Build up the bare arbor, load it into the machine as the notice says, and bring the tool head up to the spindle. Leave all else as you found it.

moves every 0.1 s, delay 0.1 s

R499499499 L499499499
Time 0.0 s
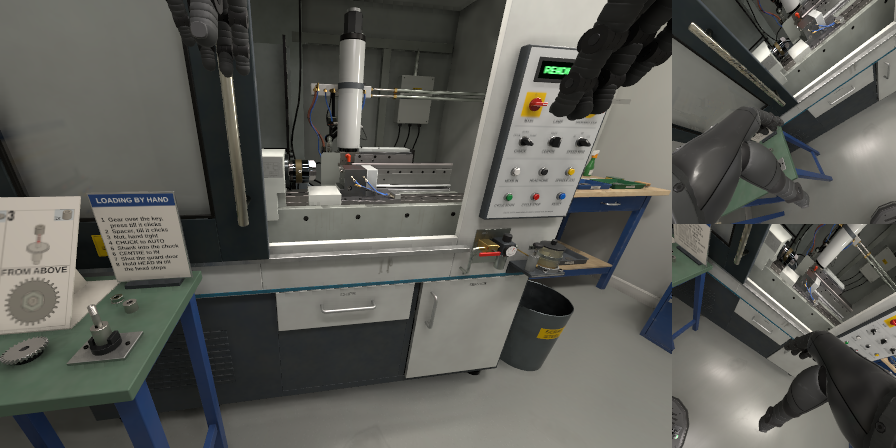C522 R550497291500600500482500598096t515488623i521606624m504606625r487607622l472604602e605497233 L479488316500600500518500402096t515512623i521394624m504394625r487393622l472396602e439496260 E490513

R499496498 L499496498
R499490497e500491496 L499490497e501491497
R499481496501500500500e500481493 L499481496501500500500e501483496
R499474496e500473492 L499473496e504477495
R499470497e497471494 L499469497e511476495
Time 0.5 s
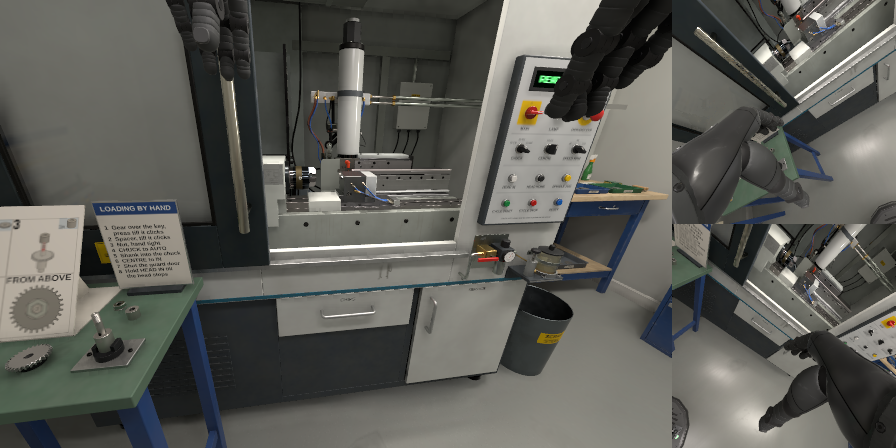C521 R549497293500600500482499598096t515488623i521606624m504606625r487607622l472604602e605498235 L478488317500600500518500402096t515512623i521394624m504394625r487393622l472396602e439498261 E490513

R498472499e497472495 L499472499e510477496
R498474501e498473496 L499474501e507478497
R498477502e500474496 L498478502e503479498
R498476502e499474496 L498477502e504478498
R498477501e499474496 L497478502e503479498
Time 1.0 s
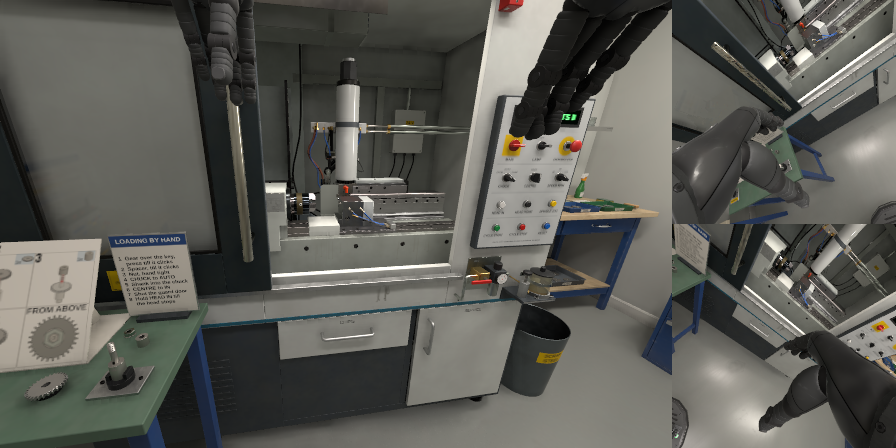C518 R548498301500600501482499598096t515488623i521606624m504606625r487607622l472604602e602498240 L477489325500600501518501402096t515512623i521394624m504394625r487393622l472396602e442500266 E490513

R498478501e500475497 L498479501e503480499
R498479502e500475497 L498479502e503480500
R498481503e501476498 L499482502e500481501
R498486503e503479498 L498487503e495484503
R498493502499500500500 L498494503499500500500
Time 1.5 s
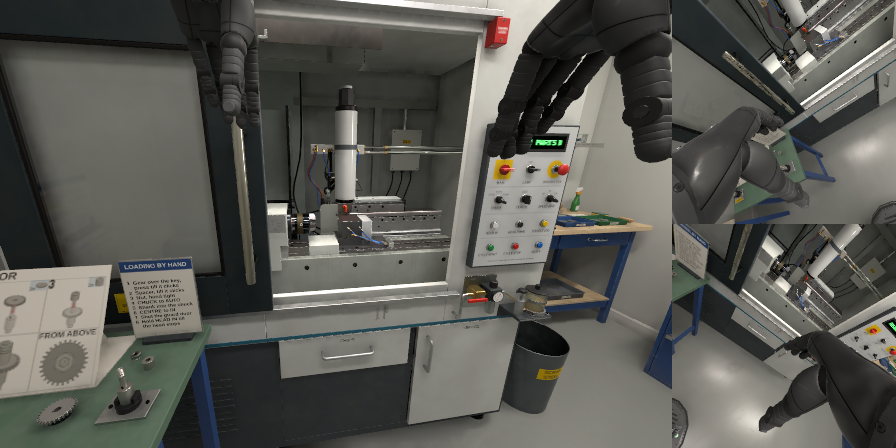C515 R547501307500600501482499598096t515488623i521606624m504606625r487607622l472604602e601498244 L476492331500600501518501402096t515512623i521394624m504394625r487393622l472396602e442502272 E490513

L497499502
hold
hold
hold
hold
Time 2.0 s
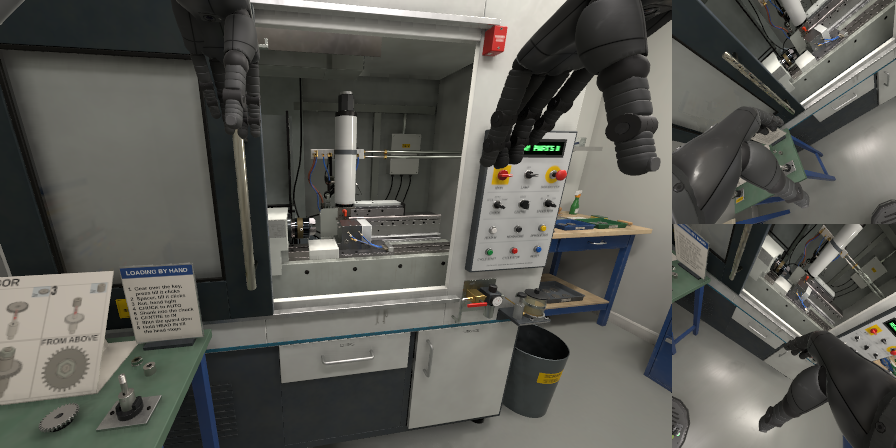C515 R547502308500600500482500598096t515488623i521606624m504606625r487607622l472604602e602498245 L475493332500600499518500402096t515512623i521394624m504394625r487393622l472396602e441503273 E490513

hold
R498500500500500502500
R496500501500499504500
R495501501500499508500e507504497
R493501501499499512500e509505495
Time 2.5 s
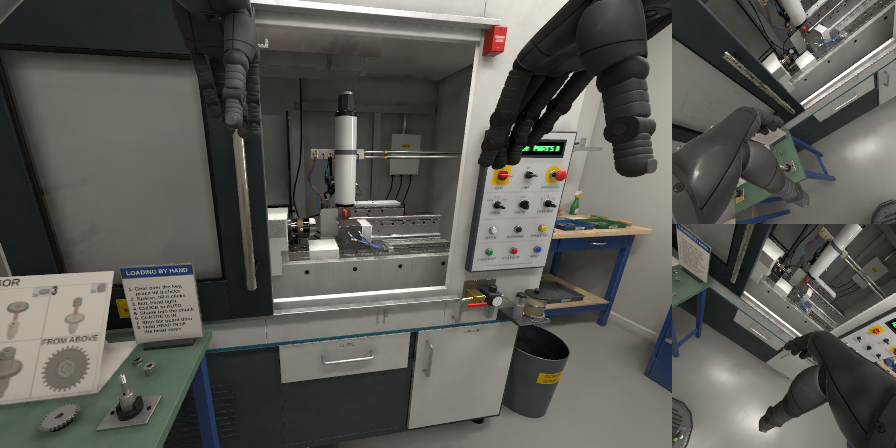C515 R546502308496600500481500598096t515488623i521606624m504606625r487607622l472604602e602499245 L475493332500600500518500402096t515512623i521394624m504394625r487393622l472396602e442503273 E490513

R492500500498499516500e512508494
R490499499498498520500e514511496
R489497499497498524500e517514495
R488495499496498528500e519516495
R488491498495499532500e521518495
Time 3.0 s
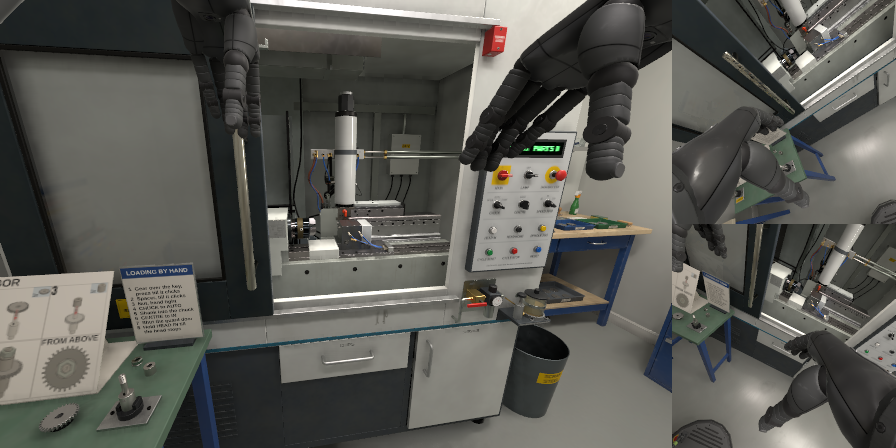C515 R540501308460592494479497598096t515488623i521606624m504606625r487607622l472604602e610504242 L475493332500600500518500402096t515512623i521394624m504394625r487393622l472396602e441503273 E490513

R488487498493500536500e522521495
R490481498491500540500e523523496
R494476499489500543500e524526497
R501471501486500546500e525529498
R508468504483501549500e524532500
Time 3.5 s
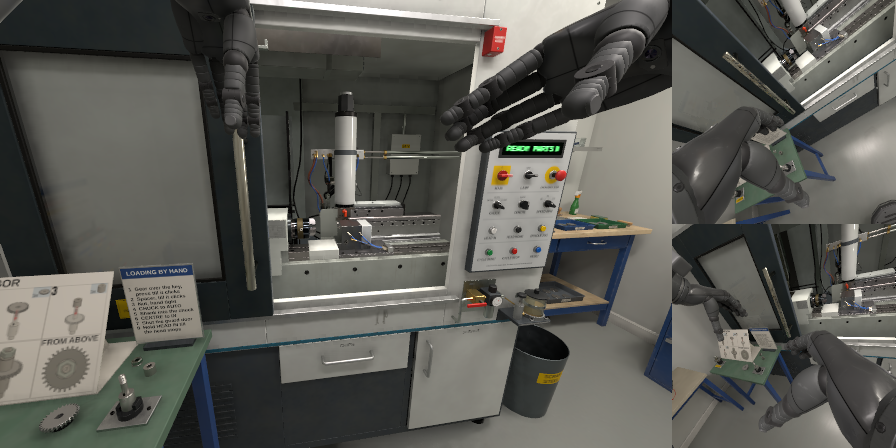C515 R535492306416552484480498598096t515488623i521606624m504606625r487607622l472604602e619513241 L475493332500600500518500402096t515512623i521394624m504394625r487393622l472396602e441503273 E490513

R517465509479501552500e524535502
R526466516475501555500e523537504
R536471524471500556500e522539506
R544482533467500556500e520541509
R549495542462499556500e518543512
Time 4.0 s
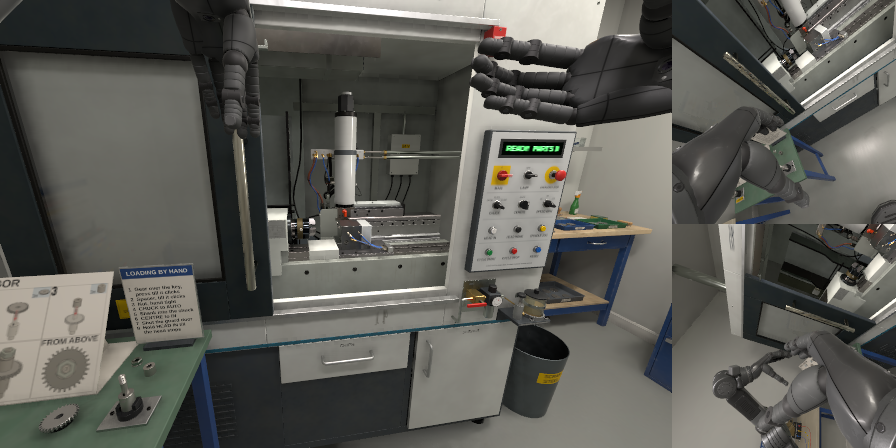C515 R547473313410460483474519595096t515488623i521606624m504606625r487607622l472604602e630529242 L475493332500600500518500402096t515512623i521394624m504394625r487393622l472396602e441503273 E490513

R549512550458498555500e515543515
R543531555454497553500e512543518
R534548557451496551500e509542521
R521558551451494547500e506542524
R508561542452492544500e502539528
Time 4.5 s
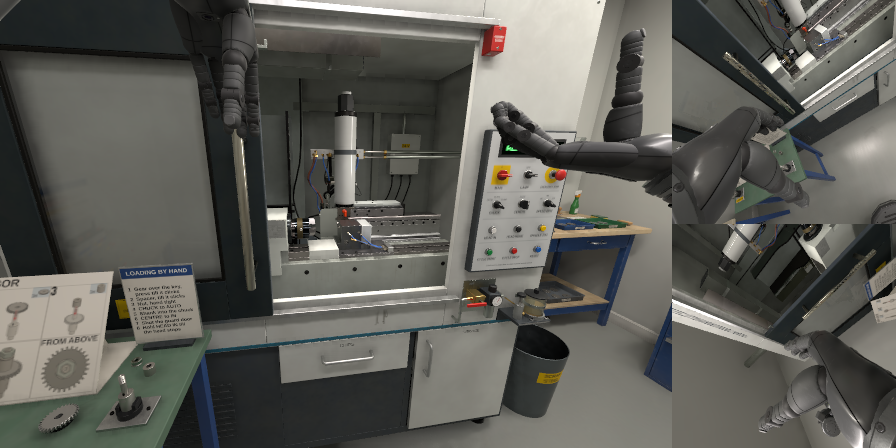C515 R570484340475411537440544566096t515488623i521606624m504606625r487607622l472604602e636550250 L475493332500600500518500402096t515512623i521394624m504394625r487393622l472396602e441503273 E490513

R497554528456490542500
R491546518458490542500e495536537
R487545515457490542500e490534540
R484552518454491542500
R483560521452494540500
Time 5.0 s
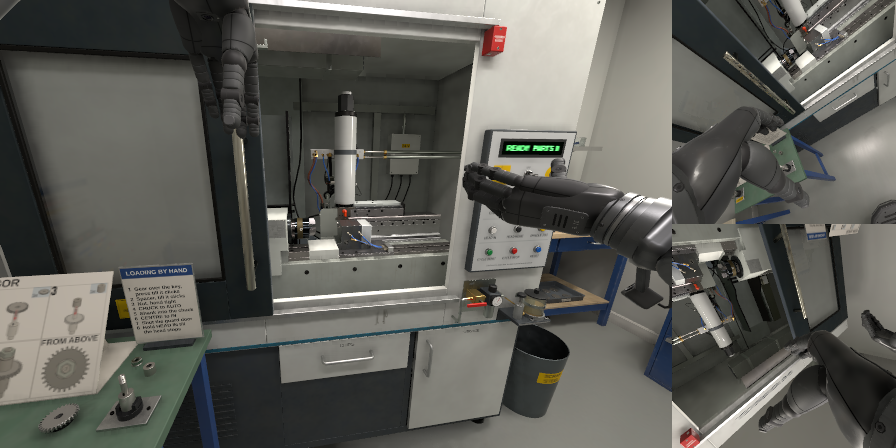C515 R569515356515467593404517521096t515488623i521606624m504606625r487607622l472604602e633571270 L475493332500600500518500402096t515512623i521394624m504394625r487393622l472396602e441503273 E490513

R482565520451497537500
R479565515452499533500e485513528
R477562508453502529500e486510525
R475558501455504525500e486507523
R475553495457505522500
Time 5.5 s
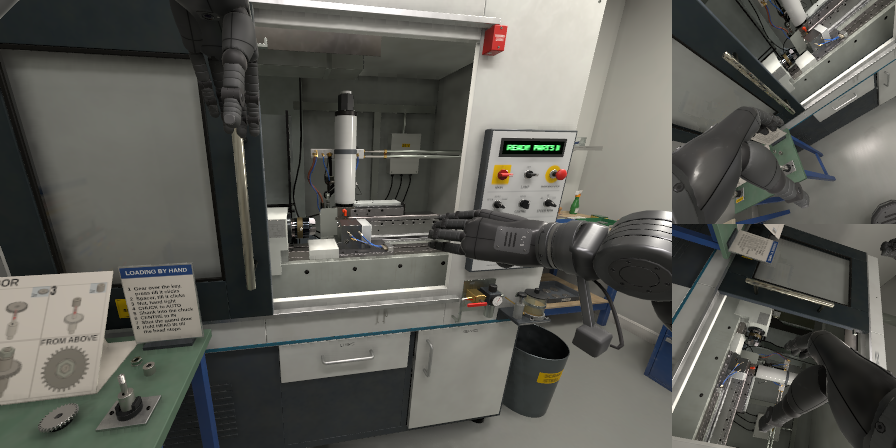C515 R559549362510552585405479524096t515488623i521606624m504606625r487607622l472604602e626578284 L475493332500600500518500402096t515512623i521394624m504394625r487393622l472396602e441503272 E490513

R476546491460506518500
R476541488463507514500
R478534486466508511500
R480530484469508508500
R483524484472508505500
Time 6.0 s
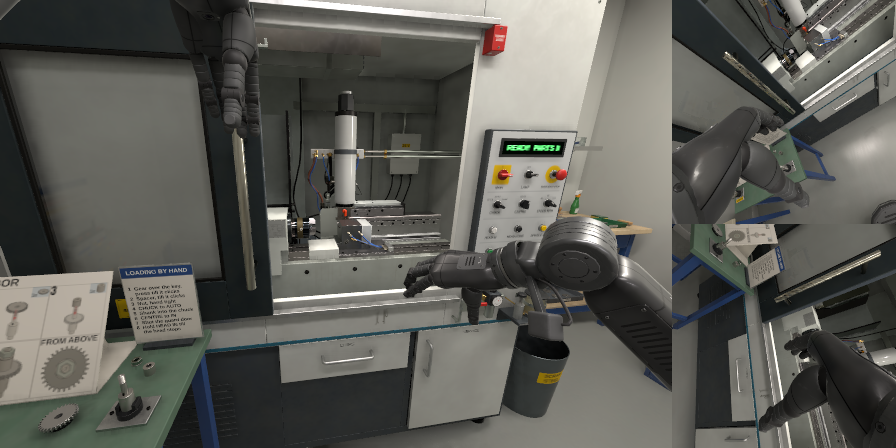C515 R549571354500592539415480548096t515488623i521606624m504606625r487607622l472604602e618580293 L475493332500600500518500402096t515512623i521394624m504394625r487393622l472396602e441503272 E490513

R485519485476507503500
R487515486480507502500
R489512488484506501500
R491509489486505500500
R493506492490504500500
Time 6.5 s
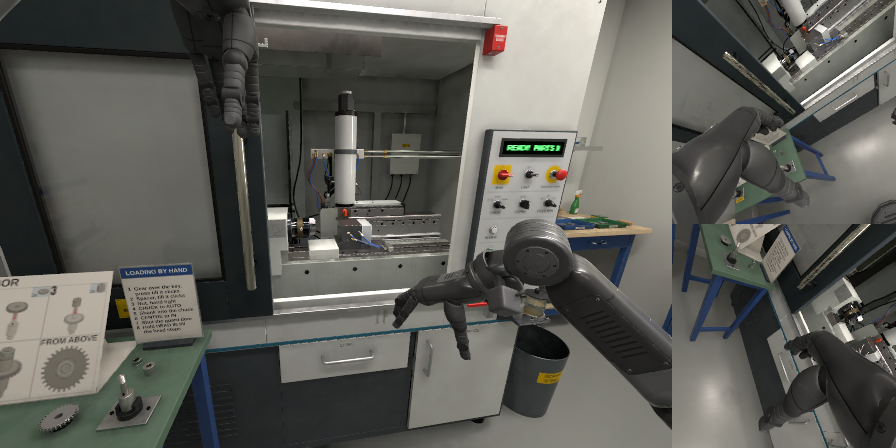C515 R543579348500600509421494561096t515488623i521606624m504606625r487607622l472604602e614581298 L475493332500600500518500402096t515512623i521394624m504394625r487393622l472396602e441503272 E490513

R495503494493503500500
R497501496
hold
R499499498
R499499498500500500500
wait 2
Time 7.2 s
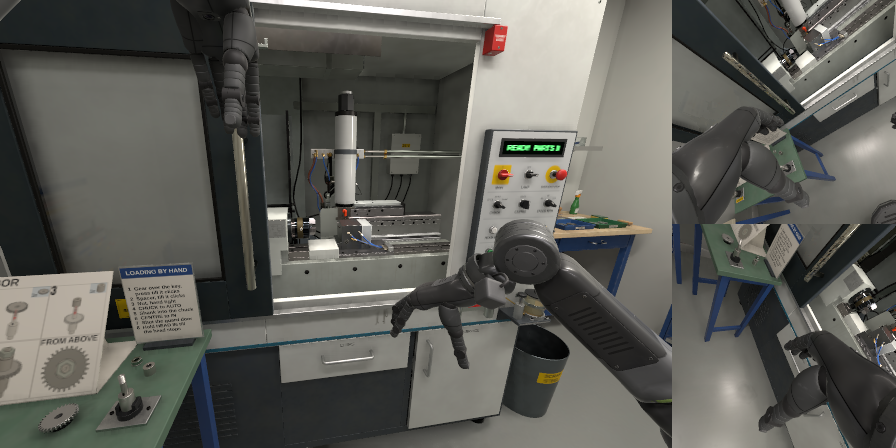C515 R542580345500600500423500564096t515488623i521606624m504606625r487607622l472604602e612581300 L475493332500600499518500402096t515512623i521394624m504394625r487393622l472396602e441503272 E490513

hold
hold
R498497498
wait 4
Rr500497501
Ri501500500m501500500r500476499l501488505
Ri502500500m502500500r501442481l504457504
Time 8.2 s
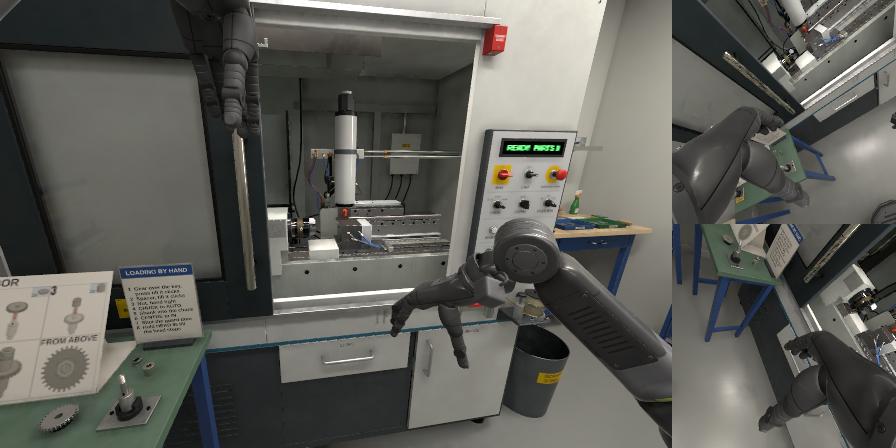C515 R542580345500600500423500564096t515488623i521606624m504606625r488605622l472604602e612581300 L475493332500600499518500402096t515512623i521394624m504394625r487393622l472396602e441503272 E490513

Ri502500500r502440455l507437480
Rr503462450l506450456
Rr501490465l503478458
Rr501500486l500498477
Rl500501492
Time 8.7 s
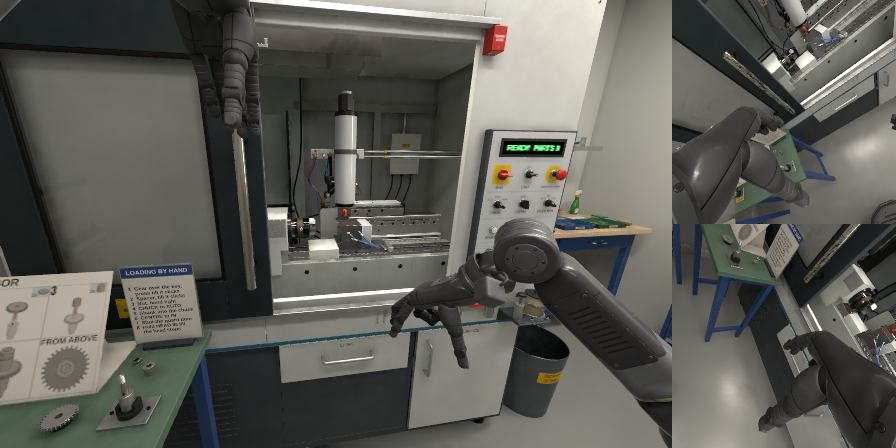C515 R542580345500600500423500564096t515488623i523606624m506606625r490540572l479537568e612581300 L475493332500600499518500402096t515512623i521394624m504394625r487393622l472396602e441503272 E490513

Rr500500498l500501497
Rl501500498 Lr500504501
Rl501501499 Li501500500m501500500r500524499l501512505
Li502500500m502500500r501558481l505543504
Li502500500r502559455l507563480
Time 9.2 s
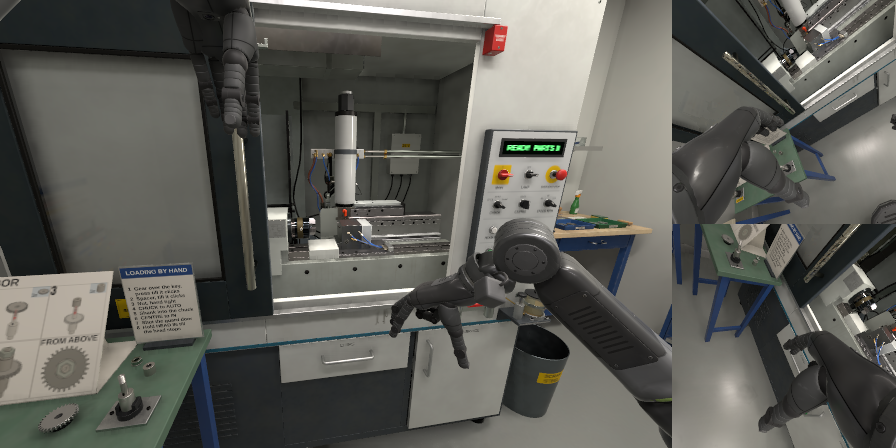C515 R542580345500600500423500564096t515488623i523606624m506606625r490540566l479539560e612581300 L475493332500600499518500402096t515512623i521394624m504394625r487401623l472398604e441503272 E490513

Lr502538451l505550456
Lr501511468l503522458
Lr501501489
Ll500498493
Lr501500498l500499496 B500501500
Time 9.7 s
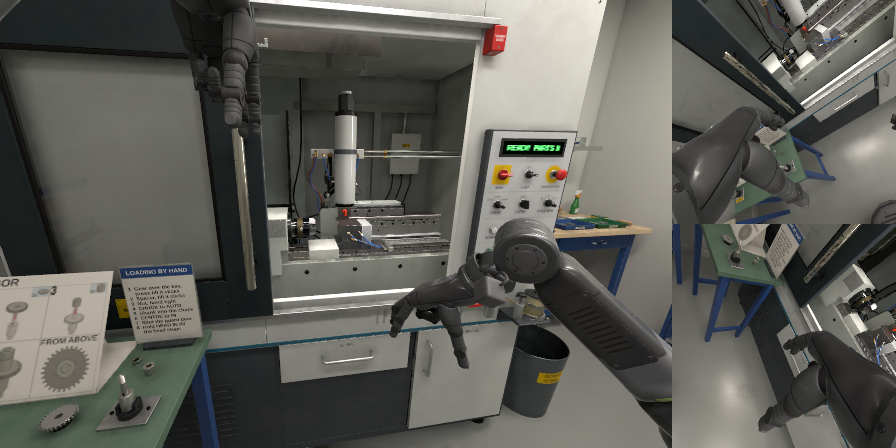C515 R542580345500600500423500564096t515488623i523606624m506606625r490540566l479539560e612581300 L475493332500600500518500402096t515512623i523394624m506394625r490461571l479462564e441503272 E490513

Lr500499495 B502505500
R499499499 B505513500
B508522499
B511530499
B514538499
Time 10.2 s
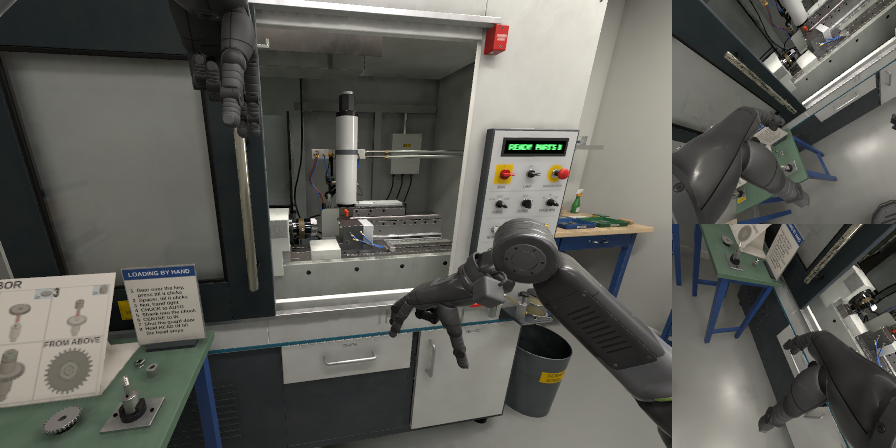C515 R541580345499600500423500564096t515488623i523606624m506606625r490540566l479539560e608581301 L474493332499600500518500402096t515512623i523394624m506394625r490459566l479461560e437503273 E490513

B517545499
B520552498
B521557498
B523561498
B524566498
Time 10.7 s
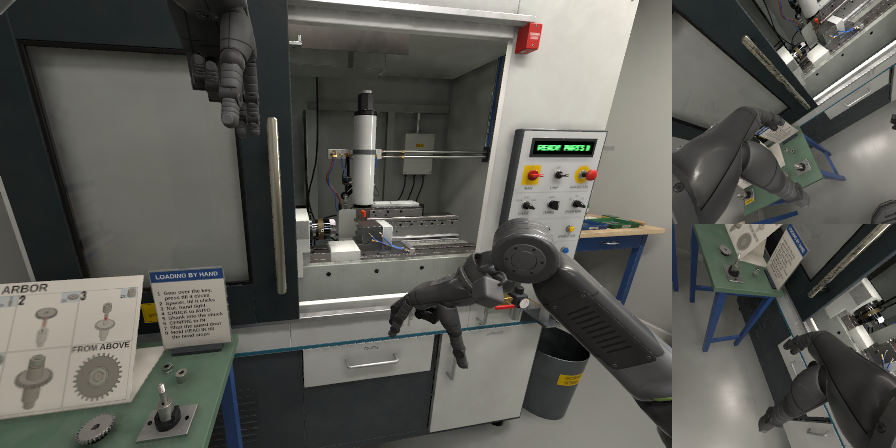C515 R541580345500600500423500564096t515488623i523606624m506606625r490540566l479539560e611581300 L475493332500600500518500402096t515512623i523394624m506394625r490459566l479461560e440503272 E490513

B525567498
B526570498
B527570498
B526570498
B525567498
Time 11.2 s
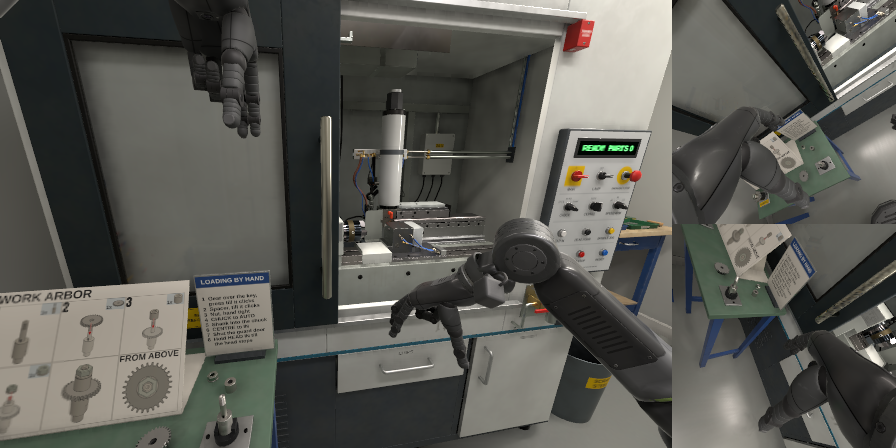C515 R542580345500600500423500564096t515488623i523606624m506606625r490540566l479539560e612581300 L475493332500600500518500402096t515512623i523394624m506394625r490459566l479461560e441503272 E490513

B524565498
B523561498
B521557498
B519551498
B517544498
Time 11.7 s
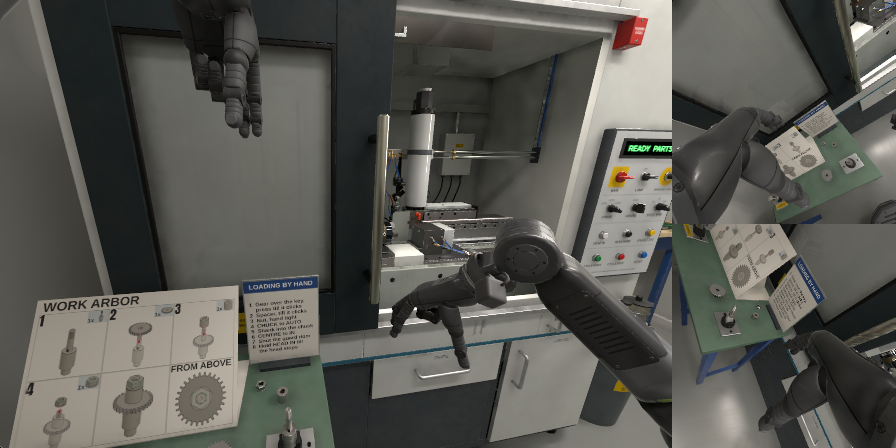C515 R542580345500600500423500564096t515488623i523606624m506606625r490540566l479539560e613581300 L475493332500600499518500402096t515512623i523394624m506394625r490459566l479461560e442503272 E490513

B514537499
B511529499
B508522499
B505513499
hold
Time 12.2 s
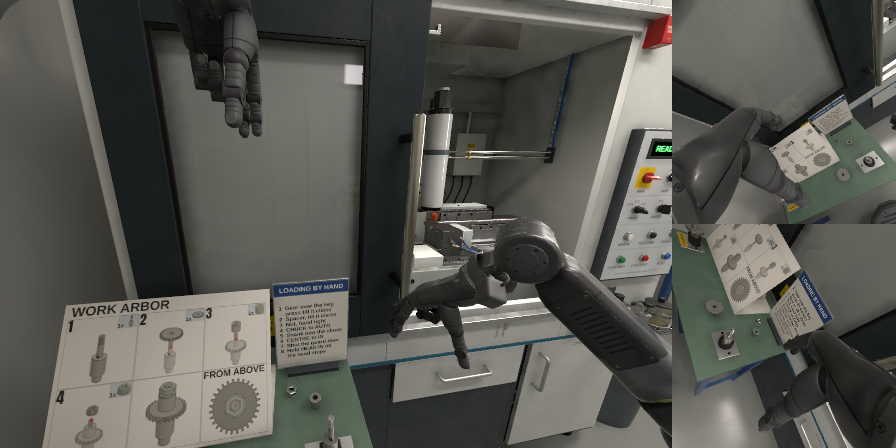C515 R542580345500600500423500564096t515488623i523606624m506606625r490540566l479539560e613581300 L475493332500600499518499402096t515512623i523394624m506394625r490459566l479461560e442503272 E490513

hold
hold
hold
hold
hold
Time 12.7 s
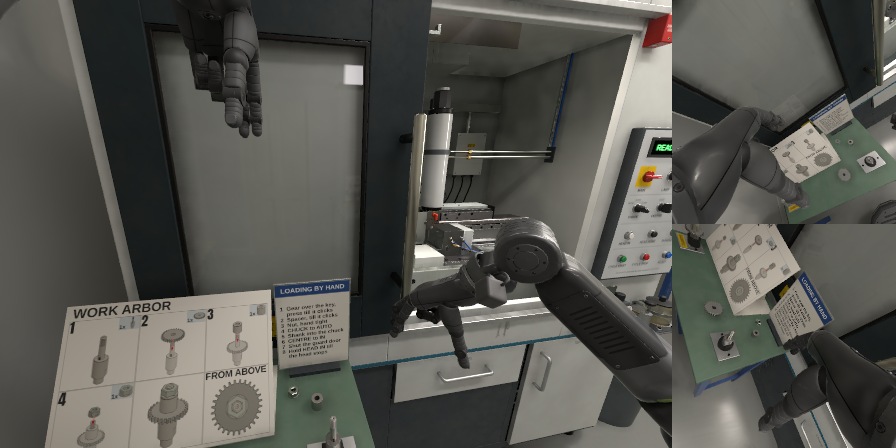C515 R542580345500600500423500564096t515488623i523606624m506606625r490540566l479539560e611581300 L475493332499600500518500402096t515512623i523394624m506394625r490459566l479461560e441503272 E490513

hold
hold
hold
hold
hold
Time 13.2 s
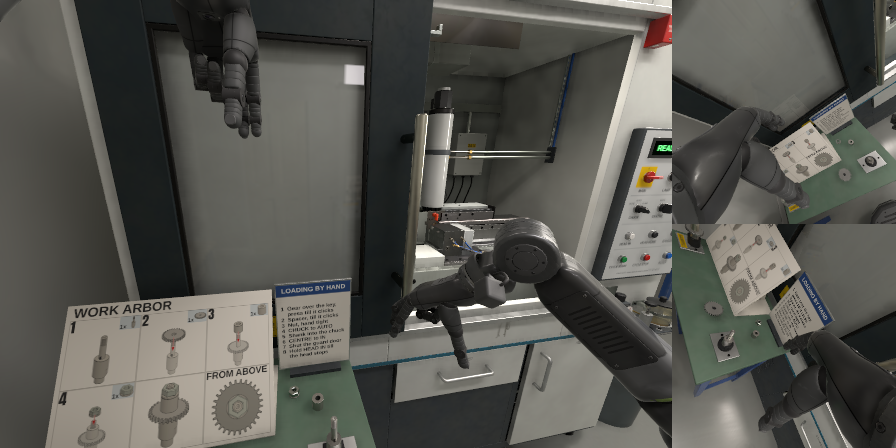C515 R542580345500600500423500564096t515488623i523606624m506606625r490540566l479539560e612581300 L475493332500600499518500402096t515512623i523394624m506394625r490459566l479461560e441503272 E490513

E501504
E507524
E516555
E526588
E532608
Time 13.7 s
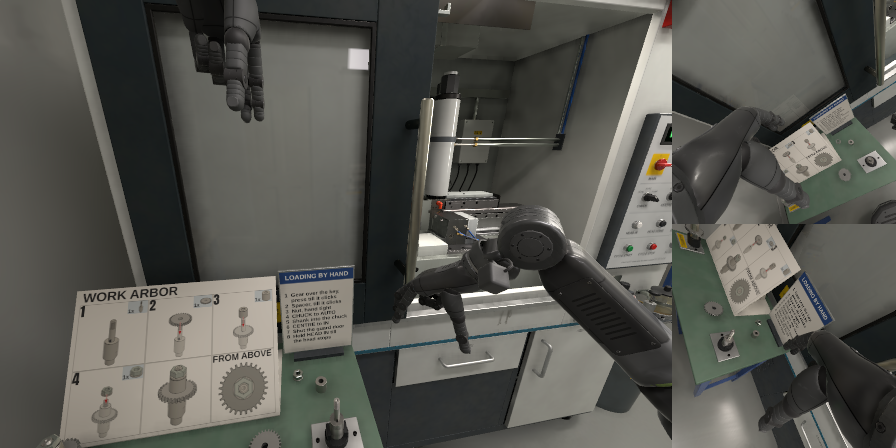C522 R546578344500600500425500567096t515488623i523606624m506606625r490540566l479539560e614578296 L479490333500600500514500401096t515512623i523394624m506394625r490459566l479461560e443500274 E492520

E531608
E525586
hold
hold
hold
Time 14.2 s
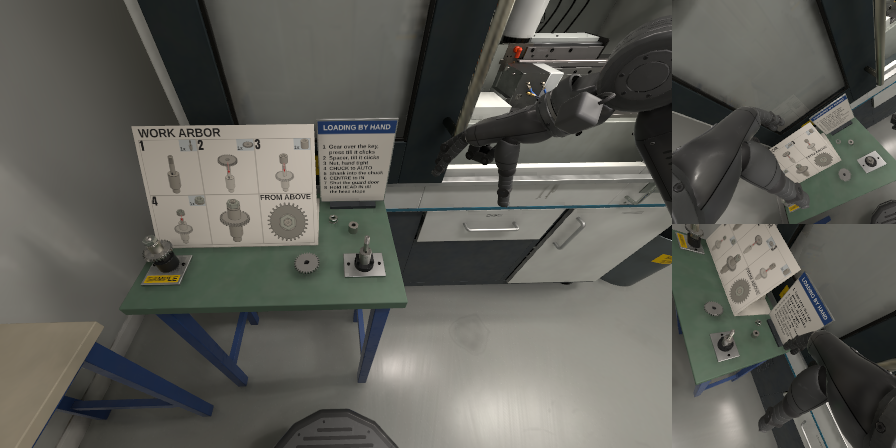C548 R561568339500600500435500576096t515488623i523606624m506606625r490540566l479539560e622569282 L493481338500600500501500400096t515512623i523394624m506394625r490459566l479461560e450491285 E499546

hold
hold
hold
hold
R478506500500501500500t500504501i501493501m500496500
R457513501500502500500t500510501i501487501m500490500
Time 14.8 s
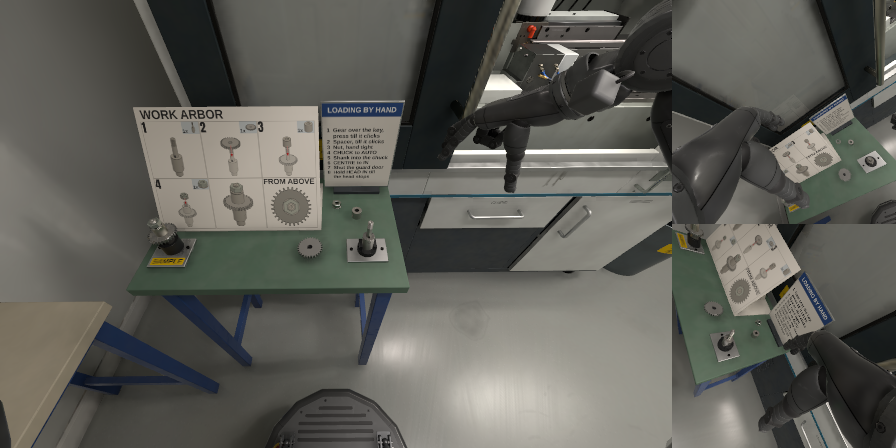C549 R562568339500600500436500577096t515488623i523605624m506606625r490540566l479539560e623569282 L494481338500600500500500400096t515512623i523394624m506394625r490459566l479461560e450491285 E500547

R442518502500502500500t500511501i500491501m500488500
R442518503500503500500t500506500i500495500m500490500
R443518503501503500500t500505500i500497500
R444518502501503500500t500505501i500497500m500499500r500500499l500500499
R444518501501503500500t500515501i500493500m500495500r500500497l500500498
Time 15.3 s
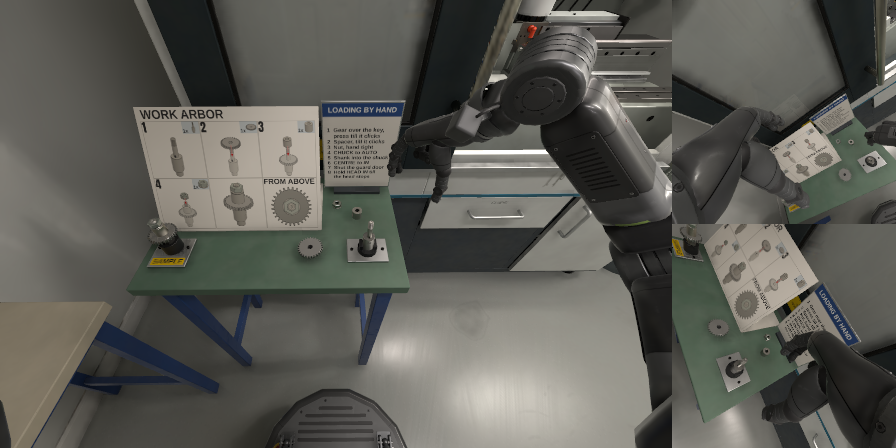C549 R536577341500600500439500579077t515500624i524592626m506592625r490540566l479539560e611573294 L494481338500600499500499400096t515512623i523394624m506394625r490459566l479461560e450491285 E500547

R444518501500503500500t500501500i500500499m500499500r500500499l500499500
R443518502500503500500i500502500r500500501l500500501
R444518502l500500501
R444519502501503500500i500501500
R445519502501503500500
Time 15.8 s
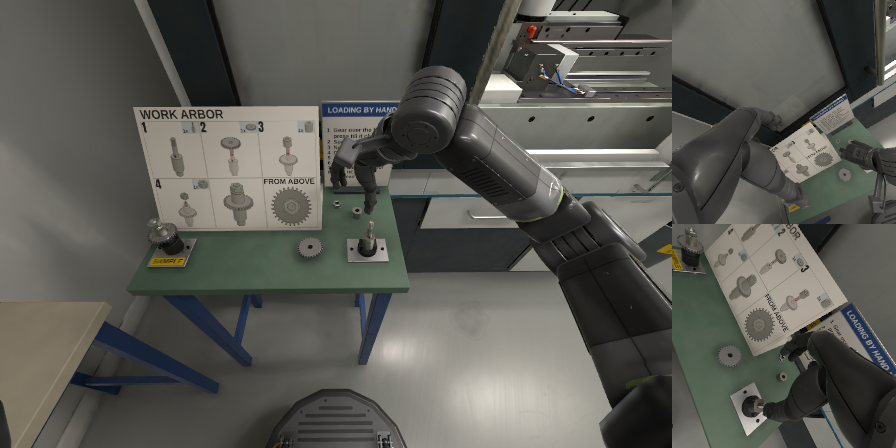C549 R509587342500600499443501582074t515503625i524592625m506591625r490540566l479539560e591577306 L494481338500600500500500400096t515512623i523394624m506394625r490459566l479461560e451491285 E500547

R448523502501503500500
R454528501500502500500
R467537500
R482542500
R494546500e503523490
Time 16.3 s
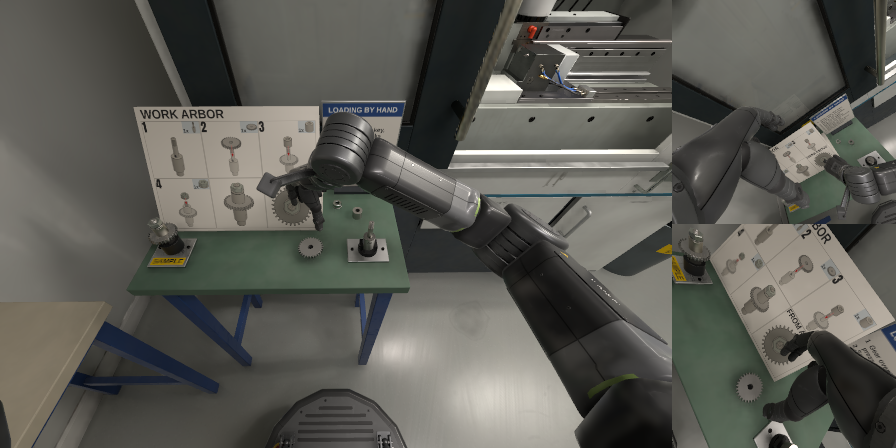C549 R488601344501600499446501584074t515502624i524592625m506591625r490540566l478539560e572582310 L494481338500600500500500400096t515512623i523394624m506394625r490459566l479461560e451491285 E500547

R499544499e507521489
R501529499
R501512499
hold
hold
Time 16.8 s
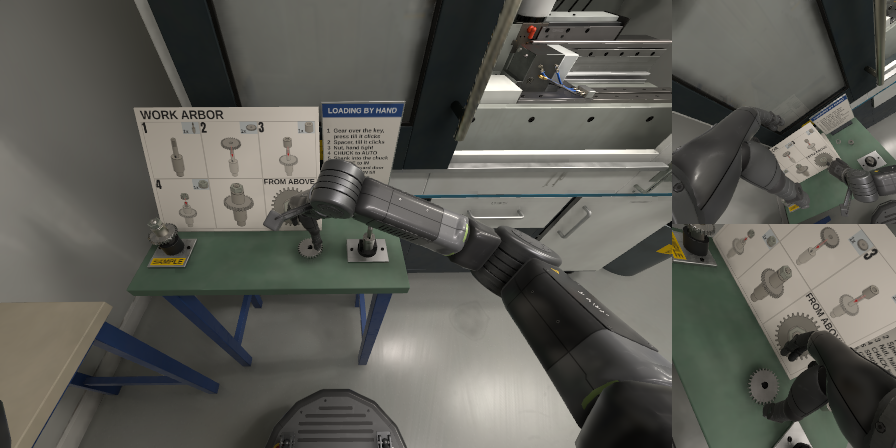C549 R487616344500600500446501584074t515502624i524592625m506591625r490540566l478539560e573590306 L494481338500600500500500400096t515512623i523394624m506394625r490459566l479461560e450491285 E500547

hold
hold
hold
R501498499
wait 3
R501513498
R501526497501501500500
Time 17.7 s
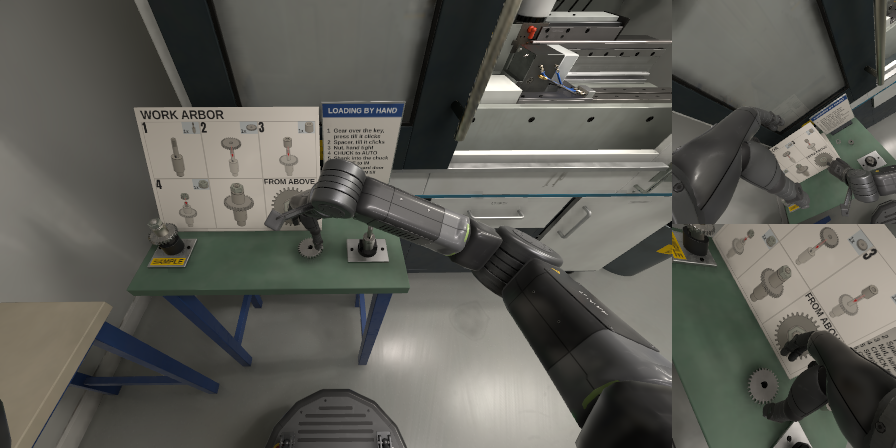C549 R487615344500600500446501584074t515502624i524592625m506591625r490540566l478539560e574590306 L494481338500600500500500400096t515512623i523394624m506394625r490459566l479461560e450491285 E500547

R502531497
R501523498
R501518498
R500514498
R500508499
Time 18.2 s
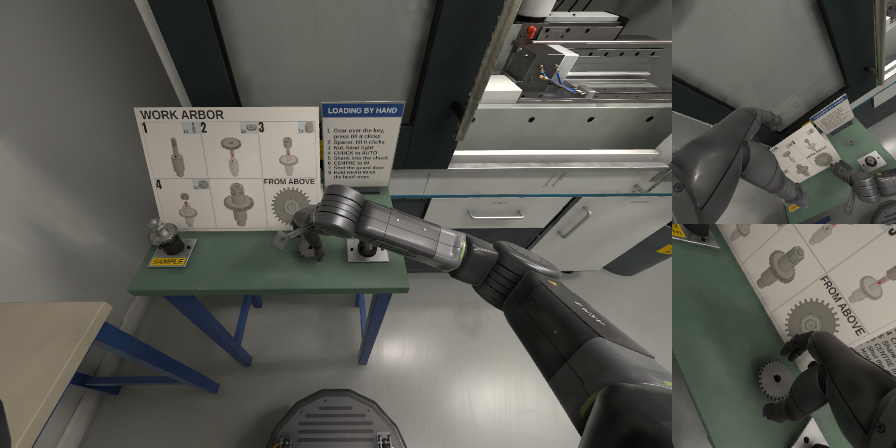C549 R487627343500600500447500585074t515502624i524592625m506591625r490540566l478539560e575596303 L494481338500600500500500400096t515512623i523394624m506394625r490459566l479461560e450491285 E500547

hold
hold
hold
R500499499t500505500i500493500m500494500
Rt500511500i500488500m500489500
Rt500508500i500494500m500493500
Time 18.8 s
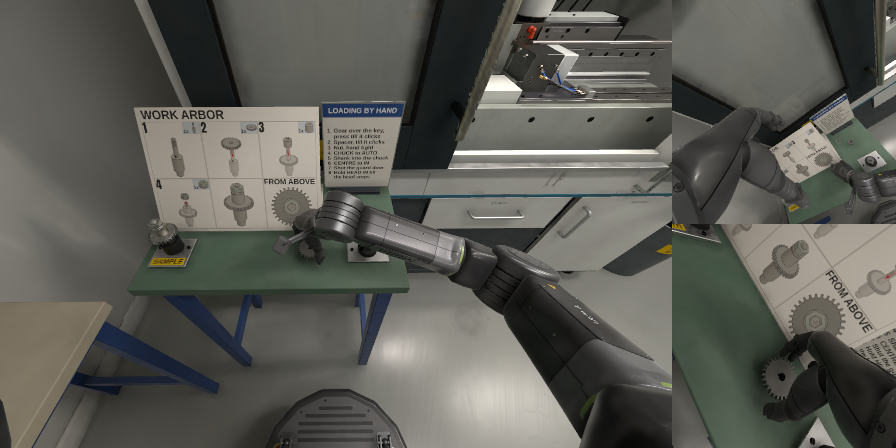C549 R488629343500600500447500585068t515505625i524588625m506588625r490540566l478539560e575597302 L494481338500600500500500400096t515512623i523394624m506394625r490459566l479461560e450491285 E500547

Rt500505500i500498500m500498500r500500499l500500499
Rt500509499i499496500m500497499r500500497l501500497
Rt501516499i499493500m500494499
Ri499492500m500493499r500500497l501501497
Rt501517498i500489499m500490498r500500497l501500497
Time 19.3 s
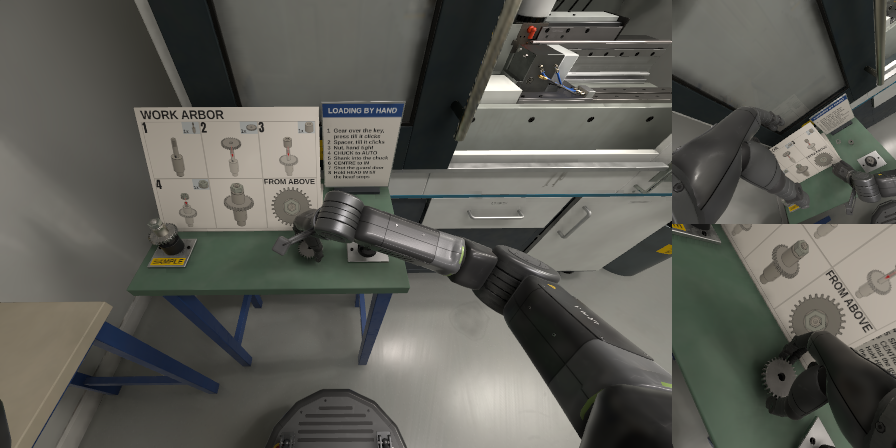C549 R488629343500600500447500585056t515512624i523583625m506583625r490540563l479539557e575597302 L494481338500600500500500400096t515512623i523394624m506394625r490459566l479461560e450491285 E500547

Rm500490498l501500498
Rr500500497l500500498
Ri499490499m500491499l500500498
R500497499500499500500
R500487499500497500500t501518498r500501498l500501498
R500476499500494501500
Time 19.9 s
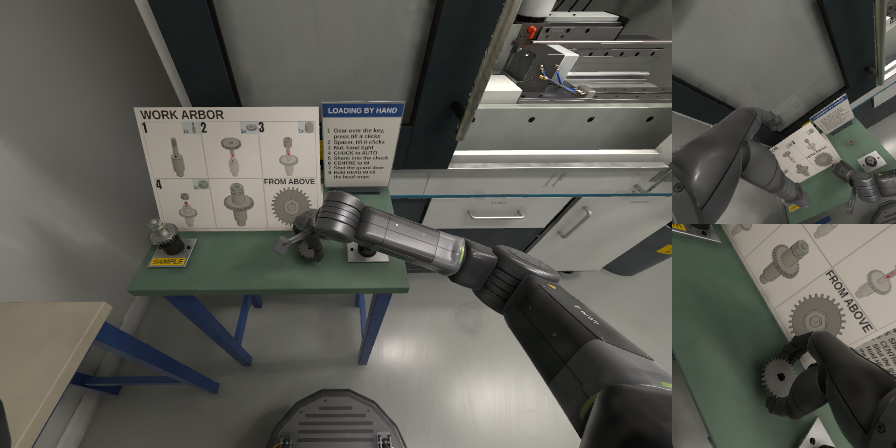C549 R488629343501600500446500584055t515512624i524582625m506582625r490540559l479540553e576597302 L494481338500600500500500400096t515512623i523394624m506394625r490459566l479461560e450491285 E500547

R500464500500489501500
R500459499500484500500r500501498l500501499
R500455499500480500500e506472513
R500457499500479500500
R503460500500480500500r499502499
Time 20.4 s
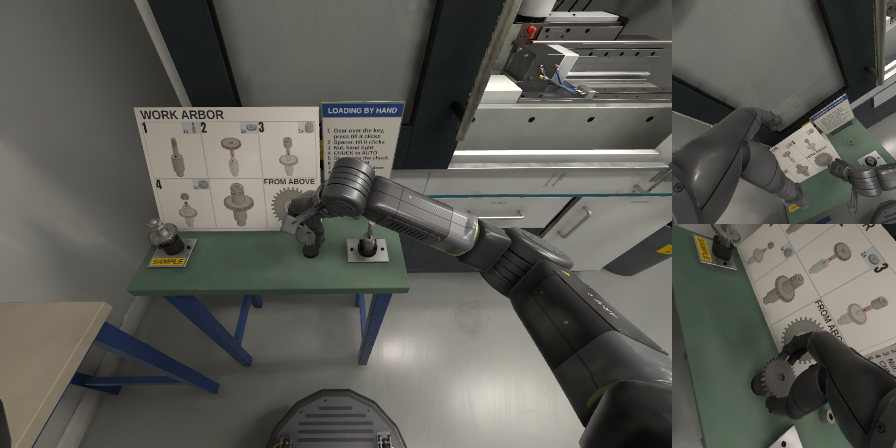C549 R487614343500600500431500572055t515512625i524582625m506582625r490541557l478541551e577589306 L494481338500600500500500400096t515512623i523394624m506394625r490459566l479461560e450491285 E500547

R507464499500480500500
R517471499499480500500
R526478499499480500500
R537487500500481500500
R543493500500481500500
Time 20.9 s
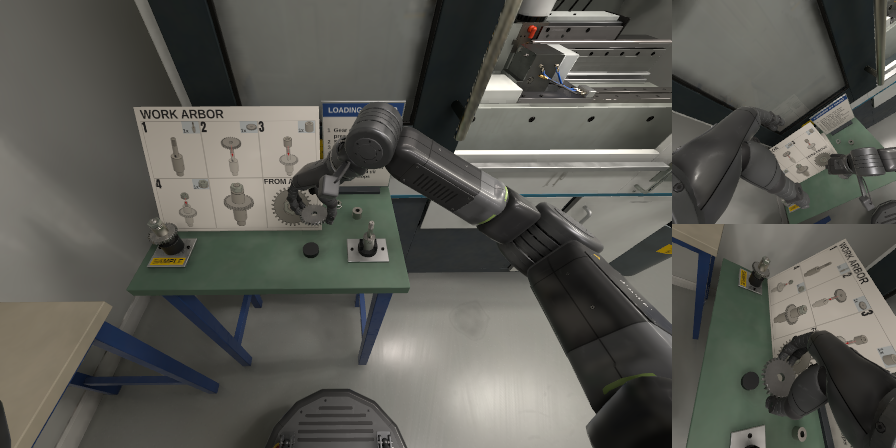C549 R493598343500600500410500544055t515512625i524582625m506582625r490543556l478541551e583579308 L494481338500600500500500400096t515512623i523394624m506394625r490459566l479461560e451491285 E500547

R547498500500481500500
R547499499500481500500
R547499499500481500500
R544499499499482500500
R529498500499488500500
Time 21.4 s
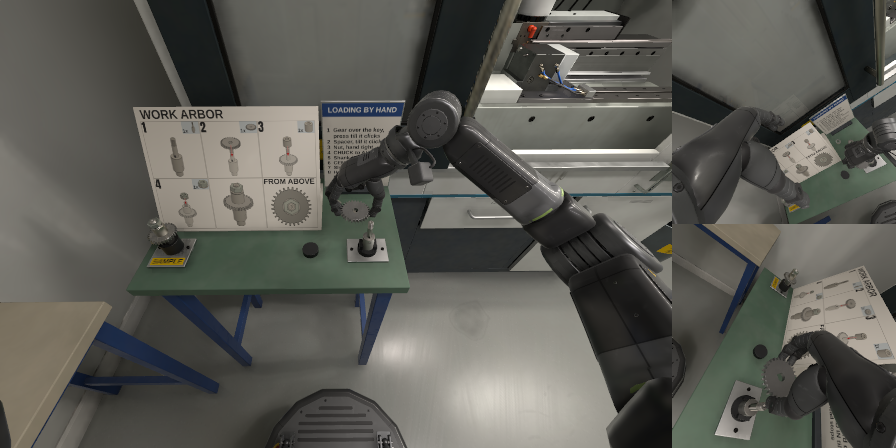C549 R517597343499600500401499511055t515512625i524582625m506582625r490543556l478541551e599579300 L494481338500600500500500400096t515512623i523394624m506394625r490459566l479461560e450491285 E500547

hold
R500499499
hold
hold
hold
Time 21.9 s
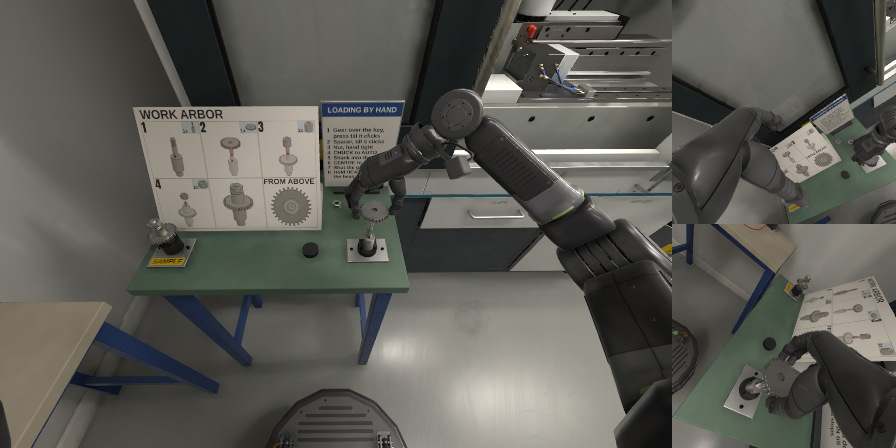C549 R523597343499600500400499503055t515512625i524582625m506582625r490543556l478541551e600579299 L494481338500600500500500400096t515512623i523394624m506394625r490459566l479461560e450491285 E500547

hold
R499499499
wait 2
R498509499502498500500
R498518499503496501500
R498520499
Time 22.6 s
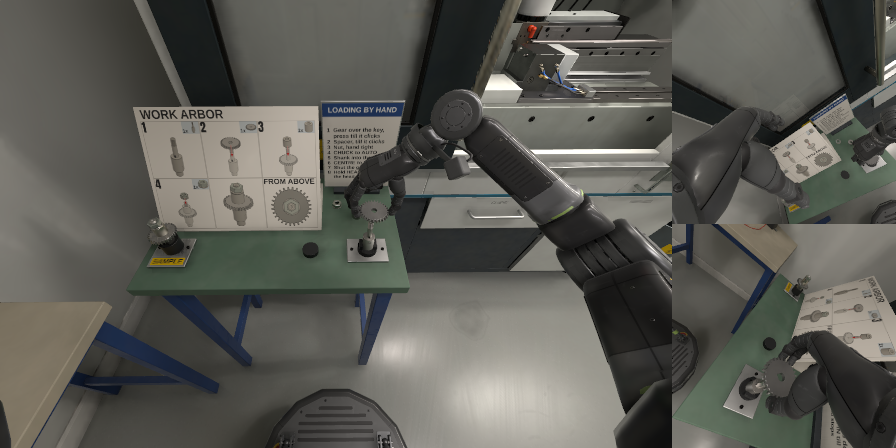C549 R523598343499600500400499503055t515512625i524582625m506582625r490543556l478541551e600580299 L494481338500600500500500400096t515512623i523394624m506394625r490459566l479461560e450491285 E500547

R499512499
R499507499
R499505499
R499505499
R499504499
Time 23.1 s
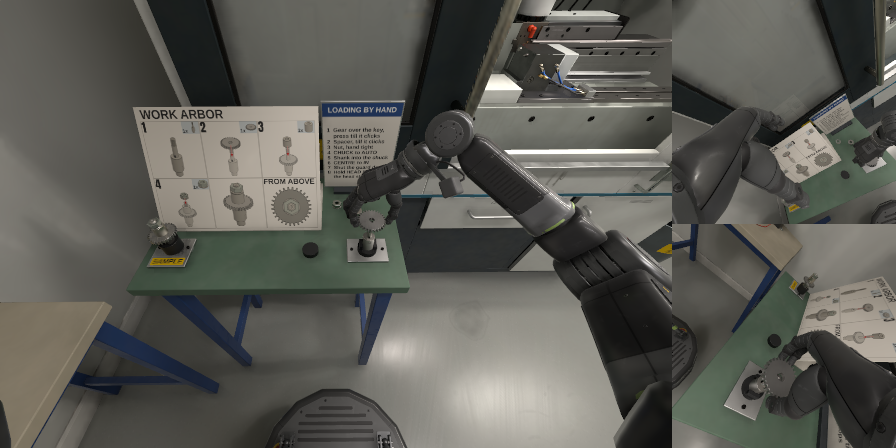C549 R522605343498600502400499500055t515512625i524582625m506582625r490543556l478541551e601584297 L494481338500600500500500400096t515512623i523394624m506394625r490459566l479461560e450491285 E500547

hold
R499500499
hold
hold
hold
R499505499
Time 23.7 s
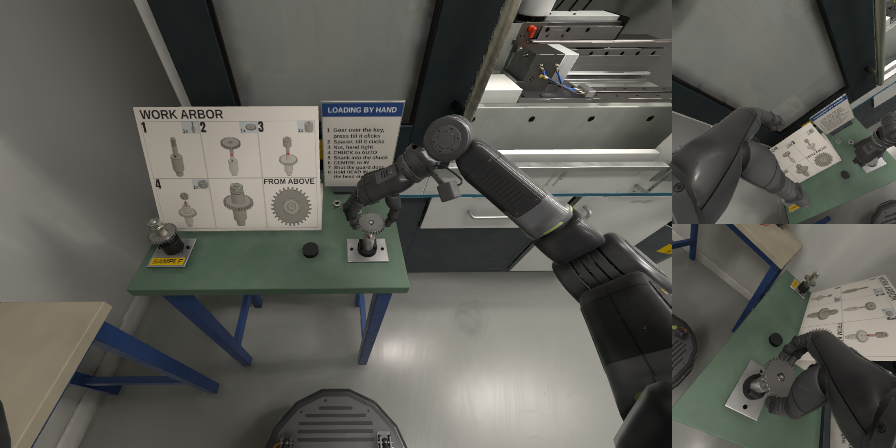C549 R522607343498600502400499500055t515512625i524582625m506582625r490543556l478541551e601584297 L494481338500600500500500400096t515512623i523394624m506394625r490459566l479461560e450491285 E500547

R500512499
R500518499
R500517499
R499515499
R499512499
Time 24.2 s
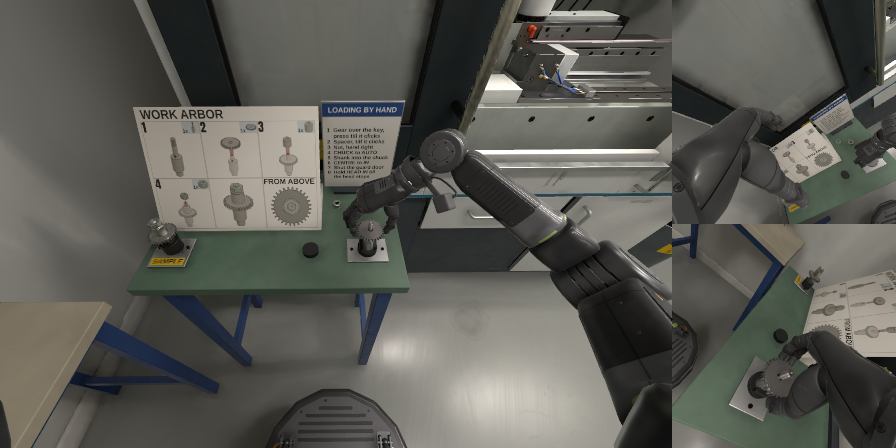C549 R522613343498600502400498500055t515512625i524582625m506582625r490543556l478541551e601587296 L494481338500600500500500400096t515512623i523394624m506394625r490459566l479461560e450491285 E500547

R499509499
R499506499
R499502499
hold
hold
R499500499t500509499i499495500m500496499
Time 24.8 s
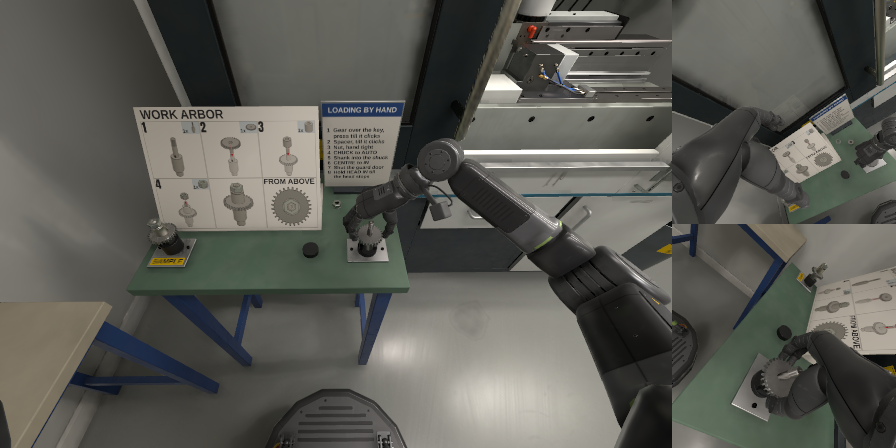C549 R522617343499600502400499500055t515512625i524582625m506582625r490543556l478541551e601589295 L494481338500600500500500400096t515512623i523394624m506394625r490459566l479461560e450491285 E500547

Rt501500500i500500501m500499500
Rt500499500i500501500m500501500
Rt500499500i500502500m500502500
Rt500498500i500502499m500502500
Rt500498500i500503500m500503500
Rt500497500
Rt500498500r500499504l500499502
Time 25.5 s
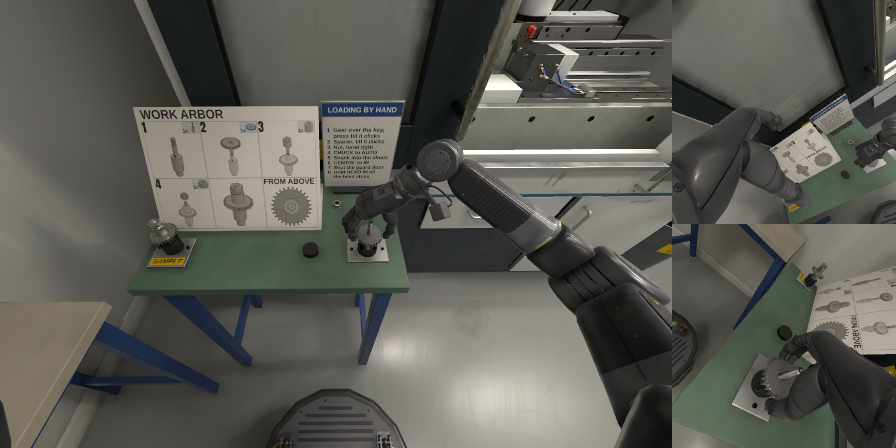C549 R522618343499600502400499500062t515508624i524585625m506585625r490543556l478541551e601589295 L494481338500600500500500400096t515512623i523394624m506394625r490459566l479461560e450491285 E500547

R499497499l501498505
R499494499500501500500r500498507l500499504
R500490499499502499500r500500504
R500486499498503499500r500501503l500500502e502490504
R500486499r500500502
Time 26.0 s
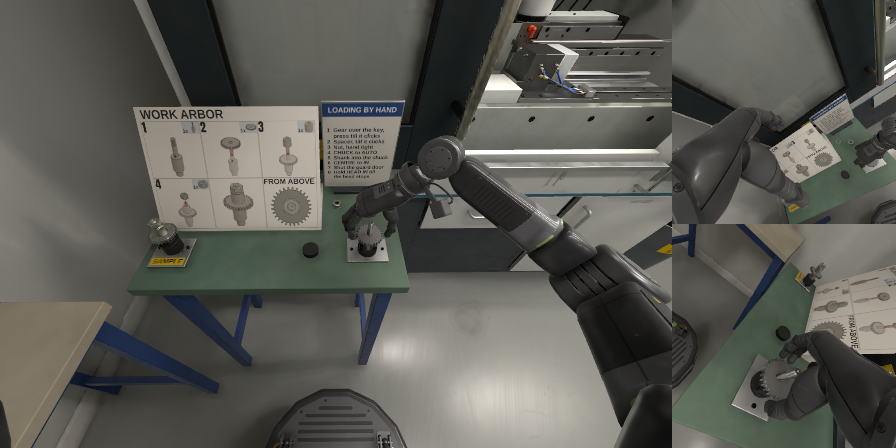C549 R522615343499600501400499502065t515507624i524586625m506586625r490541563l478540556e601588295 L494481338500600500500500400096t515512623i523394624m506394625r490459566l479461560e450491285 E500547

R499491499499501499500
Rl501500502
R499499499r500499501
hold
Rt500503500i500497500m500497500r500499502l500499501
Rt500508500i500492500m500492500r500500501
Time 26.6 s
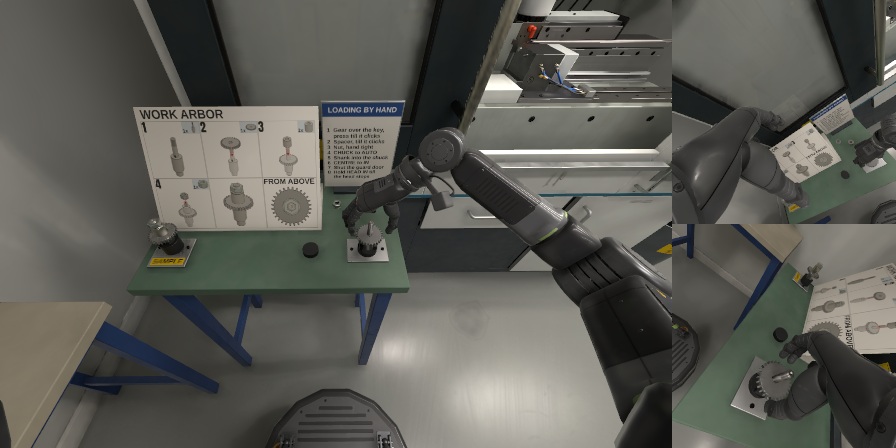C549 R523613343500600500400500503065t515507624i524586625m506586625r490540565l479540559e601586296 L494481338500600500500500400096t515512623i523394624m506394625r490459566l479461560e450491285 E500547

Rt500512500i500488500m500488500
Rt500511500i500488500m500488500
Rt500510500i500495500m500495500
Rt500503500i500496500m500496500
Rt500503500
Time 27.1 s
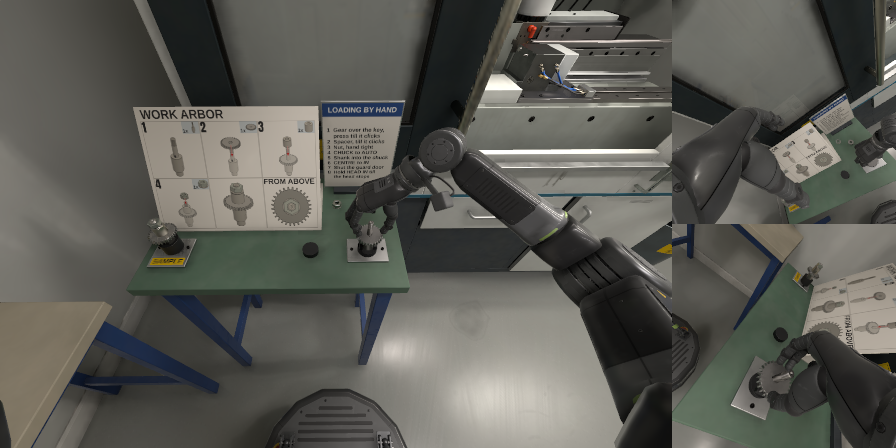C549 R523613343500600500400500503038t515520625i524573626m506573625r490540566l478539559e601586296 L494481338500600500500500400096t515512623i523394624m506394625r490459566l479461560e450491285 E500547

Rt500501499i500497499m500497499
Rt500508498i499494499m500495499r500500498l501501498
R499500499t500502500i500499500m500499500r501500500l501500500
Rt500505500i500498500m500498500r500500499l500500499
R500500499t499497501i500503501m501502501r500500501l500500501
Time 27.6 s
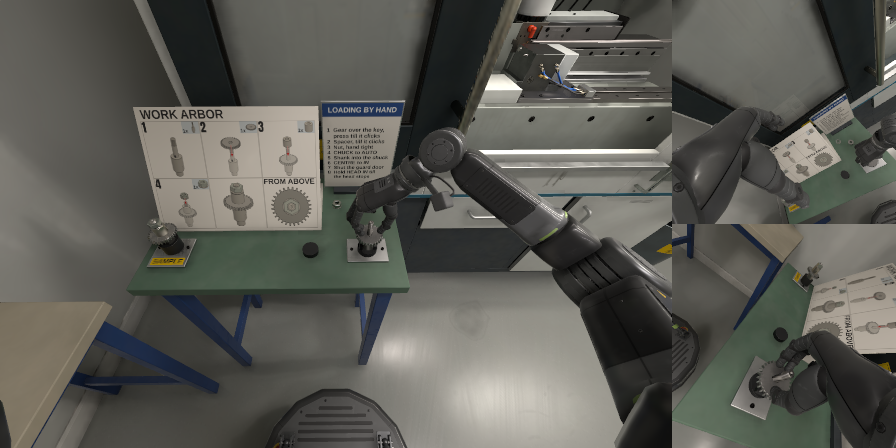C549 R523613343500600500400500503028t515526624i524568625m506569625r490540565l479539559e601586296 L494481338500600500500500400096t515512623i523394624m506394625r490459566l479461560e450491285 E500547

hold
R500500499i500502500
Rm500501500
Rt500499500
R499500499
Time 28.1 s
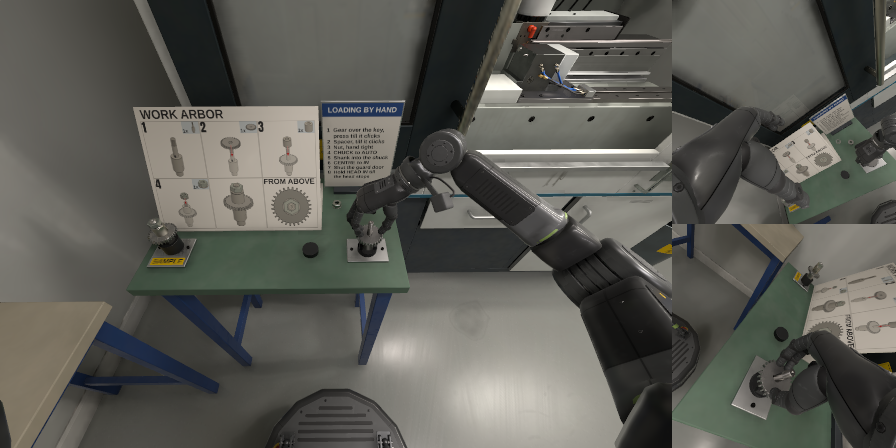C549 R523613343500600500400500503032t515524624i524570625m507570626r490540566l479539559e601586296 L494481338500600500500500400096t515512623i523394624m506394625r490459566l479461560e450491285 E500547

R499503499
R499506499
R500508499
R501512499
R501516499
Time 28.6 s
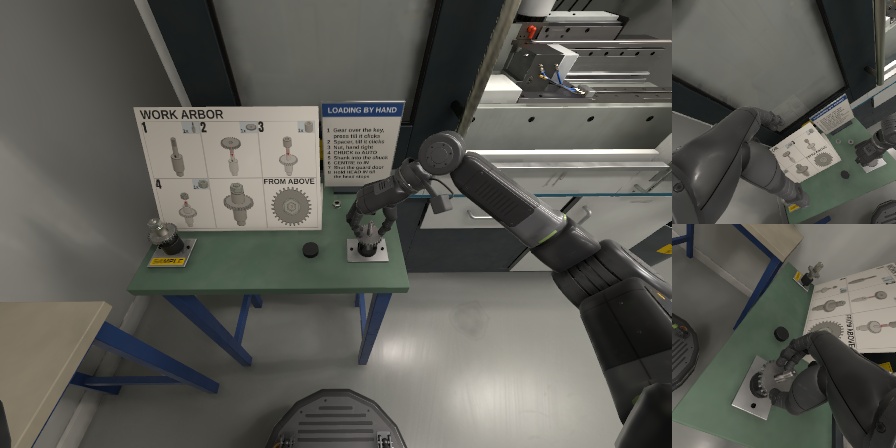C549 R523614344500600500400500503032t515523624i524570625m506570625r490540566l479539559e601587296 L494481338500600500500500400096t515512623i523394624m506394625r490459566l479461560e450491285 E500547

R502519500i500501501
Rt500501500
Rt500503500m500499500
R502519500t501508499i500498500m500497500r500500498l500500499
Rt501512498i499496499m500495499r500500497l501500497
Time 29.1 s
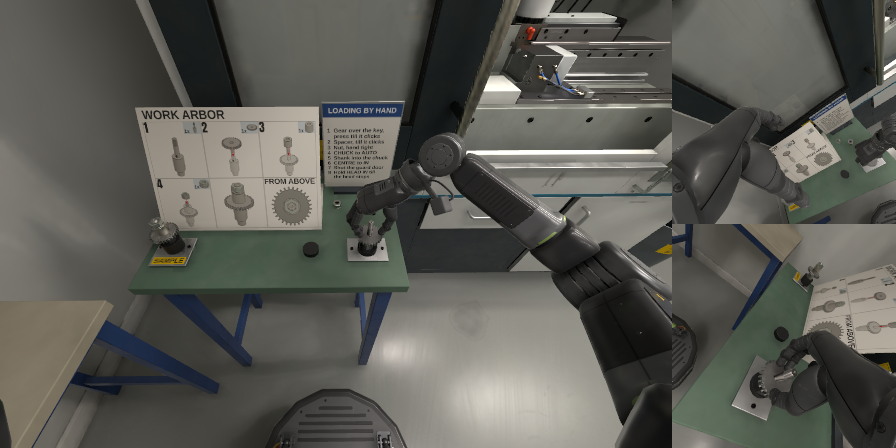C549 R523614344499600501400499503032t515523624i524570625m506570625r490540566l479539559e602587297 L494481338500600500500500400096t515512623i523394624m506394625r490459566l479461560e450491286 E500547

hold
Rt501511498r500500497l501501497
R501509500t501509499m499500500l500500499
R500492500t501504500i500498501m500504501r500500501l500500501
R500474500t501497501i500501501m500507501
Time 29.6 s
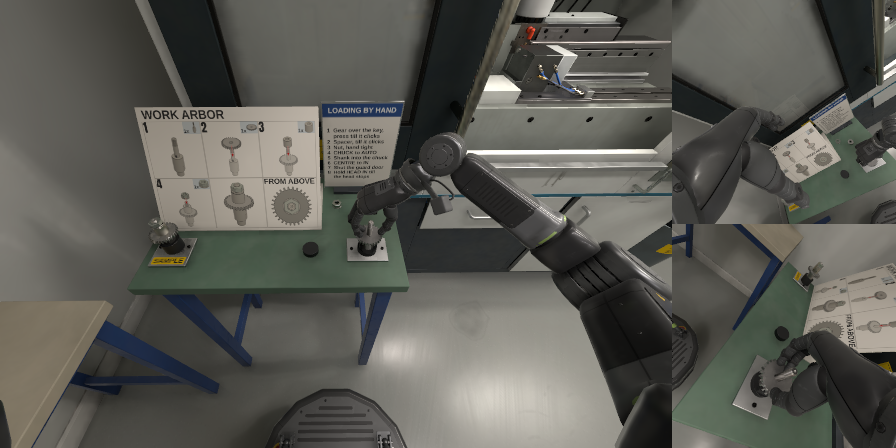C549 R523614344499600500400499503029t514525624i523572625m506565624r490540562l479540556e601587297 L494481338500600500500500400096t515512623i523394624m506394625r490459566l479461560e450491286 E500547

R499457500t500492501i501504501m500508501r500499503l500500502
R498455505501499500500r500500502l500500502
R495461517501497500500i500502500r500500502
R492474532500493500500l500500502
R490487546500491500500
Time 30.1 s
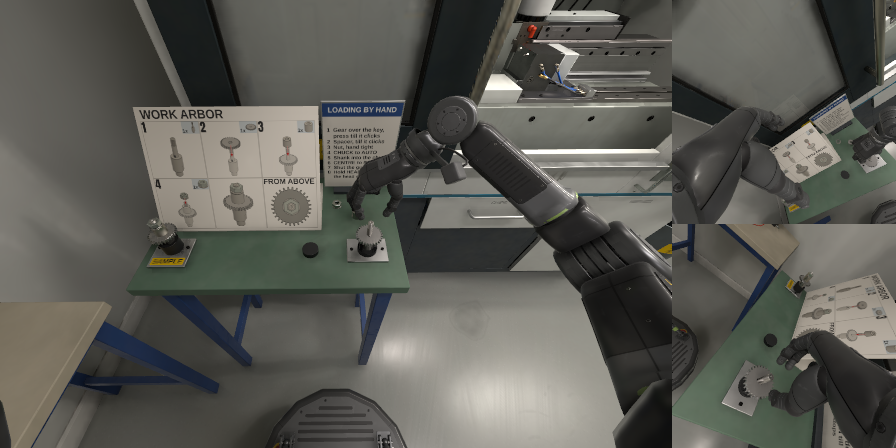C549 R523599346500600500400500501038t515520624i524574626m506574625r490540565l479539559e599579301 L494481338500600500500500400096t515512623i523394624m506394625r490459566l479461560e450491285 E500547

R489499552500489500500
R489505551501489499500
R490512543501490499500
R493524529501494499500
R496537516
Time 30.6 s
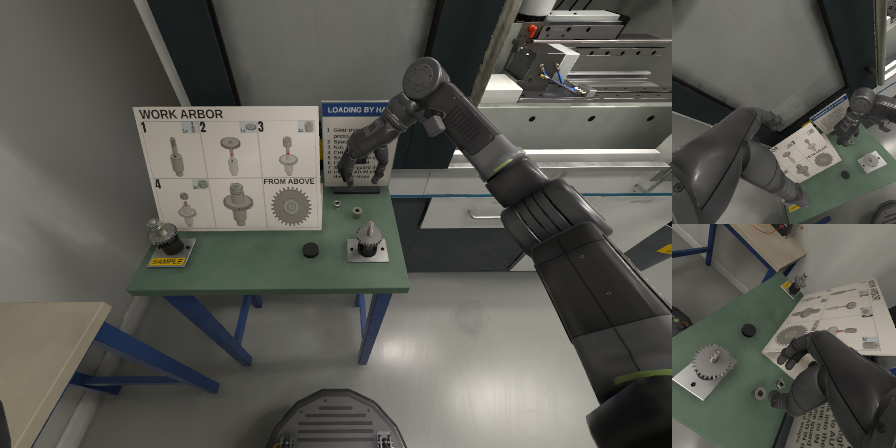C549 R518599370500600499401500483039t515520624i524574626m506574625r490540566l479539560e574569312 L494481338500600500500500400096t515512623i523394624m506394625r490459566l479461560e451491285 E500547

R499545507
R500540502501500500500
R500525499
hold
hold
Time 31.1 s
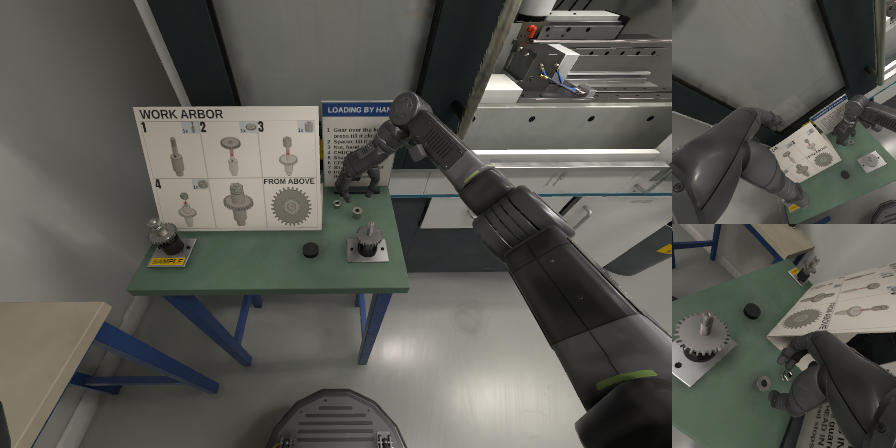C549 R517616373500600500402500482039t515520624i524574626m506574625r490540566l479539560e571575312 L494481338500600500500500400096t515512623i523394624m506394625r490459566l479461560e450491285 E500547

R500498499
R500499499
R501509499e501501500
R502522499
R503528498
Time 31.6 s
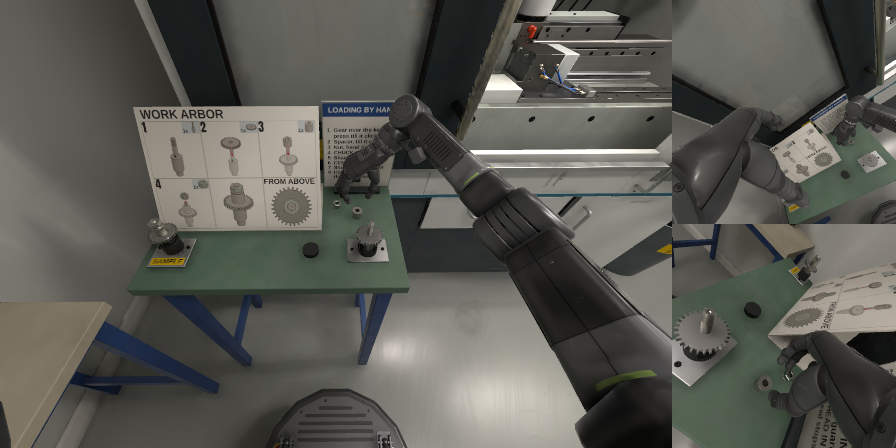C549 R518618373500600500402500482039t515520624i524574626m506574625r490540566l479539560e572576312 L494481338500600500500500400096t515512623i523394624m506394625r490459566l479461560e451491285 E500547

R501524498
R500518498
R499515499
R499510499
R500504499
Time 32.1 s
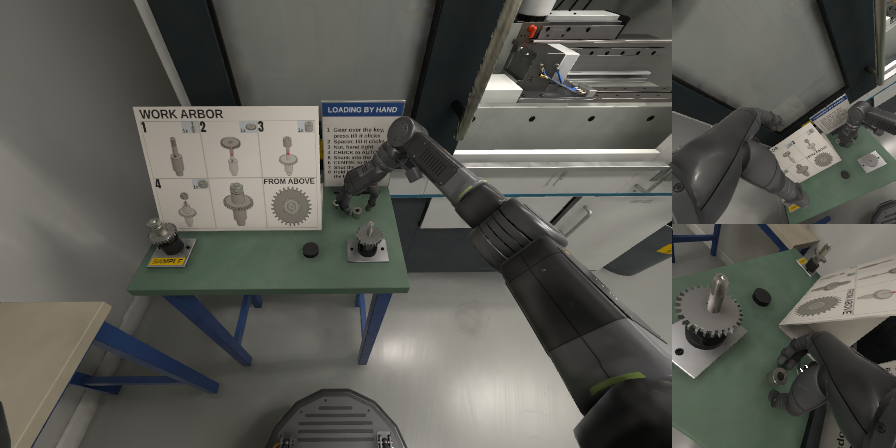C549 R518628373500600500402500483039t515520624i524574626m506574625r490540566l479539560e571580310 L494481338500600500500500400096t515512623i523394624m506394625r490459566l479461560e451491285 E500547

R500500499
hold
hold
Rt500504500i500495500m500496500
Rt500505500i500494500m500491500
Rt500505500i500494500m500495500
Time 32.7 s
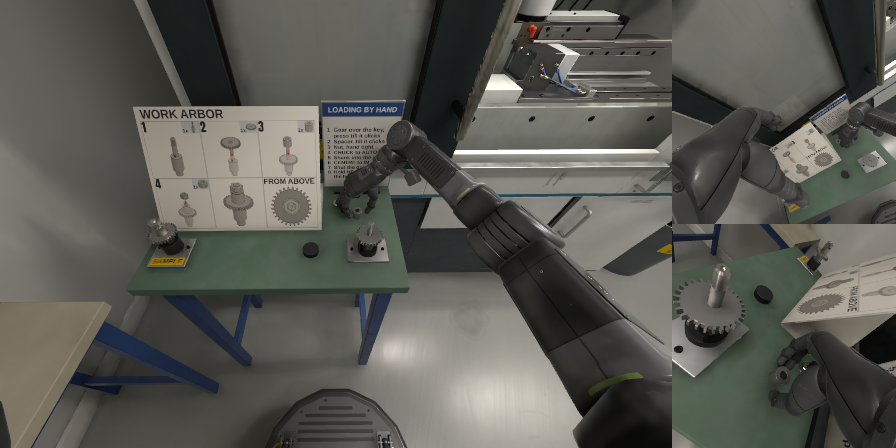C549 R518629373500600500402500482032t515523624i524570626m506570625r490540566l479539560e570581310 L494481338500600500500500400096t515512623i523394624m506394625r490459566l479461560e451491285 E500547

Rt500504500i500494500m500495500
Rt500504500m500497500
Rt500504500
Rt500503499i500498499m500499499l500500499
Rt501506498i499496498m500498498r500501498l500500498
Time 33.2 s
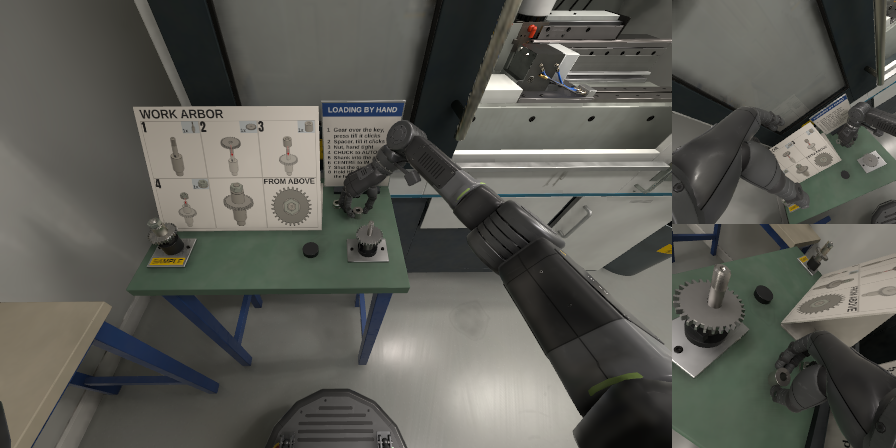C549 R518629373500600500402500482023t515527624i524565626m506565625r490540566l478539560e570581310 L494481338500600500500500400096t515512623i523394624m506394625r490459566l479461560e451491285 E500547

Rt501509497i499494498m500496498r500500497l501500497
Rt501508498i499495499m500497499
Rt500506499i500496499r500500497l501501497
Rt500505499r500500497
Rl500500498
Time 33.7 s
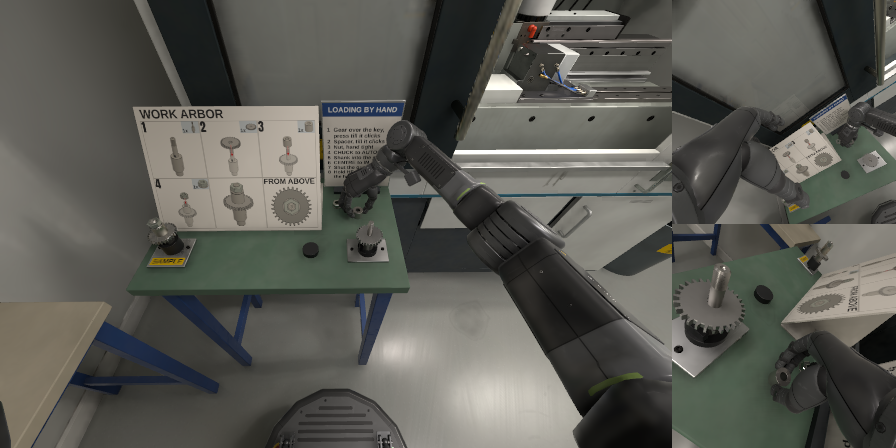C549 R518629373500600500402500482021t515528624i524564625m506565624r490540562l479540556e570581310 L494481338500600500500500400096t515512623i523394624m506394625r490459566l479461560e451491285 E500547

R500498499t501507499r500500497l500500498
R500490499
R500478499r500501497l500501498
R500463499
R499454498
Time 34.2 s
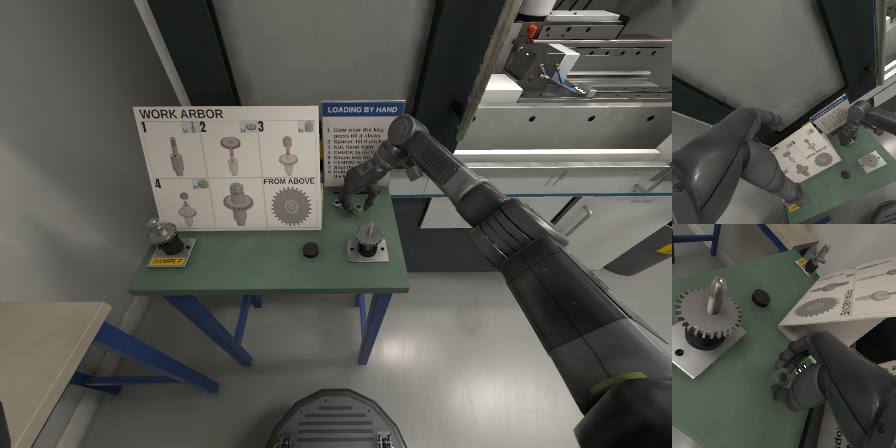C549 R518625373500600500402500483021t515528624i524564625m506565624r491541558l479541553e571580310 L494481338500600500500500400096t515512623i523394624m506394625r490459566l479461560e451491285 E500547

R499449498t501508498i499495499m500496499r499501499l500501499
R499448498t501509497i499494499
R500450494t501510497m500495499r499501499l500501499e506477504
R502453486r500501499e513482501
R504465474i499493498e524494495
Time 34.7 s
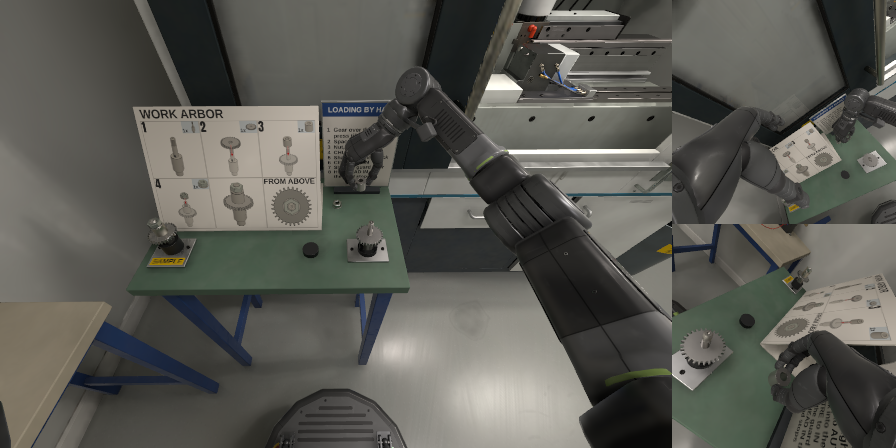C549 R519599371500600500402500483021t515529624i524564626m506564625r490542556l478542551e575568312 L494481338500600500500500400096t515512623i523394624m506394625r490459566l479461560e451491285 E500547

R505478464r500501499
R507492456
R507498453t501509498i499494499
R507500453
R506499454
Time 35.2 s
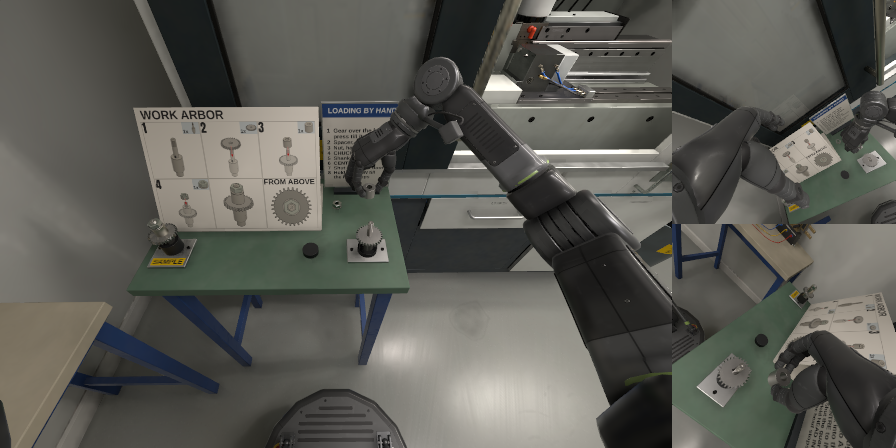C549 R521594354500600501402501483021t515528624i524563626m506564625r490543556l478542551e588573308 L494481338500600500500500400096t515512623i523394624m506394625r490459566l479461560e450491285 E500547

R504499466t501508498i499495498m500497499
R501499482t501506499i499496499
Rt501505499i499497499m500498499r500500501l500499501
Rr500500502
hold
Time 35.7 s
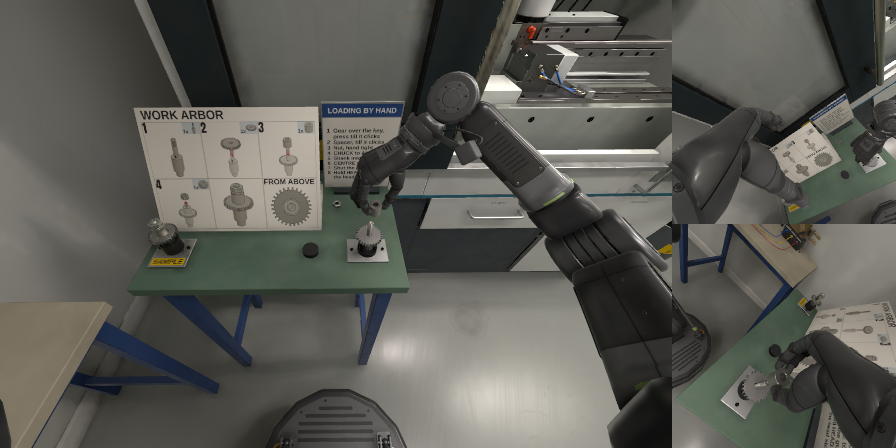C549 R523594343500600500402500483021t515528624i524564626m506564625r490543556l478542552e596577303 L494481338500600500500500400096t515512623i523394624m506394625r490459566l479461560e450491285 E500547

Rr500499502l501499501
Rt501506499
R499506499
R497516499
R497520499
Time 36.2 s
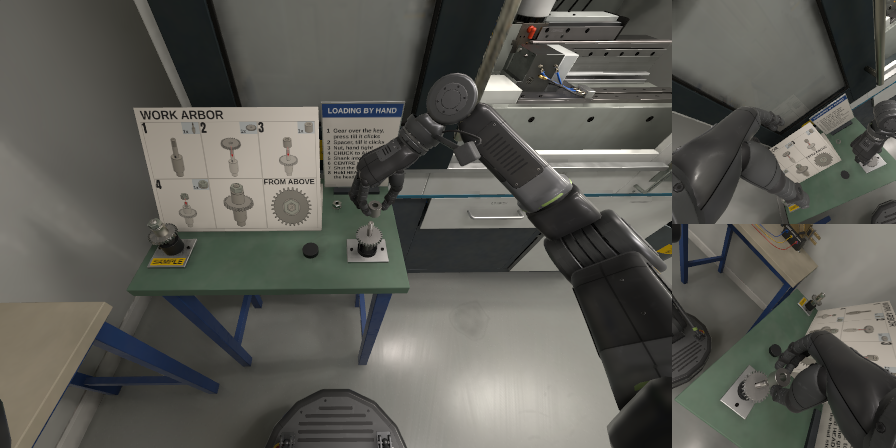C549 R523596343500600500402500483021t515527624i523564626m506564625r490542559l479540553e596578303 L494481338500600500500500400096t515512623i523394624m506394625r490459566l479461560e450491285 E500547

R498515499m500498500
R499508499e503502498
R500506499
R499504499t500505499i500497499
R499504499t500504499m500499499r500500501l500500501
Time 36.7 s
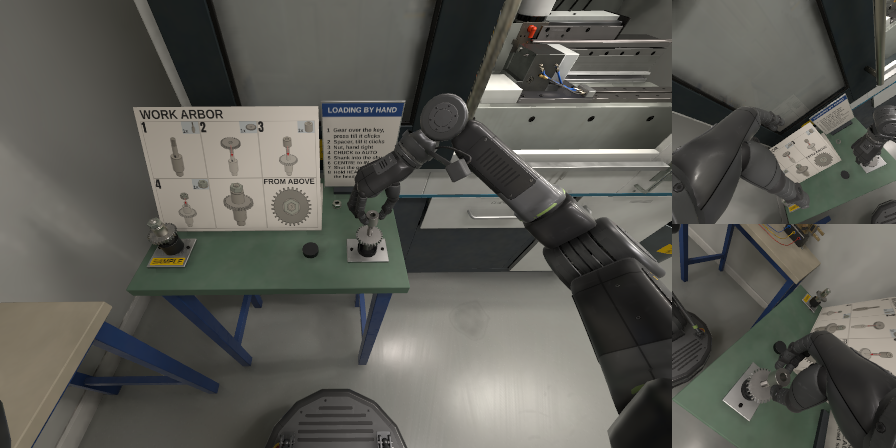C549 R522602343500600500402500482021t515528624i523564626m506564626r490542559l479540553e597580301 L494481338500600500500500400096t515512623i523394624m506394625r490459566l479461560e450491285 E500547

R499503499t500503499
Rr500500502l500500502
Rt501506499
Rt501509498i499496499m500497499r500500499l501500500
Rt501512497i499494498m500495498r500501497l501501498
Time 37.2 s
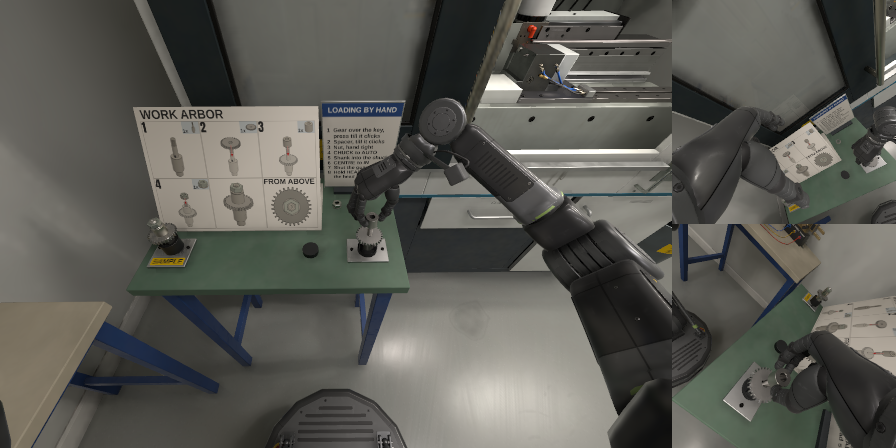C549 R522603343500600500402500483022t515527624i524564626m506565625r490542561l478540555e597581301 L494481338500600500500500400096t515512623i523394624m506394625r490459566l479461560e450491285 E500547

R499500499t501510498m500496499
R499506499r500501497l500501498
R499512499i499495499l500501498
R500515499t502509498
R500515499t501507498i499496499m500497499
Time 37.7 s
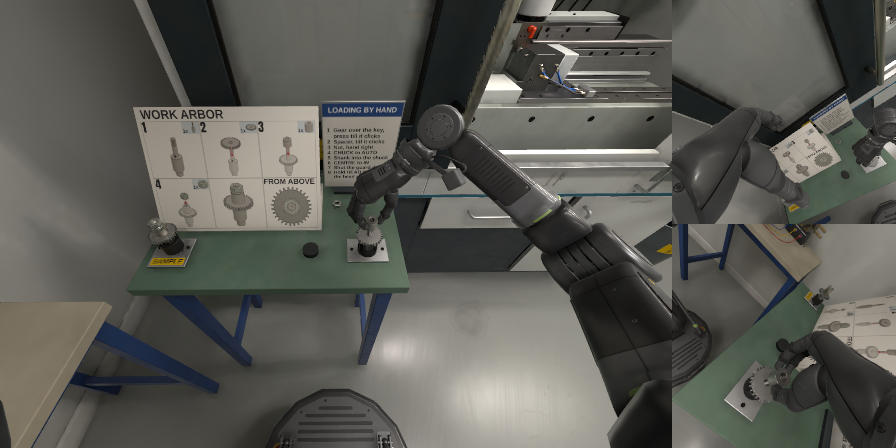C549 R522607343500600500402500482021t515528624i524564626m506564625r490543556l478542551e597583300 L494481338500600500500500400096t515512623i523394624m506394625r490459566l479461560e450491285 E500547

R499512499t501505499m500498499
R499508499t501504499i500497499r500500501l500499501
R499505499r500499502l500499502
R499504499t501505499r500499503
Rt501507499l501499502
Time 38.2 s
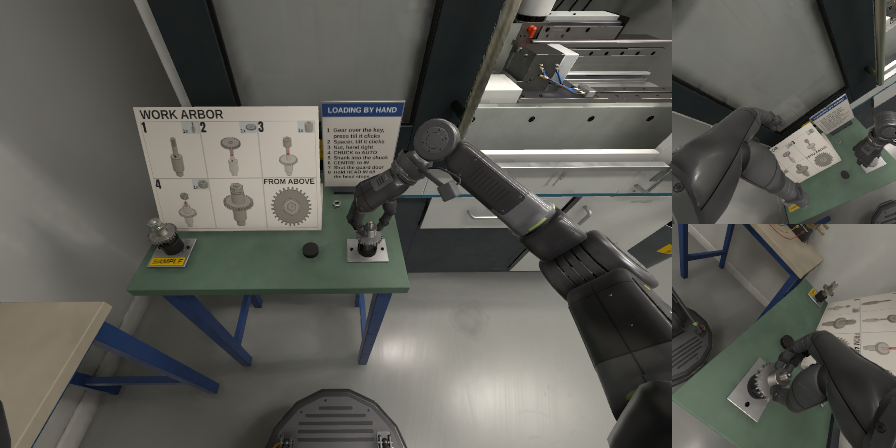C549 R522612343500600500402500482022t515527624i524563625m506564625r490542558l478541553e597585299 L494481338500600500500500400096t515512623i523394624m506394625r490459566l479461560e450491285 E500547

R499500499i499496499r500500501l501500501
Rr500500499
Rl500500499
Rt501505499i499497500
Rt500502500i500499500m500499500r499500500
Rt500499500i500500499m500501500r500500501l500500501
Rt500499500i500501500
Rt500498500i500502500m500502500
Rt500498500i500503500m500503500
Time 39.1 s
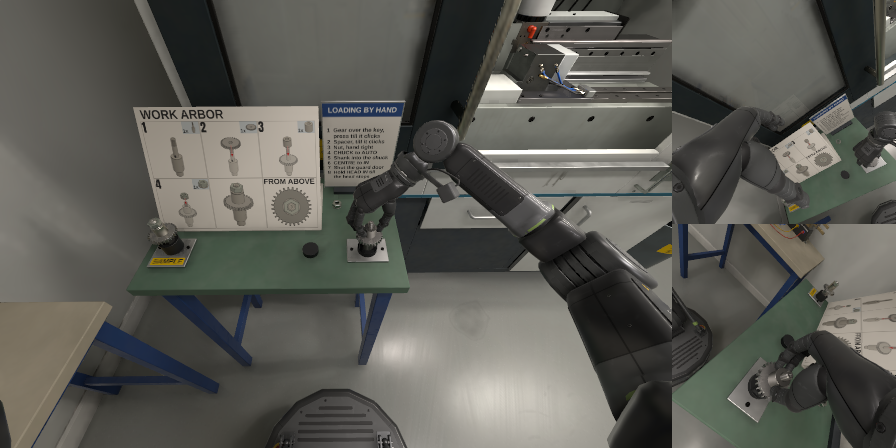C549 R522612343500600500402500482024t515526625i524565626m506566625r490542559l478541554e597586299 L494481338500600500500500400096t515512623i523394624m506394625r490459566l479461560e450491285 E500547

Rt500497500i500503500m500503500
Rt500498500i500504500r500500502l500500501
Rt500499500r500499504l501499503
Rm500501500r500499505l501499504
Rt500501500r500498503l500499504
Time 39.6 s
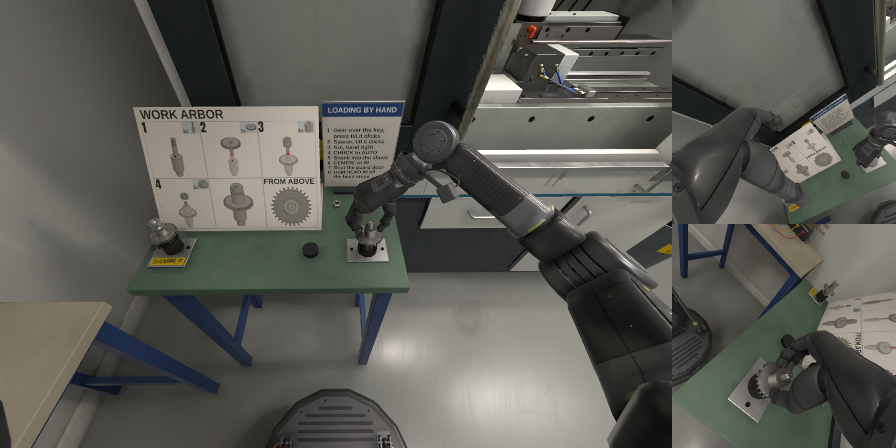C549 R522612343500600500402500482030t515524625i524569626m506568625r490541562l479540556e597586299 L494481338500600500500500400096t515512623i523394624m506394625r490459566l479461560e450491285 E500547

R500498499r500500502l500500502
R500497499r500500502l500500502
R500493499
R500489499500499500500
R500485499
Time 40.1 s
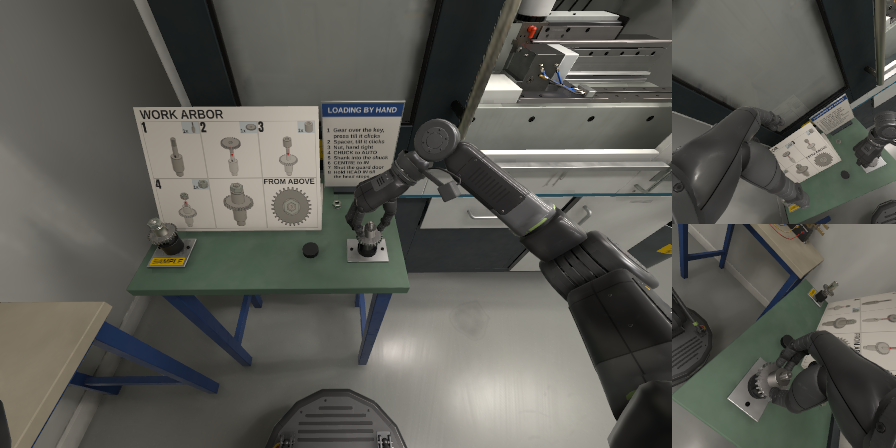C549 R522611343500600500402500482030t515524625i524570626m506569625r491540566l479539560e597585299 L494481338500600500500500400096t515512623i523394624m506394625r490459566l479461560e450491285 E500547

R500485499
R500489499
hold
hold
R499498499
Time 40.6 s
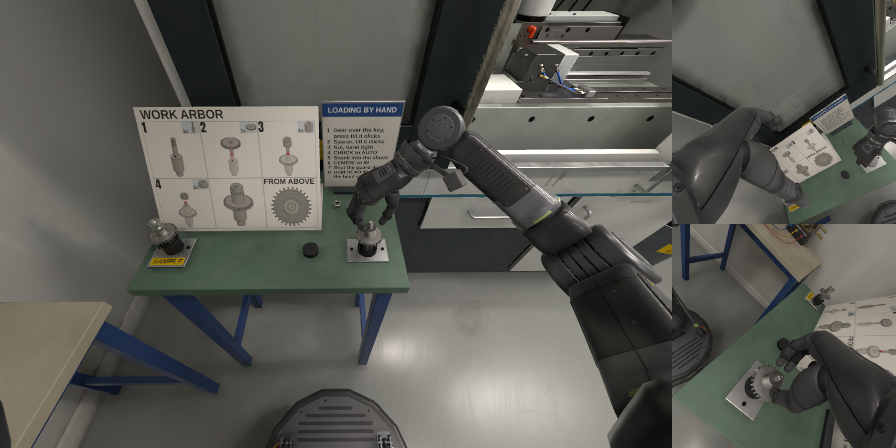C549 R523606343500600500402500482030t515524625i524570626m506569625r491540566l479539560e597583300 L494481338500600500500500400096t515512623i523394624m506394625r490459566l479461560e450491285 E500547

hold
hold
Rt500502500i500498500m500499500
Rt500508500i500492500m500494500
R499500499t500506500i500489500m500489500
Rt500506500i500494500m500493500
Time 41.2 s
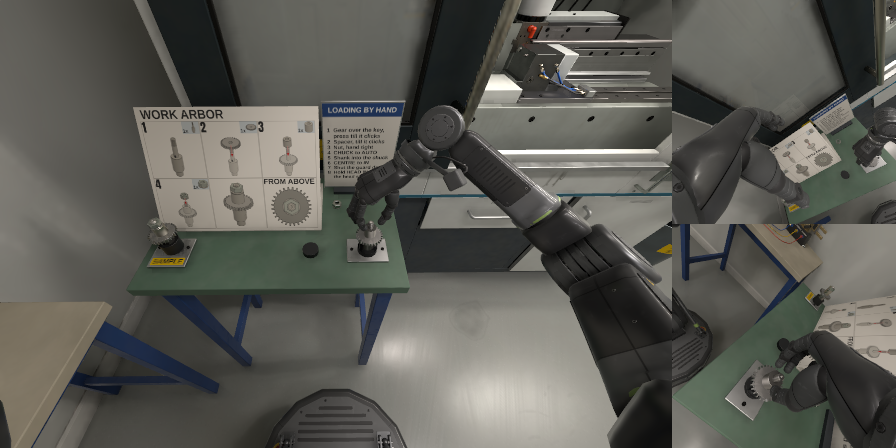C549 R523606343500600500402500482022t515529625i524565626m506566625r491540566l479539560e597583300 L494481338500600500500500400096t515512623i523394624m506394625r490459566l479461560e450491285 E500547

Rt500505500i500495500m500495500
Rt500503499i499498499m500499499
Rt500501500i500498500m500499500
Rt500502499i500498499m500499500
Rt500506498i500497499m500497499r500500499l500500499
Rt499500500i500499500m500501500r499500500l500499500
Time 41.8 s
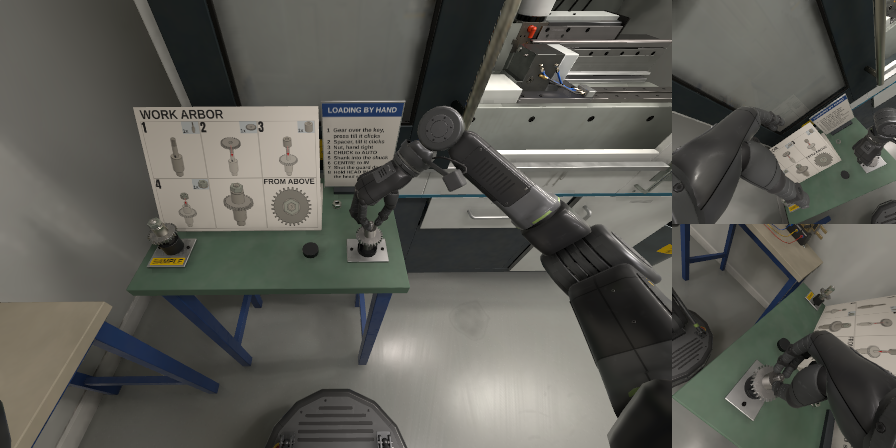C549 R523606343500600500402500482008t515535624i524557625m506559625r491540566l479539560e597583300 L494481338500600500500500400096t515512623i523394624m506394625r490459566l479461560e450491285 E500547

Rt500503500i499499500m500499500l500500499
Rt501506498i499497499m500497499r500500497l500500497
Rt501509497m500495498l501500497
Rt500505499m500497499l501501497
R499500499t500503499i500498500r500500497l501501498
Rt500504499l500500498
Rt500503499i500499500r500500497l500500498
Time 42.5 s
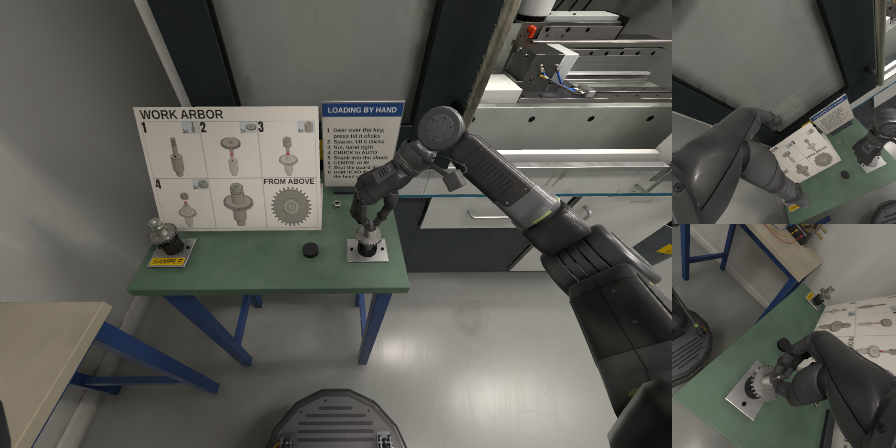C549 R523607343500600500402500482004t515537624i523555625m506558625r490540561l479540555e597583300 L494481338500600500500500400096t515512623i523394624m506394625r490459566l479461560e450491285 E500547

Rm500499500r500501498l500501498
R499500499t500502500l500501499
hold
R499501499t500501500i500501500r500500501l500500501
R499503499r500500502l500499502
R500506499m500499500
R500508499t500501500r500500502l500499502
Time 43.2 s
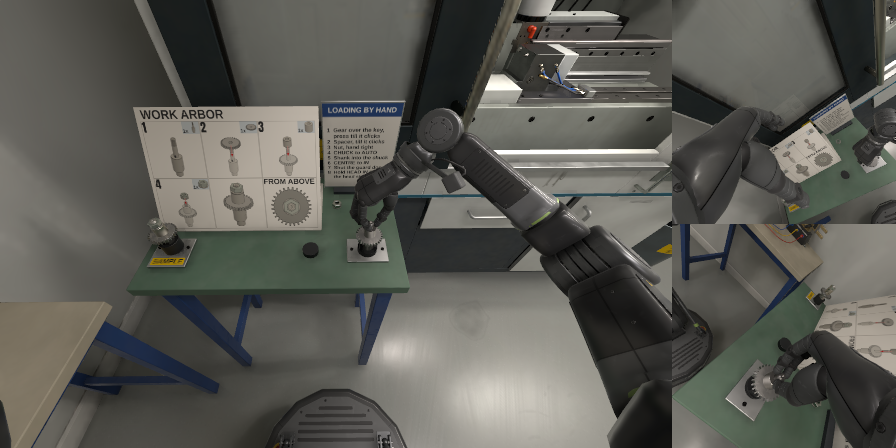C549 R522608343500600500402500482006t515536624i524556625m506558625r490541561l478540555e597584300 L494481338500600500500500400096t515512623i523394624m506394625r490459566l479461560e450491285 E500547

R501510499m500501500r500500502
R501513500t500501499l501500502
R502516500t500501500r500500502
R502516500m500501501
Rt501504499i500500501m500499500
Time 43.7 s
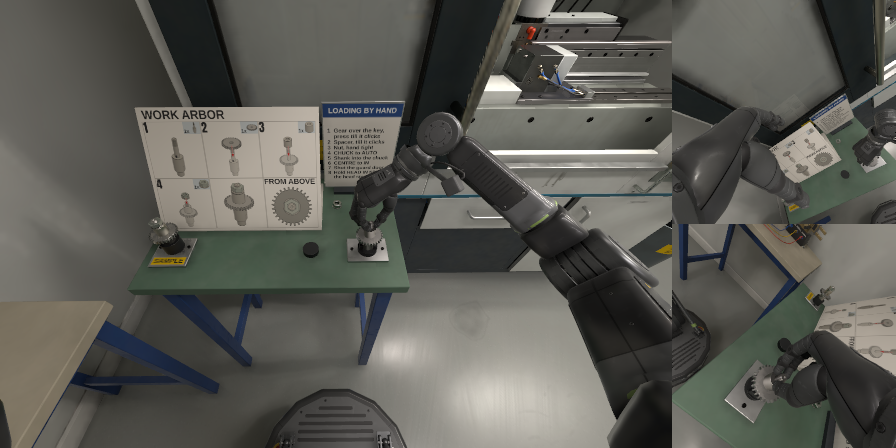C549 R522609344498600501402499482006t515535624i523555624m506557624r490541563l479540557e597585300 L494481338500600500500500400096t515512623i523394624m506394625r490459566l479461560e451491286 E500547

Rt501506498i500499500r499500498l500500499
Rt501505498r499500497l500500498
Rt501505499i500500501
R503510500t501503499r500500499
R503493500t500501500i500500501r500500501l500500501
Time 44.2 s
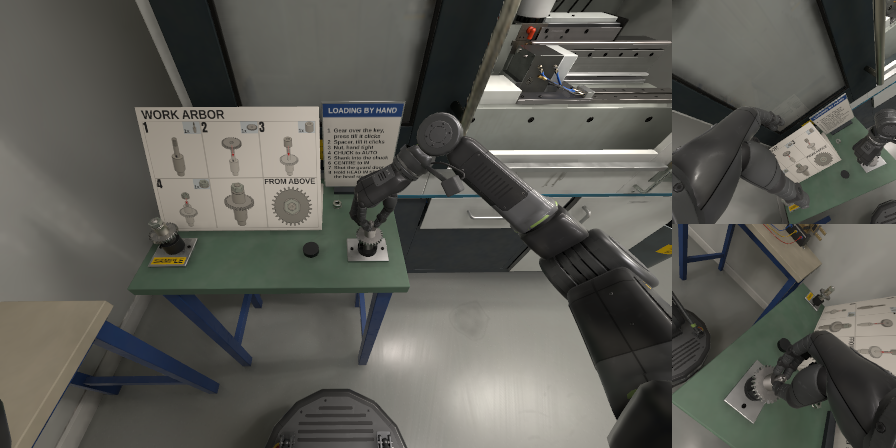C549 R522608344498600501402498482006t514534624i523554624m506556624r490541561l479540556e597585300 L494481338500600500500500400096t515512623i523394624m506394625r490459566l479461560e451491286 E500547

R502477502499501498500t500499500i500501500m500501500r500500502
R499464505500504500500t500498500i500501499m500502500
R496463507501507500500t500497500i500502499m500502500
R494476509501513500500t500493500i500510501m500508501r500500502l501500501e500486505
R493489512500518500500t500488500i500515501m500514501l500500502
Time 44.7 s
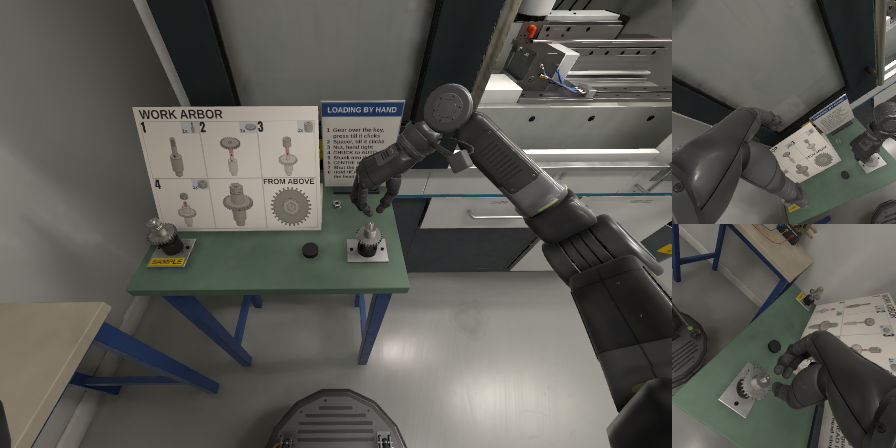C549 R522597345500600500401500488010t515532624i523556624m506558624r490541563l478540557e596580302 L494481338500600499500499400096t515512623i523394624m506394625r490459566l479461560e450491285 E500547

R493498515500521500500i500514501m500513500r500500502
R492500517500521500500m500508500
R491501518500521500500i500504500r500500501l501500501
R491501517500521500500
R492500516501521500500
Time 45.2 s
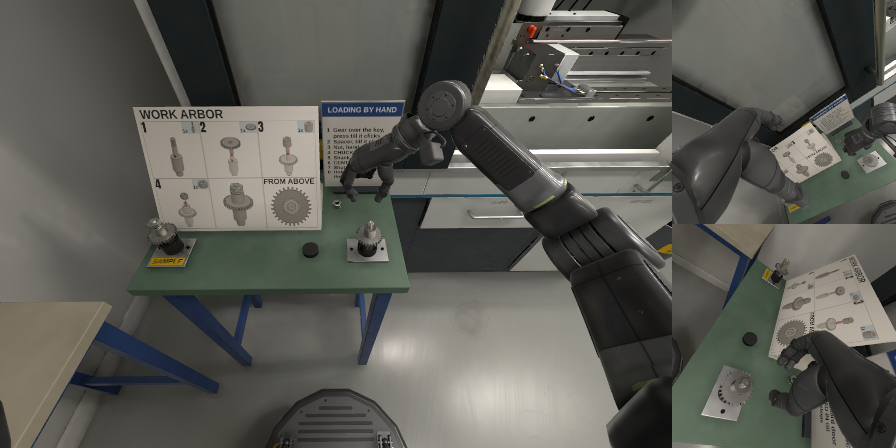C549 R518596354500600499403500526037t514521624i523572625m506572625r490541566l479540559e595577303 L494481338500600500500500400096t515512623i523394624m506394625r490459566l479461560e450491285 E500547

R492500516501521500500
R492500517501521500500
R491501517500521500500
R491500517501521500500
R492501517500521500500
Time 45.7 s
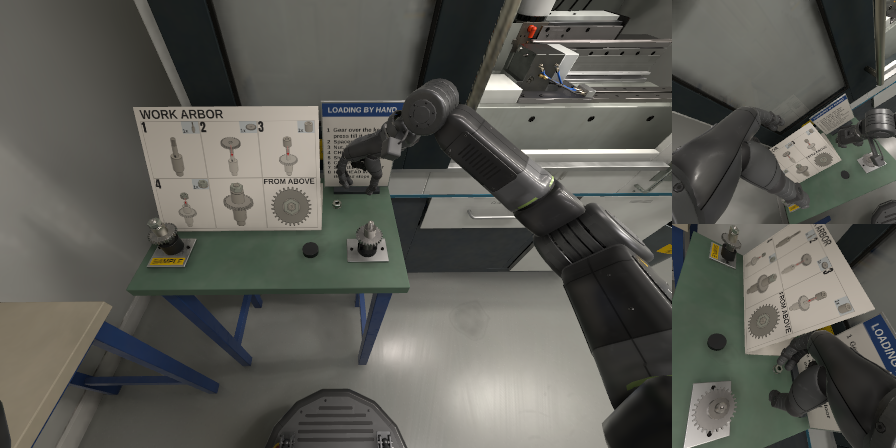C549 R515597362499600500416500555037t514521624i523573625m506573625r490541566l479540559e593577305 L494481338500600500500500400096t515512623i523394624m506394625r490459566l479461560e450491285 E500547

R492500517501521500500
R492501517500521500500
R491501515501521500500
R492504514500521499500
R492505513501521499500
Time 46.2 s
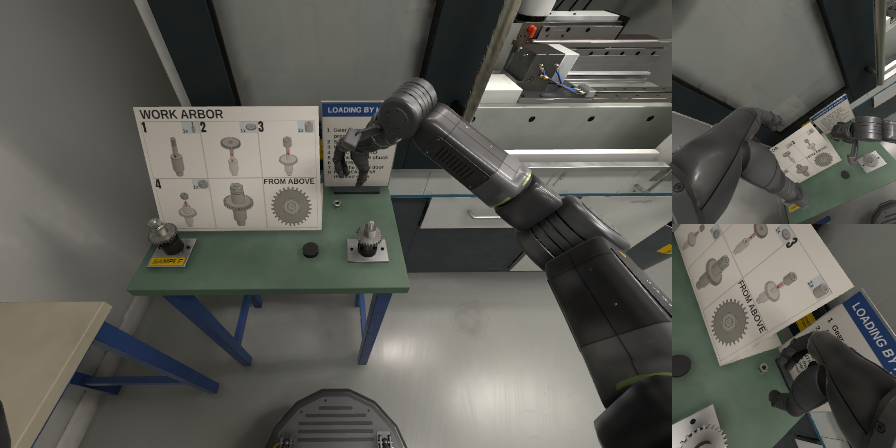C549 R511598371499600500441500581037t514521624i523573625m506573625r490541566l479540559e587576308 L494481338500600500500500400096t515512623i523394624m506394625r490459566l479461560e450491285 E500547

R491510514500520500500
R487520518501519500500e479503505
R484532520500517500500
R483539519501516500500
R485538514500514500500
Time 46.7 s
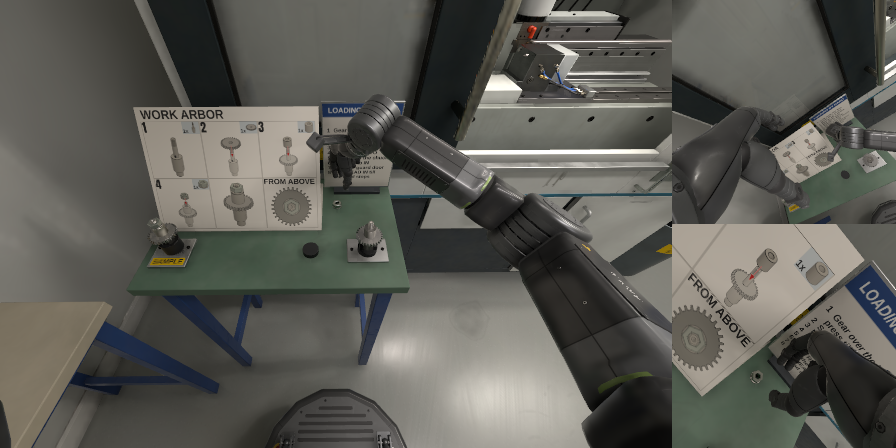C549 R506608380499600500469500595037t514521624i523573625m506573625r490541566l479540559e577577310 L494481338500600500500500400096t515512623i523394624m506394625r490459566l479461560e450491285 E500547

R491524507
R497508502
hold
hold
hold
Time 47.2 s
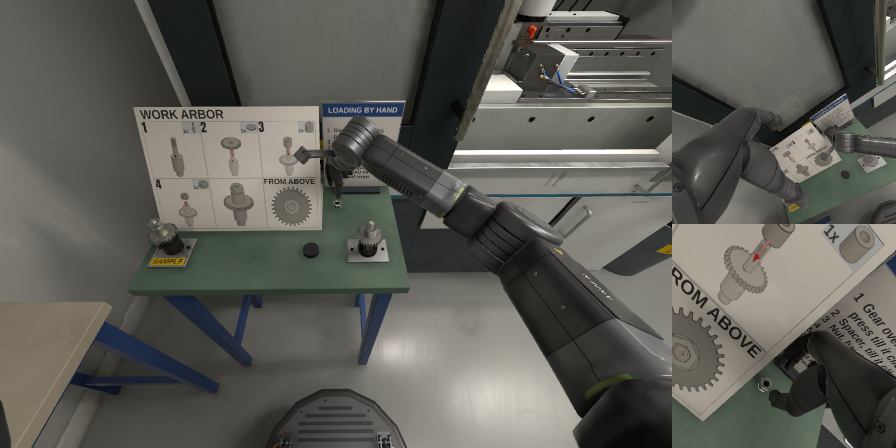C549 R503616383500600500478500598037t514521624i523573625m506573625r490541566l479540559e570581310 L494481338500600500500500400096t515512623i523394624m506394625r490459566l479461560e450491285 E500547

hold
R501514500
R502527500
R503533500
R502525500501499500500
R501520499
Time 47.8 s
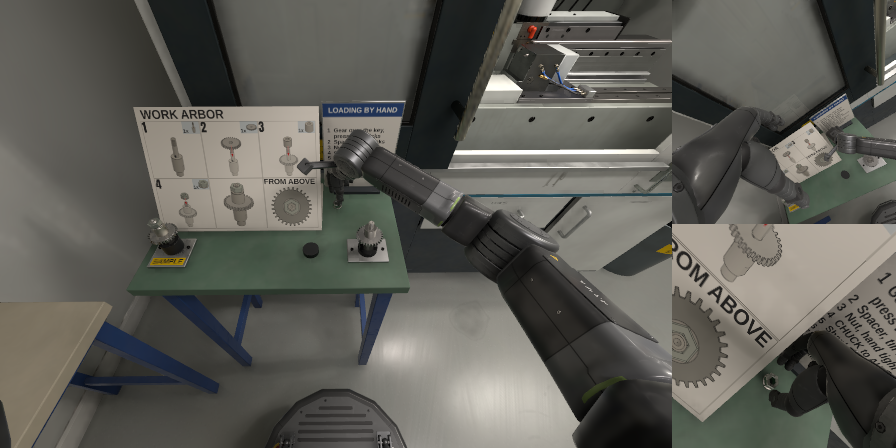C549 R504625383500600500478500598037t514521624i523573625m506573625r490541566l479540559e570586308 L494481338500600500500500400096t515512623i523394624m506394625r490459566l479461560e450491285 E500547

R500516499
R499509499
hold
hold
R500499499t501500500
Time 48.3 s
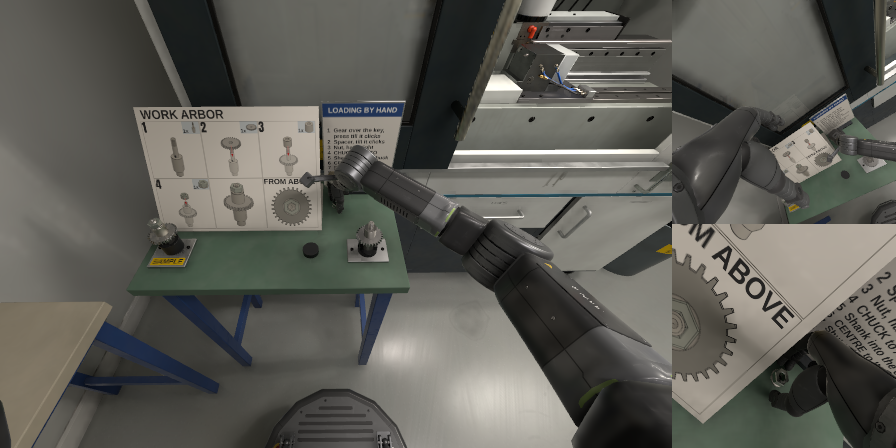C549 R504631383500600500477500597037t515521624i523573625m506573625r490541566l479540559e570588308 L494481338500600500500500400096t515512623i523394624m506394625r490459566l479461560e450491285 E500547

hold
Rt501506500i500496500m500495500
Rt500511500i500490500m500490500
Rt500504500i500499500m500499500
Rt501510498i500497500m500496499r500500498l500500498
Rt502516495i499494498m499493497r500500497
Rt502520494i499490498m499489497r500500497l500500497
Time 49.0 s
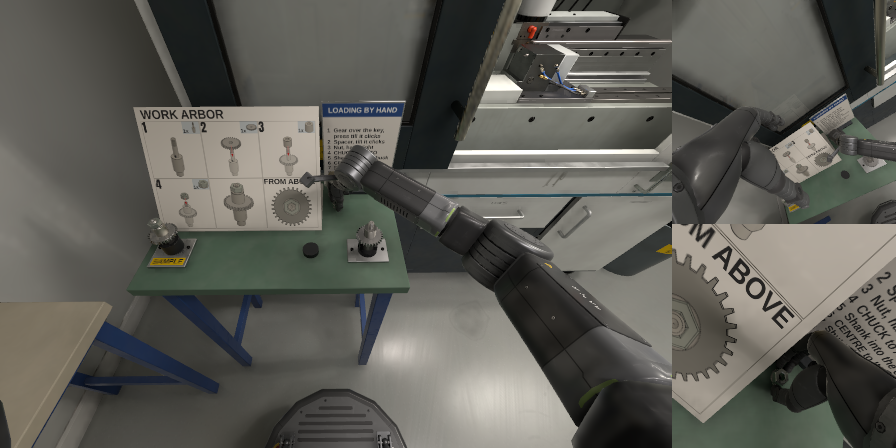C549 R504631383500600500477500597021t516531623i523567625m506567625r490541564l479540558e570588308 L494481338500600500500500400096t515512623i523394624m506394625r490459566l479461560e450491285 E500547

Rt501516495r500500497
Rm500491497r500500497l501501498
Rt501516495i499492498l501501498
Rr500500497l501501498
Rl500500498
hold
Rr500501497l500500498
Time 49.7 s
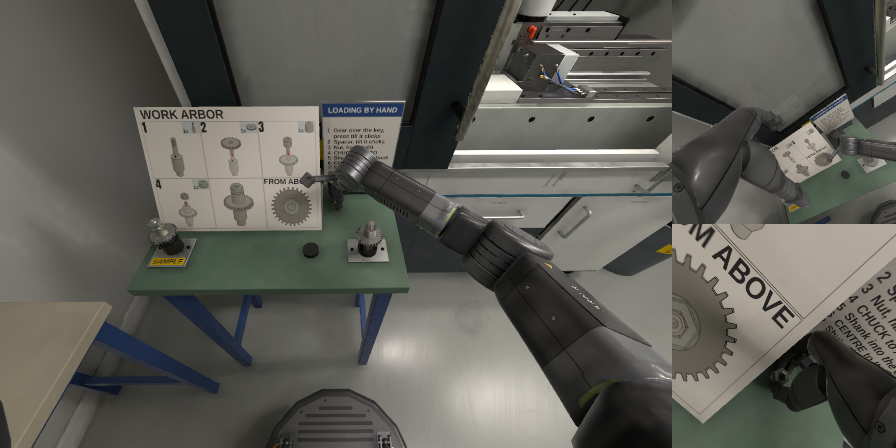C549 R504631383500600500477499597019t516531624i523565625m506566625r490540559l479541553e570588308 L494481338500600500500500400096t515512623i523394624m506394625r490459566l479461560e450491285 E500547

R500497498
R503488496500498500500
R506477493500494500500t500516495r500501499l500501499e514489503
R511467488500489500500
R514465483500484500500
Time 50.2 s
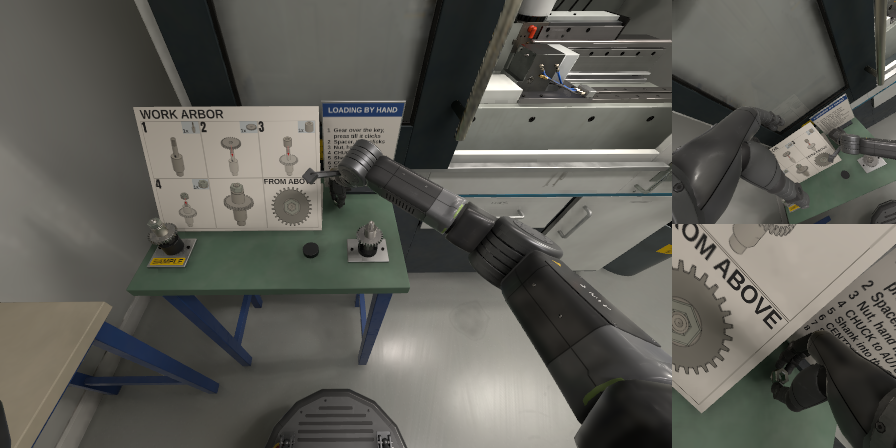C549 R505626381500600500473499596019t515531624i523565625m506566625r490542556l478541551e573587308 L494481338500600500500500400096t515512623i523394624m506394625r490459566l479461560e451491285 E500547

R514466482500481500500
R512469483499480500500
R509471485499479500500
R508472486500479500500
R508472485500479500500
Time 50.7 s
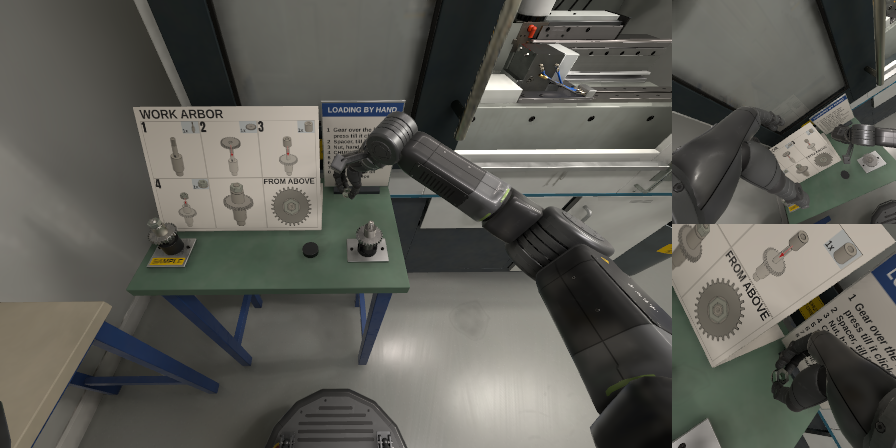C549 R511611374500600500444500583019t515531624i523565625m506566625r490542556l478542551e585581307 L494481338500600500500500400096t515512623i523394624m506394625r490459566l479461560e450491285 E500547

R509473485500480500500
R509474484499480500500
R508478482499480500500
R507481483500480500500
R506486483500480500500
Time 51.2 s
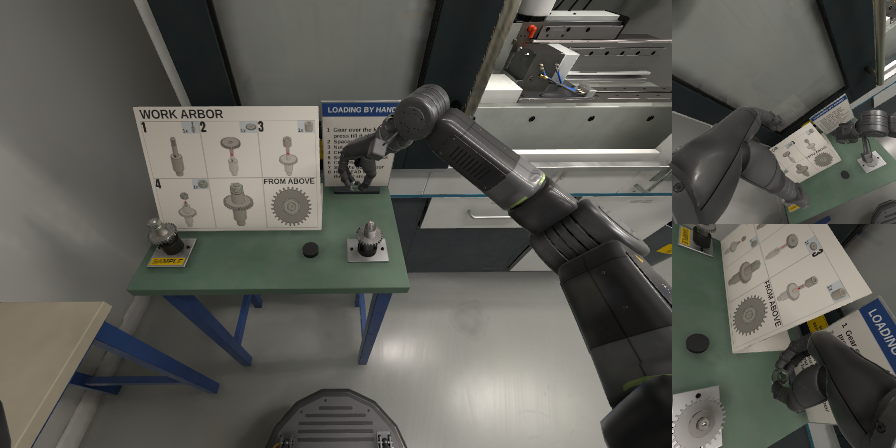C549 R516599365500600500417500556019t515531624i523565625m506566625r490542556l478542551e592575305 L494481338500600500500500400096t515512623i523394624m506394625r490459566l479461560e450491285 E500547

R504491486500480500500
R504494487499480500500
R503495488499479500500
R503496488500479499500e500495501
R503497487500480499500
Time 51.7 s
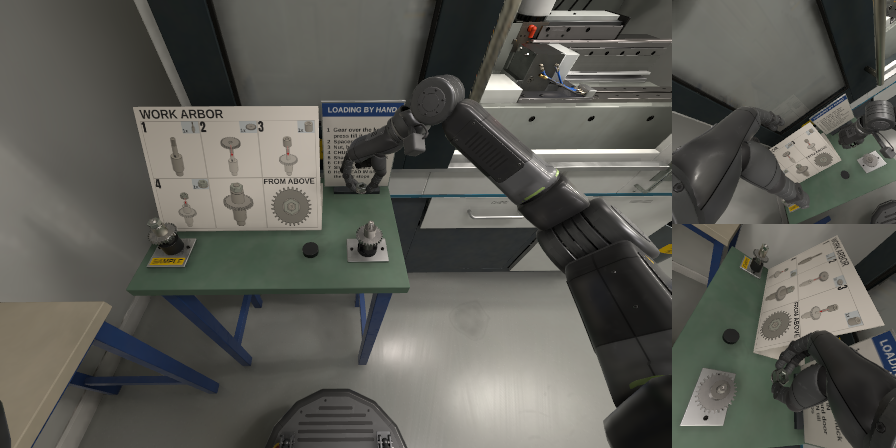C549 R518596360500600500404500528019t515531624i523565625m506566625r490542556l478542551e593575305 L494481338500600500500500400096t515512623i523394624m506394625r490459566l479461560e450491285 E500547

R504497487500480500500
R503498486499480500500
R503499486500480500500
R503499486500480500500
R503499486500480500500
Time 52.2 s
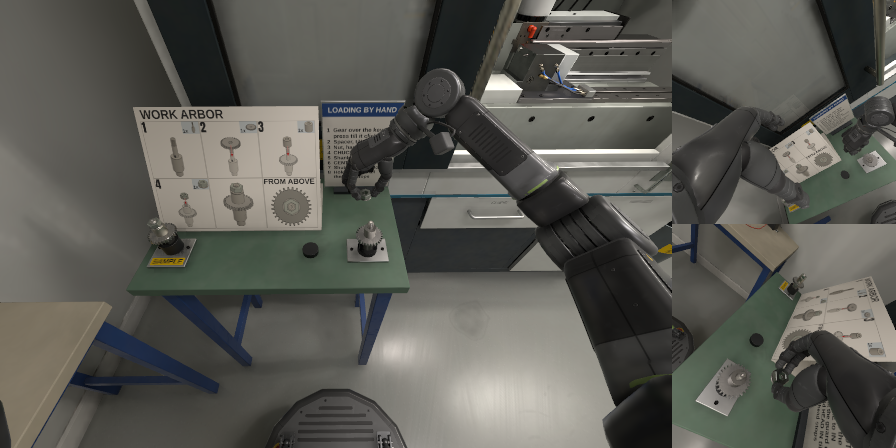C549 R520595354500600501400500495019t515531624i523565625m506566625r490542556l478542551e592574306 L494481338500600500500500400096t515512623i523394624m506394625r490459566l479461560e450491285 E500547

R503499486500480500500
R503499486500480500500
R503498486500480500500
R503498486499480499500
R503499486500479499500
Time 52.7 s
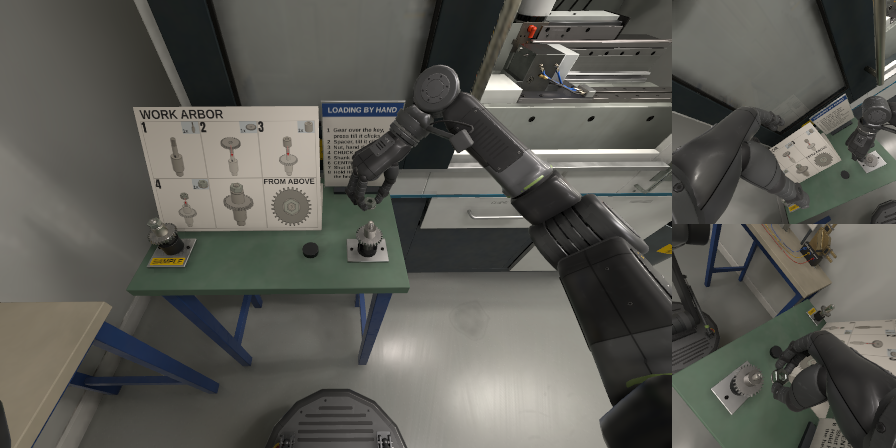C549 R522595348499600501408500461019t515531624i523565625m506566625r490542556l478542551e590574306 L494481338500600500500500400096t515512623i523394624m506394625r490459566l479461560e450491285 E500547

R503499486500480499500
R501499490500487500500
hold
hold
hold
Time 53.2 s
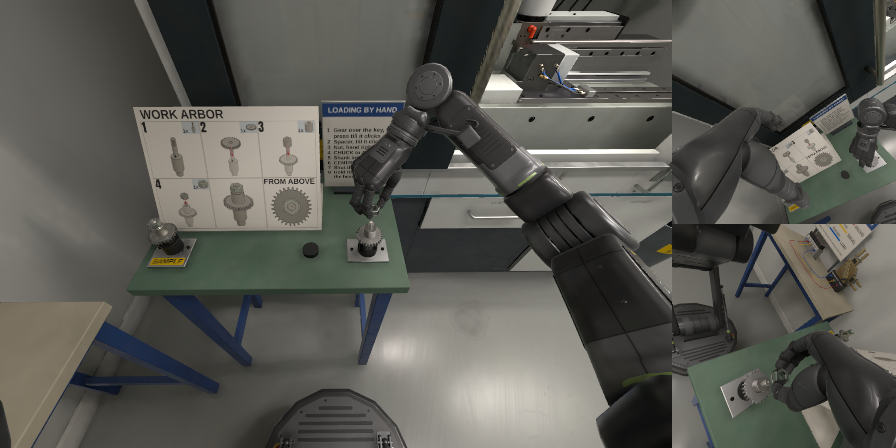C549 R523595343500600500418500442019t515531624i523565625m506566625r490542556l478542551e588574308 L494481338500600500500500400096t515512623i523394624m506394625r490459566l479461560e450491285 E500547

R500510499
R500519499
R501521498
R500514499
R499509499
R499507499
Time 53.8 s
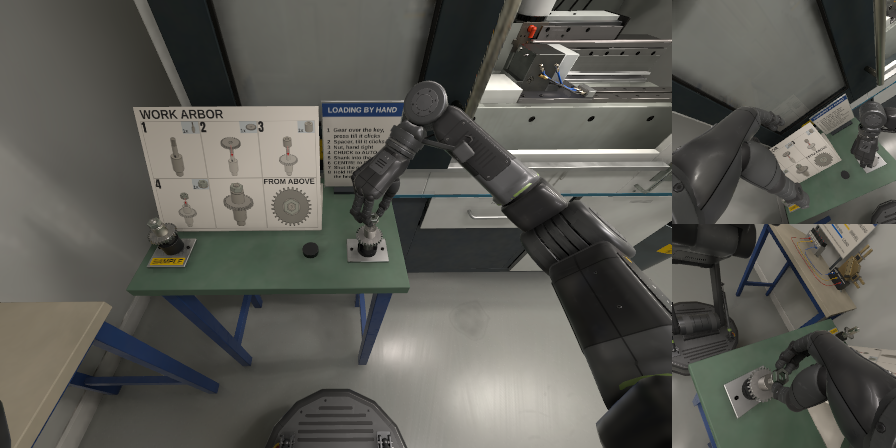C549 R523602343500600500418500442019t515531624i523565625m506566625r490542556l478542551e589577306 L494481338500600500500500400096t515512623i523394624m506394625r490459566l479461560e450491285 E500547

R499505499e502500499
R500505499
R500506499
R499506499
R499504499
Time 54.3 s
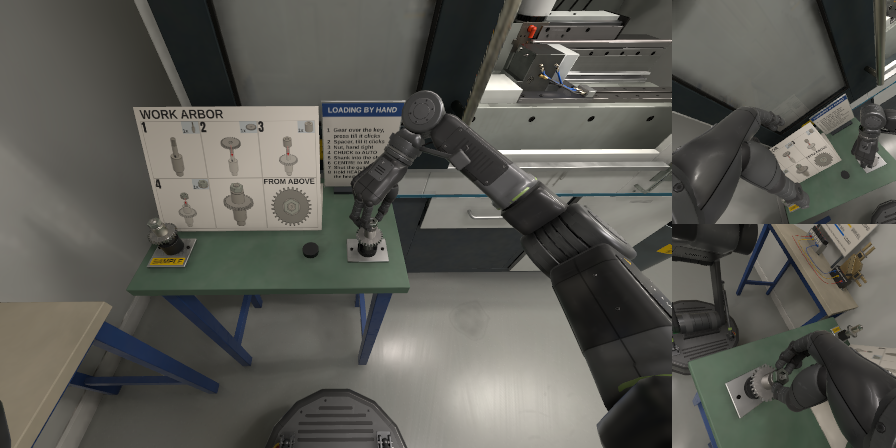C549 R523606343500600500418500442019t515531624i523565625m506566625r490542556l478542551e589579306 L494481338500600500500500400096t515512623i523394624m506394625r490459566l479461560e450491285 E500547

hold
hold
R499499499
R499499500500505499500
R499499500500523499500
R500499499500543499500
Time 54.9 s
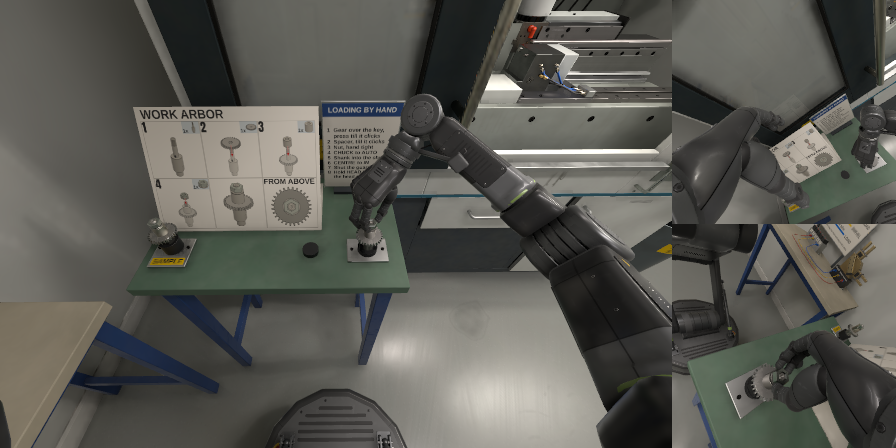C549 R523607344500600500416500446019t515531624i523565625m506565625r490542556l478542551e591579305 L494481338500600500500500400096t515512623i523394624m506394625r490459566l479461560e450491285 E500547

R501500498500555500500
R501500498501558500500
R500500498501559500500
R499500498501559500500
R499500498500558500500m500490496r499501499
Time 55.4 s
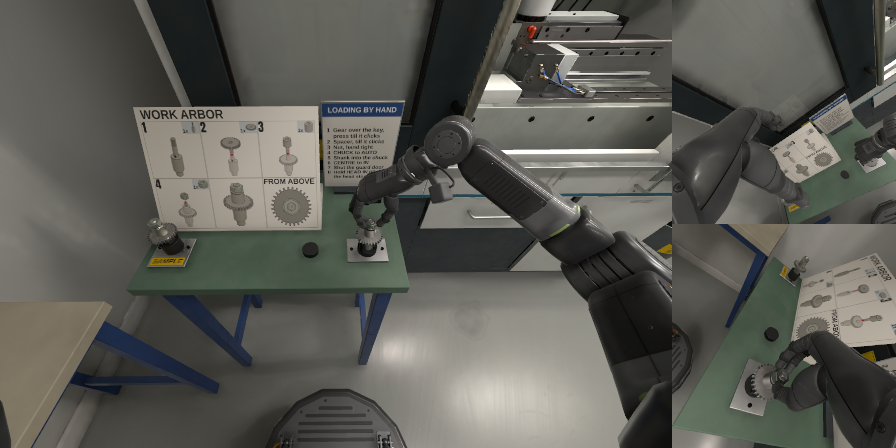C549 R523607343501600500406501534019t514531624i523565625m506566625r490542556l478542551e606583294 L494481338500600500500500400096t515512623i523394624m506394625r490459566l479461560e450491285 E500547

R499500498500558500500
R499500499501559500500
R499500499501558500500
R498500499500559500500
R498500499500558499500e458499525
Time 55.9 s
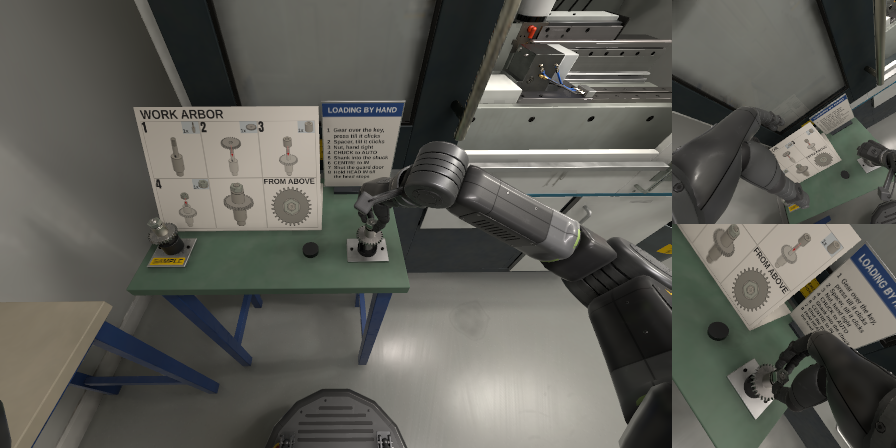C549 R523607343500600500466500594019t514531624i524565625m506565625r490543556l478542551e602585296 L494481338500600500500500400096t515512623i523394624m506394625r490459566l479461560e450491285 E500547

R498499499500554499500e461482527
R498499499500550499500e471455530
R498500499499549499500e474430530
R500500499499552499500e470417526
R501499500500555499500e463426518
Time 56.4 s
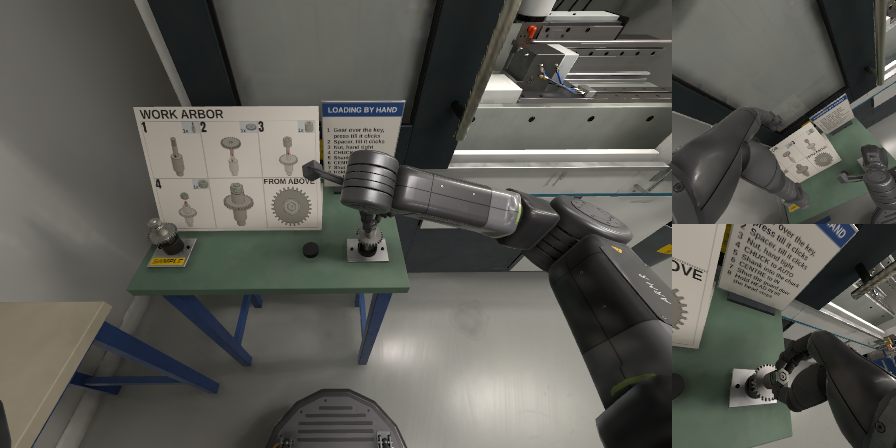C549 R522607343500600500558500581019t514531624i524565625m506565625r490543556l478542551e583563312 L494481338500600500500500400096t515512623i523394624m506394625r490459566l479461560e450491285 E500547

R501499500500558499500e459442511
R500499500500559500500e461461506
R500499499500559500500e464473503
R500499499500548500500e475485501
R500499499500528500500
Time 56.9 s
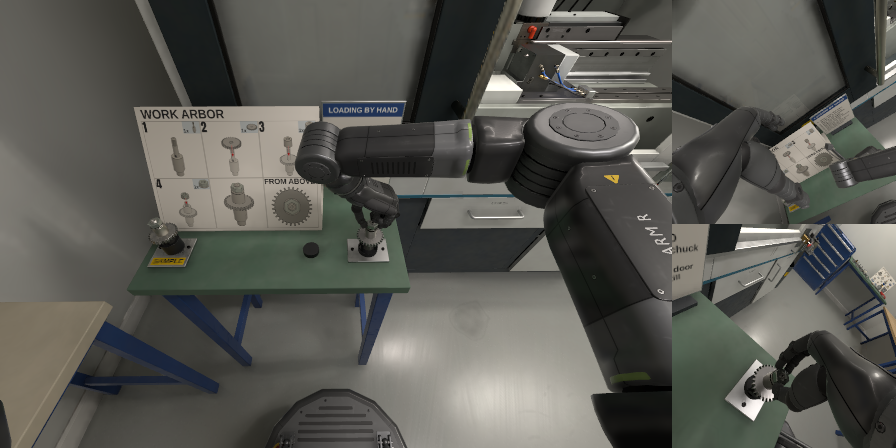C549 R522607343501600500600499498019t514531624i524565625m506565625r490543556l478542551e565544315 L494481338500600499500499400096t515512623i523394624m506394625r490459566l479461560e451491285 E500547

hold
hold
hold
hold
hold
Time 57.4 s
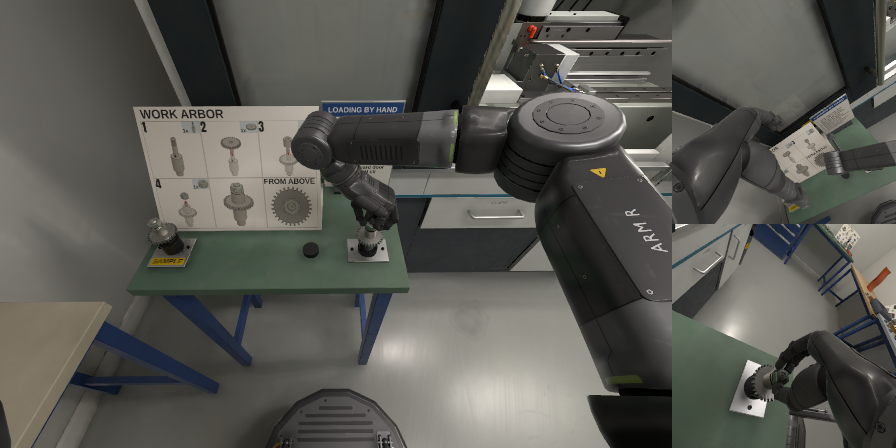C549 R522607343500600500598500483019t514531624i524565625m506565625r490543556l478542551e564544315 L494481338500600500500500400096t515512623i523394624m506394625r490459566l479461560e451491285 E500547

R501499498t503516495i498492498
hold
hold
hold
R501500499t501509497i499496498m500495498 L495511499503501499500t500495501i500508501m500505500e474506508
R501501499500499500500t500501500i500499500m500499500e498496499 L489524500506503499500t500490501i500514501m500511500e451512512
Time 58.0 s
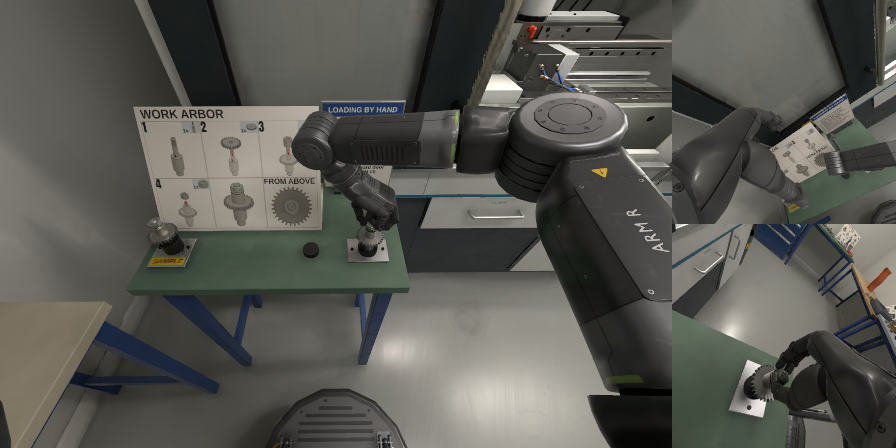C549 R522607343500600500599500483019t515531624i523565625m506565625r490543556l478542551e565544315 L494481338500600500500500400096t515512623i523395624m506394625r490459566l479461560e448491286 E500547

Rt500499500i500501500m500501500e497493499 L482535501507504499500t500492501i501509501m500512500e437516511
R499500499500498500500t500499500i500502500m500502500 L480538500508504498500t500494500i501504500m500505500e439515503
R499500499500485500500t500499500i500503500m500503500e500485497 L481540500508504498500t500495500i500502500m500505500e443518501
R500500499500464500500t500498500i500503500m500503500 L482541499508504498500t500493501i500503500m500502500l500500499e449523501
R501498498500448500500t500498500i500503500 L483541499508504499500t500482501i499509501m500509500r500500498l501500498
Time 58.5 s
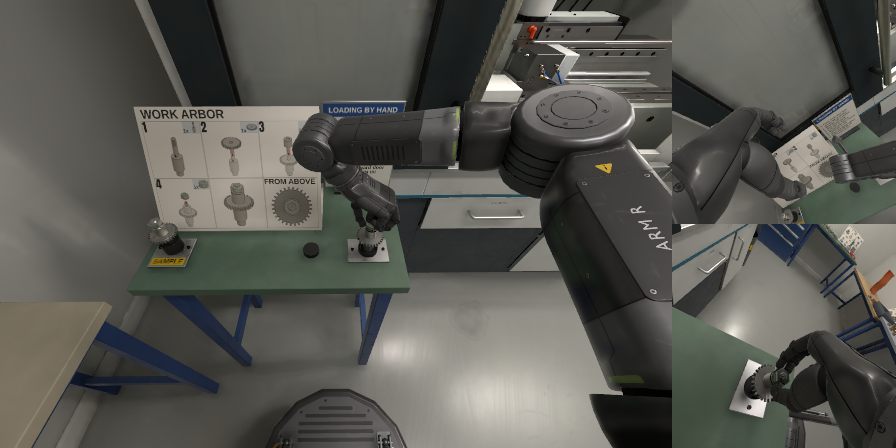C549 R523608343500600500599500489024t515528624i523567625m506567625r490543556l478542551e565541314 L487496339502599512495512401080t515501624i524407626m506405625r490459566l479461560e425497288 E500547

R502499498499442500500t500497500i500501500r500500501l500500501e528481492 L483539499508504499500t500495500i500501500m500502500r500501500l501500500
R502498499500442500500i500501500r500499502l500500502 L484539500508505499500t500489500i500505500m500506500r500500498l500499498
R501499499500441500500t500498500m500501500r500498506l500499503 L484539500508505498500t500509499i500496499m500497500r500500501l500500501
R501499498500441500500i501501500r500499504l501498505e546492485 L483541500508505498500
R501498499500441500500t500499500r500499507l501499503 L482539500508504498500
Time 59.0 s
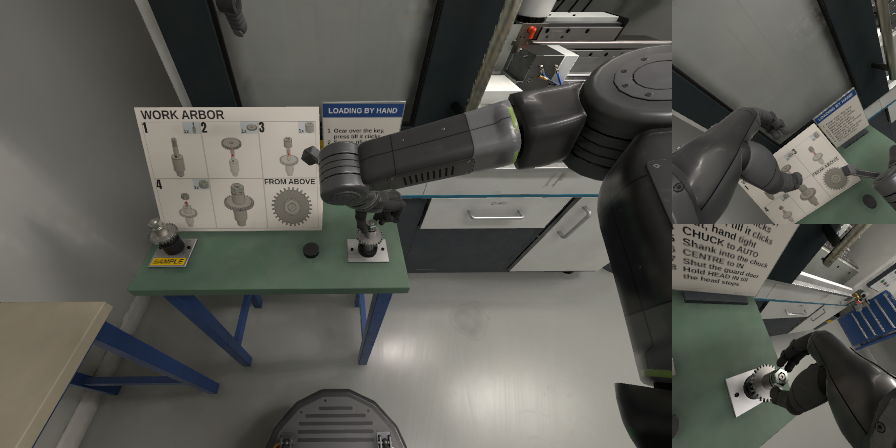C549 R523608343500600500568500574030t515525624i523570625m506570625r490541558l478541553e578532310 L479517340506597525488526404061t515489625i523413626m506412625r490460564l479461558e404512289 E500547

R502499499500441501500e552499478 L482540501508504499500i500498500
R502499499500441501500l500500502 L483539501508504499500
R502499499500444501500r500500502 L484538500508504499500
R502499500500448500500e534503479 L484536500507503498500
R501499500499453500500l500500501 L485532500507503498500
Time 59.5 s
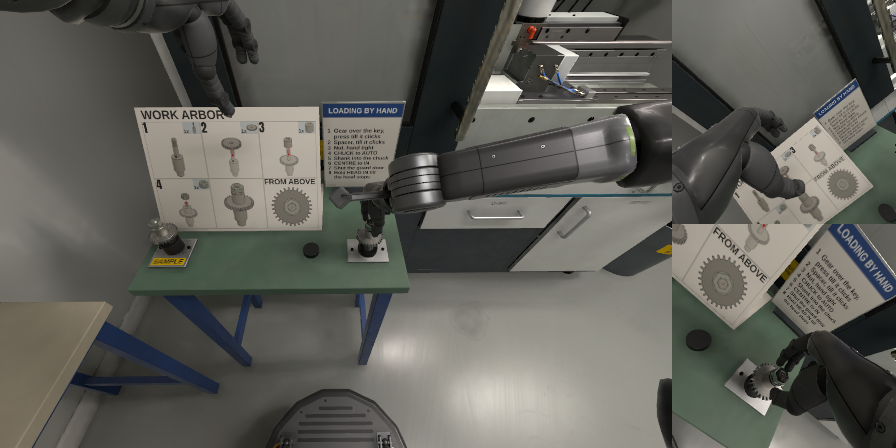C549 R523608343501600500476500597031t515524624i524570625m506570625r490540565l478540557e601532300 L470536341510592538482539410075t515498624i523408625m506409625r490460566l479461560e388528284 E500547

R501498501499459501500 L487528500506503499500
R500498501499464501500 L489524500505503500500
R501498502500467501500 L490522500505503499500
R501499501500466501500e509526501 L490523500505502499500
R500499500500464501500l501499501 L489524500505502499500
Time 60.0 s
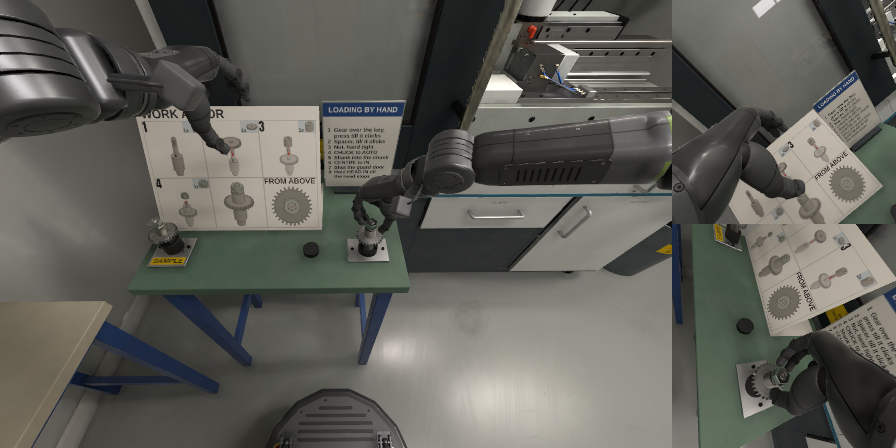C549 R523607343501600500420501560031t515524624i524570625m506570625r490540566l478540558e608533296 L464549342514587546479548415075t515498624i523408625m506409625r490460566l479461560e378540276 E500547

R500500500500462501500e504551507 L489526500505503499500
R500499500500458500500 L488528500506503499500
R502500500499452500500 L486533500507503499500
R500499500500445500500 L484537501508504499500
R499500499500442501500 L481539501508504498500
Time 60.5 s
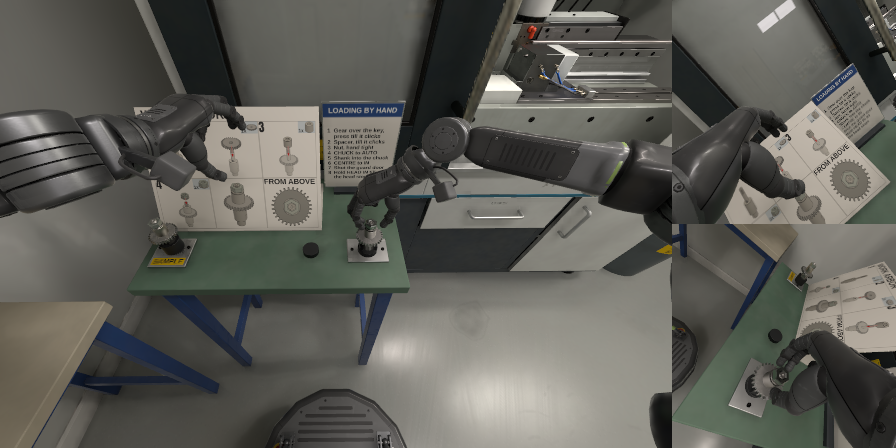C549 R523608344501600500400501498031t515524624i524570625m506570625r490540566l479539559e607551300 L458563343518582554476557421075t515498624i523408625m506409625r490460566l479461560e372550266 E500547

R499499499500441500500e452507526 L484534500507504498500
R499499499500440500500 L491520499
R500499500500440499500 L498507499502501500500
R500500500500440499500e445496517 L501499499
R501499499501440499500e448487514
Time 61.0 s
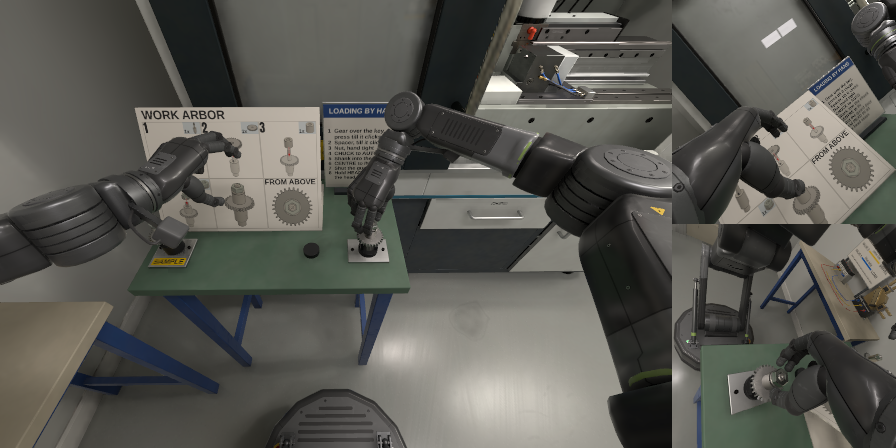C549 R523608344499600500446499416031t515524624i524570625m506570625r490540566l479539559e586557311 L453576344522577560474564428075t515498624i523408625m506409625r490460566l479461560e368557256 E500547

R501499499501440499500e452482510
R501498499501448498500e462480505
R501498500501469498500
R502498500501488498500
hold
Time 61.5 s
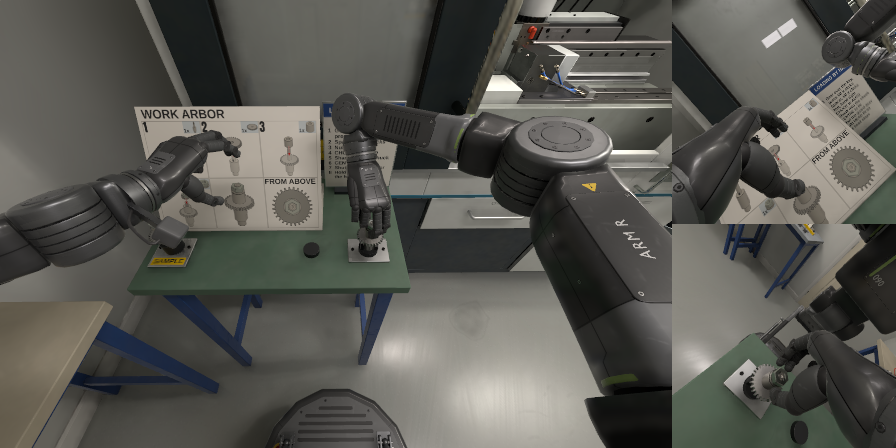C549 R523607344500600499529499404031t515524624i524570625m506570625r490540566l479539559e567550315 L453576344522577560474564428075t515498624i523408625m506409625r490460566l479461560e369556256 E500547

hold
hold
hold
hold
L501498498
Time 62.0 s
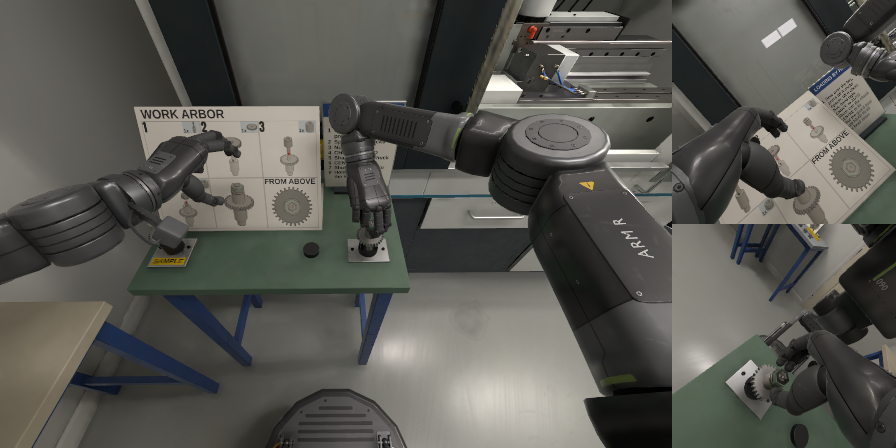C549 R523607344501600500530499404031t515524624i524570625m506570625r490540566l479539559e566550315 L453576344522577560474564428075t515498624i523408625m506409625r490460566l479461560e368556255 E500547

hold
L502498498
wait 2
R501499499500501501500m500499500 L509505497497500493500
Rt500504500i500496500m500496500 L516512496494500485500
L521518495493500481500
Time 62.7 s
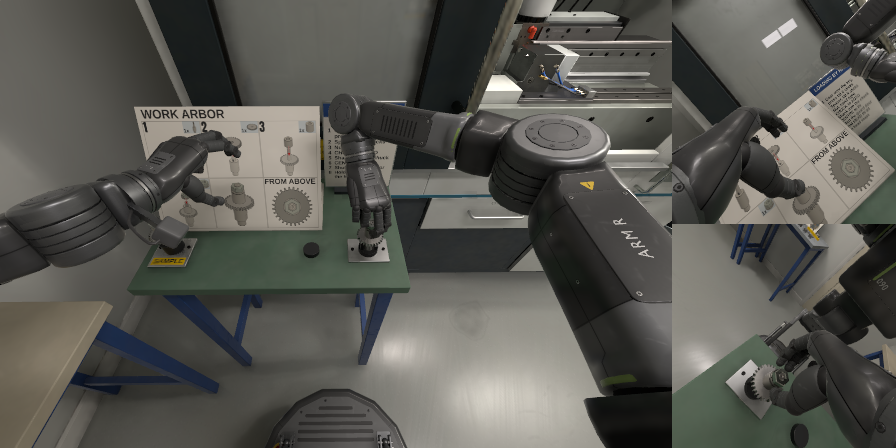C549 R523607344501600500529500404031t515524624i524570625m506570625r490540566l479539559e566550315 L454576343524577559475564427075t515498624i523408625m506409625r490460566l479461560e368557256 E500547

R501499499500501500500m500496500 L521518495493500481500
R501499499t500503500i500496500m500496500 L521518494493501481500
R501499499501505500500t500503500m500496500 L522517494493501480500
R501500499501523500500t500498500i500496500m500501500 L522518494493500480500
R502500499500543501500t501506499i499499500m500498499r500500499e527504496 L522519494493500481500e505517510
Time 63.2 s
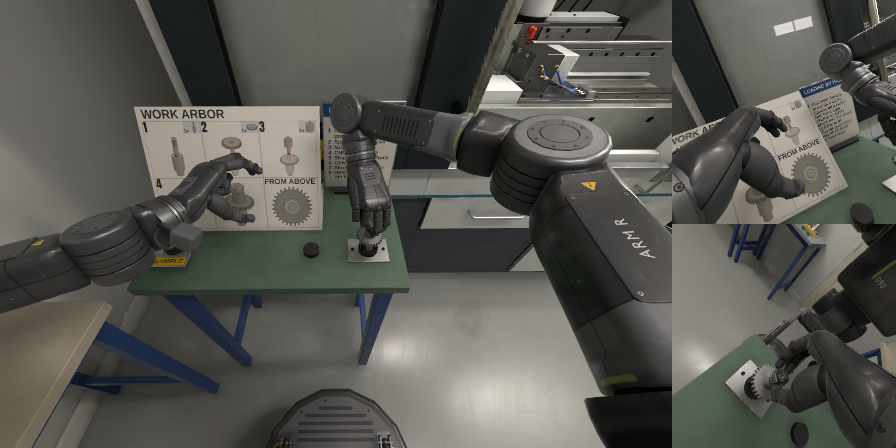C549 R523607344500600500524500403022t515528624i524565625m506565625r490540566l479539559e568550315 L465586340551570549497559419075t515498624i523408625m506409625r490460566l479461560e371565261 E500547

R503500500500556501500t502514496i499495498m500494497r500500497l500500498 L522519495493500481500e505518509
R503498500500559501500t502520494i498493498m500491497l501500497 L522519495493501481500
R502498499500560500500i499492497r500500497e552500485 L522519494492500480500
R502498498500560501500i499491498m500490497r500500497l501501497 L521518494492500481500
R501498498501559501500i499490497e554494476 L521519494493500481500
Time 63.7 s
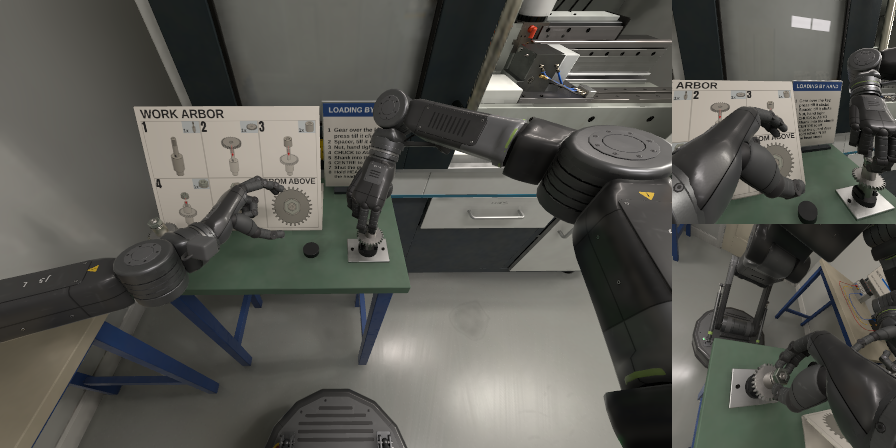C549 R523608344501600500445500417020t514530623i524565625m506565625r490540563l479539557e585551311 L475594338571558541512547413075t515498624i523408625m506409625r490460566l479461560e373573264 E500547

R502498498501559501500t503517495i498491497r500500497l500500498 L522520494493500481500
R502498499500557500500r500501497l500500498e541482474 L521519494493500481500
R502498499500556501500 L520517495493500482500
R501498499501548501500m499490496r500501497l500501498 L517515496494501484500
R501498498501541501500e509465486 L515512497495501487500e514530494
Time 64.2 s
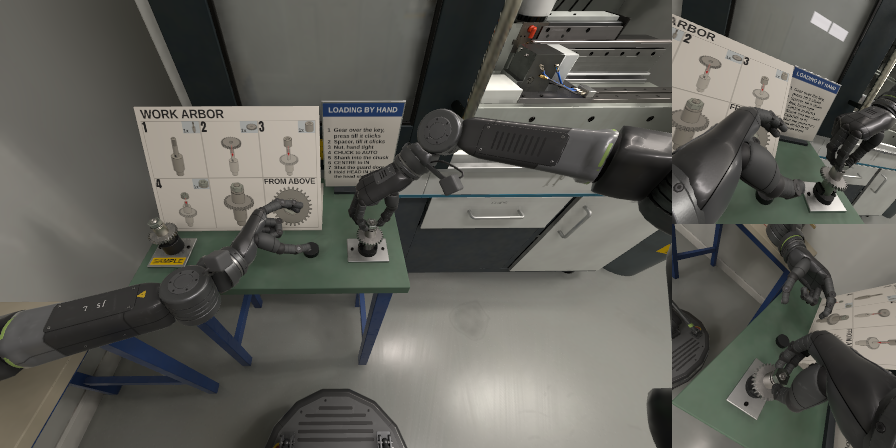C549 R523608344501600499400501498019t515530624i524564625m506564625r490541559l479540553e606545300 L485603336586537535525530408075t515498624i523408625m506409625r490460566l479461560e379588265 E500547

R501499499501536500500 L512510498496500488500e514530490
R500498499501534500500r500501499l500501499 L512509498496500489500e515530489
R500498498500531500500e488464496 L511510499497500491500e515526490
R500499498500529500500e492482498 L512509499497500492500e516524492
R501499498500529500500r500501499e500503501 L513509500497500493500e516523492
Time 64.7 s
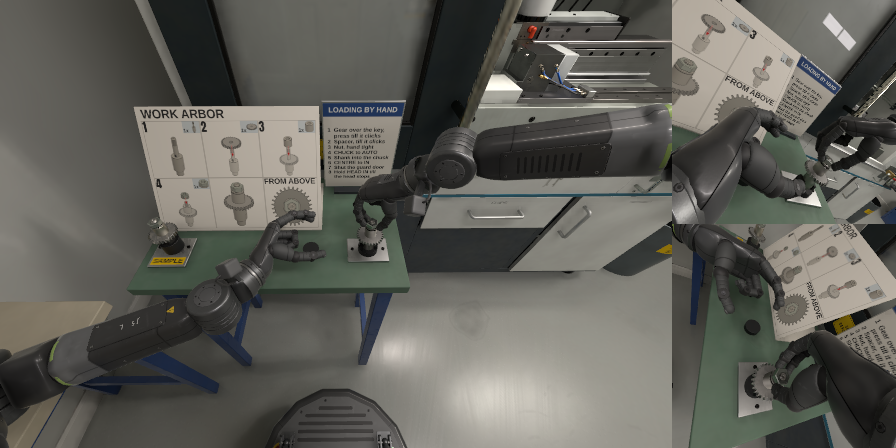C549 R523608343500600500417500556019t515530624i523564625m506564625r490542557l478541551e606528295 L492608335592522532529518406075t515498624i523408625m506409625r490460566l479461560e386602262 E500547

R500499499500532500500e504519505 L515510500497500492500e520526490
R500499499500541500500e501532511 L520513503497500491500e529534487
R500499500500549500500e489528517 L525517505496500489500e539540482
R500498500500556500500 L529519507495500487500e549543479
R500498500500559500500 L527518508495500487500e552539477
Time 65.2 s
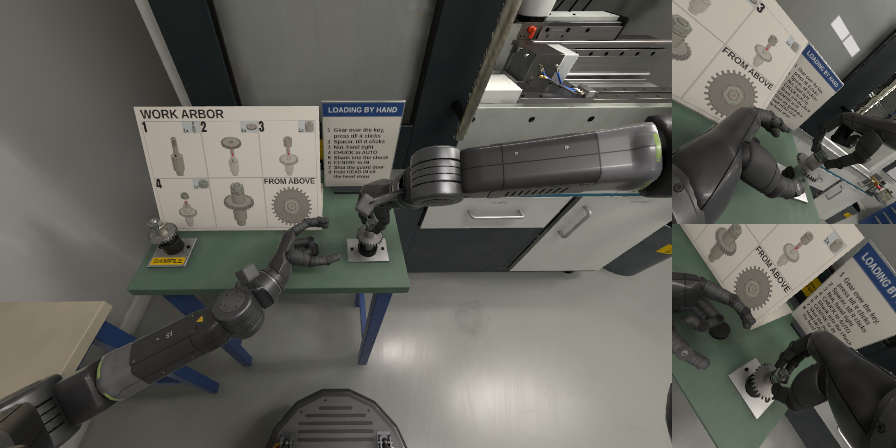C549 R523608343500600500464500593019t515530624i523564625m506564625r490543556l478542551e605536299 L500614336594510531530508405075t515498624i523408625m506409625r490460566l479461560e398616256 E500547

R499498499501560499500 L518512505
R499499499500559499500e446497523 L507505502499499497500
R499498500500560499500e446496519
R499498500500560499500e450500515
R500498500500560499500e452499511
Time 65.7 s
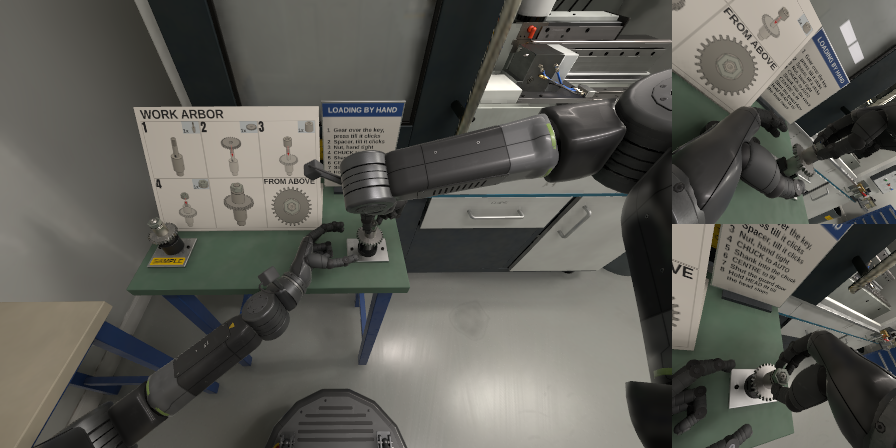C549 R523608343499600500557500582019t515530624i523564625m505564625r490543556l478542551e583536310 L508619338595500531531500405075t515498624i523408625m506409625r490460566l479461560e412627250 E500547

R500499500499559500500e459499507
R501498500500559500500e463493503
R500499499500555500500e466492501
R500498499500538499500
hold
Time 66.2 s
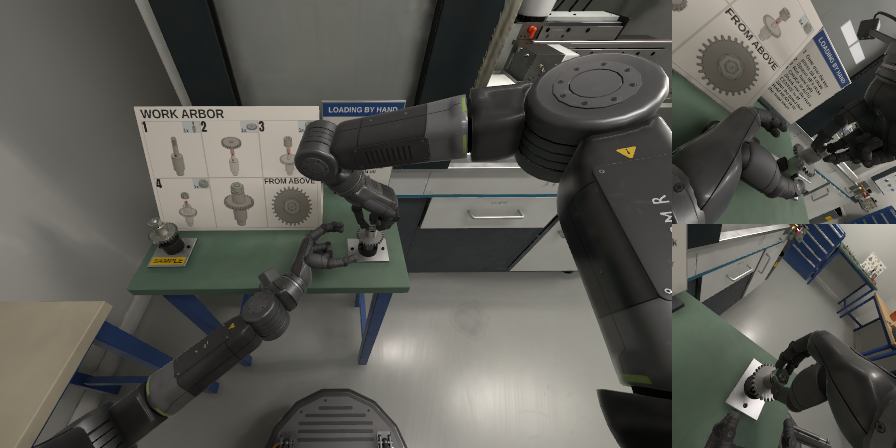C549 R523608343500600500600500497019t515530624i523564625m505563625r490543556l478542551e563534313 L508619338595500532532500405075t515498624i523408625m506409625r490460566l479461560e412627250 E500547

R502498499500503500500
hold
hold
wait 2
R501497500t501517495m500492497 L501499500l500499500
hold
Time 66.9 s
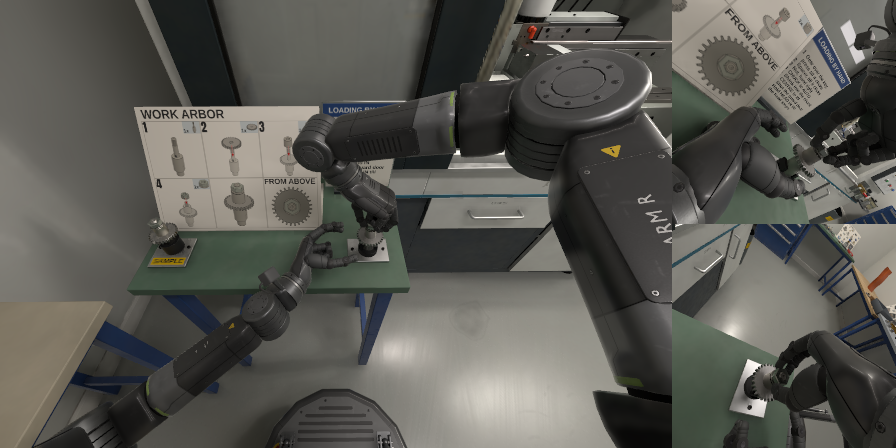C549 R523608343500600500599500483019t515530624i523564625m505563625r490543556l478542551e561534313 L508619338595500532532500405075t515498624i523408625m506409625r490460566l479461560e412627250 E500547

R502497500
L501499500
hold
Ll501500500
Rt501509498i500496499m500495498 L502499501l501501500
R500497499500499500500t500499500i500499500m500499500 L505499501
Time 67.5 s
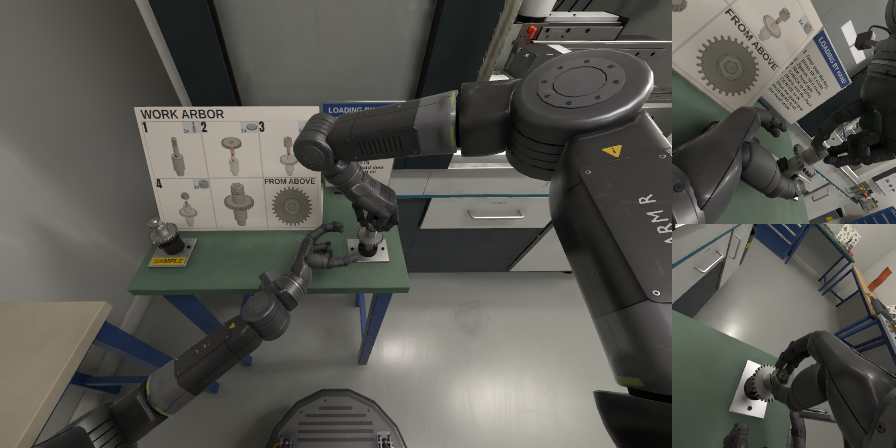C549 R523608344500600500599500483019t514530624i523564625m505564625r490543556l478542551e561534313 L508619338595501532532500405075t515498624i523408625m506409625r490460566l479460560e412627250 E500547

Ri500501500m500501500 L507499502e509504500
Rt500499500i500502500m500502500 L509499502e511505499
R501499499500499500500t500499500i500503500m500503500 L508499503e511505499
R501500500500498500500t500498500i500503500m500503500 L508499503e510505500
R501500500500486500500t500495500i500504500m500505500r500500503l501498502 L508499503e510505500
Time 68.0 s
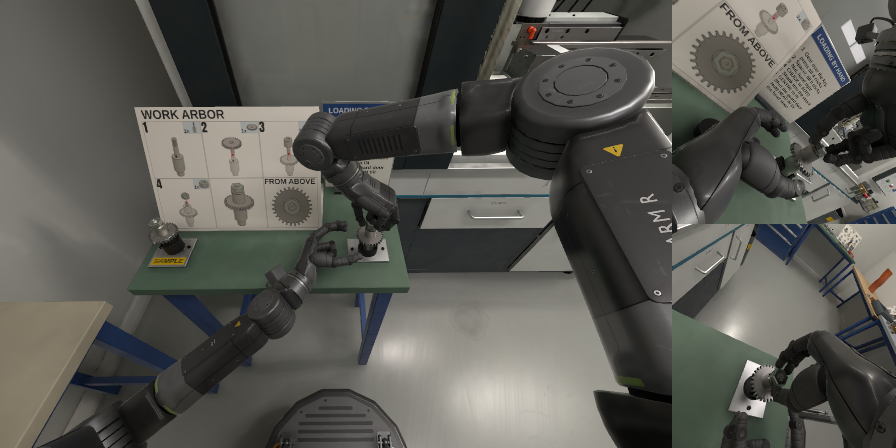C549 R523607344500600500599500484025t514527624i524567625m505566625r490543556l478542551e561534313 L511619340595501532532500405075t515498624i523408625m506409625r490460566l479461560e417629250 E500547

R501500499500465500500r500499504l501497503 L508499502e510504500
R501499498500447500500m501503500r500498507l500498505 L508499501500501499500l499500500e509503500
R501499498500439500500t501499500 L508499500
R501499498500438500500r500500503l500500503e536483489 L508499501
R501499499500438500500r500500502 L508498502
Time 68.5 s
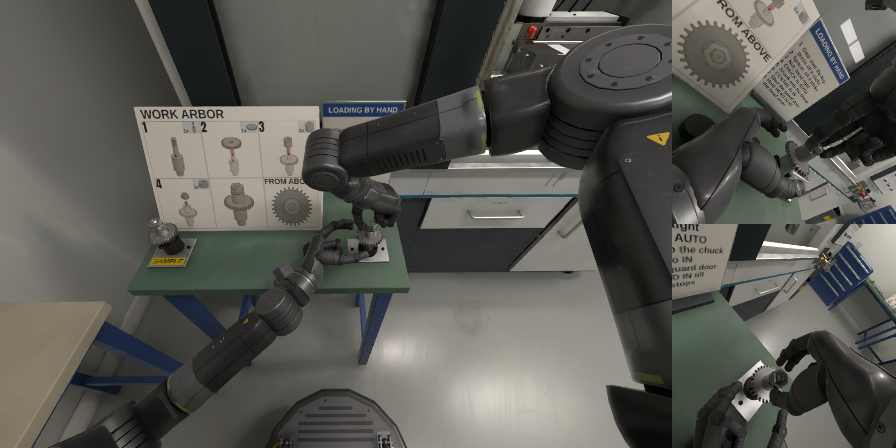C549 R523608343500600500590500543033t514522624i524571625m506571625r490541563l478539556e569529311 L514619341595500531531499405075t515498624i523408625m506409625r490460566l478461560e420630250 E500547

R502498499500438500500r500500502l501500502e548491484 L507499502l501500500
R501499499500438500500 L507499502
R501499499500438501500r500500502l500500502e554501478 L508499501
R501499499500438501500 L508499501
R502498500500444501500l500500501e542502477 L506499501
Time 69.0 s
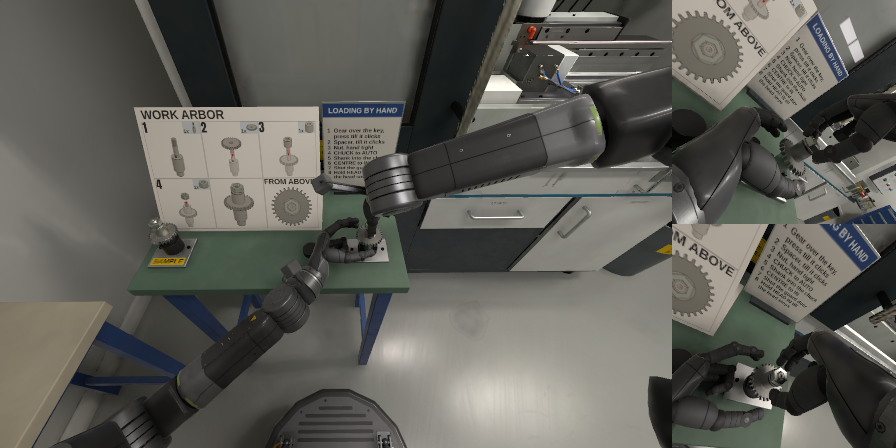C549 R523608343500600500508500600034t515522624i524571625m506571625r490541565l479539559e591526303 L518619342595500531531500405075t515498624i523408625m506409625r490460566l479461560e423631252 E500547

R501499500500453500500e527497482 L505499501
R500499501500461500500e511490488 L504499501
R499500501499465501500 L503499501
R500498501500468501500 L502499501
R500499501500470501500e512518499 L503499501
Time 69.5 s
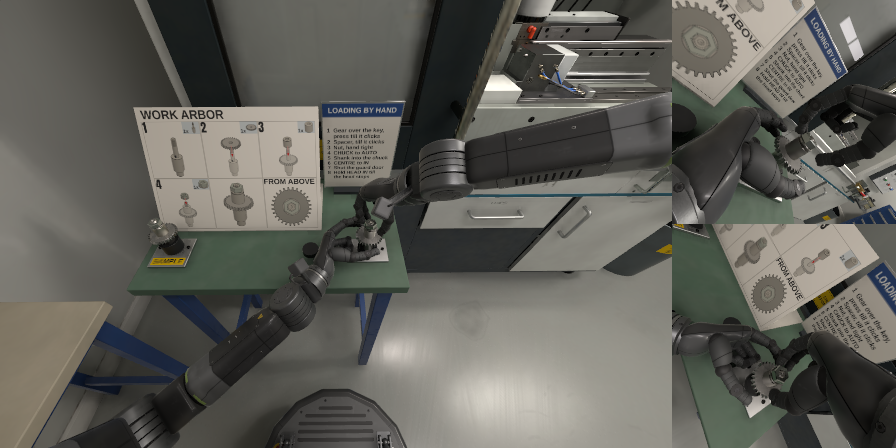C549 R523608343500600499431501572034t515522624i524571625m506571625r490541566l479539559e603523295 L520619343595500531531500405075t515498624i523408625m506409625r490460566l479461560e426631253 E500547

R500498501501471500500e519536501 L503499501
R500500500500472500500 L503499501
R500499500500468500500
R499500500500463500500
R499499500500458500500
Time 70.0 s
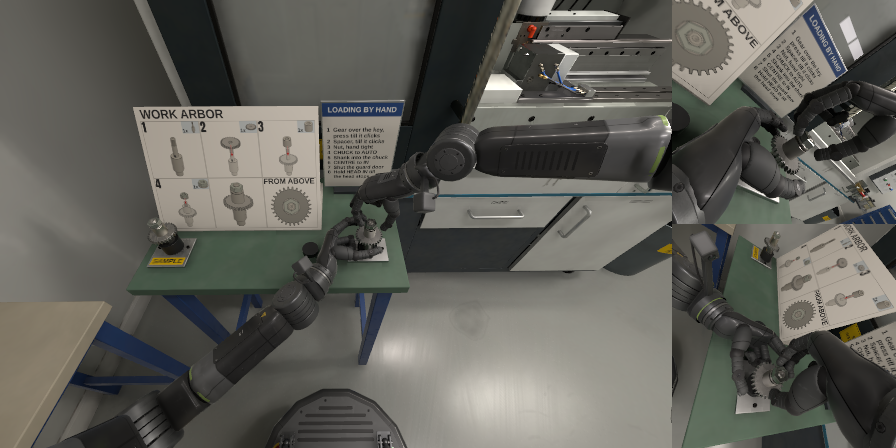C549 R523607344500600500407500536034t515522624i524571625m506571625r490541566l479539559e608536296 L522618343595500531531500405075t515498624i523408625m506409625r490460566l479461560e426631254 E500547

R499499500500452500500
R499499500500444500500e468522524
R498500500500439500500
R498499500500437500500e447509528
R498499499500437500500
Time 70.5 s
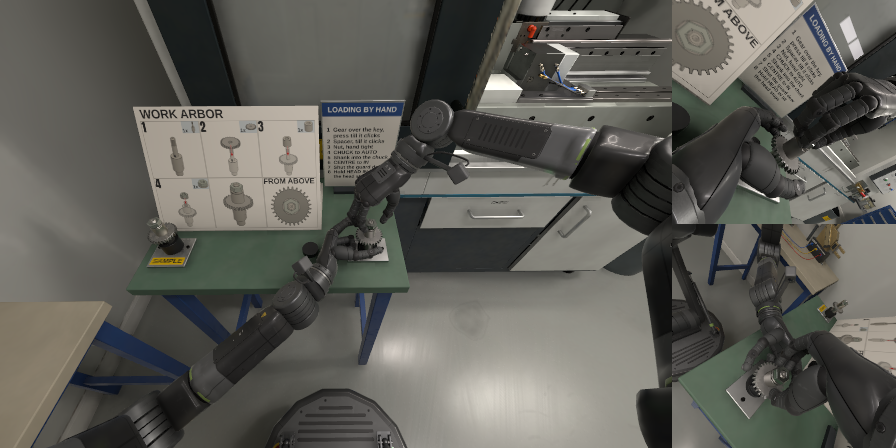C549 R523607344500600500411500455034t515522624i524571625m506571625r490541566l479539559e598550305 L522618343595500531531500405075t515498624i523408625m506409625r490460566l479461560e426631254 E500547

R498498499500438499500e442500520
R499499499501454499500
R499499499501476498500
hold
R501499499500499499500
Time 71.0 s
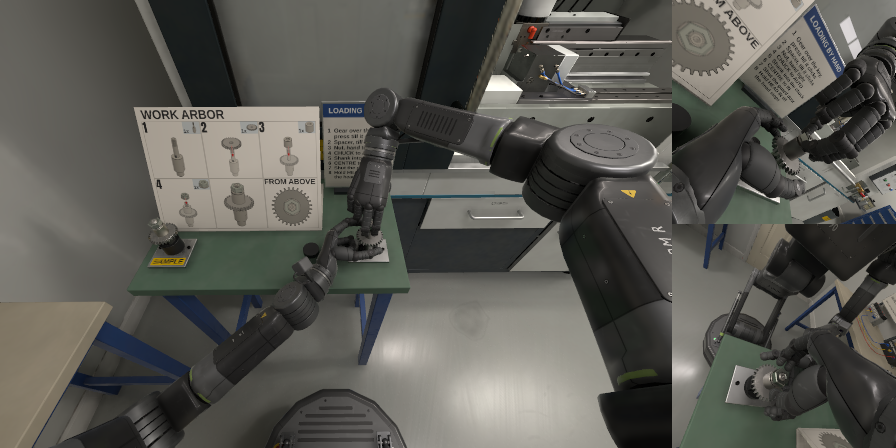C549 R523608344499600500473499404034t515522624i524571625m506571625r490541566l479539559e578552313 L522619343595500531531500405075t515498624i523408625m506409625r490460566l479461560e427632254 E500547

L501499499
hold
hold
hold
R499500499
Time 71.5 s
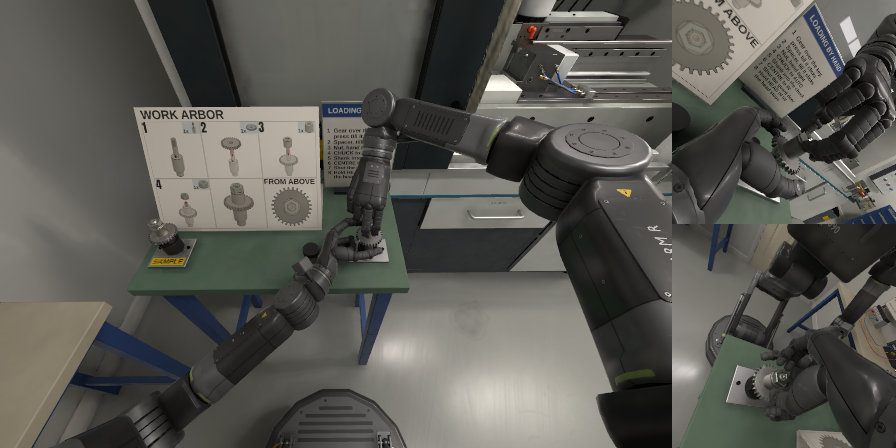C549 R523608344500600499474499404034t515522624i524571625m506571625r490541566l479539559e577552314 L522619343595500531531500405075t515498624i523408625m506409625r490460566l479461560e427632254 E500547

L499499499
hold
L499499499
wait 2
R500499499501500500500t500504500i500497500m500496500 Lt500495500i500504500m500504500
R500499499501501500500t500505500i500496500m500495500 Lt500490500i500509500m500509500
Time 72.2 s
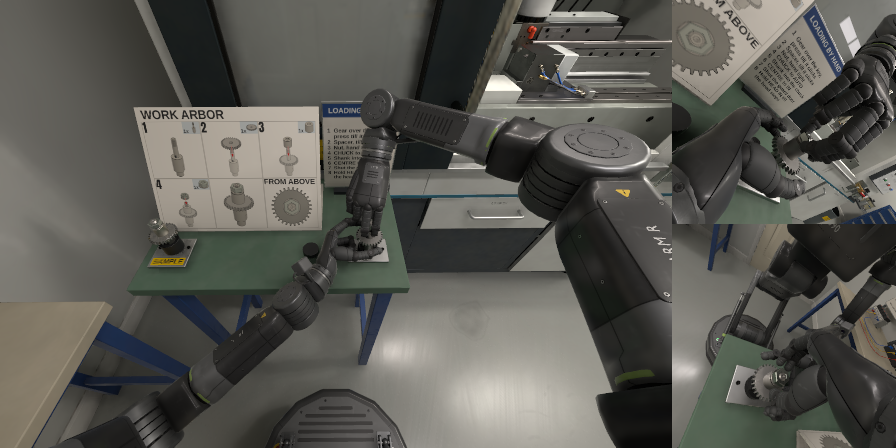C549 R523608344500600500474500404034t515522624i524571625m506571625r490541566l479539559e577552314 L522619343595500531531500405075t515498624i523408625m506409625r490460566l479461560e427632254 E500547

Ri500496500m500495500 Lt500487500i500512500m500512500
R500499499500501500500t500504500i500496500m500495500 Lt500488500i500512500m500512500
R500499499500501500500t500504500i500496500m500495500 Lt500499500i500511500m500511500
R500499499500502500500t500501500i500496500m500499500 L500499499t501484498i500505499m500506498r500500499l500500499
Rt500506498i499499499m500497498r500500499 L500499498t502467493i499511498m500511496r500500497l500500497
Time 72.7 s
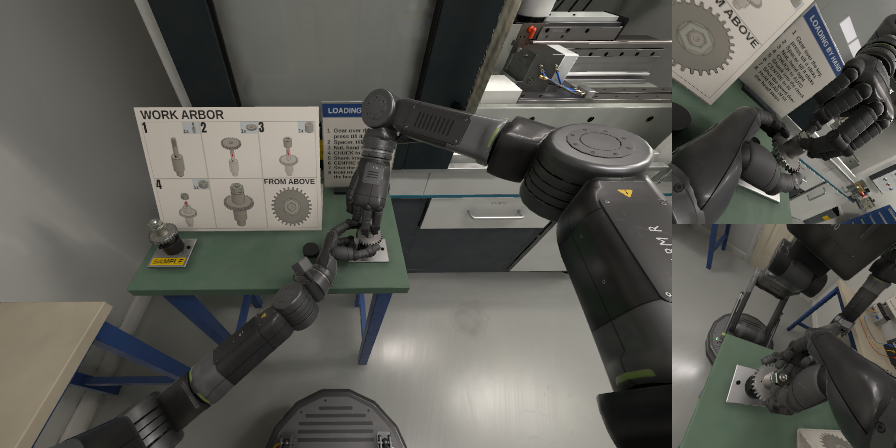C549 R523608344500600500472500404023t515527625i524565625m506565626r490541566l479539559e577552314 L522619343595500531531500405050t516488625i524423626m506423626r490460566l479461560e427632254 E500547

R500499499500505500500t501514496i499496499m499493497r500500497l501500498 L501499497t504453484i498517495m500516493
R500500499500524500500t502518495i499495498m499492497 L499498498t503458485i498515496m500514495r500500497l501500497
R500499499500545500500t503519494i499494498r500500497l501500497e541497487 L498498498t504457483i498521494m500521493r500500497l501499497
R501499499500559500500t503519494i499494498m500491496r500500497l501500497 L499499498t503461486i498519495m500520494
R502499498500562500500e556492475 L499499497t502466488i498517496m501517495r500500497l500500498
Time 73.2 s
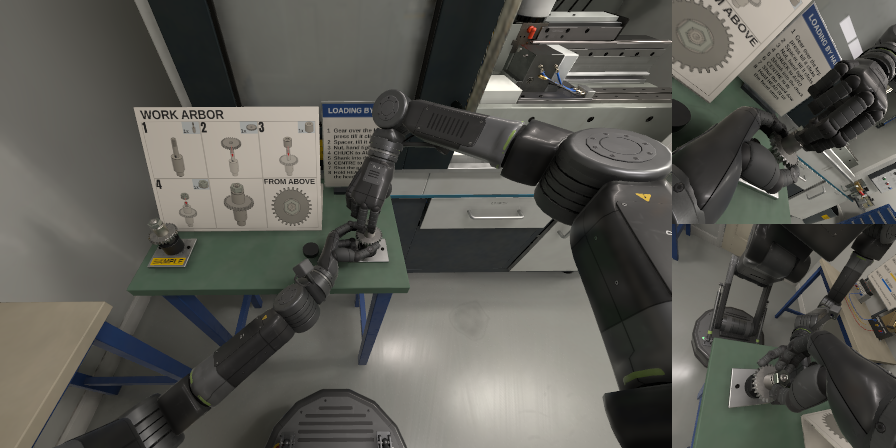C549 R523608344500600500445500416019t515529624i523563624m506565625r490541563l479539557e584552312 L522619342595500531531499405037t516479624i524427624m505426624r490460562l479461556e427632253 E500547

R501499498500563501500t502516495i499493498r500500497l500500498 Lt502472492i498513498m501514497r500500497l500500498
R501499499501562501500r499500497l500500498e546482471 Lt501480495i499509499m501510498l500500498
R500499499501555501500e532474476 Lt501484497i499508499m500509498r500499498l500499498
R500499499501548500500r500501497l500501498e518464481 Lt501489498i499506499m500507498
R500499499500543500500 Lt501491499i499505499m500506499r499499499l500499499
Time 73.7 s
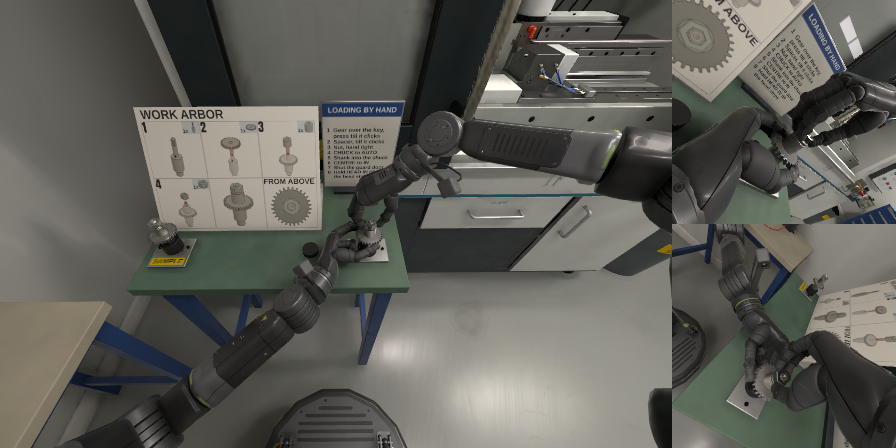C549 R523608344501600500400501501019t516530624i524564625m506565625r490540559l479539554e606545300 L522619342595500531531499405039t516479624i524426625m506426625r491460558l479460552e427632253 E500547

R500499500500538501500e496459491 Lt501491499r499499499l500499499
R501499499501533501500r499501499l500501499 Lt501487498i499507499m501508498
R501499499501530500500e491469495 Lt501484496i499509498m501510497r500499499
R501499498500529499500e495489499 Lr500498499
R500500499499533499500t500516495i499492497r500501499l500501499e502509503 Lt502482496i498511498m500512497
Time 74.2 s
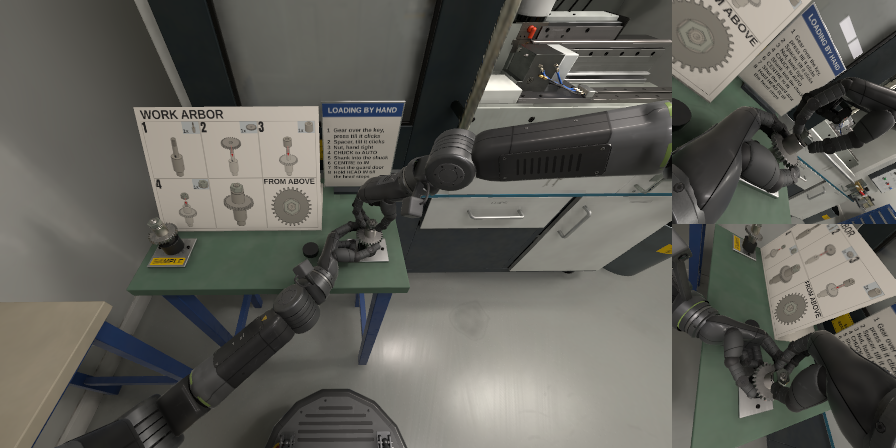C549 R523608343500600500421500562019t516530624i524564625m506565625r490542557l478541552e605526295 L522619341595500531531500405039t516480624i524426625m506426625r490458556l478459551e427632253 E500547

R500500499500538500500e503527508 Lt502480496m500512497
R500499500501542500500e500533512 Lt502478495i498511498m500513497
R501499500501549500500
R500499500500556499500 Lt503480496i499510498m500512497
R499499499500561499500 Lt503481496i499509498m500510497
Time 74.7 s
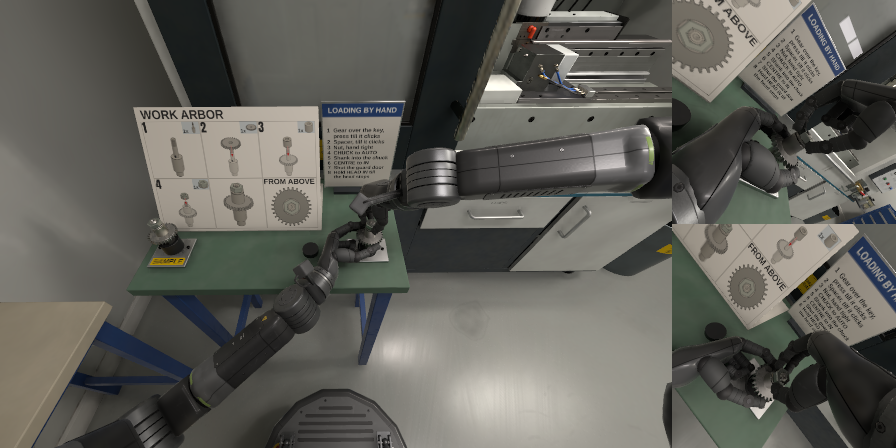C549 R522608343499600500470500595019t516530624i524564624m506565625r490543556l478542551e603536300 L522619341595500531531500405039t515480624i524427625m506427625r490457556l478459551e427632253 E500547

R499499499500563499500e447500526 Lt503482496
R500499499501563499500e443497522 Lt502483497i498508499
R500499499501563499500 Lt502484497
R501499499500563499500e449499513 Lm500509497
R501499499500563500500e455498509 Lt503485498i499507499m500508498e499500500
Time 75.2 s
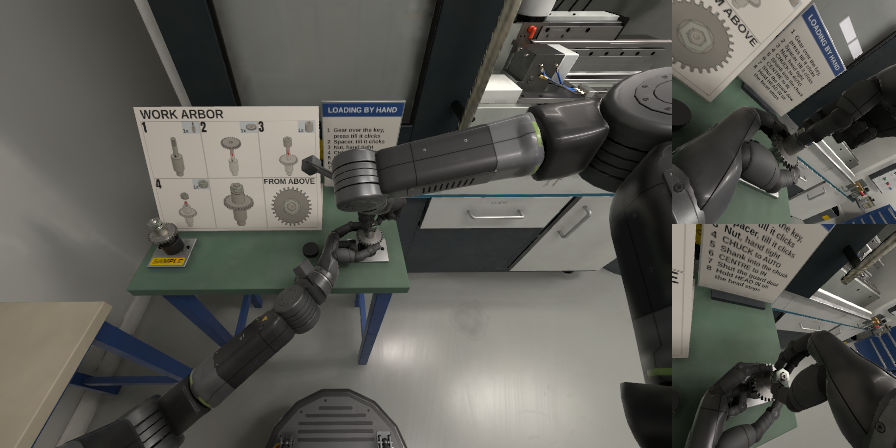C549 R522608343500600500566500575019t516530624i524563624m506565625r490543556l478542551e580537311 L522619341595500531531500405039t515481624i524427626m506427625r490457556l478459551e427632252 E500547

R501498499500562499500e457491504 Li499506499
R500499499500560500500e463493502 Lt503486498
R500498499500542500500 Lt503487498i499505499m501507498
R501498499500521500500 L500499499t503488498i499504499
Rt499515495i498493498m500492497 Lm500506498
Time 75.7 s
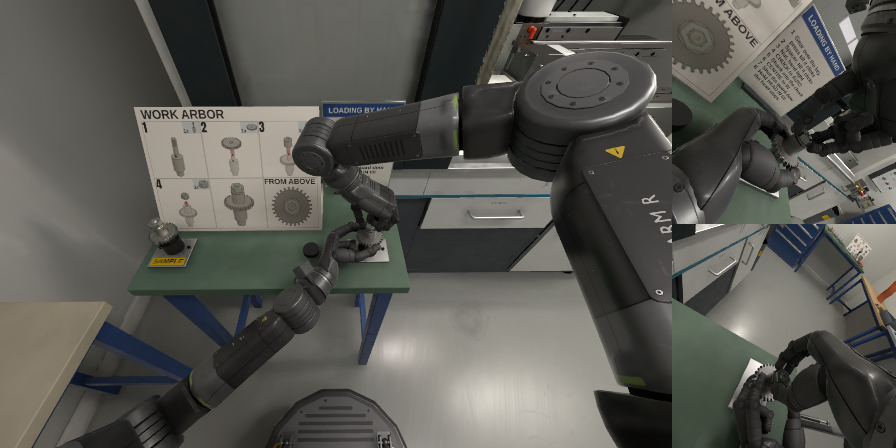C549 R522608343500600500599500487019t516530624i524563624m506565625r490543556l478542551e562535313 L522619341595500531531500405039t516482625i524428626m506427625r490457556l478459551e427632252 E500547

Rm500491497 Lt502489498
Rt500516495 Lt502488498
Rt500510497i499496499m500494498 Lt503486498i499505499m500507498
R500499499500498500500t500502500i500499500m500499500 Lt503484497m500508498
Rt500499500i500501500m500501500 Li498506499
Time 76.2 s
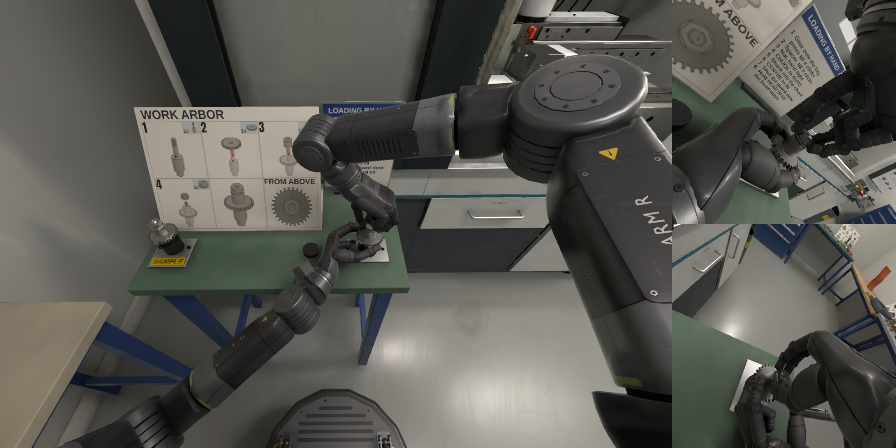C549 R522608343500600500598500482020t515529624i523563624m506565625r490543556l478542551e561535313 L522619341595500531531500405039t516482625i524428625m505427625r490457556l478459551e427632252 E500547

R500499499500498500500t500499500i500502500m500502500
Rt500499500i500503500m500503500
Rt500499500i500503500m500503500
R500499499501490500500t500498500i500503500m500503500
R501499499500470500500t500498500i500501500e509487496
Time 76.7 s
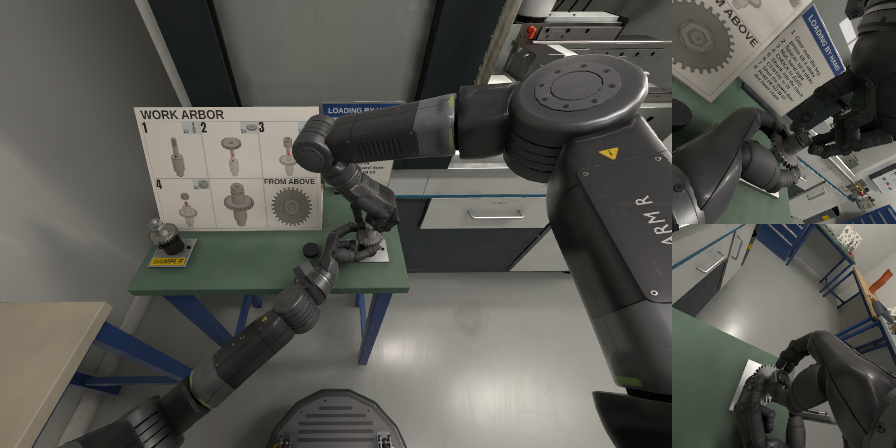C549 R522608343500600500599500484026t515526624i524566624m506568625r490543556l478542551e561535313 L522619341595500531531500405039t516481624i524427626m505427625r490457556l478459551e427632252 E500547

R501498498500451500500t500498500m500502500r500500501l500500501
R501498498500442500500t500498500i500501501r500500503l500499504
R501498498500441500500i500502501r500499503l500499503e532485491 Lt502486498
R501499499500441500500i500502501r500498506l501498505
R501499499500441500500t500499500i500502500r500499504l501499503e543488486
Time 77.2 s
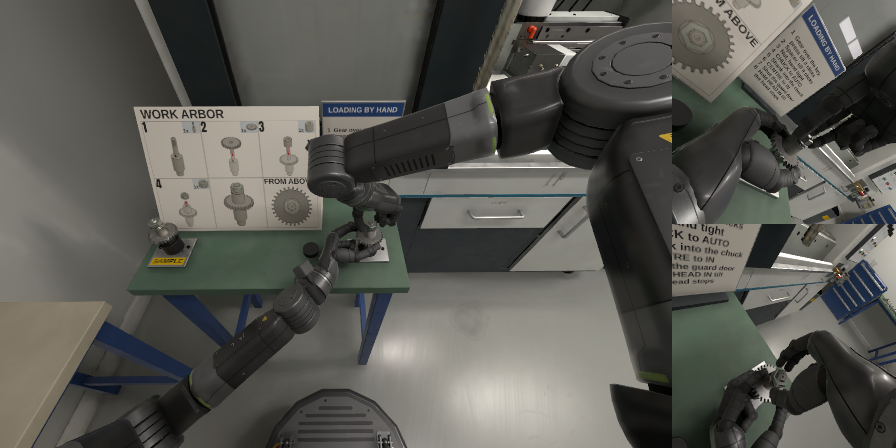C549 R523608343500600500583500555031t515524624i524569625m506570625r490542559l478541554e571528311 L522619341595500531531500405039t516481624i524427626m505427625r490457556l478459551e427632252 E500547

R501499499500441500500r500500504l500500503
R501499499500441500500r500500502l500500502e552496480
R501499498500442501500r500500502
R501499499500443501500r500500502l501500501e546503477 Lt502487498i499506499m501507498
R501498500500448501500r500500502l501500501
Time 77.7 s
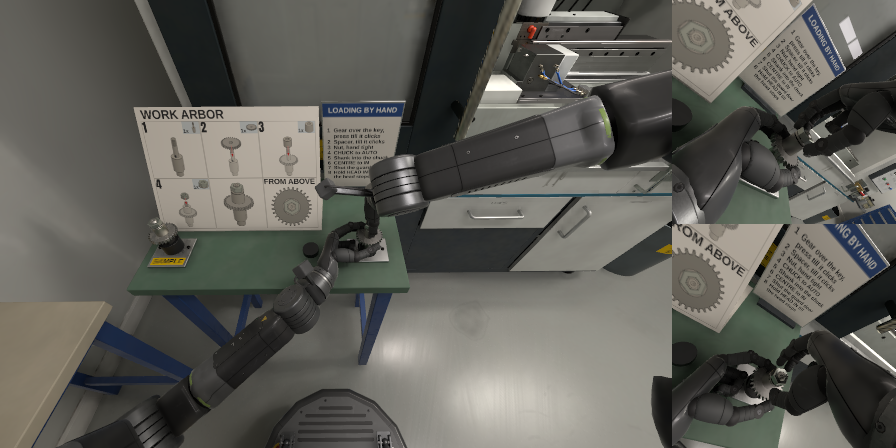C549 R523608343501600500499500600033t515523624i524571625m506571625r490541564l478540558e593526303 L522619341595500531531500405039t516481625i523427626m505427625r490457556l478459551e427632252 E500547

R500499500500453500500r500499501e520493484 Lt502488498
R500499500500460501500r500499501
R500499501500467501500e503489493
R500499502500472501500e504502498
R500498502500473500500e511519501 Lt502489498i499505499
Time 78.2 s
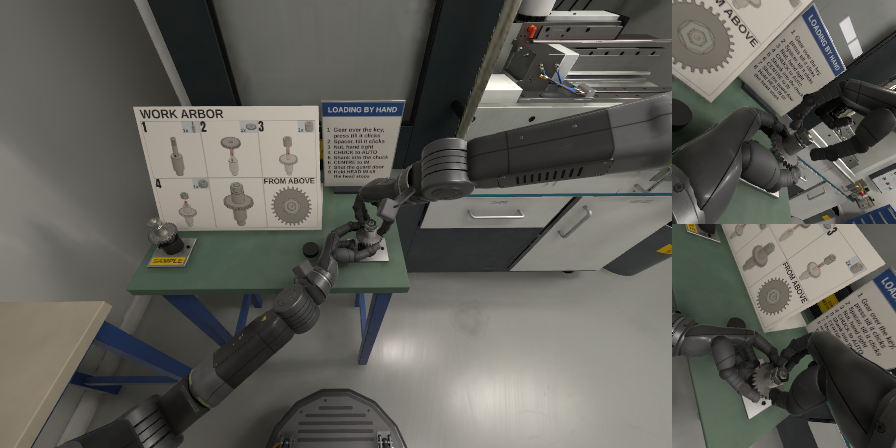C549 R523608343500600500430500572033t515523624i524571625m506571625r490540566l479540559e603523295 L522619341595500531531500405039t516481625i524427626m506426625r490457556l478459551e427632253 E500547

R500499500500472500500
R500499499500469500500 Lt502488498
R500499499500466500500 Lt502490499
R499499499500463500500 Lt502489499
R499499500500457500500
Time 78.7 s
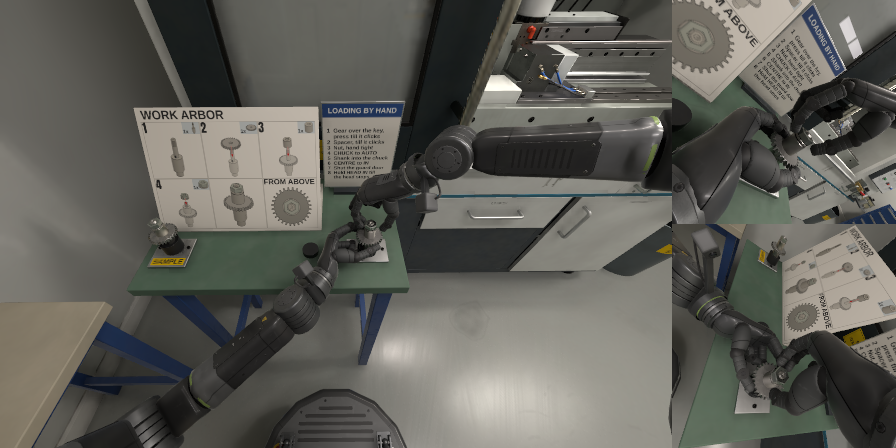C549 R523608344500600500405501531033t515523624i524571625m506571625r490540566l479540559e607537297 L522619341595500531531500405039t516481625i524427626m506426625r490457556l478459551e427632252 E500547

R499499500500450500500e478528520 Lt502489498
R499499500500443500500e466521524
R498499499501441500500 Lt502491498m500506498
R498499499500440500500e450509525 Lt502489498m500508498
R498500499500440500500
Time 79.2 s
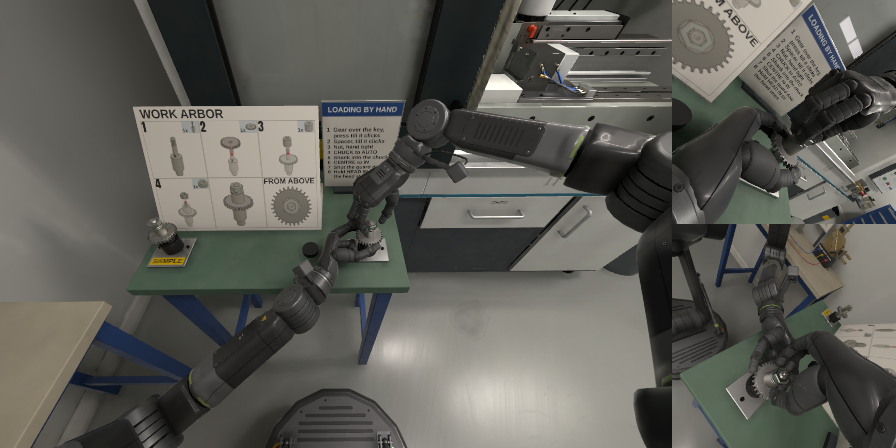C549 R523608344500600500413500450033t515523624i524571625m506571625r490540566l479540559e597550306 L522619341595500531531500405039t516481625i524427625m506427625r490457556l478459551e427632252 E500547

R499499499500440499500e444500519 Lt502487498i499506499
R499499499501440499500 Lt502484497i499507498m501510497
R499499499501440498500e451494509 Lt502482497i499508499
R499499499501442498500 Lt502483497
R500498500501457498500 Lt502487498i499506499m500508497
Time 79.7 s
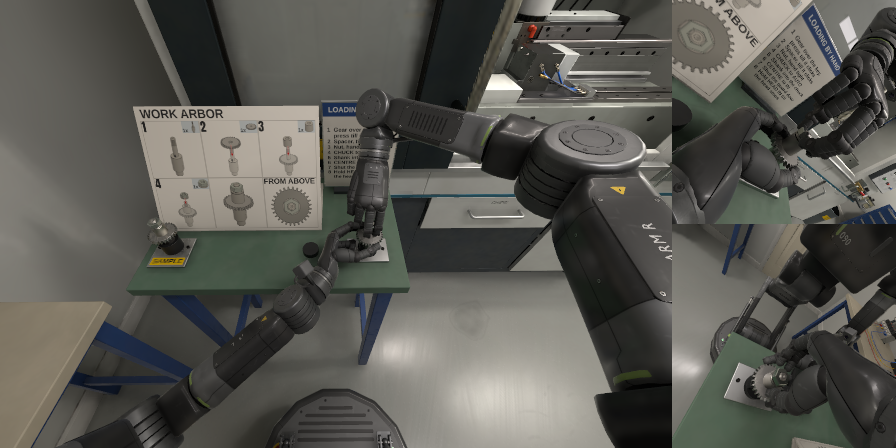C549 R523608343498600500494499400033t515523624i524571625m506571625r490540566l479540559e573551314 L522619341595500531531500405039t516481624i524427625m506427625r490457556l478459551e427632252 E500547

Lt502488498m500508498
Li499505499
Lt502489498m500507498
R500499499
hold
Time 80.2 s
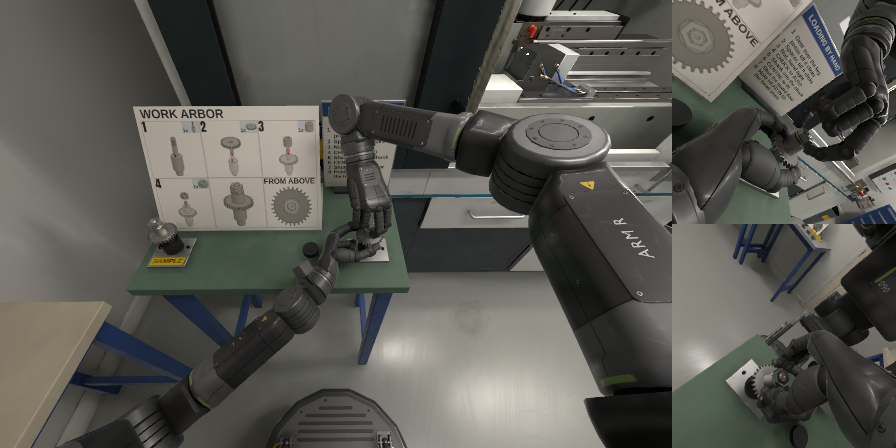C549 R523608344500600500532500405033t515523624i524571625m506571625r490540566l479540559e566550315 L522619341595500531531500405039t516481625i524427625m506427625r490457556l478459551e427632252 E500547

Rt500504500i500496500m500495500
hold
Rt500504500i500496500m500495500 Lt502488498m500508497
R500499499501501500500t500504500i500495500m500495500
Rm500499500
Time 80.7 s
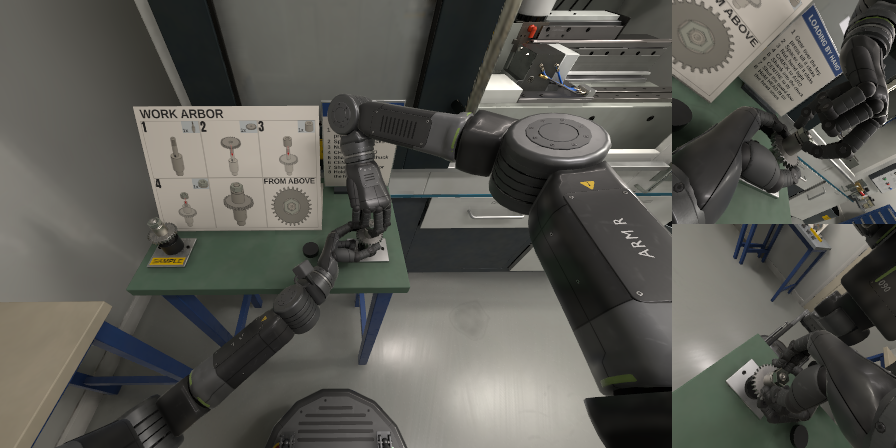C549 R522608343500600500531500405024t515527624i524567625m506566626r490540566l479540559e566550315 L522618341595500531531500405039t516481624i524427625m505427625r490457556l478459551e427632252 E500547

Rt500503500i500496500 Lt502485498i498507499m501509498
R500500499500501500500t500505499i500498499m500496498r500500499 Lt502483497i498508498m501510497
R500500499500502500500t501512497i499495498m500492497r500500497l500500498 Lt502484497
R500500499500510500500t501513496i499494498m500491497 Lt502488498i499506499m500508498
R500499499500529500500t501513496i499494498r500500497l501500497e515501498 Lt502487498m500509497
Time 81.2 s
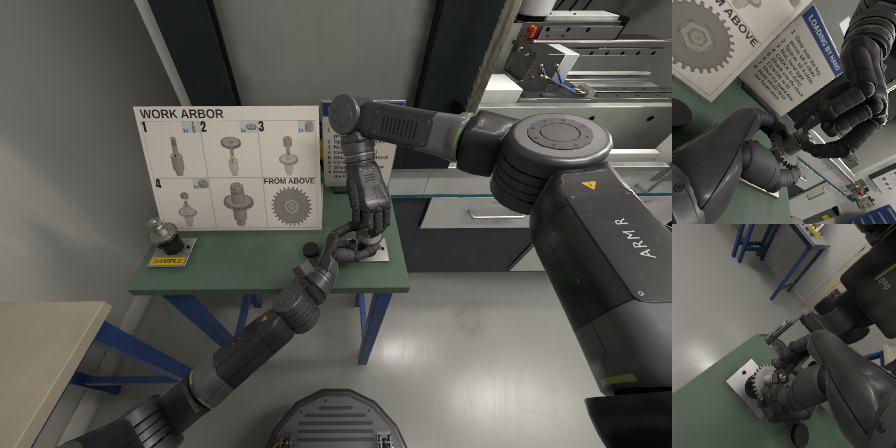C549 R522608343500600501530500404021t515529624i524564625m507565625r490540565l479540559e566550315 L522618341595500531531500405039t516481625i524427625m506427625r490457556l478459551e427632252 E500547

R501499499500547500500r500500497 Lt501488498
R502499500500556500500t501513496i499493498m499491497r500500497l501501498e541502492 Lt501489498m501508498
R502499499500558501500t502515495i499492498m499490496r500500497l500500498 Lt501487498i499507499m501509497
R501499499501558501500t502517495i498491498m499489496r500500497l500500498e553498484 Lt502486497m501510497
R501499499501558501500t502518495m499488496l500500498 Lt502484497i499508498
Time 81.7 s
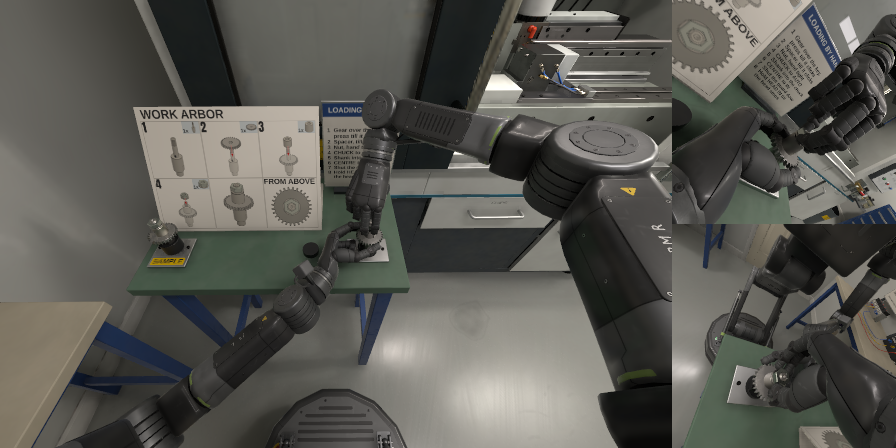C549 R523608344501600500460501408020t515530624i524564625m506565625r490540561l479540555e580551313 L522619341595500531531500405039t516481625i524427625m506426625r490457556l478459551e427632252 E500547

R501499499501558501500r500501497l500501498e551490477
R501499499500558501500m500489496l500501498 Lt501485497
R501499499501559501500 Lt501484497m500511496
R500500499501556501500e533477476
R500499499501548501500i499490497r499501499l500501499 Lt502483496i498509498
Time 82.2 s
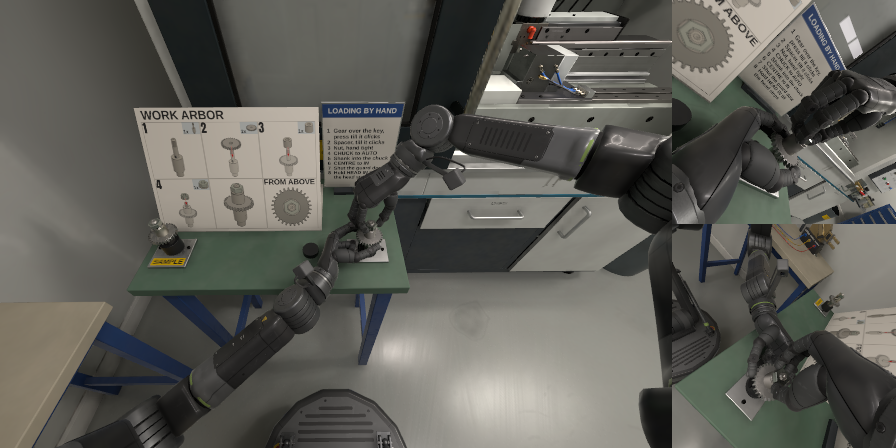C549 R523608344501600500400501490019t516530624i524564625m506565626r490541557l479541552e606545300 L522619341595500531531500405039t516480624i524427625m506426625r490457556l478459551e427632252 E500547

R500499499501542500500e504458487 Lm500512496
R500500499501537500500 Lt502482496i499510498
R500499499501533500500r500502500 Lt502481496
R500499498500529500500 Lm501513496
R501500498500527500500e488480499
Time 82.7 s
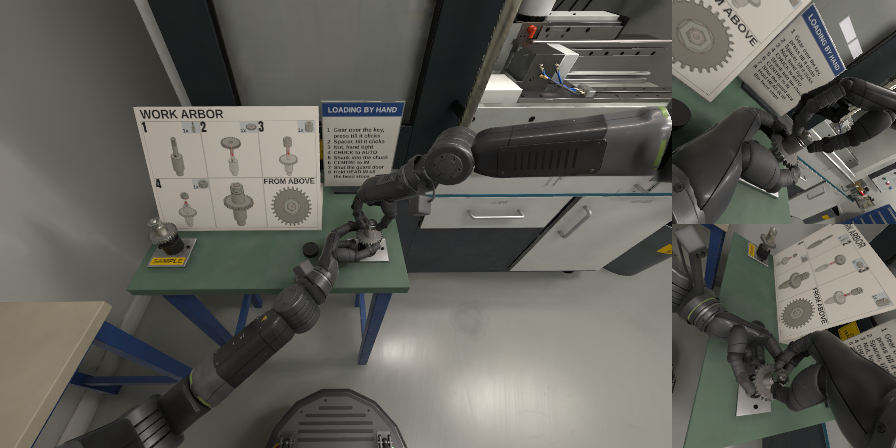C549 R523608343500600501415500553019t516530624i524564625m507564626r490542556l478542551e603525295 L522619341595500531531500405038t516480624i524427625m505426624r490457556l478459551e427632253 E500547

R500500498500528500500t500512496i498493498m499492497r500501499e501503501 Li498510498
R500500499500535500500e508526506
R500500500500542500500t501515496i498492498m499491497e503535512 Lt502482496m500511496
R500500500500550500500t501517495i498491497m500490496
R500499499500554500500t501518494m500489496
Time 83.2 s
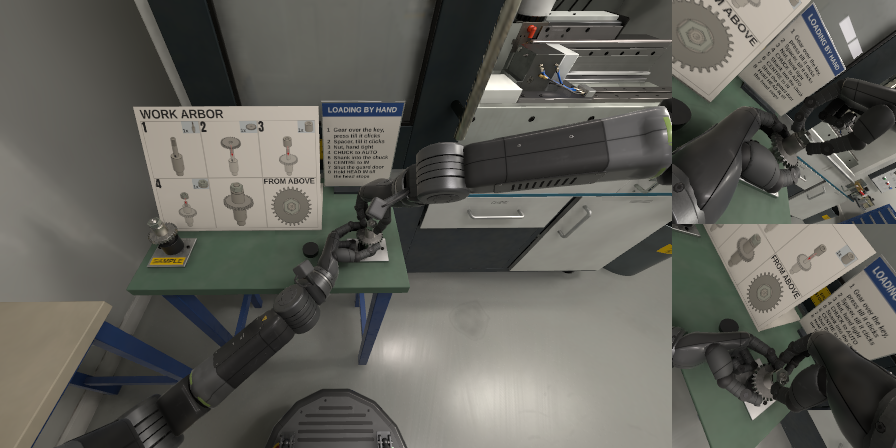C549 R522608343500600500450500587020t516530624i524564625m506564625r490544556l478542551e604530297 L522619341595500531531500405039t516480624i524427625m506427624r490457556l478459551e427632253 E500547

R500499499501558500500m500490496
R499499499500559499500
R499499499500559499500e447502523
R499499499500558499500e448498518
R500499499501558500500
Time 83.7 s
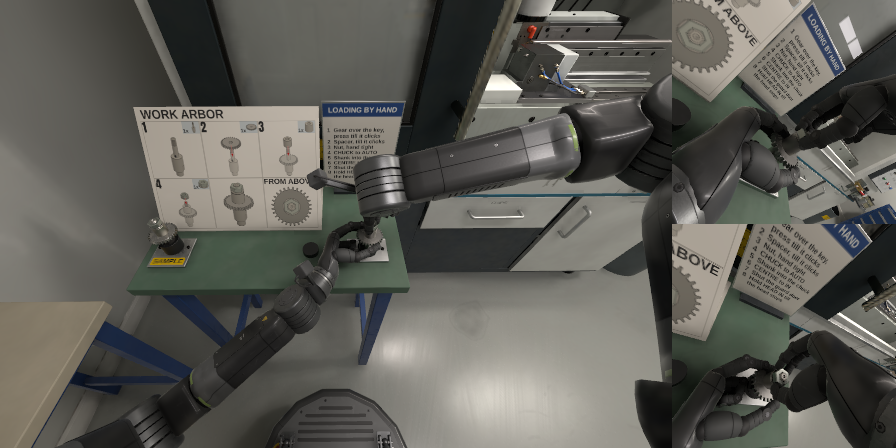C549 R522608343500600500540500591019t516529624i523564625m506564625r490544556l478542551e586534308 L523619341595500531531500405039t516481624i524427625m506427624r490457556l478459551e427632253 E500547

R500499499500558500500e459507511
R500499499500558500500
R500499499500557500500e465502505
R500499499500546500500e472496502
R500499499500525500500
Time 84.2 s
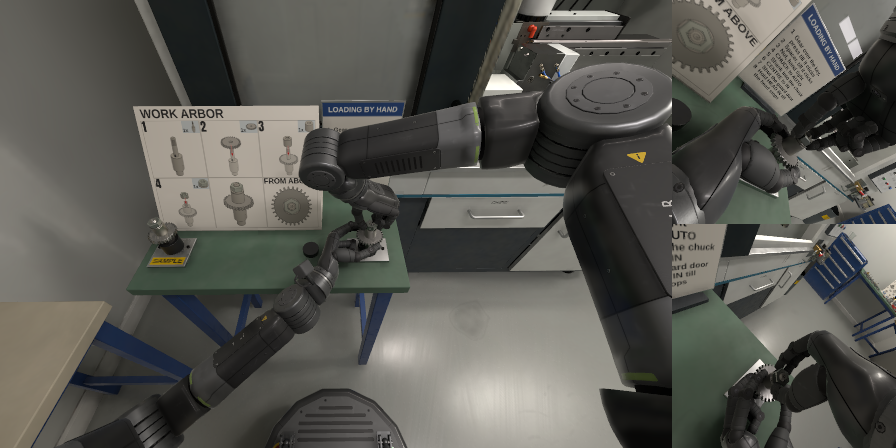C549 R522608343500600500598500518019t516529624i523563625m506564625r490544556l478542551e567537313 L522618341595500531531500405039t516481624i524428625m506427624r490457556l478459551e427632252 E500547

R500499499 Lt503481496m500512496
Rt499513497i500494499m500493498
hold
Rt500510497i499496499m500495498
Rt500504499i499499499m500498499
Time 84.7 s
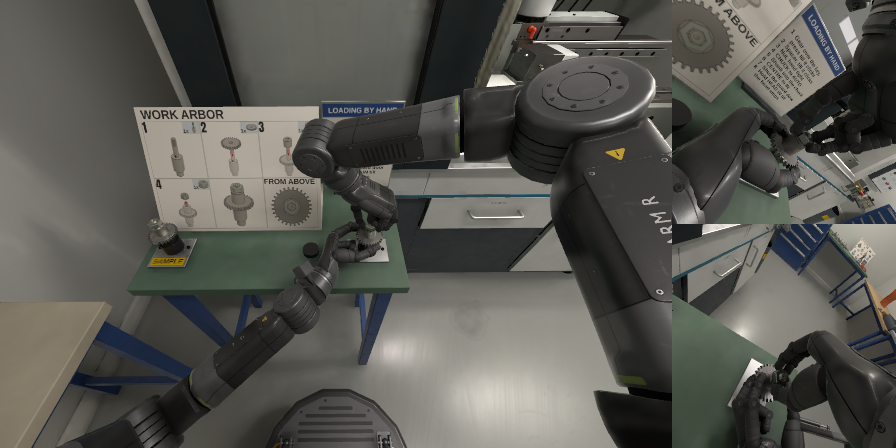C549 R522608343500600500600500496020t515529624i524563625m506564626r490544556l478542551e563536313 L522619341595500531531500405039t516481624i524428625m506427624r490457556l478459551e427632252 E500547

Rt500500499i499501500m500500499
R500499498500499500500t500499500i500501500m500501500
R500499498500498500500t500499500i500502500m500502500
Rt500498500i500503500m500503500
Rt500496500i500505500m500506500r500499501l500499501
R500499499500499500500t500496500r500499502
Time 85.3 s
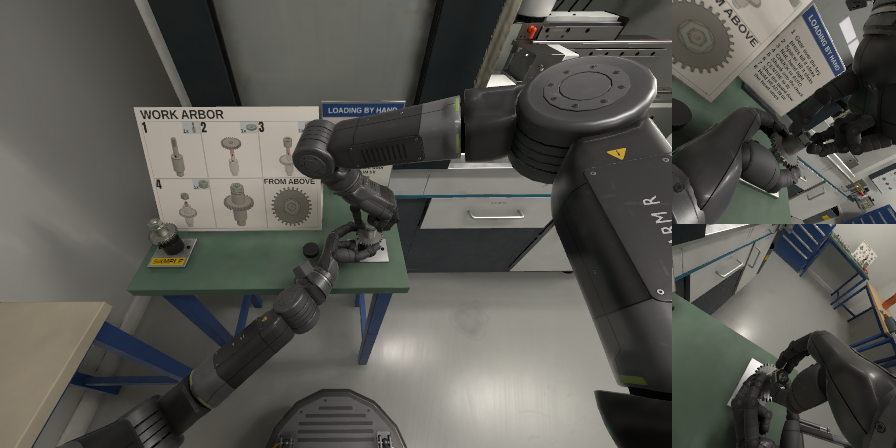C549 R522609343500600500600500498026t515526624i523567625m506567625r490544556l478542551e563535313 L522619341595500531531500405039t516481624i524428625m505427624r490457556l478459551e427632252 E500547

R500499499500498500500m500503500r500498506l501498505
Rt500499500r500499504l501499504
R500499499501496500500i500501500r500498506l501499506
R501499499501480500500r500499505
R501499498500462499500l500499504
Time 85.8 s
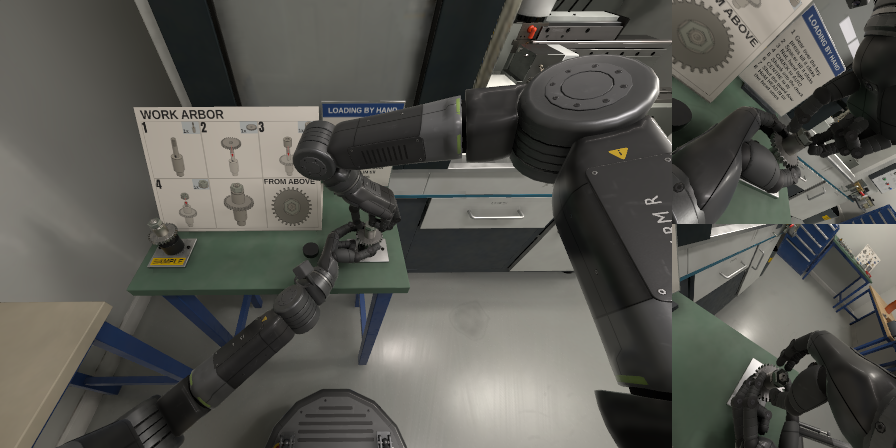C549 R522609343500600501600500503033t515523624i524571625m506571625r490541563l479540557e563535313 L522619341595500531531500405039t516481624i524428625m505427624r490457556l478459551e427632252 E500547

R501498498500450499500l500500502e523484493
R501498498500448500500r500500501l500500501
R501498499500448500500e534485489
R501499499500452500500
R500499498500467500500
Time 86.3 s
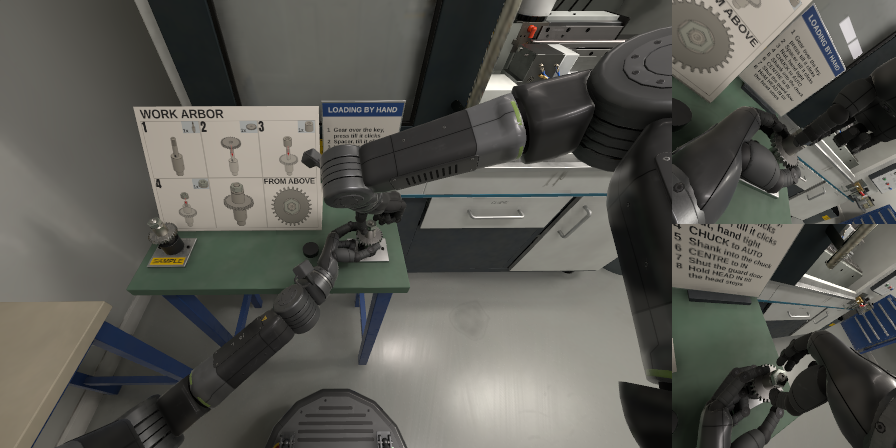C549 R523608343500600500566500575034t515522624i524571625m506571625r490540566l479539559e575529310 L522618341595500531531500405039t516481624i524428625m505427624r490457556l478459551e427632252 E500547

R500499498500486500500
hold
hold
hold
hold
R498499498t500505500i500494500m500494500
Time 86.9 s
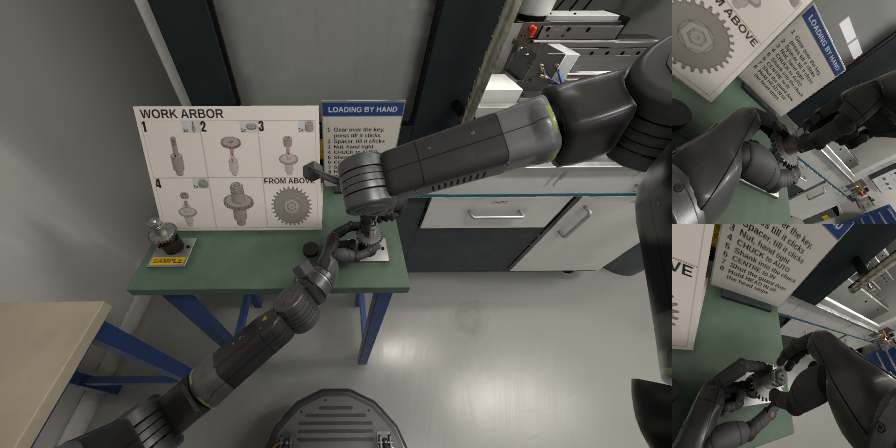C549 R523608343500600500549500587034t515522624i524571625m506571625r490540566l479539559e581528308 L522618341595500531531500405039t516481624i524428625m505427624r490457556l478459551e427632253 E500547

R497499497500501500500t500511500i500489500m500489500
R497499497t500504499i500498499m500498499
R498499497500502500500t501517495i499492497m499493496r500500498l500500498
Rt503532487i498484494m499486493r500500497
R499498498t505540479i497477491m499479490l501500497
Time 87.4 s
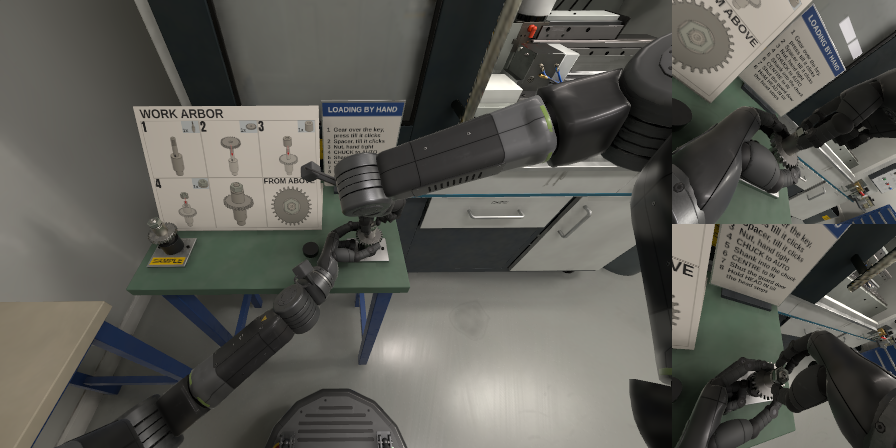C549 R522608342500600500551500586020t515531623i524567625m506565624r490540565l478539558e580528308 L522618341595500531531500405038t516481624i524428625m505427624r490457556l478459551e427632252 E500547

R499498497500501500500t505537481r500500497
R498498497500502500500t506538480i496475491m499478490r500500497l501501498
R498498497500506500500l501501498
R498498498500511501500r500500497l500500498
R498498499500514501500i493474490m504485493l500500498 Lt501484497i499507499m500511497
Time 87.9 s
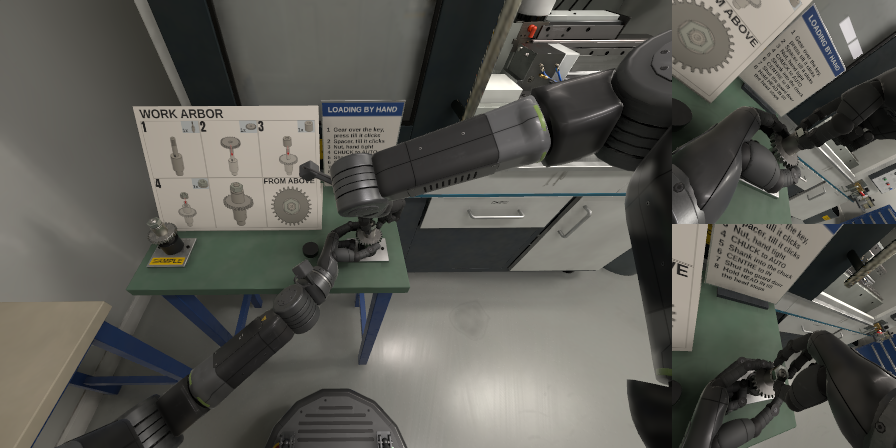C549 R522608342500600500558500582012t514535622i528567626m501557622r490540560l479540555e578528309 L522618341595500531531500405038t517481624i524428625m505427624r490457556l478459551e427632252 E500547

R498498499500515500500t506533483i492473489m504490495r500501497l500500498 Lt501482497i499508499
R497498499500515500500t506530485i492475490m504491495l500501498e486499503 Lt501481496i499509498m500512496
R497498500500515501500t504527487i492478492m501492496l500501498
R497498500500515501500t504525489i493479493m501493497r499501498 Lt501482496m501511496
R496498500500514501500t504524490i495476491m501494498l500501499
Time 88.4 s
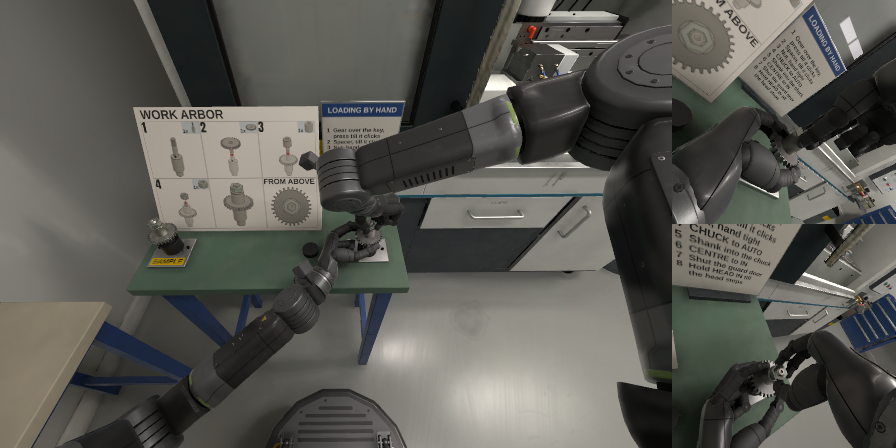C549 R522609342500600500576500565014t514535623i524568626m505559623r490541557l478541552e572529311 L522619342595500531531500405038t517480624i524427625m505427624r490457556l478459551e427632252 E500547

R497498500500514500500r499501499
R497498500500515500500r500502499
R496499500500515500500t506525489
R496499500501515501500t507527488m500493497
R496499500501514501500
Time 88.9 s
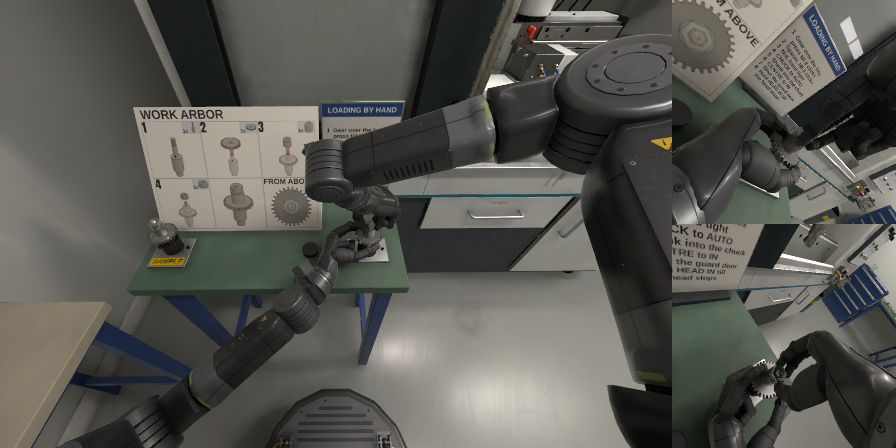C549 R522609342501600500588499547015t512534623i523567625m506560623r490543556l478542551e569531312 L522619342595500531531499405038t517480624i524427625m506427624r490457556l478459551e427632252 E500547

R496499500500515501500t509529487i497476491m500491497 Lm500512496
R496499500500515501500t510529486m499490496
R496499500500515501500t511530486
R496499500500515501500e491501501
R497499500500514501500e491501501
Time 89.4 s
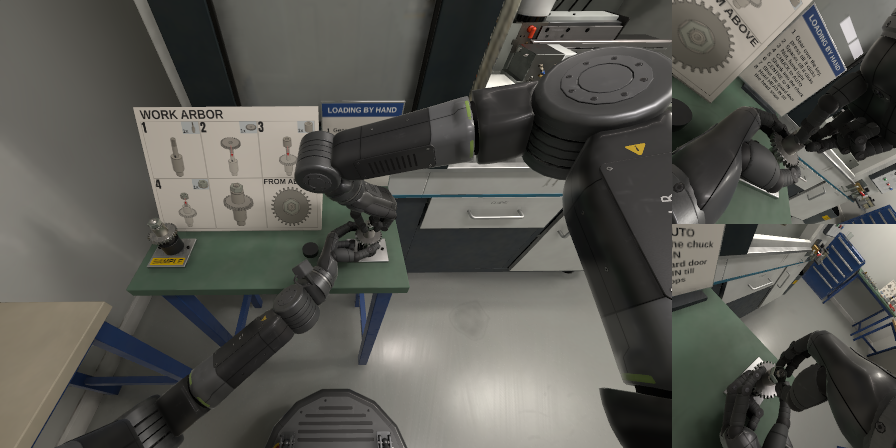C549 R521609342501600500597499524014t511534623i522567625m505560623r490543556l478542551e565534313 L522619341595500531531499405038t517480624i524427625m506427624r490457556l478459551e427632252 E500547

R497498500500509501500t512530485i498475490
hold
Lt500481496i498510498m500513496
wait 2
R498498500t507516494i498487496m500495498
Rt500499500i500499500m500499500
R499498500501499501500i500501500m500501500
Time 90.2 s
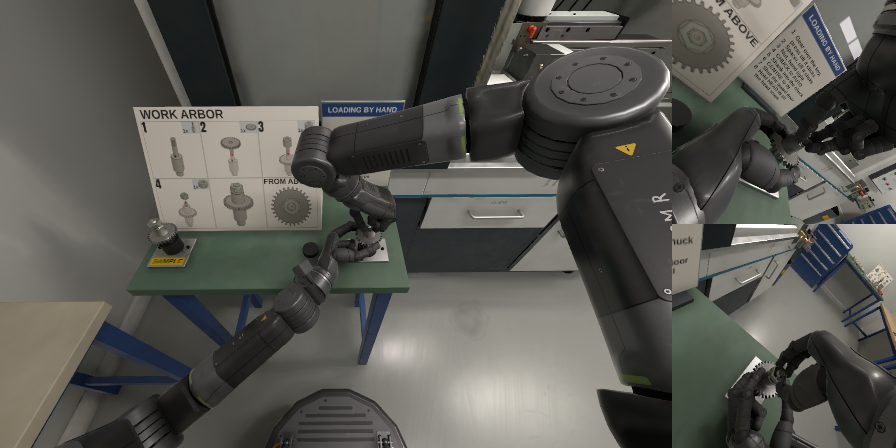C549 R521609342501600500599500514014t510535622i523567625m505560623r490543556l478542551e563534313 L522619341595500531531499405038t516480624i524427625m505427624r490457556l478459551e427632253 E500547

Rt500499500i500501500m500502500
R500498500500499500500t501498500i500502500m500502500
R501499500500499500500t501498500i500502500m500502500
R501499500t503491501i500505500m501507501r500498504l501498502
R502499500500496500500t505490501i500503499m501509501l501497503
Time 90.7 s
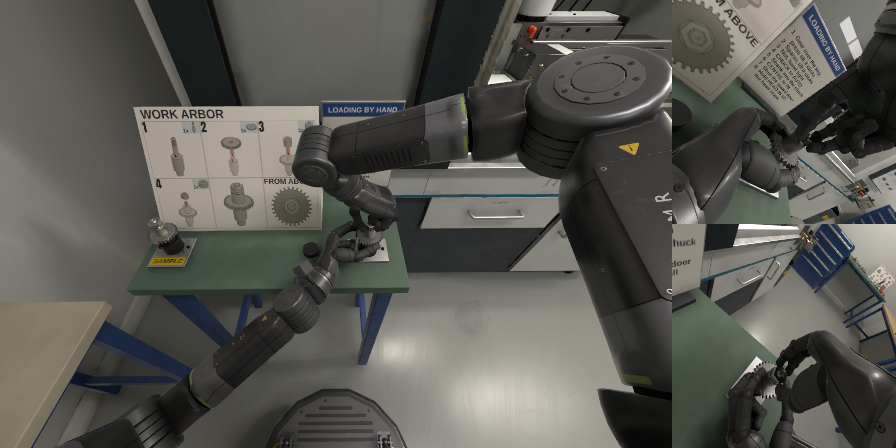C549 R521608342500600500599500516021t510531623i524570626m505564624r490543556l478542551e564533313 L522619341595500531531499405038t516480624i524427625m505427624r490457556l478459551e427632253 E500547

R501498499500482500500i500500499m501508501r500498507l500498505 Lt501484497i499508499m501511497
R501499499500467500500t502497501i500498500m501502501r500500504 Lt501487498i499506499m501509498
R501499498500457500500t501500501r500500504l500500503
R501499498500458500500e527487492 Lt501487498
R501498498500471500500r500500502l501500502 Li499505499
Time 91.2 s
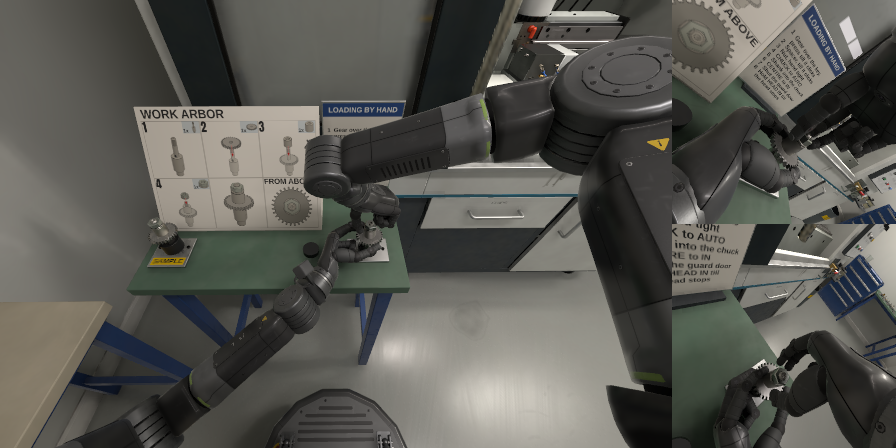C549 R522608343500600500587500550035t514522624i524572625m507572625r490541563l478539556e570531312 L522619341595500531531500405039t516481625i524428625m506427624r490457556l478459551e427632252 E500547

Rr500500502 Lm500508498
Rl501500502 Lt501488498
Rr500499501
Rr500499501l500500501
hold
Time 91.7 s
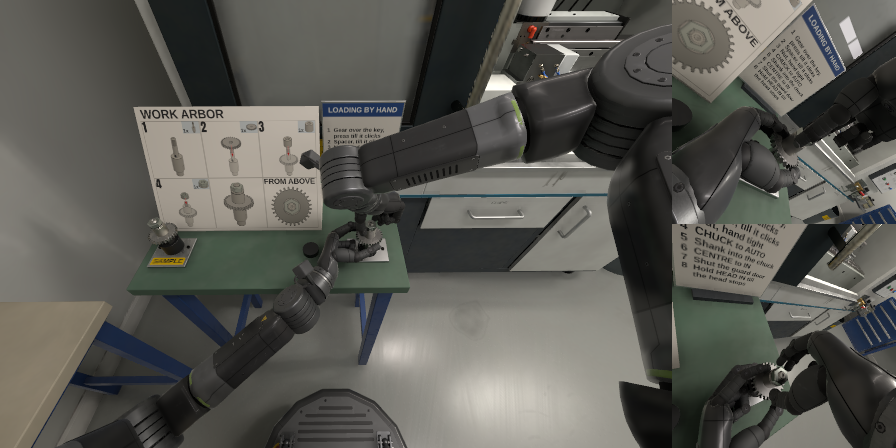C549 R522608343500600500571500570034t515523624i524571626m507571625r490540566l479539559e575529310 L522619341595500531531500405039t516481625i524427625m505427625r490457556l478459551e427632253 E500547

Rt500506500i500494500m500494500
R499500499501501500500t500511500i500488500m500488500
R498500498t500507500i500493500m500494500
R498500498500501500500t501511497i499495498m499496498r500500499l500500499
R498500498500501500500t503527489i498488495m499489494r500500497l500500498
R498500498500502500500t506540479i497479491m499480489l501500497 Lt502486497i499506499m500509497
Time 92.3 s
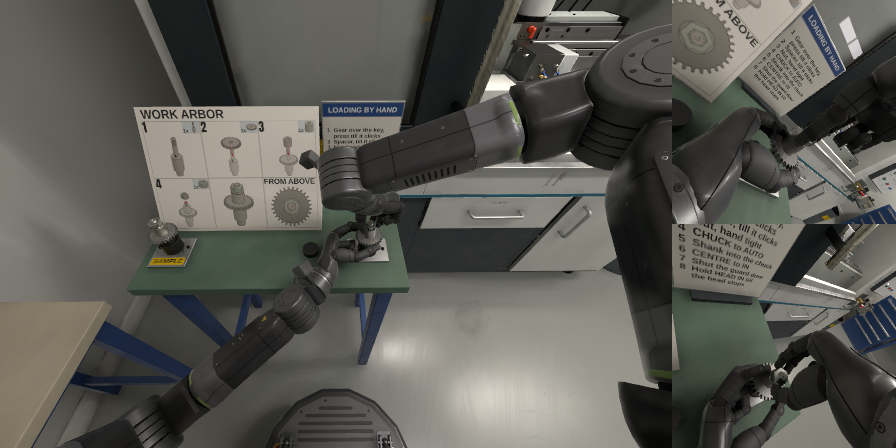C549 R522608342500600501572499569021t515529625i524566626m507565626r490540566l479539559e574529310 L522619341595500531531500405039t516481625i524428625m505427625r490457556l478459551e427632253 E500547

Rt506540478i497477490m499479489r500500497 Lt502488498i499505499m501508498
R498499498t506540479i496474490m498477489r500500497l501501497
R498499498500501501500i495475490r500500497 Lt501486498i499506499m500509498
R498498497t506539479r500500497l500500498
R499498498500504500500i492472489m505486493r500500497l500500498 Lt501485497i499507499m500510497
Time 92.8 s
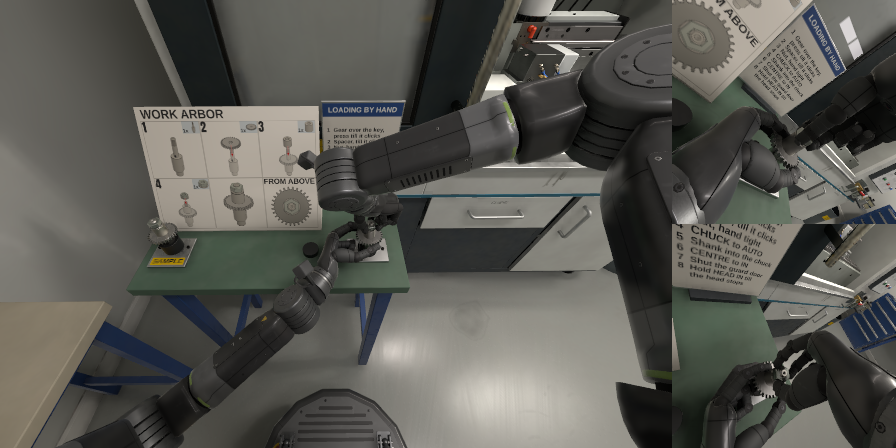C549 R521609342500600501573499568012t515535623i528566626m500558623r490540561l479540555e573529310 L522619341595500531531500405039t516481624i524427625m506427625r490457556l478459551e427632252 E500547

R498499498500507500500t505535481i493471488l500500498 Lt501486498i499506499m501509497
R498499499499511500500 Lt501487498
R498499500500512501500t504532483i491472488m504485492r500501498l500501498 Lt501486498i499507499
R498499500500513501500t504530485m503486493 Lt501484497m500510497
R497499500500512501500t504529486i493476491m503486493 Lt502483497i498508499m500511497
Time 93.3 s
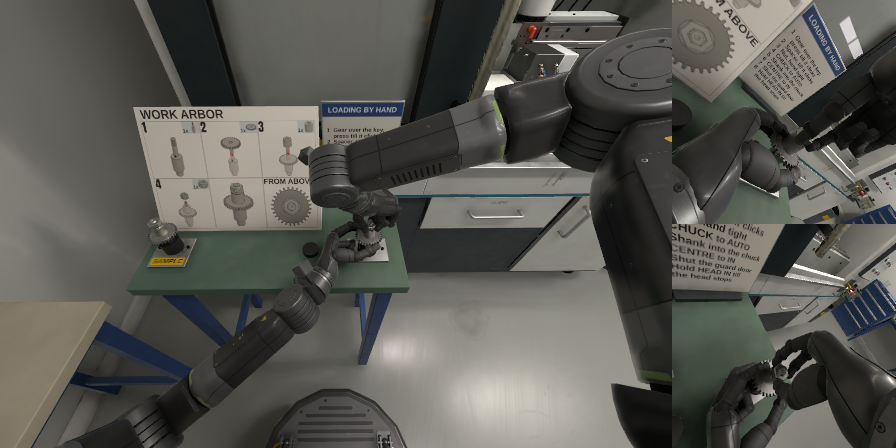C549 R521608342501600500582499558013t515536623i528568626m502560624r490540558l479540552e570530311 L522619341595500531531500405039t516481625i524427625m506427624r490457556l478459551e427632253 E500547

R496499500500512501500t503533483i504471489r499501499l500501499 Lm500510497
R496498501501512501500t504535481i504468487m501495498 Lt500485497
R495499502501512501500t507529485i498467487m500493497r499502499 Lt499487497i499508498m501510497
R494499503500512501500t508528485i498473491m500493497 Lt498488498
R494498503500512501500 Lt498489498m501509498
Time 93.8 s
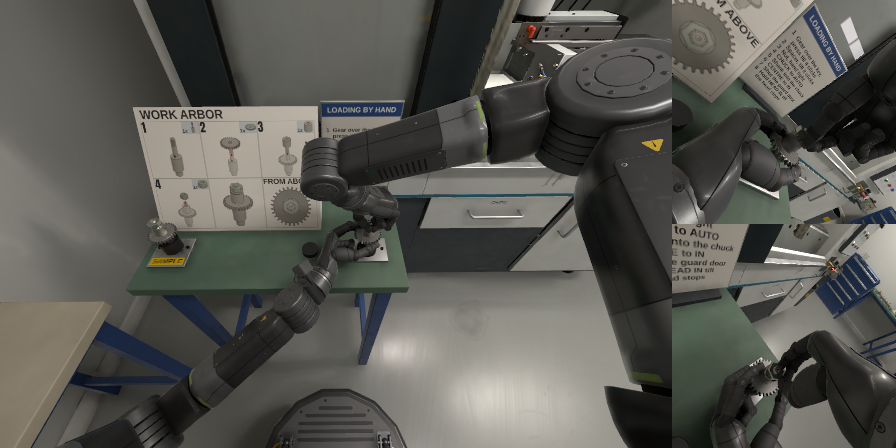C549 R521609341501600500592499540001t511543620i520566625m506551620r490542556l478541551e567532312 L521619342595500532532499405039t518479625i524426626m505426625r490457556l478459551e426632253 E500547

R494499503501512501500t508524488i499477492m499494498 Lt498488497i499510498m501510497
R494499502501509501500t507519491i499479493m499496499 Lt498487497i499511498m501511497
Rt506515494i499481494m499498500 Lt498486497
Rt506511496i499483495m499499500 Lt498484497i499512498m501514496
Rt506508497i498485496m500500501
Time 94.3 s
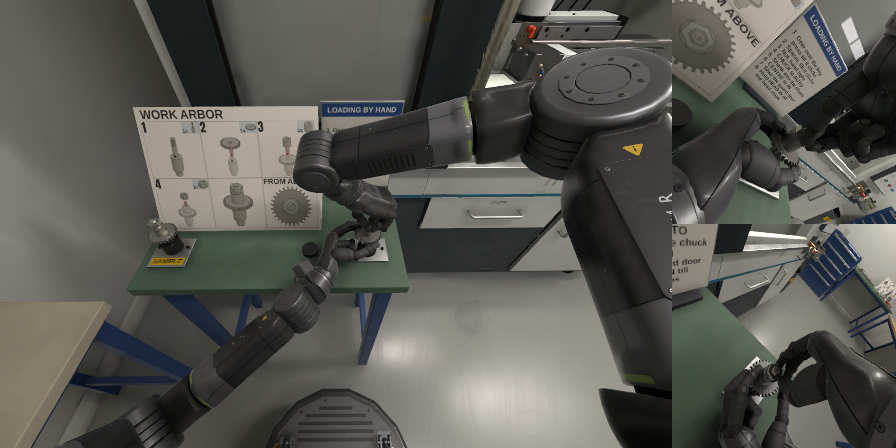C549 R521608342501600500597499523001t511543621i524566626m506552621r490543556l478542551e565534313 L522619342595500532532499405039t518479624i524425625m505426624r490457556l478459551e426632253 E500547

Rt505506498i498486496m500501501 Lm501513497
Rt505505498m500501501 Lt498485497i498512498m501512497
Rt505504499i499487497m500501501 Lt497486497i498511498
Rm500501501 Lt497488497i498509498m501511497
Rt505497501i499492498m500505502r500499502l500499501
R496499501t505486502i499500498m500513502r500499503l501498505 Lt497489497m501510497
R497500501t505478503i499506499m500518502r500498508l501497506 Lt497487497i499511498m501511497
R498499501500500500500t504480502i500506499r500499505l501499507 Lt498484496i499512498m501513496
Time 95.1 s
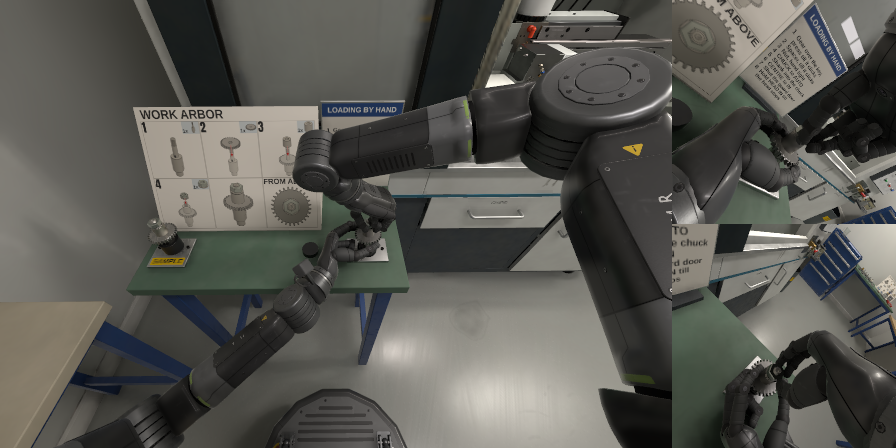C549 R521608342500600500597500524017t513534623i524570626m506563624r490542559l478540554e565534313 L522619342595500532532499405039t516480624i524426625m506426624r490457556l478459551e427632253 E500547

R500499499t501487501e499496499 Lt501479495m500514496
R502499498t500495500r500500502 Lt502479496i498508499m500512497
Rt500499500 Lt502482497i498506499m500510497
R502499498t500501500i500499500r500500502 Lt502485497i499505499m500509497
R501498499500497500500r500500502 Lt502486498m500508498
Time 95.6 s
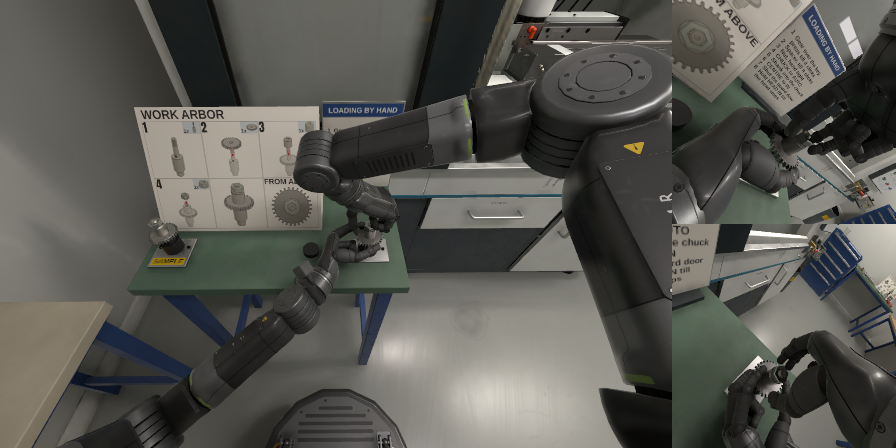C549 R521609342500600500597500524041t515519624i524575626m506574625r490541564l479539559e565533313 L522619341595500531531500405038t515481624i524428625m506427624r490457556l478459551e427632252 E500547

R501498500500492500500 Lt502487498i499505499
R500499501501487500500 Li499504499
R500499502500483500500 Lt502487498m500507498
R499499502500481500500 Lt502488498
R499498503500480500500
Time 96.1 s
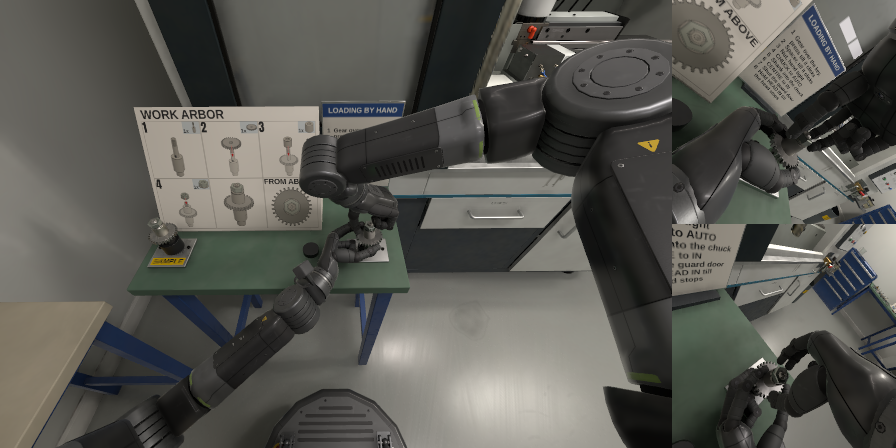C549 R521608343500600500591500541039t515519624i524574626m506574625r490541566l479539559e567532312 L522619341595500531531500405039t515481624i524428625m506427625r490457556l478459551e427632252 E500547

R499499502500480500500 Lt502486498m501508498
R499499502500481500500 Lt502484497i498506499m500509497
R499499502500481500500 Lt502485497
R499499502501482500500e510493496 Lt502486498i499505500m500508498
R500499501501488501500 Lt502485497i499506499m501509497
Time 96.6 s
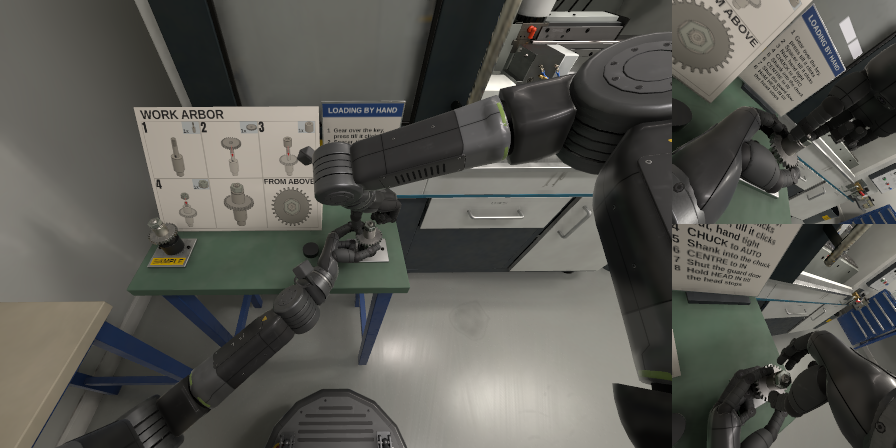C549 R521608344500600500573500568039t515519624i524574626m506574625r490541566l479539559e572531311 L522619341595500531531500405039t516481624i524428625m505427624r490457556l478459551e427632252 E500547

Lt502483497i499507499m501510497
Lt502482497i498508499m500511497
Lt502488498i499505499m500508498
Lm500507498
Lm501508498
Rt500501500i500499500m500499500 Lt502486498i499506499
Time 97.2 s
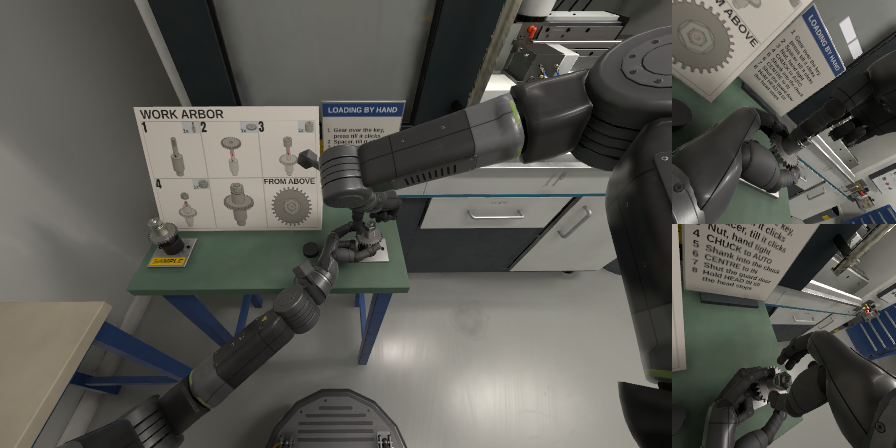C549 R521608344500600501568500573039t515519624i524574626m506574625r490541566l479539559e574529310 L522619341595500531531500405039t516481625i524428625m506427625r490457556l478459551e427632252 E500547

Rt501510499i500495499m500495499r500500499 Lt501487498i499505499
R500499498499500499500t500502500i500497500m500498500r500499500 Lt501489498i499504499m500507498
R500499497t500506499i500496499m500497499
Rt501517495i499490498m500491497r500500498l500500498
Rt500503500i500498500m500498500r500501500l500499500 Lt502488498
Rt500509498i500496499m500496499r500501498l500500498 Lt502487498i498505499m500508498
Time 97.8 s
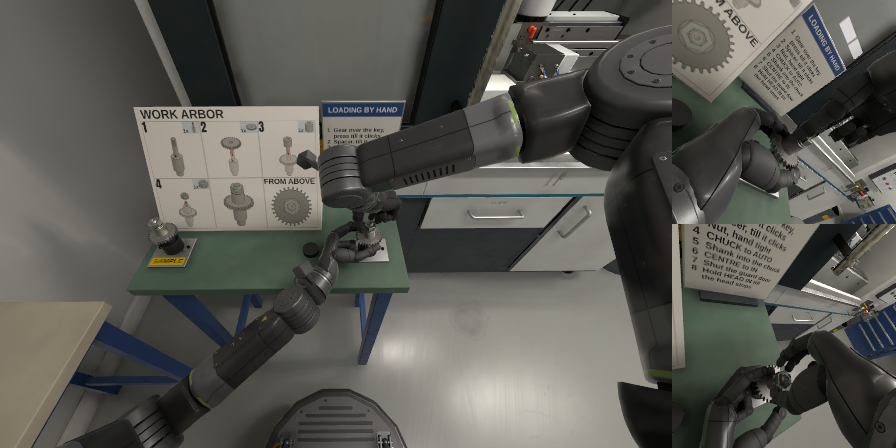C549 R521608344500600500568500573024t516528623i523567624m506568624r490540565l479539559e574529310 L522619341595500531531500405039t516481624i524428625m506427625r490457556l478459551e427632252 E500547

Rt499492502i501506502m501503502r500500502l500500501 Lt502484497i498507499m500510497
Rt499492502i500504501 Lt502486498i499506499m500509498
Rt500504501m498492501 Lt502483497i499508499m501510497
Rt501512500m497490501 Lt502482497m501511497
Rt501512500i500501500m498489500 Lt502481496
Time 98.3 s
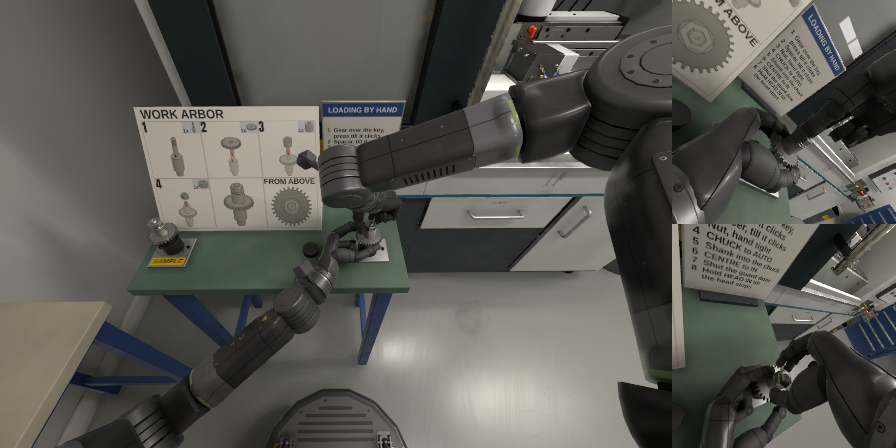C549 R521608344500600500568500573029t515525625i523569625m506568626r490540566l478539559e574529310 L522619341595500531531500405039t516481625i524428625m505427625r490457556l478459551e427632253 E500547

Rt501512499m499489500 Lt502488498i499505499m500508498
Rt501518497m499488499 Lt502489498m500507498
Rt502523494m500487497 Lt501490498i499504499m500506498
Rt502527491 Lt501489498i499505499m500507498
Rt500524492 Lt501488498i498506499m501509498
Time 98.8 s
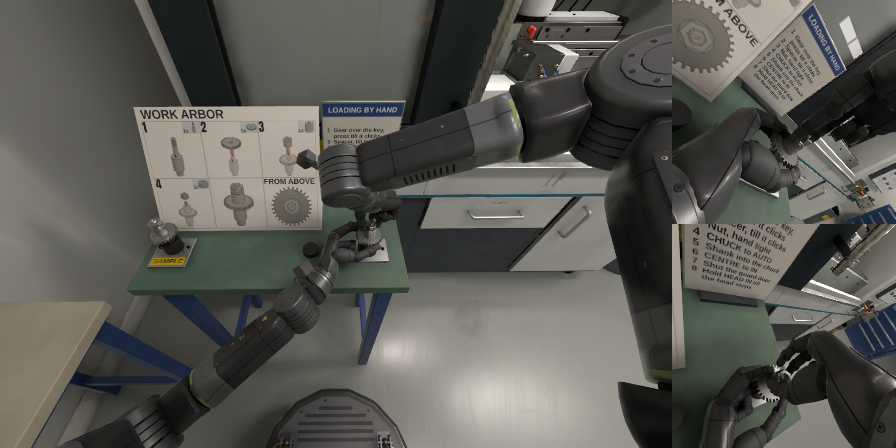C549 R521608344500600500568500573020t516532626i523570625m501565630r490540566l478539559e574529310 L522619341595500531531500405039t516481624i524427625m505426625r490457556l478459551e427632253 E500547

Rt499521492 Lt502484497i498509498m501511497
Lt502483497i498510498m501512496
hold
Lm500511497
hold
Lt501485497i499509498m500510497
R501500500500502501500
R501500500500506501500
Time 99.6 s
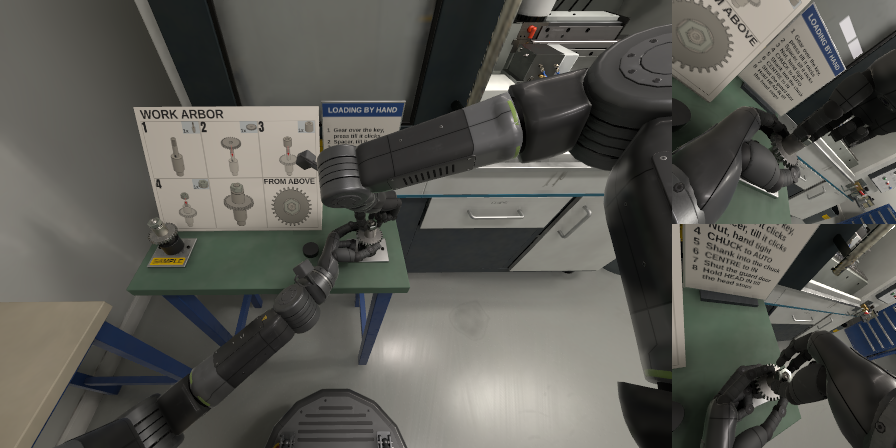C549 R521608344500600500568500573019t517535625i523570625m501567631r490540566l478539559e574529310 L523619341595500531531500405039t516480624i524427625m505426625r490457556l478459551e427632253 E500547

R501500500500509500500 Lt501486498i499508499
R500499500500511500500
R500499500500511500500
R501499501501511500500 Lt501487497m501509497
R501500500501509500500 Lt501489498i499507498
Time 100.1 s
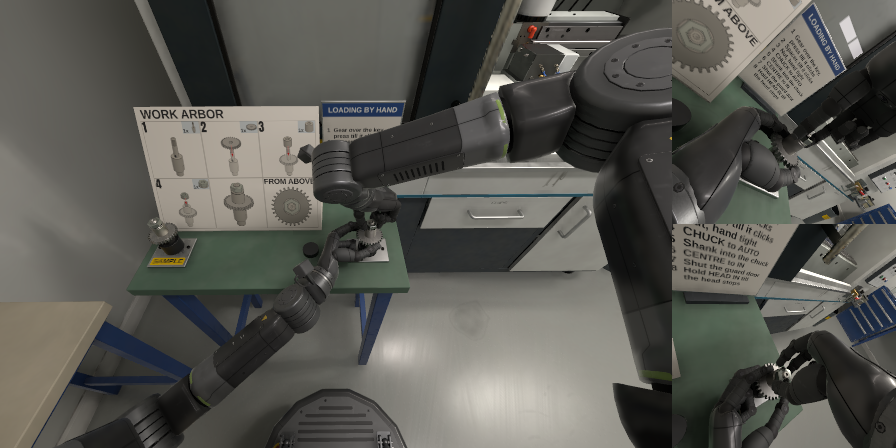C549 R521608344500600499578500563019t516535625i523570625m501567631r490540566l478539559e572530311 L522619341595500531531500405039t516480625i524427626m505426625r490457556l478459551e427632253 E500547

Lt501490499i499506499m501508498
hold
Lt501488498i498507498m500509497
hold
Lt500490498i499506499m501508498
hold
R501499500t498502499m502488496 Lt501486497i499509498m501510497
Rt499500500m501496499
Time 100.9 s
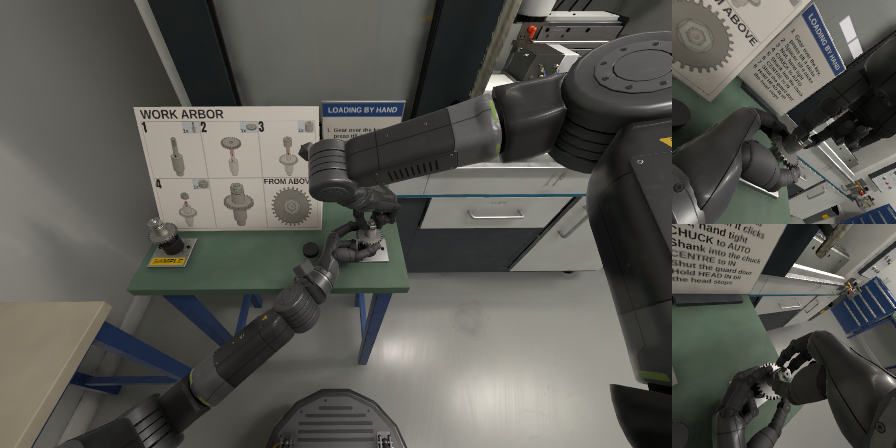C549 R521608344500600500581500558019t515535625i523570625m501567631r490540566l478539559e570531311 L523619341595500531531499405039t516480625i524426626m506426625r490457556l478459551e427632253 E500547

Rt500501500m500501500 Lt501487497
Rt501502499i500502500m499503500 Lt501486497m500510497
R499499499t501501499i500503500m499503500 Lt501484497m500511497
Rt501500499i500504500m499503500 Lt501482497
R500497498500499500500t500495500i500506500m500505499 Li498509498
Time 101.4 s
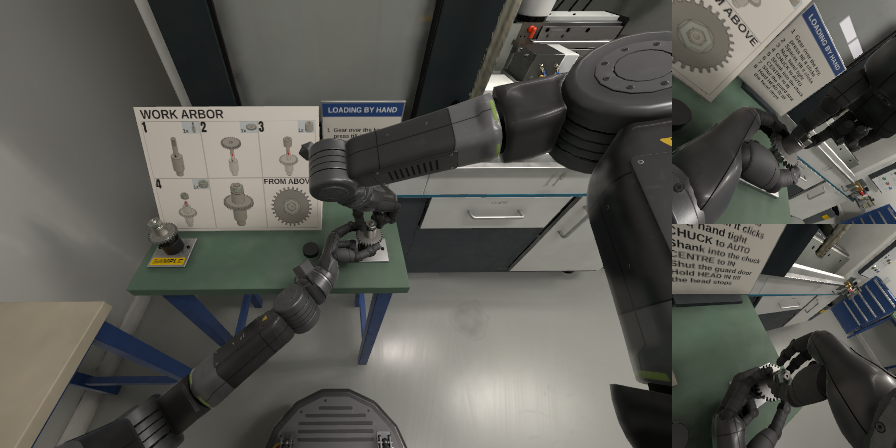C549 R521608344500600500582500558024t515531625i523572625m501569631r490540566l478539559e570531311 L522619341595500531531499405039t516481624i524427625m505427625r490457556l478459551e427632253 E500547

R501492497500497500500t500488499i500510500m503508497
R502486497500494500500t500486499i500510500m504507496 Li499508499
R503482497500492500500t500491499i500505500m504503497 Lt502489498i499505499m501507498
R503482496500491500500t500497500i500500499m503500498
R503487497500494500500i500497500 Lt501490498
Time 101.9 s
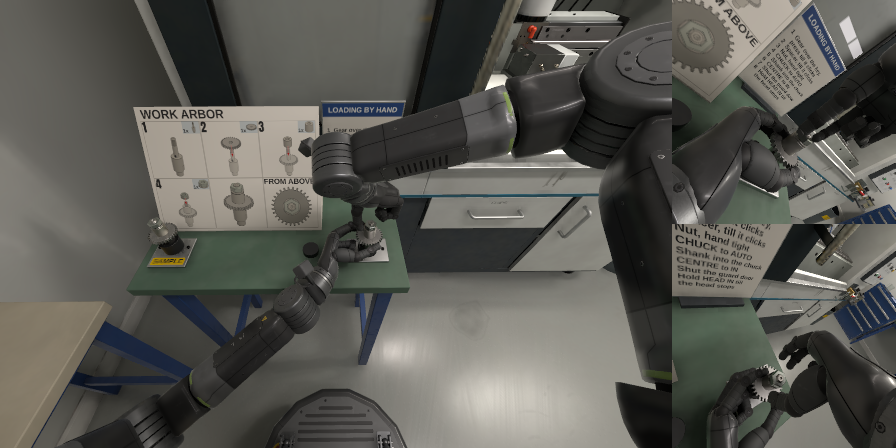C549 R521604343500600500578500563047t515518624i524583626m504577627r490540566l478539559e573528310 L522619341595500531531500405039t516481625i524427625m505427625r490457556l478459551e427632252 E500547

R501494498i500496500m501499499 Li499504499
Ri500496500 Lt501489498i499505499
Ri500496500 Lt502487498m500508498
Ri500496500 Lt502486497i499506499m500509497
Ri500499501m500499500
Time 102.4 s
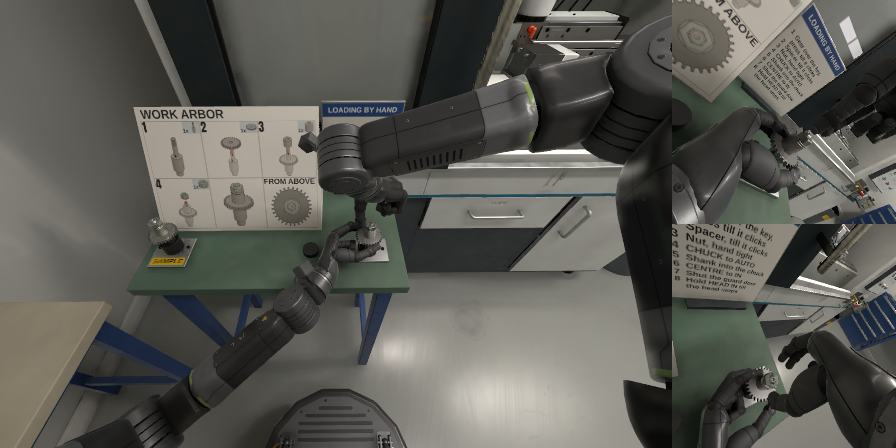C549 R522601343500600500574500567043t515518625i523577625m506575625r490540566l478539559e575526309 L522619341595500531531500405039t516481624i524427625m505427625r490457556l478459551e427632252 E500547

Rt500493501i499508502m500491497
Rt500482501i496519501m499475479 Lt502486498
Rt501474499i495525498m500470459
Rt501477497i494520496m501479459
Rt500486497i495511497m501493475
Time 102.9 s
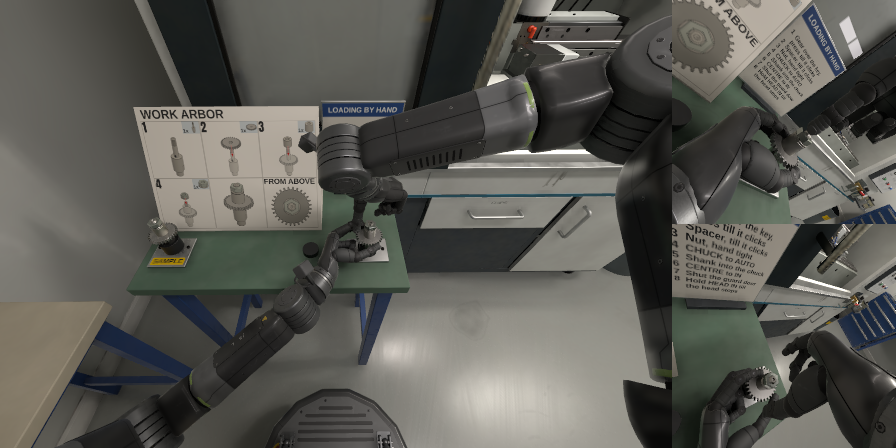C549 R522601343500600500574500567060t515497625i519599626m505546594r490540566l478539559e575526309 L522619341595500531531500405039t516481624i524428625m505427624r490457556l478459551e427632252 E500547

Rm500498491
Rm500500495
Rm500501496
hold
hold
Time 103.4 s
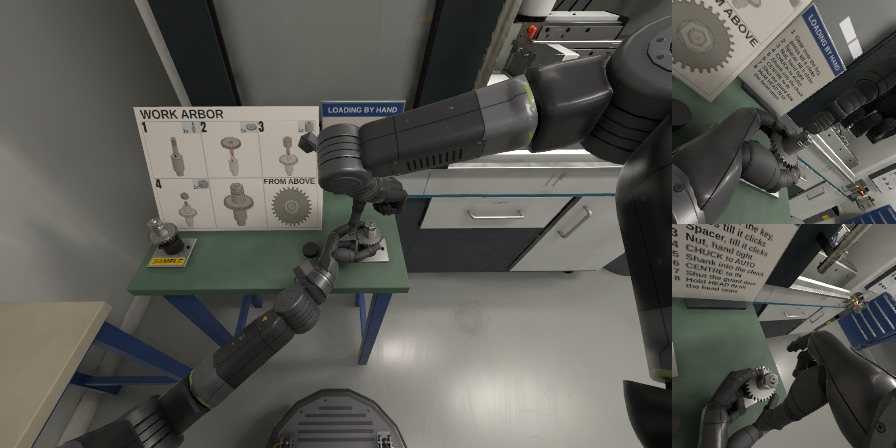C549 R522601343500600500574500567072t515488623i515606624m506544575r490540566l478539559e575526309 L522619341595500531531500405039t516481625i524427625m505427624r490457556l478459551e427632252 E500547

hold
R500500499t500510502i500490502
Rt500516502i500484502
R500501499t500516501i500484501
R500501499t500512500i500488500
Rt500510500i500489500
R500501499t500512500i500488500
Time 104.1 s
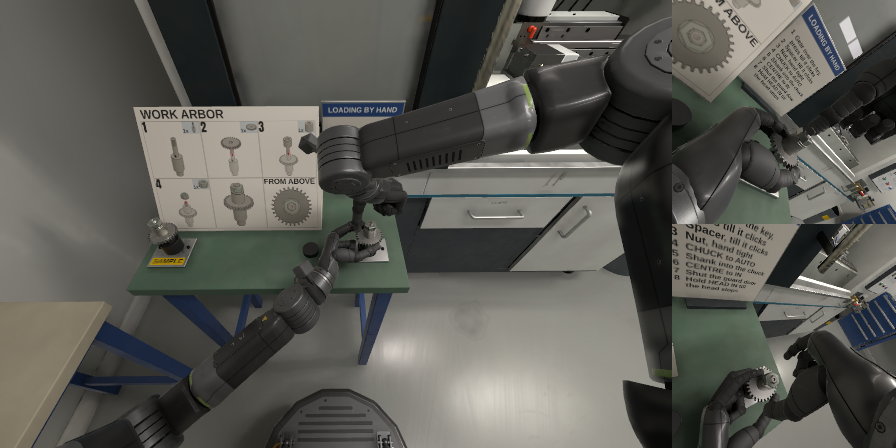C549 R522602343500600500574500567044t515506624i515586625m506544575r490540566l478539559e575527309 L522619341595500531531500405039t516481625i524427625m505427624r490457556l478459551e427632252 E500547

Rt500513500i500488500
R500501498t500510500i500495500
R500501498t500507500i500495500
R500501499t501507499i501488498m500500499r500500499
R499501499t500499500i499498500
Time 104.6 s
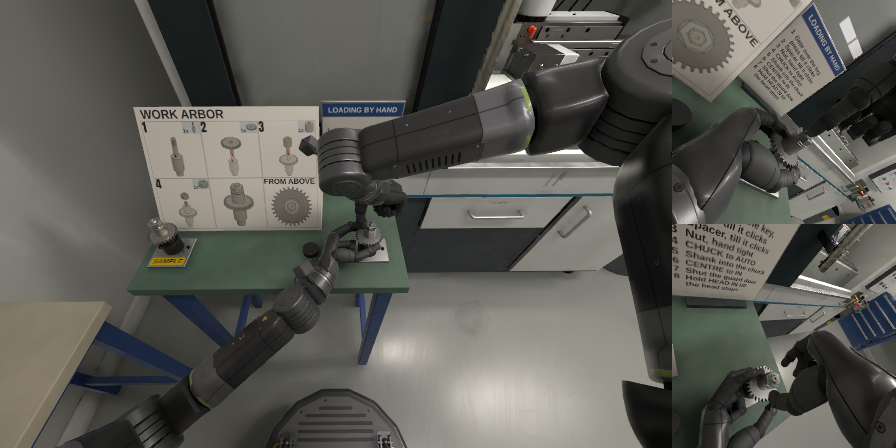C549 R522603343500600500574500567022t515522625i515573626m506544575r490540566l478539559e575527309 L522619341595500531531500405039t516481625i524427625m505427624r490457556l478459551e427632252 E500547

R499501499t500506499i500494499
Rt500499500i499504501
R500501499m500500501
hold
R500501499
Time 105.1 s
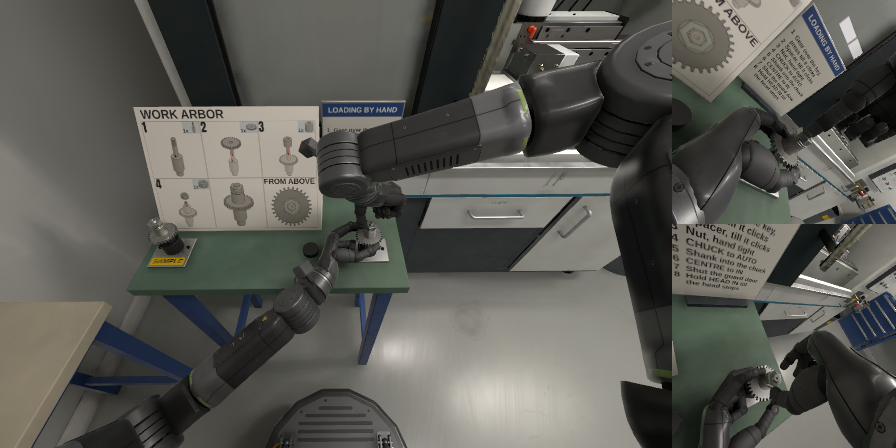C549 R522604343500600500574500567018t515524624i515570625m506544574r490540566l478539559e575528310 L522619341595500531531500405039t516481625i524427625m505427624r490457556l478459551e427632252 E500547

R500500499
R500501499r500500501
R500502499
R500503499e498499500
R500503499
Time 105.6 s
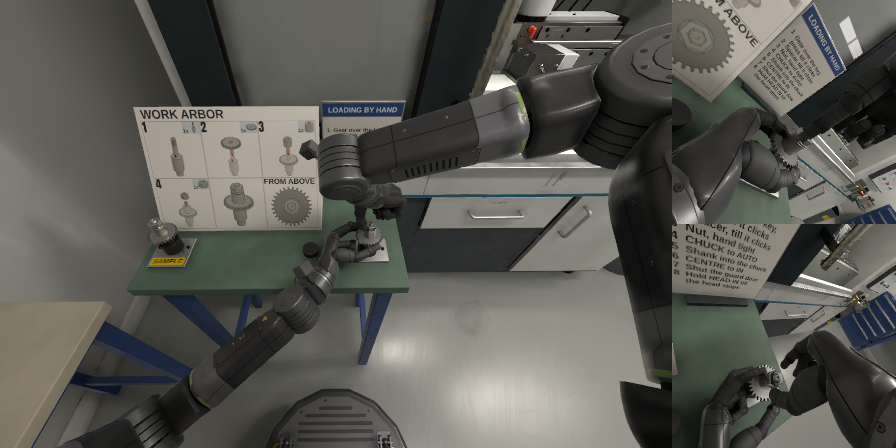C549 R522605343500600500574500567019t515523624i515571626m506544575r490540566l478539559e575528310 L522619341595500531531500405039t516481625i524427625m505427624r490457556l478459551e427632252 E500547

R500503499
R500503499 Lt502487498
R500504499
R499504499 Lt502485497
R499504499 Lt502487498
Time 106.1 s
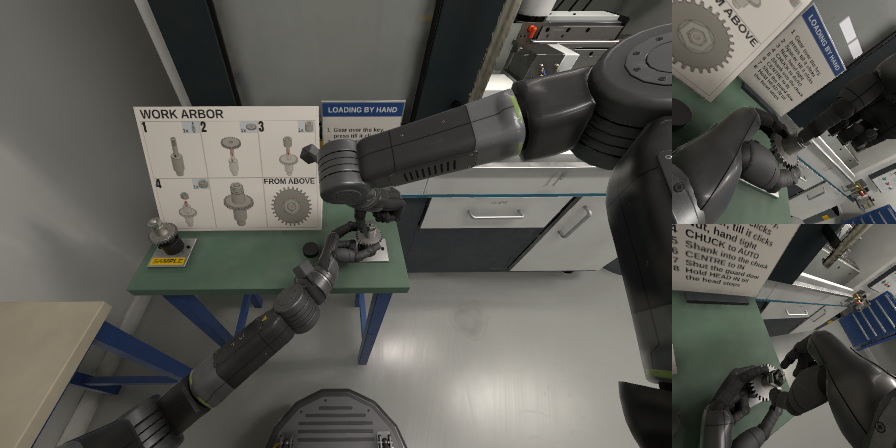C549 R522607343500600500574500567019t515523624i515571626m506544575r490540566l478539559e574529310 L522619341595500531531500405039t516481625i524428625m505427624r490457556l478459551e427632253 E500547

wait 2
Lt502486497
Lt502484497i498507499m500510497
Lt502482497i498508499m500511497
Rt500505500i500493500 Lt502486498i499506499m501509497
Rt500510500i501488500 Lt502484497i499507499m501510497
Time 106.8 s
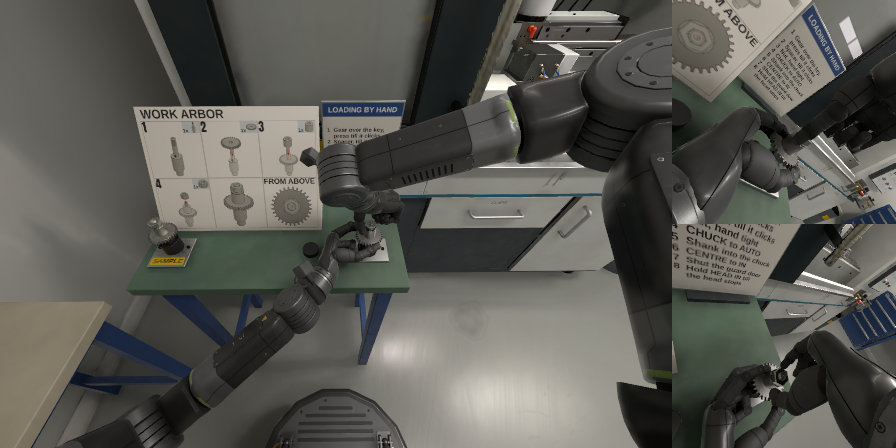C549 R522608343500600500574500567019t515523624i515571626m506544575r490540566l478539559e574529310 L522619341595500531531500405039t516481625i524427625m505427625r490457556l478459551e427632253 E500547

R500499499500501500500t500511500i501491500
Rt500502499i500494498m500500499r500500499 Lt502486498i499506499m500509498
R500499498500501500500t502518493i503478491m500500497r500500498l501500499 Lt501489498i499505499m500507498
Rt504534484i507464481r500500497l501500497 Lt501490498i499504499
R500499498500501500500t506542478i509459476m500500497r500500497 Lt501488498
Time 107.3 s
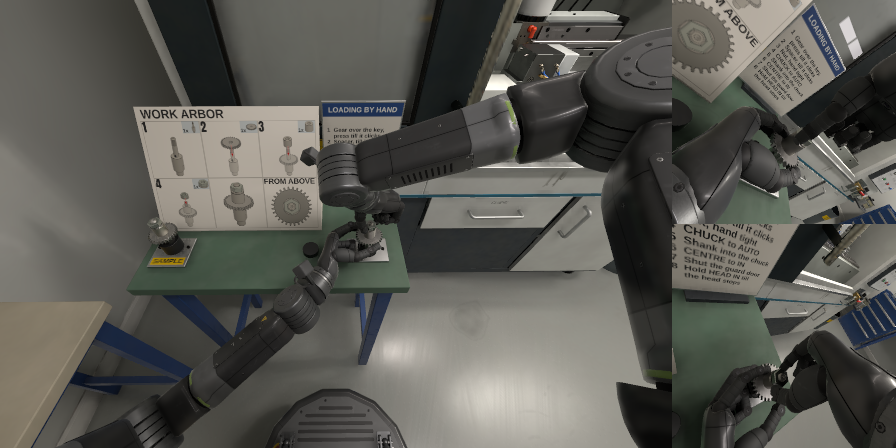C549 R522608343500600500575500566010t515528624i515564625m506544572r490540565l479539558e574530310 L522618341595500531531500405039t516482625i524428625m506427625r490457556l478459551e427632252 E500547

Rm500500497r500500497l501500497 Lt502486498i498505499m500508498
R500498499500502500500t506543478i509458476m500500497r500500497 Lt502482497i498507499m500510497
Ri509457475m500500497r500500497l501501498 Lt503481497i498508499
Rt505541479m500500497r500500497l500500498
R500498499501501500500 Lt502483497i499508498
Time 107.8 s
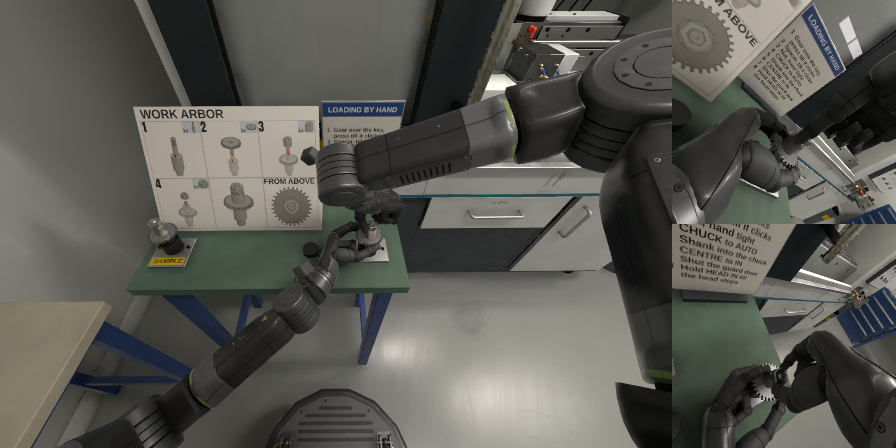C549 R522608343500600500576500565009t515530623i516565625m506544568r490540560l479540554e573530311 L522618341595500531531500405039t516481625i523428626m505427625r490457556l478459551e427632252 E500547

R500498498501503500500m500500497r500501497l500500498 Lt502485497i499506498m501509497
R500498498500506500500 Lt502488498i499505499m501508498
R499498498500509500500m500500497 Lt502489498m501507498
R499498499500510500500t507541479r500501499l500501499 Lt502487498
R500498499500510500500 Lm500508498
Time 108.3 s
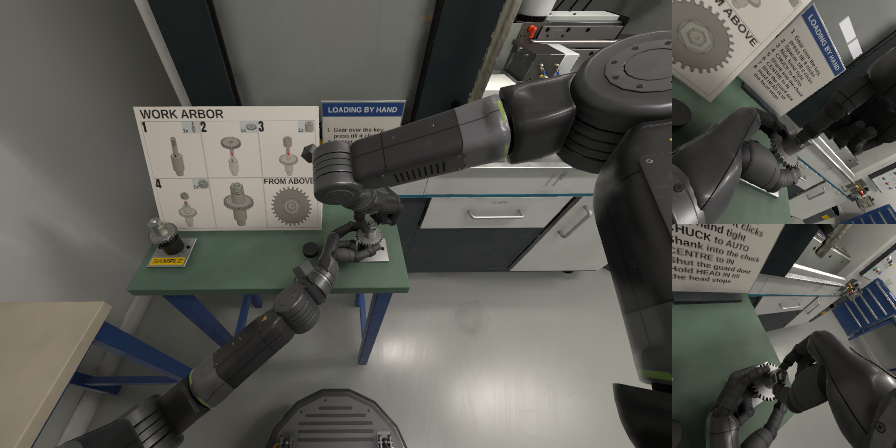C549 R522608343500600500582500558009t513530623i516565625m506544564r490541557l479540552e572530311 L522619341595500531531500405039t516481625i524428625m506427625r490457556l478459551e427632252 E500547

R500498499500510500500m500501499l500501499
R500498498500511500500t510541479r499501499l500501499
R500498498500511500500
R500498498500511500500
R499499499500510500500 Lt501489498i499504499m501506498
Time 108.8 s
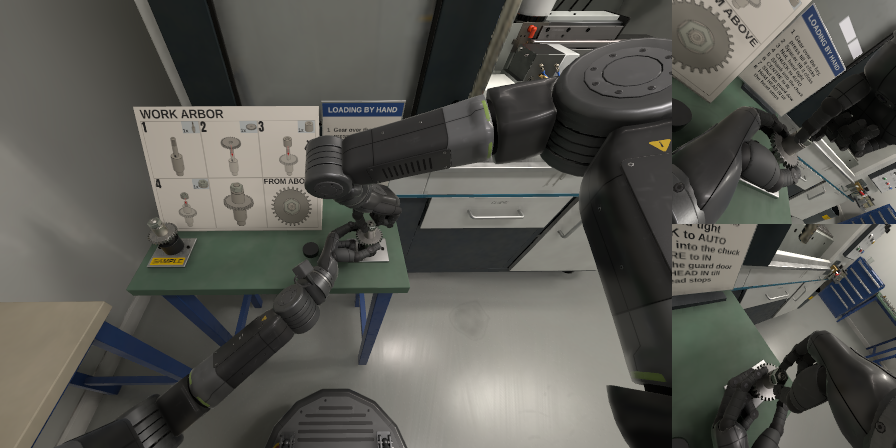C549 R522608343500600500590500543009t512531623i516564625m506545563r490542556l478541551e569532312 L522619341595500531531500405039t516481625i524427625m505427625r490457556l478459551e427632252 E500547

R499498499500508501500 Li499505499m501507498
Rt512541478r500501499 Lt501490498i499504499m501506498
Lm500507498
R500498499500501500500 Lt501489498i499505499
Lt501487498i499506499m500508498
Lt501486498m500509497
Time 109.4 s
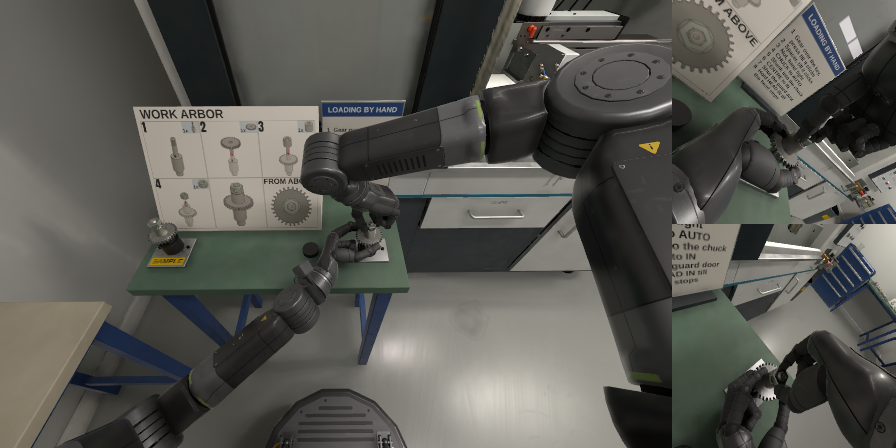C549 R522608343500600500594500535009t511531623i516564625m506545563r490543556l478542551e568533312 L522619341595500531531500405039t516481624i524427625m505427625r490457556l478459551e427632253 E500547

Lt501483497i498508499m500510497
Rt514541478 Lt501486498i498507499m501509497
hold
Lt502487498i499506499
Lt502486498
R499498499i509457476 Li499507498
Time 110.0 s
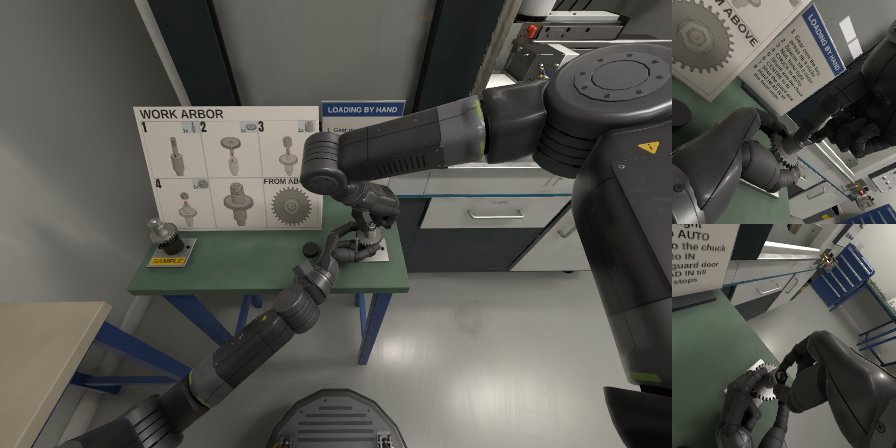C549 R522608343500600500594500535009t512531623i516564625m506545563r490543556l478542551e568533312 L522619341595500531531500405039t516481625i524427626m506427625r490457556l478459551e427632253 E500547

Re498496499 Lt501484497
Lt501485497
Lt501488498i499506499m500508498
Lm500509497
R499498499500503500500t514541477i510458476 Lt501485497i498507499m500510497
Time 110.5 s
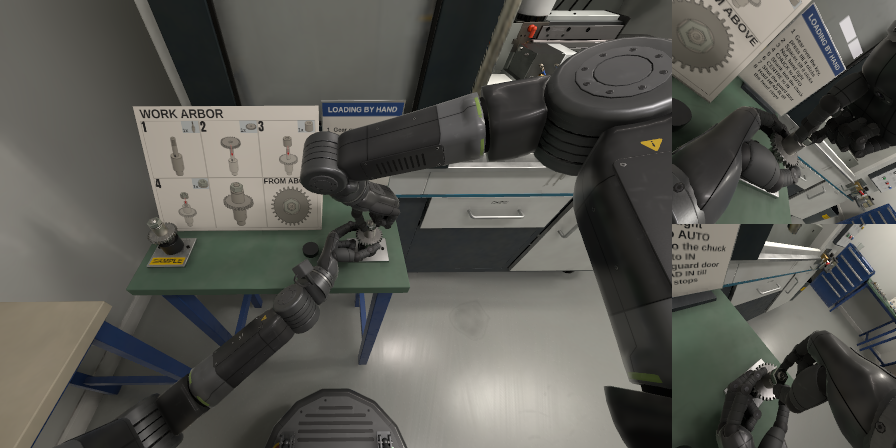C549 R522608343500600500594500535009t513531623i515565625m506545563r490543556l478542551e567532312 L522618341595500531531499405039t517481625i524427625m506427625r490457556l478459551e427632253 E500547

R499498499500506500500 Lt501489498i499506499m500508497
R499498499500507500500 Lt501488498m501509497
R499498499500508500500 Lt501487498i499507499m501510497
R499497499500508500500 Lt501484497i498509499m501511497
R499497502501507501500t502534481i508463477 Lt499483496i499513498m501511498
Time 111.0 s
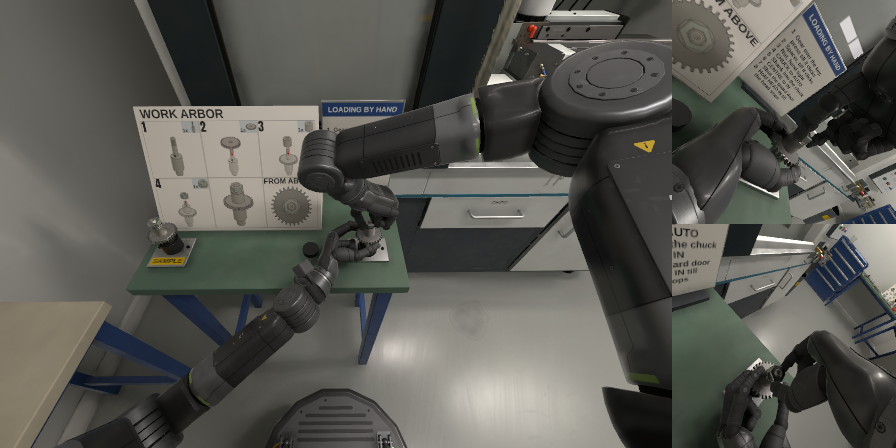C549 R522608342500600499596500528000t519538621i516557623m506545563r490543556l478542551e566533312 L522619342595500532532499405040t518479624i524423626m505425625r490457556l478459551e427632253 E500547

Rt502528484i507471482 Lm501512497
R500498505501502500500t502528485i506471482
R500498505t497493505i498508504m500499511r500497510l501497509 Lt499485496
R500499505501501500500t499506500i501496499m500499510r500498509l501498508
Rt501518493i503484492m500499505r500499504l501499504 Lt500487497i498513498m501512497
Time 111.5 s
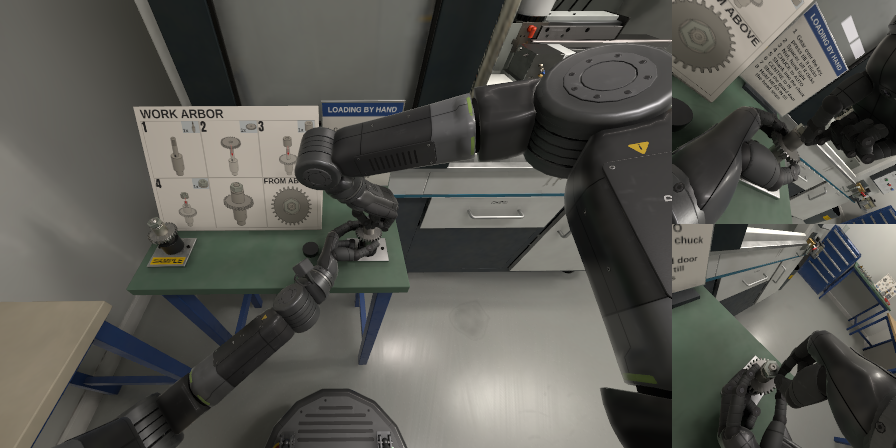C549 R522608342500600499598500522000t517541622i517553624m507544569r490540561l479539555e565533313 L522619342595500532532499405039t517477624i525422626m505424626r490457556l478459551e427632253 E500547

Rt501516493i503485493m500500497r500500497l501501498
Rt500509496i501491496m500500497r500500497
R500499505t500506498i501493498r500500499l500500499
R500499504t499495500i499504500m500500502r500500502l500500502
Rt499484502i499515502r500500504l500499502
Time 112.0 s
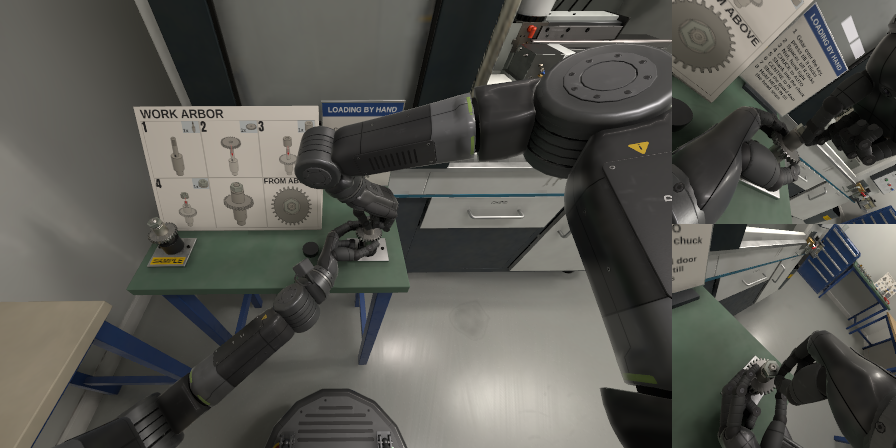C549 R522608341500600499598500521000t516541622i517553624m507544569r490540561l479540556e565533313 L522619342595500532532499405039t517477624i524422626m505424626r490457556l478459551e427632253 E500547

R500499503t499481502i498519502m500500502r500500504l500499503
R500499502i498521502m500500502r500500502l500500502
Ri499515501m500500502r500500502l500500502
R501499497t500497500i500505500m500500502 Lt503484497i499509498
Ri500498500m500500502 Lt503486497i499507498m500508498
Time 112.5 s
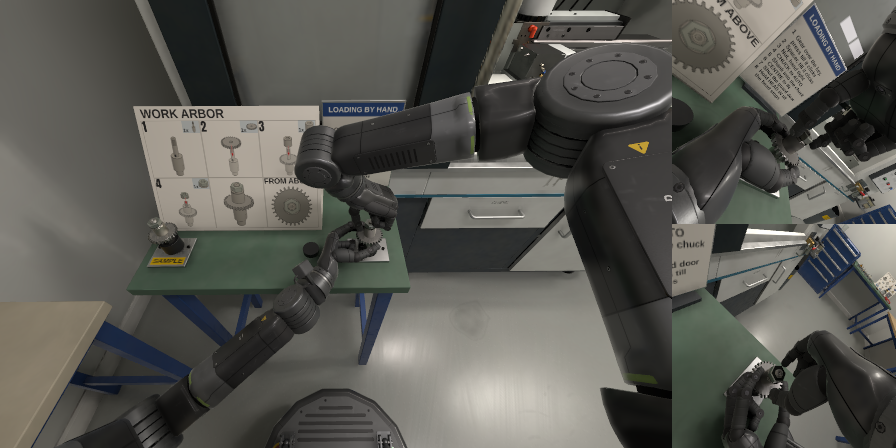C549 R522608342500600500598500521022t515523624i515576626m507544572r490540566l479539559e566533313 L522619341595500531531499405039t515480624i524426626m506426625r490457556l478459551e427632252 E500547

R501498497 Lt503489498i499505499m500506498
R500499497i500497500 Lt504489498
R500499498499497500500i500498500 Lt504486497m500507498
R500499499500491500500 Lt504485497i499507499m501508498
R500499501500487500500 Lt503484497
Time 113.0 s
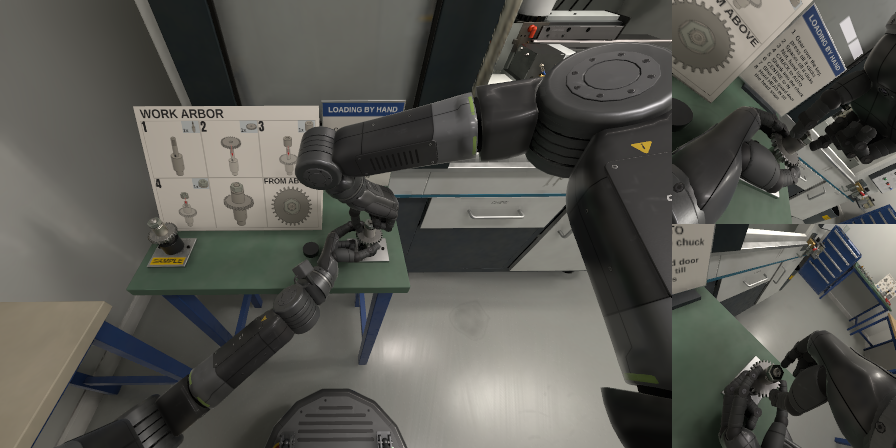C549 R522607341500600499597500526021t515522624i515572626m507544574r490540566l479539560e567533312 L522619341595500531531500405039t516480624i524425626m505425625r490457556l478459551e427632252 E500547

R500499501501485500500 Lt503484497m501509498
R500499501500485500500 Li498508499m500509498
R500499501501484500500
R501499501501484500500
R500499502501484500500e508494497
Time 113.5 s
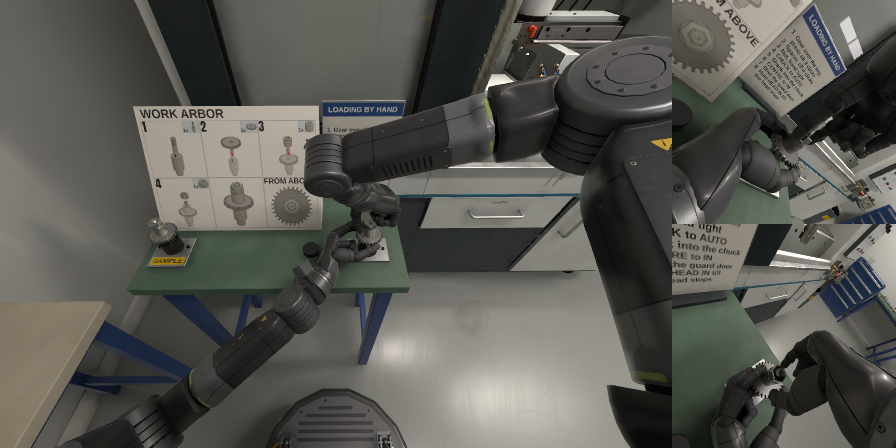C549 R522608343500600500587500550021t515522624i515572626m507544574r490540566l479539560e570531311 L522619341595500531531500405039t516480624i524425626m505425625r490457556l478459551e427632252 E500547

R500499501500488500500 Lt504485497i499507498m501508498
R500499500500493500500
hold
hold
Lt503483497i499507499m500509498
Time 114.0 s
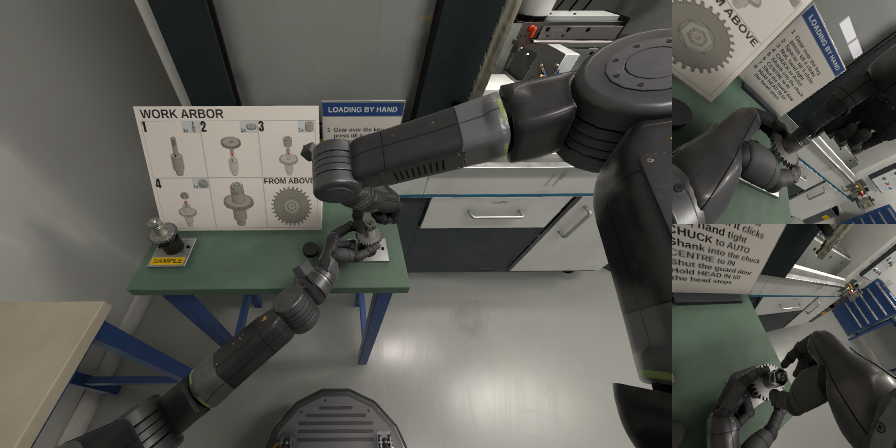C549 R522608343500600500580500560021t515522624i515572626m507544574r490540566l479539560e572530311 L522618341595500531531500405039t518480624i524426625m505426625r490457556l478459551e427632252 E500547

Rt500502500i500497500
R499499500t500508500i500491500
R499500500500501500500t500512500i501487500
R499500500t500511500i501491500
R499499499500501500500t501506498i502491497r500500499 Lt502486497
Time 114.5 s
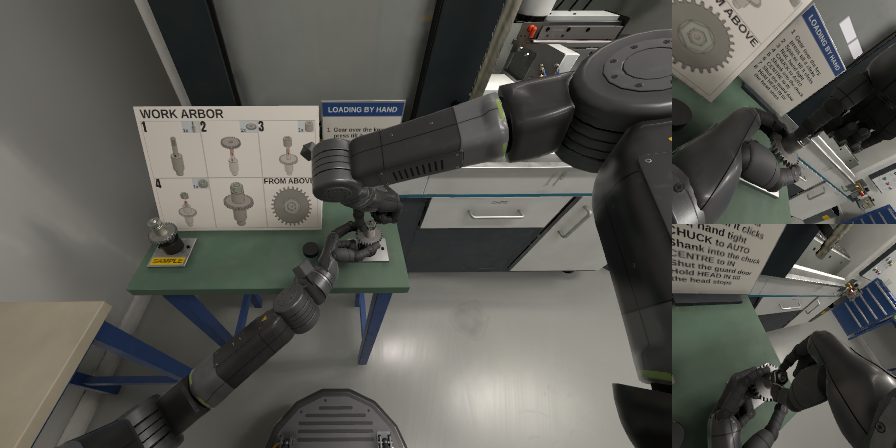C549 R522608343500600500581500559012t515528625i515566627m507544574r490540566l479539560e572530311 L522619341595500531531500405039t518479624i524426625m505426625r490457556l478459551e427632252 E500547

R499499499500501500500t503523491i505474489m500500497r500500497l500501498 Li499506499m501508498
Rt505537481i508461478l501500497
R499499499500501500500t505541479i507458476m500500497r500500497l501501497 Lt502487497
Rt505542478i506457475m500500497r500500497l501501497
R499498499500501501500m500500497r500500497
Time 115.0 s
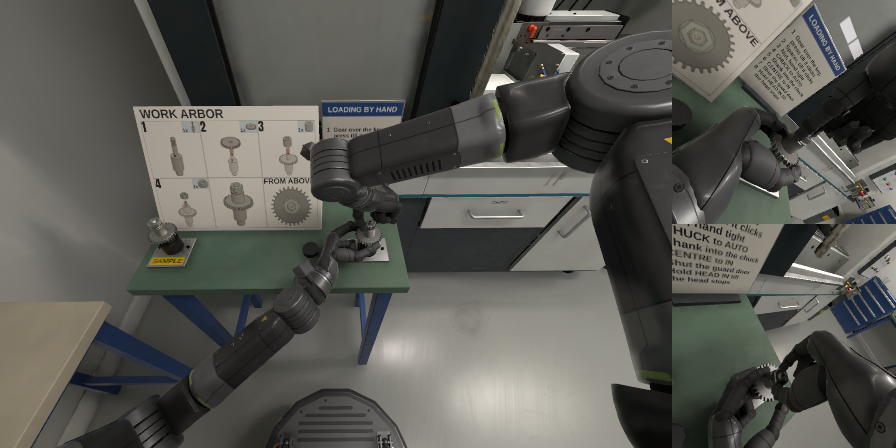C549 R521608343500600500582500558009t514530624i515565625m507544570r490540562l479540556e571530311 L522619341595500531531500405039t518480624i524426625m505426625r490457556l478459551e427632252 E500547

R500498499501502501500t507542478i509457475m500500497r500500497l500500498 Lt502485497i499507499
Rt507541478i509456474m500500497r500500497l500500498 Lm500509498
R500499499500502500500 Lt502484497
R500499499500505500500m500500497r500501497l500501498
R500498499500508500500 Lt502485497
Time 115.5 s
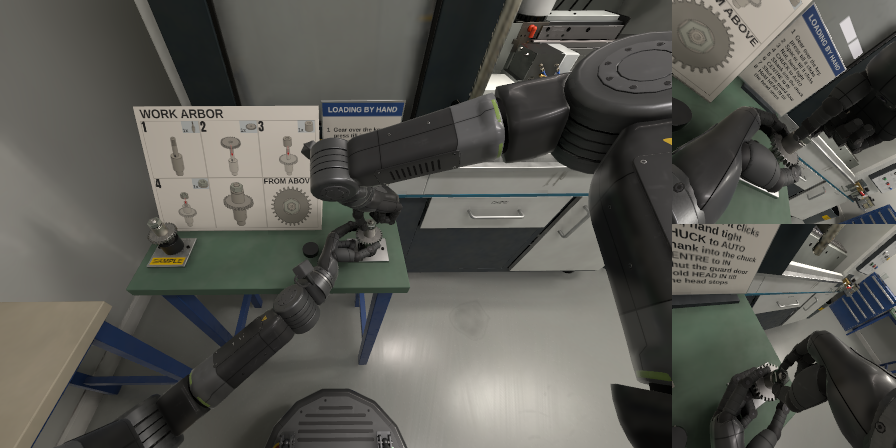C549 R522608344500600500583500555009t514531624i515565625m507544566r490540559l479540553e571531311 L522619341595500531531500405039t518479624i524426625m505426625r490457556l478459551e427632252 E500547

R500498499500510500500m500500497l500501498
R500498499500511500500
R500498498500512500500t509540478m500501498r500501499l500501499
R500498498500512500500
R500499498500511500500
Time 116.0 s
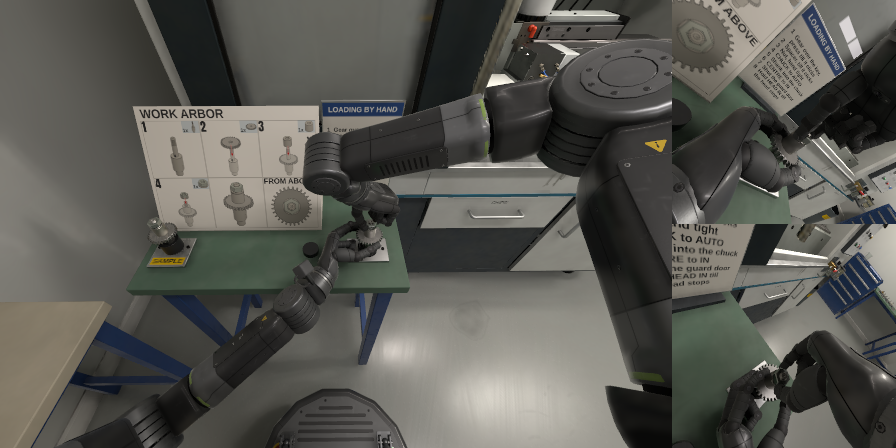C549 R522608343500600500592500540009t511531623i516565625m507544563r490542556l478542551e568532312 L522618341595500531531500405039t518479624i524426625m505426625r490457556l478459551e427632252 E500547

R500498499500511500500t513540478r499501500 Lt502483496i499508499m501510497
R500498499500511500500 Lt502481496m501511497
R500498499500511500500e493501501 Li499509499
R500498498500508500500 Lt502485497i499507499m500509497
Rt517541478i508457475 Lt502487498i499505499m500508498
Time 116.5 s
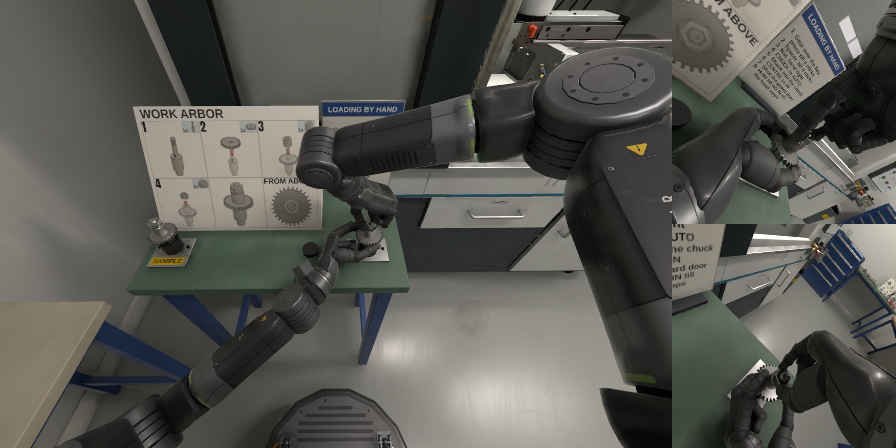C549 R522608344500600501597500523008t508532623i517565625m507545562r490543556l478542551e566534313 L522619341595500531531500405038t518480624i525426626m506426625r490457556l478459551e427632252 E500547

Lt502489498i499504499m500507498
Lt502488498
Lt502486497i499505499m500508498
Rt518541477i508457476 Lt503482496i498506499m500509497
hold
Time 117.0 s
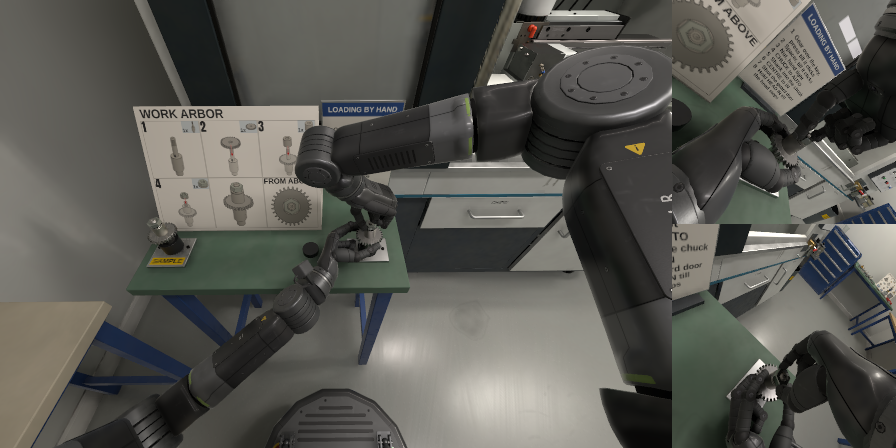C549 R522608344500600501598500522009t509531623i517565625m507545562r490543556l478542551e565533313 L522618341595500531531500405039t517480624i524426626m505426625r490457556l478459551e426632252 E500547

R500498499499502500500 Lt503481496i499507499m501510497
R500498499499505500500t518541477 Lt503482496
R500498499500507500500
R500498499500509500500 Lt502485498i499506499m500509498
R499498499500509500500 Lt502484497i498507499m500509497
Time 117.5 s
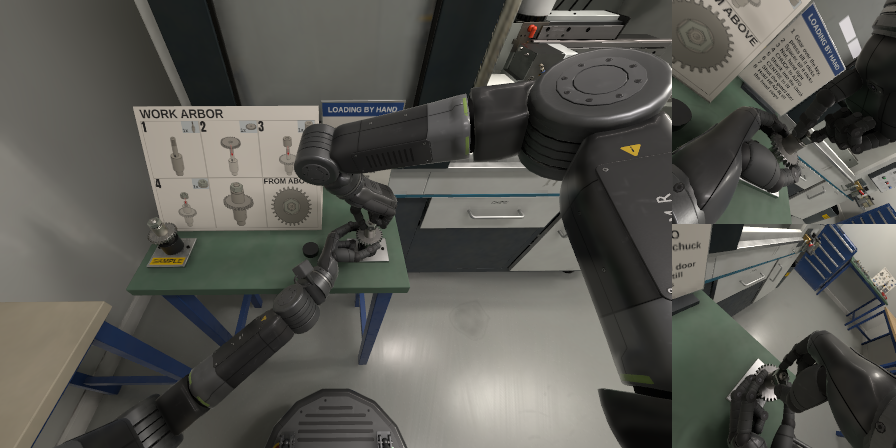C549 R522608343500600500599500515009t515531623i516565625m507545562r490543556l478542551e564534313 L522619341595500531531500405038t519479624i524425626m505426625r490457556l478459551e427632253 E500547

R499499500501509500500 Lm500510497
R500498504502507500500t501538479i509460476 Lt499488497i499513497
Rt500531482i506472482 Lt498490498i499513498
Rt500530484i506474484 Li499515497
R502498508t495491504i498509505m499499512r500498510l501497509 Lt498486496i499516497m501515495
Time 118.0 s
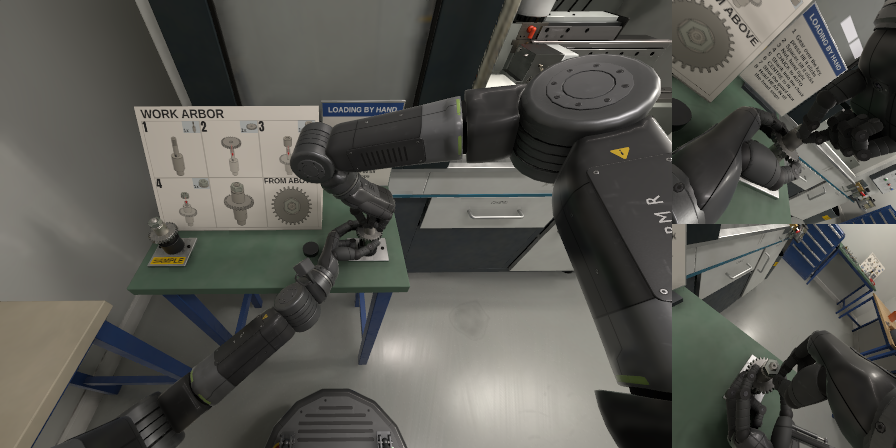C549 R521608342500600499600500507000t519541621i517550621m507545562r490543556l478542551e563535314 L522619342595500531531499405039t520476624i524422626m504423626r490457556l478459551e427632254 E500547

Rt497506499i500498499m499499510r500498508l501497507 Lt498485496
Rt496495503i499508503m499500510r500498508l501498507
Rm500500502r500500502l500500502 Lt498484496i499516497m501516495
R502500507t498493501i498513503m500500502r500500502
R502500504t499490500i497520502
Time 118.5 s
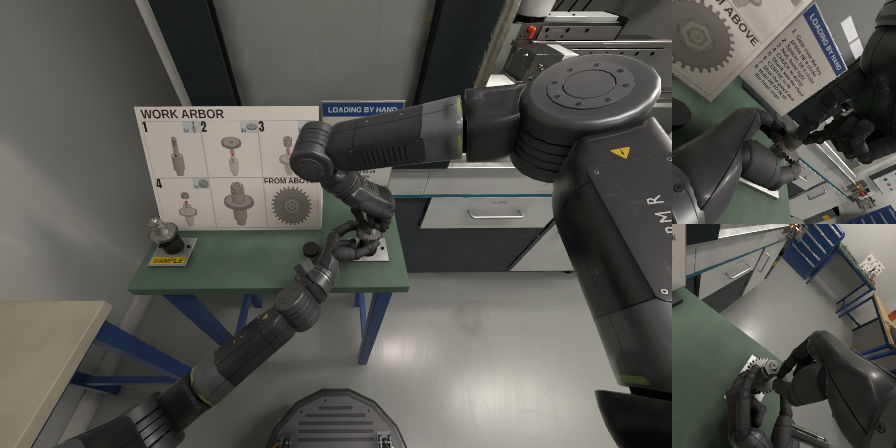C549 R521608342500600499600500506000t515536624i517552623m506544573r490540565l479539559e563535314 L523619342595500531531499405039t519476624i524422626m504423626r490457556l478459551e427632254 E500547

R502500501501500500500t500485500i498529502 Lt498484496m502515495
R503499498t500483500i498536500
R501499492t500485500i500524498 Li499511498m501512496
R499496489500498500500t500491500i500504500 Lt501482496i498507499m500510497
R499493489500496500500i500493501 Lt501483496
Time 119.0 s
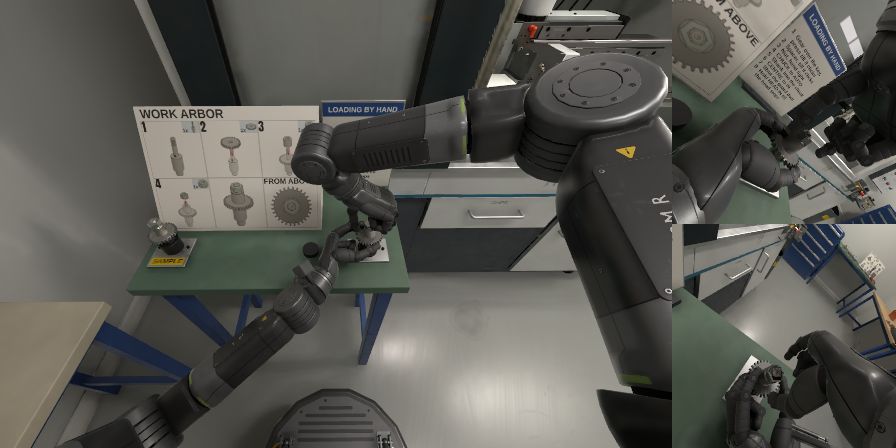C549 R522608340500600500600500506036t515516624i515590624m506544575r490540566l478539559e564535313 L522619341595500531531499405038t516480625i525427625m506426625r490457556l478459551e427632252 E500547

R499486491500490500500 Lt502486497i499505499m500508498
R500481494500485500500i500495500 Lt502489498i499504499m501507498
R501477495500481500500e509480493
R501477495501481500500 Lt502487498
R500483496501488500500 Li499505500m500508498
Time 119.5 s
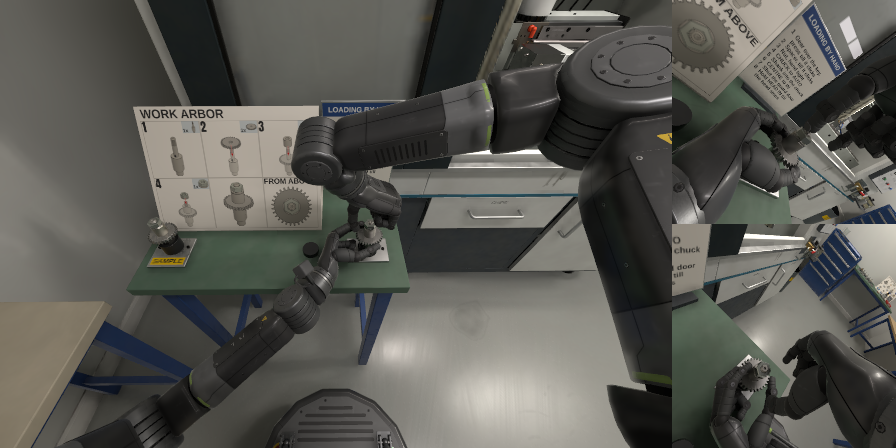C549 R521600337500600500596500527034t515513624i515581625m506544575r490540566l478539559e567530311 L522619341595500531531500405039t516480624i524426625m506426625r490457556l478459551e427632252 E500547

R499492498500495500500 Lt502486498
Lt502486497
Lt502487498
R500500499 Lt502489498
Lt502490498i499505499m501508498
Li499504499m501507498
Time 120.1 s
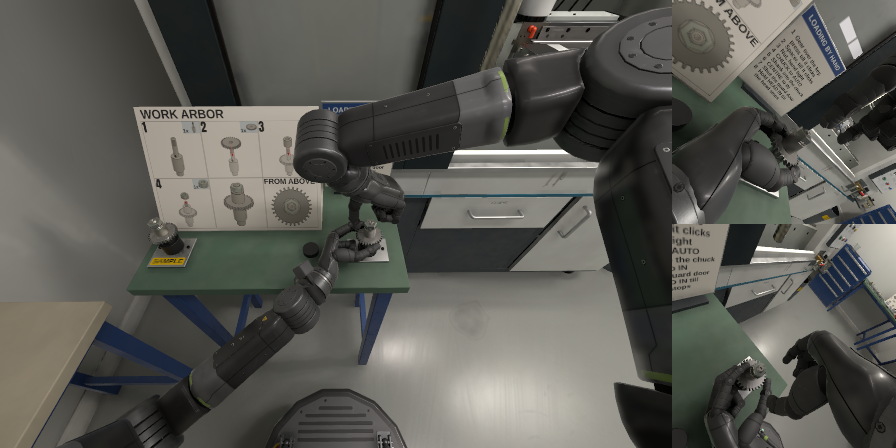C549 R521598337500600500594500534034t515513624i515580625m506544575r490540566l478539559e569526310 L522619341595500531531500405039t517480625i524426626m505426625r490457556l478459551e427632252 E500547

R501500499 Lt503490498
Lt503488498
Lt503487498i499505500m500508498
Lt503486497i499505499
Li499506499
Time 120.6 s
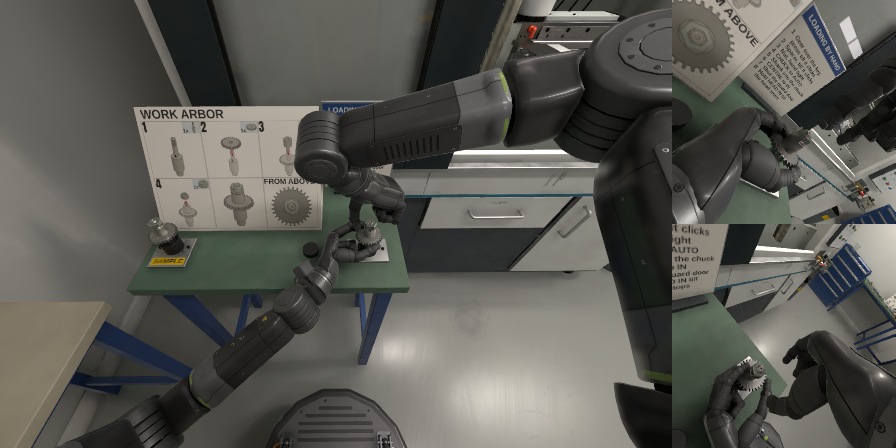C549 R522598337500600500594500534034t515513624i515580625m506544575r490540566l478539559e569526310 L522619341595500531531500405039t517480624i524426626m505426625r490457556l478459551e427632252 E500547

hold
Rt500499500i501501500 Lt502487498
Rt500494501i502508502m500501511 Li499505499
Rt500485501i505517501m499513533
Rt500479499i506518500m499543547
Rt500481498i506516498m501557537
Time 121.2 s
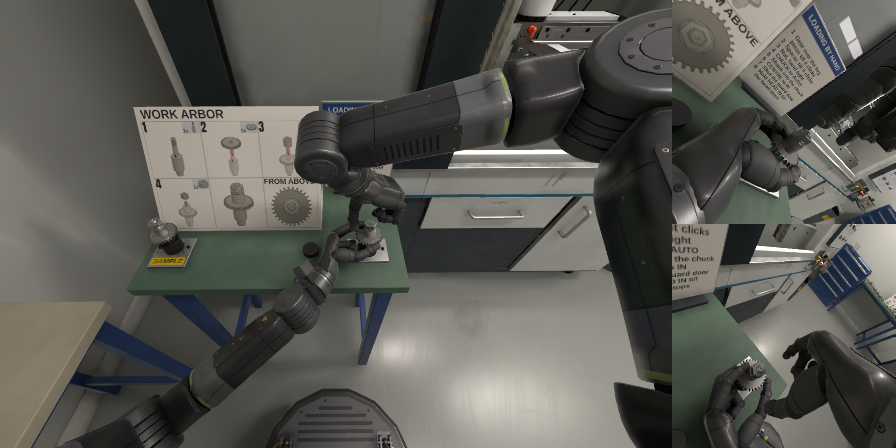C549 R522598337500600500594500534053t515503625i518593627m505549598r490540566l478539559e569526310 L522619341595500531531500405039t517480624i524426625m505426625r490457556l478459551e427632252 E500547

Ri504510498m501547517
Rm501526502
hold
Ri501500500
R503495500500495500500t500510501i501495501m500494499 Lt501493499i499503500m500504499
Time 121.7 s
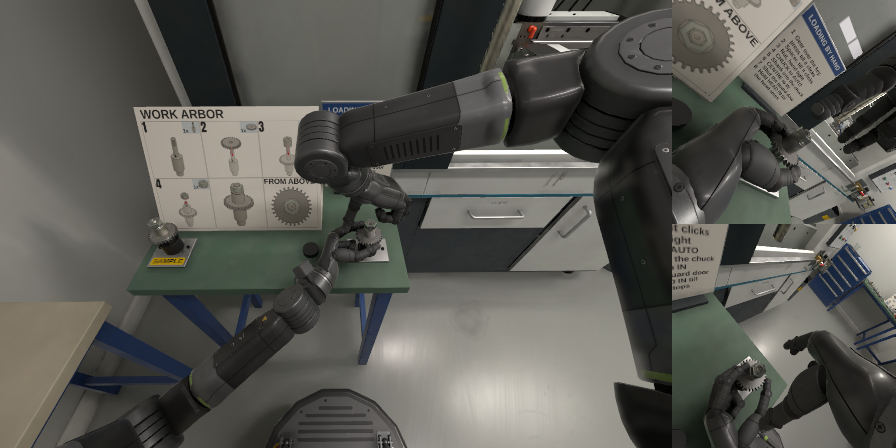C549 R522598337500600500594500534096t515488623i523606624m506606625r490540566l478539559e569526310 L522619341595500531531500405039t517480624i524426625m505426625r490457556l478459551e427632252 E500547

R508488504500488500500t500516501i500489501m500488500e511482491 Lt500499500i500501500m500501500
R512481507500482500500t500515501i500488501m500488500e518474486 Lt500501500i500499500m500499500
R514477508501479500500t500513500i500488500m500487500e523477485 Lt500501500i500498500m500498500
R514478508500479500500t500513500i500489500m500488500e528485486 Lt501502500i500497500m500497500
R515478509500479500500t500514500i500489500m500488500 Li500497500
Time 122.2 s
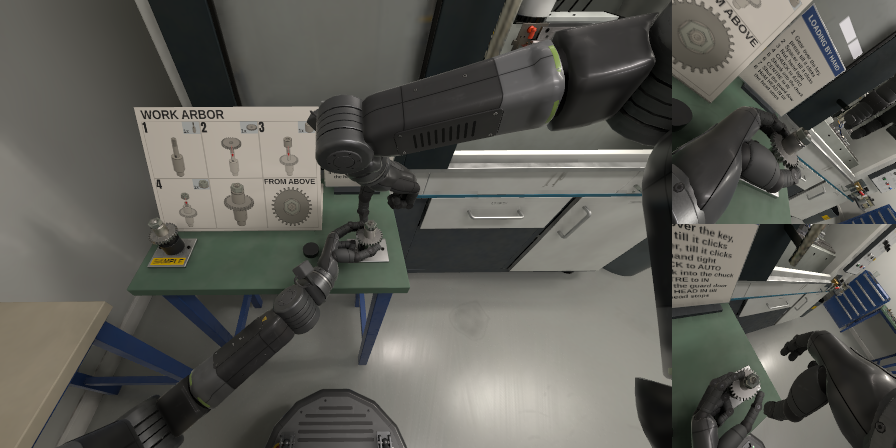C549 R526592340500600500583500556068t515507624i524590626m506590625r490540566l478539559e575520306 L522619341595500531531500405043t517482625i524424626m505424625r490457556l478459551e427632253 E500547

R515479509500479500500t500513500i500489500m500488500 Li500497500m501498500
R514479508500479500500t500510500i500489500m500488500 Lt500501500m501498500
R515480507501479500500t500502500i500488500m500489500
R516483507502480500500t500501500i500495500m500495500e534504485 L499499499m500498500
R517486505506484501500t500498500m501500500
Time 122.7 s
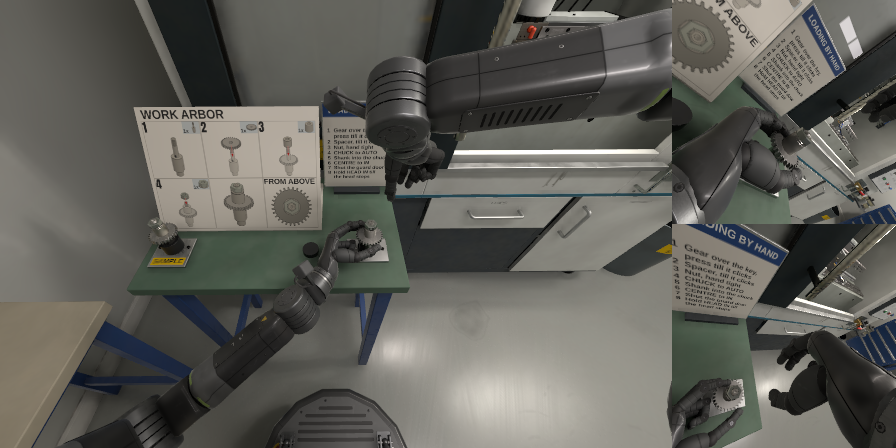C549 R533582344500600501558500581036t515521624i524572626m506572625r490540566l478539559e590516299 L522619341595500531531500405047t517483625i524421626m505422625r490457556l478459551e427632253 E500547

R517491502512490502500t500509499i500496499m500497499r500500499
R517493500518495504500t500501500i500498500m500499500r501500500 L498499500
R517496499521498505500t500505499i500496499m500497499
R518497499521498505500t500498500i500501500m500500501
R518499498520498505500 L499499499
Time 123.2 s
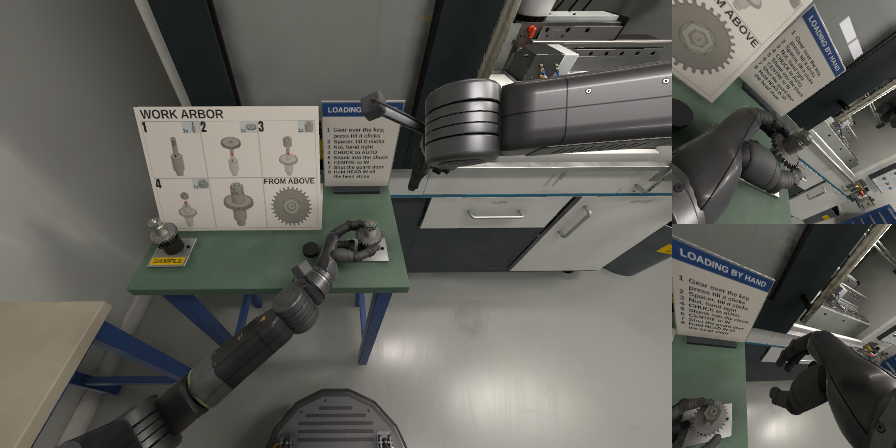C549 R542578346494597525547481586029t515525624i524569625m506569625r491540566l479539559e605519291 L522618341595500531531500405047t517484625i524421626m505421625r490457556l478459551e426632253 E500547

R518499498520497505500r499500500
R518500498521497505500e525520483
R518500498521498504500e526521483 Li499501499
R518500499521498504500e524523483
R518500499520498505500 L498499500m501500500
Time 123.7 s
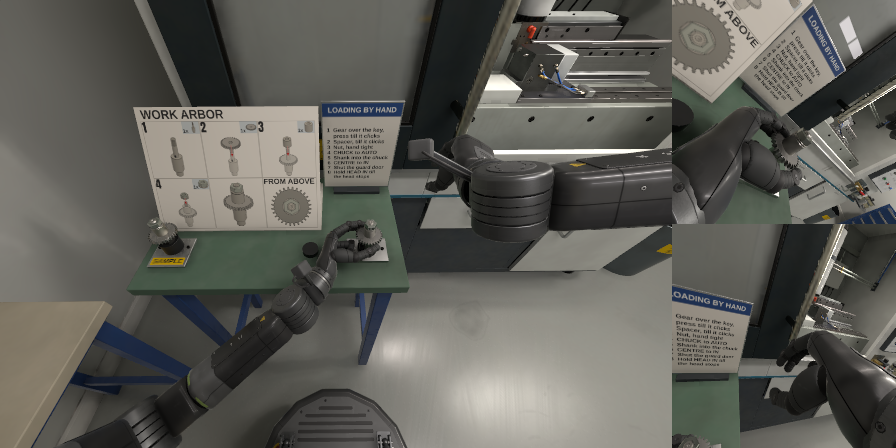C549 R552577347485580558546454576032t515524624i524570625m506570626r490540566l479539559e621531281 L522618341595500531531500405047t517484625i524421625m505421625r490457556l478459551e426632253 E500547

R518500499520497505500
R518501499521497505500e524537477
R518500499521497504500e522541475 Lm500501500
R518500500521497505500e519539474 Li500500501e499501501
R518500500521498505500e515534475
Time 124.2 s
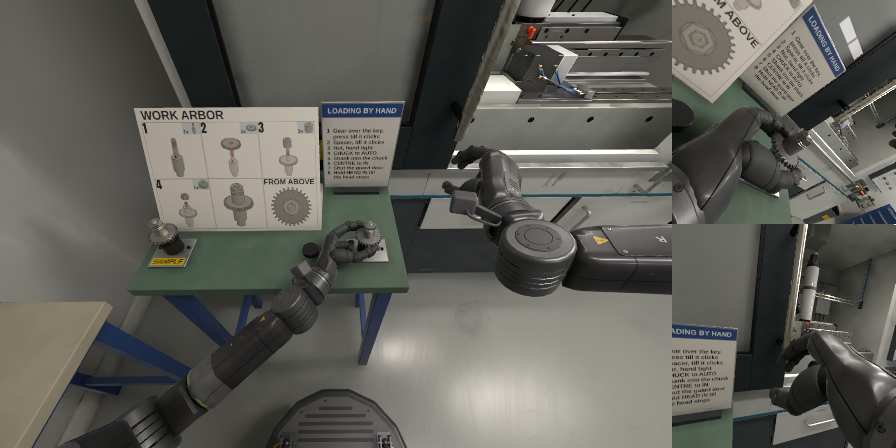C549 R560577347476555580548435559032t515524624i524570625m506570626r490540566l478539559e631547270 L521618341595500531531500405047t517484625i524421625m505421625r490457556l478459551e425632253 E500547

R518500501521498505500e511528478
R518501500521497504500e507523481
R518501501521497504500e506517485 Lm501500499
R518501501521497504500
R517501501521497505500
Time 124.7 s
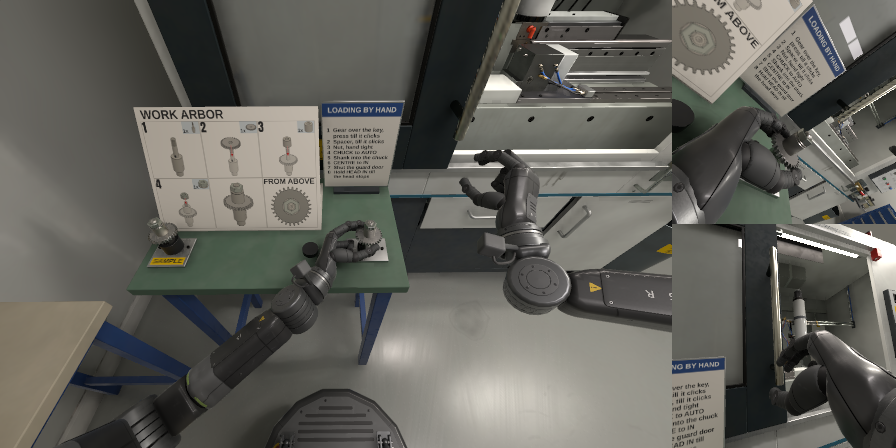C549 R569577348470526592551423538032t515524624i524570625m506570626r490540566l478539559e635557262 L521618341595500531531500405047t517484625i524422626m505422625r490457556l478459551e425632253 E500547

R517501501521497505500e499514500
R513501501517498504500
R507500501509499502500
Lm500501501
hold
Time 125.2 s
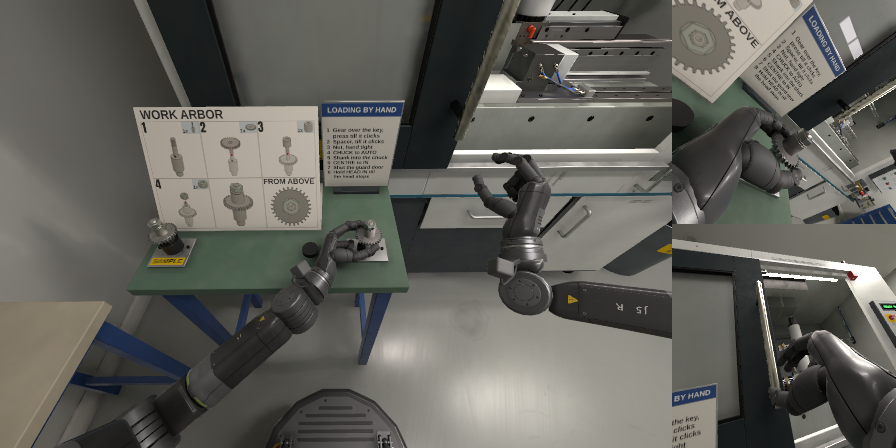C549 R575577349466500594554418520032t515524624i524570625m506570626r490540566l478539559e635562262 L521618341595500531531500405047t517484625i524422626m505422625r490457556l478459551e425632253 E500547

hold
Li500500499
hold
R498498501 L499500500
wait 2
Li500500501
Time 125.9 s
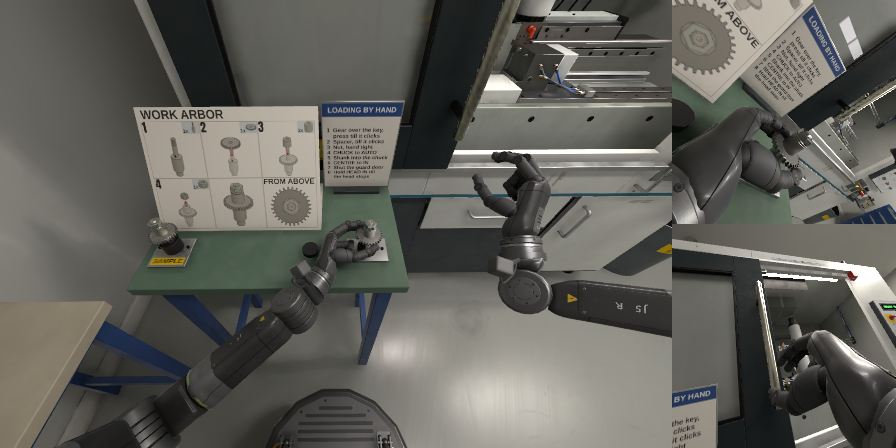C549 R575576349466500594554418520032t515524624i524570625m506570626r490540566l478539559e635562262 L521619341595500531531500405047t517484625i524421625m505422626r490457556l478459551e425632253 E500547

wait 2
L498500500t498495500i499505500m502505500r500503510l501502509
L497500500i499506500
Lt498499500m501505500
L498500500t500484496i499508498m500507497r500500501l500500501
Lt502468490i498515496m500514494r500500497l500500497
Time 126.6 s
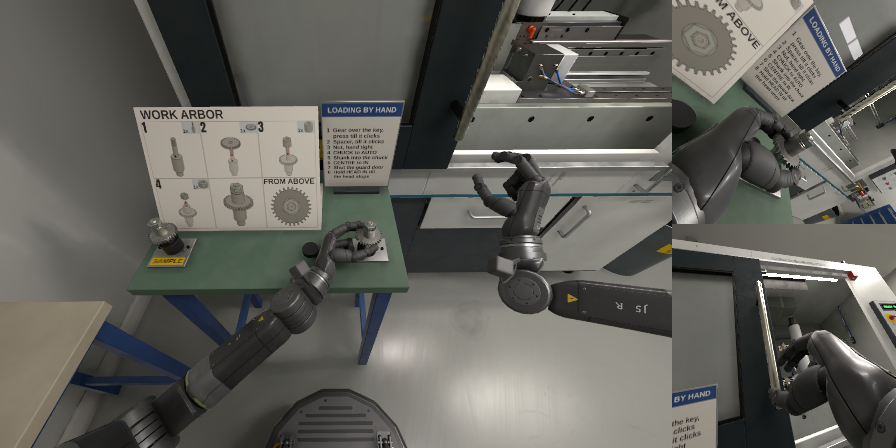C549 R575576349466500594554418520032t515524624i524570625m506570626r490540566l478539559e634562262 L521619341595500531531500405043t516483625i524425626m506425626r490460566l479461560e425632252 E500547

Lt503463488i498516496m500516494
Lt502469491i498514497m500515495r500500497
Lt501470491i498515497m500516495r500500497l501499498
Lt501474493i498513498m500513497l501499498
Lt500478494i498511498m500511497r500500497l501499498
Lt500481496i499509499m500509498r500499497l500500498
Lt500485497i499507499m500507498l500500498
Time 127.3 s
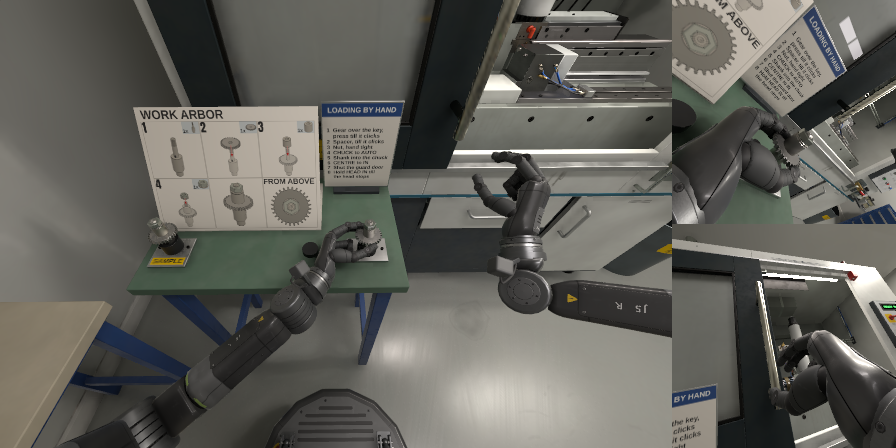C549 R575576349466500594554418520032t515524624i524570625m506570626r490540566l478539559e634562262 L521619341595500531531500405039t516480624i524426625m506426625r490460560l479460554e425632253 E500547

Lt499488498i499506499m500506499r500499498l500500498
Lt499489498i499505499m500505499r500499498l500499498
Lt499490498
L498496500t500488498m500506498r499499499
L498490500t500486498i499506499m500507498r499499499l500499499
L498484500t500484497i499507499m501508498r499498499
L499479501t501483497
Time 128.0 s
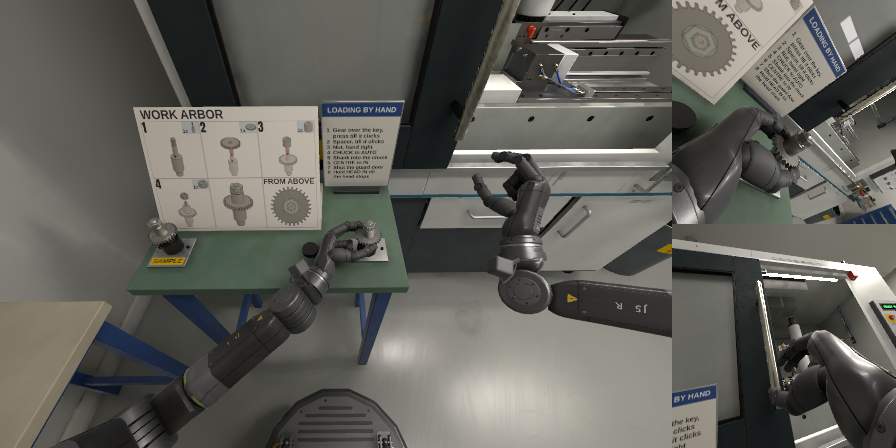C549 R575576349466500594554418520032t515524624i524570625m506570626r490540566l478539559e634562262 L520617341595500531531499405039t515481624i524427625m505426625r490457556l478458551e424631254 E500547

L497473501
L494465501
L491462501502498503500t504485497i499506499m500507498e484486525
L489470502504494509500e488487521
L486480503505490514500t504486498i499505499e492490516
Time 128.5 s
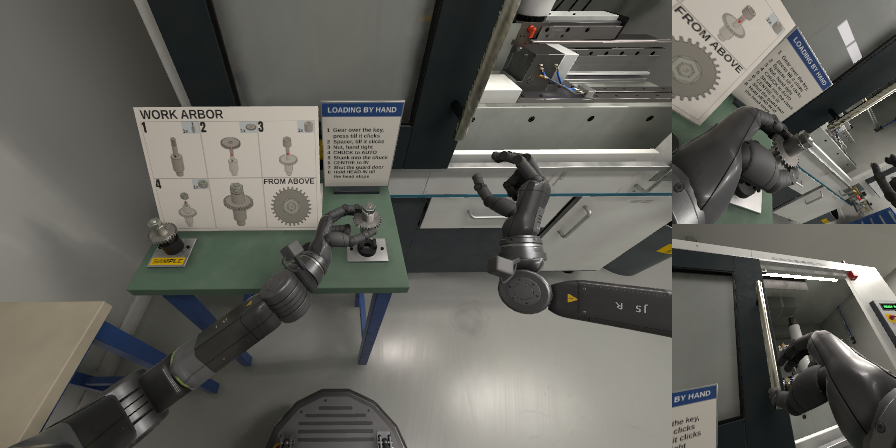C549 R575576349466500594554418520032t515524624i524570625m506570626r490540566l478539559e635562262 L518604342594502533533501406039t514481624i524427625m506426626r489457556l478458551e419627261 E500547

L483484503506488516500e495492512
L481484504506488516500e495493512
L480484505506488516500e496493511
L480484505506488516500e497493511
L480485504506488515500e499494511
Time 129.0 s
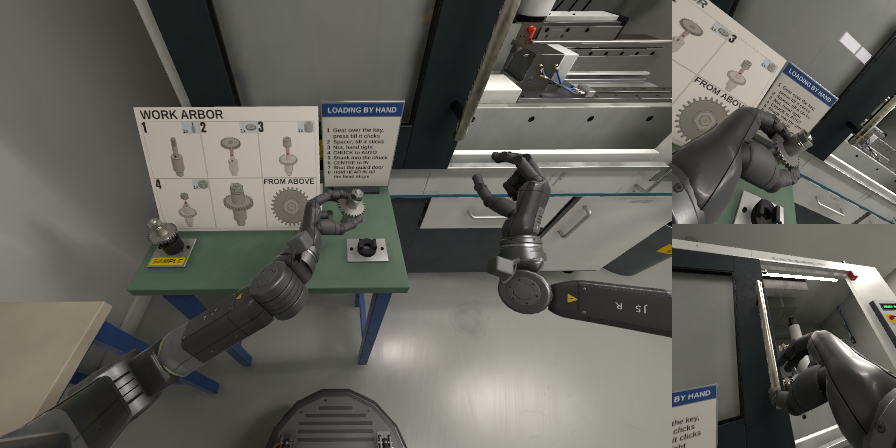C549 R575576349466500594554418520032t515524624i524570625m506570626r490540566l478539559e635562262 L509598345583522552548520415039t515481625i524427625m505426625r489457556l478458551e416623268 E500547

L480485505506488515500
L480485505506488516500
L480484505506488516500
L480485504506488516500
L481486505506488516500
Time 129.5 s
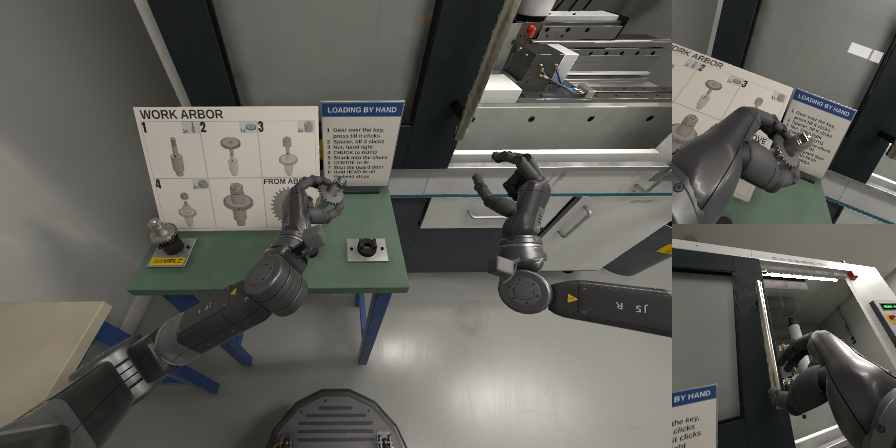C549 R575576349466500594554418520032t515524624i524570625m506570626r490540566l478539559e635562262 L499591348563536569555542428040t515481625i524427625m505426625r489457556l478458551e416620273 E500547

L481486505506488516500e501492512
L481485505506488516500e500491513
L480485505506488515500e499491512
L480486505505489515500
L481486505506488516500
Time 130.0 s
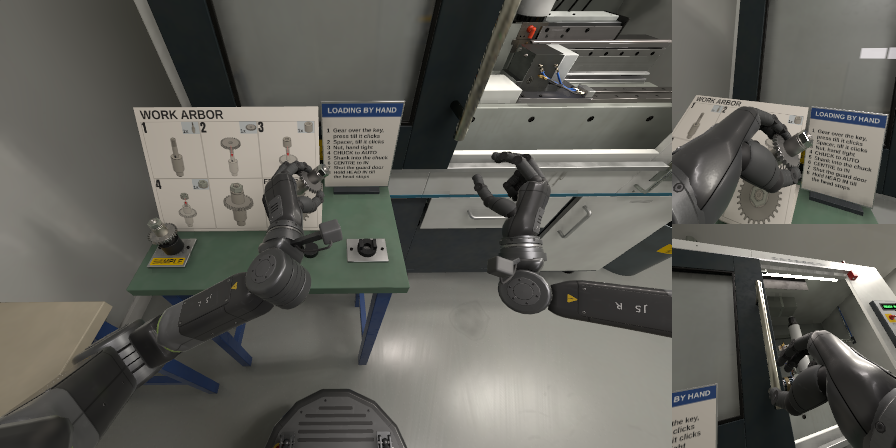C549 R575576349466500594554418520032t515524624i524570625m506570626r490540566l478539559e635562262 L489586351537542583554563444040t516481625i524427625m505427625r489457556l478458551e416617278 E500547

L481487505506488516500
L481487505506488516500
L481487506505488516500t502486497i499504499m501505498
L481487506506488516500e496490510
L481487506506488516500m501504499e495489510
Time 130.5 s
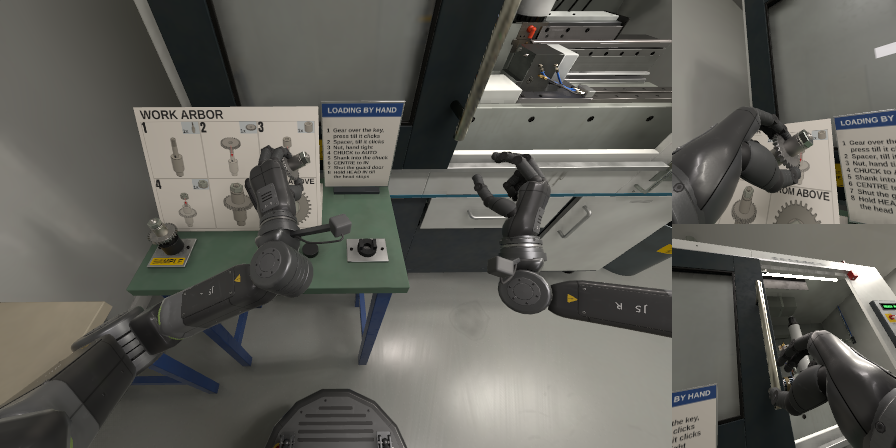C549 R575576349466500594554418520032t515524624i524570625m506570626r490540566l478539559e635562262 L480580355508540591544581460040t516482625i524427625m506427625r489457556l478458551e416613282 E500547

L480487506506488515500t501483497i499505499m500505499e494489508
L481487505505488515500t501480496i499507499m500507498e494490507
L480487506506488516500t501479496
L481488506506488516500
L480488506506488516500t501480496
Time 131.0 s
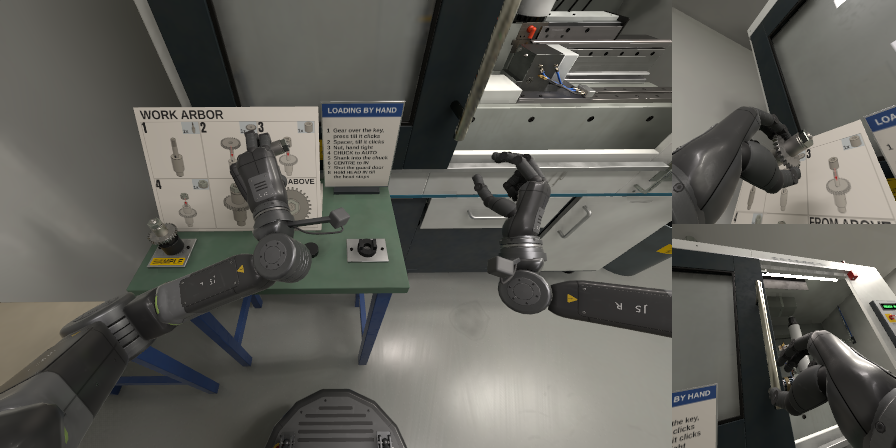C549 R575576349466500594554418520032t515524624i524570625m506570626r490540566l478539559e635562262 L468574359477528593524594478039t516482625i524428625m505427625r489457556l478458551e413607287 E500547

L481488506505488516500
L480488506505488516500t501482497i499505499m501506499
L484489505505491513500t501483497m501505499
Lt500484497
Li499504499
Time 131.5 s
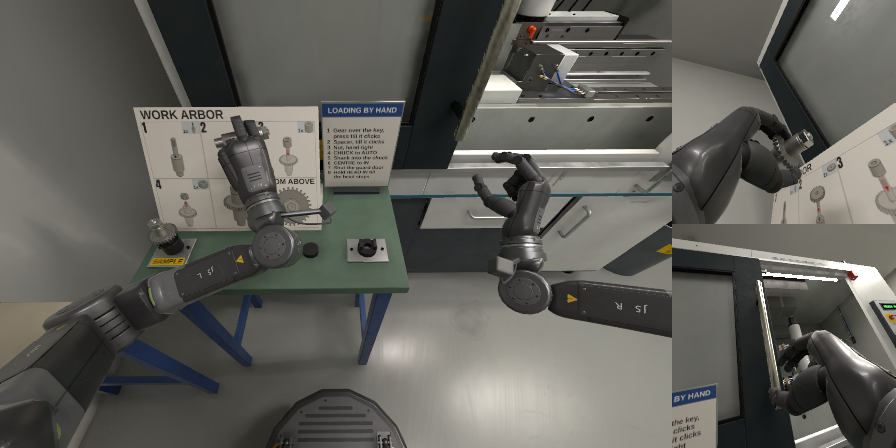C549 R575576349466500594554418520032t515524624i524570625m506570626r490540566l478539559e635562262 L460569362458514590506599488039t516482625i524428625m506427625r489457556l478458551e410604288 E500547

Lt500485497m501504499
hold
hold
Lt501484497
Lt501483497i499505499m500505498
L498498498
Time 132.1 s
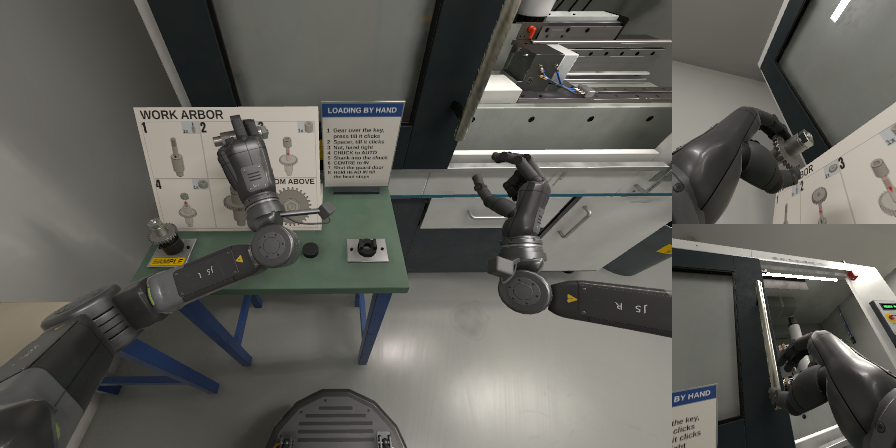C549 R575576349466500594554418520032t515524624i524570625m506570626r490540566l478539559e635562262 L460569362458514590506599488040t516482624i524428625m506427625r489457556l478458551e409604288 E500547

hold
Lt501482497
Lt501481496m501506499
hold
hold
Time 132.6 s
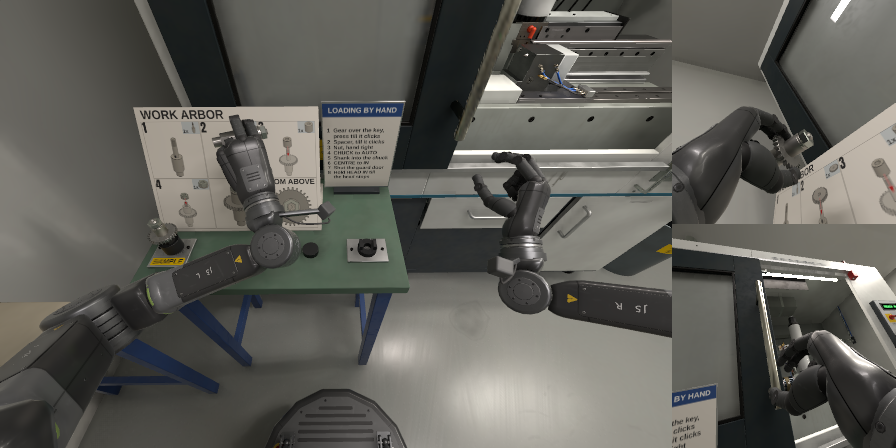C549 R575576349466500594554418520032t515524624i524570625m506570626r490540566l478539559e635562262 L460569361458514590506599488039t516482624i524428625m506427625r489457556l478458551e409604288 E500547

B500497500
B501490500
Lt501483497m500505498 B501482500
B502475500
B502468501
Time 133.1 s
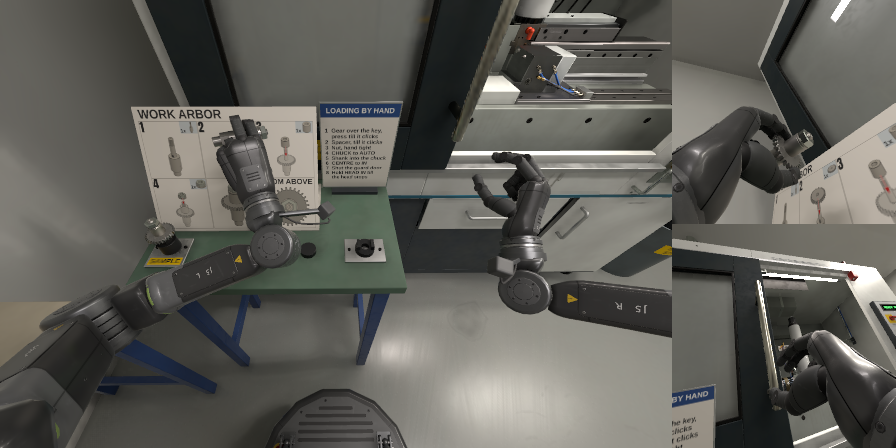C549 R575576349466500594554418520032t515524624i524570625m506570626r490540566l478539559e636562262 L460569361458514590506599488039t516482624i524428625m506427625r489457556l478458551e410604288 E500547

B503462501
B503456501
B503450500
Lt501482496 B503445501
B504441501
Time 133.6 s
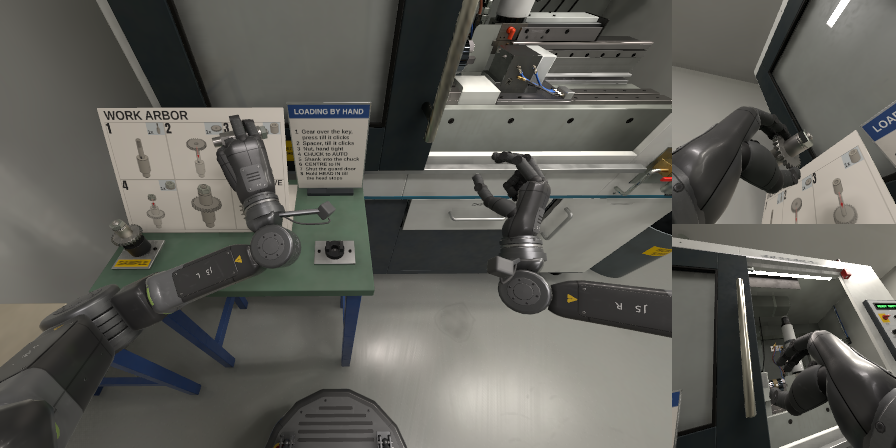C549 R575576349466500594554418520032t515524624i524570625m506570626r490540566l478539559e636562262 L460569361458514590506599488039t516482624i524428625m506427625r489457556l478458551e410604287 E500547

B505437501
B505435500
Lt501480496i499506499m500506499 B504433501
B504432501
Lm501507498 B505431501
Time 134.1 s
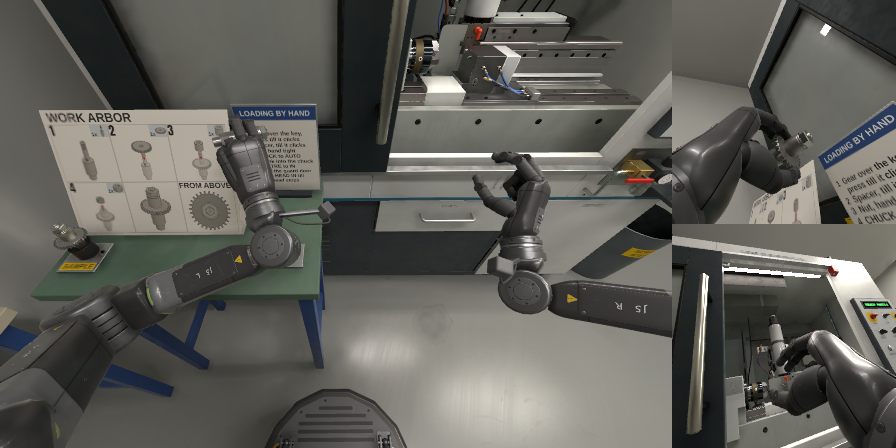C549 R575577349466500594554418520032t515524624i524570625m506570626r490540566l478539559e635562262 L460569361458514590506599488039t516482624i524428625m506427625r489457556l478458551e409604287 E500547

B505433501
B504434501
B504436501
Lt501481496m500506498 B504439500
B504443501
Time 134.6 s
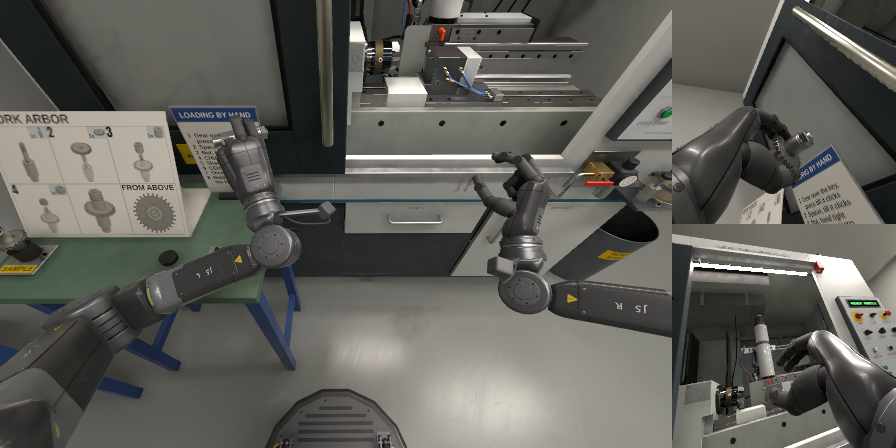C549 R575577349466500594554418520032t515524624i524570625m506570626r490540566l478539559e634562262 L460569361458514590506599488039t516482624i524428625m506427625r489457556l478458551e409604287 E500547

B504446501
B504452501
B503458500
B502464500
B502471500
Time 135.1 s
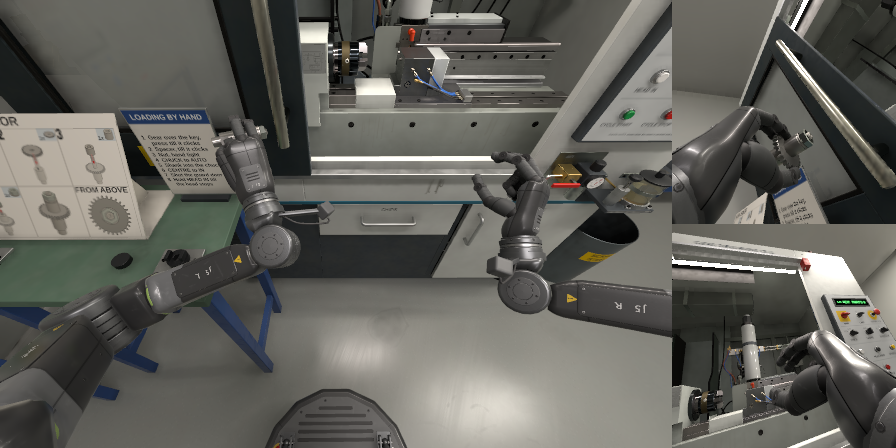C549 R574577349466500594554418520032t515524624i524570625m506570626r490540566l478539559e635562262 L460569361458514590506599488039t516482624i524428625m506427625r489457556l478458551e409604287 E500547

B501478500
B501486500
B500492500
B503496499
B507493495
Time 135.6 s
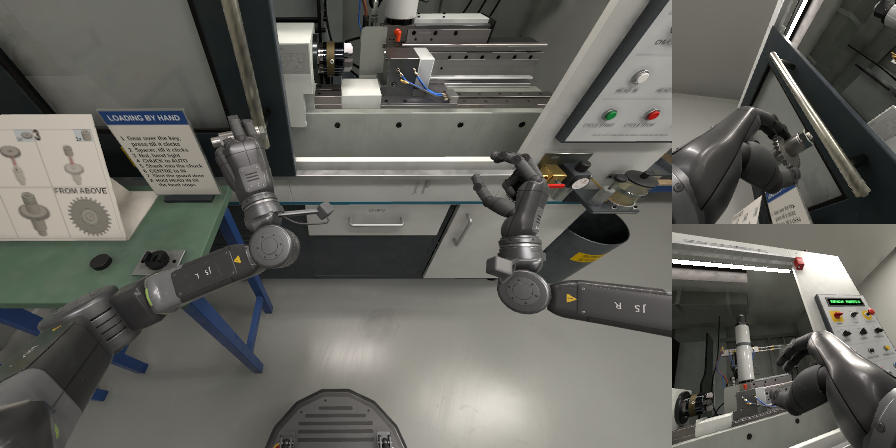C549 R574576349466500594554418520032t515524624i524570625m506570626r490540566l478539559e634562262 L459569361458514590506599488039t516482624i524428625m506427625r489457556l478458551e408604287 E500547

B514485490
R503501502500500500500 B521477485
R505502502 B528470480
B534464476
B539457472
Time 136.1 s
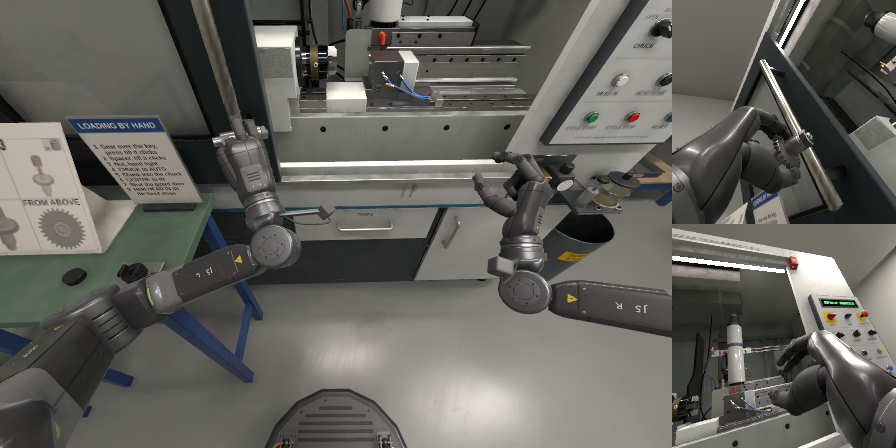C549 R575576349466500594554418519032t515524624i524570625m506570626r490540566l478539559e636562263 L461569362458513590506599488039t516482624i524428625m506427625r489457556l478458551e410604288 E500547

B542453470
B545450468
B547448466
B548446464
B548445464
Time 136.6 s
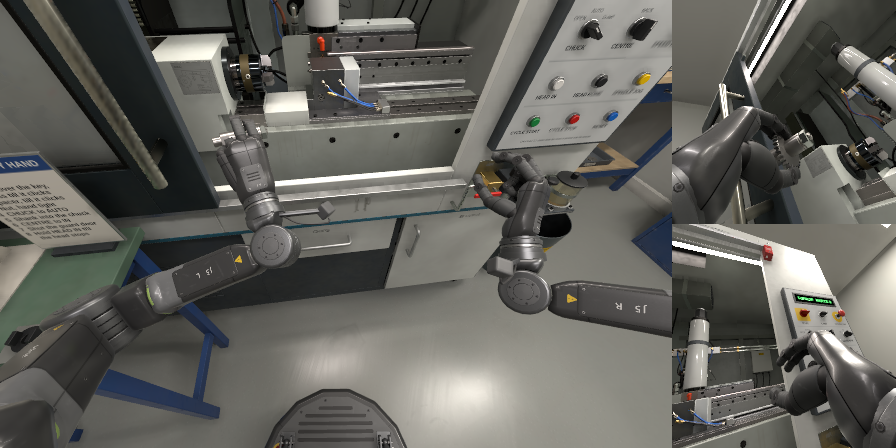C549 R575576349466500594554418520032t515524624i524570625m506570626r490540566l478539559e638562263 L460569361458514590506599488039t516482624i524428625m506427625r489457556l478458551e413604291 E500547

B548446465
B546449467
B544451468
B540455470
B536461474
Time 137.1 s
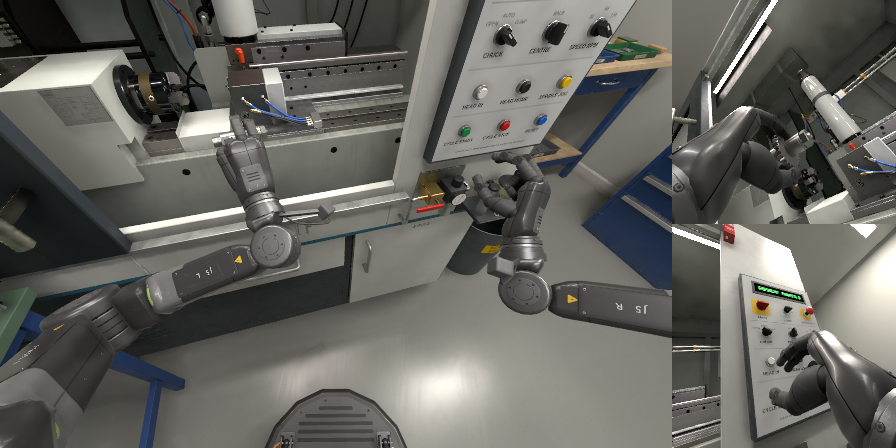C549 R575577348466500594554418520032t515524624i524570625m506570626r490540566l478539559e634562261 L460569361458514590506599488039t516482624i524428625m506427625r489457556l478458551e409604287 E500547

B531467478
B525474483
B518480487
B511488492
hold
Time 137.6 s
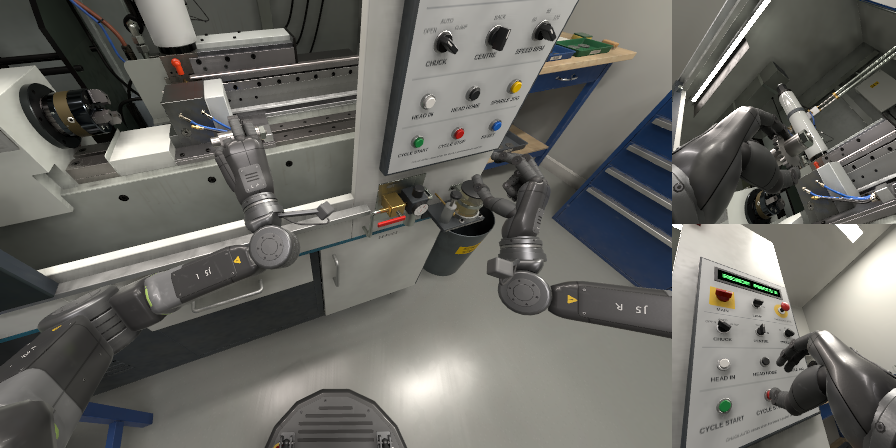C549 R574577348466500594554418520032t515524624i524570625m506570626r490540566l478539559e634562261 L459569361458514590506599488039t516482624i524428625m506427625r489457556l478458551e408604287 E500547

hold
hold
hold
hold
hold
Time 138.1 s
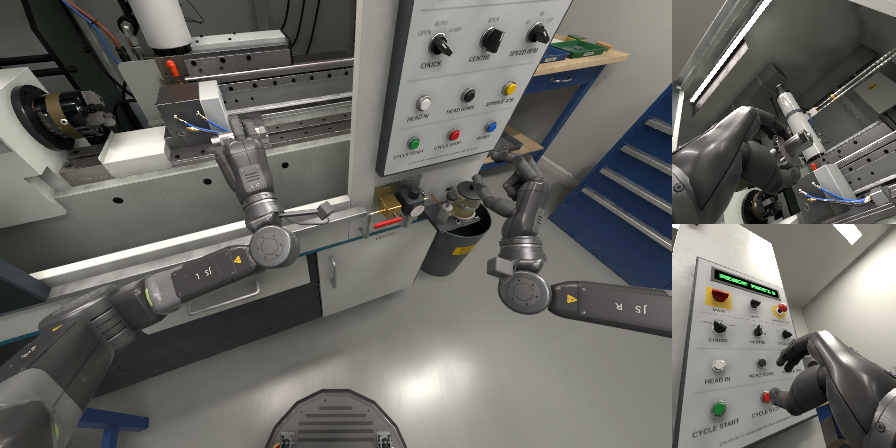C549 R575576349466500594554418519032t515524624i524570625m506570626r490540566l478539559e635562262 L460569361458514590506599488039t516482624i524428625m506427625r489457556l478458551e409604288 E500547

hold
hold
hold
hold
hold
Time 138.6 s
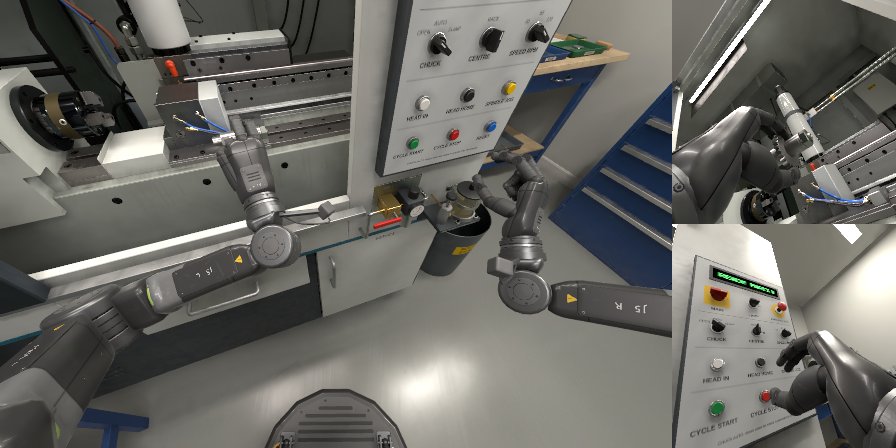C549 R575576349466500594554418520032t515524624i524570625m506570626r490540566l478539559e635562262 L460569361458514590506599488039t516482624i524428625m506427625r489457556l478458551e409604288 E500547

E502495
E509474
E520444
E530416
E533405
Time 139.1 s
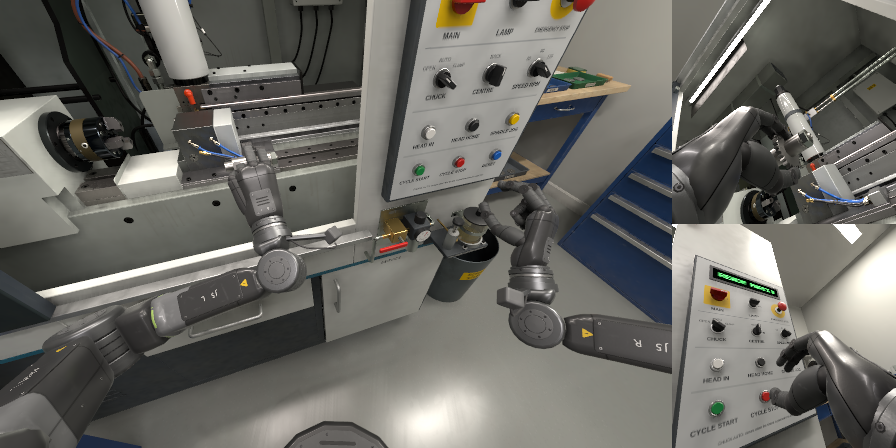C542 R580579344470500595555418517032t515524624i524570625m506570626r490540566l478539559e636564255 L466571362462514591505599488039t516482624i524428625m506427625r489457556l478458551e411606290 E502540

E529418
E518447
hold
hold
hold
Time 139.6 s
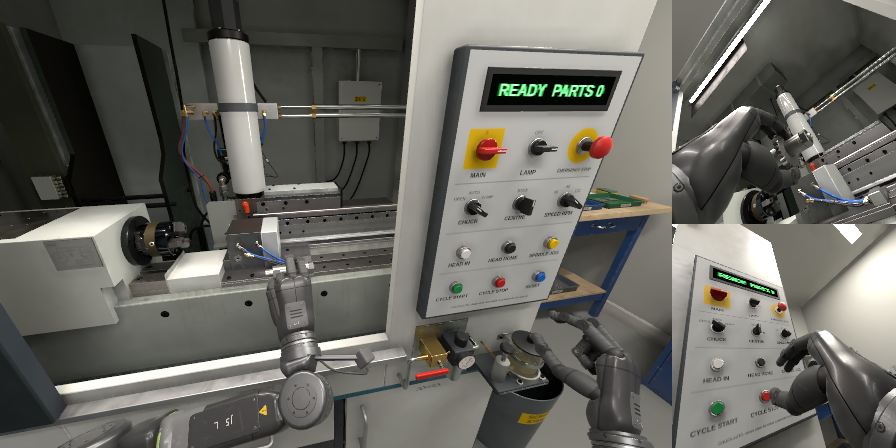C523 R592586334481500598556418511032t515524624i524570625m506570626r490540566l478539559e638571239 L480578364472514595504599487039t516482624i524428625m506427625r489457556l478458551e419613298 E509521

hold
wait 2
R490481508t500503500i500497500m500496499 L480498507497501499500
R482462517t500504500i500496500 L461497515493501498500
R475449523i500496500 L446496521490502498500e454480487
R474450523t500508499i500497500m500496499r500500499 L446497520490502498500e455477486
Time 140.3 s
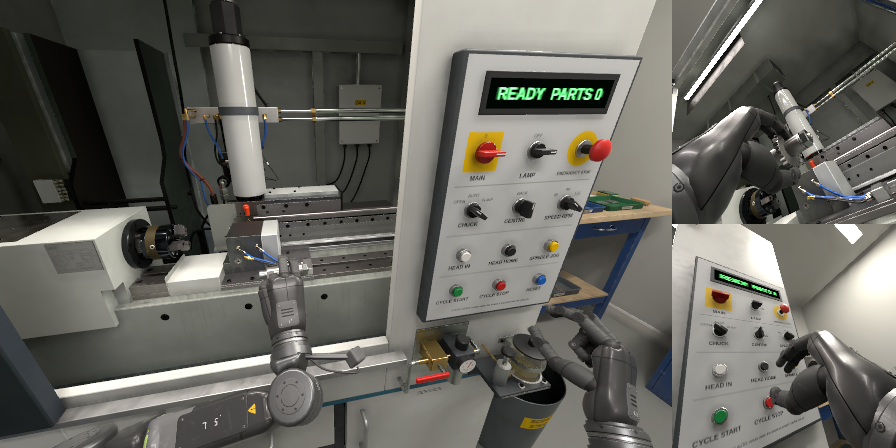C523 R589580337481500598557418511027t515526624i524568625m506567625r490540566l478539559e637570241 L474578367473518595505598483039t516482624i524428625m506427625r489457556l478458551e412612297 E509521

R475450522t500500501i500499500m500500501r501500500 L447496520491502498500e457475484
R477450522t500505499i500497499m500498499r500500499 L449496519491502497500e460474483
R478451522t500497501i500500501m500501501r500500501e490480528 L450496519490502497500e462472481
R478454522i500501500e488479528 L450495519490502497500e465472480
R481461522 L449495520491502498500e469471480
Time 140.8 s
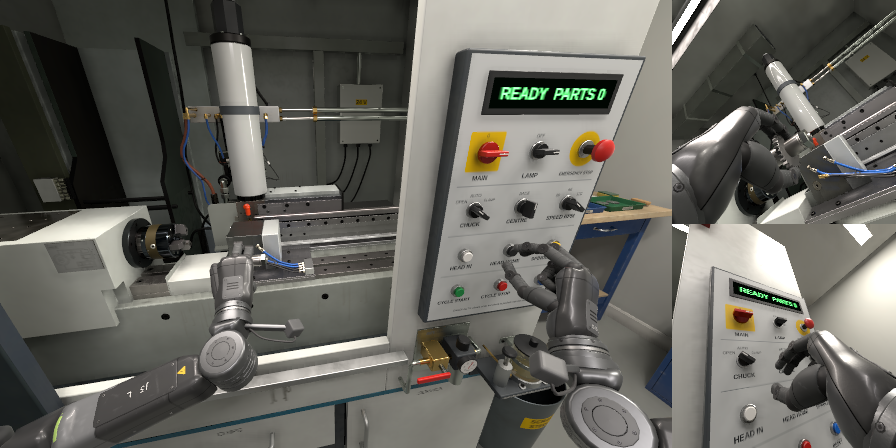C523 R578556348481500598556418511019t515531624i524564625m506564624r490540566l478539559e634563253 L450578377477535591508594466039t516482624i524428625m506427625r489457556l478458551e393599289 E509521

R485473522t500499500 L448496520491501498500e472472480
R491485521 L449496519491501498500e476472481
R494492520 L449495520490502498500
R497498519 L450496520491502498500
R498499517 L454495518491502498500t500481496m501505499
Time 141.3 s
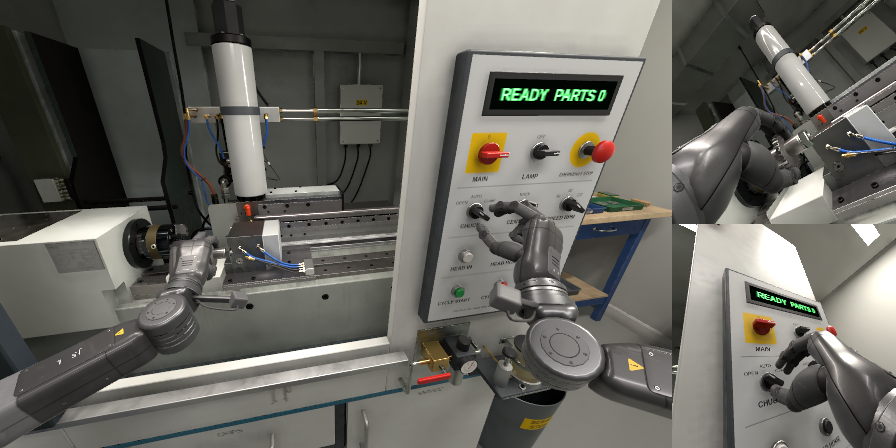C523 R571544360481500598556418511023t515528624i524566625m506566626r490540567l478539559e629558264 L425579387482550585510586451039t516482624i524428625m506427625r489457556l478458551e380586279 E509521

R499499511 L470496511
L487495503
L500497498500500500500
hold
Lt501482497i499505499
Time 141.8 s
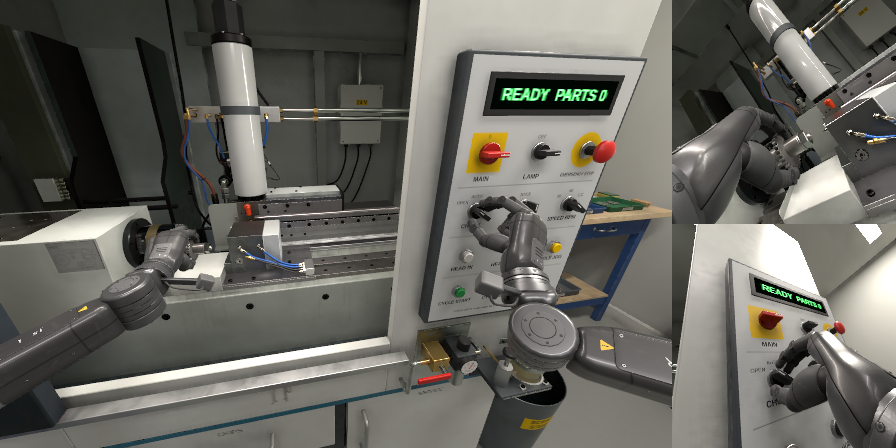C523 R571544365481500598556418511023t515528624i524566625m506566626r490540567l478539559e627558267 L412578392485558580511582444039t515481624i524428625m506427626r489457556l478458551e377581275 E509521

hold
L501498499t501483497
hold
R503499497 L503498499t502484497m500505499
L504497498t502485497i499504499
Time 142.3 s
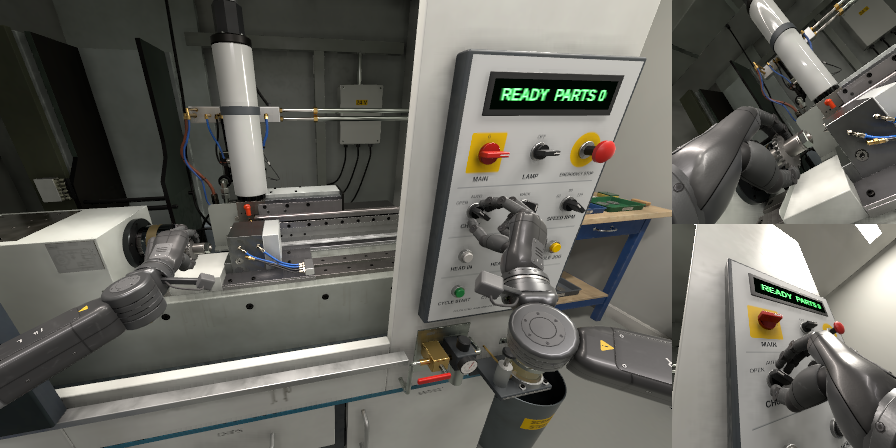C523 R570544365481500598556418511023t515528624i524566625m506566626r490540567l478539559e627558267 L412578392484558580512582444039t515481624i524428625m506426626r489457556l478458551e377581275 E509521

hold
L502497498
hold
Lt501483497i499505499
hold
Rt500505500i500497501m500495500
Rm500494500
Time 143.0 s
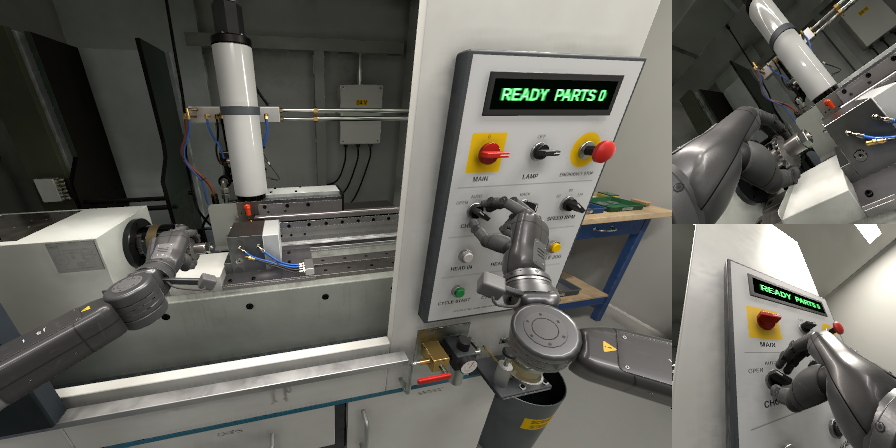C523 R571544365481500598556418511023t515528624i524566625m506565626r490540567l478539559e627558267 L413578392484558580511582444039t516481624i524427625m506426626r489457556l478458551e377581276 E509521

R501500498500500501500t500505500i500495500m500494500
Rt500504500i500493500m500494500
R501499498500500502500t500504500i500494500m500494500
Rt500504500i500494500m500499499
Rt500504500i500493499
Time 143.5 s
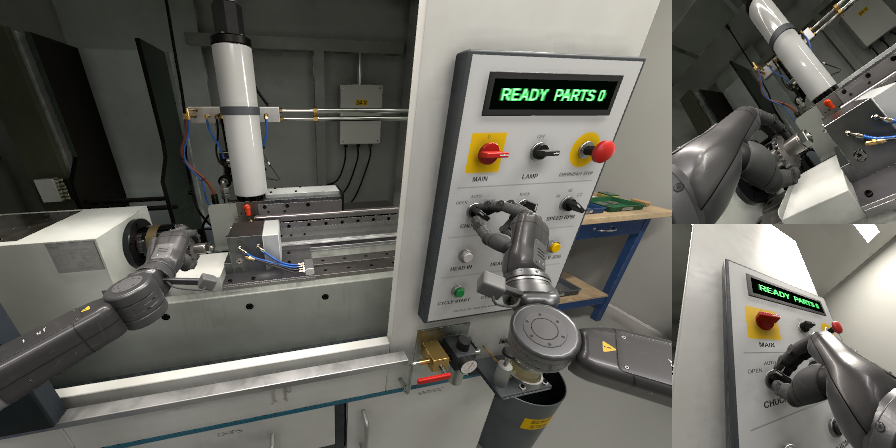C523 R571544365481500598558419511008t515535624i524558626m506558627r490540567l478539559e627558267 L413578392484558580511582444039t516481624i524427625m506426626r489457556l478458551e377581276 E509521

R501500499500500501500i500498499
R501500499499500506500t501510496i498493497m500491497r500500499
R500500499496500519500t502522490i497487494m499485494r500500497l500500498e495500508
R500499499494500530500t504532483i496481492m498480491l501500497
R500499499493500536500m498481490r500500497e490511515
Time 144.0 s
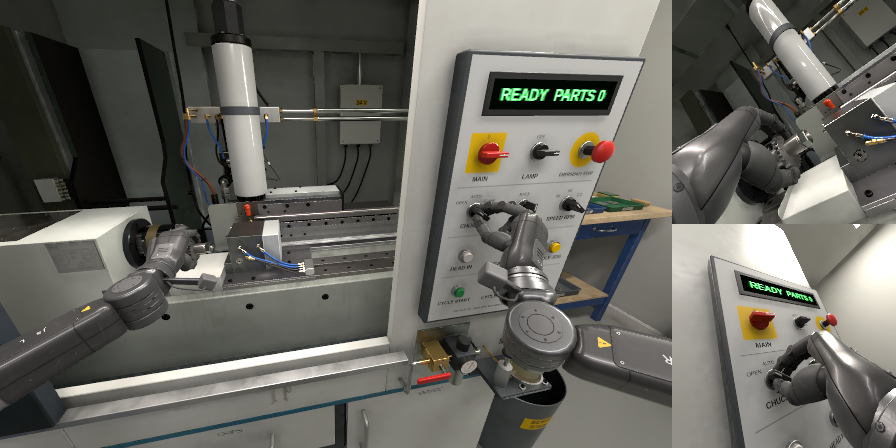C523 R571544365481500598570429513004t515538624i524556625m507558626r490540565l478539558e626559268 L413578393484558580511582444039t516481624i524427625m506426626r489457556l478458551e377581276 E509521

R500500498493499537500i495484493m497480490r500500497l501501497e489524515
R500499498493499537500t506532484i494487494m495480489r500500497e488532515
R500500498493499536500r500500497l500500498e485536516
R500500498493500536500t507531484i497485493r500500497l500500498e481537518
R500501498493500532500e480533517
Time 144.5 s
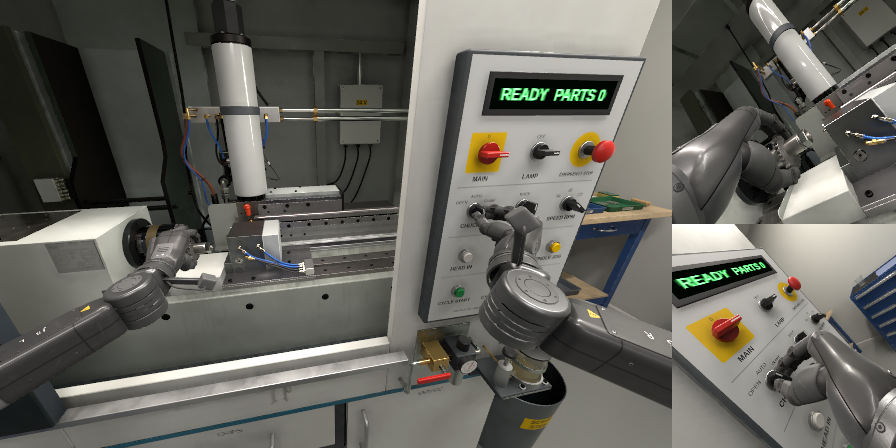C523 R571544365481499598597483519003t514538624i522556625m506557626r490540560l479540554e621569275 L413578392484558580511582444039t516481624i524427625m506426626r489457556l478458551e377581276 E509521

R500501498496500520500i498482492m499482490r500501497l500501498
hold
hold
Rm500483491r500501499l500501499
hold
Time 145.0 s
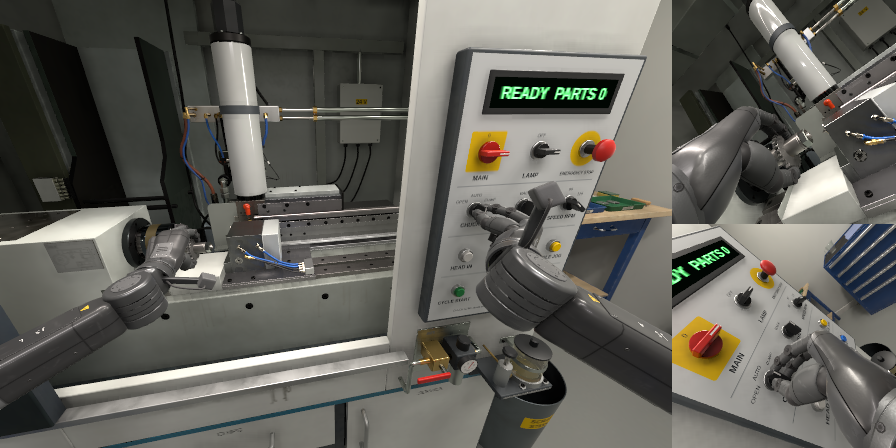C523 R571544364481500598598507519003t517538624i528555625m505556625r490541557l478541552e616577279 L413578392484558580511582444039t516481624i524427625m506426626r489457556l478458551e377581276 E509521

hold
Rr499501499
R499498498t502528487i492484493
R499498498500499499500t500512496i496494498m503493497r500501500e499504500 L499499505
R499498498500499498500t500499500i500501500m499500500r501499500e498506500 L498501513500499501500
R499498497501500497500t500499500m499501500e498508500 L497503519500498501500
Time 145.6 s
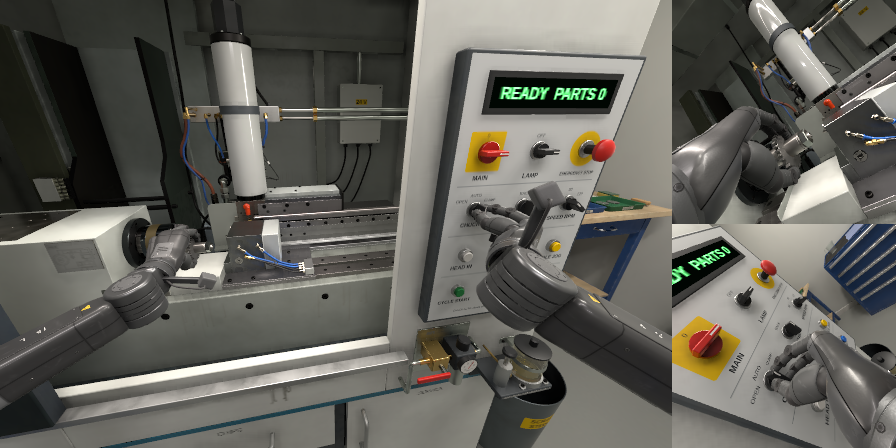C523 R571545365481500598598506519004t517537624i528555626m501556625r490542556l478542551e616578279 L412578394484558580511582444039t516481624i524427625m506426626r489457556l478458551e377582276 E509521

R500498497501500496500t500498500i501501500m499501500e498508500 L497504520
R500498496501500496500i500501499m500502499 L497503519501498500500t502484497m500506498
R501498493501500497500t499496500i500505499m500504499r500500502l500499501 L497502519501498501500
R503498484501500498500t499493500i497510499m502510499r499499506l500498504e503508494 L497502519501498501500
R508499475501500499500i496509499m504509500l500499503e506513489 L497502519500498501500
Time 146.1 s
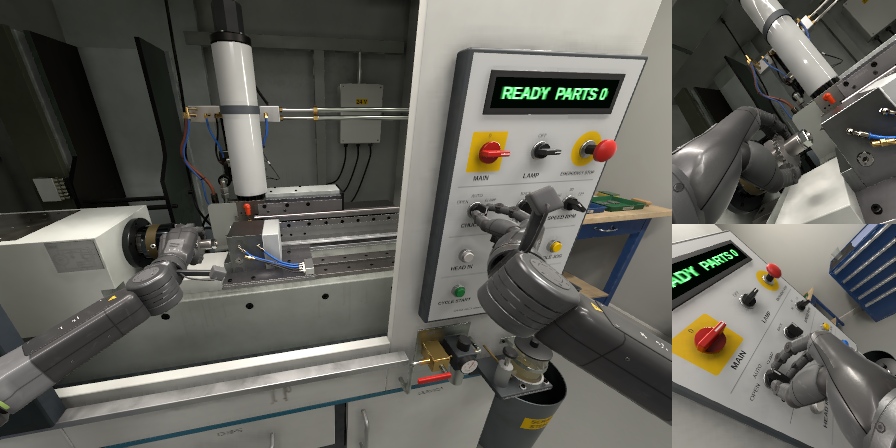C523 R571544363481501598598501519013t517533624i529561625m500561625r491541557l478541552e616580279 L411581404481557580512582444039t516481624i524427625m506427626r489457556l478458551e383586283 E509521

R520499476t499496500i496505500m505505500r500500503l501499505 L498503519t501483496
R534499486i497500501m503499501r500500502l501499504 L499502518500498501500t501482496
R545498498m503498500r500500502l501499504 L499501513m500506498e509501511
R549499505t499500500m502498500l500500502 Lt501481496i498506499
R549499507i500499500r500500502l500500502e522494468 Lm500507498
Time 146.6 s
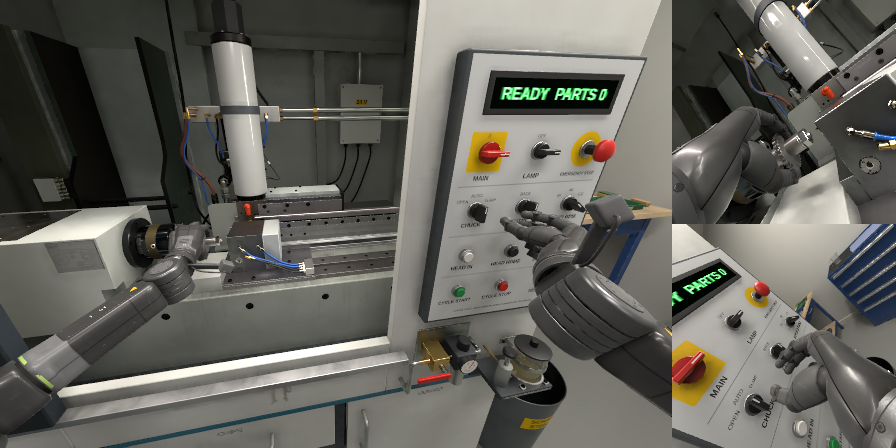C523 R584544357481500598598500519024t516528624i524567626m505566625r490540564l479539558e623584269 L409584413478558579513582444039t517481624i524427625m506427625r489457556l478458551e389588290 E509521

R548499507r500500502l500500501e519492470 L500497497501500500500t500481496i499507499
R535498504r500500502
hold
Li499506499
hold
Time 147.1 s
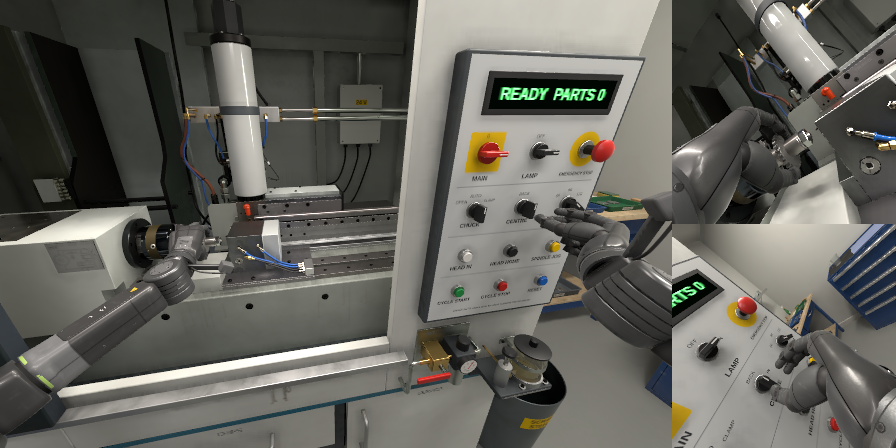C523 R600544360480500598598500520023t515528624i524566626m506566625r490540566l479539560e630582258 L409584413478557579513582444039t516481624i524427625m505427625r489457556l478458551e388588290 E509521

R500499498 Lt500482496m501506498
hold
hold
L500495497
R501499498
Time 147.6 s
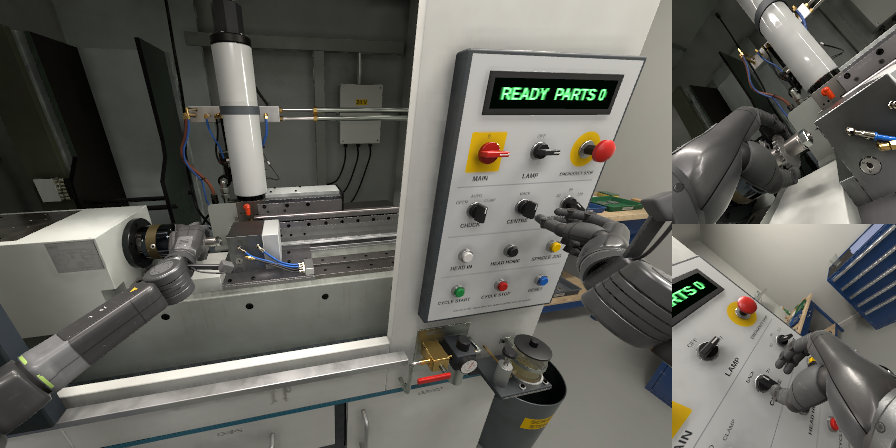C523 R600544360481500598598500519023t515528624i524566626m506566625r490540566l479539560e630582257 L409584413478557579513582444039t516481624i524427625m506426625r489457556l478458551e388588290 E509521

hold
hold
R500499503 L500499506
R499499508 L498501514500501499500
R498500512 L497501518
R498500512 L498499515
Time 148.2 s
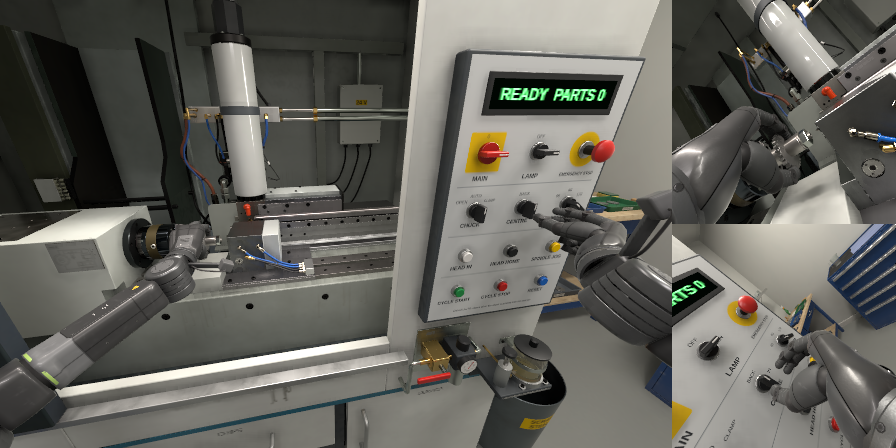C523 R599544362481500598598500519023t515528624i524566626m506566625r490540566l479539560e629582260 L408585417479558579514582444039t516481624i524427625m506426625r489457556l478458551e391588293 E509521

R498499511 L498496512501500500500
R499498509 L499496509
R499498510 L499496505
R499498510 L500497502
R499499506 L497497499
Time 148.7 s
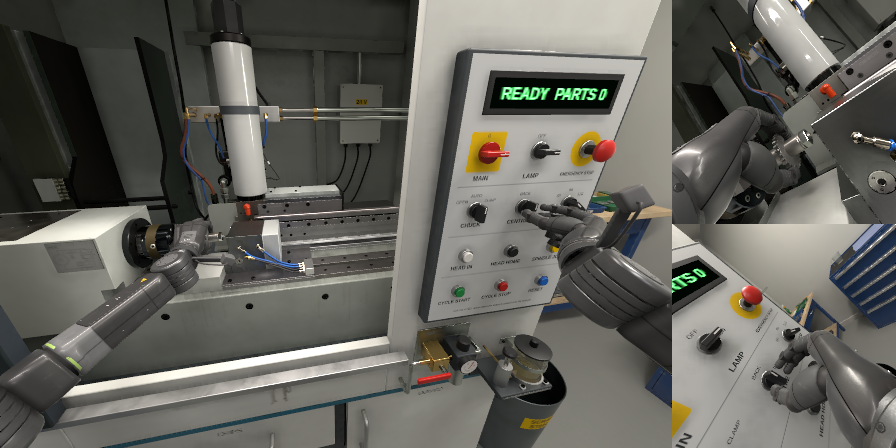C523 R598545368481500598598500519023t515528624i524566626m506566625r490540566l479539560e627583264 L407585422480558579514582444039t515481624i524427625m506426625r489457556l478458551e394588296 E509521

L494497498
R501499498 L491496496
L490497496
L490497496
L491497496
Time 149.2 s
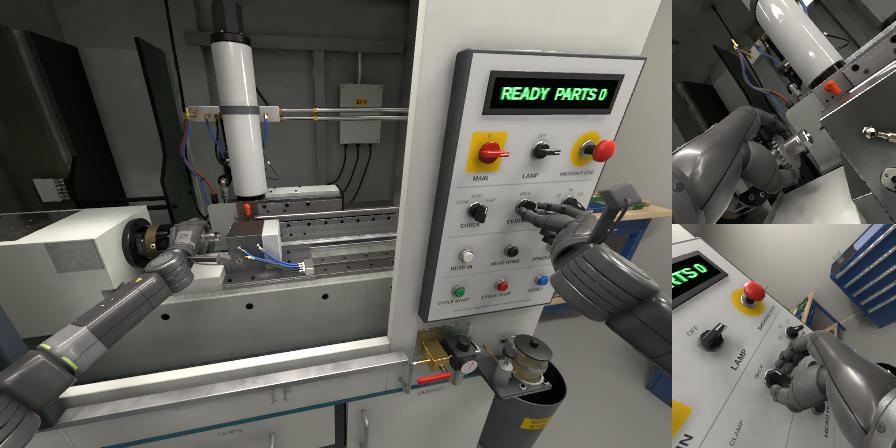C523 R598544370481500598598500519023t515528624i524566626m506566625r490540566l479539560e626583265 L403585422480557579514582444039t515481624i524427625m506426625r489457556l478458551e393588295 E509521

L492497497t502483497
hold
Lt501480496
L494498499
hold
hold
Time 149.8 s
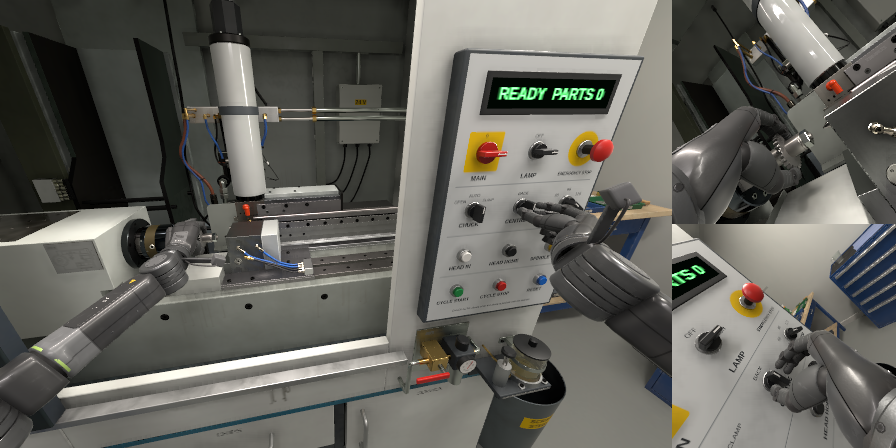C523 R598545370481500598598500519023t515528624i524566626m506566625r490540566l479539560e625583265 L402585421481557580513582444039t516483624i525428625m507428625r489457556l478458551e392588294 E509521

hold
R497498500
R496498500
hold
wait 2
Rt500502500i500496500m500498500 L495498499
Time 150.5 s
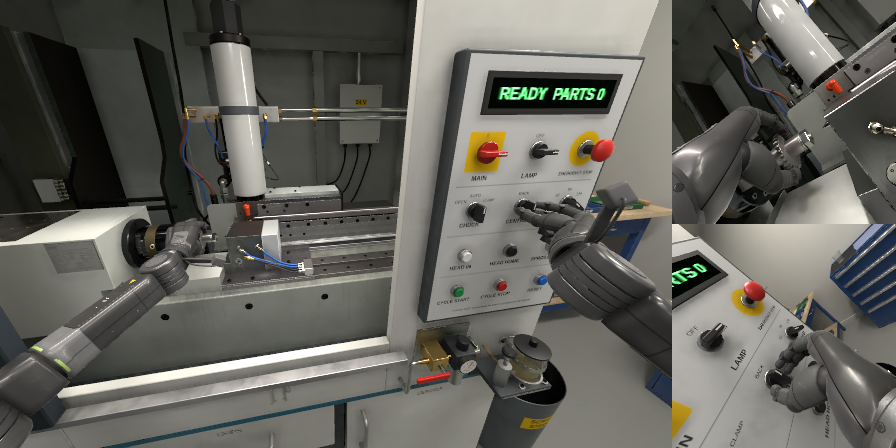C523 R597544370481500598598500519023t515528624i524566626m506566625r490540566l479539560e624583266 L402585421481557580513582444039t516483624i525428625m507428625r489457556l478458551e392588294 E509521

R499498499500500501500t500504500i500494500m500495500 L497498499
Rt500504500i500494500 L499498500
R499498499500500502500t500504500i500494500m500495500 L500498500
Rt500504500i500494500m500495500 L502498500
Rt500504500i499499499m500495500 L503498500
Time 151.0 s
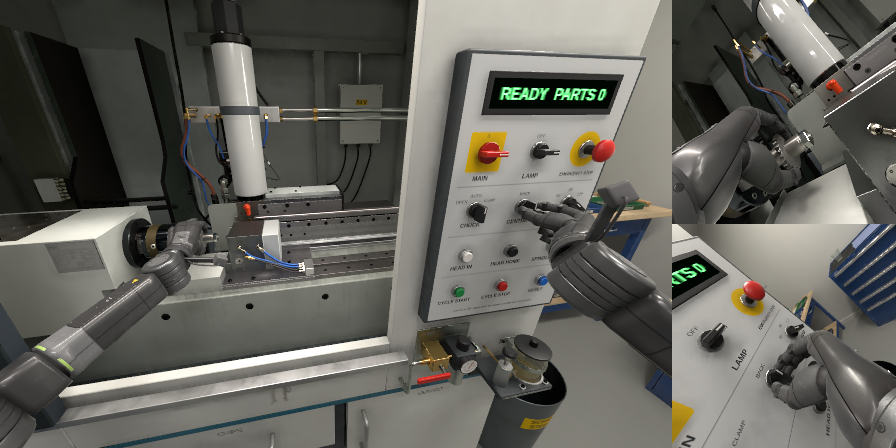C523 R597544370481500598598502519012t515533624i524560626m506560625r490540566l479539560e625583266 L403585422480557579513582444039t516482624i524428625m506428625r489457556l478458551e392588295 E509521

R499499499500499501500t500504500i499500499m500501500
Rt500504500
Rt500504500
R500499499500500501500t500504500
Rt500504500m500499500
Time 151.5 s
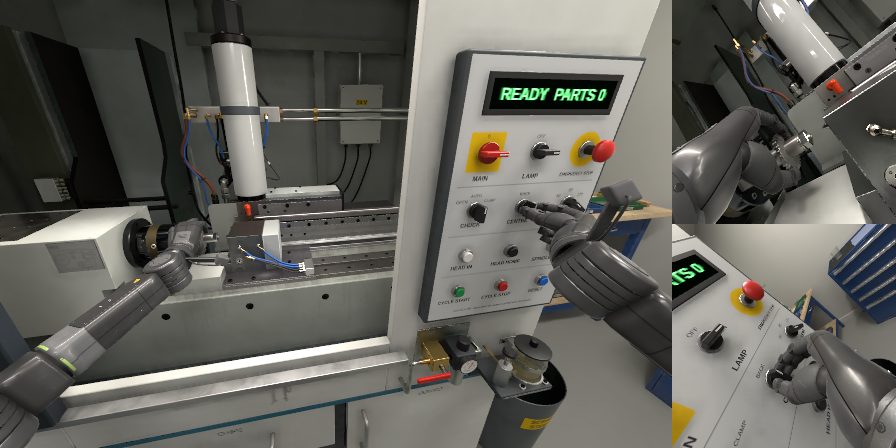C523 R597544370480500598598503520008t515538624i524560626m506561626r490540566l479539560e625583267 L403585422480557579514582444039t515482624i524428625m506428625r489457556l478458551e393588295 E509521

Rt500506498i499496499m500496498
Rt502518492i498489496m499490495r500500498l500500498
Rt504529484i497483493m499484492r500500497l501500497
Rt504532483i497482493m499483492
R502500498m499484492r500500497l501501497
R503500498t504530484r500500497
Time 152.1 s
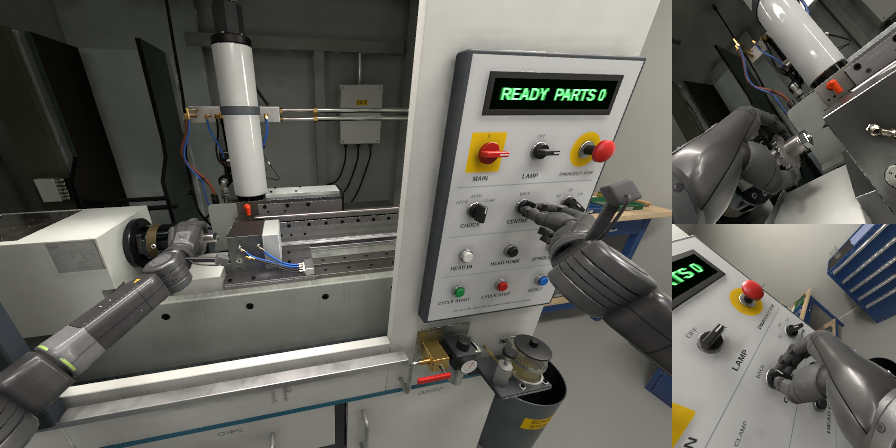C523 R597544370481500598598504519003t515541624i523558625m507559625r490540563l479539557e625584267 L403585422480557579514582444039t515482624i524428625m506428625r489457556l478458551e393588295 E509521

Rt504531483i498484493l500500498
Rm498485493r500500497l500500498
hold
Rr500501497l500501498
Lt502486498i499503500m500503500
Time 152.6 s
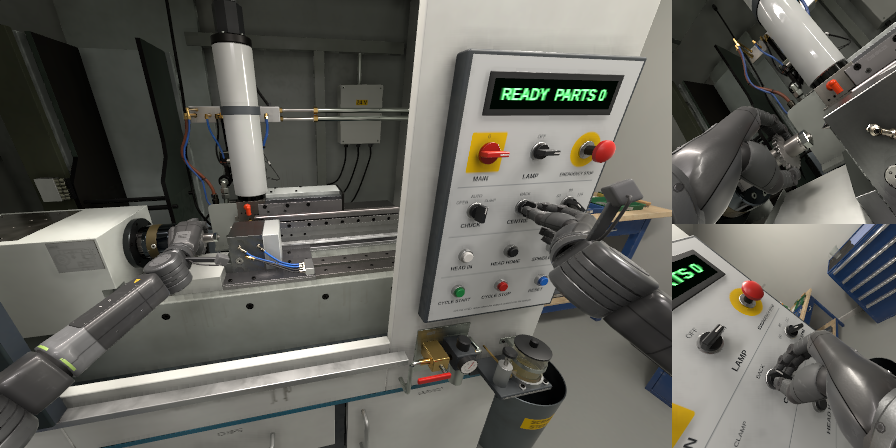C523 R598544370480499598598503520003t515540624i523558625m505559625r490540558l479540553e625584267 L403585422480557579514582444039t515482624i524428625m506428625r489457556l478458551e393588295 E509521

L501497500t501496500i500501500m500501500
R503501498499500501500r500501499l500501498 L500496499t500501500i500499500m500499500
L500496500t500501500i500498500m500498500
R503500498499500502500 L500496500t500501500i500497500m500497500
Rr499501499e501496500 L501496500i500496500m500496500
L501496500t500503500i500490500m500492500r500501502l500501501
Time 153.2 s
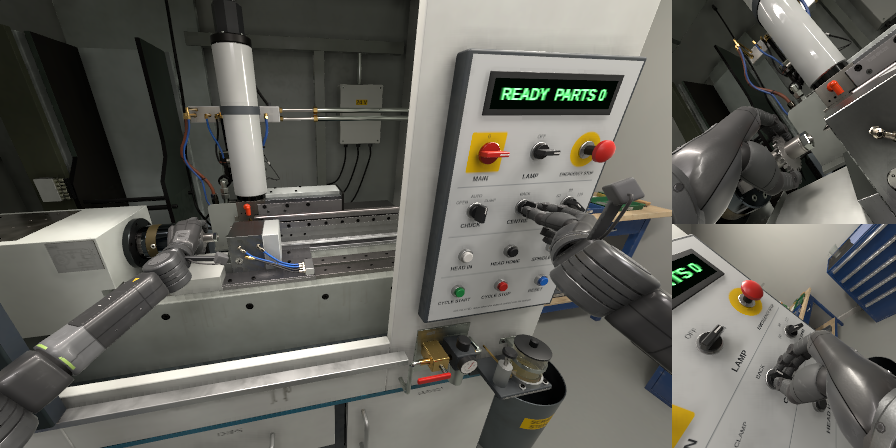C523 R598544370480500598598505520003t515540624i523558625m505559625r490542557l478541551e625583266 L403584422480557579514582444045t515487625i524428625m506427625r489457556l478458551e393588295 E509521

R503501498500501501500 Lt500508499i499483500m501485500r500502504l500502504
R503501498500500502500 Lt500513499i499477499m501480499r501504505l501503504
L501499498t500512499i498483499m501488500r500502506l501501505
R503501498499500502500 Lt500504500i500496500m500496500r500500503
Lt500498501i500504501m500502501r500500502l500500503
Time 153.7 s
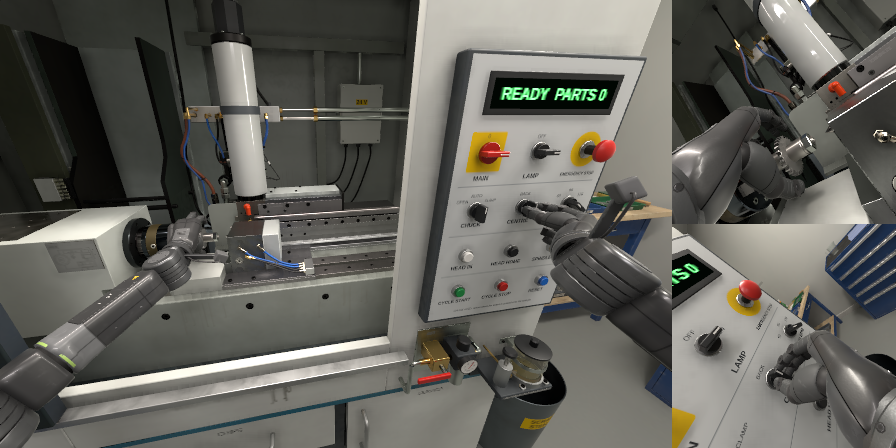C523 R598544370480499598598507520003t515540624i523558625m505559625r490542556l478542551e625583266 L403583422480557579514582444082t515501624i523403625m507406625r490460562l478461556e393588295 E509521

Lr500500502
R502501498500500502500 Lt500498500l500500502
R502501498499500505500 L502496496r500500502
R502501498496500517500 L504491489r500500502l501500501e491493493
R502500498494500529500e487504516 L506485480
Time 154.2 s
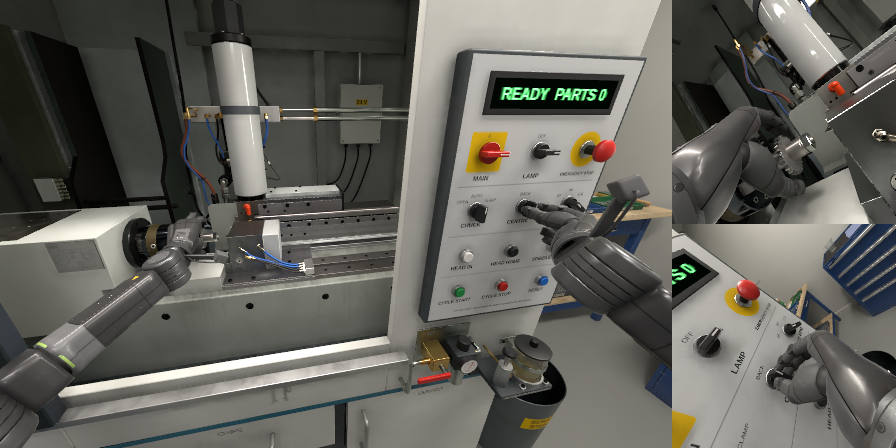C523 R598544370480499598597510520003t515540624i524558625m505559625r490542556l478542551e625583267 L403583422480557579514582444075t515498624i523408626m507408626r490460564l478460559e393588295 E509521

R502500498492500537500e477515524 L506482475
R502500498492500538500e467522530 L508482473
R502501498492500538500e467517529 L509482468
R502501498492500538500 L511480462
R502502498492500538500 L512480456
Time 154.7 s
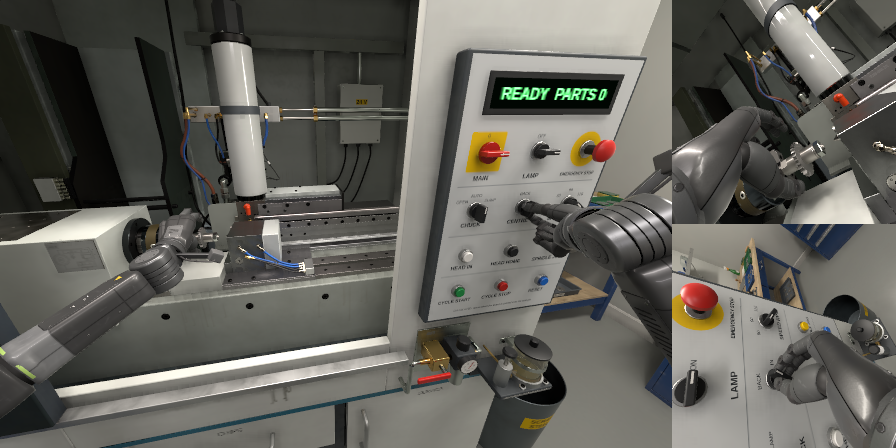C523 R598544370480500598577562516003t515540624i524558625m505559625r490542556l478542551e614589278 L406576411480557579514582445075t515498624i523408626m507408626r490460566l479461559e385583288 E509521

R502501498492500538500 L514480454
R501501498492501538500 L514481453
R501501498492501537500 L513482457
R501501498492500538500e474498518 L508488472
R501501498493500535500e464499522 L504494488
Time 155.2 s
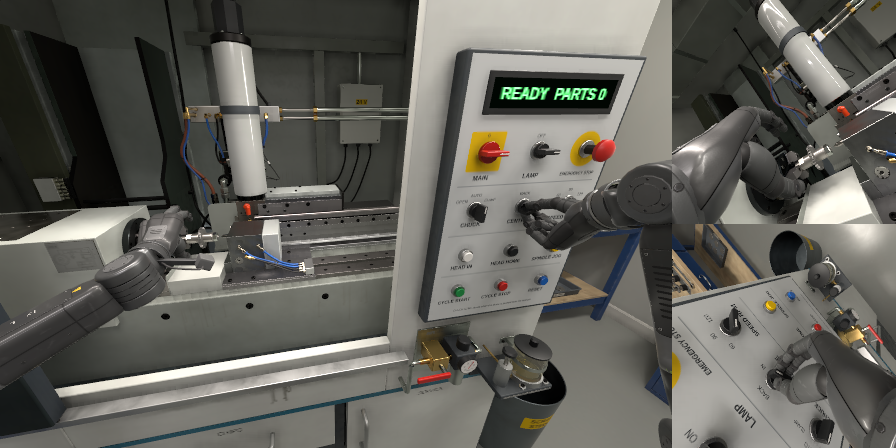C523 R598544370481500598526596505003t515540624i523557625m505558625r490542556l478542551e604587286 L412567390480557580514582445075t515498624i523408626m507408626r490460566l479461559e377578277 E509521

R500501498495500523500
R500501498 L501499499
hold
hold
Rt504531484i497487494m501487493r500501499 L500498498500500499500t500498500i500499500
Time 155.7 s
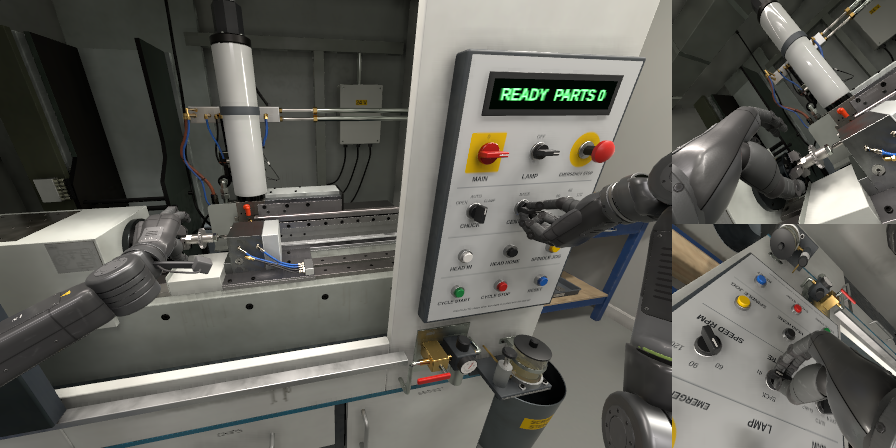C523 R598544370481500598493600499003t514539624i523557625m505558625r490542556l478542551e595587292 L413567387480557579514582444075t515498624i523408626m507408626r490460566l479461559e376577275 E509521

R500501497500500498500t501516494i499494498m501494497 L501500494502499492500t500493500i500505500m500506500
R500501497501500496500t500499500i501500500m499500500r500499500 L501501490503497485500t500489500i500511500m500511500
R500501497501500494500i501501500m498501500r500499500 L502502486504496480500t500494500i500511500
R501500496501500494500t500499500i500502500m499502500 L501501486504496479500t500495500i500504500
R502499493501500495500t499500499i500503500m500503500 L501503486504496479500t500499500m500501500
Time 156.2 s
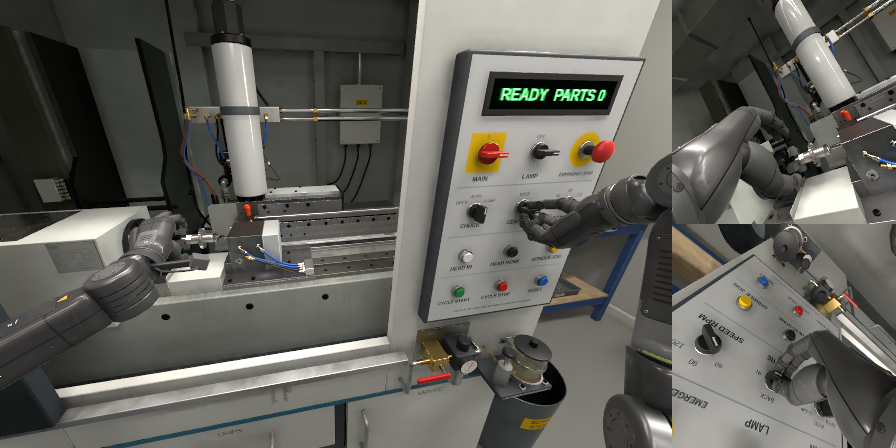C523 R598545370480500598497600500007t515536625i524557625m505558625r490542556l478542551e595587292 L413567384487557581529580448057t515489624i523417626m506418626r490460566l479461559e375577274 E509521

R503499489501500495500t499499499i500504500m500504500 L501503487504496479500t500492500i500503500m500504499r500500499l500500499
R505499482501500495500t500492499i500507500m500507500r500500503l500500503 L502503487504496480500t500499500i500502500m500501500r500500501l500500501e497498495
R506499476501500493500t500491500i500505501m501505501r500499503l500499503 L502502487504496481500t500494500i500503500m500503500r500499500l500501500
R506499478502500489500t500494501r500499507l501498506 L502500491502497487500t500502500i500500499m500499500r500500501l500500501
R504499483503500484500r500500504l500499503 L502499495m500499500
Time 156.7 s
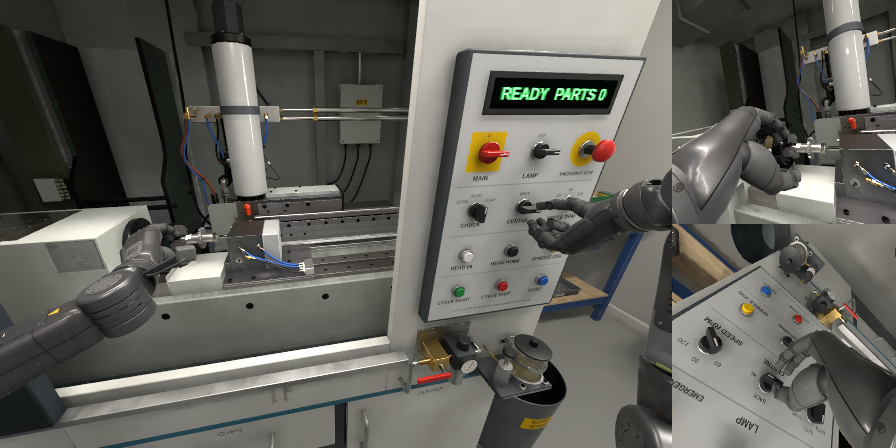C523 R599544364480500598507600501021t515529624i524564625m505565625r490541558l478541553e598590289 L414569378501554584558568456050t515485624i523420626m506421625r490460566l479461560e374577271 E509521

R503499488504500481500t501501500r500500503l501498503 Li500499500
R502499489504500482500i500501500r500500502l501499503
R501499493503500488500r500500502
R501499496r500500502
Rr500500502l500500501
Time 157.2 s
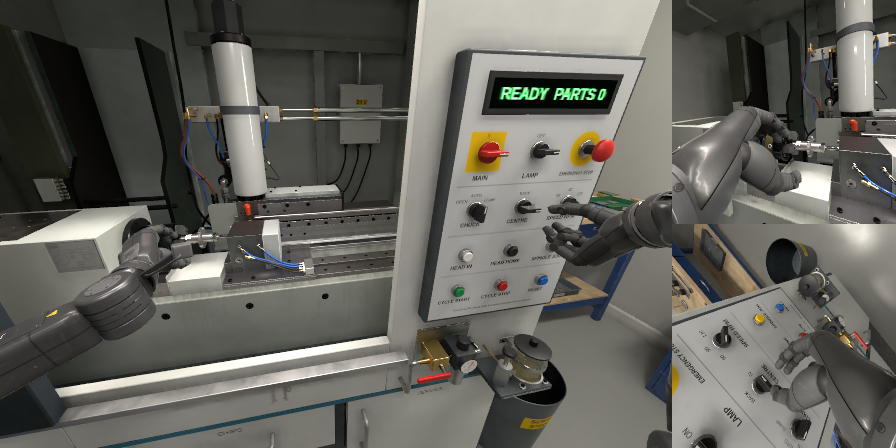C523 R600544358481500598534594507023t515528624i524566626m506566626r490541564l479539559e603593285 L414569377503553585562565457052t515486624i523419625m506420625r490460566l478461560e374577271 E509521

hold
Rr500499501
hold
hold
L500500499
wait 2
L501499499
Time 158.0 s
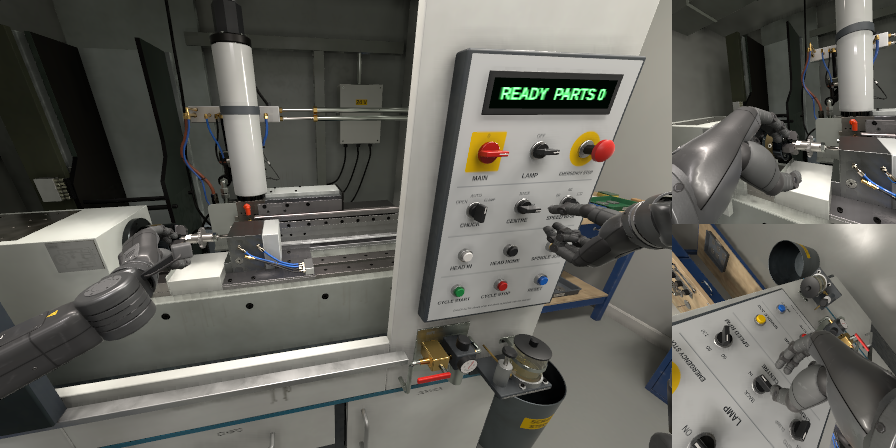C523 R600544358481500598533594507023t515528624i524566626m506566626r490540566l479539559e603593285 L414569377503553585562565457052t515486624i523419625m506420625r490460566l478461560e374577271 E509521

hold
hold
L501498499
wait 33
B498499500
B489496500
B476490499
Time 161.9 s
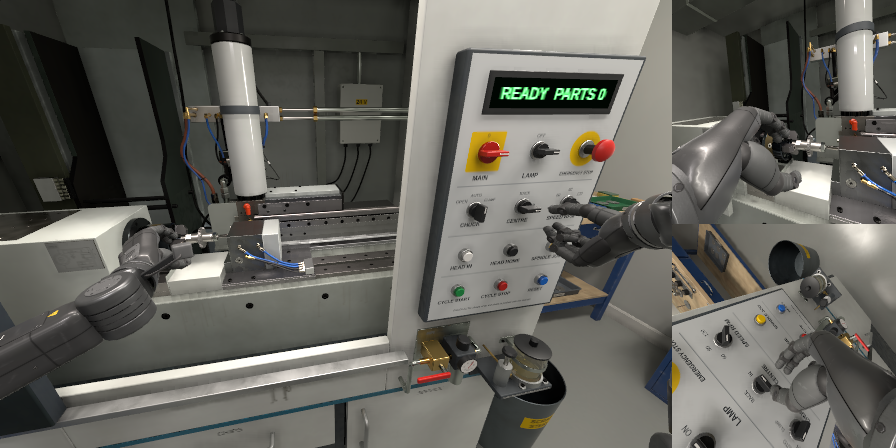C523 R600545358481500598534594507023t515528624i524566626m506566626r490540566l479539559e603593285 L414569377503554584562565457052t515486624i523419625m506420625r490460566l479461560e374577271 E509521

B462484499
B451479499
B445477499
B443477498
B446478499
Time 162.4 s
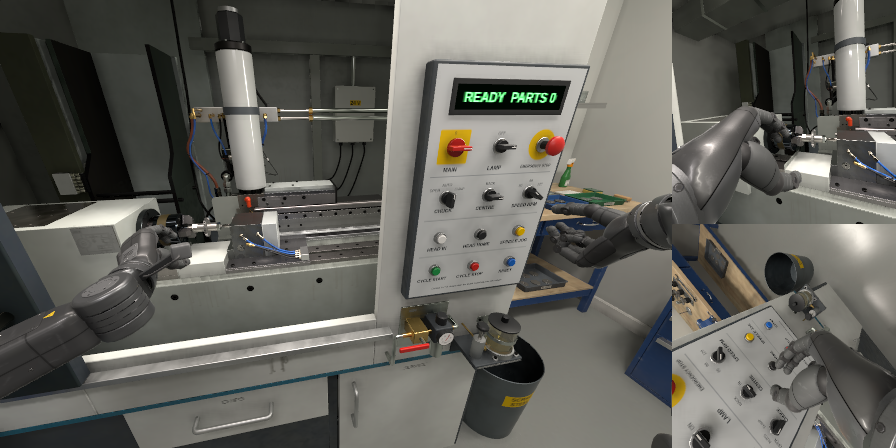C522 R601544358481499598533594507023t515528624i524566626m506566626r490540566l479539559e603593286 L414568377503553585562566457052t515486624i523419625m506420625r490460566l479461560e373577272 E509521

B453480499
B465485499
B479491499
hold
hold
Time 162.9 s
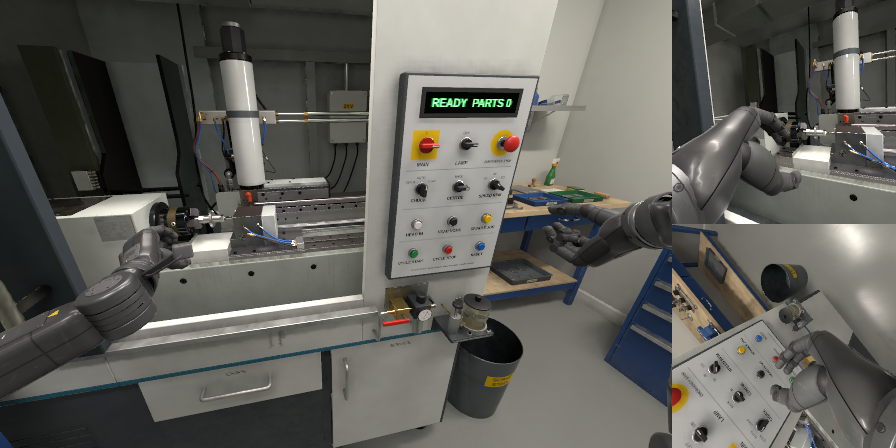C522 R600544359480499598533594507023t515528624i524566626m506566626r490540566l479539559e603593288 L414568378503553585562566457052t515486624i523419625m506420625r490460566l479461560e373577274 E509521

hold
hold
hold
hold
hold
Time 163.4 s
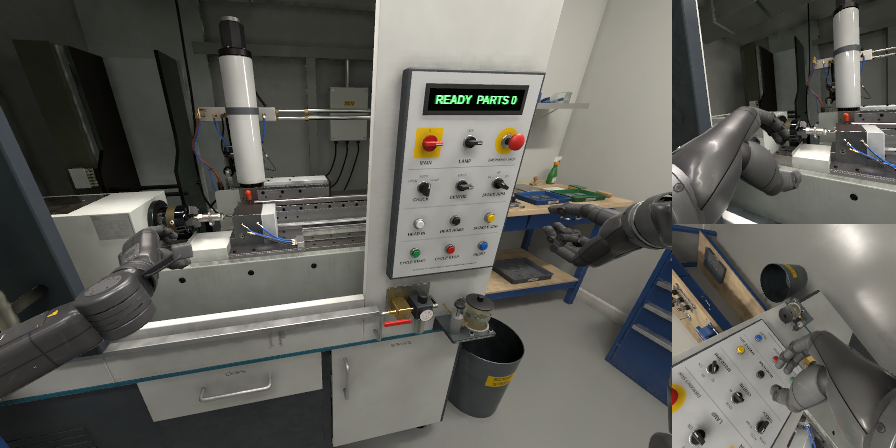C523 R600544358481500598534594507023t515528624i524566626m506566626r490540566l479539559e603593285 L414569377503553585562565457052t515486624i523419625m506420625r490460566l479461560e374577271 E509521

hold
hold
hold
hold
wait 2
Rt509504500i501509501m501503501
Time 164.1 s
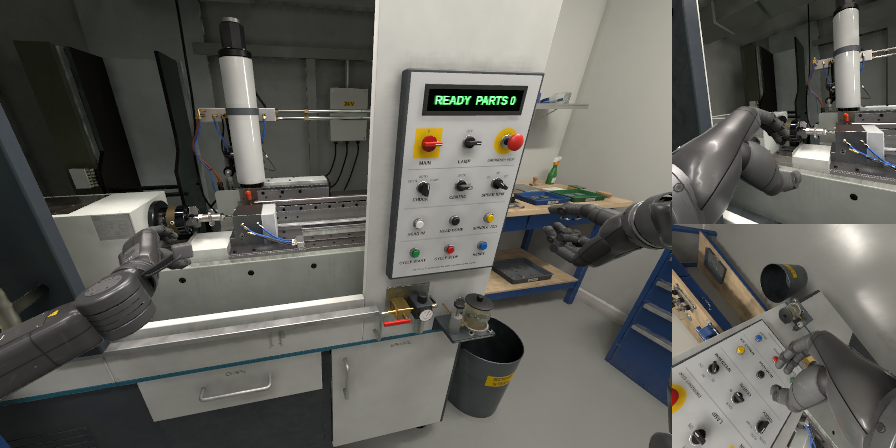C523 R600544358481500598533594507023t515528624i524566626m506566626r490540566l479539559e603593285 L414569377503553585562565457052t515486624i523419625m506420625r490460566l479461560e374577271 E509521

Rt534519495i502531499m501517504r500499510l500499503
Rt548538481i503554489m500550500r497519544l498503523
Rt541553465i502562474m498575482r493568551l490534544
Rt511557456i501544474m497566472r493600521l484572531
Rt492540467i500521483m498537476l483575505
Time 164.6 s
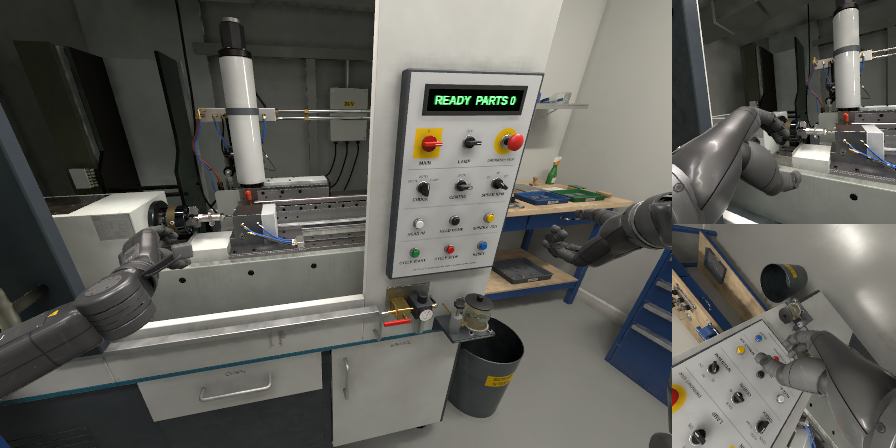C523 R600544358481500598533594507042t570572599i527629610m506630621r485579620l477555597e603593285 L414569377503553585562565457052t515486624i523419625m506420625r490460566l479461560e374577271 E509521

Rt494516486m499509492l489547486
Rt497502499i497494506m500495505r500510492
Rt498488509i491466524m499462521r500488508l499502498
Rt488476512i490436528m500415509r503443516l503470513
Rt477463508i495420516m502405473r506408489l512432501
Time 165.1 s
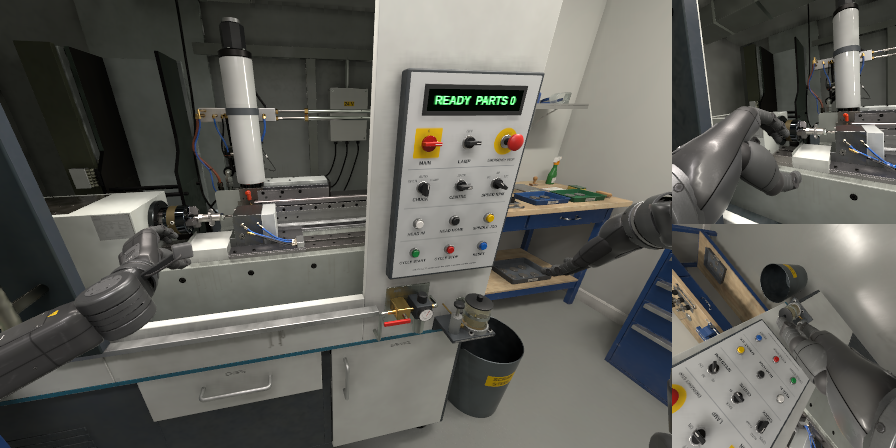C523 R600544358480500598533594507015t560594583i521621616m504627621r483631609l461616592e603593285 L414569377503553585562565457052t515486624i523419625m506420625r490460566l478461560e374577271 E509521

Rt466457496i498444503m502435453r507420457l515427473
Rt474469492i500474497r504460451l509455458
Rt484483495i499494499m501496486l505487470
Rt494494498i500496499m500499496r500499491l504499490
Rt497496498i500496499m500500495r500500495l501500496
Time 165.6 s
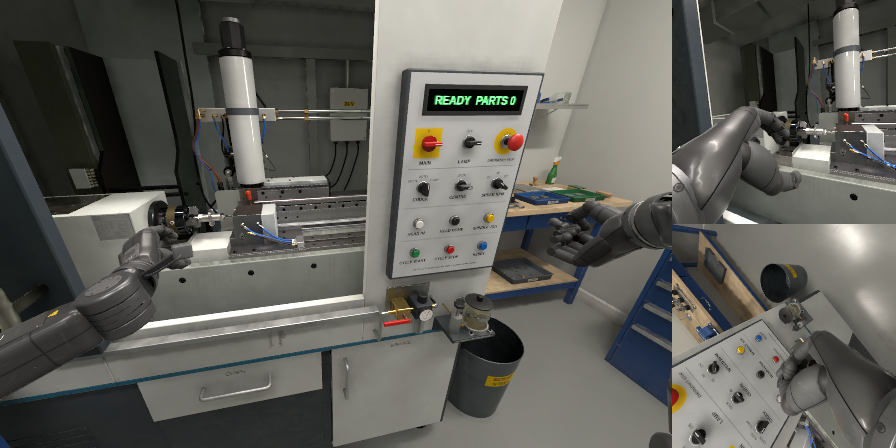C523 R600544358481500598533594507000t524548582i516554626m506543579r490540571l476539564e603593285 L414569377503553585562565457052t515486624i523419625m506420625r490460566l479461560e374577271 E509521

Ri501495499
hold
hold
hold
hold
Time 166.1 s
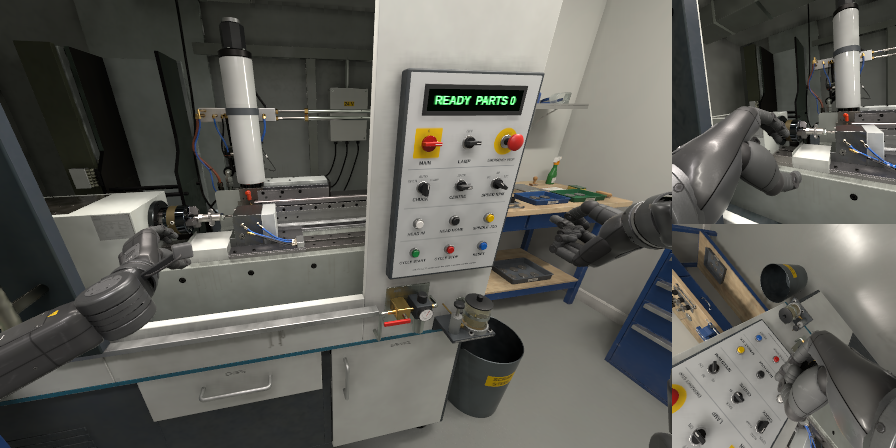C523 R600544358481500598533594507000t521544580i518547624m506543574r490540566l477539560e603593285 L414569377503553585562565457052t515486624i523419625m506420625r490460566l479461560e374577271 E509521

hold
R493504506501500497500 L484499482501499495500
R486509513501500494500 L468500464502498489500
R480512516501500493500 L456500452503497486500
R480511515502500492500 L456500451503497485500
R481512517502500492500 L457500453503497485500e502431433
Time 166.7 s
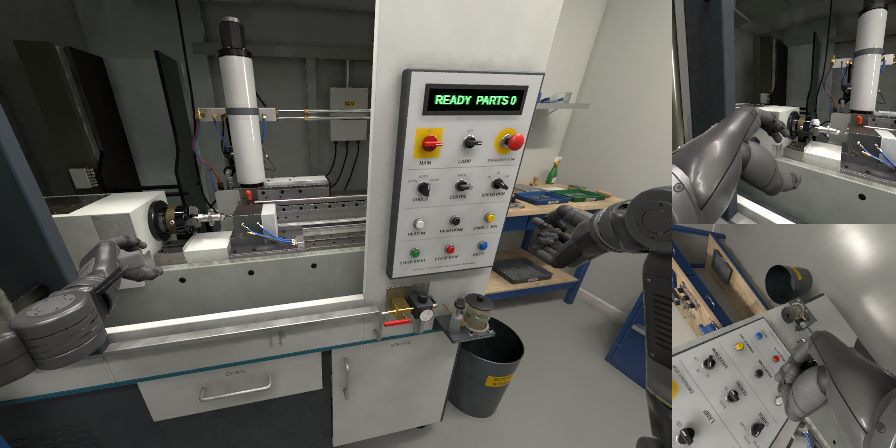C523 R595548363480500598540591508000t521544580i518547624m506543574r490540566l477539560e602595285 L402569365507550586572558461052t515486624i523420625m506420625r490460566l479461560e368562255 E509521

R482513518502500492500 L458500454503497485500e509449435
R482513518502500493500 L458500454503497485500e511471434
R481513518501500493500 L457500454502497485500e512492433
R481512518501500493500e485508505 L457500455502497485500e512511434
R481512518502500493500e479511506 L455501458502497485500e514523438
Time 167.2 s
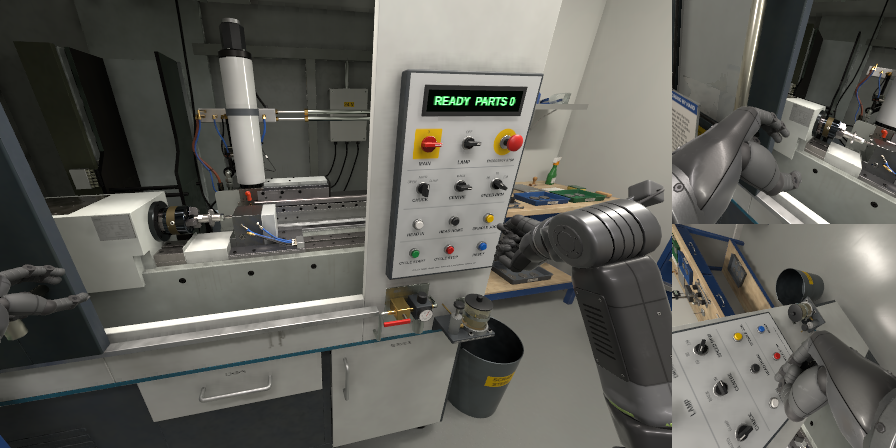C523 R584555373480500598553584511000t521544580i518547624m506543574r490540566l477539560e596599287 L379570341516542589587537467052t515486624i523420625m506420625r490460566l479461560e372542217 E509521

R481513518502500493500e474513506 L450502467503497484500e512529450
R482513518501500492500e474512506 L445501478503497483500e508529468
R482513519501500492500 L441500493503496482500e501525488
R482514519501500493500 L442500505503496482500e495517505
R482513519502500493500 L449502516503497484500e490511518
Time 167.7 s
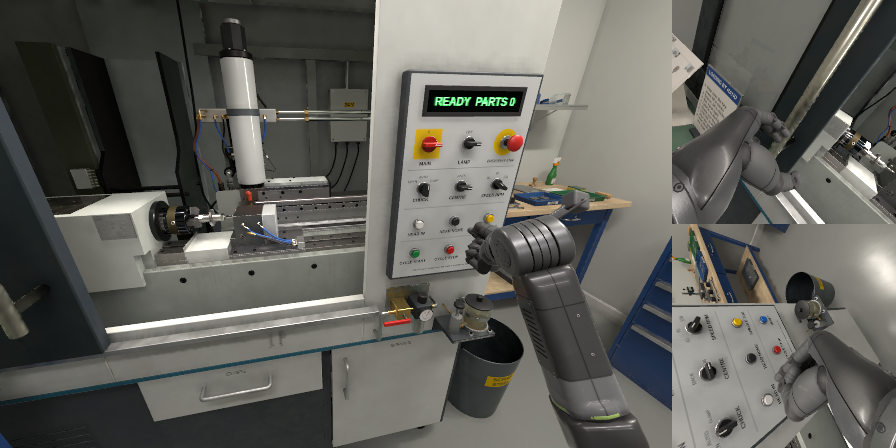C522 R576561381480500598562577513000t521544580i518547624m506543574r490540566l477539560e587604290 L356570331521532592595515473052t515486624i523420625m506420625r490460566l479461560e376553203 E509521

R481513519502500493500 L459504523503497486500e488506526
R482513519502500492500 L478505529e487508531
R482512518502500492500 L496506533
R482513518501500493500 L507508534500499500500
R483512517501500494500 L509507532
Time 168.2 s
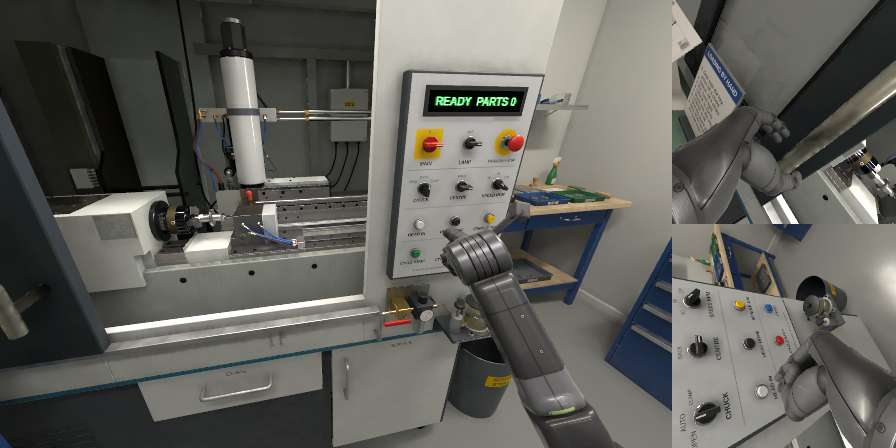C523 R566567390480500598572568515000t521544580i518547624m506543574r490540566l477539560e582605290 L342573344523526594597500476052t515486624i523420625m506420625r490460566l479461560e371558215 E509521

R489507511501500495500 L507504521
R495503504
hold
L501498498
hold
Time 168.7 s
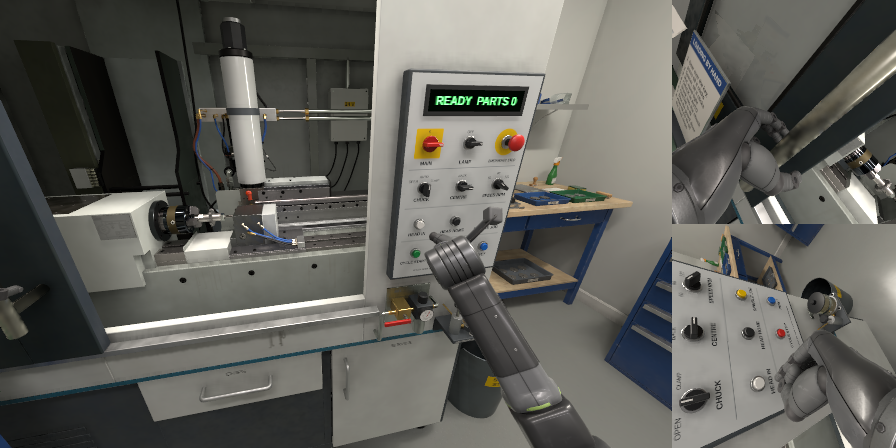C523 R562570394480500598575564515000t521544580i518547624m506543574r490540566l477539560e579605291 L344575351522526594597500477052t515486624i523420625m506420625r490460566l479461560e369562222 E509521

hold
L501499500
hold
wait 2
Lt500496500i500503500m500504500
Lt500491500i500509500m500509500
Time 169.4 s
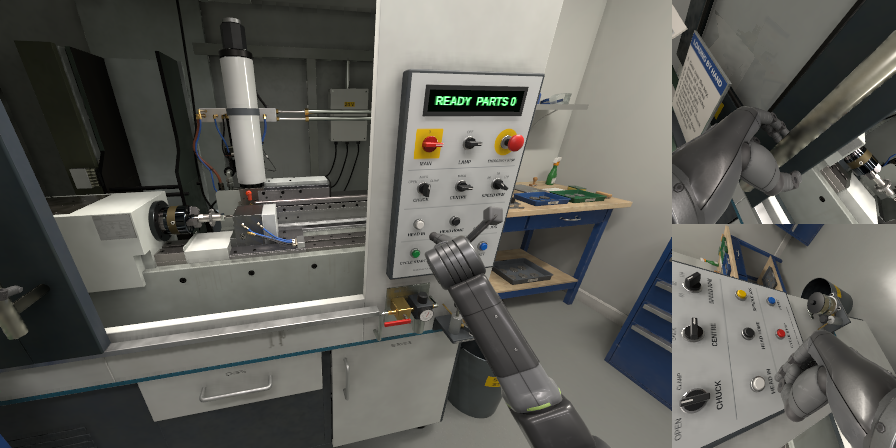C523 R562570394480500598575564515000t521544580i518547624m506543574r490540566l477539560e579605291 L344575351522526594597500477052t515486624i523420625m506420625r490460566l479461560e369562223 E509521

L502499500t500488500i500512500m500512500
Lt500489500i500511500m500510500
L503499500t501490498i500505499m500505498r500500499l500500499
Lt500501500i500502500m500502500
L505499500500501500500t500501500
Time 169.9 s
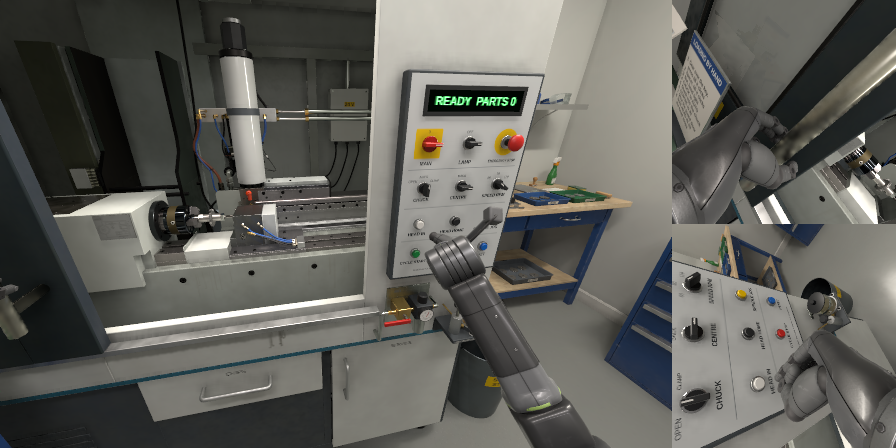C523 R562570394480500598575564515000t521544580i518547624m506543574r490540566l477539560e579605291 L345575351522526594597500477023t516471623i523433625m506433624r490460566l478461560e369562223 E509521

L508499501t501487496i499508498m499508498r500500499l501500499
L519498503500502500500t500500501i500502500m500501500r500500501l501500500
L531498506500504500500t500496500i500503500m500504499r500499500
L548498509500506500500t501490497i499508498m500509497r500499498l500500498
L562498511500509500500t500503501i500507499m500501500r500500501l500500501
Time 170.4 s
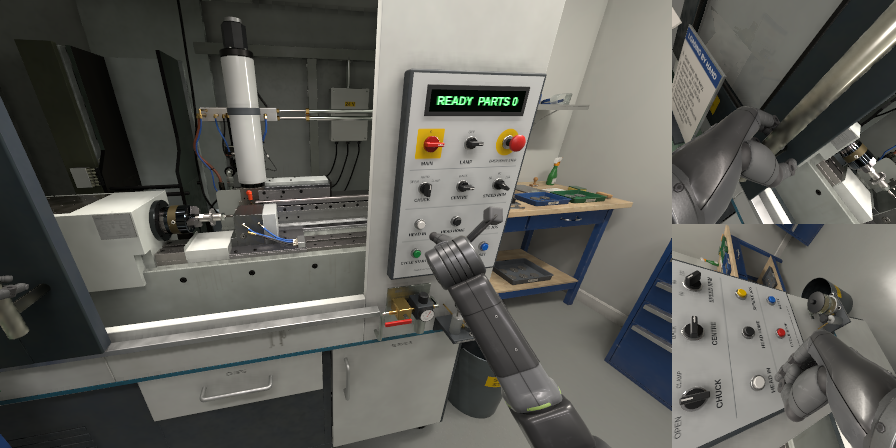C523 R562570394480500598576564515000t521544580i518547624m506543574r490540566l477539560e580605291 L351575352524526593597500475024t516469624i524425626m507433626r490460566l479461559e370562223 E509521

L576497513500510500500i499512499r500500501
R507500499500500501500 L581497515500510501500i499514498m499503499
L578497515500510501500i498518498r500500501
L572497515500510501500i498518497m500505498
L566498513500509500500i498516497m500503499
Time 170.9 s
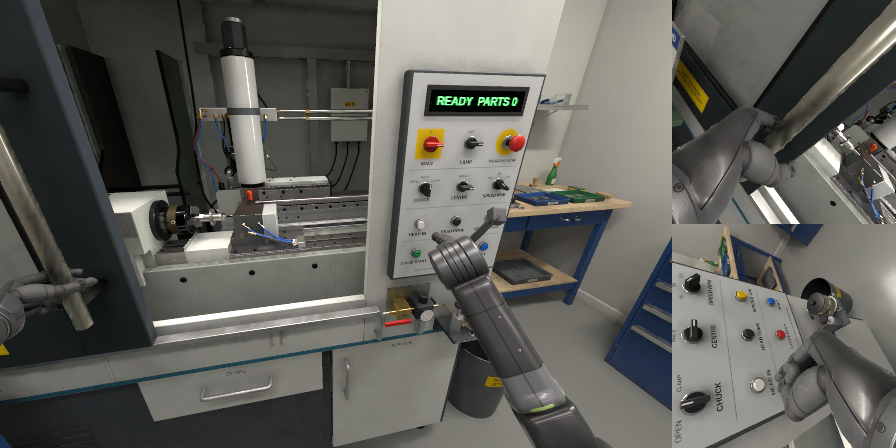C523 R563570394480500598575564515000t521544580i518547624m506543574r490540566l477539560e580605291 L381575357537526589592500462025t515472625i524430626m506434625r490460566l479461560e368564228 E509521

L562498511501508500500i498513497m500501500r500500499
L561499510501508500500i499509498m500499501
L563499510500508501500
R502499499 L566499511500509501500i499507499
L570498511500509500500i499507499
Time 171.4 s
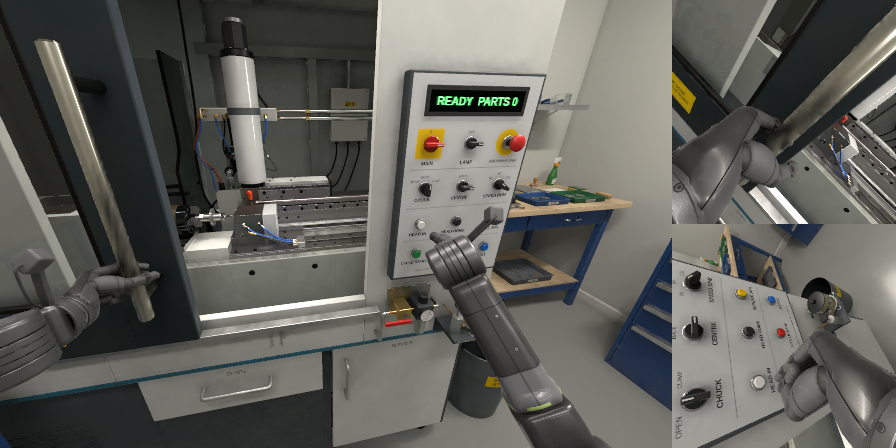C523 R562569394480500598575564515000t521544580i518547624m506543574r490540566l477539560e580605291 L411575364548526583587500450022t515472625i524436625m506435625r490459565l479461560e368564247 E509521

L572498512501509500500i499507499r500501501
L572498513501509500500
L570498513501509500500i499507498
L568498513500509500500
L566498513500509500500e522499551
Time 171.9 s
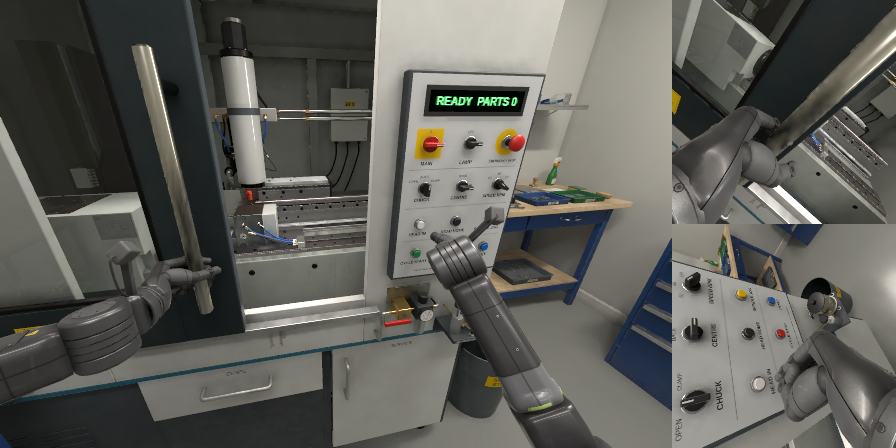C523 R563570394480500598575564515000t521544580i518547624m506543574r490540566l477539560e579605291 L438575369558526577580499440022t515472625i523436625m506435625r490461565l479461560e371564265 E509521

L566498513501509500500r499499502e523498549
L566498513501509500500i500504499e527500548
L567498513501509501500r499499503e531510547
L567498514501509500500i500503499e535518545
L568499514501509500500i500502499e538526543
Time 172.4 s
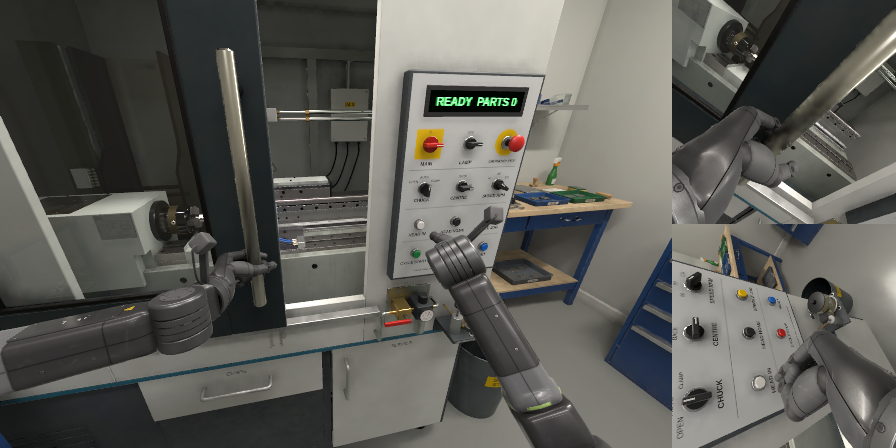C523 R562569394480500598575564515000t521544580i518547624m506543574r490540566l477539560e579605291 L466575374567527569572500430021t515472625i524437625m506435625r490460565l479461560e382565287 E509521

L567499514501509500500i500501500r500499504e543529540
L566499514501509500500e544525536
L565499515501508499500i500499500e546524532
L565499515501508499500i500499500
L565500515501508500500
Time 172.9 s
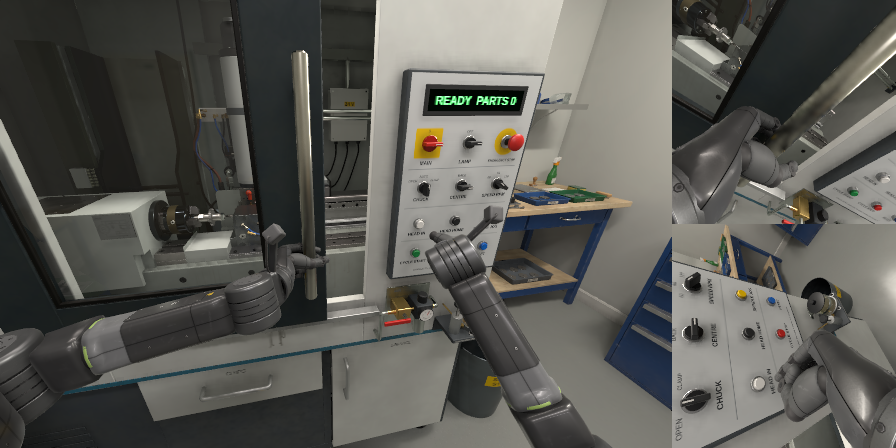C523 R562569394480500598575564515000t521544580i518547624m506543574r490540566l477539560e579605291 L495575380575527560562499422021t515472625i524437625m506435625r490460565l479461560e401576306 E509521

L562500514501508500500i500498501r500499504
L550500511500507499500i500498501e535502516
L535500508500505499500e524499510
L524499505501504500500i500499500r500499502e517498507
L519498502501503500500r500499500
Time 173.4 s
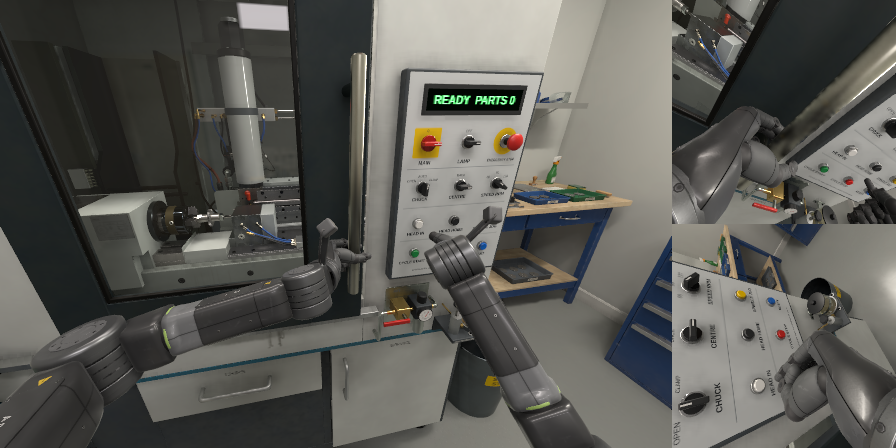C523 R562570394480500598575564515000t521544580i518547624m506543574r490540566l477539560e577605291 L517575385581526552554499416022t515472625i524435626m506435625r490459569l479461560e419579314 E509521

L519497501501503500500r500500499
L520497501
L518497501500502499500r500501500
hold
L509498499500501500500r500501500
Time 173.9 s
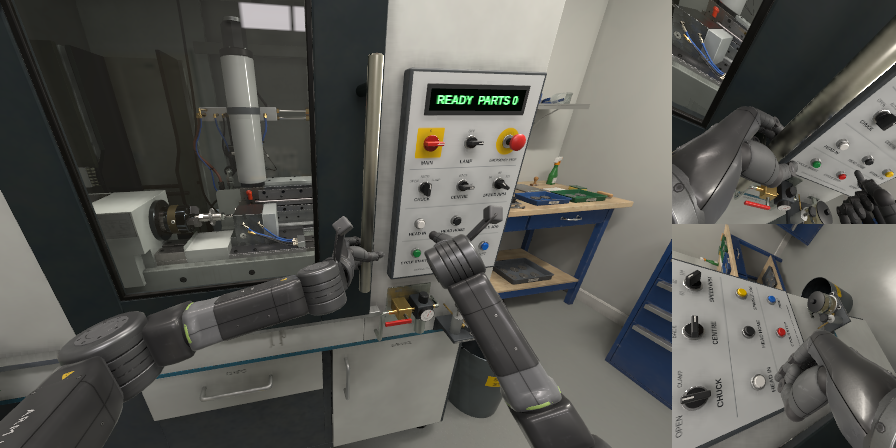C523 R562569394480500598575564515000t521544580i518547624m506543574r490540566l477539560e578605291 L525575386583526549551500414023t515472625i524434625m506435625r490459566l479461560e426579316 E509521

Lr500501501
hold
Lr500502501
hold
hold
hold
Lr500501502
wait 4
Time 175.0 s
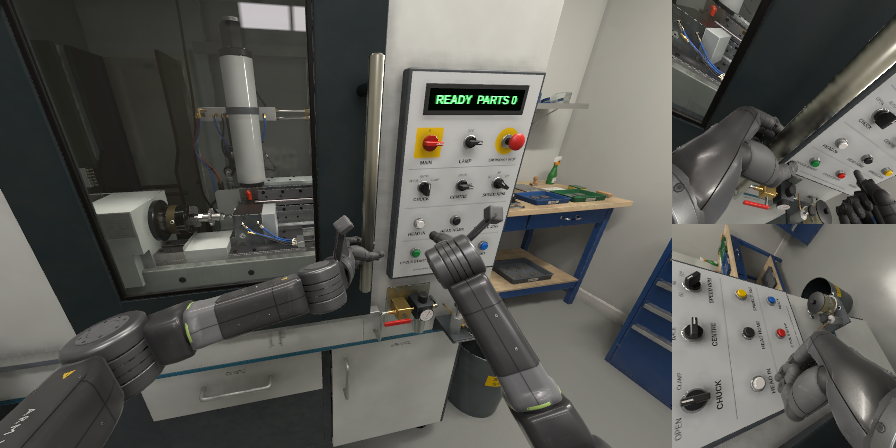C523 R562569393480500598575564515000t521544580i518547624m506543574r490540566l477539560e578605291 L525575386583527549551500414023t515472625i524434625m506435625r491460566l479461560e426579317 E509521

hold
hold
hold
Lr501500501
hold
hold
Lr500500501
hold
hold
hold
Lr499501502
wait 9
Lr501500501
hold
hold
hold
hold
hold
Lr499501502
hold
hold
hold
hold
hold
hold
hold
hold
Lr501500501
hold
R501499501 L505499498t500502500i500498500m500497500
R500499511 L502498497t500508500i500492500m500492500
R497499523 L498498496500499499500t500513500i500487500m500487500
R495499531 L495499497t500512500i500488500m500488500
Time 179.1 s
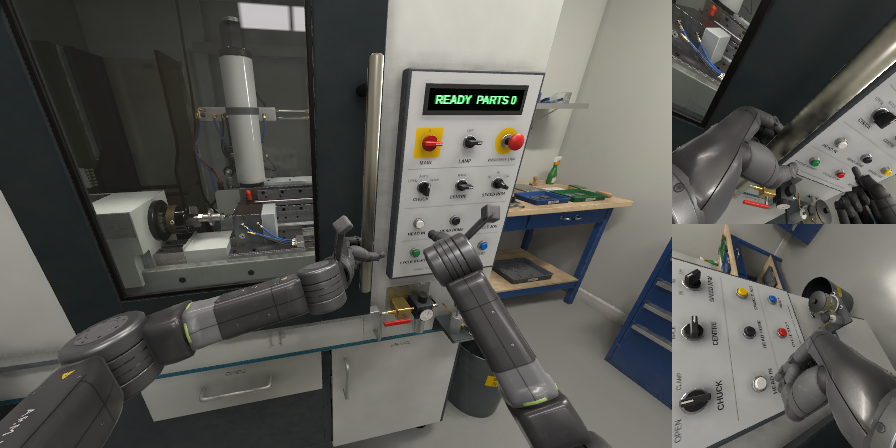C523 R561569396480500598575564515000t521544580i518547624m506543574r490540566l477539560e577604291 L524575386583526549551500414032t515477625i524430625m506429625r491460566l479461560e425579317 E509521

R494499530e488479513 L493500498r499500501
R495498522 L494499497r499500500
R497498513 L496498497
R498498507 L497498497r500500499
R499499506 L498498498
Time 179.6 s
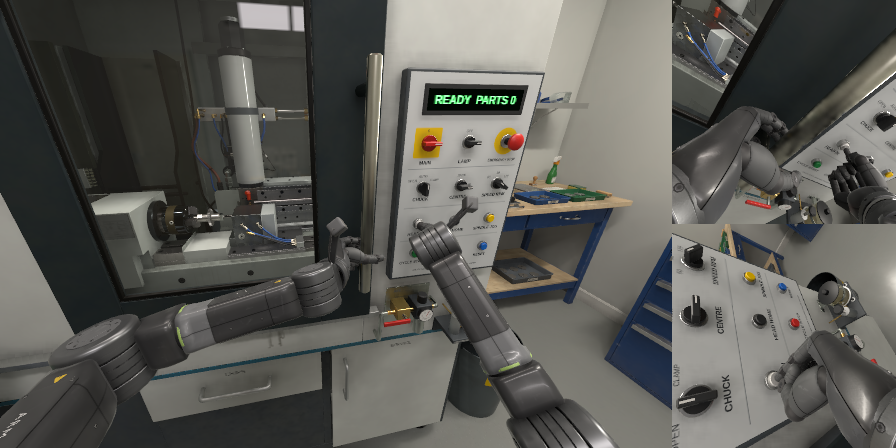C523 R559570408480500598575564515000t521544580i518547624m506543574r490540566l477539560e572596297 L521575385583526550552499414052t515486625i524420625m506420625r490460567l479461560e423580316 E509521

L498498498
R500499503 L496498498500499500500
L487496493e488495497
R499498502i499503501 L478493486
Ri499503501 L471490482
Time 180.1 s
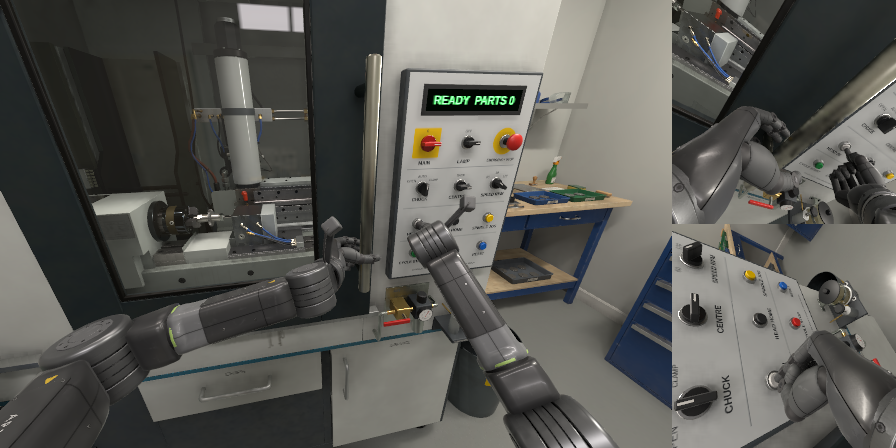C523 R559570410480500598575564515000t521544580i518545624m506543574r490540566l477539560e571595297 L518574384582526551553499415052t515487625i524420625m506420625r490460566l479461560e420579315 E509521

Ri499504501 L469489481
Ri499504501 L468489481
L468489481e468491483
L469490480
L471489481
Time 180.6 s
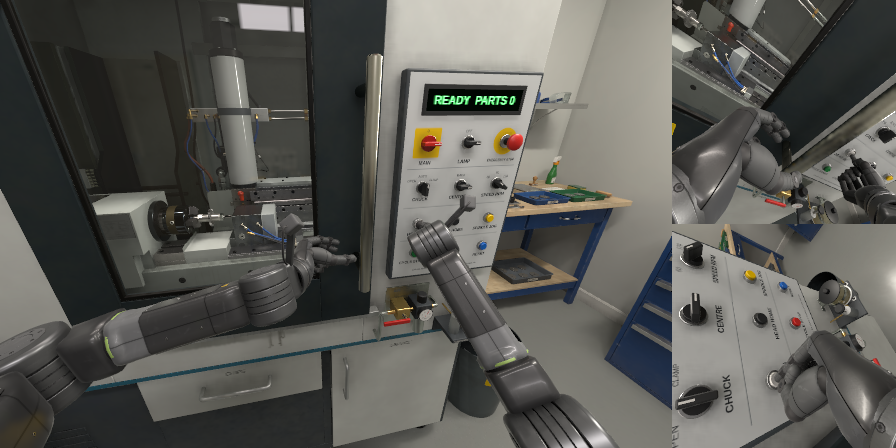C523 R559570410480500598575564515000t521544580i518546624m506543574r490540566l477539560e571595298 L501569374582526551553500415052t515487625i524420625m506420625r490460566l479461560e403575307 E509521

Ri499505502 L481494487
hold
Ri499506502
hold
Ri499504501
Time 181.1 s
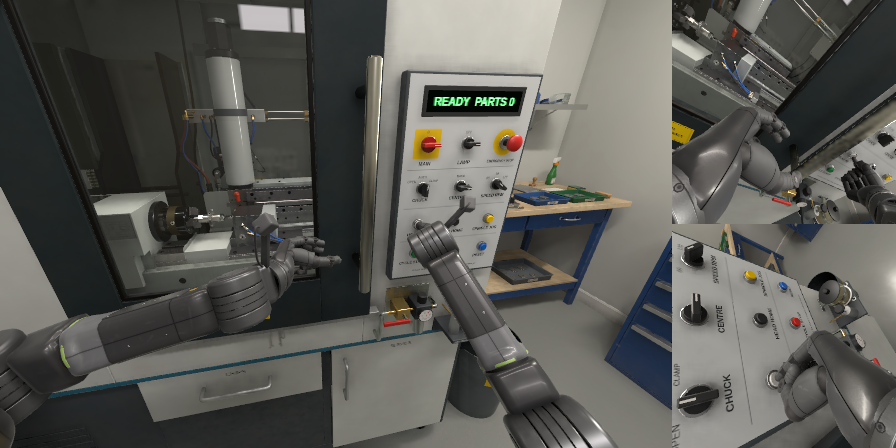C522 R559570410480500598575564515000t521544580i517548624m506543574r490540566l477539560e571595298 L497567371582526551553499415052t515487625i524420625m506420625r490460566l479461560e398575304 E509521

hold
hold
Ri499503501
Ri499504501
hold
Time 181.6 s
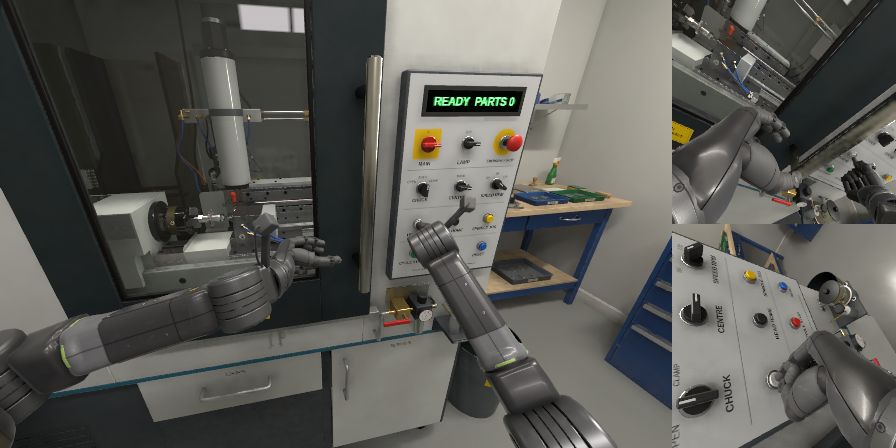C523 R559570410480500598575564515000t521544580i517548624m506543574r490540566l477539560e571595298 L497567371582526551553499415052t515487625i524420625m506420625r490460566l479461560e398575304 E509521

hold
hold
hold
Ri499503501
Ri499504502
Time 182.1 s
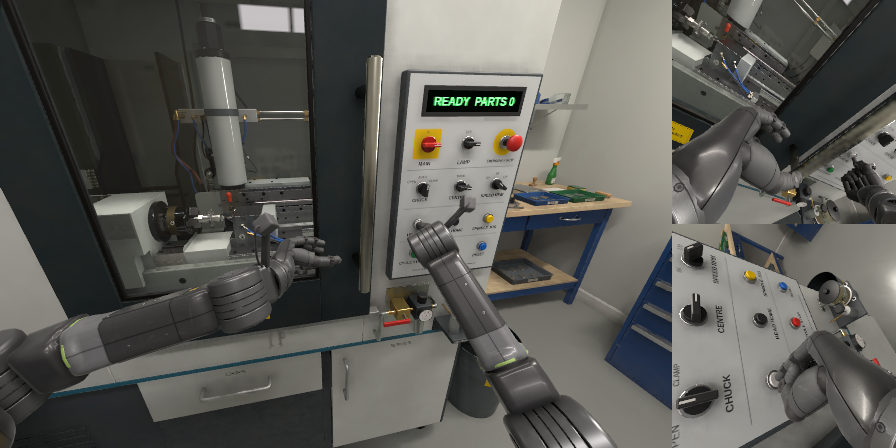C523 R559570410480500598575564515000t521544580i517548624m506543574r490540566l477539560e571595298 L497567371582526551553499415052t515487625i524420625m506420625r490460566l479461560e398575304 E509521

Ri499503501
hold
hold
hold
hold
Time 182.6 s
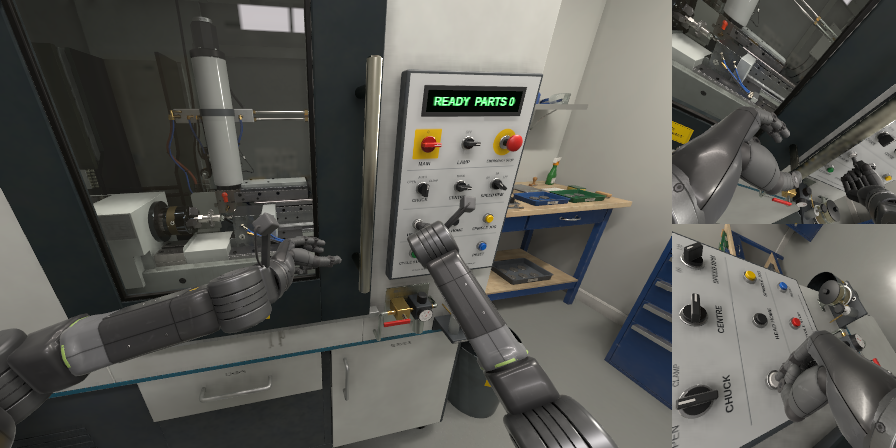C523 R559570410480500598575564515000t521544580i517548624m506543574r490540566l477539560e571595298 L497567371582526551553499415052t515487625i524420625m506420625r490460566l479461560e398575304 E509521

Ri499503501
hold
Ri500501500
hold
Ri500499500
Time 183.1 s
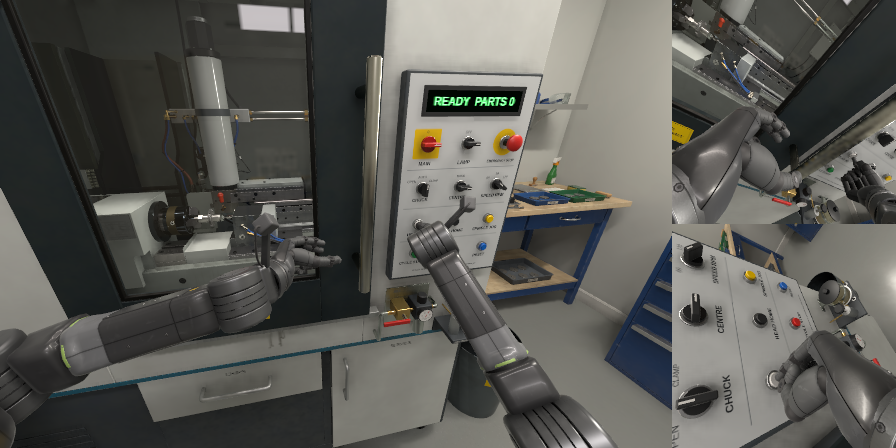C523 R559570410480500598575564515000t521544580i517547623m506543574r490540566l477539560e571595298 L497567371582526551553499415052t515487625i524420625m506420625r490460566l479461560e398575304 E509521

hold
Ri500497499
Ri500497499
Ri501496499
Ri501496499
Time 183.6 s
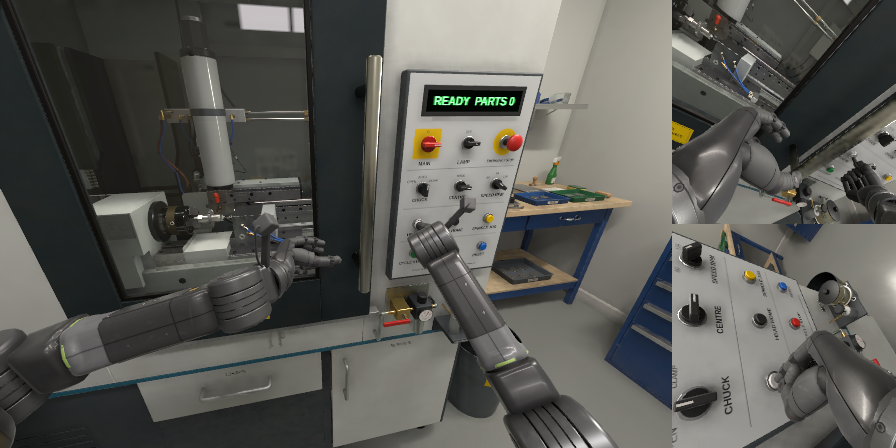C523 R559570410480500598575564515000t521544580i518544623m506543574r490540566l477539560e571595297 L497567371582526551553499415052t515487625i524420625m506420625r490460566l479461560e398575304 E509521

Ri501496498
Ri500498499
Ri500500499
Ri499501501
Ri499501501
hold
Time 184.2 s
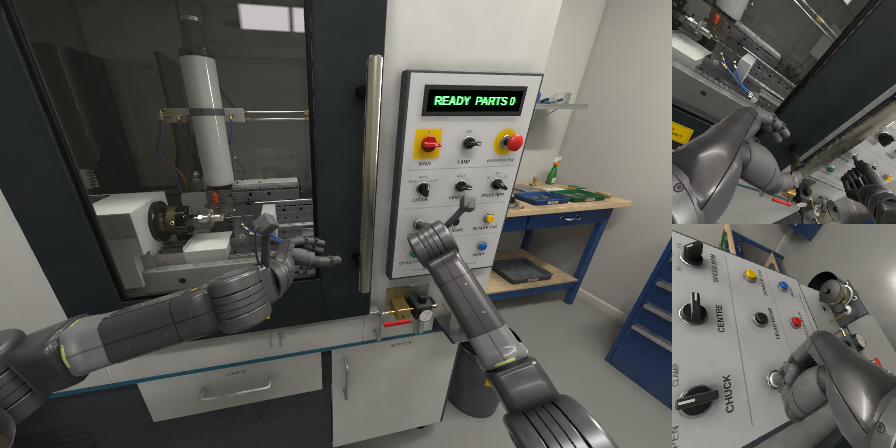C523 R559570410480500598575564515000t521544580i519540621m506543574r490540566l477539560e571595297 L497567370582526551553499415052t515487625i524420625m506420625r490460566l479461560e398575304 E509521

Ri500501500
Ri499505501 L499499500
Ri499505501
Ri499506502
Ri498507502
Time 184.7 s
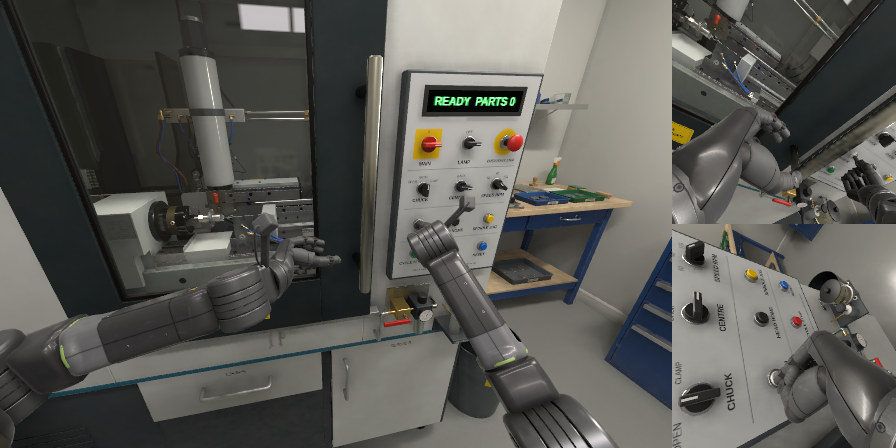C523 R559569410480500598575564516000t521543581i518542622m506543574r490540566l477539560e571595298 L496567371582526551553499415052t515487625i524420625m506420625r490460566l479461560e398575304 E509521

Ri498508502
hold
Ri498509502
hold
Ri498510503
Ri498510503
Ri498511503
hold
Ri498511503
Ri498511503
Ri497512503
Ri498510503
hold
Ri498510503
Ri498511503 L501500500
Ri497512503
Ri497513503
hold
R503502494i497512503
R507502475i497513503
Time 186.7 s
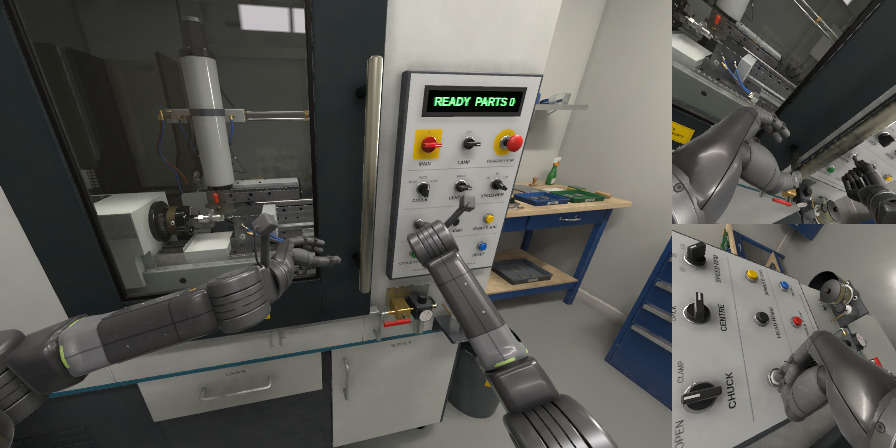C522 R558569410480499598575564516000t521544580i517547624m506543574r490540566l477539560e571595298 L497567371582526551553499415052t515487625i524420625m506420625r490460566l479461560e398575304 E509521

R511501457e521527483
R513499446i500499500e525529479
R513498442i501494498e524527478
R512498444i501493498e520524478
R509499454e516518482
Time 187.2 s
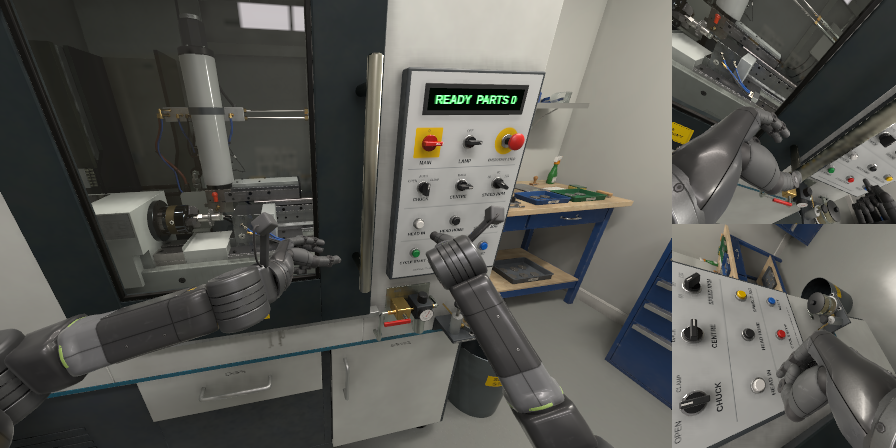C523 R563569390480500598575564515000t521544580i516553626m506543574r490540566l477539560e579606289 L496567370582526551552499415052t515487625i524420625m506420625r490460566l479461560e398575303 E509521

R506500474i500497499
Ri500499500
hold
hold
R500498498
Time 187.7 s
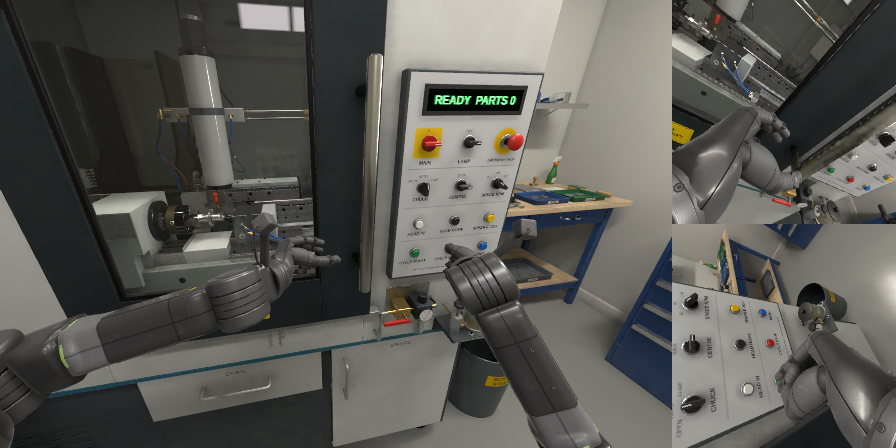C523 R565570379480500598575564515000t521544580i517548625m506543574r490540566l477539560e584611285 L496567370582526551553499415052t515487625i524420625m506420625r490460566l479461560e398575303 E509521

hold
R500498498
R500498498
R500498498
hold
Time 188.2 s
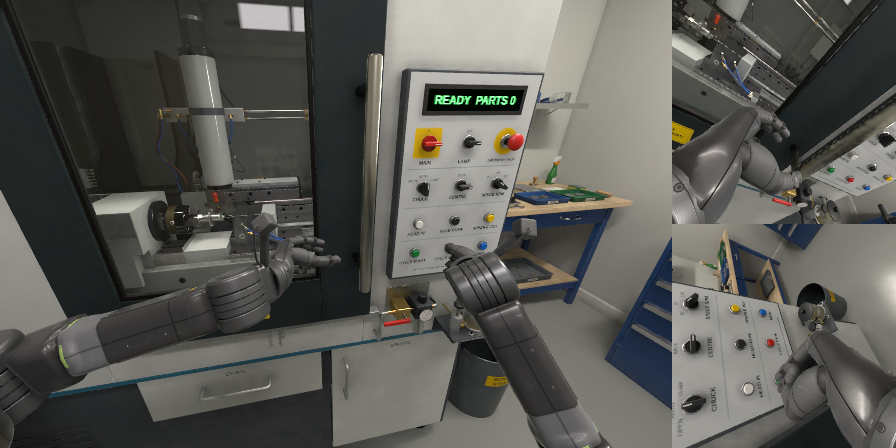C523 R565569379480500598575564515000t521544580i517548625m506543574r490540566l477539560e584611285 L496567370582526551553499415052t515487625i524420625m506420625r490460566l479461560e398575303 E509521

hold
hold
hold
hold
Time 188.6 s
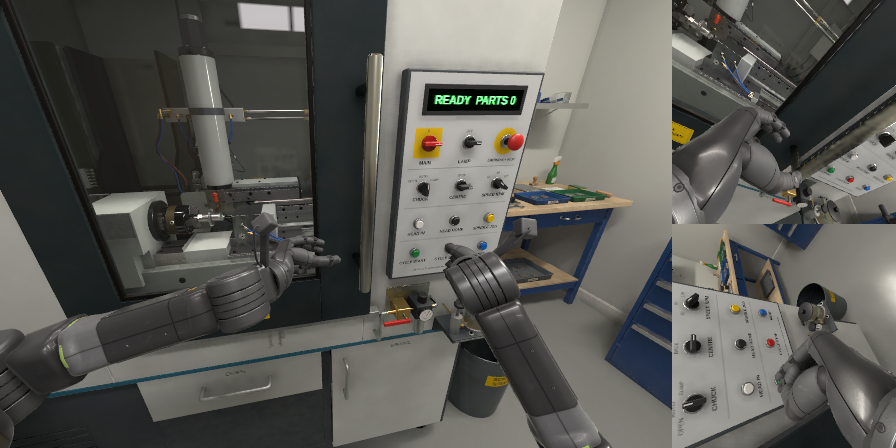C523 R565569379480500598575564515000t521544580i517548625m506543574r490540566l477539560e584611285 L496567370582526551553499415052t515487625i524420625m506420625r490460566l479461560e398575303 E509521

hold
hold
hold
hold
hold
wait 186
done
